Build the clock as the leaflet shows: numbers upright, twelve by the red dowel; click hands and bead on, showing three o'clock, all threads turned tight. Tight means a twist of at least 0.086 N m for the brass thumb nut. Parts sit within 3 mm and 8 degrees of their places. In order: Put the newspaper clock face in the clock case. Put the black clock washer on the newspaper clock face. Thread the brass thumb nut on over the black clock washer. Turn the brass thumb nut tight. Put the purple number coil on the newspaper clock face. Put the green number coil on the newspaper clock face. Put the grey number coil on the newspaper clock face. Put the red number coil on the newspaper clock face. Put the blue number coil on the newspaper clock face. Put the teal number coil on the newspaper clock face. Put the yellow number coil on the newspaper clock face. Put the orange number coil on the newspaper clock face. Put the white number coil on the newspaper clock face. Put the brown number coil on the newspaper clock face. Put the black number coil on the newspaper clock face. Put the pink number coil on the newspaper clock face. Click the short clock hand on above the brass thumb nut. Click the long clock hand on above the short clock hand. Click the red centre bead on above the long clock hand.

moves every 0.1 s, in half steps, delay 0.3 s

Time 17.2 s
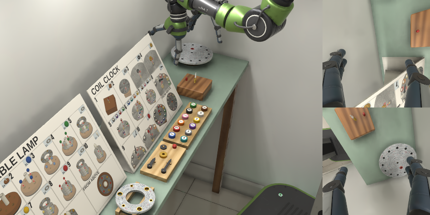C535 R549698662500600500425500566126t500425646i512574647m488574647e614616647 L507698630464588532566548442126t500575645i512426647m488426647e581639565

R504498499 L502498499
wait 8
Rt500501500i500499500m500499500 L502494500t500499500i500501500m500501500
R506506501507506504500t500509500i500491500m500491500 L501474502505496505500t500491500i500509500m500509500
R509512504515514508500t500512500i500488500m500488500 L499448504512492509500t500488500i500512500m500512500
R521520505520522509500t500511500i500489500m500489500 L502418499521486516500t500489500i500511500m500511500
R536520505526528511500t500510499i500490499m500490499 L507394489527480517500t500489500i500511500m500511500
R553518503530534510500t500511500i500489500m500489500 L518376470531468516500t500489500i500511500m500511500
R565514502532538510500t500511500i500489500m500489500 L529372450536456511500t500489500i500511500m500511500
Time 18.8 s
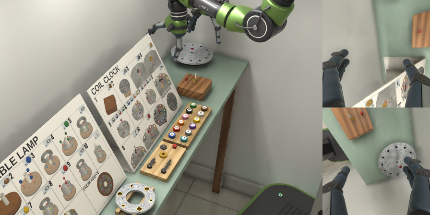C535 R549699663498600505429495570111t500435646i512563647m488563647e619621645 L507693630461585534566552445112t500565646i512436647m488436647e583641563

R578510501534544511500t500512500i500488500m500488500 L545392423537442499500t500498500i500502500m500502500
R589506500536548511500t500511500i500489500m500489500 L555422405536434489500t500487500i500510500m500510500
R595500500537550509500t500511500i500489500m500489500 L563464399529430474500t500499500i500500499m500500499
R597496500537552509500t500511500i500488500m500488500 L567498400522428464500t500487500i500510500m500510500
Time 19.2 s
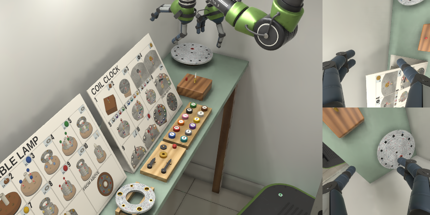C535 R557702664495597523445478580086t500448646i512551647m488551647e635634639 L509672625446574540569566470087t500553646i512448647m488448647e593644553

R597494502535552509500t500512500i500488500m500488500 L570528404515430456500t500502500i500499500m500499500
R594494504535552509500t500512500i500488500m500488500 L573546409511432451500t500502499
R590496504535552509500t500512500i500488500m500488500 L577560417506434446500i500497500m500497500
R583498505535550509500t500513500i500487500m500487500 L582566424502436445500i500499500m500499500
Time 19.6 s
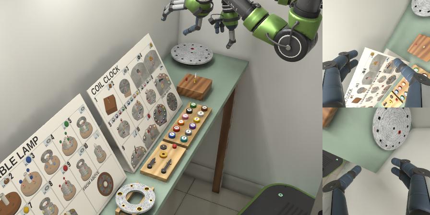C535 R573702665500590545472457586059t500461646i512537647m488537647e654642632 L520666608443577529582556513074t500545646i512454647m488454647e605645543

R573500504531546508500t500504499i500497499m500497499 L585568433500440444500
R563502504529540507500t500513496i500490497m500490497 L586566439500444444500
R552504505525534506500t500503500i500498500m500498500 L579558450498452450500
R542506505523528506500t500512497i500490498m500490498 L570546462497460456500
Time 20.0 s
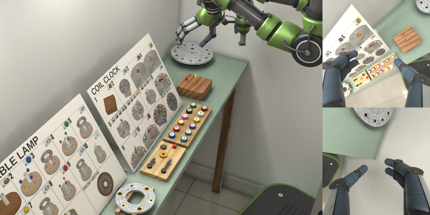C535 R589702666512579560501439579030t500476646i512523647m488523647e668645628 L533677593462592513583528548080t500549645i512452647m488452647e614645538

R532504504517522504500t500499501i500500501m500500501 L554534475496470466500
R524504504514516503500t500505498i500496499m500496499 L539524483498480475500
R514502502t500496502i500502501m500502501 L523512489500488485500
hold
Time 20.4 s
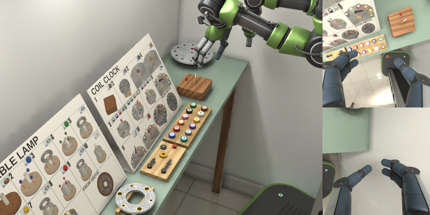C535 R597702667522570568518429568015t500485644i512517645m488517645e674645626 L547687585488599505571506570080t500549645i512452647m488452647e620644537

Rt500496502
R502500499502500500500
L502500499
hold
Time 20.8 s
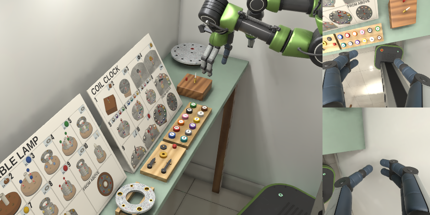C535 R600703668525567570523426563018t500482645i512517646m488517646e675645626 L551689583496600503566500575080t500549645i512452647m488452647e621644537

hold
hold
L502498499
R504498499
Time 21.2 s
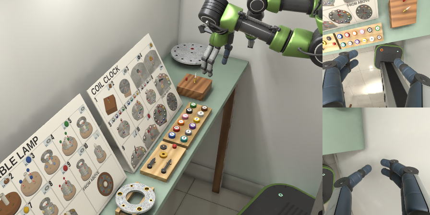C535 R600703668524567570523426563019t500481645i512518646m488518646e675645626 L551689583496600503566500575080t500549645i512452647m488452647e621644537

L504498499
hold
hold
L502498499
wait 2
B502501505
B509505518
B519510535
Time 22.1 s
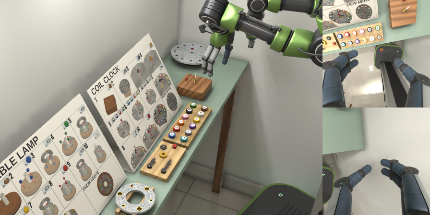C535 R600703667524567570523426563019t500481645i512518646m488518646e675645626 L551689583496600503566500575080t500549645i512452647m488452647e622644537

B527515550
B531518560
B533519562
B530517558
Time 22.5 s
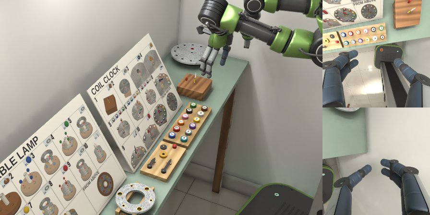C535 R589702664519567572519426564019t500481645i512518646m488518646e662645629 L546688576495600503561500580080t500549645i512452647m488452647e617644535

B524514547
R511496497500500500500 B515509531
R515496500
L512494503498500501500
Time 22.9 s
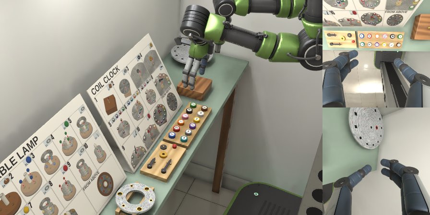C535 R555703653507567574506426567019t500481645i512518646m488518646e638645632 L529689559496600502546500589080t500549645i512452647m488452647e609644531

hold
hold
hold
hold
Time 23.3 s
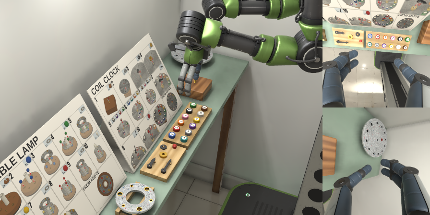C535 R551703650504567574504426567019t500481645i512518646m488518646e635645632 L529689555495600502542500591080t500549645i512452647m488452647e609644530

hold
R502498499 L502500499
hold
hold
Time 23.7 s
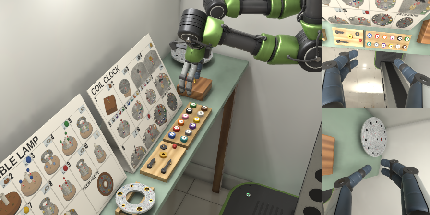C535 R551703650504567574504426567019t500481645i512518646m488518646e635645632 L528689555495600501542501591080t500549645i512452647m488452647e608644531

hold
hold
R501500502 L500502502500498500500
R506508518500496500500 L492508516494492499500
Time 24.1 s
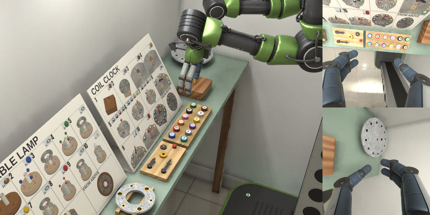C535 R551703650504567574504426567019t500481645i512518646m488518646e635645632 L528689555495600501542501591080t500549645i512452647m488452647e609644531

R511516536500492502500 L482516537490482498500
R518526558501486502500 L473522565486472498500
R522532574501482504500 L469526587486466498500
R531540588503476505500 L472528610488462499500
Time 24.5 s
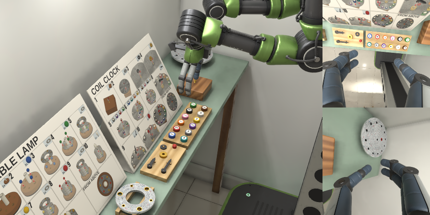C535 R551703652503567574503426567019t500481645i512518646m488518646e636645632 L527690556496600500540502592080t500549645i512452647m488452647e607644530

R540546595505474505500 L476526626492460500500
R551550600509470504500 L487524637495460503500
R559552600514468503500 L499520642501464504500
R565556593517466504500 L511516641505468503500
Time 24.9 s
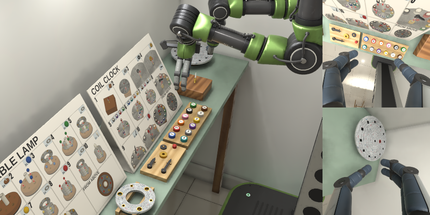C535 R555710665493566574497425566019t500481645i512518646m488518646e644645632 L522695571499599490521510597080t500549645i512452647m488452647e598645529

R565562585520466503500 L520510639510470502500
R558566571522468504500 L526508633512474503500
R547568558524472504500 L530506623514478502500
R531566539524476504500 L530502607514482502500
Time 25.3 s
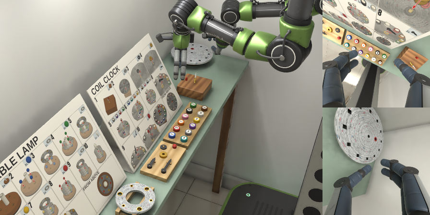C535 R564719682478560577487420559019t500481645i512518646m488518646e654644627 L521698596500599489500511599080t500549645i512452647m488452647e590645533

R512560524522482504500 L529500588513486499500
R496546509515488504500 L526498567510490501500
R489532501509492504500 L521498547508494500500
R490518498 L512498526506496500500
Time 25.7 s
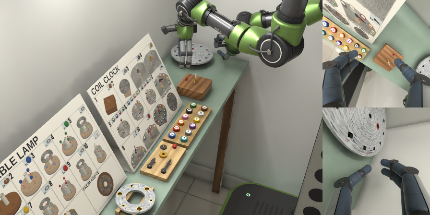C535 R571730692464549579480413545019t500481645i512518646m488518646e654644625 L526699617500600495487505599080t500549645i512452647m488452647e586645538

hold
hold
L502500499
hold
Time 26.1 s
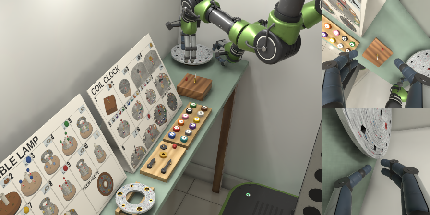C535 R569736693460544580480410539019t500481645i512518646m488518646e651644626 L529699625500600499483501599080t500549645i512452647m488452647e585645540

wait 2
R496496501
R489496501
R478496505
R469498507
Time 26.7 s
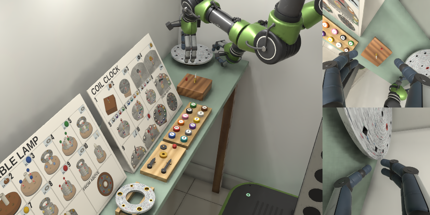C535 R569736693459544580480410539019t500481645i512518646m488518646e651644626 L529699625500600500483500599080t500549645i512452647m488452647e585645540

R463498509
R463498507
R467498506
R476498504
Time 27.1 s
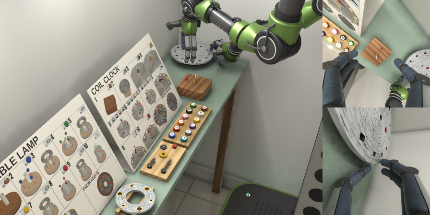C535 R565735694459544580480410539019t500481645i512518646m488518646e647645628 L529699625500600500483500599080t500549645i512452647m488452647e585645540

R487498503 L502498499
hold
hold
hold
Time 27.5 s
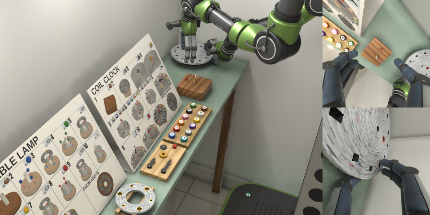C535 R559735695459544580480410539019t500481645i512518646m488518646e643645630 L529700625500600500483500599080t500549645i512452647m488452647e585645540

Rt500504500i500497500m500497500
Rt500505500i500496500m500496500
Rt500505500
Rt500505500i500496500m500496500
Rt500500499i500496501m500496501
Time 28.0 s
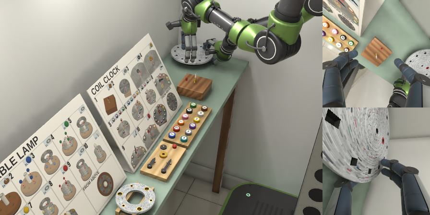C535 R559735695459544580480410539017t500483646i512517646m488517646e643645630 L529699625500600500483500599080t500549645i512452647m488452647e585645540

Rt500499500
Rt500506498i500497499m500497499
Rt500519492i500490495m500490495
Rt500528485i500482491m500482491
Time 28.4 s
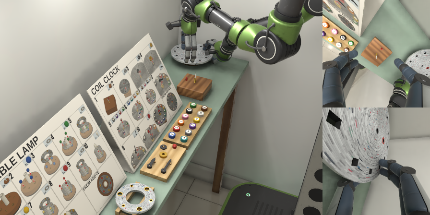C535 R559735695459544580480410539010t500485646i512513647m488513647e643645630 L529699625500600500483500599080t500549645i512452647m488452647e585645540

Rt500529483i500478489m500479489
R500498498t500526484i500477488m500478489
R502488499502500500500t500525485
R502476499
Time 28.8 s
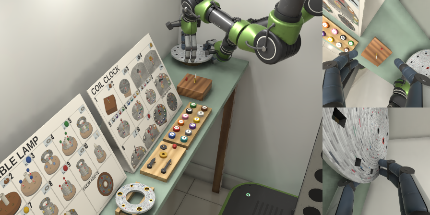C535 R559735695459544580480410539005t500490644i512513646m488512646e643645630 L529699625500600500483500599080t500549645i512452647m488452647e585645540

R503456497507500504500
R501440496513498505500
R501424488518492511500t500523487i500477488
R499418479521484514500t500521489i500476488m500476488
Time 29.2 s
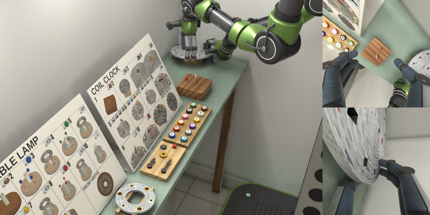C535 R559733695459543581481410538003t500491643i512512646m488512646e646645629 L529699625500600500483500599080t500549645i512452647m488452647e585645540

R499420465517470513500
R495432453510458509500t500520490m500475486
R492448444502450507500
R488464441499448504500
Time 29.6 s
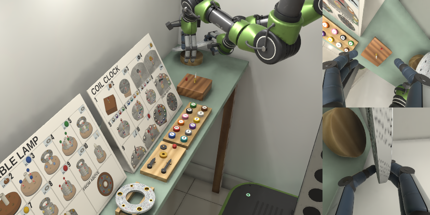C535 R559720693452532582484405528002t500493642i512512646m488513647e655644626 L529699625500600500483500599080t500549645i512452647m488452647e585645540

R485478438497446503500
R482488435497444503500
R478492432497444505500
R476496432499444506500
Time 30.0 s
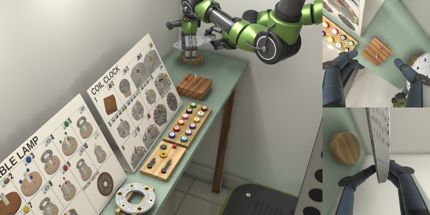C535 R556712683430530565480404522002t500493642i512512646m488513647e665641621 L529699625500600500483500599080t500549645i512452647m488452647e585645540

R475498429499444506500t500519491i500476487m500474486
R473500427499444506500
R472502425498444508500
R470504424499446512500
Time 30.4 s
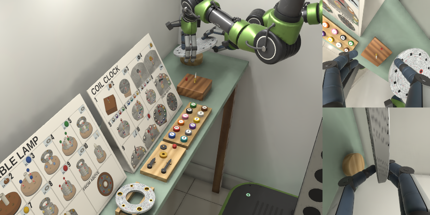C535 R552711671412529539476404516002t500493642i512512646m488513647e666640618 L529699625500600500483500599080t500549645i512452647m488452647e585645540

R471516427499450520500
R474528433499456529500
R479538445498464531500
R484540457496474530500
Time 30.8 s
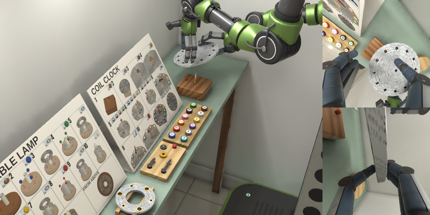C535 R547711658403524508477403508002t500493642i512512646m488513647e663641619 L529699625500600500483500599080t500549645i512452647m488452647e585645540

R489536470496482524500
R495528480497488518500
R499516489t500518492i500476486m500474485
R501508494
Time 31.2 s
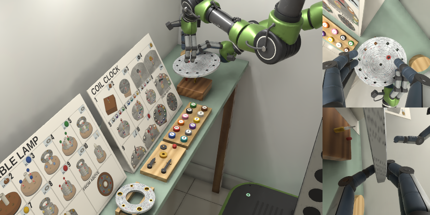C535 R543717648401507488492400506002t500493642i512511646m488513647e655644622 L529699625500600500483500599080t500549645i512452647m488452647e585645540

hold
hold
R500500498
hold
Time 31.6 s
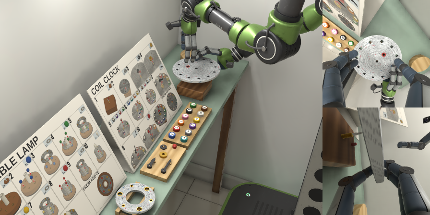C535 R542720647401501485498400507002t500492643i512511646m488512646e652644624 L529699625500600500483500599080t500549645i512452647m488452647e585645540

hold
hold
hold
hold
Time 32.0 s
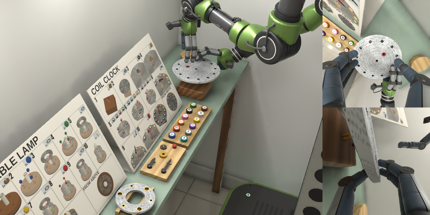C535 R542720647401501484498400507002t500491644i512510645m488512646e652644624 L529699625500600500483500599080t500549645i512452647m488452647e585645540

hold
R501498496
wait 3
R500502500500498502500
R498506500498494501500
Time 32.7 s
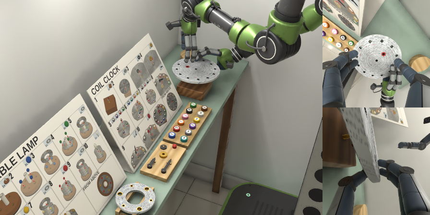C535 R542720646401501484498400507003t500491644i512510645m488512646e652644624 L529699625500600500483500599080t500549645i512452647m488452647e585645540

R498508501498492501500
R498508501498492501500
R498508500
R500508500
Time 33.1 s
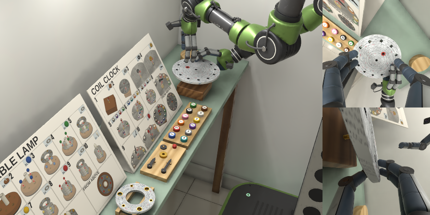C535 R542721646402500482498400507003t500491644i512510645m488512646e650645625 L529699625500600500483500599080t500549645i512452647m488452647e585645540

R500510498m500474485
R502510499
R502510499
R500508498
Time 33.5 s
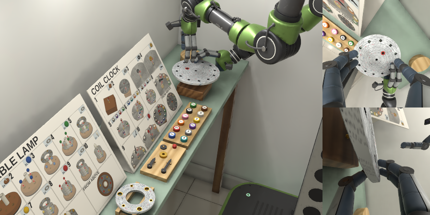C535 R541723647402500480499400508003t500491644i512510645m488512646e647645626 L529699625500600500483500599080t500549645i512452647m488452647e585645540

hold
R500502498
hold
hold
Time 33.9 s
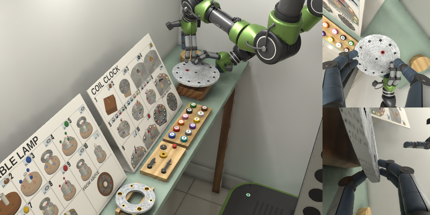C535 R541725647402500480499400508003t500491644i512510645m488512646e646645627 L529699625500600500483500599080t500549645i512452647m488452647e585645540

hold
R502500499
R502502499500498500500
R502504499t500519491m500473484
R500506498
R500508498
R500510498
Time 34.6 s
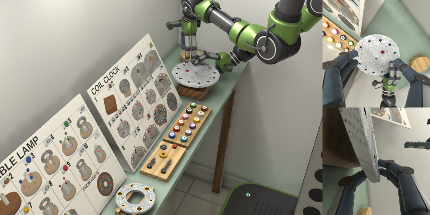C535 R541725646402500479499400508003t500491644i512510645m488512646e646645627 L529699625500600500483500599080t500549645i512452647m488452647e585645540

R502512499
R502512499
R500510500500500498500
R500510500501500494500
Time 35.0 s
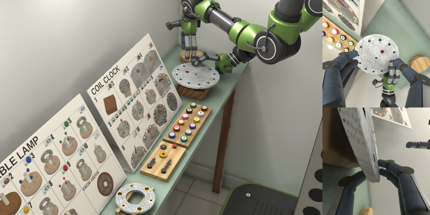C535 R541727646402500479499400508003t500491644i512510645m488511646e644645628 L529699625500600500483500599080t500549645i512452647m488452647e585645540

R500510498502500490500
R502510499501500488500
R502510499501500488500
R502508499503500488500
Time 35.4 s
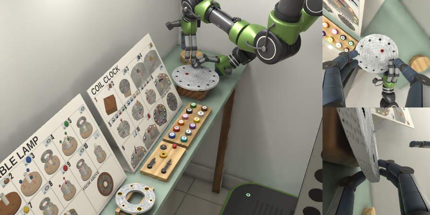C535 R541729647402502479497400507003t500491644i512510645m488511646e643645629 L529699625500600500483500599080t500549645i512452647m488452647e585645540

hold
hold
hold
hold
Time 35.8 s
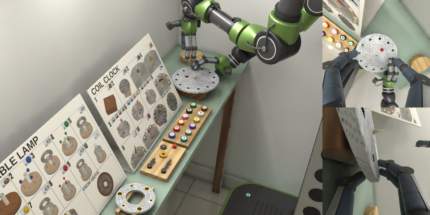C535 R541731646403509479490401506003t500491644i512510645m488511646e644645629 L529699625500600500483500599080t500549645i512452647m488452647e585645540

R500500498503498495500t500514494i500483491m500479488
R499498498509498490500t500505499i500494498m500493497
R499496498514498485500t500499500i500501500m500501500
R499496498514500485500t500499499i500502500m500502500
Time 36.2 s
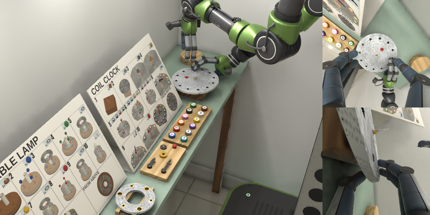C535 R541731646403510479489401505003t500491644i512510645m488511646e644645628 L529699625500600500483500599080t500549645i512452647m488452647e585645540

R499498498511500488500t500498499i500504500m500503500
R497500497t500497499i500504500m500504500
R500500500
R503500503m500502500
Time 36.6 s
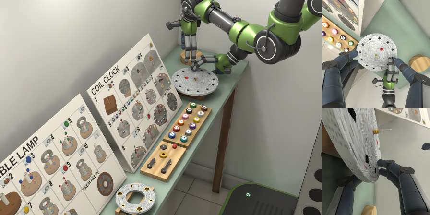C535 R541731646404520479481402498007t500488645i512512645m488513646e647645627 L529699625500600500483500599080t500549645i512452647m488452647e585645540

R507500512t500499500
R512498519
R515498529
R519498532t500501500
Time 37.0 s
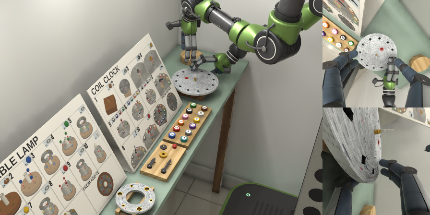C535 R541732647405522479479402496014t500484644i512515645m488516646e647645627 L529699625500600500483500599080t500549645i512452647m488452647e585645540

R517498529
R515500522
R509500513t500501500
Rt500499500i500501500
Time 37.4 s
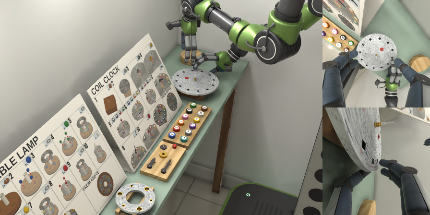C535 R543732651405521479479402496014t500484644i512515646m488516646e647645626 L529699625500600500483500599080t500549645i512452647m488452647e585645540

Rt500497501i500502501m500501501
hold
Rt500497501i500502501
hold
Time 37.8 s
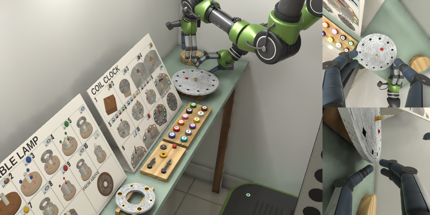C535 R545732654405521479479402496014t500484644i512515646m488516646e646645626 L529699625500600500483500599080t500549645i512452647m488452647e585645540

R502492500500500498500 L501496494500502502500t500491494i500508494m500508494
R506484501498502491500 L500494485500504502500t500487489i500512490m500512490
R509476504497504487500 L495502470500512502500t500485485i500513486m500513486
R512470503498504485500 L491522448500520500500t500488490i500512489m500512489
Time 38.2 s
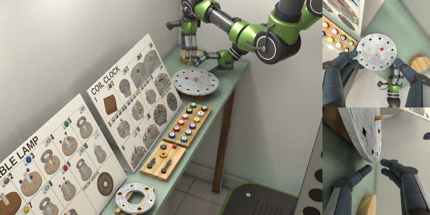C535 R545732654405522479479402496019t500481645i512517647m488518647e646645626 L529699625500600500483500599076t500547644i512454646m488454646e585645540

R519472507498508485500 L486544424500528500500t500489494i500510493m500510493
R529474509496516483500 L484564403500536500500t500490498i500510497m500510497
R538478512495522480500 L481574388500542500500t500494499i500506499m500506499
R542478515495526478500 L480578377500548500500t500495500i500505500m500505500
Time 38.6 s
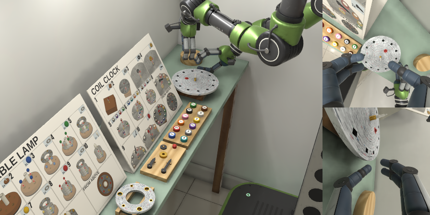C535 R546727655406529482471404498019t500481645i512517647m488518647e650644623 L527702617500600499493501600042t500530630i512471632m488471632e587645536

R547480516497528479500 L478578370500550500500t500495498i500504499m500504499
R553480520499532481500 L477574366500552500500t500498500i500502500m500502500
R559480521500536484500 L473566363500554500500i500501500m500501500
R560478522500538484500 L469558362500556500500t500501501
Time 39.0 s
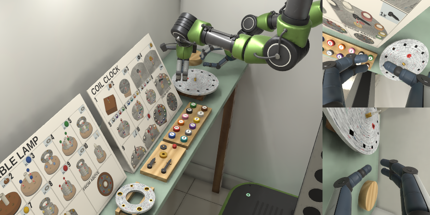C535 R553724658409541494459409506019t500481645i512517647m488518647e657642618 L524716597500600500520500598027t500522629i512478631m488478631e591645532

R562476522500538484500 L466550359500558502500
R563474520500538485500 L463542356498560501500
R562474522501538488500 L460534358498560501500
R563474520502538490500 L460526360498558500500
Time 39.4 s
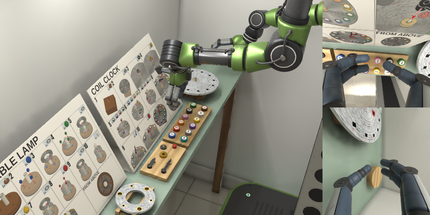C535 R564721662414550513452414516019t500481645i512517647m488518647e665639612 L518727573500600501550499586026t500522630i512479631m488479631e589645533

R559474519504536491500 L463520371496552499500
R552476515504530493500 L467518386496546499500
R544478515503526495500 L473518411496536501500
R540480514503524497500 L481520437496526501500
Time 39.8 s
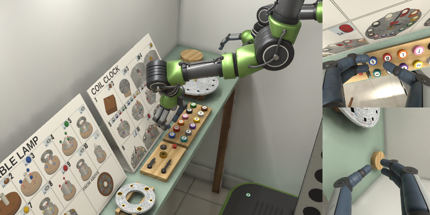C535 R574717666423556531450417526019t500481645i512517647m488518647e673636607 L512732549500600502576499565026t500522630i512479631m488479631e579645533

R536482513503522497500 L489520462496516501500
R530486510502516499500 L496514483
R525488506502512499500 L498508493
R521490505500510498500
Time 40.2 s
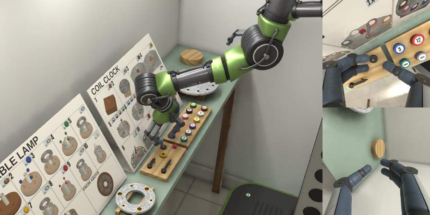C535 R581713669430557543452418532019t500481645i512517647m488518647e677633605 L508736537500600501586500550026t500522630i512479631m488479631e571643531

R515490504500508500500 L500502500
R510496502500506500500
R506498501
hold
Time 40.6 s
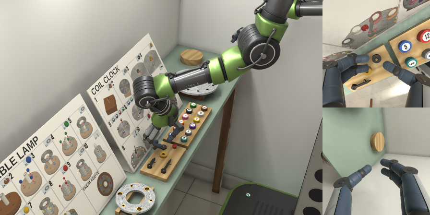C535 R585711670434558548454418534019t500481645i512517647m488518647e679631603 L508737536500600500587500549026t500522630i512479631m488479631e570643531

L502498500
hold
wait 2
R502500500
hold
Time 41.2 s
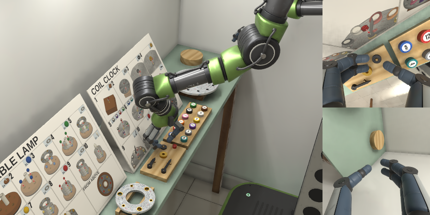C535 R586711670435558549454418535019t500481645i512517647m488518647e679631603 L508737536500600500587500549026t500522630i512479631m488479631e570643531

hold
L502502500
R502500500 L502506500
L502510500
L500512500
L500512500
L500512500
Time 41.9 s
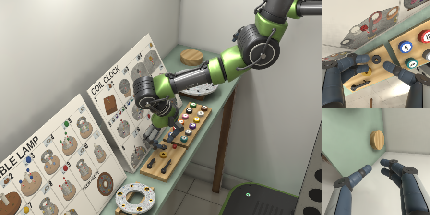C535 R586711671434558549454418535019t500481645i512517647m488518647e679631603 L508738536500600500587500549026t500522630i512479631m488479631e569643531

hold
L502506499
hold
hold
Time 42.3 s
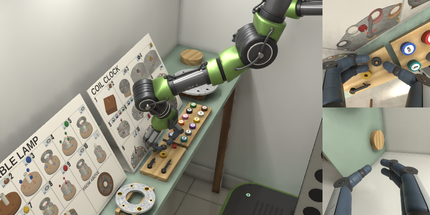C535 R586711671435558549454418535019t500481645i512517647m488518647e679631603 L508740536500600500587500549026t500522630i512479631m488479631e568642531

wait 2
Lt500495500i500505500m500505500
hold
Lt500495500i500505500m500505500
L500500500t500495500i500505500m500505500
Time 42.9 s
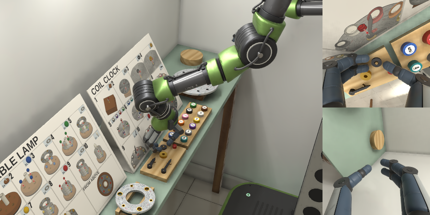C535 R586711671434558549454418535019t500481645i512517647m488518647e679631603 L508741536500600500587500549026t500522629i512479631m488479631e568642531

Lt500495500i500505500m500505500
Lt500495500i500505500m500505500
Lt500498500i500505500m500505500
Lt500499499i500501499m500501499
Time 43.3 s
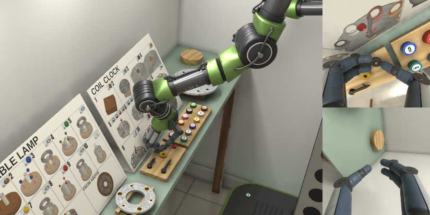C535 R586711671434558549454418535019t500481645i512517647m488518647e679631603 L508741536500600500587500549014t500516629i512485631m488485631e568642531

Lt500497498i500502498m500502498
hold
L502492500t500496498i500503498m500503498
L502478500t500497499
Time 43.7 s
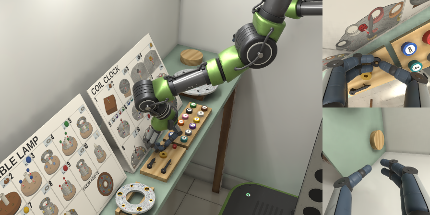C535 R586711671434558549454418535019t500481645i512517647m488518647e679631603 L508741536500600500587500549010t500514629i512487631m488487631e568642531

L508470517
L517470546
R502500500 L531476580500502500500
L540482609
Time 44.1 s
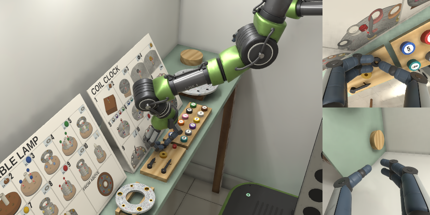C535 R586711671435558549454418535019t500481645i512517647m488518647e679631603 L508738536499600500587501549009t500513629i512487630m488487630e570643531

L547486630
L550486641
L553484646
L553480646
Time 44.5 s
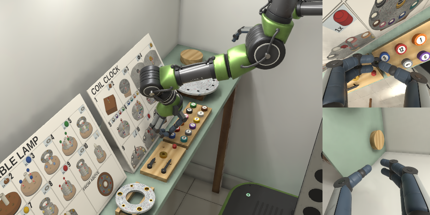C535 R586711671435558549454418535019t500481645i512517647m488518647e679631603 L513735553499600499587501548009t500513629i512487630m488487630e577644534

L553476646
L553470646
L551464645
L551460645
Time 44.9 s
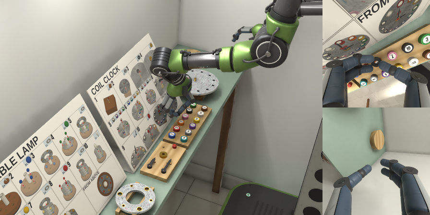C535 R586711671435558549454418535019t500481645i512517647m488518647e679631603 L522732578499600499588501548009t500513629i512487630m488487630e581645537

L552458643502502499500
L550458641
L545462629
L540468611
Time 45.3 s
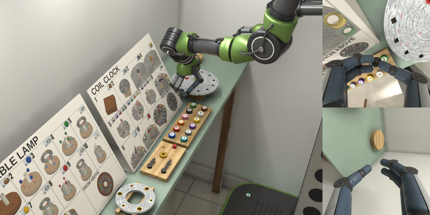C535 R586711671435558549454418535019t500481645i512517647m488518647e679631603 L531725603499600499588501548009t500513629i512487630m488487630e579644542

L531482588
L523496562
L515506537
L506508516
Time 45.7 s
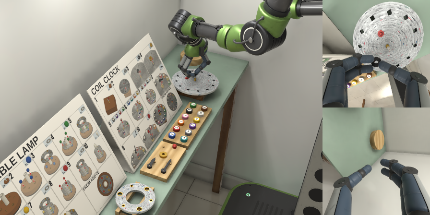C535 R586711671435558549454418535019t500481645i512517647m488518647e679631603 L538720623499600499588501548009t500513629i512487630m488487630e576642551

L503506505
hold
L500502498t500496498i500502500m500502500
hold
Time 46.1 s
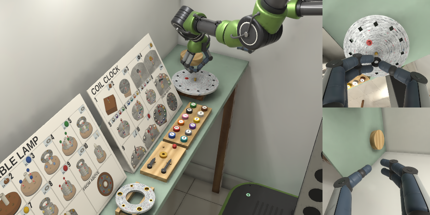C535 R586711671434558549454418535019t500481645i512517647m488518647e679631603 L540721628500600499588500548009t500513629i512487630m488487630e575641554

hold
hold
L502502499
L503504497
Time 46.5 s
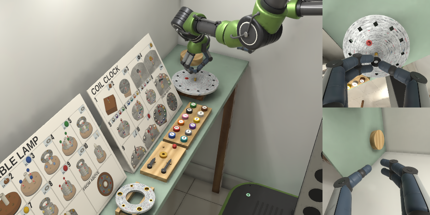C535 R586711671434558549454418535019t500481645i512517647m488518647e679631603 L540722628500600500588500548009t500513629i512487631m488487631e575641554

L503508497
L503510497
L500516498
L500518498i500504498
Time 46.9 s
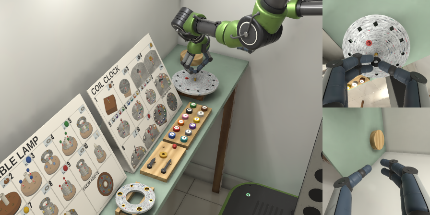C535 R586711671434558549454418535019t500481645i512517647m488518647e679631603 L540722628500600500588500548009t500512629i512487631m488487631e575641554

L500520498
L502520499
L502520500
L502520500
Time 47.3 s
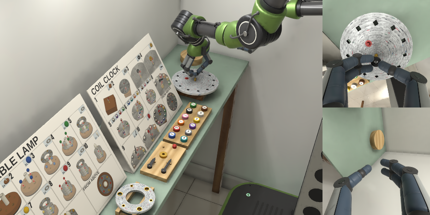C535 R586711671434558549454418535019t500481645i512517647m488518647e679631603 L540725628500600500588500548009t500512629i512487631m488487631e574641555

L500518500
L500518498
L500516498
L500512498
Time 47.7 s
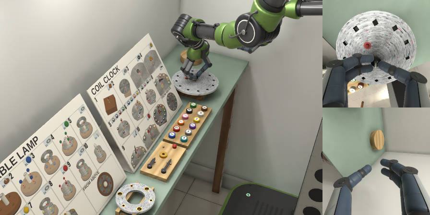C535 R586711671434558549454418535019t500481645i512517647m488518647e679631603 L540729628500600500588500548009t500512629i512487631m488487631e573640556

L502508499
hold
hold
hold
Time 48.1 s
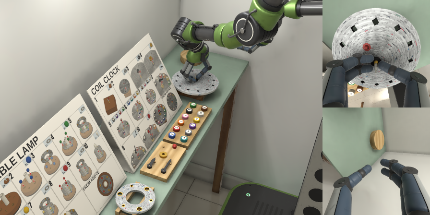C535 R586711671434558549454418535019t500481645i512517647m488518647e679631603 L540732628500600500588500548009t500512629i512487631m488487631e572640557

Lt500498499i500502499m500501499
Lt500500501i500501500m500500499
Lt500502500i500498500m500498500
L500500498t500503500i500497500m500497500
Lt500505500i500495500m500495500
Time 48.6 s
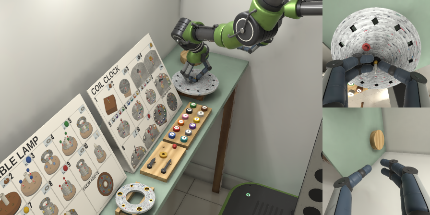C535 R586711671434558549454418535019t500481645i512517647m488518647e679631603 L540732628500600500588500548009t500512629i512487631m488487631e572640557

Lt500509500i500492500m500492500
Lt500509501i500493500m500492500
Lm500495500
Li500498499
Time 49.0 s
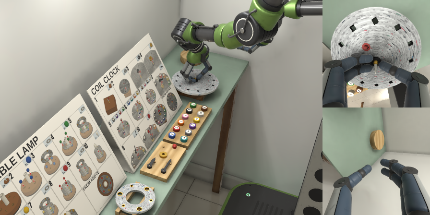C535 R586711671434558549454418535019t500481645i512517647m488518647e679631603 L540732628500600500588500548016t500516629i512483631m488483631e572640557

hold
L502492499
L502478499
L496472484
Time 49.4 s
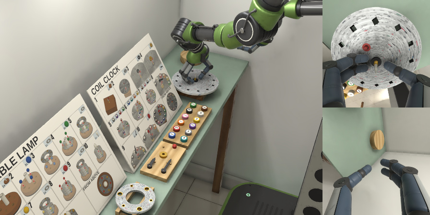C535 R586711671434558549454418535019t500481645i512517647m488518647e679631603 L540732628500600500588500548029t500524630i512477631m488477631e572640557

L488474458502498500500
L479486422
L470492393502496500500
L463498371
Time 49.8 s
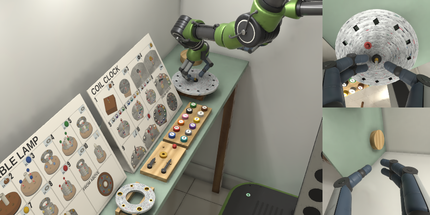C535 R586711671434558549454418535019t500481645i512517647m488518647e679631603 L539728626500600500588500548029t500524630i512477630m488477631e574641554

L458500359501496502500
L457500355501494504500
L455500352501494504500
L455500352501494504500
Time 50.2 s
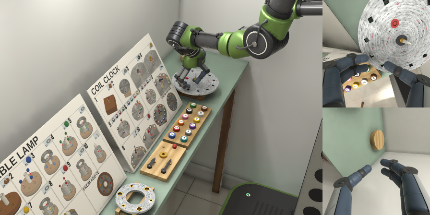C535 R586711671434558549454418535019t500481645i512517647m488518647e679631603 L533727605500600502587500550030t500524630i512477630m488477631e580644542

L455500352501496504500
L455500352499496506500
L455500352497496505500
L455500352495494503500
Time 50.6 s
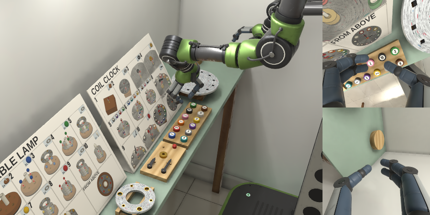C535 R586711671434558549454418535019t500481645i512517647m488518647e679631603 L525727580497600504585500553030t500524630i512477630m488477631e586645535

L455502352494494499500
L455506354495496497500
L454512358495496495500
L459522372496496493500
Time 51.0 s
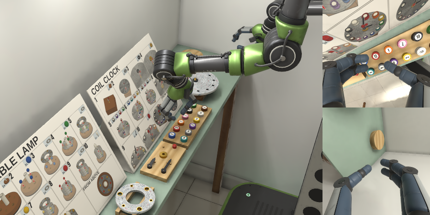C535 R586711671434558549454418535019t500481645i512517647m488518647e679631603 L517727555496600503583502555030t500524630i512477630m488477631e586645533

L465532394495496495500
L476536424
L485538453
L494532476498500500500
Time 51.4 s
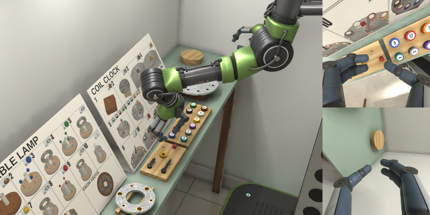C535 R586711671434558549454418535019t500481645i512517647m488518647e679631603 L510731532499600502582500557030t500524630i512477630m488477631e576644530

L498520491
L499510498
hold
L502502500
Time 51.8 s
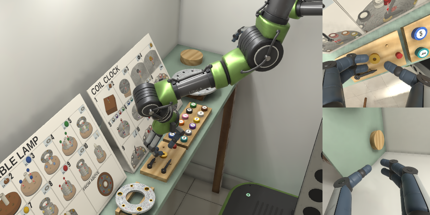C535 R586711671434558549454418535019t500481645i512517647m488518647e679631603 L508737526500600501582499558030t500524630i512477630m488477631e570643528

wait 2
L502502500
L500506498
L500510498
L500512498
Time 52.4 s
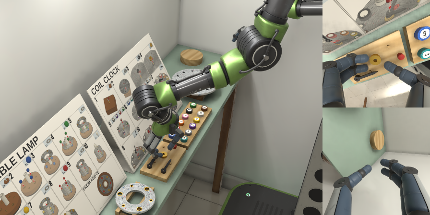C535 R586711671434558549454418535019t500481645i512517647m488518647e679631603 L508737526500600500582500558030t500524630i512477630m488477631e570643528

L502512500
L502510500
L502506500
L502504500
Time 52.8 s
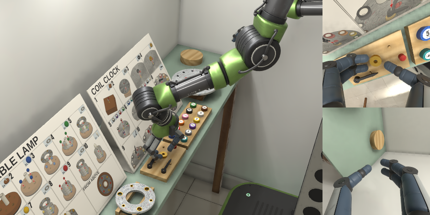C535 R586711671434558549454418535019t500481645i512517647m488518647e679631603 L508739526500600500582500558030t500524630i512477630m488477631e568642528

hold
hold
hold
hold
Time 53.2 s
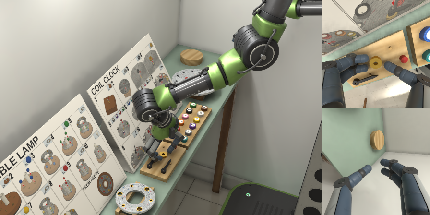C535 R586711671434558549454418535019t500481645i512517647m488518647e679631603 L508741526500600500582500558029t500524630i512477630m488477631e568642528

hold
hold
Lt500495500i500505500m500505500
hold
Lt500495500i500505500m500505500
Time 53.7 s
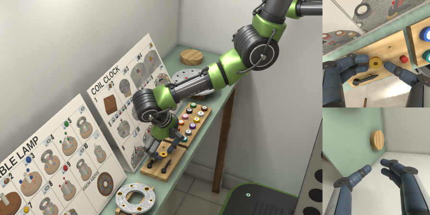C535 R586711671434558549454418535019t500481645i512517647m488518647e679631603 L508741526500600500582500558029t500524630i512477630m488477631e568642528

Lt500495500i500505500m500505500
Lt500495500i500505500m500505500
Lt500500499i500500501m500505500
Lt500501500i500500499m500503500
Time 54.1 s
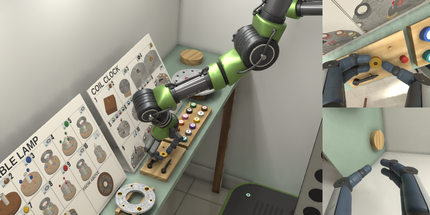C535 R586711671434558549454418535019t500481645i512517647m488518647e679631603 L508741526500600500582500558019t500518630i512483631m488482631e568642528

Lt500497498i500502498m500502498
Lt500494497i500504498m500502498
Lt500492497i500505499m500503498
L502496500t500495498i500503499m500502499
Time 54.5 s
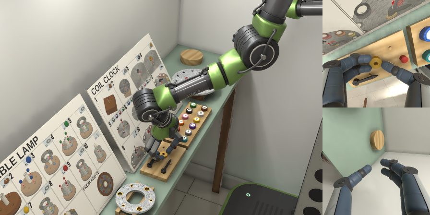C535 R586711671434558549454418535019t500481645i512517647m488518647e679631603 L508741526500600500582500558018t500518630i512483630m488484631e568642528

L501486504500498500500i500504499m500503499
L505478514500494500500m500503498
L511476536500486500500
L523482564500476500500
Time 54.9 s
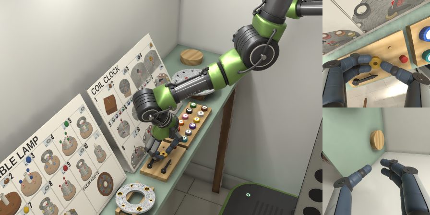C535 R586711671434558549454418535019t500481645i512517647m488518647e679631603 L508740526500600500582500558016t500516629i512483631m488484631e568642528

L533488595500466500500
L538492617500458502500
L542492633500454502500i500505498m500504498
L547490640502450500500t500495498i500505497m500505497
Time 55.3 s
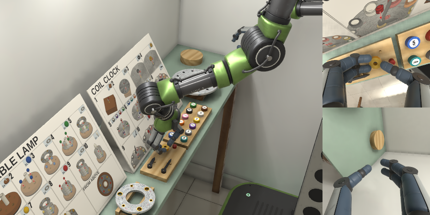C535 R586711670435558549454418535019t500481645i512517647m488518647e679631603 L511737535500600500574500567016t500516629i512483631m488483631e575644531

L548486644502448500500i500506497
L548482644502446500500
L548478644502448500500
L546474644504448501500
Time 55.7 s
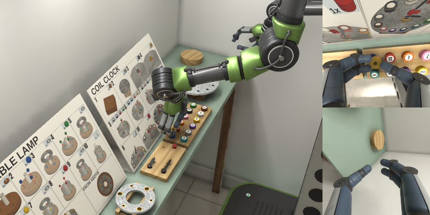C535 R586711671435558549454418535019t500481645i512517647m488518647e679631603 L518736559500600499552501585016t500516629i512483631m488484631e587645533

L546470644504448501500
L546466644504448501500
L546464642504448501500
L546462642504448501500
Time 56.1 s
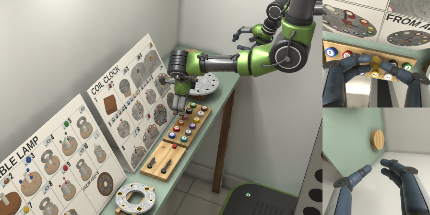C535 R586711671435558549454418535019t500481645i512517647m488518647e679631603 L526731583500600498523502597016t500516629i512483631m488484631e594645531

L543458637504450501500
L541458630504454501500
L534464616504460501500
L528474598504466501500
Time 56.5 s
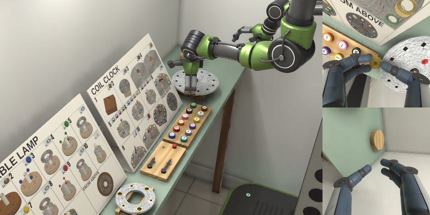C535 R586711671435558549454418535019t500481645i512517647m488518647e679631603 L534725607500600498493502600016t500516629i512483631m488484631e592645531

L523490570502474500500t500496499i500505497m500504498
L517502546502482500500t500497499
L510506525
L504506509i500504498
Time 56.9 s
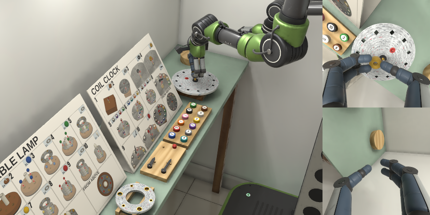C535 R586711671435558549454418535019t500481645i512517647m488518647e679631603 L539721625500600499472501596016t500517629i512483631m488484631e588645537

hold
hold
L500500500
hold
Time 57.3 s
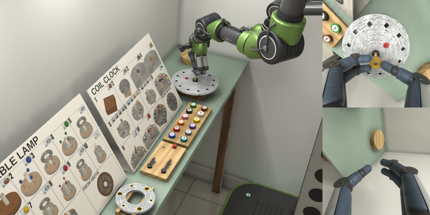C535 R586711671434558549454418535019t500481645i512517647m488518647e679631603 L540722628500600500468500595016t500517629i512483631m488484631e587645539

hold
L500500498
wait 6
L502500500
L502504500
L502510499
L500516498
L500520498
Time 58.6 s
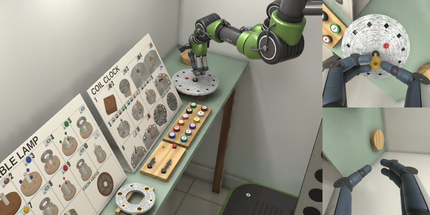C535 R586711671434558549454418535019t500481645i512517647m488518647e679631603 L540722628500600500468500595016t500517629i512483631m488484631e587645539

L500520500
L502522499
L502520499
L502520499
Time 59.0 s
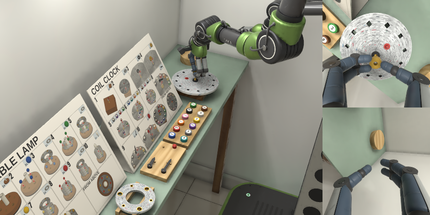C535 R586711671434558549454418535019t500481645i512517647m488518647e679631603 L540725628500600500468500595016t500517629i512483631m488484631e587645540

L500516498
L500514498
Li500505498
Lt500496499
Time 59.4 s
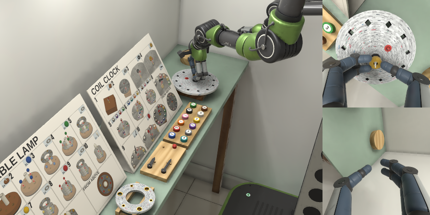C535 R586711671434558549454418535019t500481645i512517647m488518647e679631603 L540729629500600500468500595016t500517629i512483631m488484631e586645541

Lt500495498i500506497m500504498
Lt500496499i500505498m500503499
Lt500495498m500504499
Li500506498
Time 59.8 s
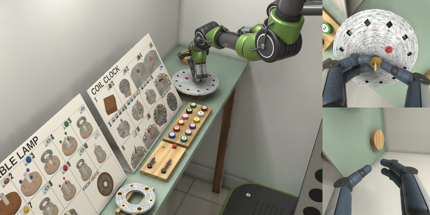C535 R586711671434558549454418535019t500481645i512517647m488518647e679631603 L540730628500600500468500595017t500517630i512483630m488484630e586645541

L502500500500516500500t500494497
L502500499500544500500
L502500499500576500500
L502500500500600500500t500495498i500505498m500503499
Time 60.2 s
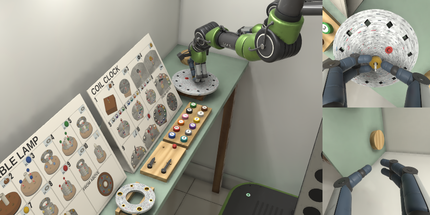C535 R586711671434558549454418535019t500481645i512517647m488518647e679631603 L540730628500600500468500595017t500518630i512483630m488484630e586645541

L502500500500616500500m500502499
L502500500502628499500
L502500500502636499500t500494497i500505497m500503499
L502500500502640499500
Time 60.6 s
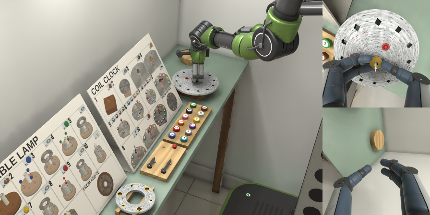C535 R586711671434558549454418535019t500481645i512517647m488518647e679631603 L540730628500600499513501599017t500518630i512483631m488485630e582644545

L502500500500640498500
L500500500500640498500
L500500500499640498500
L500498500498640500500
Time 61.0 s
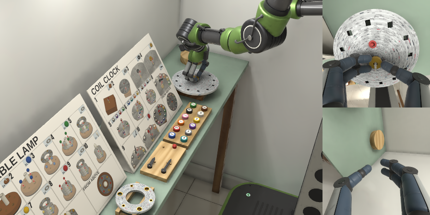C535 R586711671434558549454418535019t500481645i512517647m488518647e679631603 L540730628499600500580501560017t500517630i512483630m488484630e574641556

L500498500498640500500
L500498500498640500500
L500498500498642500500
L500498500498642501500
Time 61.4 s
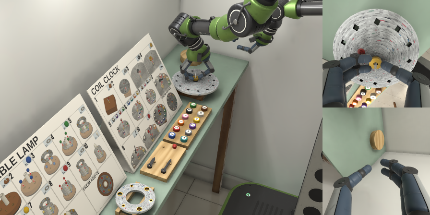C535 R586711671434558549454418535019t500481645i512517647m488518647e679631603 L540730628499600501598501481017t500517630i512483630m488484630e566634569

L500498500498642501500
L502498500498640501500
L501498502498640501500
L500498502499642504500
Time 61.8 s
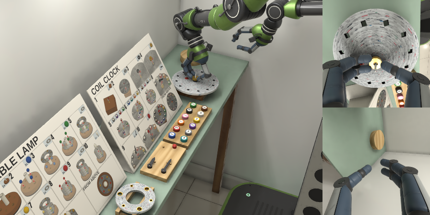C535 R586711671435558549454418535019t500481645i512517647m488518647e679631603 L540730628500600501552501415017t500517630i512483630m488484630e567630578

L500498500499642504500
L500498500501642504500
L500498500501642502500
L500498500501642502500
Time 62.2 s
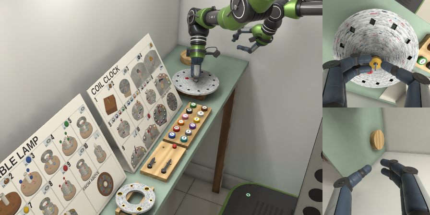C535 R586711671434558549454418535019t500481645i512517647m488518647e679631603 L540730628501600500472501404016t500517630i512483630m488484630e575634573

L500498500501642504500
L500498500501642504500
L500498500503640505500
L500498500503634503500
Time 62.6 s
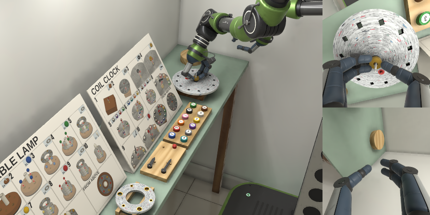C535 R586711671434558549454418535019t500481645i512517647m488518647e679631603 L540731628502600500410502456016t500517630i512483630m488484630e582641559

L500498498503628503500
L500498498503616503500
L500498500503602503500
L498498500505568503500
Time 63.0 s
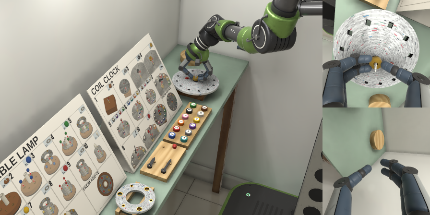C535 R586711671434558549454418535019t500481645i512517647m488518647e679631603 L540731628502600498406502535016t500517630i512484630m488484630e585644547

L498498500505536503500
hold
hold
L498498500i500504499m500503499
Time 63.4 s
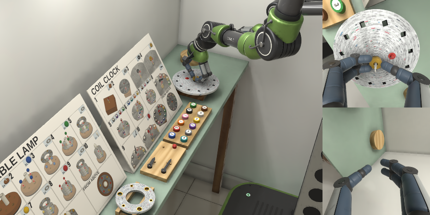C535 R586711671434558549454418535019t500481645i512517647m488518647e679631603 L540731628500600499438501578017t500517630i512483630m488484630e586645542

Lt500494497
L498498500500500500500t500497498i500503499m500502499
Lt500500499i500501500m500501500
Lt500502500i500499500m500499500
Lt500503500i500497500m500497500
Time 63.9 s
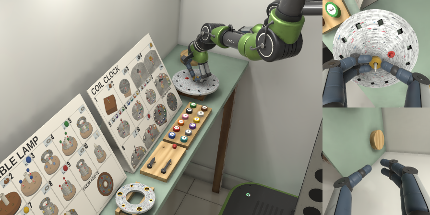C535 R586711671434558549454418535019t500481645i512517647m488518647e679631603 L540730628500600500440500580017t500517630i512483630m488484631e587645542

Lt500503500i500496500m500496500
hold
Li500499500
Lt500501500
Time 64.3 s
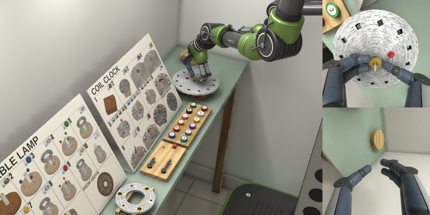C535 R586711671434558549454418535019t500481645i512517647m488518647e679631603 L540730628500600499440500580022t500520630i512481631m488481631e587645542

L502500499500486500500
L502500499500458500500
L502500499500426500500
L502498500500402500500
L500498500501386502500
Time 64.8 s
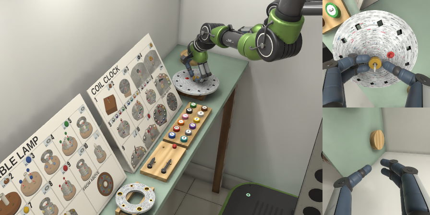C535 R586711671434558549454418535019t500481645i512517647m488518647e679631603 L540730628500600499437500577025t500522630i512480631m488480631e587645542

L500498500501372502500
L500498500501364502500
L500498500500360502500
L500498500498360501500
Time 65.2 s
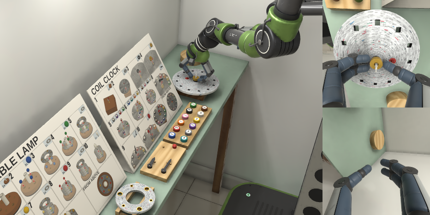C535 R586711671434558549454418535019t500481645i512517647m488518647e679631603 L540731628501600500405501531025t500522630i512480631m488480631e585644549

L502498500498360500500
L502498499498358500500
L503498497498358500500
L501498496499358498500
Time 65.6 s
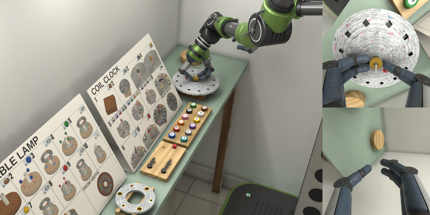C535 R586711671434558549454418535019t500481645i512517647m488518647e679631603 L540731628500600501413500451025t500522630i512480631m488480631e580639563

L503498497499360498500
L503498497499358498500
L503498497499358498500
L502498499501358496500
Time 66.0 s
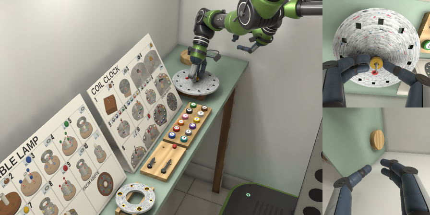C535 R586711671434558549454418535019t500481645i512517647m488518647e679631603 L540731628499600501479501402025t500522630i512480631m488480631e573633576

L504500499501358496500
L504498499502358499500
L502498499502358499500
L502498499502360499500
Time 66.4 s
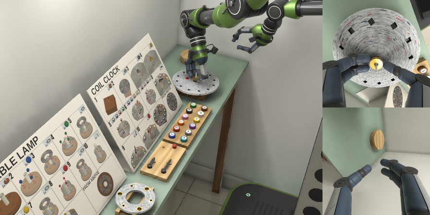C535 R586711671434558549454418535019t500481645i512517647m488518647e679631603 L540731628498600500559501419025t500522630i512480631m488480631e566630577

L502498499502360499500
L502500500504358499500
L502500500504358499500
L502498500504358499500
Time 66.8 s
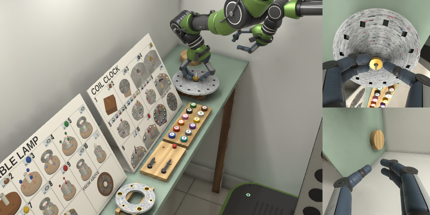C535 R586711671434558549454418535019t500481645i512517647m488518647e679631603 L540731628499600499599501489025t500522630i512480631m488480631e568636566

L502498500504358501500
L502498500504360501500
L502498500503366503500
L500498500503374503500
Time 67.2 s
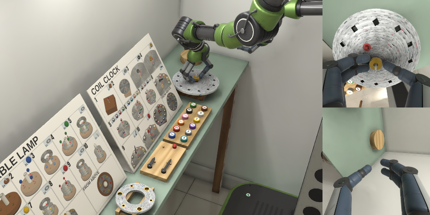C535 R586711671434558549454418535019t500481645i512517647m488518647e679631603 L540731628500600498574501567025t500522630i512480631m488480631e576642552

L500498500503386503500
L500498502503398503500
L501496504505426503500
L501498502503458503500
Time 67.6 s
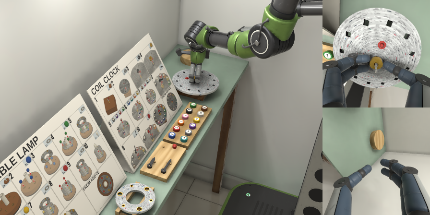C535 R586711671434558549454418535019t500481645i512517647m488518647e679631603 L540731628501600498505502600025t500522630i512480631m488480631e584645543

hold
hold
hold
hold
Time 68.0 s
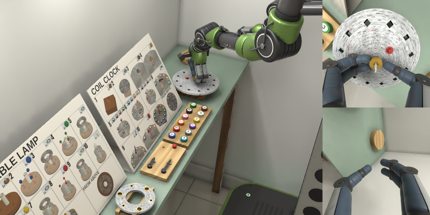C535 R586711671434558549454418535019t500481645i512517647m488518647e679631603 L540731628500600500465500594025t500522630i512480631m488480631e586645541

Lt500495500i500505500m500505500
hold
Lt500495500i500505500m500505500
Lt500500499i500501500
Lt500497498i500501499m500502499
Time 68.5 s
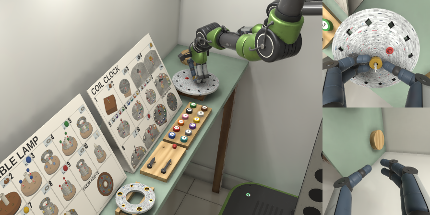C535 R586711671434558549454418535019t500481645i512517647m488518647e679631603 L540731628500600500464500593020t500519630i512483631m488483631e586645541

Lt500495497i500503498m500503498
Lt500493497i500504498m500504498
Lm500504498
L500498498500510500500
L500498498500536500500
L500498498500566500500
L500498498500592500500
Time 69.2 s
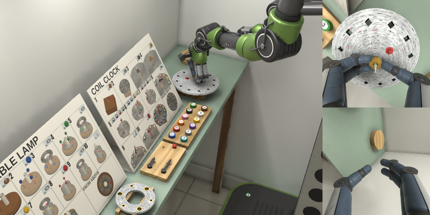C535 R586711671434558549454418535019t500481645i512517647m488518647e679631603 L540731628500600500465500594017t500518629i512484630m488484631e586645542

L502498499502610499500
L502498499502622499500
L500498500502632499500
L500498500500638498500
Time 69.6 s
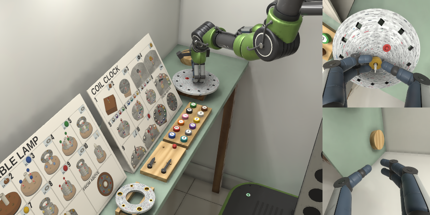C535 R586711671434558549454418535019t500481645i512517647m488518647e679631603 L540731628499600498503502600017t500518629i512484630m488484631e583644544

L500498500501642496500
L500498500501642496500
L500498500499642498500
L500498500499642498500
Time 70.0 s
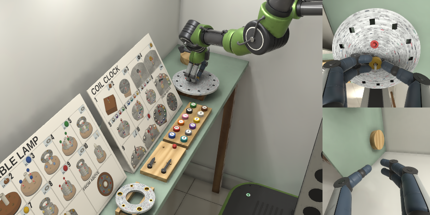C535 R586711671434558549454418535019t500481645i512517647m488518647e679631603 L541731628498600499572502569016t500518629i512484630m488484631e575641554

L500498500499642498500
L500498500499642498500
L500498500498642500500
L500498500498642500500
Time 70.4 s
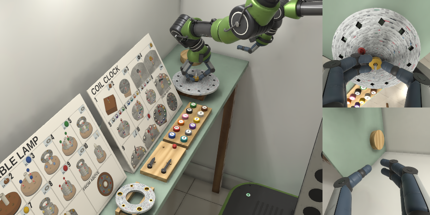C535 R586711671434558549454418535019t500481645i512517647m488518647e679631603 L541731628499600501600501492016t500518629i512484630m488484630e567635568

L500498500498642501500
L502498500498642501500
L502498500498642501500
L502498500498642501500
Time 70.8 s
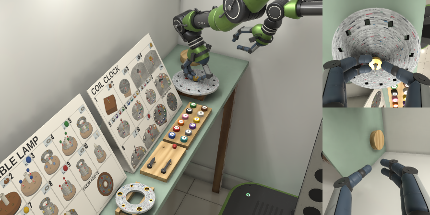C535 R586711671434558549454418535019t500481645i512517647m488518647e679631603 L540731628500600501561501420016t500518629i512484630m488485630e566630578

L502498500498642501500
L502498500499642504500
L502498500499642504500
L502498500500642502500
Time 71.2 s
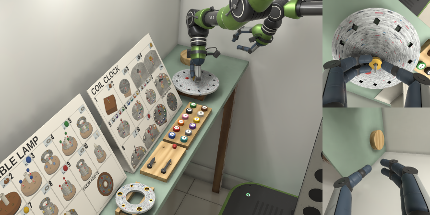C535 R586711671435558549454418535019t500481645i512517647m488518647e679631603 L540731628501600501482501402016t500518629i512484630m488485630e574634575

L502498500500644502500
L502498500501644502500
L502498499501642502500
L502498499503638503500
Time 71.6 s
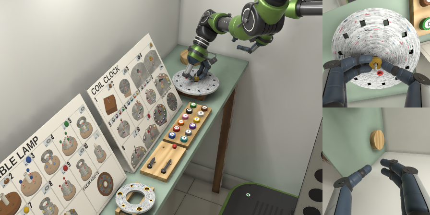C535 R586711671434558549454418535019t500481645i512517647m488518647e679631603 L540731628502600500415501448016t500518629i512484630m488485630e581640562

L502498499503632503500
L502498499503622503500
L500498498503608503500
L500498498504582501500
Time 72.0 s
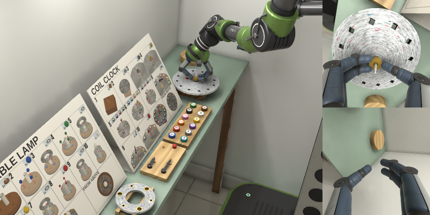C535 R586711671434558549454418535019t500481645i512517647m488518647e679631603 L540731628502600499404502528016t500518629i512484630m488485630e585644548

L499498498504548501500
hold
hold
hold
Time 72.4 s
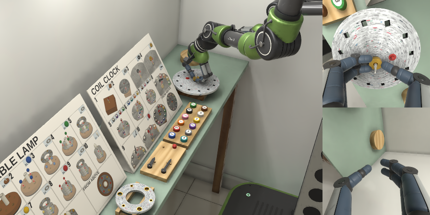C535 R586711671434558549454418535019t500481645i512517647m488518647e679631603 L541731628500600499436501577016t500518629i512484630m488485630e586645542

hold
Lt500496498m500503499
Lt500499500i500501500m500501500
Lt500501500i500499500m500499500
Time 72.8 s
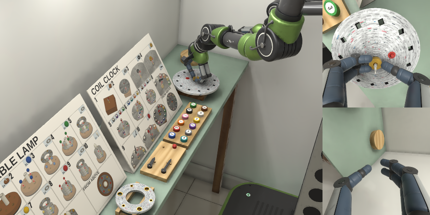C535 R586711671434558549454418535019t500481645i512517647m488518647e679631603 L541731628500600500440500580017t500518629i512484630m488484631e587645542

Lt500502500i500498500m500498500
Lt500503500i500497500m500497500
Li500497500
L500498500
hold
L502498500500496500500
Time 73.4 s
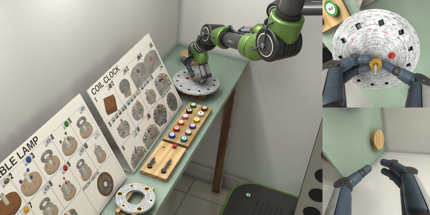C535 R586711671434558549454418535019t500481645i512517647m488518647e679631603 L540731628500600500440500580023t500521630i512481631m488481631e587645542

L502500499500470500500
L502500499500440500500
L502500499500410500500m500499500
L500498500500390502500
L500498500500376502500
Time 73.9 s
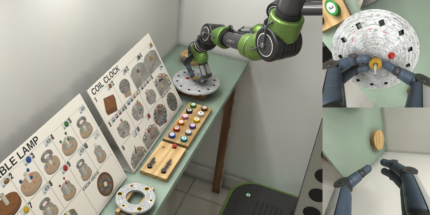C535 R586711671434558549454418535019t500481645i512517647m488518647e679631603 L540731628501600500433501574024t500522630i512480631m488481631e587645543

L500496502499366504500
L500498500500362502500
L500498500500360502500
L500498498500360502500
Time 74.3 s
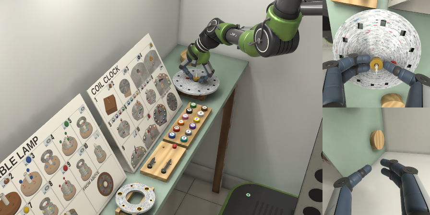C535 R586711671434558549454418535019t500481645i512517647m488518647e679631603 L541731628501600500402501519025t500522630i512480631m488480631e585643551

L500498498498358500500
L502498499498358500500
L502498499499358498500
L503496497499360498500
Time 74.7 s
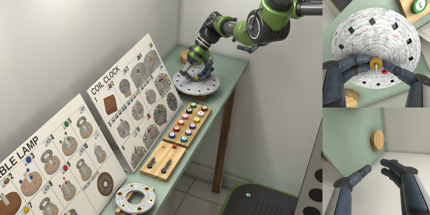C535 R586711671434558549454418535019t500481645i512517647m488518647e679631603 L541731628499600501420500440025t500522630i512480631m488480631e580638566

L503496497499360498500
L503498497499358498500
L503498497500358498500
L502498499500358498500
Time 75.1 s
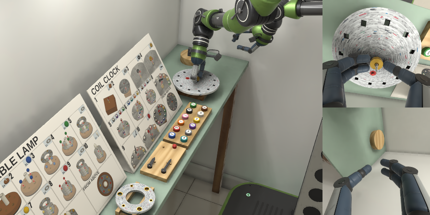C535 R586711671434558549454418535019t500481645i512517647m488518647e679631603 L541731628499600501491501400025t500522630i512480631m488480631e571631577

L502498499501358496500
L502498499503358497500
L502498499502358499500
L502498499502360499500
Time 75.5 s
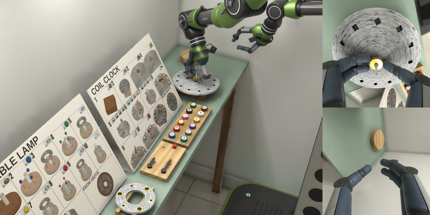C535 R586711671434558549454418535019t500481645i512517647m488518647e679631603 L541731628498600499568501427025t500522630i512480631m488480631e565630576

L502498499502360499500
L502500499502358499500
L502500500504358501500
L502498500504358501500
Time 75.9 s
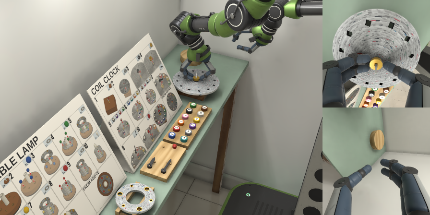C535 R586711671434558549454418535019t500481645i512517647m488518647e679631603 L541731628499600499600501502025t500522630i512480631m488480631e569637564

L502498500504358501500
L500498500504364501500
L500498500503372503500
L500498500503382503500
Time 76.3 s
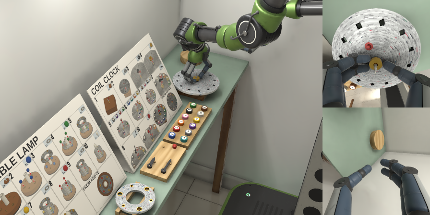C535 R586711671434558549454418535019t500481645i512517647m488518647e679631603 L541731628500600498565501576025t500522630i512480631m488480631e578643550

L500498500503392505500
L500498502503412503500
L501498502503446503500
hold
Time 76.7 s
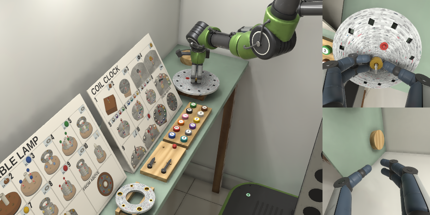C535 R586711671434558549454418535019t500481645i512517647m488518647e679631603 L541731628501600498495502600025t500522630i512480631m488480631e585645543

hold
hold
hold
Lt500497500i500502500m500503500
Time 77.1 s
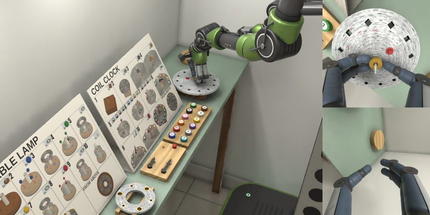C535 R586711671434558549454418535019t500481645i512517647m488518647e679631603 L541731628500600500465500594025t500522630i512480631m488480631e586645541

Lt500495500i500505500m500506500
Lt500495500
Lt500500499i500505500m500506499
Lt500498499i500501500m500501499
Lt500496497i500502498m500502498
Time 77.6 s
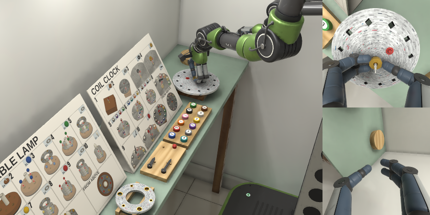C535 R586711671434558549454418535019t500481645i512517647m488518647e679631603 L541731628500600500465500594019t500520630i512483631m488485631e586645541

Lt500493497i500503498m500503498
Li500504498m500504498
L500498500500502500500
L500498498500524500500t500494497
L500498498500554500500
L500498498500584500500
L500498500500602500500
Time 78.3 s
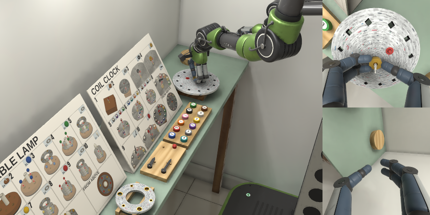C535 R586711671434558549454418535019t500481645i512517647m488518647e679631603 L541731628500600500468500595017t500518629i512483631m488485631e586645542

L502498500500616498500
L502498500502628499500
L500498500503636497500
L500498500501642496500
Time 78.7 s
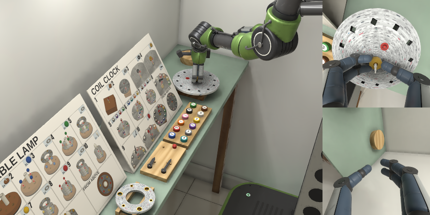C535 R586711671434558549454418535019t500481645i512517647m488518647e679631603 L541731628499600498522502597017t500518629i512483631m488485631e583644545

L500498500500642498500
L500498500499642498500
L500498500499642498500
L500498500497642497500
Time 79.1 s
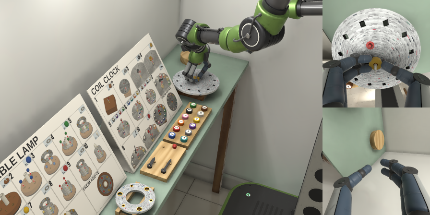C535 R586711671434558549454418535019t500481645i512517647m488518647e679631603 L541731628499600500586501550017t500518629i512483631m488485631e573641556

L500498500499642498500
L500498500498642500500
L500496500498642500500
L500496500496642501500
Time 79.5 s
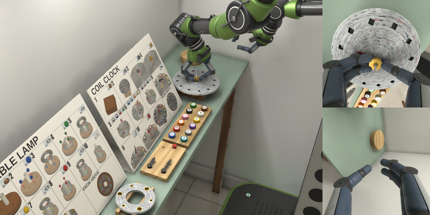C535 R586711671434558549454418535019t500481645i512517647m488518647e679631603 L541732628499600501595501469016t500518629i512484630m488485630e566634570

L500498500496642501500
L500498500498642501500
L500498500498642501500
L500498500500642502500
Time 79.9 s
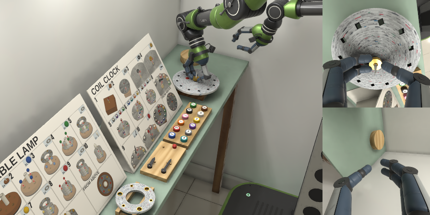C535 R586711671435558549454418535019t500481645i512517647m488518647e679631603 L541732628500600501541501409016t500518629i512484630m488485630e567629579

L500498500500642502500
L500498498499642504500
L502498500499642504500
L502498500499642504500
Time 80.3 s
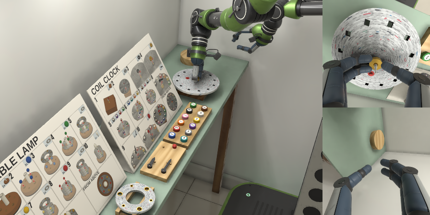C535 R586711671434558549454418535019t500481645i512517647m488518647e679631603 L541732628501600501459501409016t500518629i512484630m488485630e575634573

L502498499501642502500t500495498i500504498
L500498498501642502500
L500498498501640502500
L502498499501634502500
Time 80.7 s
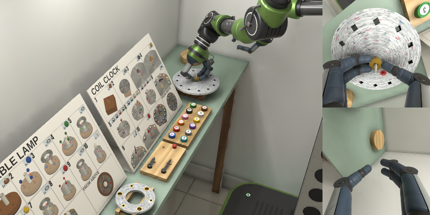C535 R586711671434558549454418535019t500481645i512517647m488518647e679631603 L541732628502600499405501469016t500518629i512484630m488485630e582641559

L502498499503626503500
L502498499504614501500
L500498498504596501500
L499496498503562503500
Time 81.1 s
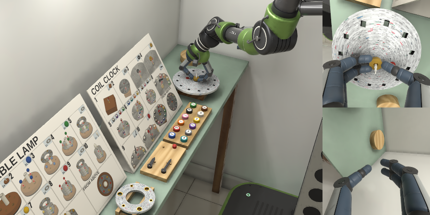C535 R586711671434558549454418535019t500481645i512517647m488518647e679631603 L541732629501600498412502547016t500518629i512484630m488485630e586644547

hold
hold
L500498500
hold
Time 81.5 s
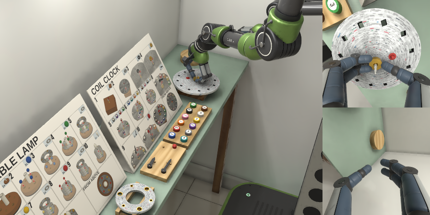C535 R586711671434558549454418535019t500481645i512517647m488518647e679631603 L541732628500600499439501580017t500518629i512484630m488485631e586645542

hold
Lt500498499i500502499m500501499
Lt500501500i500499500m500500501
Lt500502500i500498500m500499500
Lt500503500i500497500m500497500
Lt500503500
Lt500502500
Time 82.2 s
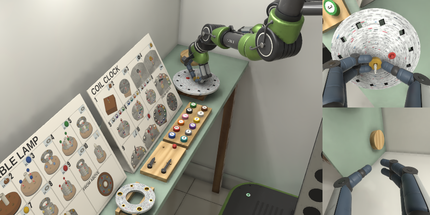C535 R586711671434558549454418535019t500481645i512517647m488518647e679631603 L541731629499600499440500580020t500520629i512482631m488484631e587645542

Lt500501500
Lm500498500
L500500498500482498500
L502500499500454498500
L502500499500422500500
L500498498500398502500
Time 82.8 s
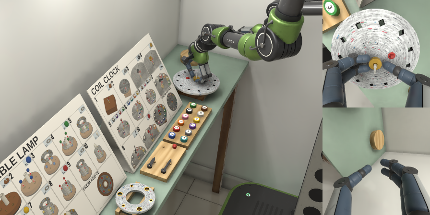C535 R586711671434558549454418535019t500481645i512517647m488518647e679631603 L541731629500600499440500580024t500522629i512480631m488481631e586645542

L500498500500382502500
L498496501501372502500
L500498500501366502500
L500498500500364502500
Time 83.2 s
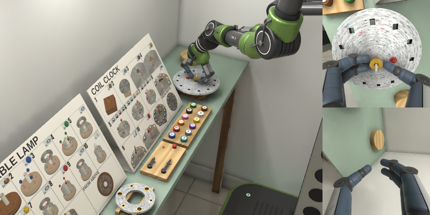C535 R586711671434558549454418535019t500481645i512517647m488518647e679631603 L541732628501600499410501545025t500522629i512480631m488480631e586644547

L500498498498362501500
L500498498498364501500
L500498498498364500500
L503498497498364500500
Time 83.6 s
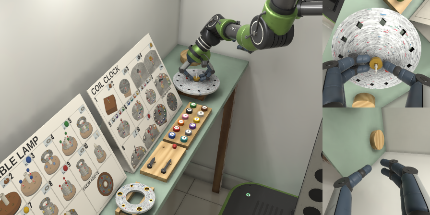C535 R586711671434558549454418535019t500481645i512517647m488518647e679631603 L541732628500600501405501468025t500522629i512480631m488480631e582641560

L503496497499362498500
L503496497499362498500
L503496497499370498500
L503498497499386498500
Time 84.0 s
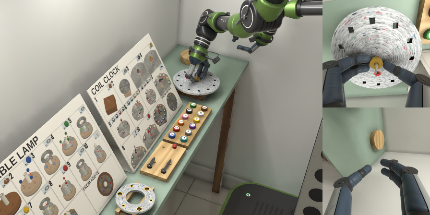C535 R586711671434558549454418535019t500481645i512517647m488518647e679631603 L541732628499600501458500409025t500522629i512480631m488480631e575634574

L503498497499412498500
L502498499500448498500
hold
hold
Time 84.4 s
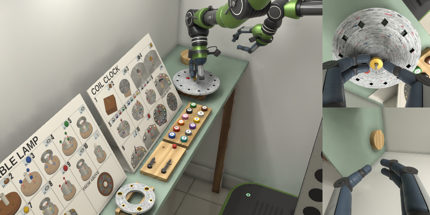C535 R586711671434558549454418535019t500481645i512517647m488518647e679631603 L541732628499600500530500405025t500522629i512480631m488480631e568629580

hold
hold
Lt500495500i500505500m500505500
hold
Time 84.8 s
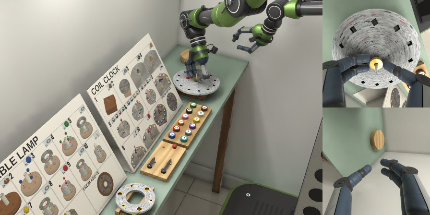C535 R586711671434558549454418535019t500481645i512517647m488518647e679631603 L541731628499600500545500411025t500522629i512480631m488480631e567629580

L501498496t500495500i500505500m500505500
Lt500501500i500505500m500506500
Lt500499500i500501500m500501500
Lt500495497i500503498m500503498
Lt500491495i500505497m500505496
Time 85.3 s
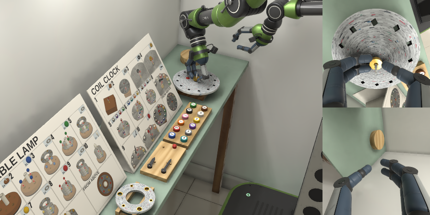C535 R586711671434558549454418535019t500481645i512517647m488518647e679631603 L541731628500600500545500411018t500519630i512484631m488484631e567629579

Lt500489494i500507496m500507496
L500498498500514500500m500507496
L500498498500542500500i500508496
L500500498500574500500
L500500498500604500500t500492496i500507496
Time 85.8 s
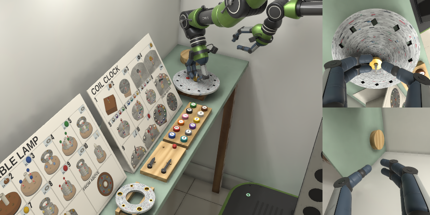C535 R586711671434558549454418535019t500481645i512517647m488518647e679631603 L541731628500600500545500410016t500517629i512485631m488485631e567629579

L500500498500624500500m500506497
L500500498500634500500i500508496m500507496
L500500498500638500500t500491495
L500500498500638502500
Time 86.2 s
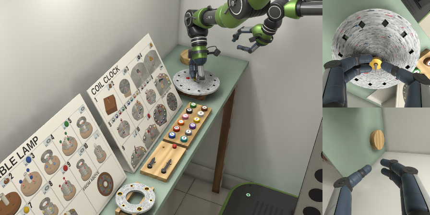C535 R586711671434558549454418535019t500481645i512517647m488518647e679631603 L541731628500600500501500400016t500517629i512485630m488485631e572632577

L500500498500638502500
L500500500500638502500
L500498500500632502500
L502498500501616502500
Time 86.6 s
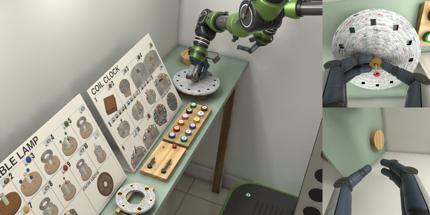C535 R586711671434558549454418535019t500481645i512517647m488518647e679631603 L541732628501600500428501431015t500517629i512485630m488485630e580639565

L502498499501588502500
L500498498502552500500
hold
L500500498502506500500
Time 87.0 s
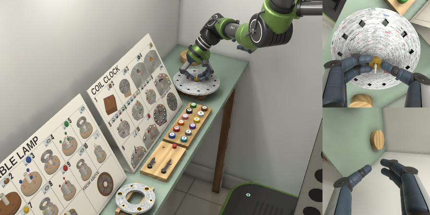C535 R586711671434558549454418535019t500481645i512517647m488518647e679631603 L541732628500600499400500499015t500517628i512484630m488485630e584643553

Lt500492497
hold
hold
hold
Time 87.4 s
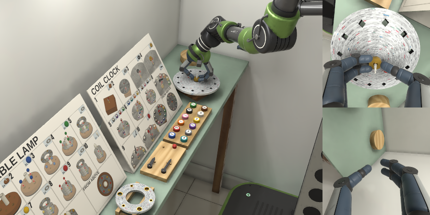C535 R586711671434558549454418535019t500481645i512517647m488518647e679631603 L541732628500600499401500514015t500517628i512484630m488485630e585643550

L500502498
L500504498500504500500
L500504498500508500500
L500504498500514500500
L500504498500520498500
L500504498500524498500i500509495
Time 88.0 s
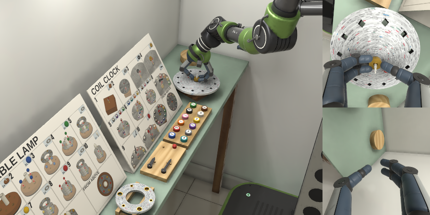C535 R586711671434558549454418535019t500481645i512517647m488518647e679631603 L541732628499600500401499516015t500517629i512484630m488486630e585643550

L500504498500524500500
L500504498500518500500
hold
hold
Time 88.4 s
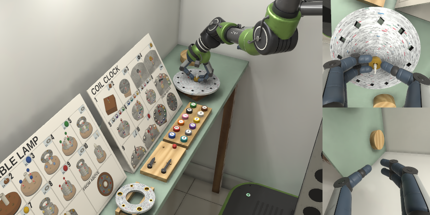C535 R586711671434558549454418535019t500481645i512517647m488518647e679631603 L541732628500600500404500527015t500517629i512484630m488486630e585644548

hold
L501500496t500494497i500509496m500504498
L501498496t500498499i500504499m500502500
Lt500501500i500499500m500499500
L500498498t500502500i500498500m500498500
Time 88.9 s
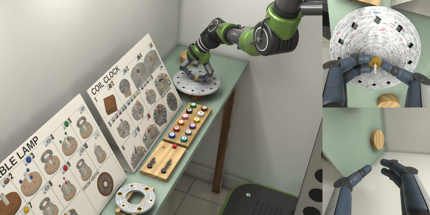C535 R586711671434558549454418535019t500481645i512517647m488518647e679631603 L541732629500600500405500531015t500517629i512483630m488486630e585644548

L500496498t500503500i500497500m500497500
L500492498
L500478498i500498500
L500464498i500499500m500499499
L500454498m500498499
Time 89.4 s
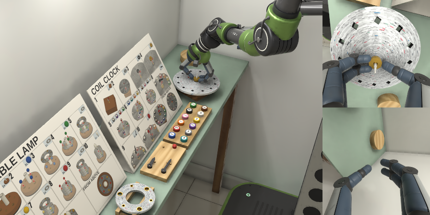C535 R586711671434558549454418535019t500481645i512517647m488518647e679631603 L541731628500600500405500531021t500520629i512481630m488484630e586644547

L502452499m500497500
L500458498
L500468500
L500482498
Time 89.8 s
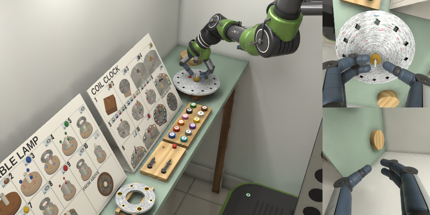C535 R586711671434558549454418535019t500481645i512517647m488518647e679631603 L541726628500600500405500531023t500521629i512480630m488482630e587644545

hold
hold
hold
hold
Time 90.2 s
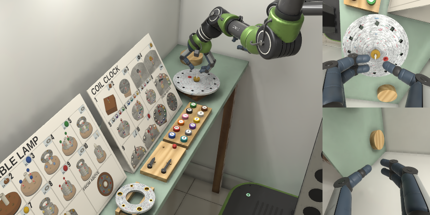C535 R586711671434558549454418535019t500481645i512517647m488518647e679631603 L541720628500600500405500531024t500521629i512480630m488480630e587645544

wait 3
Lt500503503i500498503m500497503
Lt500514512i500487511m500486511
Lt500533517i500467517m500467517
Lt500544513i500459514m500459514
Lt500538505i500464506m500464506
hold
Lt500510498i500487498m500488498
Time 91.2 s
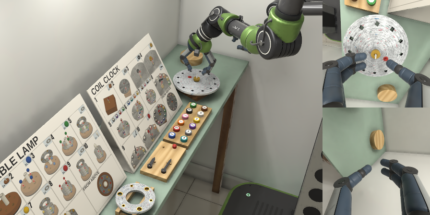C535 R586711671434558549454418535019t500481645i512517647m488518647e679631603 L541720628500600500405500531068t500543644i512458645m488458645e587645544

Lt500504499
Li500496499m500496499
L499498496t500491500i500508499m500508499
L500496492t500487500i500512500m500512500
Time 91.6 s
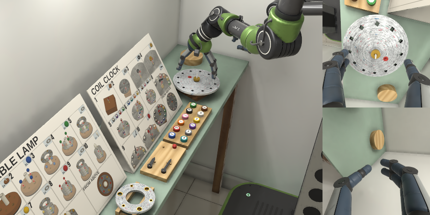C535 R586711671434558549454418535019t500481645i512517647m488518647e679631603 L541720628500600500405500531126t500574646i512428647m488429647e587645544

L499492487500498500500t500488500m500511500
L500492485t500489500i500510500m500511500
L498492483500496500500t500488500i500511500m500511500
L498494477500494500500t500489500i500511500m500511500
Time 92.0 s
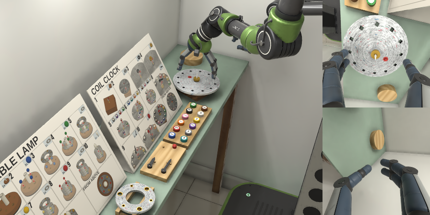C535 R586711671434558549454418535019t500481645i512517647m488518647e679631603 L541720628500600500405500531111t500565646i512436647m488437647e587645543

L497494470500494500500t500489500i500510500m500511500
L497496464500492500500t500489500i500511500m500511500
L496498458500492500500t500489500i500511500m500512500
L495498453500490500500t500489500i500511500m500512500
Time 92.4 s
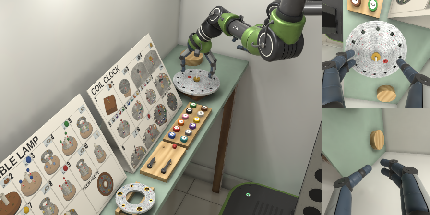C535 R586711671434558549454418535019t500481645i512517647m488518647e679631603 L540719624500600500404500529086t500552646i512448647m488449647e588645540

L495500447500490502500t500488500i500511500m500512500
L494498445500488502500t500488500i500512500m500512500
L495500441500488500500t500488500i500512500m500512500
L495500439500488500500t500494500i500513500m500507500
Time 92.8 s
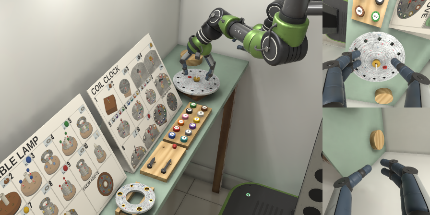C535 R586711671434558549454418535019t500481645i512517647m488518647e679631603 L539719617500600500403500524060t500539646i512461647m488463647e590645535

L495500439500488500500t500494500i500506500m500506500
L494500436500486500500t500498500m500501500
L494500434500486500500t500494499i500503499m500504499
L493498432500486500500t500498500m500502500
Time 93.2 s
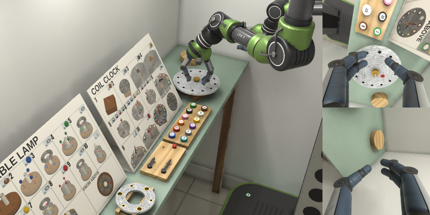C535 R586711671434558549454418535019t500481645i512517647m488518647e679631603 L538719607500600500401500517035t500527646i512475647m488475647e594645527

L495500433498486500500t500494498i500506498m500505499
L495500433498486500500t500501500i500501500m500501500
L494500434500486502500t500501500
L493502432500486502500
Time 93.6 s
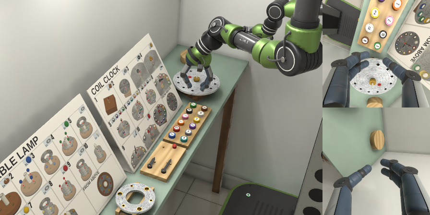C535 R586711671434558549454418535019t500481645i512517647m488518647e679631603 L537719596500600501400500509027t500522645i512478646m488478646e598645521

L492502434500486502500
L494506436498488500500
L495510439498488500500
L494514443500488500500
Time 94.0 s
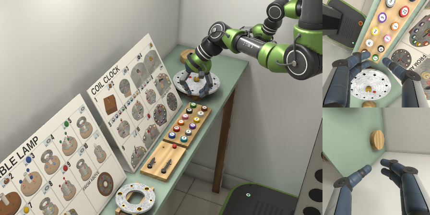C535 R586711671434558549454418535019t500481645i512517647m488518647e679631603 L536719584500600500400500500026t500522645i512479646m488479646e604643516

L496518445500488500500
L494520451500490502500
L496524458500492502500
L496526466500492502500
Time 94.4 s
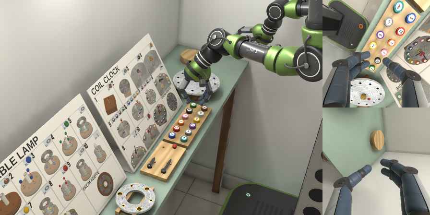C535 R586711671434558549454418535019t500481645i512517647m488518647e679631603 L535721574500600500400500493026t500522645i512479646m488479646e609642514

L497526472500494500500
L497526479500496500500
L500526484
L499522489500498500500
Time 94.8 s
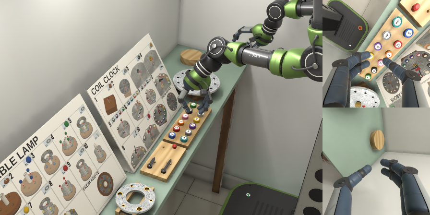C535 R586711671434558549454418535019t500481645i512517647m488518647e679631603 L534725567500600500401500488026t500522645i512479646m488479646e612641514

L500520494
L499516498
L500514498
hold
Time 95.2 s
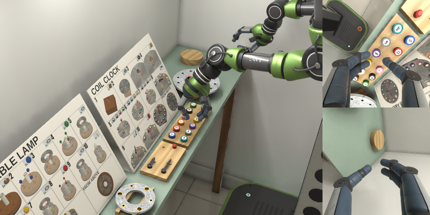C535 R586711671434558549454418535019t500481645i512517647m488518647e679631603 L534729564500600500401500486026t500522645i512479646m488479646e612642515

hold
hold
L498506500
L496512501
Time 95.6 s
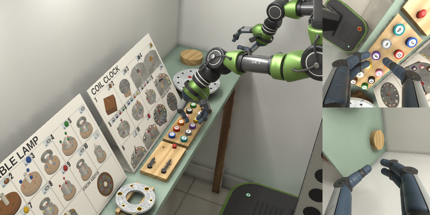C535 R586711671434558549454418535019t500481645i512517647m488518647e679631603 L534731564500600500401500486026t500522645i512479646m488479646e612642515

L496520501
L498522500
L500520500
L502516500500498502500
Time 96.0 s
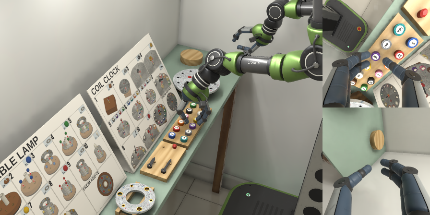C535 R586711671434558549454418535019t500481645i512517647m488518647e679631603 L533733564500600500401500486026t500522645i512479646m488479646e611642516

L502510500
hold
L500502500
hold
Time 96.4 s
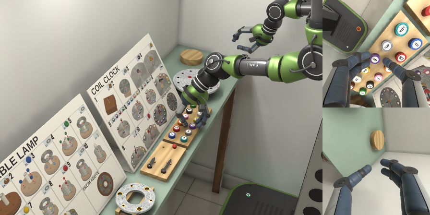C535 R586711671434558549454418535019t500481645i512517647m488518647e679631603 L533736564500600500401500485026t500522645i512479646m488479646e610642517

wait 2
Lt500496500i500505500m500504500
hold
Lt500496500m500504500
Lt500496500i500505500m500504500
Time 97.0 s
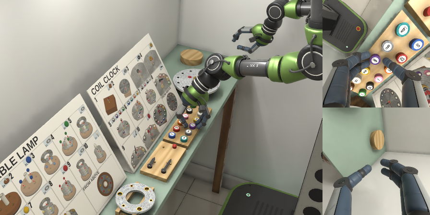C535 R586711671434558549454418535019t500481645i512517647m488518647e679631603 L533737564499600500401499485025t500522645i512479646m488479646e610642517

Lt500496500i500505500m500504500
Lt500501500i500502500m500499500
Lt500497499i500502499m500502499
Lt500494497i500504498m500504498
hold
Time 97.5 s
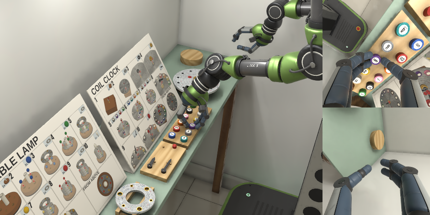C535 R586711671434558549454418535019t500481645i512517647m488518647e679631603 L533736564499600500401499485017t500518646i512485647m488483647e610642517

Lt500494498m500505499
L500492500
L500478500
L504460509500502500500i500505498
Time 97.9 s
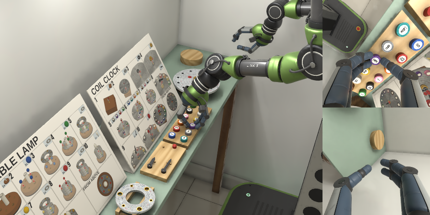C535 R586711671434558549454418535019t500481645i512517647m488518647e679631603 L533737564499600500401499485016t500517645i512485646m488483646e610642517

L510446525498506500500m500505498
L523444555498512500500
L537452588500518498500
L546466617500524498500t500493498i500505498m500506498
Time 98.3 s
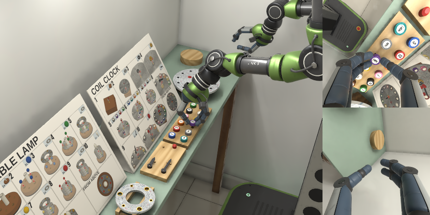C535 R586711671434557549454418535019t500481645i512517647m488518647e679631603 L534731566499600500401499486016t500517645i512485646m488484647e610642515

L552482633500526498500i500506498
L555492640500528500500
L557498641500528498500
L553500631500526498500
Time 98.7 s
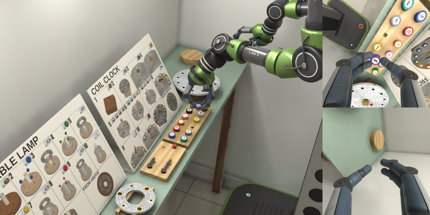C535 R586711671434557549454418535019t500481645i512517647m488518647e679631603 L540724583499600499400499499015t500517645i512485646m488484646e603643514

L547500615500522498500
L537500590500518498500
L528500567502512499500
L518502542502508499500
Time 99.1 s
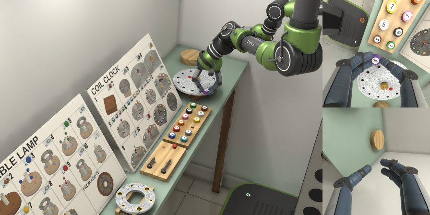C535 R586711671435558549454418535019t500481645i512517647m488518647e679631603 L549724606499600499401499514015t500517645i512485646m488484646e594645525

L509502521
hold
L502502500
L500502500
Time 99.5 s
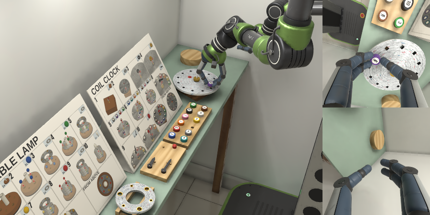C535 R586711671434558549454418535019t500481645i512517647m488518647e679631603 L553724615499600499402500520015t500517645i512485646m488484646e592645531

hold
hold
hold
L503502497500504500500
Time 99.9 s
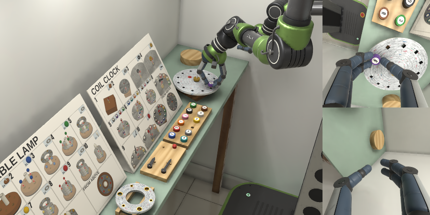C535 R586711671434558549454418535019t500481645i512517647m488518647e679631603 L553725615500600500402500520015t500517645i512485646m488484646e592645531

L505502495
L505504495500504500500
L503506497
L500510498
L500510500
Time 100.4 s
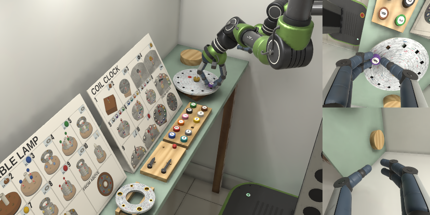C535 R586711671434558549454418535019t500481645i512517647m488518647e679631603 L554725615500600500402500522015t500517645i512485646m488484646e592645531

L500510500
L500510498
hold
L500504498
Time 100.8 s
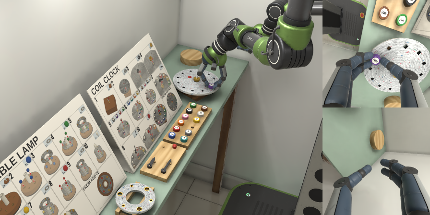C535 R586711671434558549454418535019t500481645i512517647m488518647e679631603 L554727615500600500402500522015t500517645i512485646m488484646e592645531

hold
hold
hold
Lt500496499i500503499m500503499
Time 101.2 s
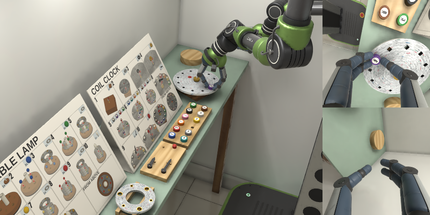C535 R586711671434558549454418535019t500481645i512517647m488518647e679631603 L554728614500600500402500522015t500517645i512485646m488484646e592645531

Lt500499500i500500501m500500501
Lt500501500i500498500m500498500
Lt500503500i500497500m500497500
Lt500504500i500496500m500496500
Li500497500m500497500
hold
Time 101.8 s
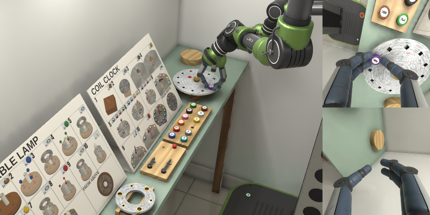C535 R586711671434558549454418535019t500481645i512517647m488518647e679631603 L554728614500600500403500522018t500518645i512484647m488483647e592645531

Lm500498500
L500492500
L500478500
L488468489500490500500i500499500
L471470468500474500500i500498500
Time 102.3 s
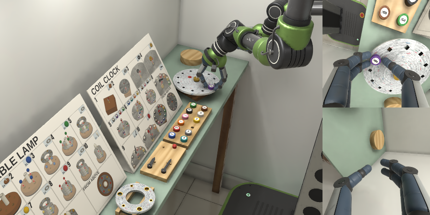C535 R586711671434558549454418535019t500481645i512517647m488518647e679631603 L554728614500600500402500522024t500521645i512481647m488479646e592645531

L448480443500454500500t500501500
L431494422500438500500
L426512419500434500500
L432532427500440502500
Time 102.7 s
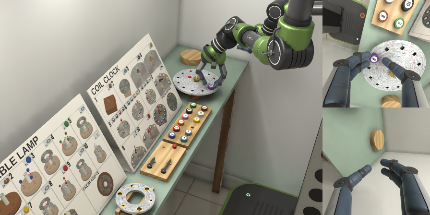C535 R586711671434558549454418535019t500481645i512517647m488518647e679631603 L551723612500600500401500514025t500522645i512480647m488479646e592645529

L450544446500456502500
L469546467498472501500
L486538484
L495524495
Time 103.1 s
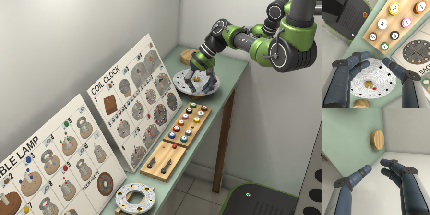C535 R586711671434558549454418535019t500481645i512517647m488518647e679631603 L539726599500600500403500477027t500523645i512479647m488479646e593645529

hold
hold
L500500498
hold
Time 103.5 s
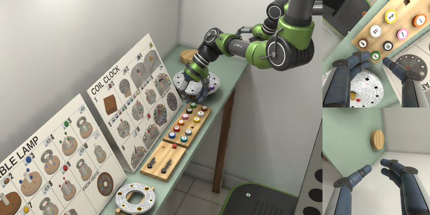C535 R586711671434558549454418535019t500481645i512517647m488518647e679631603 L536732596500600499405500469027t500523645i512479647m488479646e592645531

hold
L500504500t500498500i500501500m500501500
L500510502502498500500t500495499i500504499m500504499
L500516502t500499500i500501500m500501500
L500518500t500496499i500504499m500504499
L500516498t500501501i500499501m500499501
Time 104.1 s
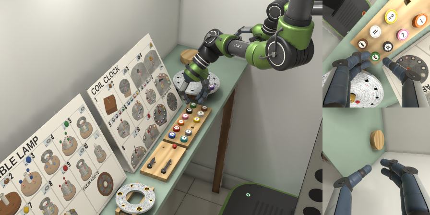C535 R586711671434558549454418535019t500481645i512517647m488518647e679631603 L536733596500600499405500469025t500522645i512479647m488479646e592645531

L500512500
L500508498
L500504500t500501500i500499500
L500502498
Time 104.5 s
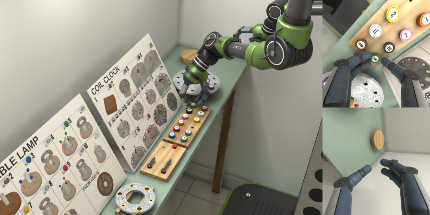C535 R586711671434558549454418535019t500481645i512517647m488518647e679631603 L536736596500600500405500468021t500519645i512481646m488481646e591645532

hold
hold
Lt500496500i500505500m500505500
Lt500495500m500506500
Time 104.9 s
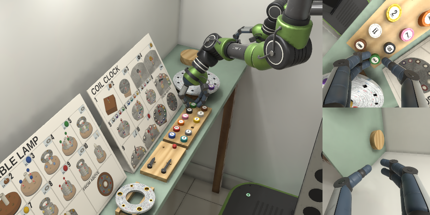C535 R586711671434558549454418535019t500481645i512517647m488518647e679631603 L536737596500600500405500468024t500521645i512480647m488480647e591645533

Lt500495500i500505500
Lt500499500i500506500
Lt500497499i500503499m500503499
Lt500493497i500505498m500506498
L500498500t500490496i500506497m500507497
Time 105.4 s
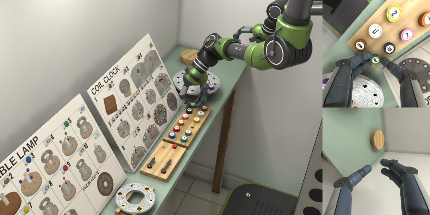C535 R586711671434558549454418535019t500481645i512517647m488518647e679631603 L536737596500600500405500468017t500518646i512484647m488483647e591645533

L500486500
L502468500i500507497m500508497
L504442507500502500500
L510424519500506500500
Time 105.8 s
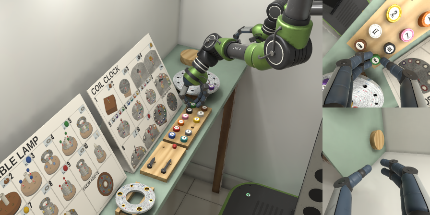C535 R586711671434558549454418535019t500481645i512517647m488518647e679631603 L536736596500600500405500468015t500517645i512484647m488484647e591645532

L520414551500512500500
L535418581500518500500
L547438615500526500500
L554464634500530500500
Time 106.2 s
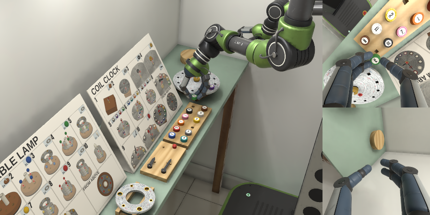C535 R586711671434558549454418535019t500481645i512517647m488518647e679631603 L537725599500600500404500471015t500517645i512484646m488484647e592645530

L557488641498532500500
L555502638500530498500
L549514622500528498500
L541524597500522498500
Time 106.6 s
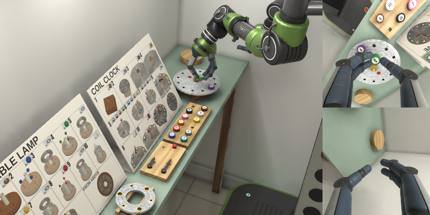C535 R586711671435558549454418535019t500481645i512517647m488518647e679631603 L546717620499600500401499487015t500517645i512484646m488484647e588645542

L529532565502516499500
L517534537
L509526515502504500500
L503516505
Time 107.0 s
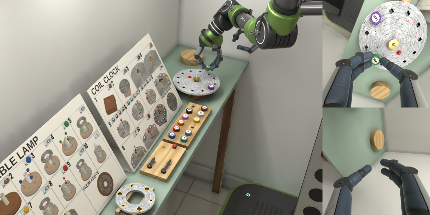C535 R586711671434558549454418535019t500481645i512517647m488518647e679631603 L553721639500600499400500501015t500517645i512484646m488484647e587642557

hold
hold
L500502498
hold
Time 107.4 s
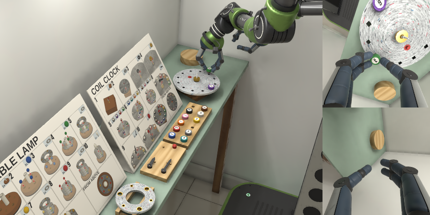C535 R586711671434558549454418535019t500481645i512517647m488518647e679631603 L554724641499600500400499503015t500517645i512484646m488484647e586641560

hold
hold
L501500496
L501502496
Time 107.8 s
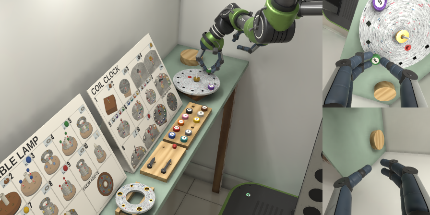C535 R586711671434558549454418535019t500481645i512517647m488518647e679631603 L554725641499600500400499503015t500517645i512484646m488484647e586641560

L501504496500502498500
L500506498
L500508498
L500510498500500500500
L500510498
L500510498
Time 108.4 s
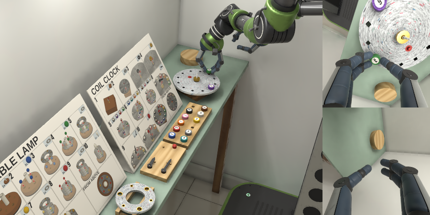C535 R586711671434558549454418535019t500481645i512517647m488518647e679631603 L554726641500600500400500504015t500517645i512484646m488484647e586641560

L500508498
hold
hold
hold
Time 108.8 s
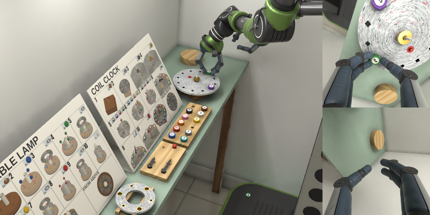C535 R586711671434558549454418535019t500481645i512517647m488518647e679631603 L554728641500600500400500504015t500517645i512484646m488484647e586641561

Lt500494498i500505498m500506498
Lt500498499i500502499m500502499
Lt500501500i500499500m500499500
Lt500502500i500498500m500498500
Lt500503500i500497500m500496500
Lt500504500i500496500m500496500
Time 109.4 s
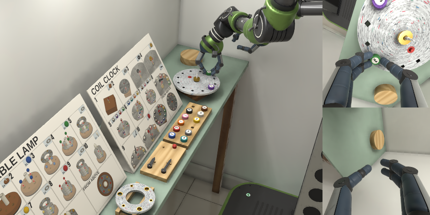C535 R586711671434558549454418535019t500481645i512517647m488518647e679631603 L554728641500600500400500504016t500517645i512484646m488484647e586641561

Lt500503500m500496500
Lt500501500m500498500
L500498498
L500486498
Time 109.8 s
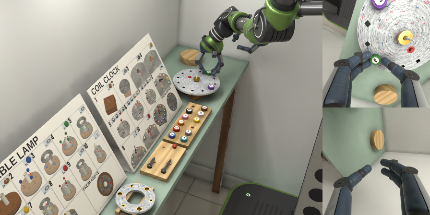C535 R586711671434558549454418535019t500481645i512517647m488518647e679631603 L554728641500600500400500504023t500521645i512480647m488481647e586641561

L501472496500498500500m500499500
L497458481500490500500t500501500
L490450460500478500500
L480456427500460500500
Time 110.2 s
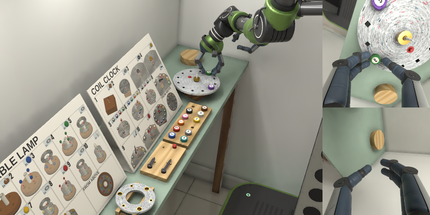C535 R586711671434558549454418535019t500481645i512517647m488518647e679631603 L554726641500600500400500503025t500522645i512479647m488479647e586641560

L472468402500446500500
L467484380500436500500
L464494369500430500500
L463498364498426500500
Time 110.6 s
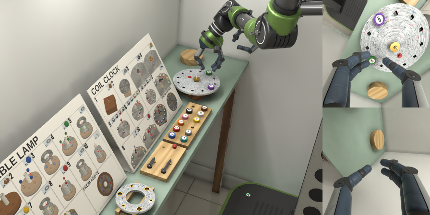C535 R586711671434558549454418535019t500481645i512517647m488518647e679631603 L551719631500600500401500484027t500522645i512479647m488478647e587643551

L463500364498424501500
L463500364498424501500
L463500364498426501500
L463500364498426500500
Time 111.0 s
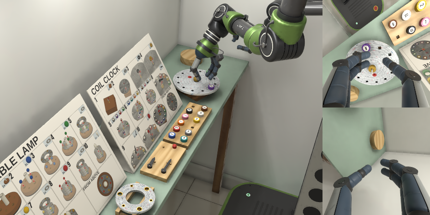C535 R586711671434558549454418535019t500481645i512517647m488518647e679631603 L544718608500600501417501444027t500523645i512479647m488478647e589645538

L463500364498426500500
L463500364498424500500
L462504366498426501500
L464516373498428501500
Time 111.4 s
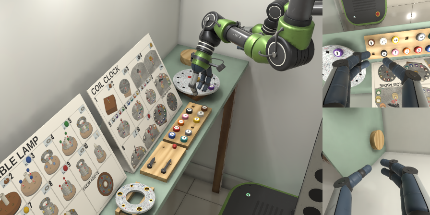C535 R586711671434558549454418535019t500481645i512517647m488518647e679631603 L538718585500600501449501414027t500523645i512479647m488478647e593645529

L468532384498436501500
L476552409498450500500
L483564438498466501500
L490562466498482501500
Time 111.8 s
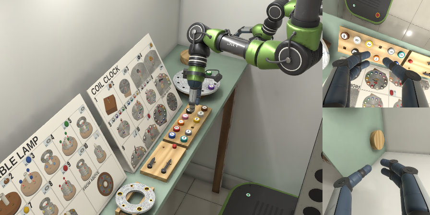C535 R586711671434558549454418535019t500481645i512517647m488518647e679631603 L532720563500600501490501401027t500523645i512479647m488478647e598645527

L496550484
L500530494500496500500
L500516498
hold
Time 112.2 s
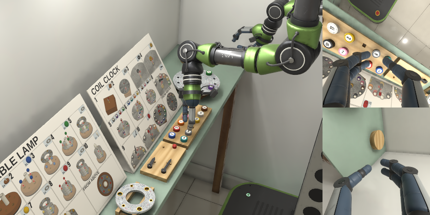C535 R586711671434558549454418535019t500481645i512517647m488518647e679631603 L529730554500600500505500400027t500523645i512479647m488478647e597645529

L500502500
hold
hold
hold
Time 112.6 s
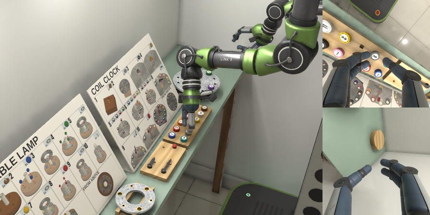C535 R586711671434558549454418535019t500481645i512517647m488518647e679631603 L529732554500600500506500400027t500523645i512479647m488478647e596645529

L502504500
L504510501500500502500
L504516501
L504518501
L502516500
L502512499
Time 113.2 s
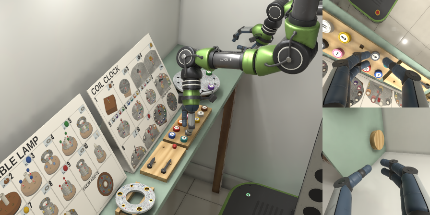C535 R586711671434558549454418535019t500481645i512517647m488518647e679631603 L529734554500600500506500400027t500523645i512479647m488478647e596645529

L500508500
hold
hold
hold
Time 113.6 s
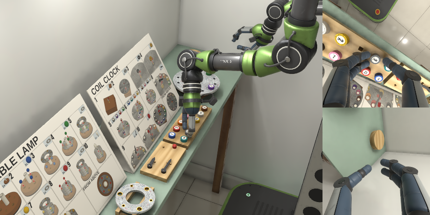C535 R586711671434558549454418535019t500481645i512517647m488518647e679631603 L530736555500600500506500400027t500523645i512479647m488478647e595645530

Lt500496500i500504500m500504500
Li500505500m500505500
Lt500496500i500505500m500505500
Lt500496500i500505500m500505500
Lt500496500i500505500m500505500
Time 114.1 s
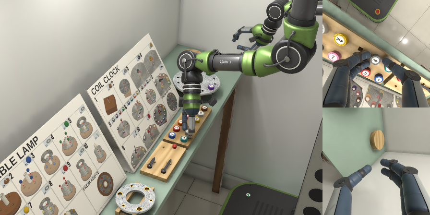C535 R586711671434558549454418535019t500481645i512517647m488518647e679631603 L530737555500600500506500400022t500520645i512482647m488481647e595645530

Lt500499500i500501500m500501500
Lt500497499i500502499m500503499
Lt500493497i500505498m500505498
L500498498t500491496i500507497m500507497
L500484498t500492497
L502468500500502500500t500492497m500508497
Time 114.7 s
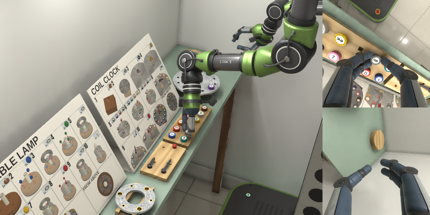C535 R586711671434558549454418535019t500481645i512517647m488518647e679631603 L530737555500600500506500400017t500518646i512485647m488484647e595645530

L500444506500508500500i500507498
L502426517500516500500
L503420544500538500500
L509430570500560500500
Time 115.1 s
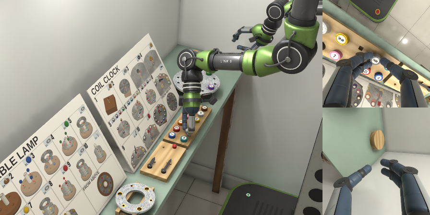C535 R586711671434558549454418535019t500481645i512517647m488518647e679631603 L530733555499600500505500400015t500517645i512485646m488484647e597645529

L515454593498580500500
L522476607498590500500
L528490615500592500500
L532498616500594498500
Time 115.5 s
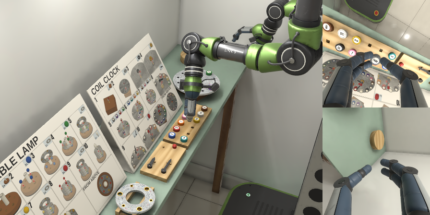C535 R586711671434557549454418535019t500481645i512517647m488518647e679631603 L530721563499600500481500402015t500517645i512485647m488484647e598645526

L533500614502594499500
L529500613502594499500
L515500609502594499500
L498500605502596499500
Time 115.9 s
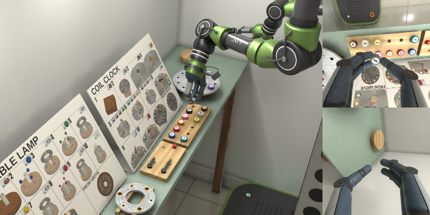C535 R586711671434558549454418535019t500481645i512517647m488518647e679631603 L535719582500600499432499427015t500517645i512485647m488484647e595645527

L476502595502594500500
L460502585502590500500
L451508570502580500500
L453514556502568500500
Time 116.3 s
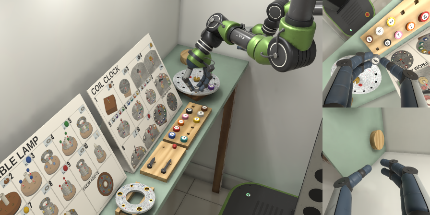C535 R586711671434558549454418535019t500481645i512517647m488518647e679631603 L537719601500600499403500475015t500517645i512485647m488484647e592645531

L465522541502548500500
L479528526502532500500
L489522512
L495514503
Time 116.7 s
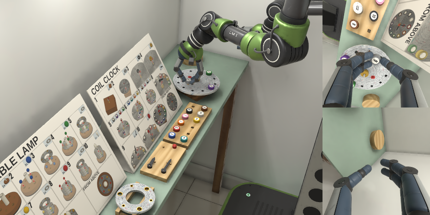C535 R586711671434558549454418535019t500481645i512517647m488518647e679631603 L529721613500600499402500521015t500517645i512485647m488484647e588645538

L500506500
hold
hold
L500502500
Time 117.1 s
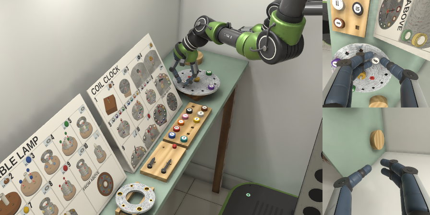C535 R586711671434558549454418535019t500481645i512517647m488518647e679631603 L527724615500600499405500531015t500517645i512485647m488484647e587645539

hold
L500500500
hold
hold
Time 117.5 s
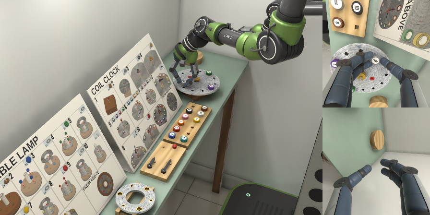C535 R586711671434558549454418535019t500481645i512517647m488518647e679631603 L527725616500600500405500531015t500517645i512485647m488484647e587645539

L503500495
L504502493
L501504494
L501506496
L500508498
L500510500
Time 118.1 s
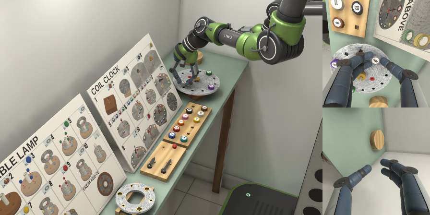C535 R586711671434558549454418535019t500481645i512517647m488518647e679631603 L528725615500600500405500530015t500517645i512485647m488484647e587645539

L500510500
L500510498
L500506498
hold
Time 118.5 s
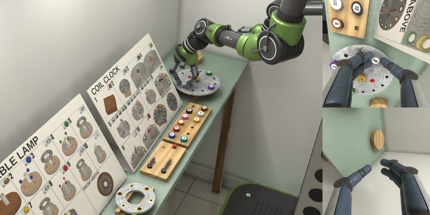C535 R586711671434558549454418535019t500481645i512517647m488518647e679631603 L527727615500600500405500530015t500517645i512485647m488484647e587645539

hold
hold
Lt500496499i500504499m500504499
Lt500499500i500501500m500501500
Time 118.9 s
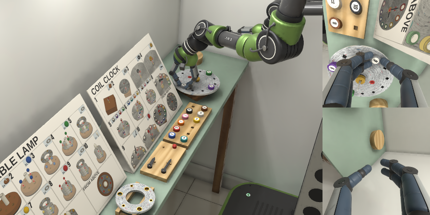C535 R586711671434558549454418535019t500481645i512517647m488518647e679631603 L527728615500600500405500530015t500517645i512485647m488484647e587645540

Lt500502500i500498500m500498500
Lt500503500i500497500m500497500
Lt500504500i500496500m500496500
hold
L502500500t500501500i500496500m500497500
Lt500501500
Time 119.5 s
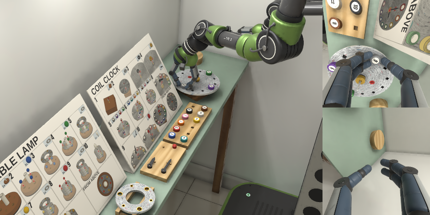C535 R586711671434558549454418535019t500481645i512517647m488518647e679631603 L527728615500600500405500530020t500519645i512483647m488482647e587645540

L502492500
L500480498
L506462491500498500500
L516448479500494500500
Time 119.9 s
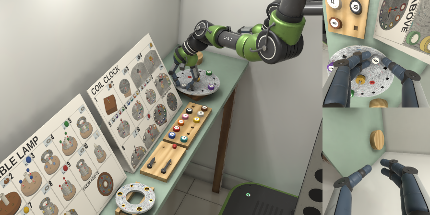C535 R586711671434558549454418535019t500481645i512517647m488518647e679631603 L528728615500600500405500530026t500522645i512479647m488479647e587645540

L523448450500486498500
L522464413500478498500
L510482381500470500500
L492492362500466500500
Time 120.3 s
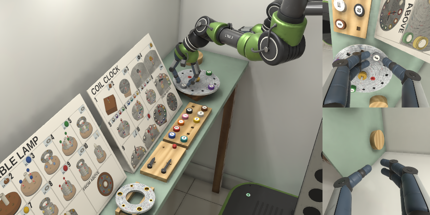C535 R586711671434558549454418535019t500481645i512517647m488518647e679631603 L529721613500600500404500528027t500522645i512478647m488478647e590645535

L473498355500466500500
L461502354500468500500
L456512359500470502500
L456526367498470501500
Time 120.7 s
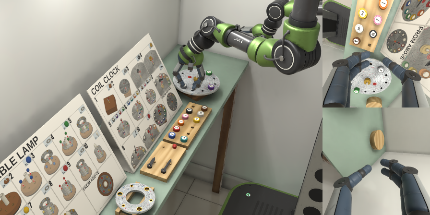C535 R586711671434557549454418535019t500481645i512517647m488518647e679631603 L530718593500600500401500512027t500522645i512478647m488478647e599645522

L461542385498474501500
L471558412498480501500
L481562444498488501500
L491556471
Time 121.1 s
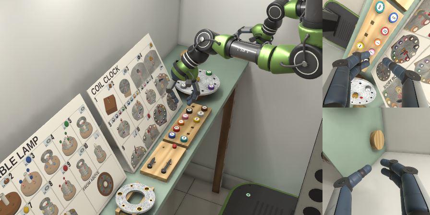C535 R586711671434557549454418535019t500481645i512517647m488518647e679631603 L522720569500600501400500493027t500522645i512478647m488478647e608643521

L495540486
L499524496
hold
hold
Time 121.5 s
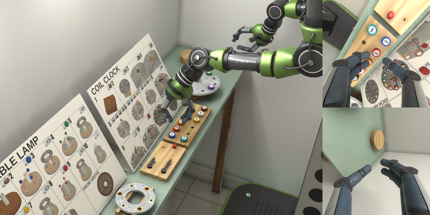C535 R586711671434558549454418535019t500481645i512517647m488518647e679631603 L519730560500600500401500486027t500522645i512478647m488478647e607644524

L500500500
hold
hold
L500506500
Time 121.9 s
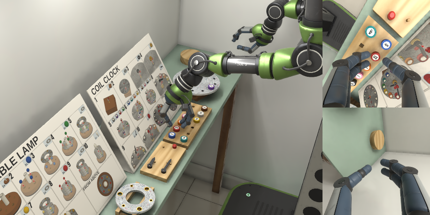C535 R586711671434558549454418535019t500481645i512517647m488518647e679631603 L519732559500600500401500486027t500522645i512478647m488478647e607644524

L500510502500498500500
L500516502
L500518500
L500516500
L500512500
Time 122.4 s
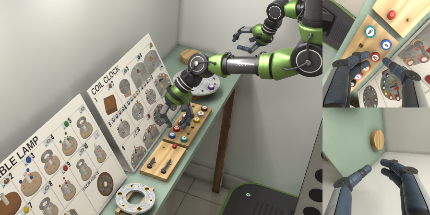C535 R586711671434558549454418535019t500481645i512517647m488518647e679631603 L519734560500600500401500486027t500522645i512478647m488478647e606644524

L500508500
hold
hold
hold
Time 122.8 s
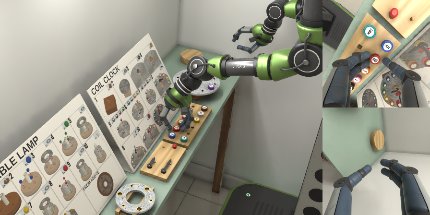C535 R586711671434558549454418535019t500481645i512517647m488518647e679631603 L519736560500600500401500485027t500522645i512478647m488478647e605644525

Lt500496501i500506500m500506500
hold
Lt500495500i500506500m500506500
Lt500494500i500506500m500506500
Lt500494499i500501499m500501499
Lt500496499i500503499m500503499
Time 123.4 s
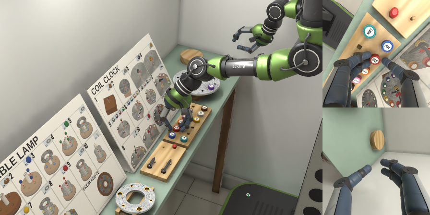C535 R586711671434558549454418535019t500481645i512517647m488518647e679631603 L519737560500600500401500485020t500519646i512483647m488483647e605644525

Lt500494497i500506498m500506498
Lt500491496i500509497m500509497
L502492500m500508497
L500478500i500509497m500508497
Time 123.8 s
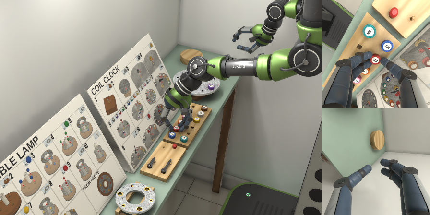C535 R586711671434558549454418535019t500481645i512517647m488518647e679631603 L519737560500600500401500485017t500517646i512483647m488483647e605644525

L502456509502502500500
L503436521500504500500
L509430552500508500500
L518436591500512500500
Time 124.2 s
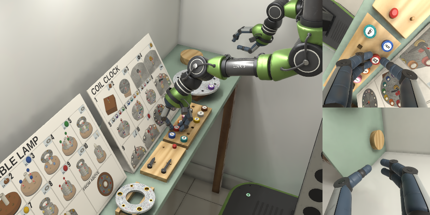C535 R586711671434558549454418535019t500481645i512517647m488518647e679631603 L519734560500600500401500485015t500516645i512484647m488485647e606644524

L528452625500516500500
L537470644500520498500
L544486652500520498500
L547496657500522498500
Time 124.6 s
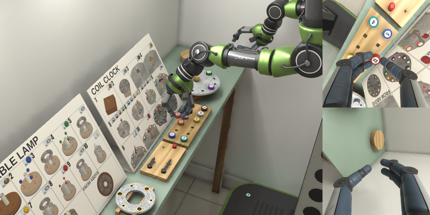C535 R586711671434557549454418535019t500481645i512517647m488518647e679631603 L521723570499600500400499490015t500516645i512485647m488485647e604644522

L540498657500522498500
L531500659502522499500
L517500659502520499500
L501502657502518499500
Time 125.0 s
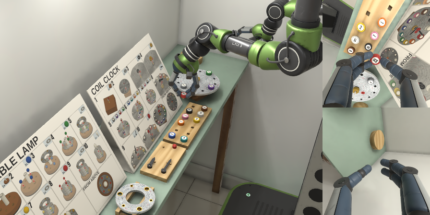C535 R586711671435558549454418535019t500481645i512517647m488518647e679631603 L528721596499600499400499503015t500516645i512485647m488485647e593645529

L489502646502516499500
L484504626500514500500
L487508598500512500500
L492512570502510500500
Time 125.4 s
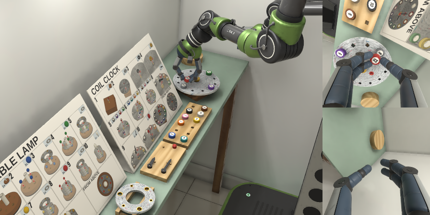C535 R586711671435558549454418535019t500481645i512517647m488518647e679631603 L530721623500600500401500515015t500516645i512485647m488485647e583644548

L496512540
L499510518
hold
L500504500
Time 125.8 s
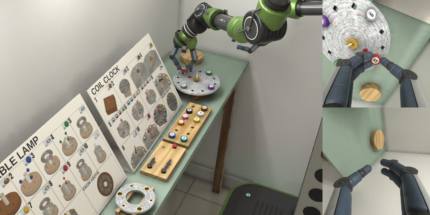C535 R586711671435558549454418535019t500481645i512517647m488518647e679631603 L528723640500600499402500521015t500516645i512485647m488485647e578640562

hold
hold
hold
hold
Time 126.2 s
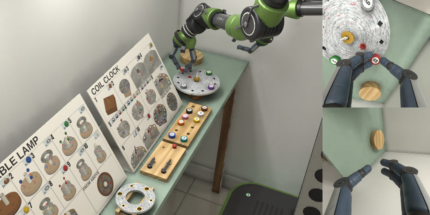C535 R586711671434558549454418535019t500481645i512517647m488518647e679631603 L528724641500600500402500522015t500516645i512485647m488485647e578639563

L505500497
L505502495
L505506495
L503508497
L502510499
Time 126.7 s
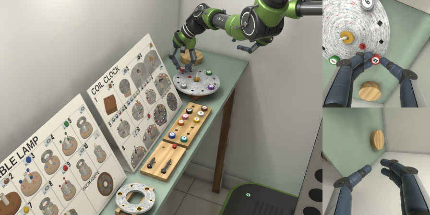C535 R586711671434558549454418535019t500481645i512517647m488518647e679631603 L528725641500600500402500522015t500516645i512485647m488485647e578639563

L502510500
L500510498
L500510498
L500508498
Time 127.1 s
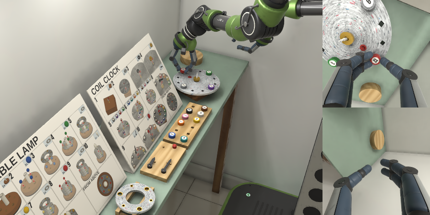C535 R586711671434558549454418535019t500481645i512517647m488518647e679631603 L528726641500600500402500522015t500516645i512485647m488485647e578639564

hold
hold
hold
Lt500496499i500504499m500504499
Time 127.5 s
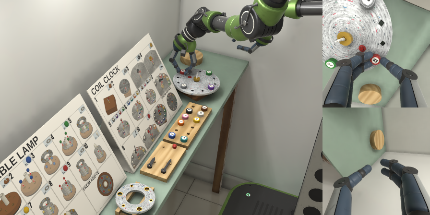C535 R586711671434558549454418535019t500481645i512517647m488518647e679631603 L528728641500600500402500522015t500516645i512485647m488485647e577639564

Lt500499500i500500501m500500501
Lt500501500i500498500m500498500
Lt500503500i500497500m500497500
Lt500504500i500496500m500496500
Lt500505500i500494500m500495500
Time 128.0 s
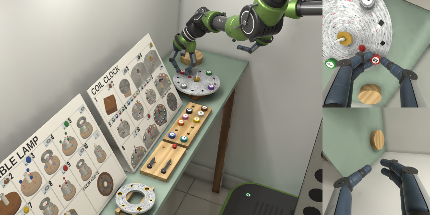C535 R586711671434558549454418535019t500481645i512517647m488518647e679631603 L528728641500600500402500522017t500518646i512484647m488484647e577639564

Lt500505500i500494500m500494500
Lt500502500i500494500
Lm500495500
Lt500499500
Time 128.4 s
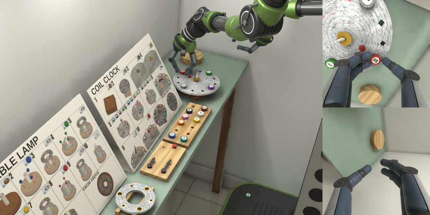C535 R586711671434558549454418535019t500481645i512517647m488518647e679631603 L528728641500600500402500522025t500523646i512480646m488480646e577639564

L502494499
L502480499
L504464491500498500500i500500501m500501500
L510450476500494500500i500502500m500502500
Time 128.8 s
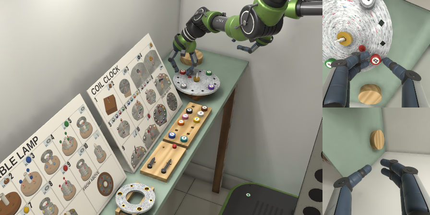C535 R586711671434558549454418535019t500481645i512517647m488518647e679631603 L528728641500600500402500522029t500523646i512477646m488476646e577639564

L520450447500486500500
L529462412500478500500
L530478382500468500500m500501500
L523490361500462500500
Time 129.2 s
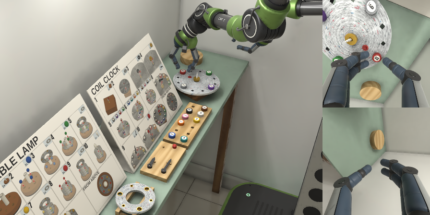C535 R586711671434558549454418535019t500481645i512517647m488518647e679631603 L529721638500600500402500519028t500523646i512477647m488477646e580641558

L511496352498456500500
L497498351498452500500
L484500351498450500500
L474500353498450500500
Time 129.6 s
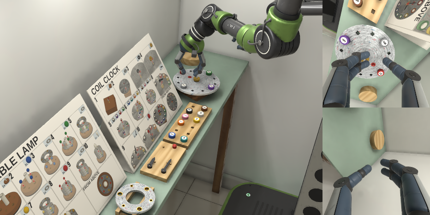C535 R586711671434558549454418535019t500481645i512517647m488518647e679631603 L533718616500600501400500498027t500523646i512478647m488478646e588645540

L465500355498450500500
L456500359500448500500
L451500359500448502500
L447502360498448501500
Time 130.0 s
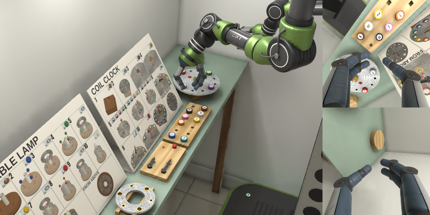C535 R586711671434558549454418535019t500481645i512517647m488518647e679631603 L529718591500600500405500469027t500523646i512478647m488478646e595645527

L448510365498450501500
L452524372498452501500
L462542391498460501500
L473558419498470501500
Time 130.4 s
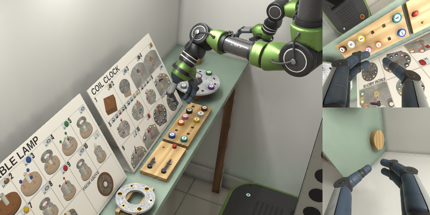C535 R586711671434557549454418535019t500481645i512517647m488518647e679631603 L521718567500600501419501441027t500523646i512478647m488478646e601645525

L484560448498482501500
L492554473
L497540487498496500500
L499524496
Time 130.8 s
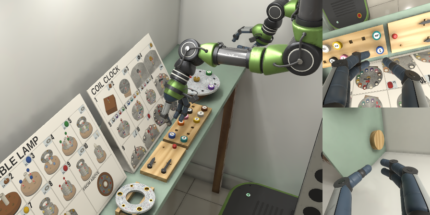C535 R586711671434558549454418535019t500481645i512517647m488518647e679631603 L515727551500600501432501426027t500523646i512478647m488478646e601645527

hold
L500504500
hold
hold
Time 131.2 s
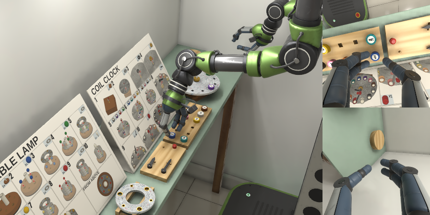C535 R586711671434558549454418535019t500481645i512517647m488518647e679631603 L515732550501600500434500425027t500523646i512478647m488478646e599645528

hold
L501504502
L501508502501500502500
L501514502
L502516500
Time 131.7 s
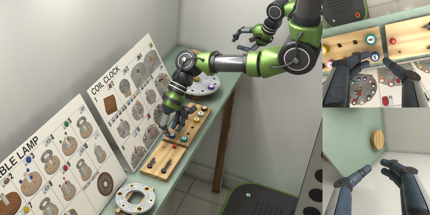C535 R586711671434558549454418535019t500481645i512517647m488518647e679631603 L515733550500600500434500425027t500523646i512478647m488478646e599645529

L500516500
L500512500
L500508500
hold
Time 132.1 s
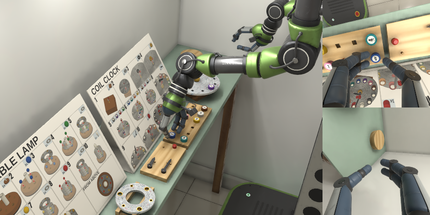C535 R586711671434558549454418535019t500481645i512517647m488518647e679631603 L515735550500600500434500425027t500523646i512478647m488478646e598645529

hold
hold
Lt500495500i500504500m500503500
Li500505500m500504500
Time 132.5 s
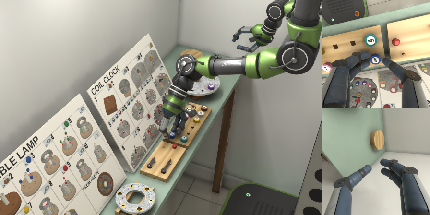C535 R586711671434558549454418535019t500481645i512517647m488518647e679631603 L515736550499600500434500425027t500523646i512478647m488478646e598645529

Lt500495500i500505500m500504500
Lt500495500i500505500m500504500
Lt500495500i500505500m500504500
Lt500499500i500501500m500499500
Lt500496498i500503499m500502499
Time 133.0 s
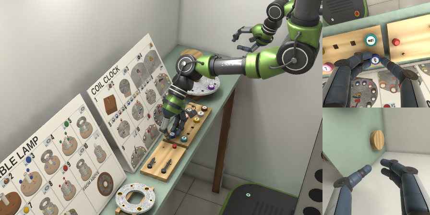C535 R586711671434558549454418535019t500481645i512517647m488518647e679631603 L515736550499600500434500425017t500517646i512483647m488482647e598645529

Lt500493497i500505498m500505498
L500498498t500491496i500507497m500507498
L500488500
L502472500t500492497i500507497m500507498
L506452508500502500500
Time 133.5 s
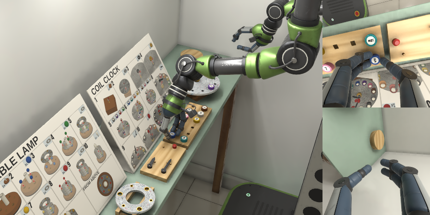C535 R586711671434558549454418535019t500481645i512517647m488518647e679631603 L515736550499600500434500425016t500516645i512483647m488482646e598645529

L513438520500504500500
L531436549500508500500
L547442576500510500500
L563458601500514500500
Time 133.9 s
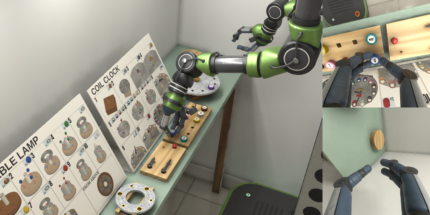C535 R586711671434558549454418535019t500481645i512517647m488518647e679631603 L515731551499600500433500426015t500515645i512484646m488483646e600645528

L570474615500516498500
L573488624500518498500
L575496627500518498500
L577498627500518498500
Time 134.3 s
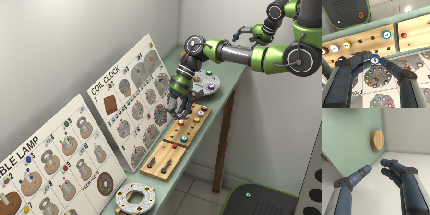C535 R586711671434558549454418535019t500481645i512517647m488518647e679631603 L523722564499600500429499430015t500515645i512484646m488483646e601645524

L577500627500518498500
L577500627502518499500
L577502627502518499500
L574502622500518498500
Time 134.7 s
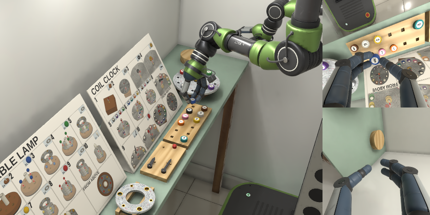C535 R586711671435558549454418535019t500481645i512517647m488518647e679631603 L536721586499600499421499438015t500515645i512484646m488483646e594645527

L570504615500516498500
L561506600500514498500
L551508583500512498500
L538512561500510498500
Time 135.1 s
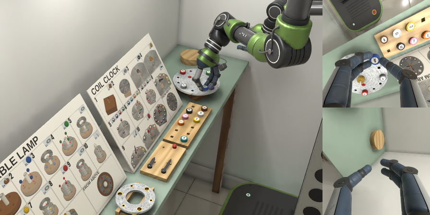C535 R586711671435558549454418535019t500481645i512517647m488518647e679631603 L549721607499600499415499447015t500515645i512484646m488483646e590645538

L527514540
L513512520502504499500
L506508508
hold
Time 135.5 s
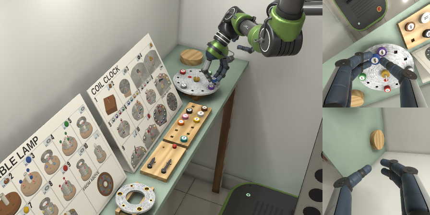C535 R586711671434558549454418535019t500481645i512517647m488518647e679631603 L557723621499600499412499453015t500515645i512484646m488483646e588644549

L500502500
L500502498
hold
hold
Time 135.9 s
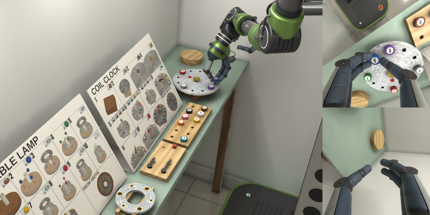C535 R586711671434558549454418535019t500481645i512517647m488518647e679631603 L558724623500600500411500454015t500515645i512484646m488483646e588644549

hold
L500500498
L500502498
L500504498
L500506498
L500508498
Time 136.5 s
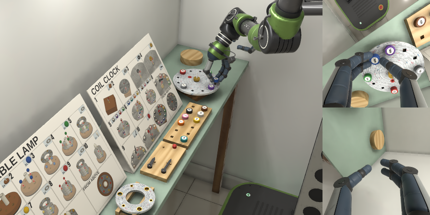C535 R586711671434558549454418535019t500481645i512517647m488518647e679631603 L558725623500600500411500454015t500515645i512484646m488483646e588644549

L500510498
L500510498
L500510498
hold
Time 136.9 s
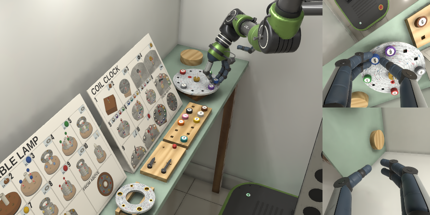C535 R586711671434558549454418535019t500481645i512517647m488518647e679631603 L558726623500600500411500454015t500515645i512484646m488483646e588644550

L500504498
hold
hold
Lt500493498m500508497
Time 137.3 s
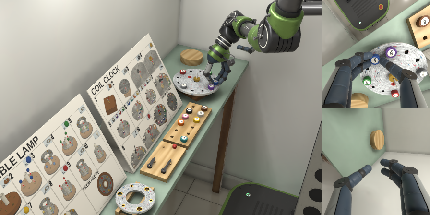C535 R586711671434558549454418535019t500481645i512517647m488518647e679631603 L558728623500600500411500454015t500515645i512484646m488483646e588644550

hold
hold
Lt500496499i500504499m500504499
Lt500500499i500499500m500499500
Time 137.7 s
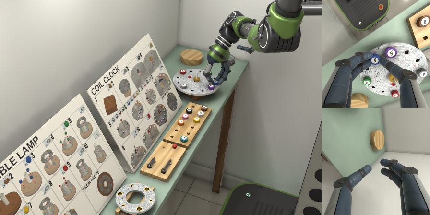C535 R586711671434558549454418535019t500481645i512517647m488518647e679631603 L558728623500600500411500454015t500516645i512484646m488483646e588644550

Lt500501499i500498500m500498500
Lt500502499i500497500m500497500
Lt500503500i500496500m500496500
hold
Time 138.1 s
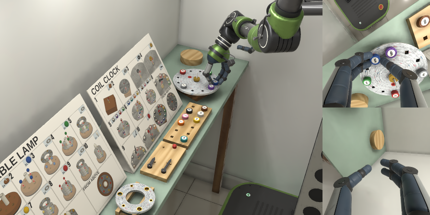C535 R586711671434558549454418535019t500481645i512517647m488518647e679631603 L558728622500600500411500454018t500517645i512483646m488482646e588644550

Lt500504500i500498500m500499500
Lt500503500
L500492500
L500480498
L495470486500490500500
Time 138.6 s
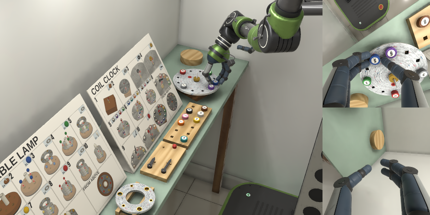C535 R586711671434558549454418535019t500481645i512517647m488518647e679631603 L558728622500600500411500454025t500521645i512479646m488479646e588644550

L485470463500476500500
L472476433500458500500
L462488406502444500500
L455494387502432500500
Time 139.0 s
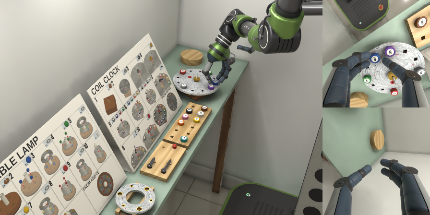C535 R586711671434558549454418535019t500481645i512517647m488518647e679631603 L558725621500600500413500451026t500522645i512479646m488479646e588644548

L449498375503424503500
L447498371503420503500
L447500369503420503500
L447500371503420503500
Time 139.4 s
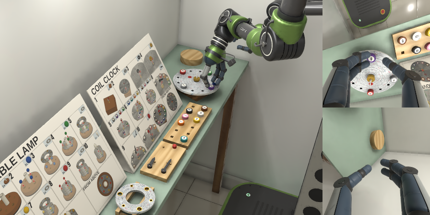C535 R586711671434558549454418535019t500481645i512517647m488518647e679631603 L551722606500600501434501425026t500522645i512479646m488479646e590645537

L447500371501420502500
L447500371501420502500
L447500371500420502500
L448502373500420502500
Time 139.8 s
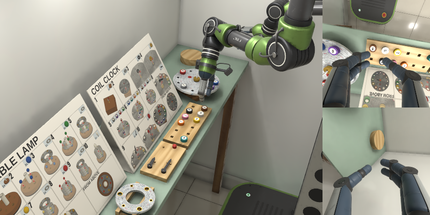C535 R586711671434558549454418535019t500481645i512517647m488518647e679631603 L542722583497600504476503403026t500522645i512479646m488479646e594645528

L449508375500424502500
L454520389499432498500
L461534411496444493500
L472542439496462491500
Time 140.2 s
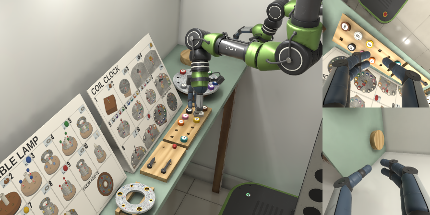C535 R586711671434558549454418535019t500481645i512517647m488518647e679631603 L532722561495600503524504403026t500522645i512479646m488479646e598645527

L482544464496478493500
L492536483
L497522495498496500500
hold
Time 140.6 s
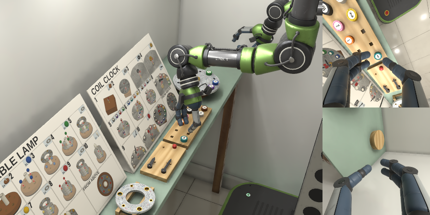C535 R586711671434558549454418535019t500481645i512517647m488518647e679631603 L526728547499600501553501415026t500522645i512479646m488479646e593645531

L500504500
hold
hold
hold
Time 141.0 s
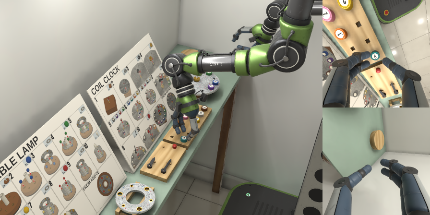C535 R586711671434558549454418535019t500481645i512517647m488518647e679631603 L525732545500600500555500417026t500522645i512479646m488479646e591645532

L502504500
L502510500
L504516501
L502518500
L502516500
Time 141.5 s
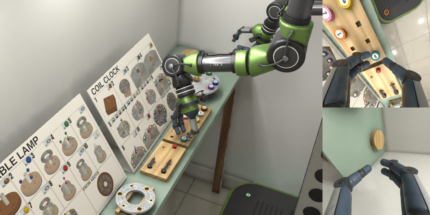C535 R586711671434558549454418535019t500481645i512517647m488518647e679631603 L525733545500600500555500416026t500522645i512479646m488479646e591645532

L500512500
L500508500
hold
hold
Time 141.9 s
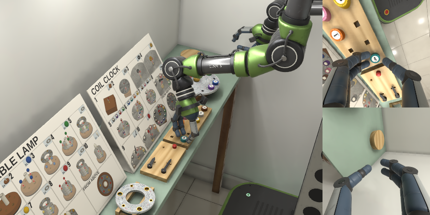C535 R586711671434558549454418535019t500481645i512517647m488518647e679631603 L526736545500600500555500416026t500522645i512479646m488479646e590645533

hold
Lt500497500i500504500m500503500
Lm500504500
Lt500496500i500504500
Lt500496500i500505500m500504500
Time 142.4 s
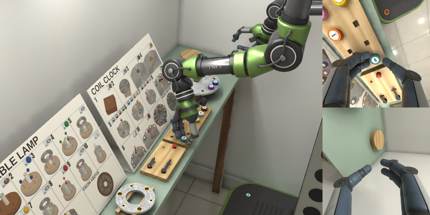C535 R586711671434558549454418535019t500481645i512517647m488518647e679631603 L525737545500600500555500416025t500522645i512479646m488479646e590645533

Lm500504500
Lt500501500i500499500
Lt500499500i500501500m500500499
Lt500495498i500504498m500502499
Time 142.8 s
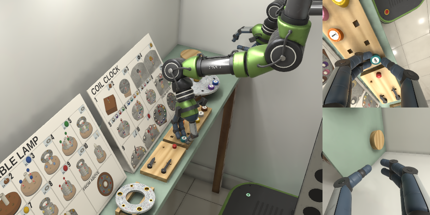C535 R586711671434558549454418535019t500481645i512517647m488518647e679631603 L525737545500600500555500416017t500518645i512484647m488483646e590645533

Lt500493498i500505498m500503499
Lt500495499i500504499m500503500
L502498500t500495499i500504499m500503499
L502486500i500505499m500504499
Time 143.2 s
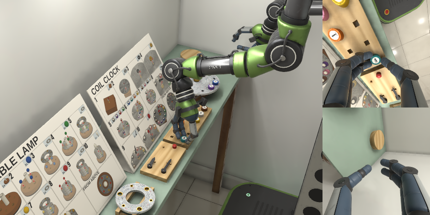C535 R586711671434558549454418535019t500481645i512517647m488518647e679631603 L525737545500600500555500416016t500517645i512484646m488484646e590645533

L502472500t500495498i500506498
L505452505502498509500
L509440513505494520500t500494498m500505498
L517438529510488534500
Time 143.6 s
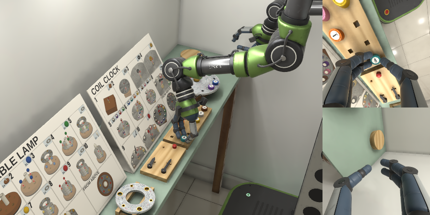C535 R586711671434558549454418535019t500481645i512517647m488518647e679631603 L526735546500600500555500416016t500517645i512484647m488484646e591645532

L527446548516482541500i500506498
L537458580521470530500t500493497i500507498m500506498
L547468607526458511500t500492497
L550482628528452495500
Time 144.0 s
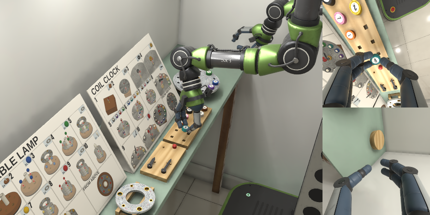C535 R586711671434558549454418535019t500481645i512517647m488518647e679631603 L527725550483598504559513420015t500517645i512484646m488484646e602645527

L552492635527448484500t500493498
L551498639522448479500
L553500640515448473500
L552500642507448471500
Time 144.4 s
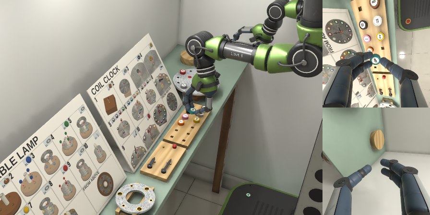C535 R586711671434557549454418535019t500481645i512517647m488518647e679631603 L535721570477596513577526441015t500517645i512484647m488484646e603644524

L554500642500446469500
L554498642495446472500
L554498642490446475500
L553500638487446480500
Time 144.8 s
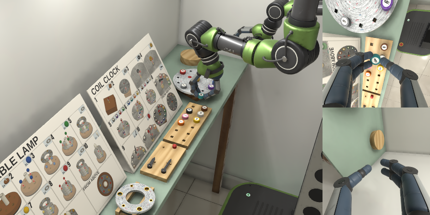C535 R586711671435558549454418535019t500481645i512517647m488518647e679631603 L545721594488598512594516470015t500517645i512485647m488484646e592645531

L551502631487448484500
L545504615490454489500
L537506596496462493500
L528512569499472496500
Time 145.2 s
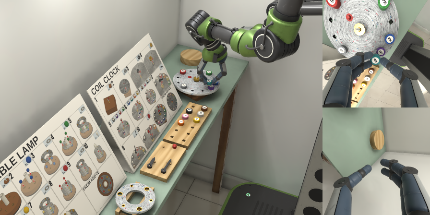C535 R586711671435558549454418535019t500481645i512517647m488518647e679631603 L554721618497600502600503500015t500517645i512485647m488484646e583644545

L519516546500482498500
L511514523
L505508512
L501504502502498500500
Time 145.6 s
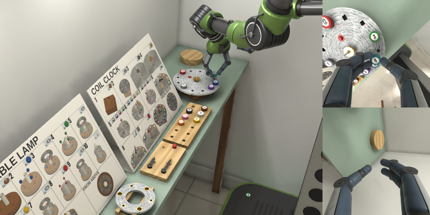C535 R586711671434558549454418535019t500481645i512517647m488518647e679631603 L559723631500600499598501519015t500517645i512485647m488484646e580642555

hold
L500502498
hold
hold
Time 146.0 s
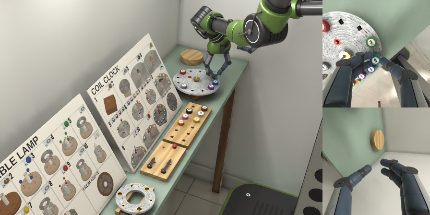C535 R586711671434558549454418535019t500481645i512517647m488518647e679631603 L560724633500600500598501521015t500517645i512485647m488484646e579642556

hold
L500500498500500498500
L499502496
L499506496
L499508496
L500510498
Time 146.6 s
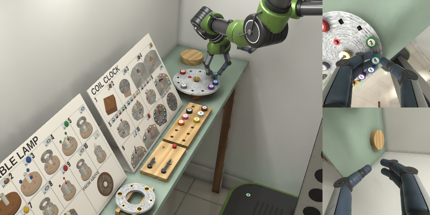C535 R586711671434558549454418535019t500481645i512517647m488518647e679631603 L560725633500600500598500521015t500517645i512485647m488484646e579642556

L500510498
L502510499
L502510499
L500508498
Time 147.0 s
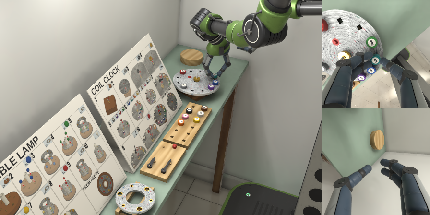C535 R586711671434558549454418535019t500481645i512517647m488518647e679631603 L559726632500600500598500521015t500517645i512485647m488484646e579641557

hold
hold
hold
Lt500496499i500503499m500503499
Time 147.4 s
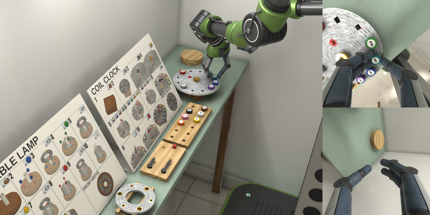C535 R586711671434558549454418535019t500481645i512517647m488518647e679631603 L559728632500600500598500521015t500517645i512485646m488484646e579641557

Lt500499500i500501500m500500501
Lt500501500i500498500m500498500
Lt500503500i500497500m500497500
Lt500504500i500496500m500496500
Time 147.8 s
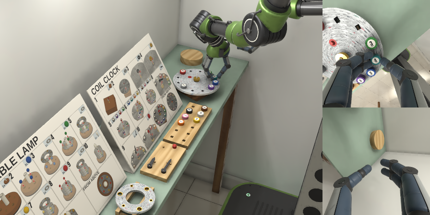C535 R586711671434558549454418535019t500481645i512517647m488518647e679631603 L559728632500600500598500521016t500517645i512485647m488484646e579641557

Lm500497500
Lt500501500
Li500497501
L500492498
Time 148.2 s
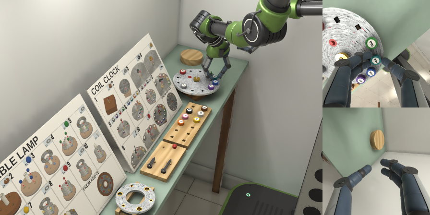C535 R586711671434558549454418535019t500481645i512517647m488518647e679631603 L559728632500600500598500521023t500522645i512482646m488480646e579641557

L500478498i500497501
L496472484500488500500i500497500
L489478462500470500500t500501500i500499500m500499500
L479490437500448500500
L472496414500428500500
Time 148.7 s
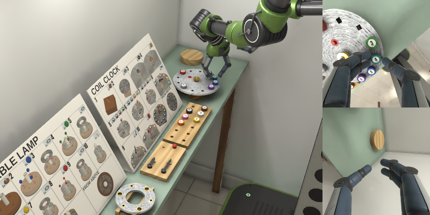C535 R586711671434558549454418535019t500481645i512517647m488518647e679631603 L559725632500600500597500522025t500521645i512479647m488480646e579642555

L466500400500416500500m500499500
L464500392500410500500
L462500389500406502500
L462498389500404502500
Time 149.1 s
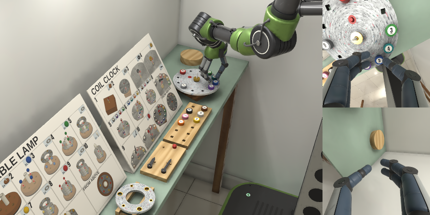C535 R586711671434558549454418535019t500481645i512517647m488518647e679631603 L554724619501600500582499557026t500522645i512479647m488479646e586645540

L462500389500404502500
L460500389500406502500
L462502391498406501500
L461504393498408501500
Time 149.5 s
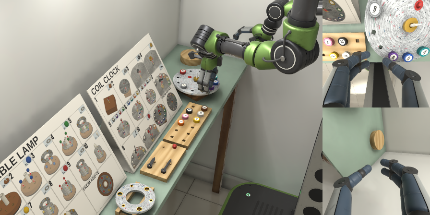C535 R586711671434558549454418535019t500481645i512517647m488518647e679631603 L548724600501600500539499592027t500522645i512479647m488479646e598645525

L465512402498416501500
L470526416500428502500
L477536436499446504500
L486542459497466503500
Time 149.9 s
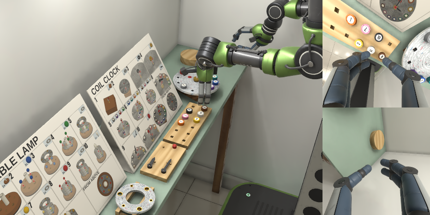C535 R586711671434557549454418535019t500481645i512517647m488518647e679631603 L541725582501600500486500599027t500522645i512479647m488479646e611642519

L491536479498482501500
L496524493
L499512498
hold
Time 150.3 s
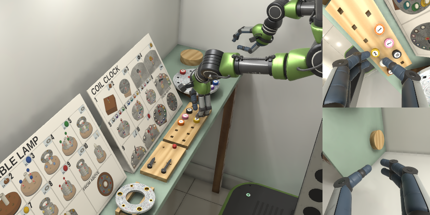C535 R586711671434557549454418535019t500481645i512517647m488518647e679631603 L538731573501600500461500592027t500522645i512479647m488479646e615642520

hold
hold
L500506502500502502500
L497510503
L497516503
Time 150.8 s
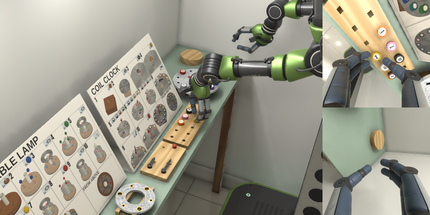C535 R586711671434558549454418535019t500481645i512517647m488518647e679631603 L538733573501600500460500592027t500522645i512479647m488479646e614642520

L500518502
L502516500
L500512500
hold
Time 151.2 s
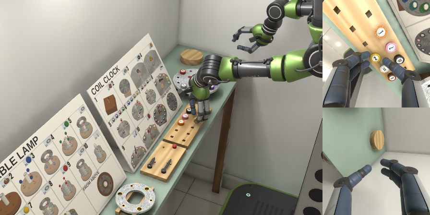C535 R586711671434558549454418535019t500481645i512517647m488518647e679631603 L538735574500600500461500592027t500522645i512479647m488479646e613642520

L500504500
hold
hold
Lt500496500i500505499m500504500
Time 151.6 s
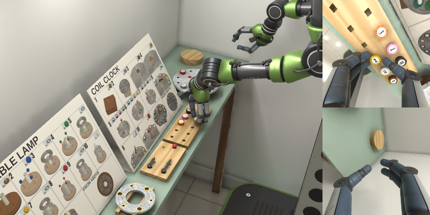C535 R586711671434558549454418535019t500481645i512517647m488518647e679631603 L538737574500600500461500592027t500522645i512479647m488479646e612642521

Lt500495500i500506499
Li500506500m500504500
Lt500495500i500505500m500505500
Lt500500501i500505500
Lt500499500i500501500m500501500
Lt500496498i500503499m500502499
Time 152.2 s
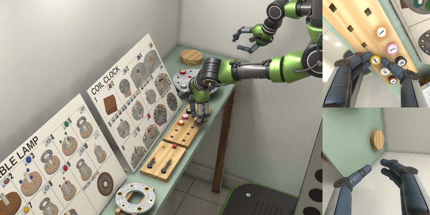C535 R586711671434558549454418535019t500481645i512517647m488518647e679631603 L538737574500600500461500592018t500518645i512483647m488482646e612642521

Lt500492497i500505498m500504498
L500498500t500491496i500506497m500506497
L500486500m500506498
L500470502t500492497i500507497m500507498
L501446504500502500500i500507498
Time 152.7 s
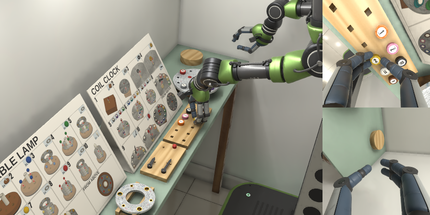C535 R586711671434558549454418535019t500481645i512517647m488518647e679631603 L538737574500600500461500592016t500517645i512485647m488483646e612642521

L503428511500508500500
L506416533500526500500
L507416560500546500500
L511436585500566500500
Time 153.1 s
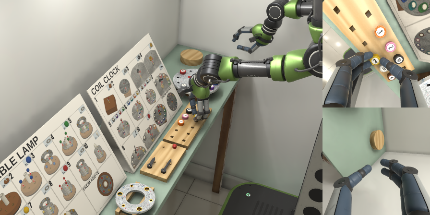C535 R586711671434558549454418535019t500481645i512517647m488518647e679631603 L538731574500600500461500592015t500516645i512485646m488483646e615642519

L513462602500580500500
L514484613499588498500
L513494617500590498500
L515498617500590498500
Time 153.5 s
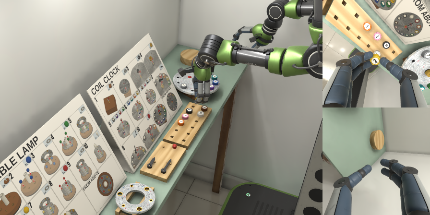C535 R586711671434557549454418535019t500481645i512517647m488518647e679631603 L539718584499600500489500599015t500516645i512485647m488483646e609643519

L516500616500590498500
L518500616500590498500
L517500618500590498500
L515498617500590498500
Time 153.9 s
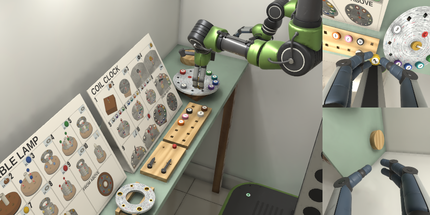C535 R586711671435558549454418535019t500481645i512517647m488518647e679631603 L541717604499600499541501591015t500516645i512485647m488483646e593645530

L516498616500590498500
L515498611501588496500
L516502605500582498500
L514514590500570498500
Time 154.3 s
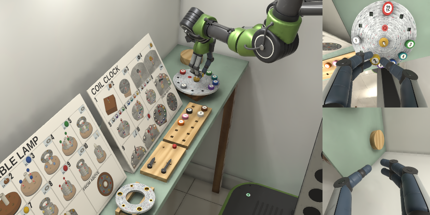C535 R586711671435558549454418535019t500481645i512517647m488518647e679631603 L544717624499600499582502558015t500516645i512485647m488483646e579643549

L513526569500556498500
L508534541500534498500
L504536517500516500500
L501526502500506500500
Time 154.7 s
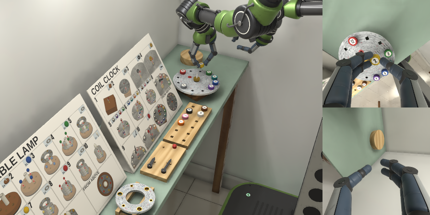C535 R586711671435558549454418535019t500481645i512517647m488518647e679631603 L546719642499600500599501514015t500516645i512485647m488483646e569634571

L500516498
hold
L500502498
hold
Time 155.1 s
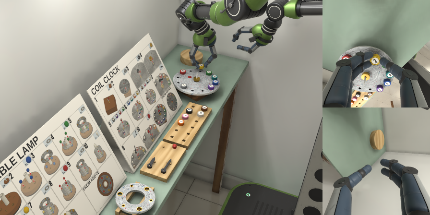C535 R586711671434558549454418535019t500481645i512517647m488518647e679631603 L547724646500600499600500503015t500516645i512485647m488483646e566629578

L500500498
hold
hold
L500500498502496500500
L500502498502492500500
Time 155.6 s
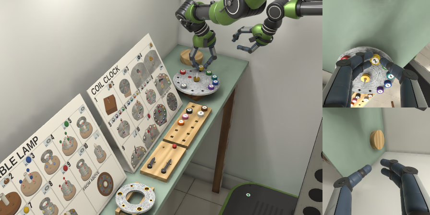C535 R586711671434558549454418535019t500481645i512517647m488518647e679631603 L547725646500600499600500503015t500516645i512485647m488483646e566629579

L500504498
L500506498
L500508498
L500508498
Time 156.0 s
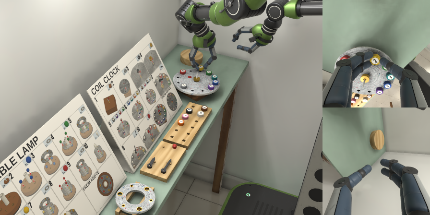C535 R586711671434558549454418535019t500481645i512517647m488518647e679631603 L547726646500600500600500506015t500516645i512485647m488483646e566630578

L500508498t500493498i500508497m500508497
L501508496
L500506498
hold
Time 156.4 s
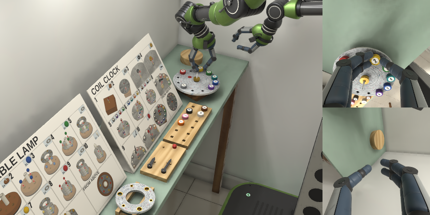C535 R586711671434558549454418535019t500481645i512517647m488518647e679631603 L547727646500600500600500506015t500516645i512485647m488483646e565629579

hold
L502500499
hold
hold
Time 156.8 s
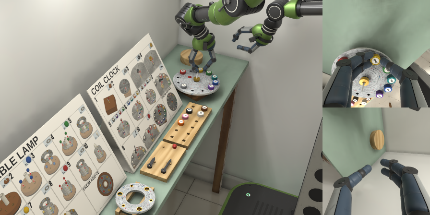C535 R586711671434558549454418535019t500481645i512517647m488518647e679631603 L547728646500600500600500506015t500517645i512485646m488484646e565628580

Lt500496499i500503499m500503499
Lt500501500i500501500m500501500
Lt500502500i500498500m500499500
Lt500503500i500497500m500497500
Lt500504500i500496500m500496500
hold
Li500497500
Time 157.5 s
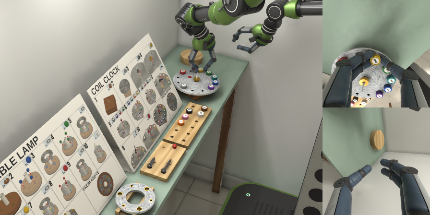C535 R586711671434558549454418535019t500481645i512517647m488518647e679631603 L547728646500600500600500506018t500518645i512484646m488482646e565628580

Lt500502500
L501492496t500502500i500498500m500499500
L501480496i500499500
L500462494500496500500i500499500
L498444485500490500500i500499500
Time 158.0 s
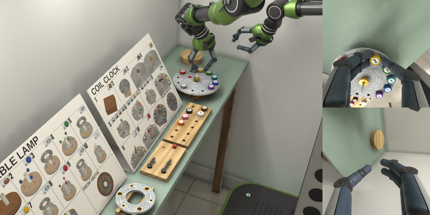C535 R586711671434558549454418535019t500481645i512517647m488518647e679631603 L547728646500600500600500506024t500521645i512481646m488480646e565628580

L491444463500476500500
L481462431500456500500
L473482402500436500500
L468494384500422500500
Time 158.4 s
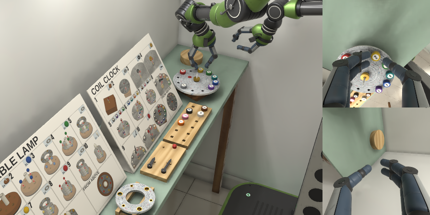C535 R586711671434558549454418535019t500481645i512517647m488518647e679631603 L546721645500600500600500510026t500523645i512479646m488479646e569634571

L465498378500418500500
L464500375500416500500
L466500376500416500500
L466500376500416500500
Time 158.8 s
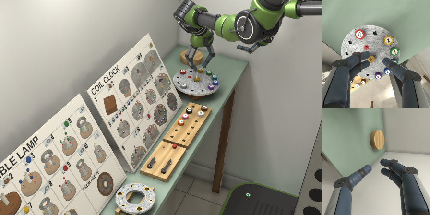C535 R586711671434558549454418535019t500481645i512517647m488518647e679631603 L541718629500600500589500545027t500523645i512479646m488479646e577642551

L465500378500416502500
L465500378500416502500
L465500378500416502500
L465500378500416502500
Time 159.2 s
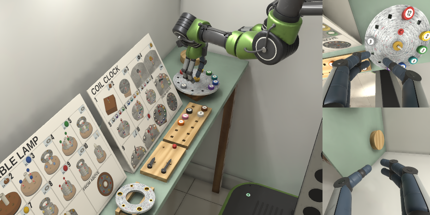C535 R586711671434558549454418535019t500481645i512517647m488518647e679631603 L535718608501600500556499583027t500523645i512479646m488479646e589645534

L465510379498418501500
L467524386498422501500
L471542404498434501500
L479558430500452502500
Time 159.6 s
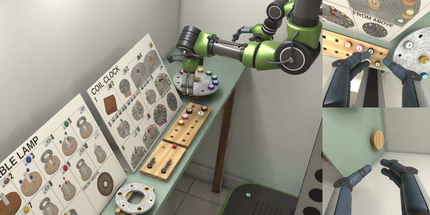C535 R586711671434558549454418535019t500481645i512517647m488518647e679631603 L529718587500600501510499600027t500523645i512479646m488479646e602645527

L487564455498470501500
L493558478498484501500
L496542491
L499524498
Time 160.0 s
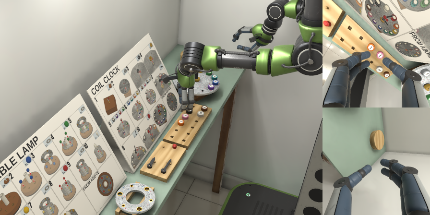C535 R586711671434557549454418535019t500481645i512517647m488518647e679631603 L524725571500600501473499596027t500523645i512479646m488479646e607644527

hold
L500504498
hold
hold
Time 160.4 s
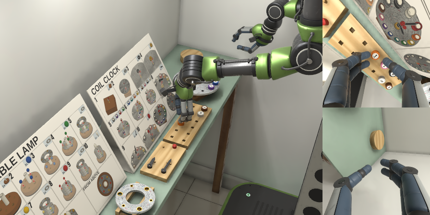C535 R586711671434558549454418535019t500481645i512517647m488518647e679631603 L524732569500600500468500595027t500523645i512479646m488479646e605644528

hold
L500504502
L500510502
L500514502
L500516500
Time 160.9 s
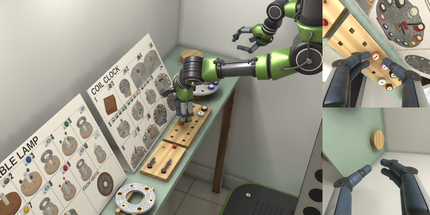C535 R586711671434558549454418535019t500481645i512517647m488518647e679631603 L524733569500600500469500595027t500523645i512479646m488479646e605644528

L502516500
L500512500
L502508500
hold
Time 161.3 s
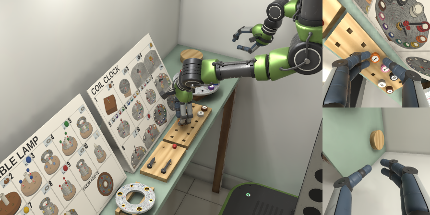C535 R586711671434558549454418535019t500481645i512517647m488518647e679631603 L523735569500600500469500595027t500523645i512479646m488479646e604645528

hold
L500500500
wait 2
Lt500496500i500504500m500504500
hold
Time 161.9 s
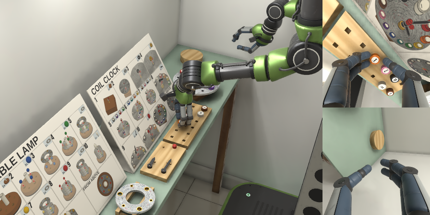C535 R586711671434558549454418535019t500481645i512517647m488518647e679631603 L523737569500600500469500595027t500523645i512479646m488479646e603645528

Li500504500m500504500
Lt500496500i500504500m500504500
Li500504500m500504500
Lt500501500i500505500m500504500
Lt500499499i500502499m500501499
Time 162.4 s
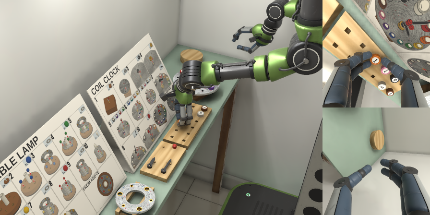C535 R586711671434558549454418535019t500481645i512517647m488518647e679631603 L523737569500600500469500595018t500518645i512483647m488483646e603645528

Lt500495498i500503498m500503498
Lt500491497i500505498m500505498
hold
L500492500
L500478500i500506498m500506498
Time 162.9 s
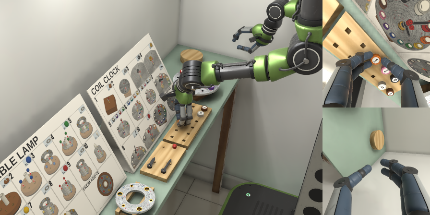C535 R586711671434558549454418535019t500481645i512517647m488518647e679631603 L523736569500600500469500595017t500518645i512484646m488484646e603645528

L503456505
L504434516500502500500t500494498
L509426544500506500500
L515428580500512500500
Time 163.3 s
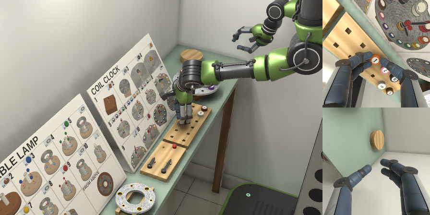C535 R586711671434558549454418535019t500481645i512517647m488518647e679631603 L523734569500600500469500595016t500517644i512484646m488484646e605644528

L520444615500516500500
L524462640500518500500
L527480652500520498500
L528492656502520499500
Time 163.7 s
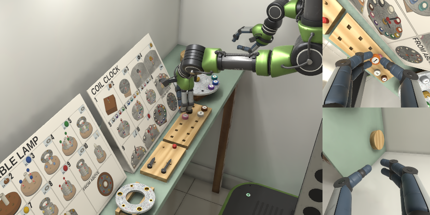C535 R586711671434557549454418535019t500481645i512517647m488518647e679631603 L525722578499600500473500596016t500517644i512484646m488484646e604644525

L528498658502520499500
L530500658502520499500
L528498656502520499500
L529498654502520499500
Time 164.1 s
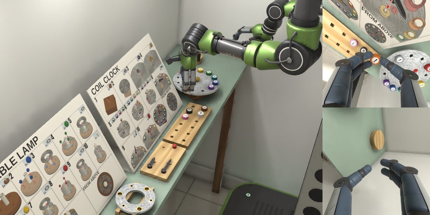C535 R586711671435558549454418535019t500481645i512517647m488518647e679631603 L529719604499600499484501599016t500517644i512484646m488484646e593645531

L526502641502520500500
L522510621502516500500
L518518589502512500500
L511526554
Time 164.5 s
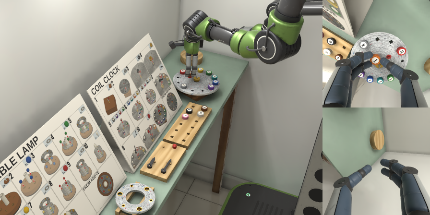C535 R586711671435558549454418535019t500481645i512517647m488518647e679631603 L534719631500600500496500600016t500517644i512484646m488484646e582644546

L506526526502504500500
L502518509
L501508502
L502504499
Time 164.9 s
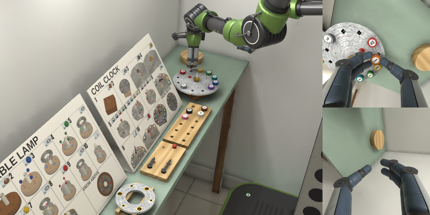C535 R586711671435558549454418535019t500481645i512517647m488518647e679631603 L537722646500600500503500600016t500517644i512484646m488484646e577641557

hold
hold
L500500498
hold
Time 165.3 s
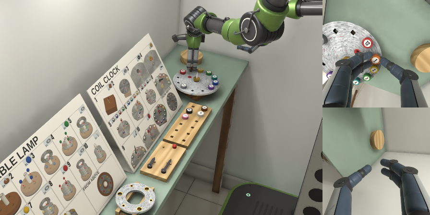C535 R586711671434558549454418535019t500481645i512517647m488518647e679631603 L537724647499600500503500600016t500517644i512484646m488484646e577641558

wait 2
L501500496
L501502494499500498500
L501504494
L501506496
L500510498
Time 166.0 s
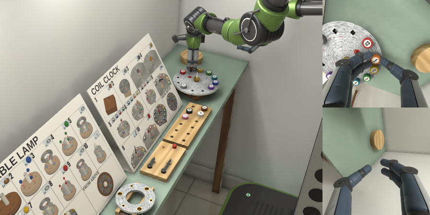C535 R586711671434558549454418535019t500481645i512517647m488518647e679631603 L537725646500600500503500600016t500517644i512484646m488484646e577641558

L500512498
L500510498
L502510499
hold
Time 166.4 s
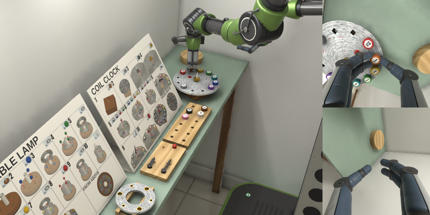C535 R586711671434558549454418535019t500481645i512517647m488518647e679631603 L537726646500600500503500600016t500517644i512484646m488484646e576640559

L502504499
hold
hold
Lt500496499i500505498m500504499
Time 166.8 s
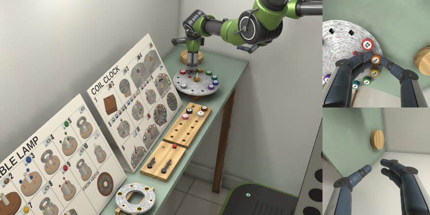C535 R586711671434558549454418535019t500481645i512517647m488518647e679631603 L537728646501600500503500600015t500517644i512484646m488484646e576640559

Lt500499500i500502500m500501500
Lt500501500i500499500m500499500
Lt500502500i500497500m500498500
Lt500503500i500496500m500497500
Li500497500m500497500
hold
Lt500500499i500498500
L500496498t500499500
L500486498
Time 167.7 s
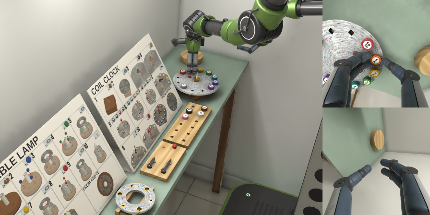C535 R586711671434558549454418535019t500481645i512517647m488518647e679631603 L537728646501600500503500600023t500521645i512481646m488481646e576640559

L501470496502502500500t500500501i500498500m500499500
L502448486502508500500t500501500
L505436466500518500500t500502500m500499500
L507438434500536500500t500502500m500499500
L511450402500552500500
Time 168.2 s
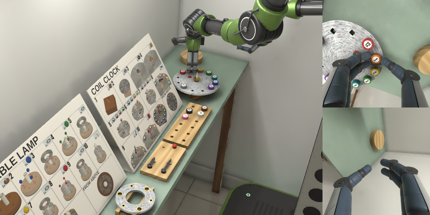C535 R586711671434558549454418535019t500481645i512517647m488518647e679631603 L537725646500600500504500600023t500520645i512479646m488480646e577641557

L511470375500566500500
L515484361500574500500
L514494357498580500500
L515498355498580500500
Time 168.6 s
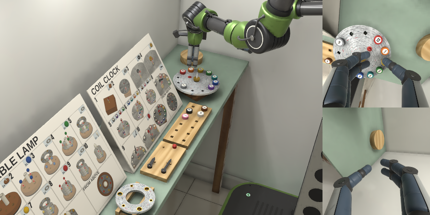C535 R586711671434558549454418535019t500481645i512517647m488518647e679631603 L538715634500600500526500597026t500522645i512479646m488479646e582644545

L515502355499580498500
L516508357499578498500
L516526366499574498500
L514548382498566500500
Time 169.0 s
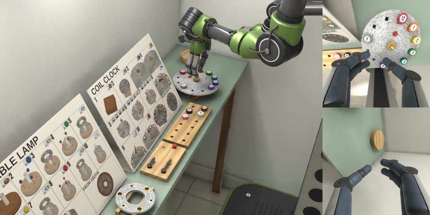C535 R586711671434558549454418535019t500481645i512517647m488518647e679631603 L540714610499600500566500575026t500522645i512479646m488479646e589645534

L510570412498550500500
L509580442498532500500
L504572470498518500500
L502556486
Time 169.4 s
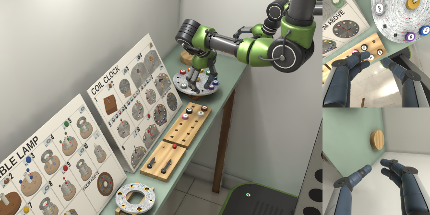C535 R586711671434558549454418535019t500481645i512517647m488518647e679631603 L542719588500600501591500542026t500522645i512479646m488479646e594645530

L501534496
hold
L502506499
hold
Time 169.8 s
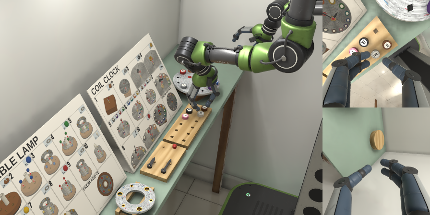C535 R586711671434558549454418535019t500481645i512517647m488518647e679631603 L543731582500600500595500531026t500522645i512479646m488479646e593645531

hold
L500500500
hold
hold
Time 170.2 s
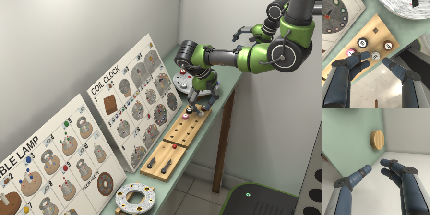C535 R586711671434558549454418535019t500481645i512517647m488518647e679631603 L543732582500600500595500531026t500522645i512479646m488479646e592645531

hold
L500504500t500499500i500502500m500501500
L501510502t500498500i500501500m500502500
L501516502t500499500m500501500
L502518500t500498500i500501500m500502500
L500516500t500500501m500500501
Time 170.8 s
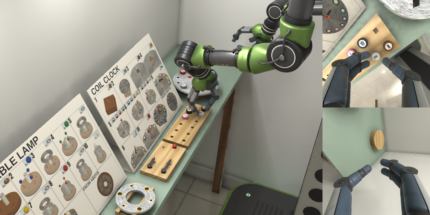C535 R586711671434558549454418535019t500481645i512517647m488518647e679631603 L543733582500600500595500531025t500521645i512480646m488480646e592645532

L500512500t500498500m500502500
L500508498t500501500m500499500
Li500500501
Lm500499500
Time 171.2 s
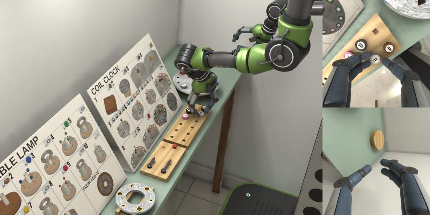C535 R586711671434558549454418535019t500481645i512517647m488518647e679631603 L543736583500600500595500531023t500520645i512480646m488481647e591645532

hold
L502500500
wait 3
Lt500496500i500505500m500504500
Li500506499m500505500
Lt500496500
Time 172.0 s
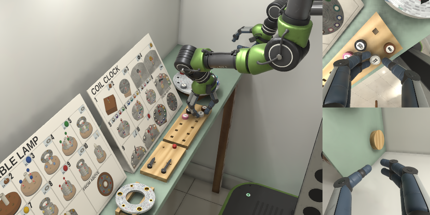C535 R586711671434558549454418535019t500481645i512517647m488518647e679631603 L543737583500600500595500531024t500521645i512480647m488480646e591645533

Lt500501500i500503500m500505500
Lt500498499i500502499m500501499
Lt500494498i500504499m500503499
Lt500490497i500506498m500505498
Li500506498
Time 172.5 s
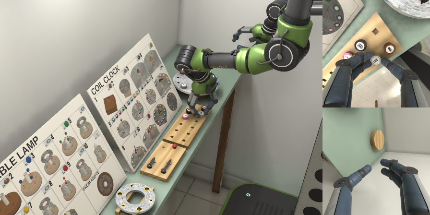C535 R586711671434558549454418535019t500481645i512517647m488518647e679631603 L543737583500600500595500531018t500519646i512484647m488484647e591645533

L500498498i500507498m500506498
L500486498m500507498
L500470500
L498448508500494500500
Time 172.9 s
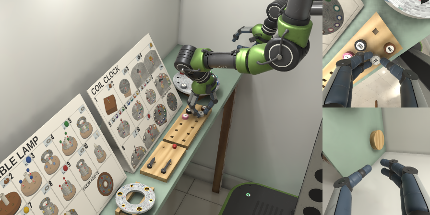C535 R586711671434558549454418535019t500481645i512517647m488518647e679631603 L543737583500600500595500531015t500517645i512485647m488484647e591645533

L493432521500486500500
L483430549500468500500
L472438577500448500500
L461460604500432500500
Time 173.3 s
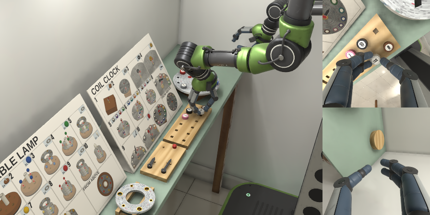C535 R586711671434558549454418535019t500481645i512517647m488518647e679631603 L542731583500600500594500533015t500517645i512485647m488484647e593645531

L456478617500422500500
L454492622500418500500
L456498625502416500500
L457500621502416500500
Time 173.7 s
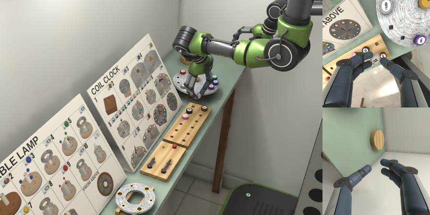C535 R586711671434558549454418535019t500481645i512517647m488518647e679631603 L537721597500600499580501560015t500517645i512485647m488484647e588645535

L458502615502420500500
L463504602502430500500
L468506585503442503500
L478512562503458503500
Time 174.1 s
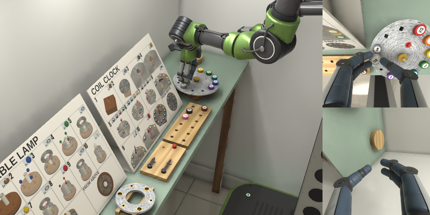C535 R586711671435558549454418535019t500481645i512517647m488518647e679631603 L529721618501600499541501591015t500517645i512485647m488484647e580644544

L486516540501472502500
L493516521501484502500
L496510507
L500506500
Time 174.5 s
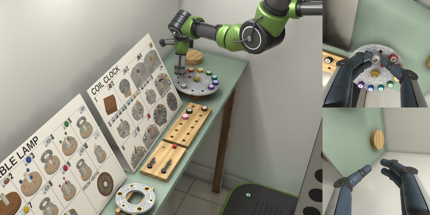C535 R586711671435558549454418535019t500481645i512517647m488518647e679631603 L524722632501600500510500600015t500517645i512485647m488484647e575642552

hold
hold
hold
L500500498
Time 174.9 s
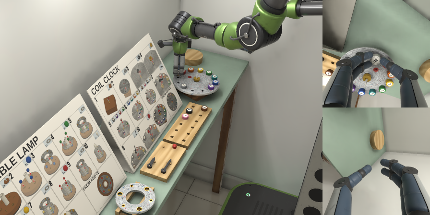C535 R586711671434558549454418535019t500481645i512517647m488518647e679631603 L523724634500600500505500600015t500517645i512485647m488484647e574642553

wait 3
L501500496
L501502494
L501504494
L503506497
L503508497
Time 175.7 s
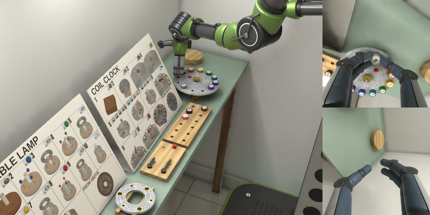C535 R586711671434558549454418535019t500481645i512517647m488518647e679631603 L523725634500600500505500600015t500517645i512485647m488484647e574642553

L502510499
L500510498
L500510498
hold
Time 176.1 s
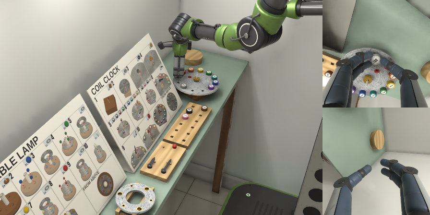C535 R586711671434558549454418535019t500481645i512517647m488518647e679631603 L523726633500600500505500600015t500517645i512485647m488484647e574642553

hold
hold
L502500499
hold
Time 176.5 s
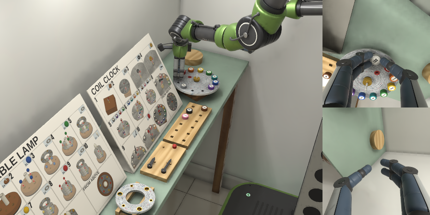C535 R586711671434558549454418535019t500481645i512517647m488518647e679631603 L523728633500600500505500600015t500517645i512485647m488484647e574641553

hold
hold
Lt500495498i500506498m500505498
Lt500498499i500502499m500502499
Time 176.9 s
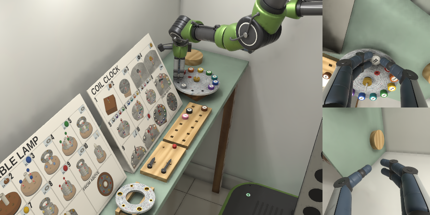C535 R586711671434558549454418535019t500481645i512517647m488518647e679631603 L523728633500600500505500600015t500517645i512485647m488484647e574641553

Lt500501500i500499500m500499500
Lt500502500i500498500m500498500
Lt500503500i500496500m500496500
Lt500503500i500496500m500496500
Li500496500m500496500
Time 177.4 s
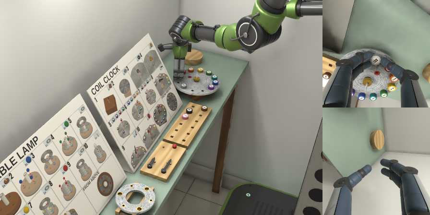C535 R586711671434558549454418535019t500481645i512517647m488518647e679631603 L523728633500600500505500600018t500519645i512484647m488483647e574641553

Li500497500
L500496498m500499500
L500486498
L503476495500502500500
L515476475500512500500t500501500
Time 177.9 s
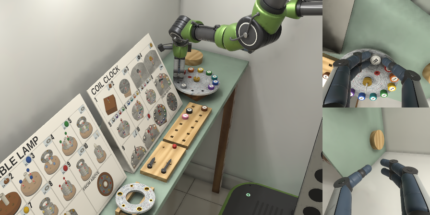C535 R586711671434558549454418535019t500481645i512517647m488518647e679631603 L523728633500600500505500600026t500522645i512479647m488479647e574641553

L529482450500524500500
L545490423500536500500
L556494403500544498500
L564498388500552498500
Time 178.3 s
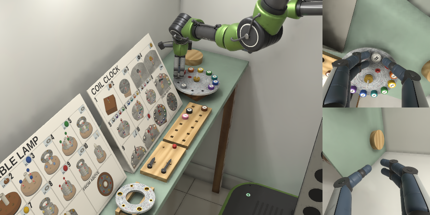C535 R586711671434558549454418535019t500481645i512517647m488518647e679631603 L524725631500600500509500600026t500522645i512478647m488479647e577643549

L568500381500556500500
L570504382498556500500
L566510389498552500500
L555522407499544498500
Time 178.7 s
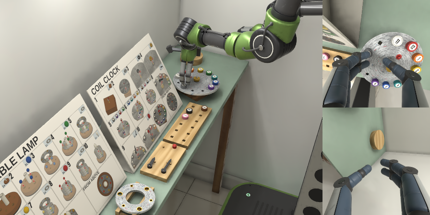C535 R586711671434558549454418535019t500481645i512517647m488518647e679631603 L534724615500600500535500594027t500523645i512478647m488479647e587645536

L542534426499534498500
L527538453498522500500
L515538475500512500500
L507526489
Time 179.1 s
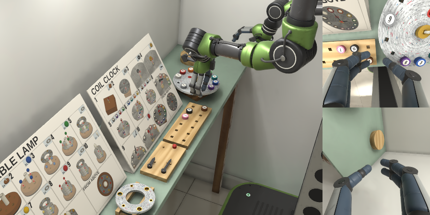C535 R586711671434557549454418535019t500481645i512517647m488518647e679631603 L544726596500600500561500579027t500523645i512478647m488479647e596645528

L503516497
L500506498
hold
hold
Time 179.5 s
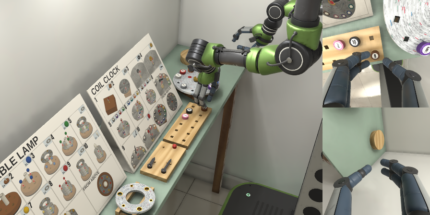C535 R586711671434558549454418535019t500481645i512517647m488518647e679631603 L547732592500600500566500575027t500523645i512478647m488479647e597645527

hold
L500504500
L500510502
L500516500
L502518500
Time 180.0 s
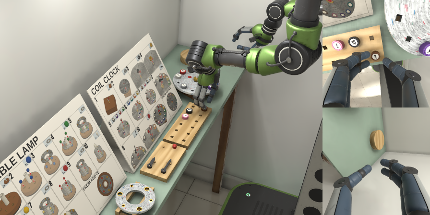C535 R586711671434558549454418535019t500481645i512517647m488518647e679631603 L547733592500600500566500575027t500523645i512478647m488479647e597645528

L502516500
L500512500
L500508500
hold
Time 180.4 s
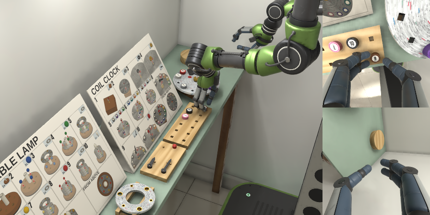C535 R586711671434558549454418535019t500481645i512517647m488518647e679631603 L547736592500600500566500575027t500523645i512478647m488479647e596645528

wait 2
Lt500497500i500505500m500504500
Lt500496500m500505500
Lt500496500i500506500m500505500
Lt500496500i500506500m500505500
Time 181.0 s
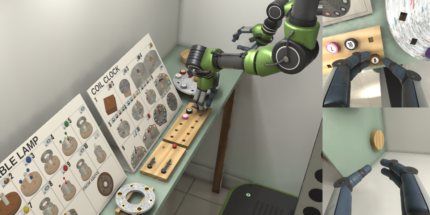C535 R586711671434558549454418535019t500481645i512517647m488518647e679631603 L547737592500600500566500575027t500523645i512479647m488479647e596645529

Lt500496500i500506500m500505500
Lt500499500i500502499m500501499
L502500499498500500500t500496498i500504498m500503498
Lt500493497i500506497m500505497
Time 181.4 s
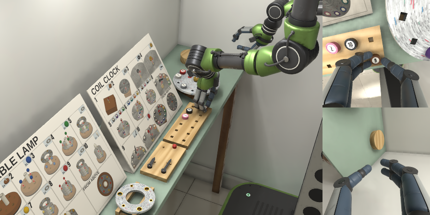C535 R586711671434558549454418535019t500481645i512517647m488518647e679631603 L547737592500600500566500575018t500518645i512484647m488483647e596645529

L500498500t500492497m500506498
L500488500m500506498
L500472500i500506498
L497452505500504500500
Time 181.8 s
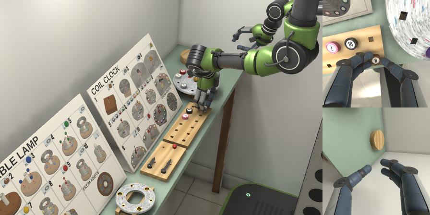C535 R586711671434558549454418535019t500481645i512517647m488518647e679631603 L547737592500600500566500575016t500518645i512485647m488484646e595645529

L491438518500510500500
L476442544500524500500
L462454567500538500500
L455472577500544500500
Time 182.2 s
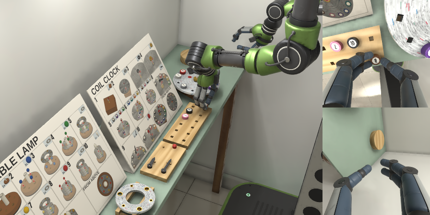C535 R586711671434558549454418535019t500481645i512517647m488518647e679631603 L546731592500600500567500574015t500517645i512485647m488484646e596645528

L458486576500542500500
L466496559500534500500
L476498544500524500500
L488500524500514500500
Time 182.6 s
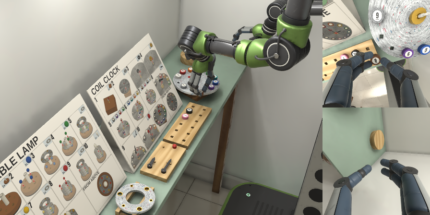C535 R586711671434558549454418535019t500481645i512517647m488518647e679631603 L540724603500600500581500558015t500517645i512485647m488484646e585645538

hold
L501502502
L500502500
hold
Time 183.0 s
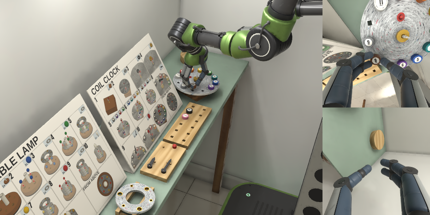C535 R586711671435558549454418535019t500481645i512517647m488518647e679631603 L536724610500600499589501546015t500517645i512485647m488484646e579644544

hold
hold
L502500499
hold
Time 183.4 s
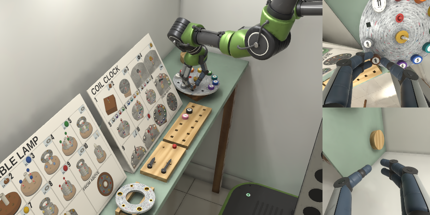C535 R586711671434558549454418535019t500481645i512517647m488518647e679631603 L536724611500600499589501546015t500517645i512485647m488484646e579644544

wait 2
L500500498
L501502496502500499500
L501504496
L500506498
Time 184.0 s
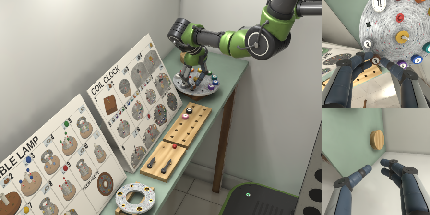C535 R586711671434558549454418535019t500481645i512517647m488518647e679631603 L536725611500600499589501546015t500517645i512485647m488484646e579644544

L500508500500500500500
L500510500
L500512498
L502510499
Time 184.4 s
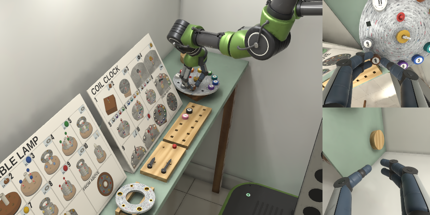C535 R586711671434558549454418535019t500481645i512517647m488518647e679631603 L536726610500600500589499546015t500517645i512485647m488484646e579644544

L500508498
hold
hold
hold
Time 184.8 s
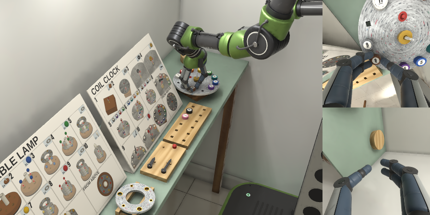C535 R586711671434558549454418535019t500481645i512517647m488518647e679631603 L536728610500600500589500546015t500517645i512485646m488485646e578644545

L502500499t500494498i500505498m500504499
Lt500498500i500502500m500501500
Lt500501500i500499500m500499500
Lt500502500i500498500m500498500
Lt500503500i500496500m500497500
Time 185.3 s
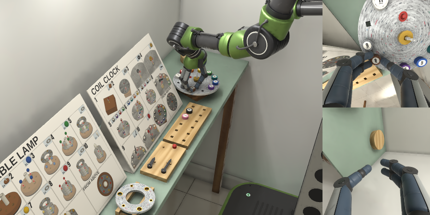C535 R586711671434558549454418535019t500481645i512517647m488518647e679631603 L536728610500600500589500546016t500517645i512485646m488484646e578644545

Lt500503500m500497500
hold
Lt500500499
L500496498t500499500
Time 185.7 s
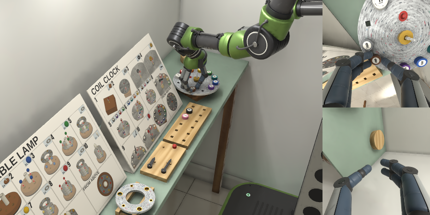C535 R586711671434558549454418535019t500481645i512517647m488518647e679631603 L536728610500600500589500546021t500520645i512483647m488482646e578644545

L500486498
L500474494500504500500t500500501i500498500m500499500
L497474472500518500500t500501500
L493482447500534500500i500498500m500499500
L488496418500550500500t500501500m500499500
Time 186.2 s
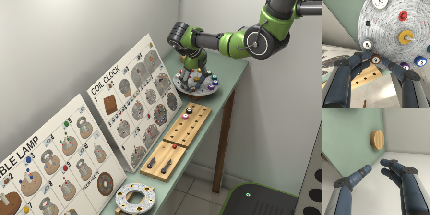C535 R586711671434558549454418535019t500481645i512517647m488518647e679631603 L536727610500600500589500546023t500521645i512481647m488480646e579644544

L488506404500560500500
L488520404500558500500
L490532419498550500500t500501500
L494540445498534500500
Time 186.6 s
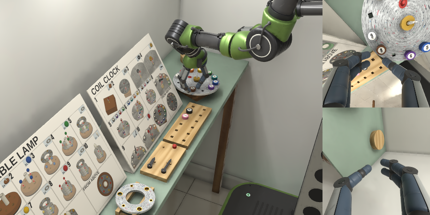C535 R586711671434558549454418535019t500481645i512517647m488518647e679631603 L535724601500600501596500526026t500522645i512479647m488479646e581644541

L497538470498520500500
L499528487
hold
hold
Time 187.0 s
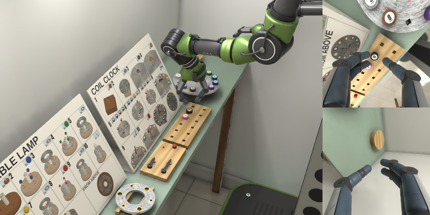C535 R586711671434558549454418535019t500481645i512517647m488518647e679631603 L533730588501600501600499499027t500523645i512479647m488479646e580644540

L502502500
hold
hold
hold
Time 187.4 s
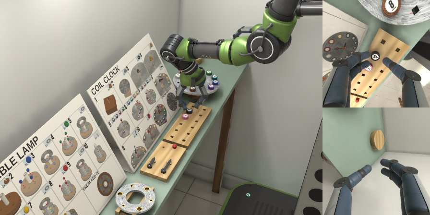C535 R586711671434558549454418535019t500481645i512517647m488518647e679631603 L533732587501600500600499497027t500523645i512479647m488479646e580644541

L500504498
L500508498500500502500
L500514498
L502516499
L502514499
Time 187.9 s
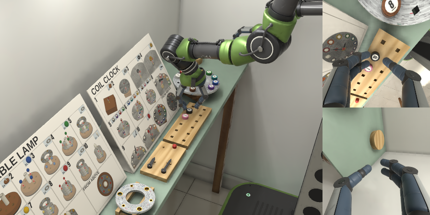C535 R586711671434558549454418535019t500481645i512517647m488518647e679631603 L533733587501600500600499497027t500523645i512479647m488479646e579644541

L502512500
hold
hold
hold
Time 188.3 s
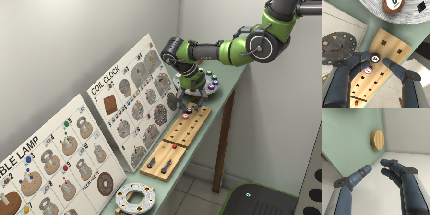C535 R586711671434558549454418535019t500481645i512517647m488518647e679631603 L533736587500600500600500497027t500523645i512479647m488479646e579644541

L500500498
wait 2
Lt500495500i500506500m500505500
hold
Li500506500
Lt500495500i500506500m500505500
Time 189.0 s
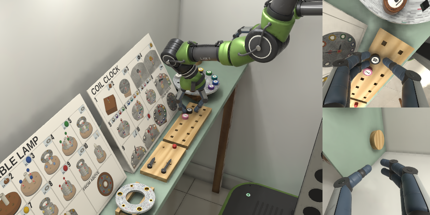C535 R586711671434558549454418535019t500481645i512517647m488518647e679631603 L533736587500600500600500497027t500523645i512479647m488479646e578644542

Lt500501500i500503500m500505500
Lt500499500i500502499m500501500
Lt500496498i500504498m500502499
Lt500491497i500506497m500504498
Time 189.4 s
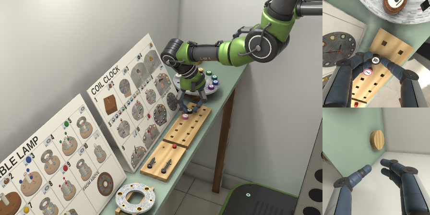C535 R586711671434558549454418535019t500481645i512517647m488518647e679631603 L533736587500600500600500497017t500518646i512485647m488484647e578644542

Lt500490496i500507497m500506497
hold
L502492500
L502478500t500493498i500507498
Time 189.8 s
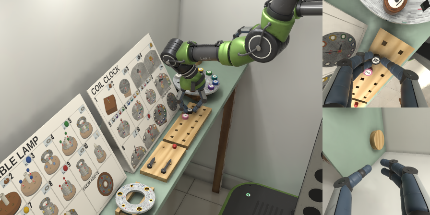C535 R586711671434558549454418535019t500481645i512517647m488518647e679631603 L533736587500600500600500497016t500518645i512485647m488484647e578644542

L501456504503502503500m500507498
L498436514508506508500
L498428541512512511500
L496434580512522511500
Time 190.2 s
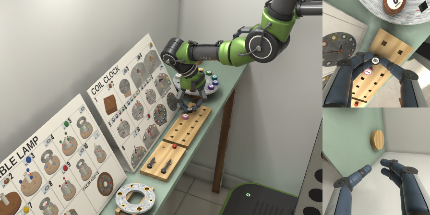C535 R586711671434558549454418535019t500481645i512517647m488518647e679631603 L533734587500600500600500497015t500517645i512485647m488484646e580644541

L491452613506532508500
L486472635500538502500
L478490633493538494500
L466502615488532491500
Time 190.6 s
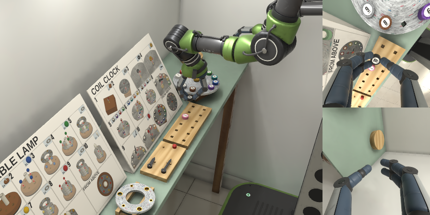C535 R586711670434557549454418535019t500481645i512517647m488518647e679631603 L532723596494600506599507489015t500517645i512486647m488485646e580644542

L461508587488526491500
L467512558491518494500
L479512532497512497500
hold
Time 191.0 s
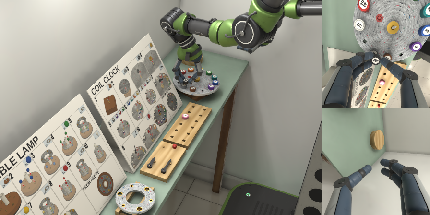C535 R586711671435558549454418535019t500481645i512517647m488518647e679631603 L527722617497600502595503468015t500517645i512486647m488485646e564636563

L498504501
L500502498
L500502498
L500502498
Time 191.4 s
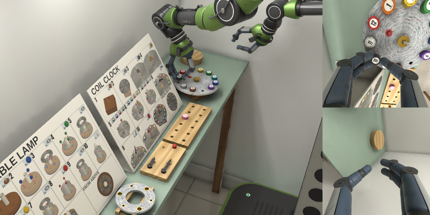C535 R586711671435558549454418535019t500481645i512517647m488518647e679631603 L524724624500600500592500461015t500517645i512486647m488485646e558630571

hold
hold
hold
hold
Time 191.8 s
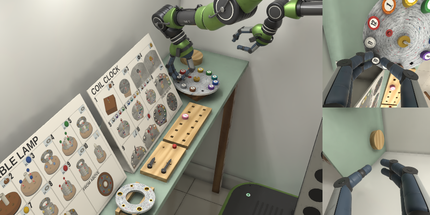C535 R586711671434558549454418535019t500481645i512517647m488518647e679631603 L524724623500600500592500461015t500517645i512486647m488485646e558630571

hold
hold
L502498499
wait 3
L500502498
L499502498
L499504498
L498506500
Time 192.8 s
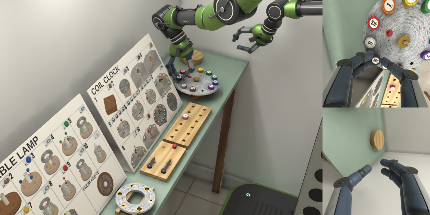C535 R586711671434558549454418535019t500481645i512517647m488518647e679631603 L524724623500600500592500461015t500517645i512486647m488485646e558630571

L500510500
L500510498
L500510498
L500510498
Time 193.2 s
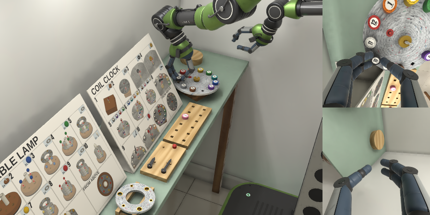C535 R586711671434558549454418535019t500481645i512517647m488518647e679631603 L523725623500600500592500461015t500517645i512486647m488485646e557629572

L500508498
hold
hold
hold
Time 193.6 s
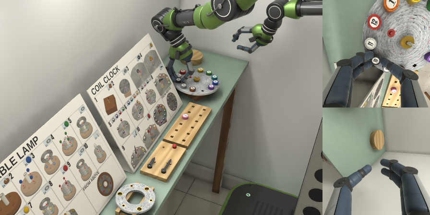C535 R586711671434558549454418535019t500481645i512517647m488518647e679631603 L523727623500600500592500461015t500517645i512486647m488485646e556628574

Lt500494498i500505498m500505498
Lt500498499i500502499m500502499
Lt500501500i500499500m500499500
Lt500502500i500498500m500498500
Lt500503500i500497500m500497500
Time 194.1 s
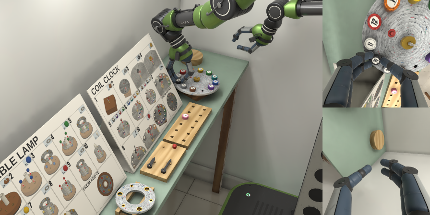C535 R586711671434558549454418535019t500481645i512517647m488518647e679631603 L523728623500600500592500461016t500518645i512485647m488484646e556628574

Lt500503500i500496500m500496500
Lt500503500
Lt500501500i500496500
L502496499m500498500
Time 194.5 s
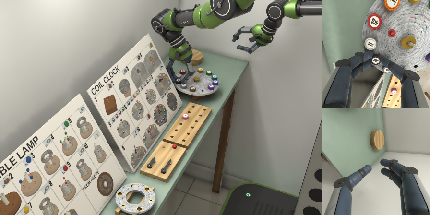C535 R586711671434558549454418535019t500481645i512517647m488518647e679631603 L523728623500600500592500461022t500521645i512482647m488482646e556628574

L502486499
L505474497500502500500
L519470484505512503500
L535474468512526509500
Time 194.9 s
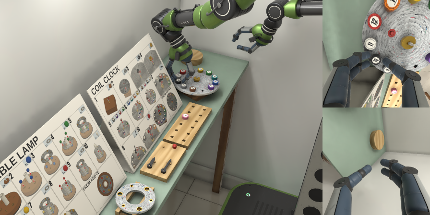C535 R586711671434558549454418535019t500481645i512517647m488518647e679631603 L523727623500600500592500461026t500522645i512479647m488479646e556628573

L547484444520540520500
L547490423524552527500t500501500
L535494397516564527500
L519496379503574521500
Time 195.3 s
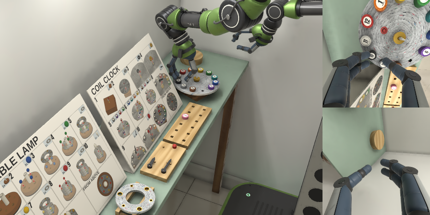C535 R586711671434558549454418535019t500481645i512517647m488518647e679631603 L527723620495600506586507450027t500522645i512479647m488478646e567637562

L500500370491578518500
L490504369486576515500
L486512377479570509500
L485520391475564500500
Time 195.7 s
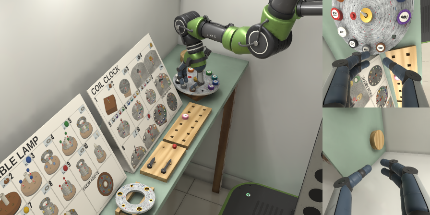C535 R586711671434557549454418535019t500481645i512517647m488518647e679631603 L531722601486598516558521421027t500523645i512479647m488478646e583645542

L488530416472550487500
L492536444473534477500
L494538467480520480500
L496536484488510489500
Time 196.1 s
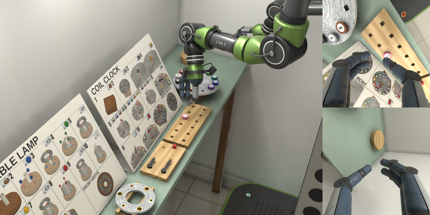C535 R586711671434558549454418535019t500481645i512517647m488518647e679631603 L529725582491599509523511403027t500523645i512479647m488478646e589645535

L500528492
L501516496498502500500
hold
hold
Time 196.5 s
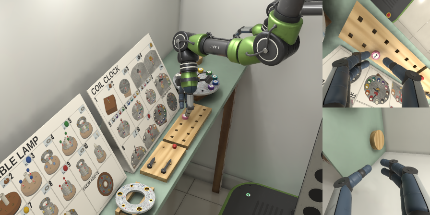C535 R586711671435558549454418535019t500481645i512517647m488518647e679631603 L528732577500600500515500401027t500523645i512479647m488478646e584645539

hold
hold
hold
hold
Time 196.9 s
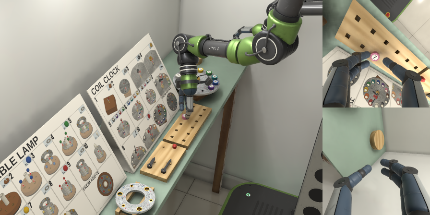C535 R586711671434558549454418535019t500481645i512517647m488518647e679631603 L528732577500600500514500401027t500523645i512479647m488478646e584645539

L502500500
hold
L500500500
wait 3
L500504500
L500508500
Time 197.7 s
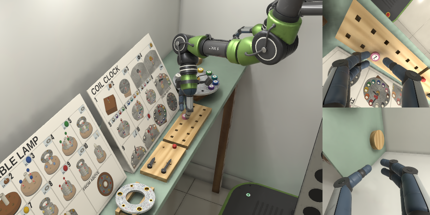C535 R586711671434558549454418535019t500481645i512517647m488518647e679631603 L528733577500600500514500401027t500523645i512479647m488478646e584645540

L500514500
L500518500
L500516500
L502512499
L502508499
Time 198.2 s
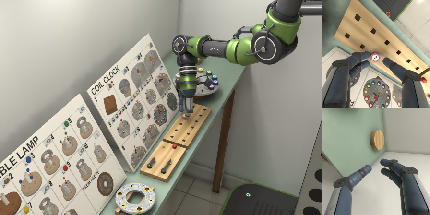C535 R586711671434558549454418535019t500481645i512517647m488518647e679631603 L528734577500600500514500401027t500523645i512479647m488478646e583645540

hold
hold
hold
Lt500497500i500505500m500504500
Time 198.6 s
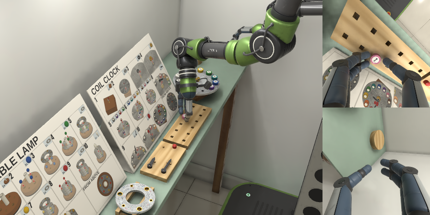C535 R586711671434558549454418535019t500481645i512517647m488518647e679631603 L528736577500600500515500401027t500523645i512479647m488478646e582645541

Lt500496500
Lt500496500i500505500m500504500
Lt500496500i500505500m500505500
Lt500496500i500505500
Lt500501500i500506500m500505500
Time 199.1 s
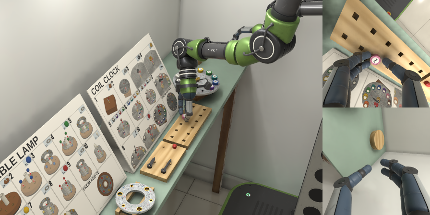C535 R586711671434558549454418535019t500481645i512517647m488518647e679631603 L528737577500600500514500401021t500520645i512482647m488481646e582645541

Lt500498499i500502499m500501499
Lt500495498i500504498m500503498
L500500498t500490497i500505497m500505498
hold
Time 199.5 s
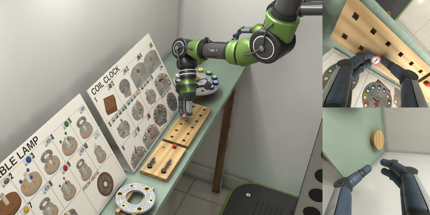C535 R586711671434558549454418535019t500481645i512517647m488518647e679631603 L528737578500600500514500401017t500519646i512486647m488484647e582645541

L500496498i500506498m500506498
L500486500
L502470500500498502500t500493498m500507498
L505452505503488505500
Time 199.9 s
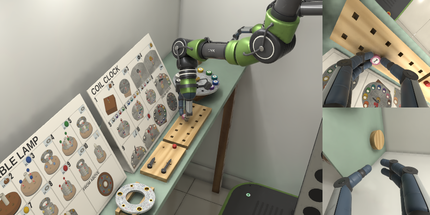C535 R586711671434558549454418535019t500481645i512517647m488518647e679631603 L528737577500600500514500401015t500517645i512485647m488484646e582645541

L508440508508476510500
L513446516520460520500
L518458519529444524500
L520474526529428518500
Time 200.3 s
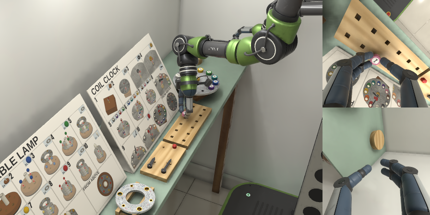C535 R586711671434558549454418535019t500481645i512517647m488518647e679631603 L528731578498600501518501402015t500517645i512486647m488484646e585645538

L521484532524416504500
L520492536519412490500
L519498538518410486500
L519500538517408484500
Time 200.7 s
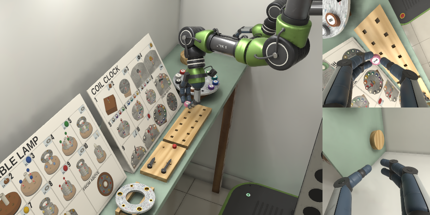C535 R586711671434557549454418535019t500481645i512517647m488518647e679631603 L531724582484598512549518415015t500517645i512486647m488484646e591645532

L521500538515408481500
L521498538511408480500
L521498538507408479500
L521498538505408479500
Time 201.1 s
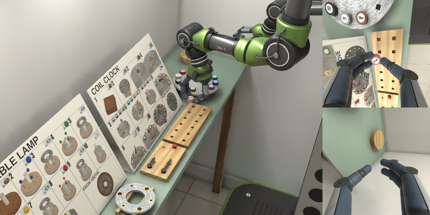C535 R586711671434558549454418535019t500481645i512517647m488518647e679631603 L534724589484598514587520455015t500517645i512486647m488484646e590645533

L519500538504408478500
L519500538501408480500
L521500538497408481500
L521500538496408484500
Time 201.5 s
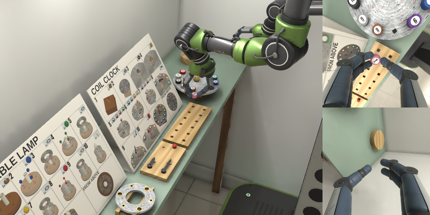C535 R586711671434558549454418535019t500481645i512517647m488518647e679631603 L538724595489599511599510509015t500517645i512486647m488484646e589645534

L522498537495408486500
L522498537494410490500
L522498535496412493500
L519500532497422495500
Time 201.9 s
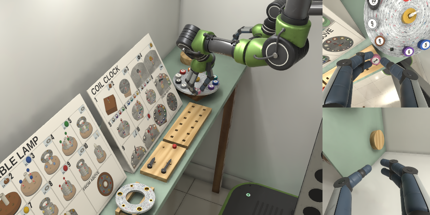C535 R586711671434558549454418535019t500481645i512517647m488518647e679631603 L541724602496600504580501560015t500517645i512486647m488484646e591645533

L516500527499434498500
L512500519500450498500
L509498513502466500500
L504500507502480500500
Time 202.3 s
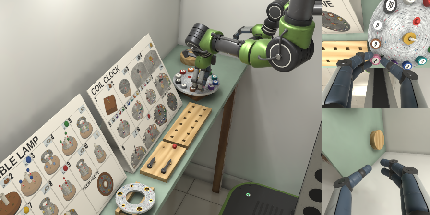C535 R586711671434558549454418535019t500481645i512517647m488518647e679631603 L544724608500600500542500591015t500517645i512486647m488484646e593645530

L503502503
L502504500
hold
hold
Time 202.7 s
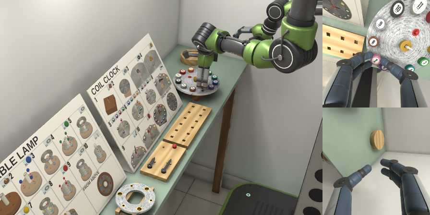C535 R586711671434558549454418535019t500481645i512517647m488518647e679631603 L545724610500600500523500597015t500517645i512486647m488484646e594645529

hold
L500500498
hold
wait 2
L500502498
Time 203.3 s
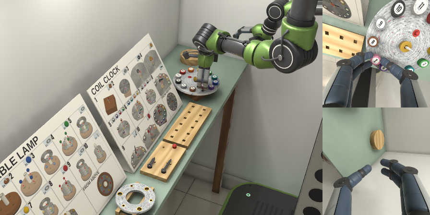C535 R586711671434558549454418535019t500481645i512517647m488518647e679631603 L546724610500600500522500598015t500517645i512486647m488484646e594645529

L500504498
L499506498
L500506498
L500508500
L500512500
L500512500
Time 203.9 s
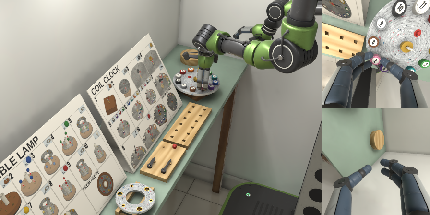C535 R586711671434558549454418535019t500481645i512517647m488518647e679631603 L545725610500600500522500598015t500517645i512486647m488484646e594645529

L500512498
hold
L500504500
hold
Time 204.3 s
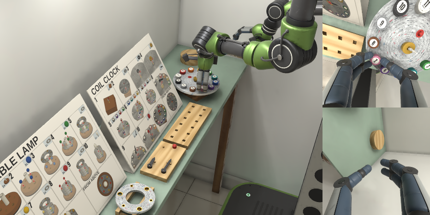C535 R586711671434558549454418535019t500481645i512517647m488518647e679631603 L545727610500600500522500598015t500517645i512486647m488484646e594645529

hold
hold
Lt500496499i500503499m500503499
Lt500499500i500501500m500501500
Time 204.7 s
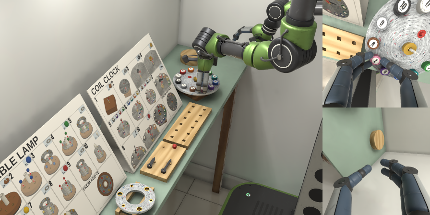C535 R586711671434558549454418535019t500481645i512517647m488518647e679631603 L545728610500600500522500598015t500517645i512486647m488484646e593645530

Lt500502500i500498500m500498500
Lt500503500i500497500m500497500
Lt500504500i500496500m500496500
Li500496500
Lt500503500
Li500497500
L500498498t500502500i500499500
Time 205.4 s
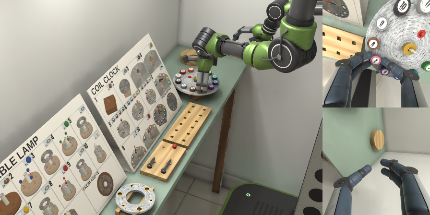C535 R586711671434558549454418535019t500481645i512517647m488518647e679631603 L545728610500600500522500598022t500521645i512483647m488481647e593645530

L500494498t500501500
L500484498t500499500i500498500
L500474500t500499500m500499500
L500464500
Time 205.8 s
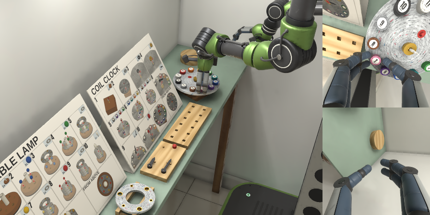C535 R586711671434558549454418535019t500481645i512517647m488518647e679631603 L545728610500600500522500598026t500523645i512480647m488479647e594645529

L502460500
L502460499
L502468499
L500478498
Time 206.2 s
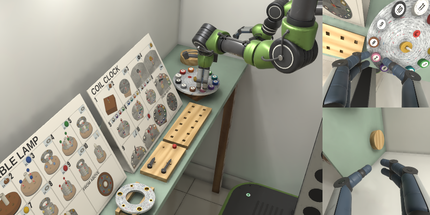C535 R586711671434558549454418535019t500481645i512517647m488518647e679631603 L545722610500600500522500598027t500522645i512478647m488479647e595645528

hold
hold
hold
hold
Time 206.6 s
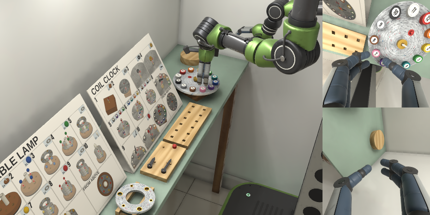C535 R586711671434558549454418535019t500481645i512517647m488518647e679631603 L545718610500600500522500598027t500522645i512478647m488479647e595645527

Lt500503501i500498501m500497501
Lt500515505i500485504m500485504
Lt500534504i500466504m500471503
Lt500544500i500459501m500457500
Lt500535497i500463496m500461496
Lt500523495i500477495
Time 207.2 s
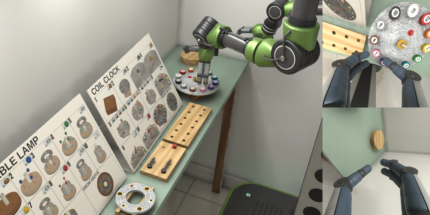C535 R586711671434558549454418535019t500481645i512517647m488518647e679631603 L545718610500600500522500598043t500531649i512470649m488470650e595645527

hold
hold
hold
Lt500492500i500508500m500508500
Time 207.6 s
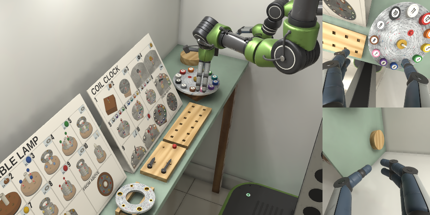C535 R586711671434558549454418535019t500481645i512517647m488518647e679631603 L545718610500600500522500598126t500572647i512429648m488429647e595645527

Lt500488500i500512500m500512500
Lt500488500i500511500m500512500
Lt500489499i500510499m500511499
Lt500489500i500511500m500511500
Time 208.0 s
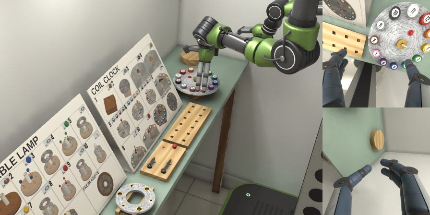C535 R586711671434558549454418535019t500481645i512517647m488518647e679631603 L545718610500600500522500598117t500568646i512434647m488434647e595645527

Lt500489500i500511500m500512500
Lt500488500i500512500m500512499
Lt500488497i500511496m500512495
Lt500489492i500511491m500512489
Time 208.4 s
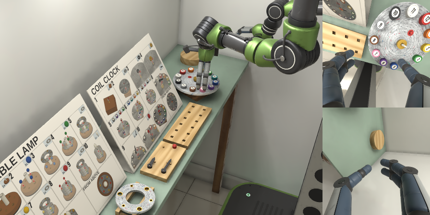C535 R586711671434558549454418535019t500481645i512517647m488518647e679631603 L545718610500600500522500598090t500554646i512447647m488448647e595645527

Lt500487485i500513485m500513485
Lt500488487i500512488m500511489
Lt500489491i500511492m500511494
Lt500489496i500510497m500510498
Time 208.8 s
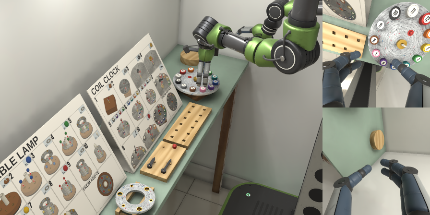C535 R586711671434558549454418535019t500481645i512517647m488518647e679631603 L545718610500600500522500598058t500539638i512463638m488465637e595645527

Lt500491499i500510499m500513499
Lt500495500i500502500m500501500
Lt500497499i500502499m500502499
Lt500497500i500503500m500503500
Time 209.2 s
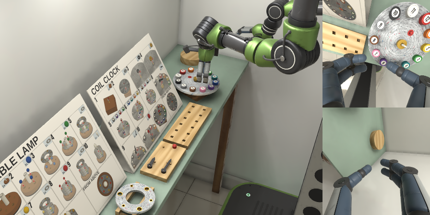C535 R586711671434558549454418535019t500481645i512517647m488518647e679631603 L545718610500600500522500598031t500525629i512476631m488478631e595645527

Lt500495500i500505500
Lm500504500
Lt500500501i500501500m500500501
Lt500498499i500502499m500502499
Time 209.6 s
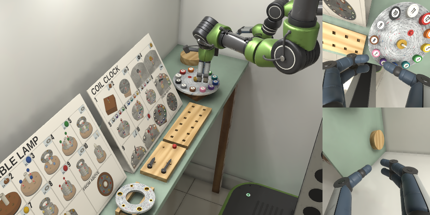C535 R586711671434558549454418535019t500481645i512517647m488518647e679631603 L545718610500600500522500598023t500521629i512480630m488481630e595645527

Lt500498500i500503500m500501500
Lt500498499i500501500
Lt500496498i500502499m500502499
Lt500499500i500501500m500501500
Lt500498499i500502499m500502499
Lt500501502i500500501m500500501
Lt500501501
L502498500
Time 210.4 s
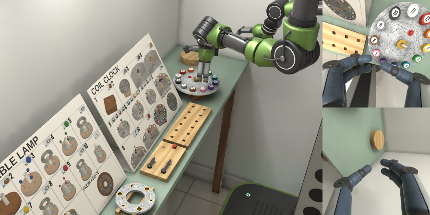C535 R586711671434558549454418535019t500481645i512517647m488518647e679631603 L545718610500600500522500598015t500517629i512484630m488484630e595645527

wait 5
L499496496
L496492493498502500500
L491496479498508500500
L481506460498518501500
L471518437496528501500
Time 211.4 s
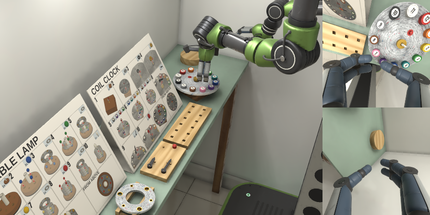C535 R586711671434558549454418535019t500481645i512517647m488518647e679631603 L545717610500600500522500597016t500517629i512484631m488484631e595645527

L460528415493536502500
L452532399493540502500
L446534389493546504500
L444534382493548504500
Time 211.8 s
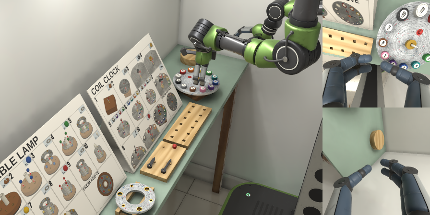C535 R586711671434558549454418535019t500481645i512517647m488518647e679631603 L541720600499600498536502593016t500517629i512484631m488484631e596645528

L442532380490550506500
L441530375490552506500
L441528375490552506500
L440524373492552506500
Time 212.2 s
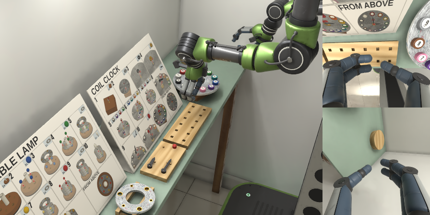C535 R586711671434558549454418535019t500481645i512517647m488518647e679631603 L531726581495600495560507580016t500517629i512484631m488484631e596645530

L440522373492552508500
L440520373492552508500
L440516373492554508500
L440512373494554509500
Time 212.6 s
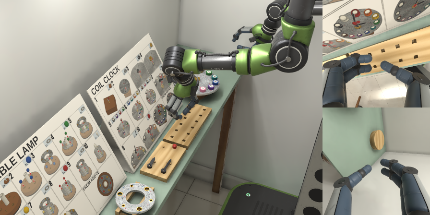C535 R586711671434558549454418535019t500481645i512517647m488518647e679631603 L520730559489599494581512557016t500517629i512484631m488484631e591645532

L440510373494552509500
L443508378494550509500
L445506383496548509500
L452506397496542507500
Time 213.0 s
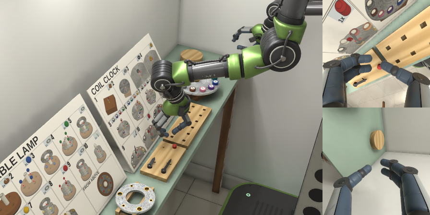C535 R586711671434558549454418535019t500481645i512517647m488518647e679631603 L510733538483598496594518529016t500517629i512484631m488484631e584645532

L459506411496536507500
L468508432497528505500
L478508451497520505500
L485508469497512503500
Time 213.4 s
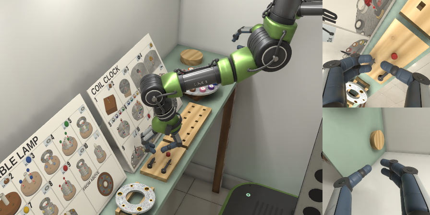C535 R586711671434558549454418535019t500481645i512517647m488518647e679631603 L501734519478597500597522504016t500517629i512484631m488484631e576644530

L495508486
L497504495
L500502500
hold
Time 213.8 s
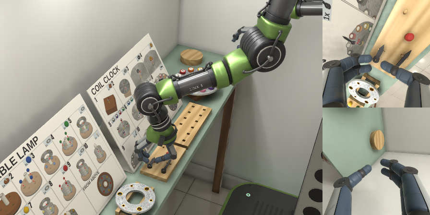C535 R586711670434558549454418535019t500481645i512517647m488518647e679631603 L498736513476597502597524495016t500517629i512484631m488484631e572643528

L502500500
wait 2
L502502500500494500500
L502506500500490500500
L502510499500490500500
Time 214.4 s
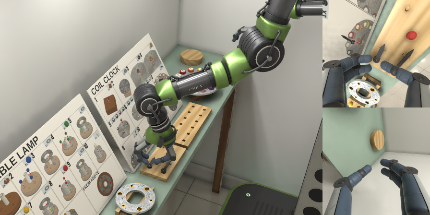C535 R586711671434558549454418535019t500481645i512517647m488518647e679631603 L498737513476597501597524494016t500517629i512484631m488484631e571643528

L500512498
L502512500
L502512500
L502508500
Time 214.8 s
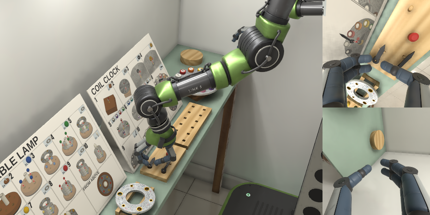C535 R586711671434558549454418535019t500481645i512517647m488518647e679631603 L498738512476597500597524499016t500517629i512484631m488484631e570643528

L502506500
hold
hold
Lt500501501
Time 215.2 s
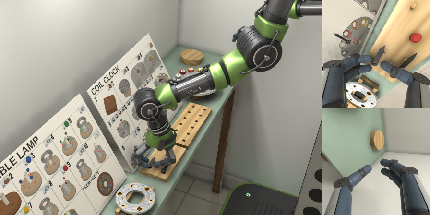C535 R586711671434558549454418535019t500481645i512517647m488518647e679631603 L498740512476597500597524499015t500516629i512484631m488484631e570643528

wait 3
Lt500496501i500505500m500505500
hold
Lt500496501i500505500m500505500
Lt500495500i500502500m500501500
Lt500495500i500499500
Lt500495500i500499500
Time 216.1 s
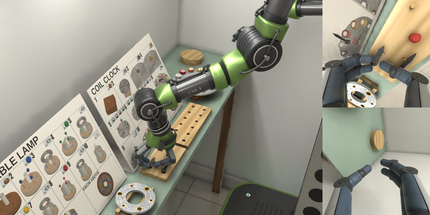C535 R586711671434558549454418535019t500481645i512517647m488518647e679631603 L498740512476597500597524499009t500513629i512487631m488488631e569643528

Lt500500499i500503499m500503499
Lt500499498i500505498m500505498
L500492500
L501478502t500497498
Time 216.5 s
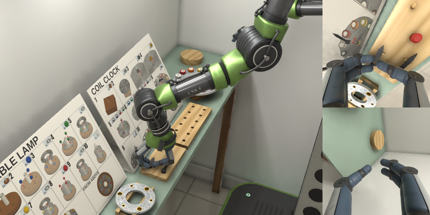C535 R586711671434558549454418535019t500481645i512517647m488518647e679631603 L498740512476597500597524499005t500509630i512487631m488487631e570643528

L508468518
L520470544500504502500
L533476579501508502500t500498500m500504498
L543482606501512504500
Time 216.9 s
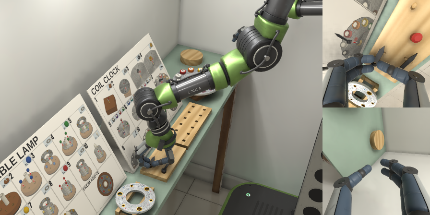C535 R586711671435558549454418535019t500481645i512517647m488518647e679631603 L497738513476597500597524499004t500510628i512489631m488489631e571643528

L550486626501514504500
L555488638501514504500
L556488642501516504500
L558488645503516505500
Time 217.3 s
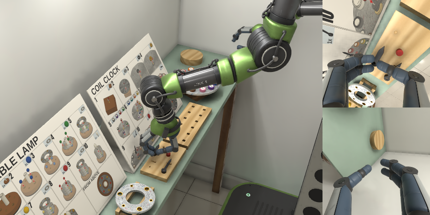C535 R586711671435558549454418535019t500481645i512517647m488518647e679631603 L503734526474597501597526495003t500509629i512489631m488489631e582645532

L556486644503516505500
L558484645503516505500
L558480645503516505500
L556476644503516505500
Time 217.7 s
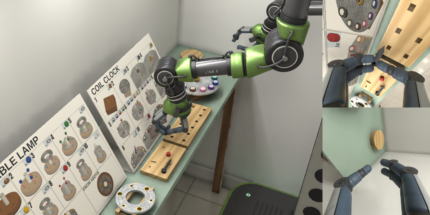C535 R586711671435558549454418535019t500481645i512517647m488518647e679631603 L512732551472596503595528486003t500509629i512489631m488489631e591645532

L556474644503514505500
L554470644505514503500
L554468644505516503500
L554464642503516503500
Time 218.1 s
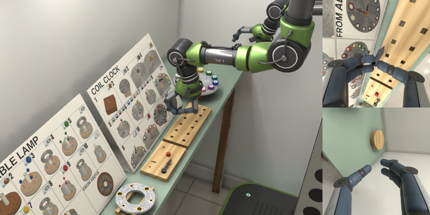C535 R586711671435558549454418535019t500481645i512517647m488518647e679631603 L522729576469595506592531477003t500509629i512489631m488489631e592645532

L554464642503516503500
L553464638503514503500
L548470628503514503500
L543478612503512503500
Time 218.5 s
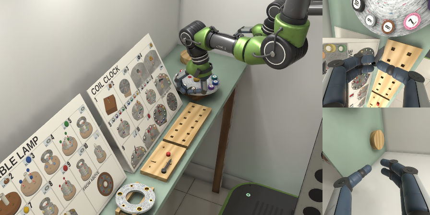C535 R586711671435558549454418535019t500481645i512517647m488518647e679631603 L531723601468594510589534470003t500509629i512489631m488489631e587645537

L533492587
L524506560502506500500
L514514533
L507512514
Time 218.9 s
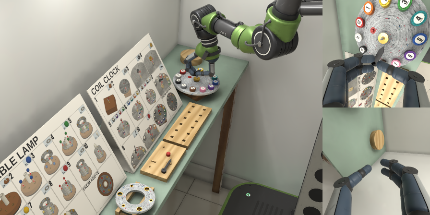C535 R586711671435558549454418535019t500481645i512517647m488518647e679631603 L539719622466593513586536463003t500509629i512489631m488489631e583644548

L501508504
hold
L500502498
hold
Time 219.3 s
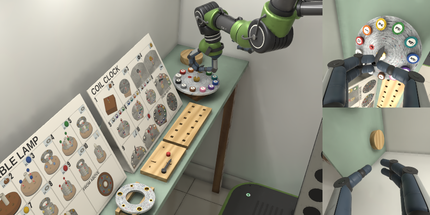C535 R586711671434558549454418535019t500481645i512517647m488518647e679631603 L541721628466593514585536462003t500509629i512489631m488489631e582643551

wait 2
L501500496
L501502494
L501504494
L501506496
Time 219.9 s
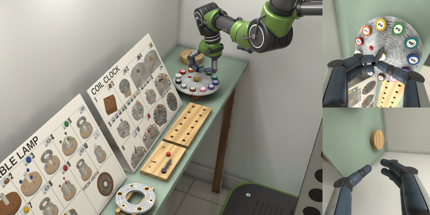C535 R586711671434558549454418535019t500481645i512517647m488518647e679631603 L541721628467593514585536462003t500509629i512489631m488489631e582643551

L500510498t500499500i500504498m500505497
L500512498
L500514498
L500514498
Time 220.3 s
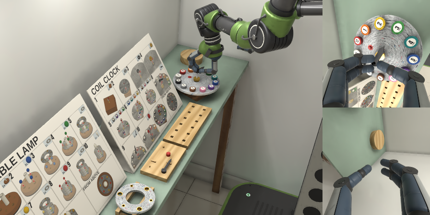C535 R586711671434558549454418535019t500481645i512517647m488518647e679631603 L541722628467593515585536462003t500509629i512489631m488489631e582643551

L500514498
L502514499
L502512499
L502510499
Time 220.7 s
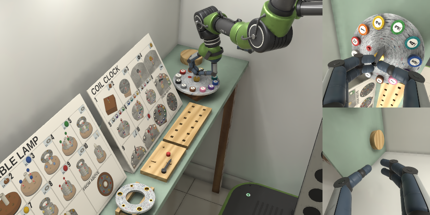C535 R586711671434558549454418535019t500481645i512517647m488518647e679631603 L541725628467593514585536462004t500510629i512489631m488489631e582643552

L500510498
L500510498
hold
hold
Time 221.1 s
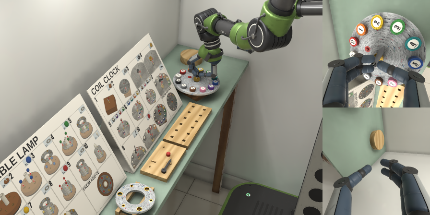C535 R586711671434558549454418535019t500481645i512517647m488518647e679631603 L542726628466593515585537462004t500510629i512489631m488489631e582643552

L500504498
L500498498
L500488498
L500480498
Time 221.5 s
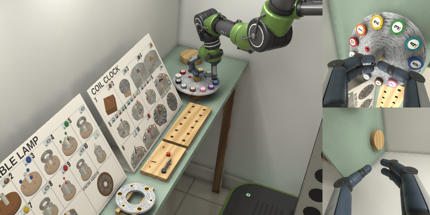C535 R586711671434558549454418535019t500481645i512517647m488518647e679631603 L541726628466593515585537462004t500510629i512489630m488489630e581643552

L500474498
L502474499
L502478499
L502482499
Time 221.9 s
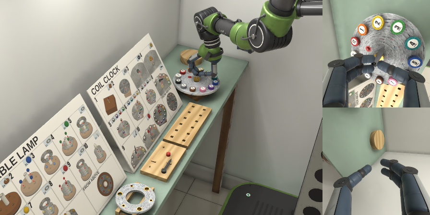C535 R586711671434558549454418535019t500481645i512517647m488518647e679631603 L541724628467593515585536462004t500510629i512489631m488489631e582643551

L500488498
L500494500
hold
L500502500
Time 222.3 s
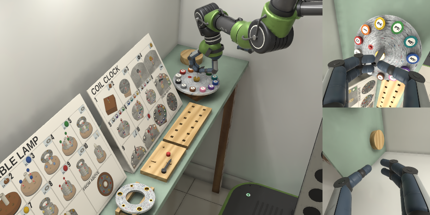C535 R586711671434558549454418535019t500481645i512517647m488518647e679631603 L542721628467593515585536462004t500510629i512489631m488489631e582643551

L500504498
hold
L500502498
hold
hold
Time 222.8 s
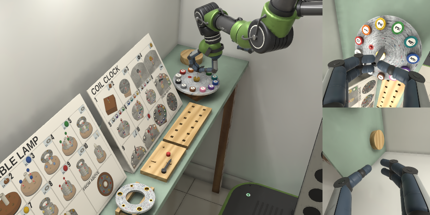C535 R586711671434558549454418535019t500481645i512517647m488518647e679631603 L542721628467593514585536462004t500510629i512489631m488489631e582643551

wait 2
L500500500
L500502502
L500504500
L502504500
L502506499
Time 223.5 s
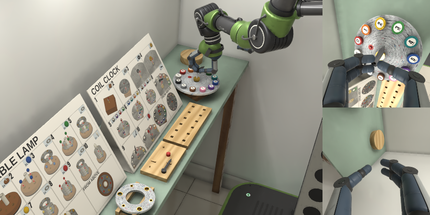C535 R586711671434558549454418535019t500481645i512517647m488518647e679631603 L541721628467593514585536462004t500510629i512489631m488489631e582643551

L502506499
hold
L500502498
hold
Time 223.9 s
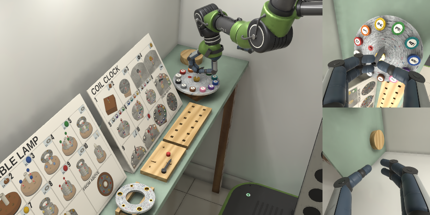C535 R586711671434558549454418535019t500481645i512517647m488518647e679631603 L541723628467593514585536462004t500510629i512489631m488489631e582643551

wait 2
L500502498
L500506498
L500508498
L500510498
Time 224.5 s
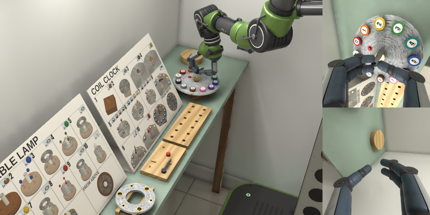C535 R586711671434558549454418535019t500481645i512517647m488518647e679631603 L541723628467593514585536462004t500510629i512489631m488489631e582643552

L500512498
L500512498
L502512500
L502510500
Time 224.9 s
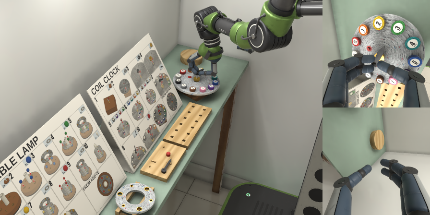C535 R586711671434558549454418535019t500481645i512517647m488518647e679631603 L541725628467593514585536462004t500510629i512489631m488489631e582643552

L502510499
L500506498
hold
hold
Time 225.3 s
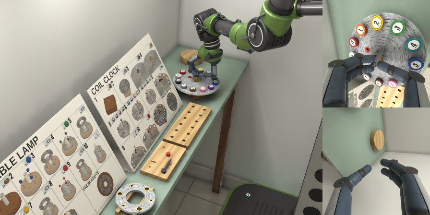C535 R586711671434558549454418535019t500481645i512517647m488518647e679631603 L541727628467593514585536462004t500510629i512489631m488489631e581643553

hold
L500500500500500498500t500499500i500502499m500502499
L500498500498500493500t500499500i500501500m500501500
L500498500492500483500t500502500i500498500m500498500
L498498500489502472500t500503500i500497500m500497500
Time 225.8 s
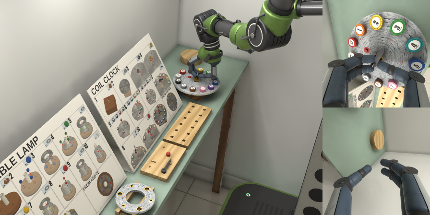C535 R586711671434558549454418535019t500481645i512517647m488518647e679631603 L541727628467593515585536462004t500511629i512489631m488489631e581643553

L498500501484502465500t500504500i500496500m500496500
L496502501483500461500m500497500
L498500500484500465500t500502500
L499498498487500470500
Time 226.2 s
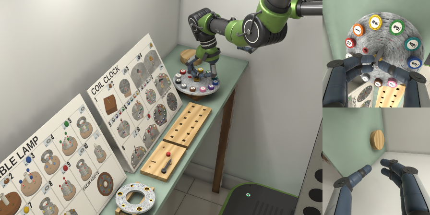C535 R586711671434558549454418535019t500481645i512517647m488518647e679631603 L541728628480597509589522460009t500513630i512487631m488487631e576640559

L500498498490500481500
L502498499495500488500
Li500501499m500500499
hold
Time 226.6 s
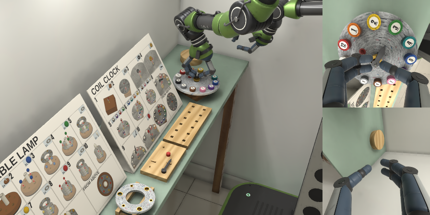C535 R586711671435558549454418535019t500481645i512517647m488518647e679631603 L541728628498600501591502459013t500515630i512485631m488485631e568635568

L500498498
hold
hold
Lt500495500i500505500m500505500
hold
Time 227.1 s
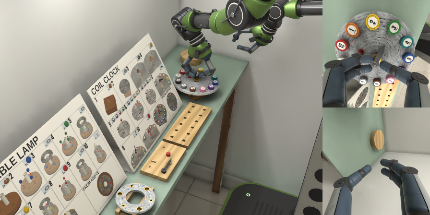C535 R586711671434558549454418535019t500481645i512517647m488518647e679631603 L542728628500600500591500459013t500515630i512486630m488485630e567634570

Lt500495500i500505500m500505500
Lt500500499i500505500m500505500
Lt500497498i500502499m500502499
Lt500491494i500505496m500505496
Lt500486491i500508494m500508494
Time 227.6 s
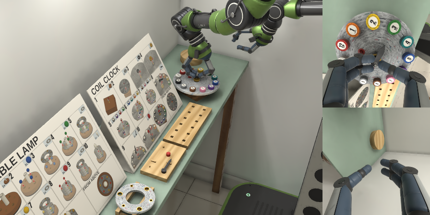C535 R586711671434558549454418535019t500481645i512517647m488518647e679631603 L542728628500600500591500459005t500512630i512490631m488489631e567634570

Lt500487491m500510494
L500500498500502500500t500490494i500508495
L500500498500508500500i500509495
L500502498500510500500
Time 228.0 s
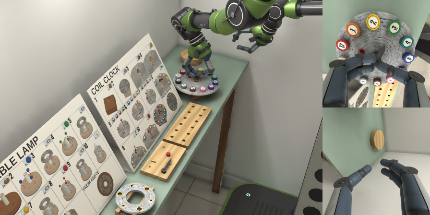C535 R586711671434558549454418535019t500481645i512517647m488518647e679631603 L542728628500600500591500459001t500508627i512491630m488489631e567634570

L500504498
L500508498
L500512498
L500516498
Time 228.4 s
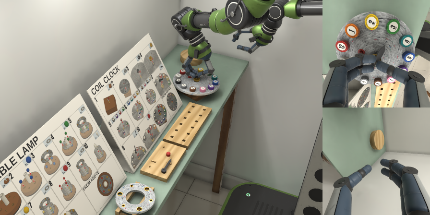C535 R586711671434558549454418535019t500481645i512517647m488518647e679631603 L541728628500600500589500455001t500509627i512491630m488489631e567634571

L500518498
L500518498
hold
L500512498
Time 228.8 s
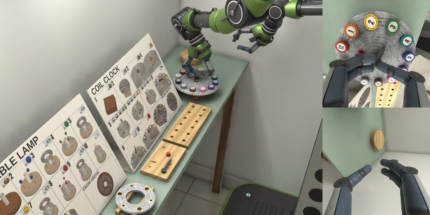C535 R586711671434557549454418535019t500481645i512517647m488518647e679631603 L542728628500600500589500455001t500509627i512491629m488489630e566633571

L500506498
L500502498
L500498498
L500494498
hold
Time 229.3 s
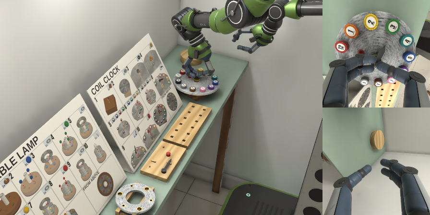C535 R586711671434558549454418535019t500481645i512517647m488518647e679631603 L542728628500600500589500455001t500509627i512492629m488489630e567633571

hold
Lt500489493
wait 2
L500498498t500494497i500505497m500506497
L502500499t500501500i500501500m500501500
Lt500502500i500498500m500498500
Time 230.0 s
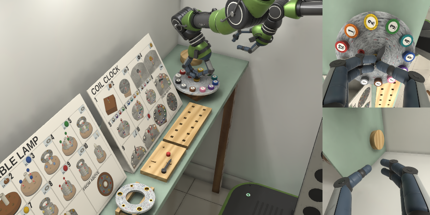C535 R586711671434558549454418535019t500481645i512517647m488518647e679631603 L541728628500600500589500455001t500509628i512492630m488489631e567634571

L502498499t500503500i500497500m500497500
L501484496t500504500i500495500m500495500
L500470492503500503500t500505501i500493500
L494458474511496507500t500505501i500495500
L491456448521494514500m500499499
L483464413533492523500t500502501
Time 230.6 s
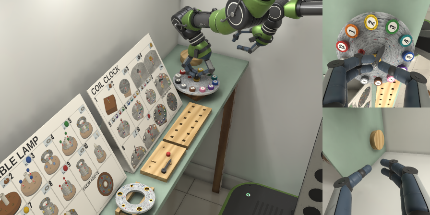C535 R586711671434558549454418535019t500481645i512517647m488518647e679631603 L541726628500600500589500455010t500513628i512487630m488485631e568635569

L477472387538490530500t500501501
L470482366530486528500t500501501
L465488357515484522500
L462496352504484517500
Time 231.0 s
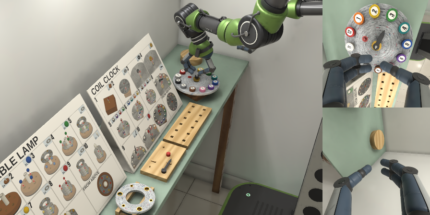C535 R586711671434558549454418535019t500481645i512517647m488518647e679631603 L538719616489598516590517460015t500516629i512484630m488484630e580644547

L462500352498484516500
L462502352496484515500
L462502350494482517500
L462502350492482516500
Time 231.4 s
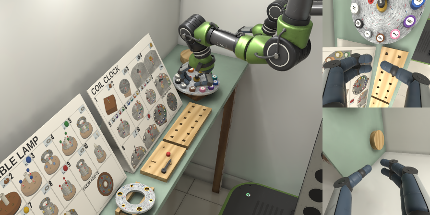C535 R586711671434557549454418535019t500481645i512517647m488518647e679631603 L531718592476595521590530470015t500517629i512484630m488484630e594645530

L462500350492482516500
L460500349490484514500
L460502349489484512500
L458502351488484507500
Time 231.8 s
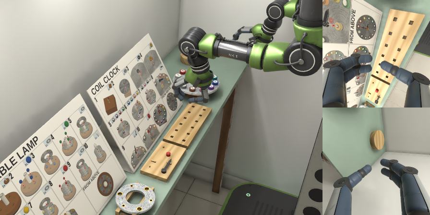C535 R586711671434557549454418535019t500481645i512517647m488518647e679631603 L524718566465593516590537478015t500517629i512484630m488484630e605644526

L460502351487482501500
L458506351489484487500
L457512353492484475500
L458530359497486472500
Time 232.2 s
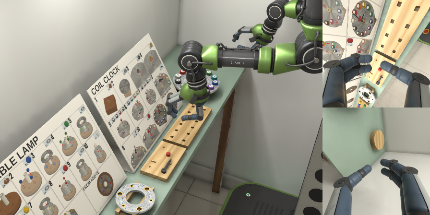C535 R586711671434557549454418535019t500481645i512517647m488518647e679631603 L517718540460591508590540484015t500517629i512484630m488484630e608644530

L463550373498486477500
L473568404500490485500
L484574434
L492566465499496498500
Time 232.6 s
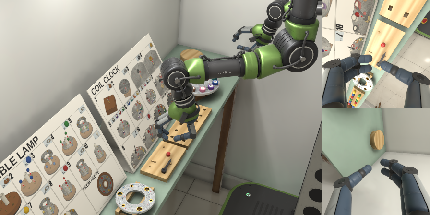C535 R586711671434558549454418535019t500481645i512517647m488518647e679631603 L510723516473596503596527491015t500517629i512484630m488484630e591645532

L498552483
L501532494
L502518499
L500508500
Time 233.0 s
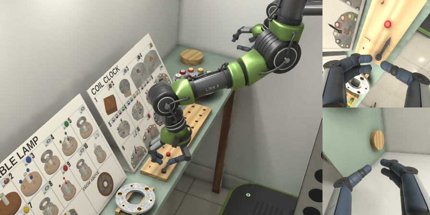C535 R586711670434558549454418535019t500481645i512517647m488518647e679631603 L508734508476597502597524494015t500517629i512484630m488484630e582645529

hold
hold
hold
L502502499
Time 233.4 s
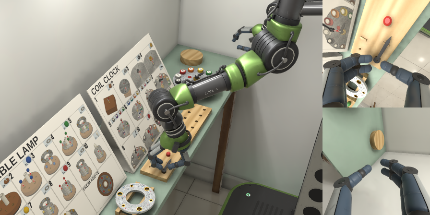C535 R586711671434558549454418535019t500481645i512517647m488518647e679631603 L508737508476597502597524494015t500517629i512484630m488484630e581645529

L504506499
L504508499
L502510499
L502510499
L502510500
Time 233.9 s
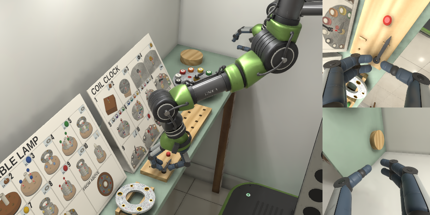C535 R586711671434558549454418535019t500481645i512517647m488518647e679631603 L508738507476597501597524494015t500517629i512484630m488484630e581645529

L502508500
hold
hold
hold
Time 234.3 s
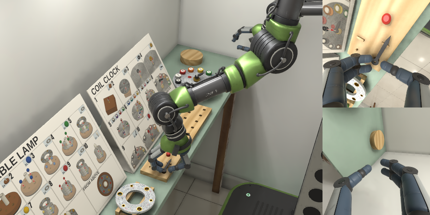C535 R586711671434558549454418535019t500481645i512517647m488518647e679631603 L508740507476597501597524494015t500517629i512484630m488484630e580645529

Lt500496500i500505500m500505500
hold
Lt500495500i500505500m500505500
L500500500t500495500i500505500m500505500
Lt500495500i500502500m500505500
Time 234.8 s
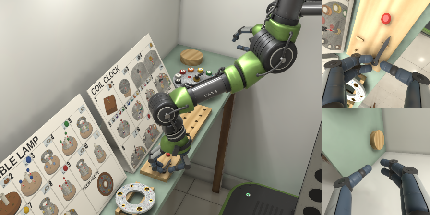C535 R586711671434558549454418535019t500481645i512517647m488518647e679631603 L509740507476597501597524494010t500514629i512487631m488487630e580645529

Lt500500499m500501500
Lt500498498i500502498m500502498
hold
L502492500t500499499
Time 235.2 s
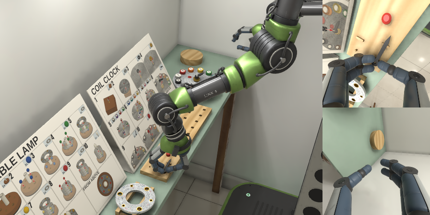C535 R586711671434558549454418535019t500481645i512517647m488518647e679631603 L508740507476597501597524494004t500511630i512489631m488490632e580645529

L501478502
L508468518500494500500
L515468547500486502500m500501499
L524474583500476502500
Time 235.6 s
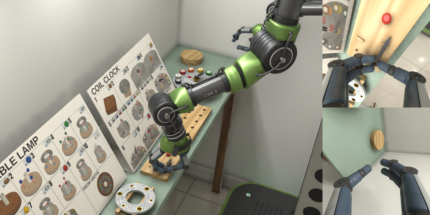C535 R586711671435558549454418535019t500481645i512517647m488518647e679631603 L508739507476597501597524494005t500511629i512489631m488490631e580645529

L533482614501468504500
L538488634501464504500t500498500m500502499
L543490647501460504500
L544490652501458504500
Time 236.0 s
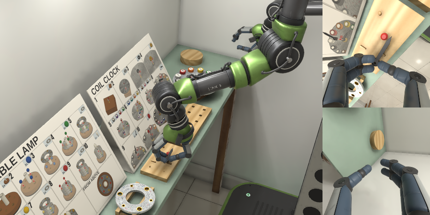C535 R586711671435558549454418535019t500481645i512517647m488518647e679631603 L511734519475597498597525506005t500511628i512489630m488490631e588645532

L543488654501456504500t500498499m500503498
L543486654501456504500i500503499
L545482654501456504500
L543478654501456504500
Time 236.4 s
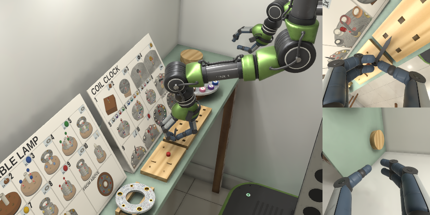C535 R586711671435558549454418535019t500481645i512517647m488518647e679631603 L518732544473596490591528529005t500511629i512489631m488490631e597645531

L543476654501456504500
L541474653501458504500
L541470655501458504500
L543468654501458504500
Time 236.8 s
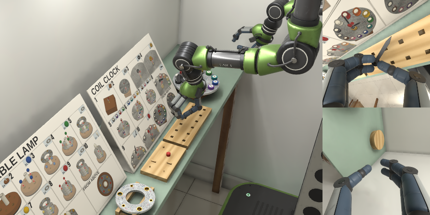C535 R586711671435558549454418535019t500481645i512517647m488518647e679631603 L526729570474595481580532551004t500511628i512489631m488490631e597645529

L541464653501456502500
L542462651500458502500
L538460648500458502500
L537466638500462502500
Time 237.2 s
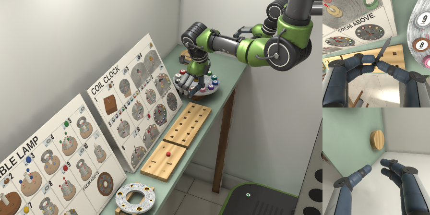C535 R586711671435558549454418535019t500481645i512517647m488518647e679631603 L533724596477594474564535569004t500511628i512489631m488490631e589645535

L533476620500466502500
L526492591500474502500
L518508560500482500500
L510516534
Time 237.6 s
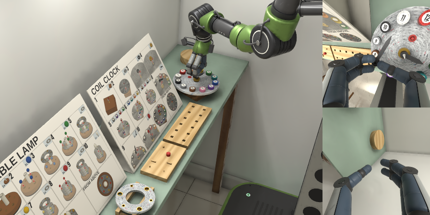C535 R586711671435558549454418535019t500481645i512517647m488518647e679631603 L539718620482593468545537581004t500511628i512489631m488490631e582643549

L505514514
L503508505502498500500
L502504499
L500502498502500500500
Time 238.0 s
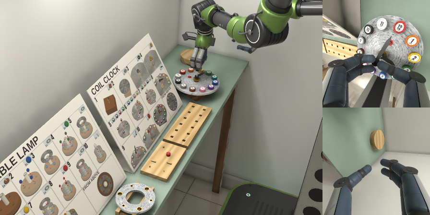C535 R586711671434558549454418535019t500481645i512517647m488518647e679631603 L541720628485593466539537584004t500511628i512489631m488490631e579641557

hold
L500500498
Lt500499500i500503497
hold
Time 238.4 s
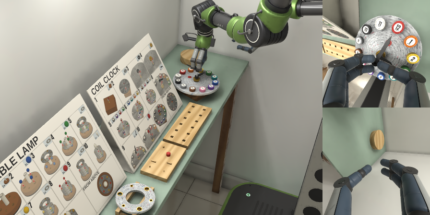C535 R586711671434558549454418535019t500481645i512517647m488518647e679631603 L541721628485593467538537585004t500511628i512489631m488490631e580641556

hold
hold
L500502498
L499502498
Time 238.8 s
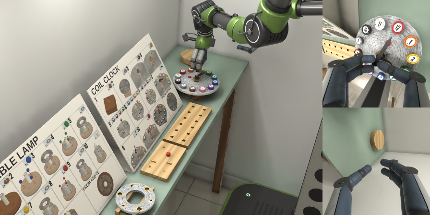C535 R586711671434558549454418535019t500481645i512517647m488518647e679631603 L541721628485593467538536585004t500511629i512489630m488490631e580642556

L499504498
L498504500
L500506498
L500504498
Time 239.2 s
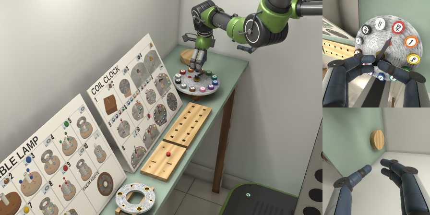C535 R586711671434558549454418535019t500481645i512517647m488518647e679631603 L541721628485593467538536585004t500511629i512489630m488490631e579641556

L500504498
L500504498
hold
hold
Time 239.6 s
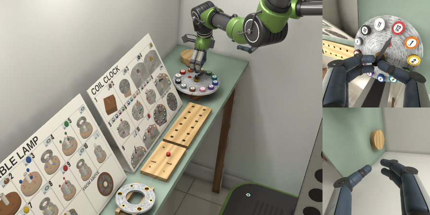C535 R586711671434558549454418535019t500481645i512517647m488518647e679631603 L541722628485593467538536585004t500511629i512489630m488490631e579641557

L502500499
hold
hold
hold
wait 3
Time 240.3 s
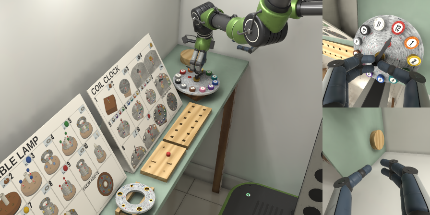C535 R586711671434558549454418535019t500481645i512517647m488518647e679631603 L541723628485593467538536585004t500511629i512489630m488490631e579641557

L500500498
L500502498
L500506498
L500508498
L500508498
L500506498
L500506498
hold
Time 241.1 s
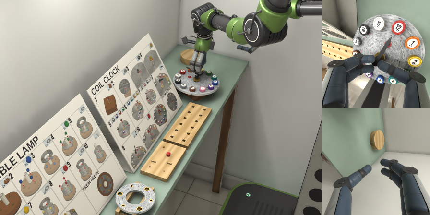C535 R586711671434558549454418535019t500481645i512517647m488518647e679631603 L541724628485593467538536585004t500511629i512489630m488490631e579641557

L500502498
hold
hold
L500498498502500499500t500499500i500501499m500502499
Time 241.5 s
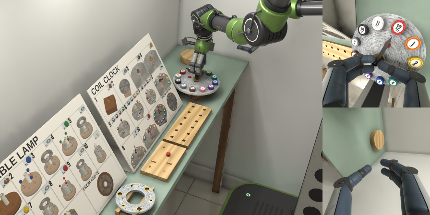C535 R586711671434558549454418535019t500481645i512517647m488518647e679631603 L541725628485593467538536585004t500511629i512489630m488490631e579641557

L500498498505500497500t500499500i500500501m500501500
L501498496517500492500t500502500i500498500m500498500
L501500496528500487500t500503500i500497500m500497500
L500502494535500484500t500503500
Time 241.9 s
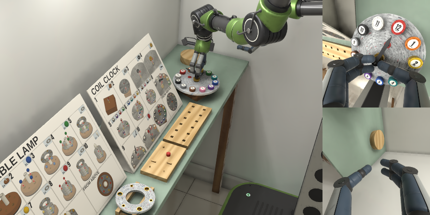C535 R586711671434558549454418535019t500481645i512517647m488518647e679631603 L541725628485594468539535585005t500511629i512489631m488490631e579641557

L499502496539500483500t500502500m500498500
L499502496535500484500t500502500m500498500
L501500496530500487500
L500498498518500492500
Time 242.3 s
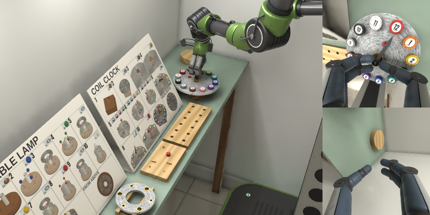C535 R586711671434558549454418535019t500481645i512517647m488518647e679631603 L541726628494599485541516590010t500514629i512486631m488487631e581643550

L500500498511500497500
hold
L502500499502500499500
hold
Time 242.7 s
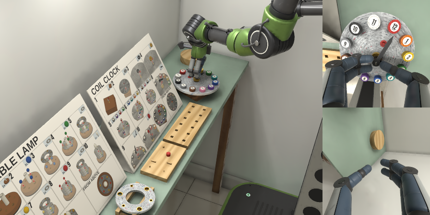C535 R586711671434558549454418535019t500481645i512517647m488518647e679631603 L541726628499600499542501591012t500515629i512486631m488486631e582644545

hold
hold
Lt500496500i500505500m500505500
hold
Lt500496501i500505500m500505500
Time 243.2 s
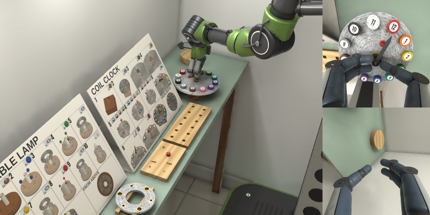C535 R586711671434558549454418535019t500481645i512517647m488518647e679631603 L541726628500600500542500591013t500515629i512486631m488485631e582644545

Lt500500501i500501500m500505500
Lt500501500m500503500
Lt500495496i500504497m500504497
Lt500489493i500508496m500506496
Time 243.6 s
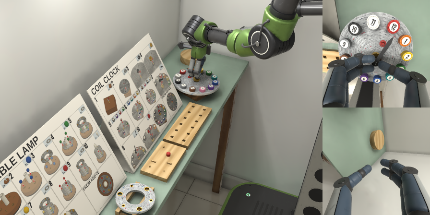C535 R586711671434558549454418535019t500481645i512517647m488518647e679631603 L541726628500600500542500591006t500513630i512489631m488490631e582644545

Li500508496m500505496
L500500498t500493497
L500504498t500494497m500505497
L500508498t500493496i500509495m500505497
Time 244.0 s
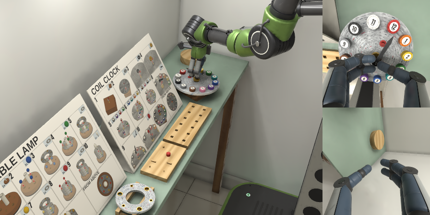C535 R586711671434558549454418535019t500481645i512517647m488518647e679631603 L541726628500600500542500591001t500509627i512490631m488492630e582644545

L500512498
L500516498t500492495i500510494m500506497
L500518498
Lt500491495i500511494m500506498
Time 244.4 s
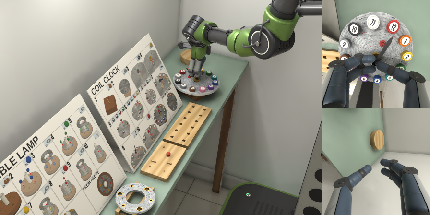C535 R586711671434558549454418535019t500481645i512517647m488518647e679631603 L541726628500600500542500591001t500509627i512490631m488493629e582644545

Lm500507497
L500512498t500490495
L500506498
L500502498
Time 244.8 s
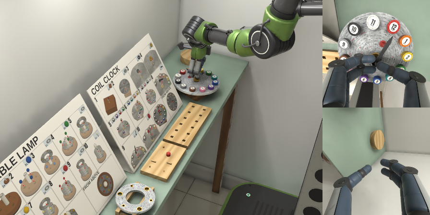C535 R586711670434557549454418535019t500481645i512517647m488518647e679631603 L541726628500600501542500591001t500509626i512489631m488493628e582644545

L500496498
L500494498
hold
Lt500493496i500510494m500504498
Lt500492495
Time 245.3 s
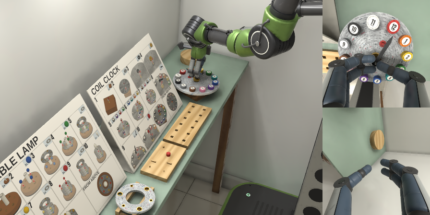C535 R586711671434558549454418535019t500481645i512517647m488518647e679631603 L541726628500600500542500591000t500509627i512490631m488494628e582644545

L500496498t500491494i500511493m500505497
Lt500489493i500512492m500506497
hold
Li500513492
hold
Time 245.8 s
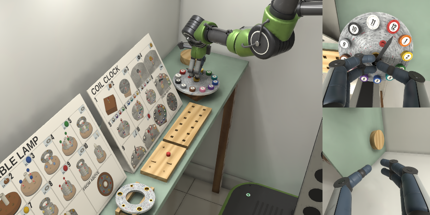C535 R586711671434558549454418535019t500481645i512517647m488518647e679631603 L541726628500600500542500591000t500509628i512490632m488494629e582644545

hold
L500498498t500494496i500507496m500503498
L500500498t500500499i500500499m500500499
Lt500502500i500498500m500498500
L500498498t500503500i500497500m500497500
L501484496t500504500i500495500m500495500
L499472489t500505501i500494500m500491501
L492468465t500505501i500496499m500492501
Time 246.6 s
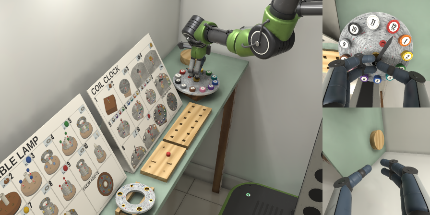C535 R586711671434558549454418535019t500481645i512517647m488518647e679631603 L541726628500600500542500591002t500510628i512488632m488494629e582644545

L483476436i500498499
L473484402t500502501i500500499m500497501
L467492378t500501501
L464496361
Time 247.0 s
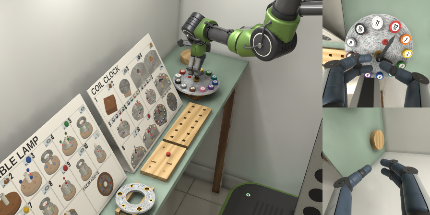C535 R586711671434558549454418535019t500481645i512517647m488518647e679631603 L540721623500600500542500591014t500516628i512483631m488485630e584645541

L459500353
L460500351
L458500351
L458500349
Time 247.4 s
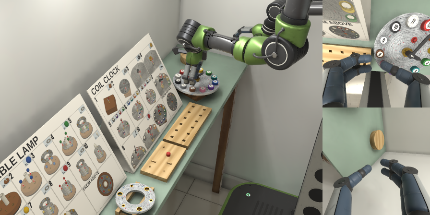C535 R586711671434558549454418535019t500481645i512517647m488518647e679631603 L533720601500600501541499591016t500517629i512484631m488484630e592645532

L458500349
L458500349
L458502349
L456504348
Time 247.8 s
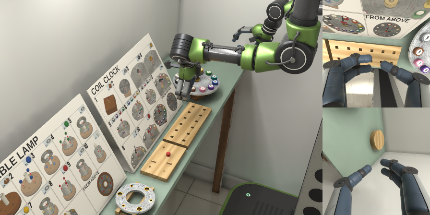C535 R586711671434558549454418535019t500481645i512517647m488518647e679631603 L526720575500600501541499591016t500517629i512484631m488484630e598645530

L456510350
L458522357
L462536366
L470552393
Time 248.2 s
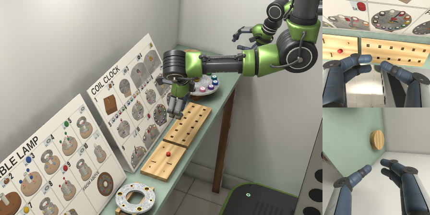C535 R586711671434558549454418535019t500481645i512517647m488518647e679631603 L519721549500600501541499591016t500517629i512484631m488484630e595645532

L477562422
L487560453
L494550476
L500532492
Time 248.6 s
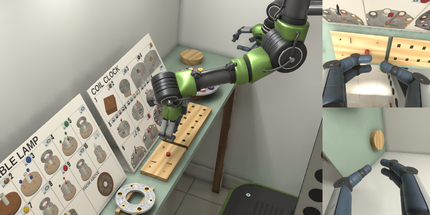C535 R586711671434558549454418535019t500481645i512517647m488518647e679631603 L513729530500600501541499591016t500517629i512484631m488484630e585645531

L500518498
hold
L500504500
hold
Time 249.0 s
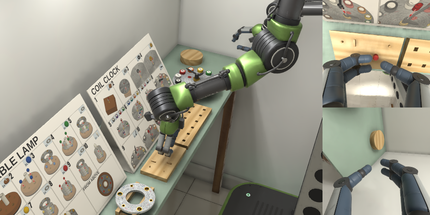C535 R586711671434558549454418535019t500481645i512517647m488518647e679631603 L512736527500600500542500591016t500517629i512484631m488484630e581645530

hold
hold
hold
L502498500
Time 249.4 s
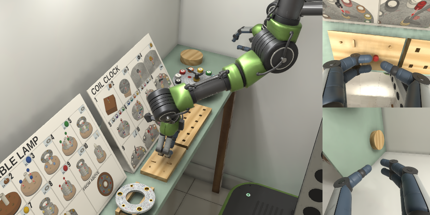C535 R586711671434558549454418535019t500481645i512517647m488518647e679631603 L512736527500600500542500591016t500517629i512484631m488484630e581645529

L501500502
L503504505
L503510505
L501514502
L501516502
L500516500
L502512500
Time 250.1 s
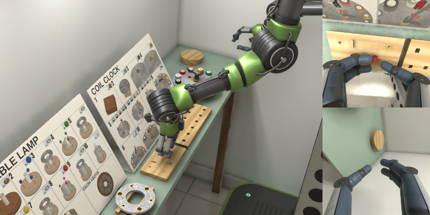C535 R586711671434558549454418535019t500481645i512517647m488518647e679631603 L512737527500600500542500591016t500517629i512484631m488484630e581645529

L502508500
L502506500
hold
hold
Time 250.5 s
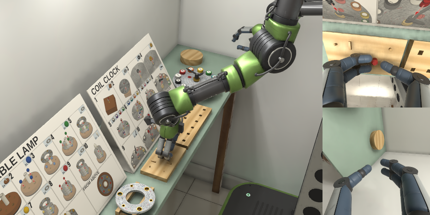C535 R586711671434558549454418535019t500481645i512517647m488518647e679631603 L512740527500600500542500591016t500517629i512484631m488484630e579645529

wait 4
L501498502
hold
hold
hold
Lt500496500i500504500m500504500
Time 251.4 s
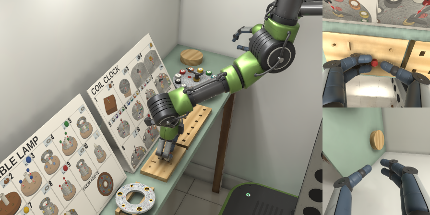C535 R586711671434558549454418535019t500481645i512517647m488518647e679631603 L512741527500600500542500591016t500517629i512484631m488484630e579645529

Lt500495500i500505500
Lt500495500i500505500m500505500
Lt500495500i500505500m500505500
Lt500495500i500505500m500505500
Lt500501500i500503500m500500501
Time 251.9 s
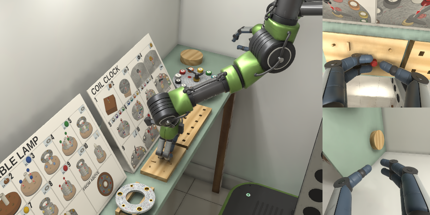C535 R586711671434558549454418535019t500481645i512517647m488518647e679631603 L512741528500600500542500591009t500513629i512487631m488487630e579645529

Lt500498498i500501498m500501499
Lt500497497i500502498m500502498
L502498500
L503488505t500496498
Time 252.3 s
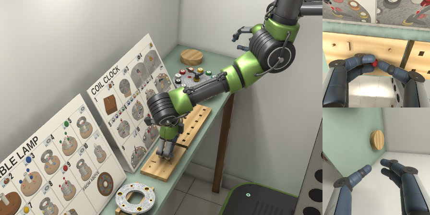C535 R586711671434558549454418535019t500481645i512517647m488518647e679631603 L512740528500600500542500591005t500512630i512490632m488489631e579645529

L505478512
L512476534t500497499
L519482561
L528488592
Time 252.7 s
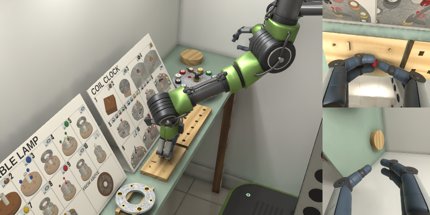C535 R586711671435558549454418535019t500481645i512517647m488518647e679631603 L512740528500600500542500591003t500510629i512490630m488490630e580645530

L535492614
L539492630
L541490637
L542486641
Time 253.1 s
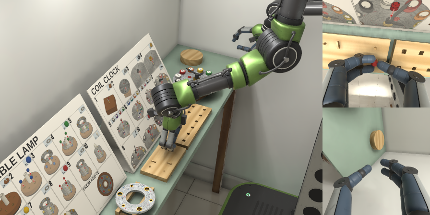C535 R586711671435558549454418535019t500481645i512517647m488518647e679631603 L515737539500600500542500591003t500510629i512490630m488490630e587645532

L544482643
L544478643
L544476643
L542472641
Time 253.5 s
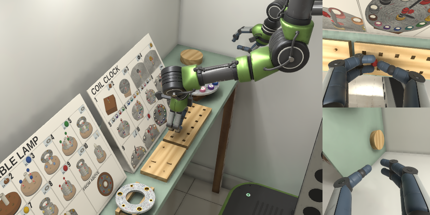C535 R586711671435558549454418535019t500481645i512517647m488518647e679631603 L522735563500600499542501591003t500510629i512490630m488490630e593645532

L542468641
L542464641
L540460640
L539460636
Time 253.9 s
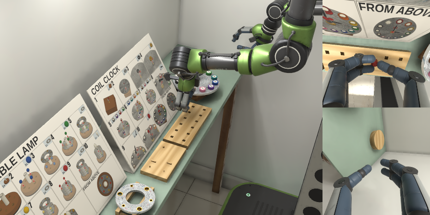C535 R586711671435558549454418535019t500481645i512517647m488518647e679631603 L529731587500600499542501591003t500510629i512490630m488490630e592645532

L537462629
L535468614
L529474596
L521486571
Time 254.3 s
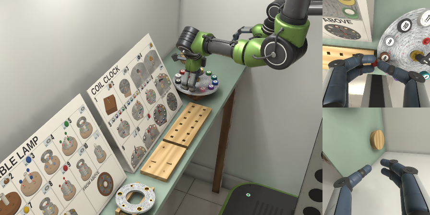C535 R586711671435558549454418535019t500481645i512517647m488518647e679631603 L536724611500600499542501591003t500510629i512490630m488490630e587645537

L514496549
L508504525
L503504511
L502504500
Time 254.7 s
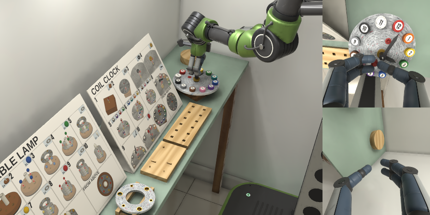C535 R586711671435558549454418535019t500481645i512517647m488518647e679631603 L541721627500600499541501591003t500510629i512490630m488490630e583644544

hold
hold
hold
L500500500
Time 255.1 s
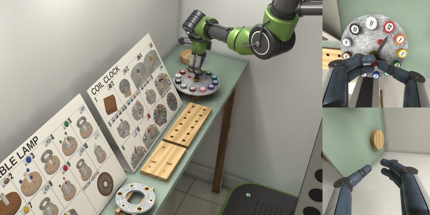C535 R586711671434558549454418535019t500481645i512517647m488518647e679631603 L542722629500600500542500591003t500510629i512490630m488490630e582644545

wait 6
L501500496
hold
hold
hold
L500498498500498500500
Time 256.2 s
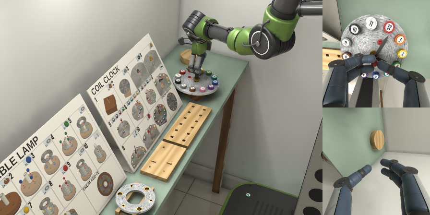C535 R586711671434558549454418535019t500481645i512517647m488518647e679631603 L541722629500600500542500591003t500510629i512490630m488490630e582644545

hold
L500500498
L500504498
L500506498
L500506498
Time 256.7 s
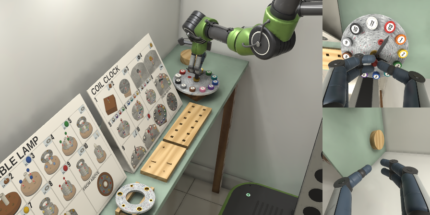C535 R586711671434558549454418535019t500481645i512517647m488518647e679631603 L541722629500600500541500591003t500510629i512490630m488490630e582644545

L500506498
L502508499
hold
hold
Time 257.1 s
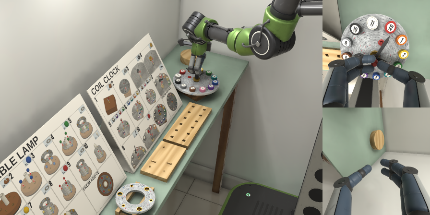C535 R586711671434558549454418535019t500481645i512517647m488518647e679631603 L541723629500600500541500591003t500510629i512490630m488490630e582644545

hold
Lt500498499
Lt500499500i500501500m500501500
Lt500501500i500499500m500499500
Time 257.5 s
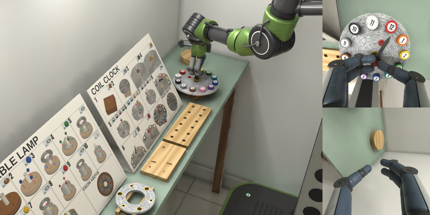C535 R586711671434558549454418535019t500481645i512517647m488518647e679631603 L541724629500600500541500591003t500510629i512490630m488490630e582644545

Lt500502500i500498500m500498500
L500500498t500503500i500497500m500497500
hold
hold
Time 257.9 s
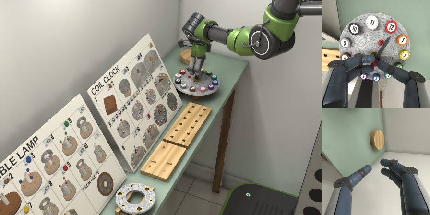C535 R586711671434558549454418535019t500481645i512517647m488518647e679631603 L541724629500600500541500591006t500511629i512489631m488489630e582644545

hold
Lt500501500
hold
L500496498
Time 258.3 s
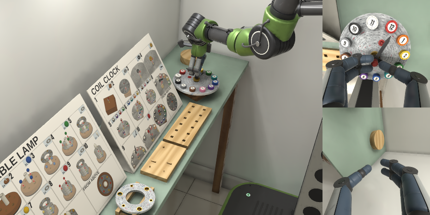C535 R586711671434558549454418535019t500481645i512517647m488518647e679631603 L541724629500600500541500591011t500514630i512487631m488486631e582644545

L500492498
L500490498
L500492498
L500494498
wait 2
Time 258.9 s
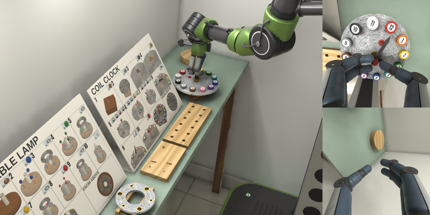C535 R586711671434558549454418535019t500481645i512517647m488518647e679631603 L541723629500600500541500591011t500514630i512487631m488486631e582644545

hold
Lt500496500i500505500m500504500
Lt500495500m500505500
Lt500495500i500505500m500505500
Lt500495500i500506500m500505500
Lt500495500m500505500
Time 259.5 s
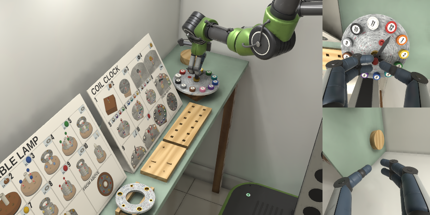C535 R586711671434558549454418535019t500481645i512517647m488518647e679631603 L541722628500600500541500591007t500513630i512488631m488488631e582644545

L502502499t500499499i500501499m500501499
L502506499t500498498i500502498m500502498
L502510499t500498497i500502497
L502514499t500497498i500503498m500503498
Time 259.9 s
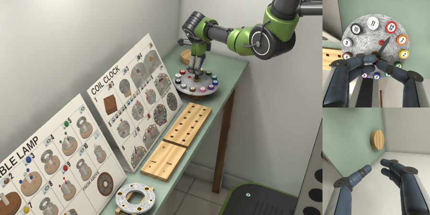C535 R586711671434558549454418535019t500481645i512517647m488518647e679631603 L541722628500600500541500591000t500508630i512493632m488492632e582644545

L502516499m500503499
L500516498
L501516496
hold
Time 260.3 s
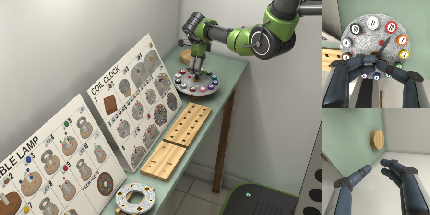C535 R586711671434558549454418535019t500481645i512517647m488518647e679631603 L541723629500600500541500591000t500507628i512493630m488492630e582644545

L502508499
L502502499
L502498499
L502496499
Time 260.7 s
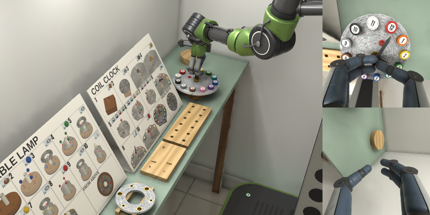C535 R586711670434557549454418535019t500481645i512517647m488518647e679631603 L541723628500600501541500591000t500507628i512493629m488492629e582644545

hold
hold
hold
Li500502499m500502499
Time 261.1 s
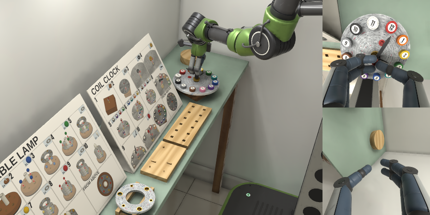C535 R586711671434558549454418535019t500481645i512517647m488518647e679631603 L541723628500600500541500591000t500507628i512493630m488492630e582644545

Lt500502500i500499499m500499499
Lt500506501i500495500m500495500
Lt500507501i500494500m500494500
Lt500506501i500493500m500494500
Lm500495501
Li500495501m500496501
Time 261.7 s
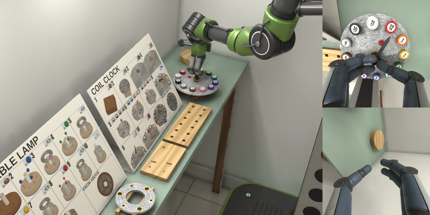C535 R586711671434558549454418535019t500481645i512517647m488518647e679631603 L541723629500600500541500591005t500512629i512490630m488490630e582644545

hold
hold
L500500498i500500501m500499500
L500502498i500502500m500501500
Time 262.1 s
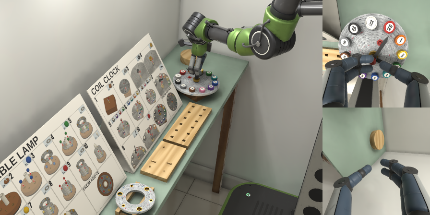C535 R586711671434558549454418535019t500481645i512517647m488518647e679631603 L542723629500600500541500591012t500515629i512485630m488486631e582644545

L502506500
hold
L502504500
hold
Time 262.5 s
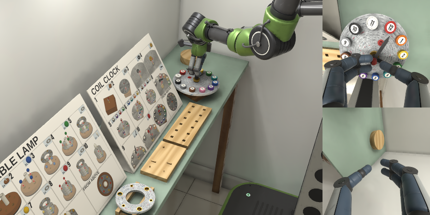C535 R586711671434558549454418535019t500481645i512517647m488518647e679631603 L541723628500600500541500591012t500515629i512485631m488485631e582644545

Lm500501500
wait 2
Lt500495500
hold
Lt500495500
Lt500495500
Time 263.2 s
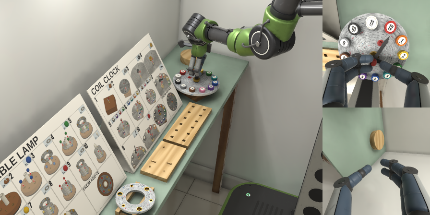C535 R586711671434558549454418535019t500481645i512517647m488518647e679631603 L541724629500600500541500591012t500515629i512486631m488486631e582644545

Lt500495500
Lt500499499i500501499m500502499
Lt500499498i500503499m500503499
hold
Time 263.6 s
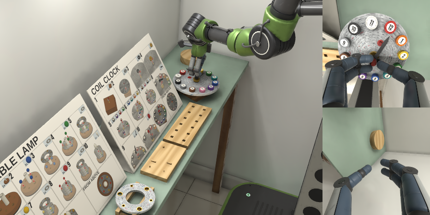C535 R586711671434558549454418535019t500481645i512517647m488518647e679631603 L541724629500600500541500591005t500508630i512486631m488486631e582644545

L500500498t500498499i500504499m500504499
L499498496t500498499
L500498494
hold
L501498496
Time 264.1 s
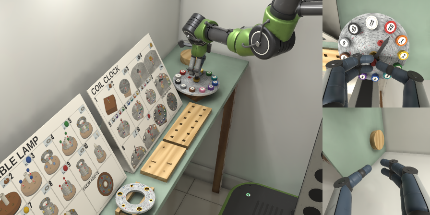C535 R586711671434558549454418535019t500481645i512517647m488518647e679631603 L541724628500600500541500591003t500508628i512487630m488487630e582644545

Lt500497499
hold
hold
Lt500499499m500501500
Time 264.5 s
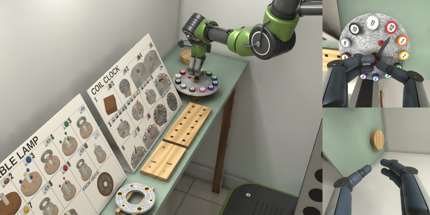C535 R586711671434558549454418535019t500481645i512517647m488518647e679631603 L541724628500600500541500591002t500508629i512489630m488489630e582644544

L501502496t500500499i500499500m500499500
Lt500502500i500498500m500498500
Lt500503500i500497500m500496500
Lt500504500i500495500m500495500
Lt500510500i500492500m500492500
Lt500519500i500484500m500485500
Lt500526505i500478509m500478508
Lt500521508
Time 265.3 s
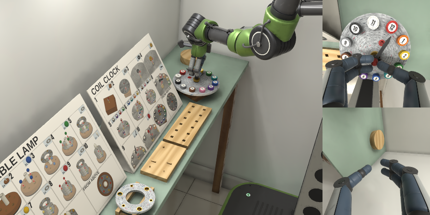C535 R586711671434558549454418535019t500481645i512517647m488518647e679631603 L541724628500600500541500591009t500512629i512485630m488485630e583644544

L502498500t500512507
Lt500504504m500496502
hold
hold
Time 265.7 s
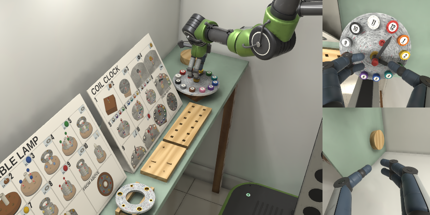C535 R586711671434558549454418535019t500481645i512517647m488518647e679631603 L541724628500600500541500591056t500538635i512464638m488464637e583644544

hold
L500490500
L500476498
L499454498
L497432495
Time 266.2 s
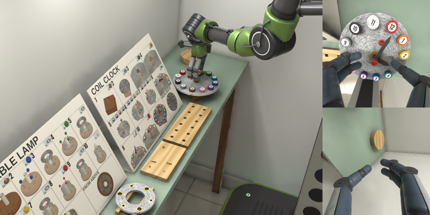C535 R586711671434558549454418535019t500481645i512517647m488518647e679631603 L541724628500600500541500591060t500539637i512462639m488462638e583644544

L485414488
L469402476
L456408464
L449422458
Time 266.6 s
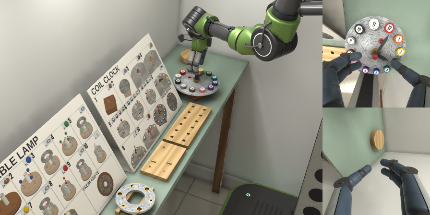C535 R586711671434558549454418535019t500481645i512517647m488518647e679631603 L540713627500600500541500591060t500539637i512462639m488462638e584645542

L452442461
L460460469
L474476479
hold
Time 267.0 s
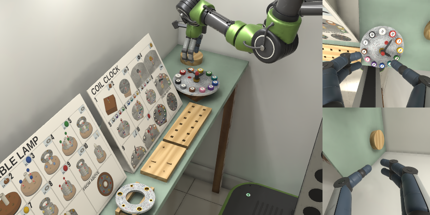C535 R586711671434558549454418535019t500481645i512517647m488518647e679631603 L532699621500600501541499591060t500539637i512462639m488462638e583645541

hold
L500498498
hold
hold
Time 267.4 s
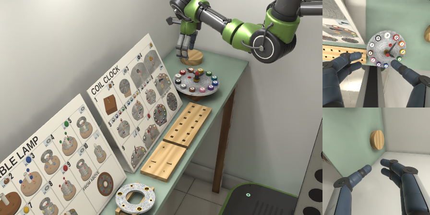C535 R586711671434558549454418535019t500481645i512517647m488518647e679631603 L529696618500600500541500591060t500539637i512462639m488462638e582645541

L500500498
hold
hold
hold
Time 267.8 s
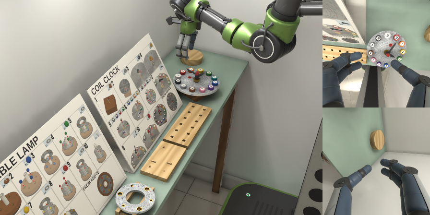C535 R586711671434558549454418535019t500481645i512517647m488518647e679631603 L529696618500600500541500591060t500539637i512462639m488462638e582645541

hold
hold
hold
hold
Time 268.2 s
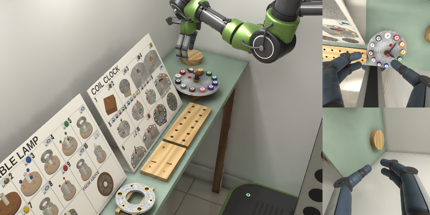C535 R586711671434558549454418535019t500481645i512517647m488518647e679631603 L529696618500600500541500591060t500539637i512462639m488462638e582645541

done
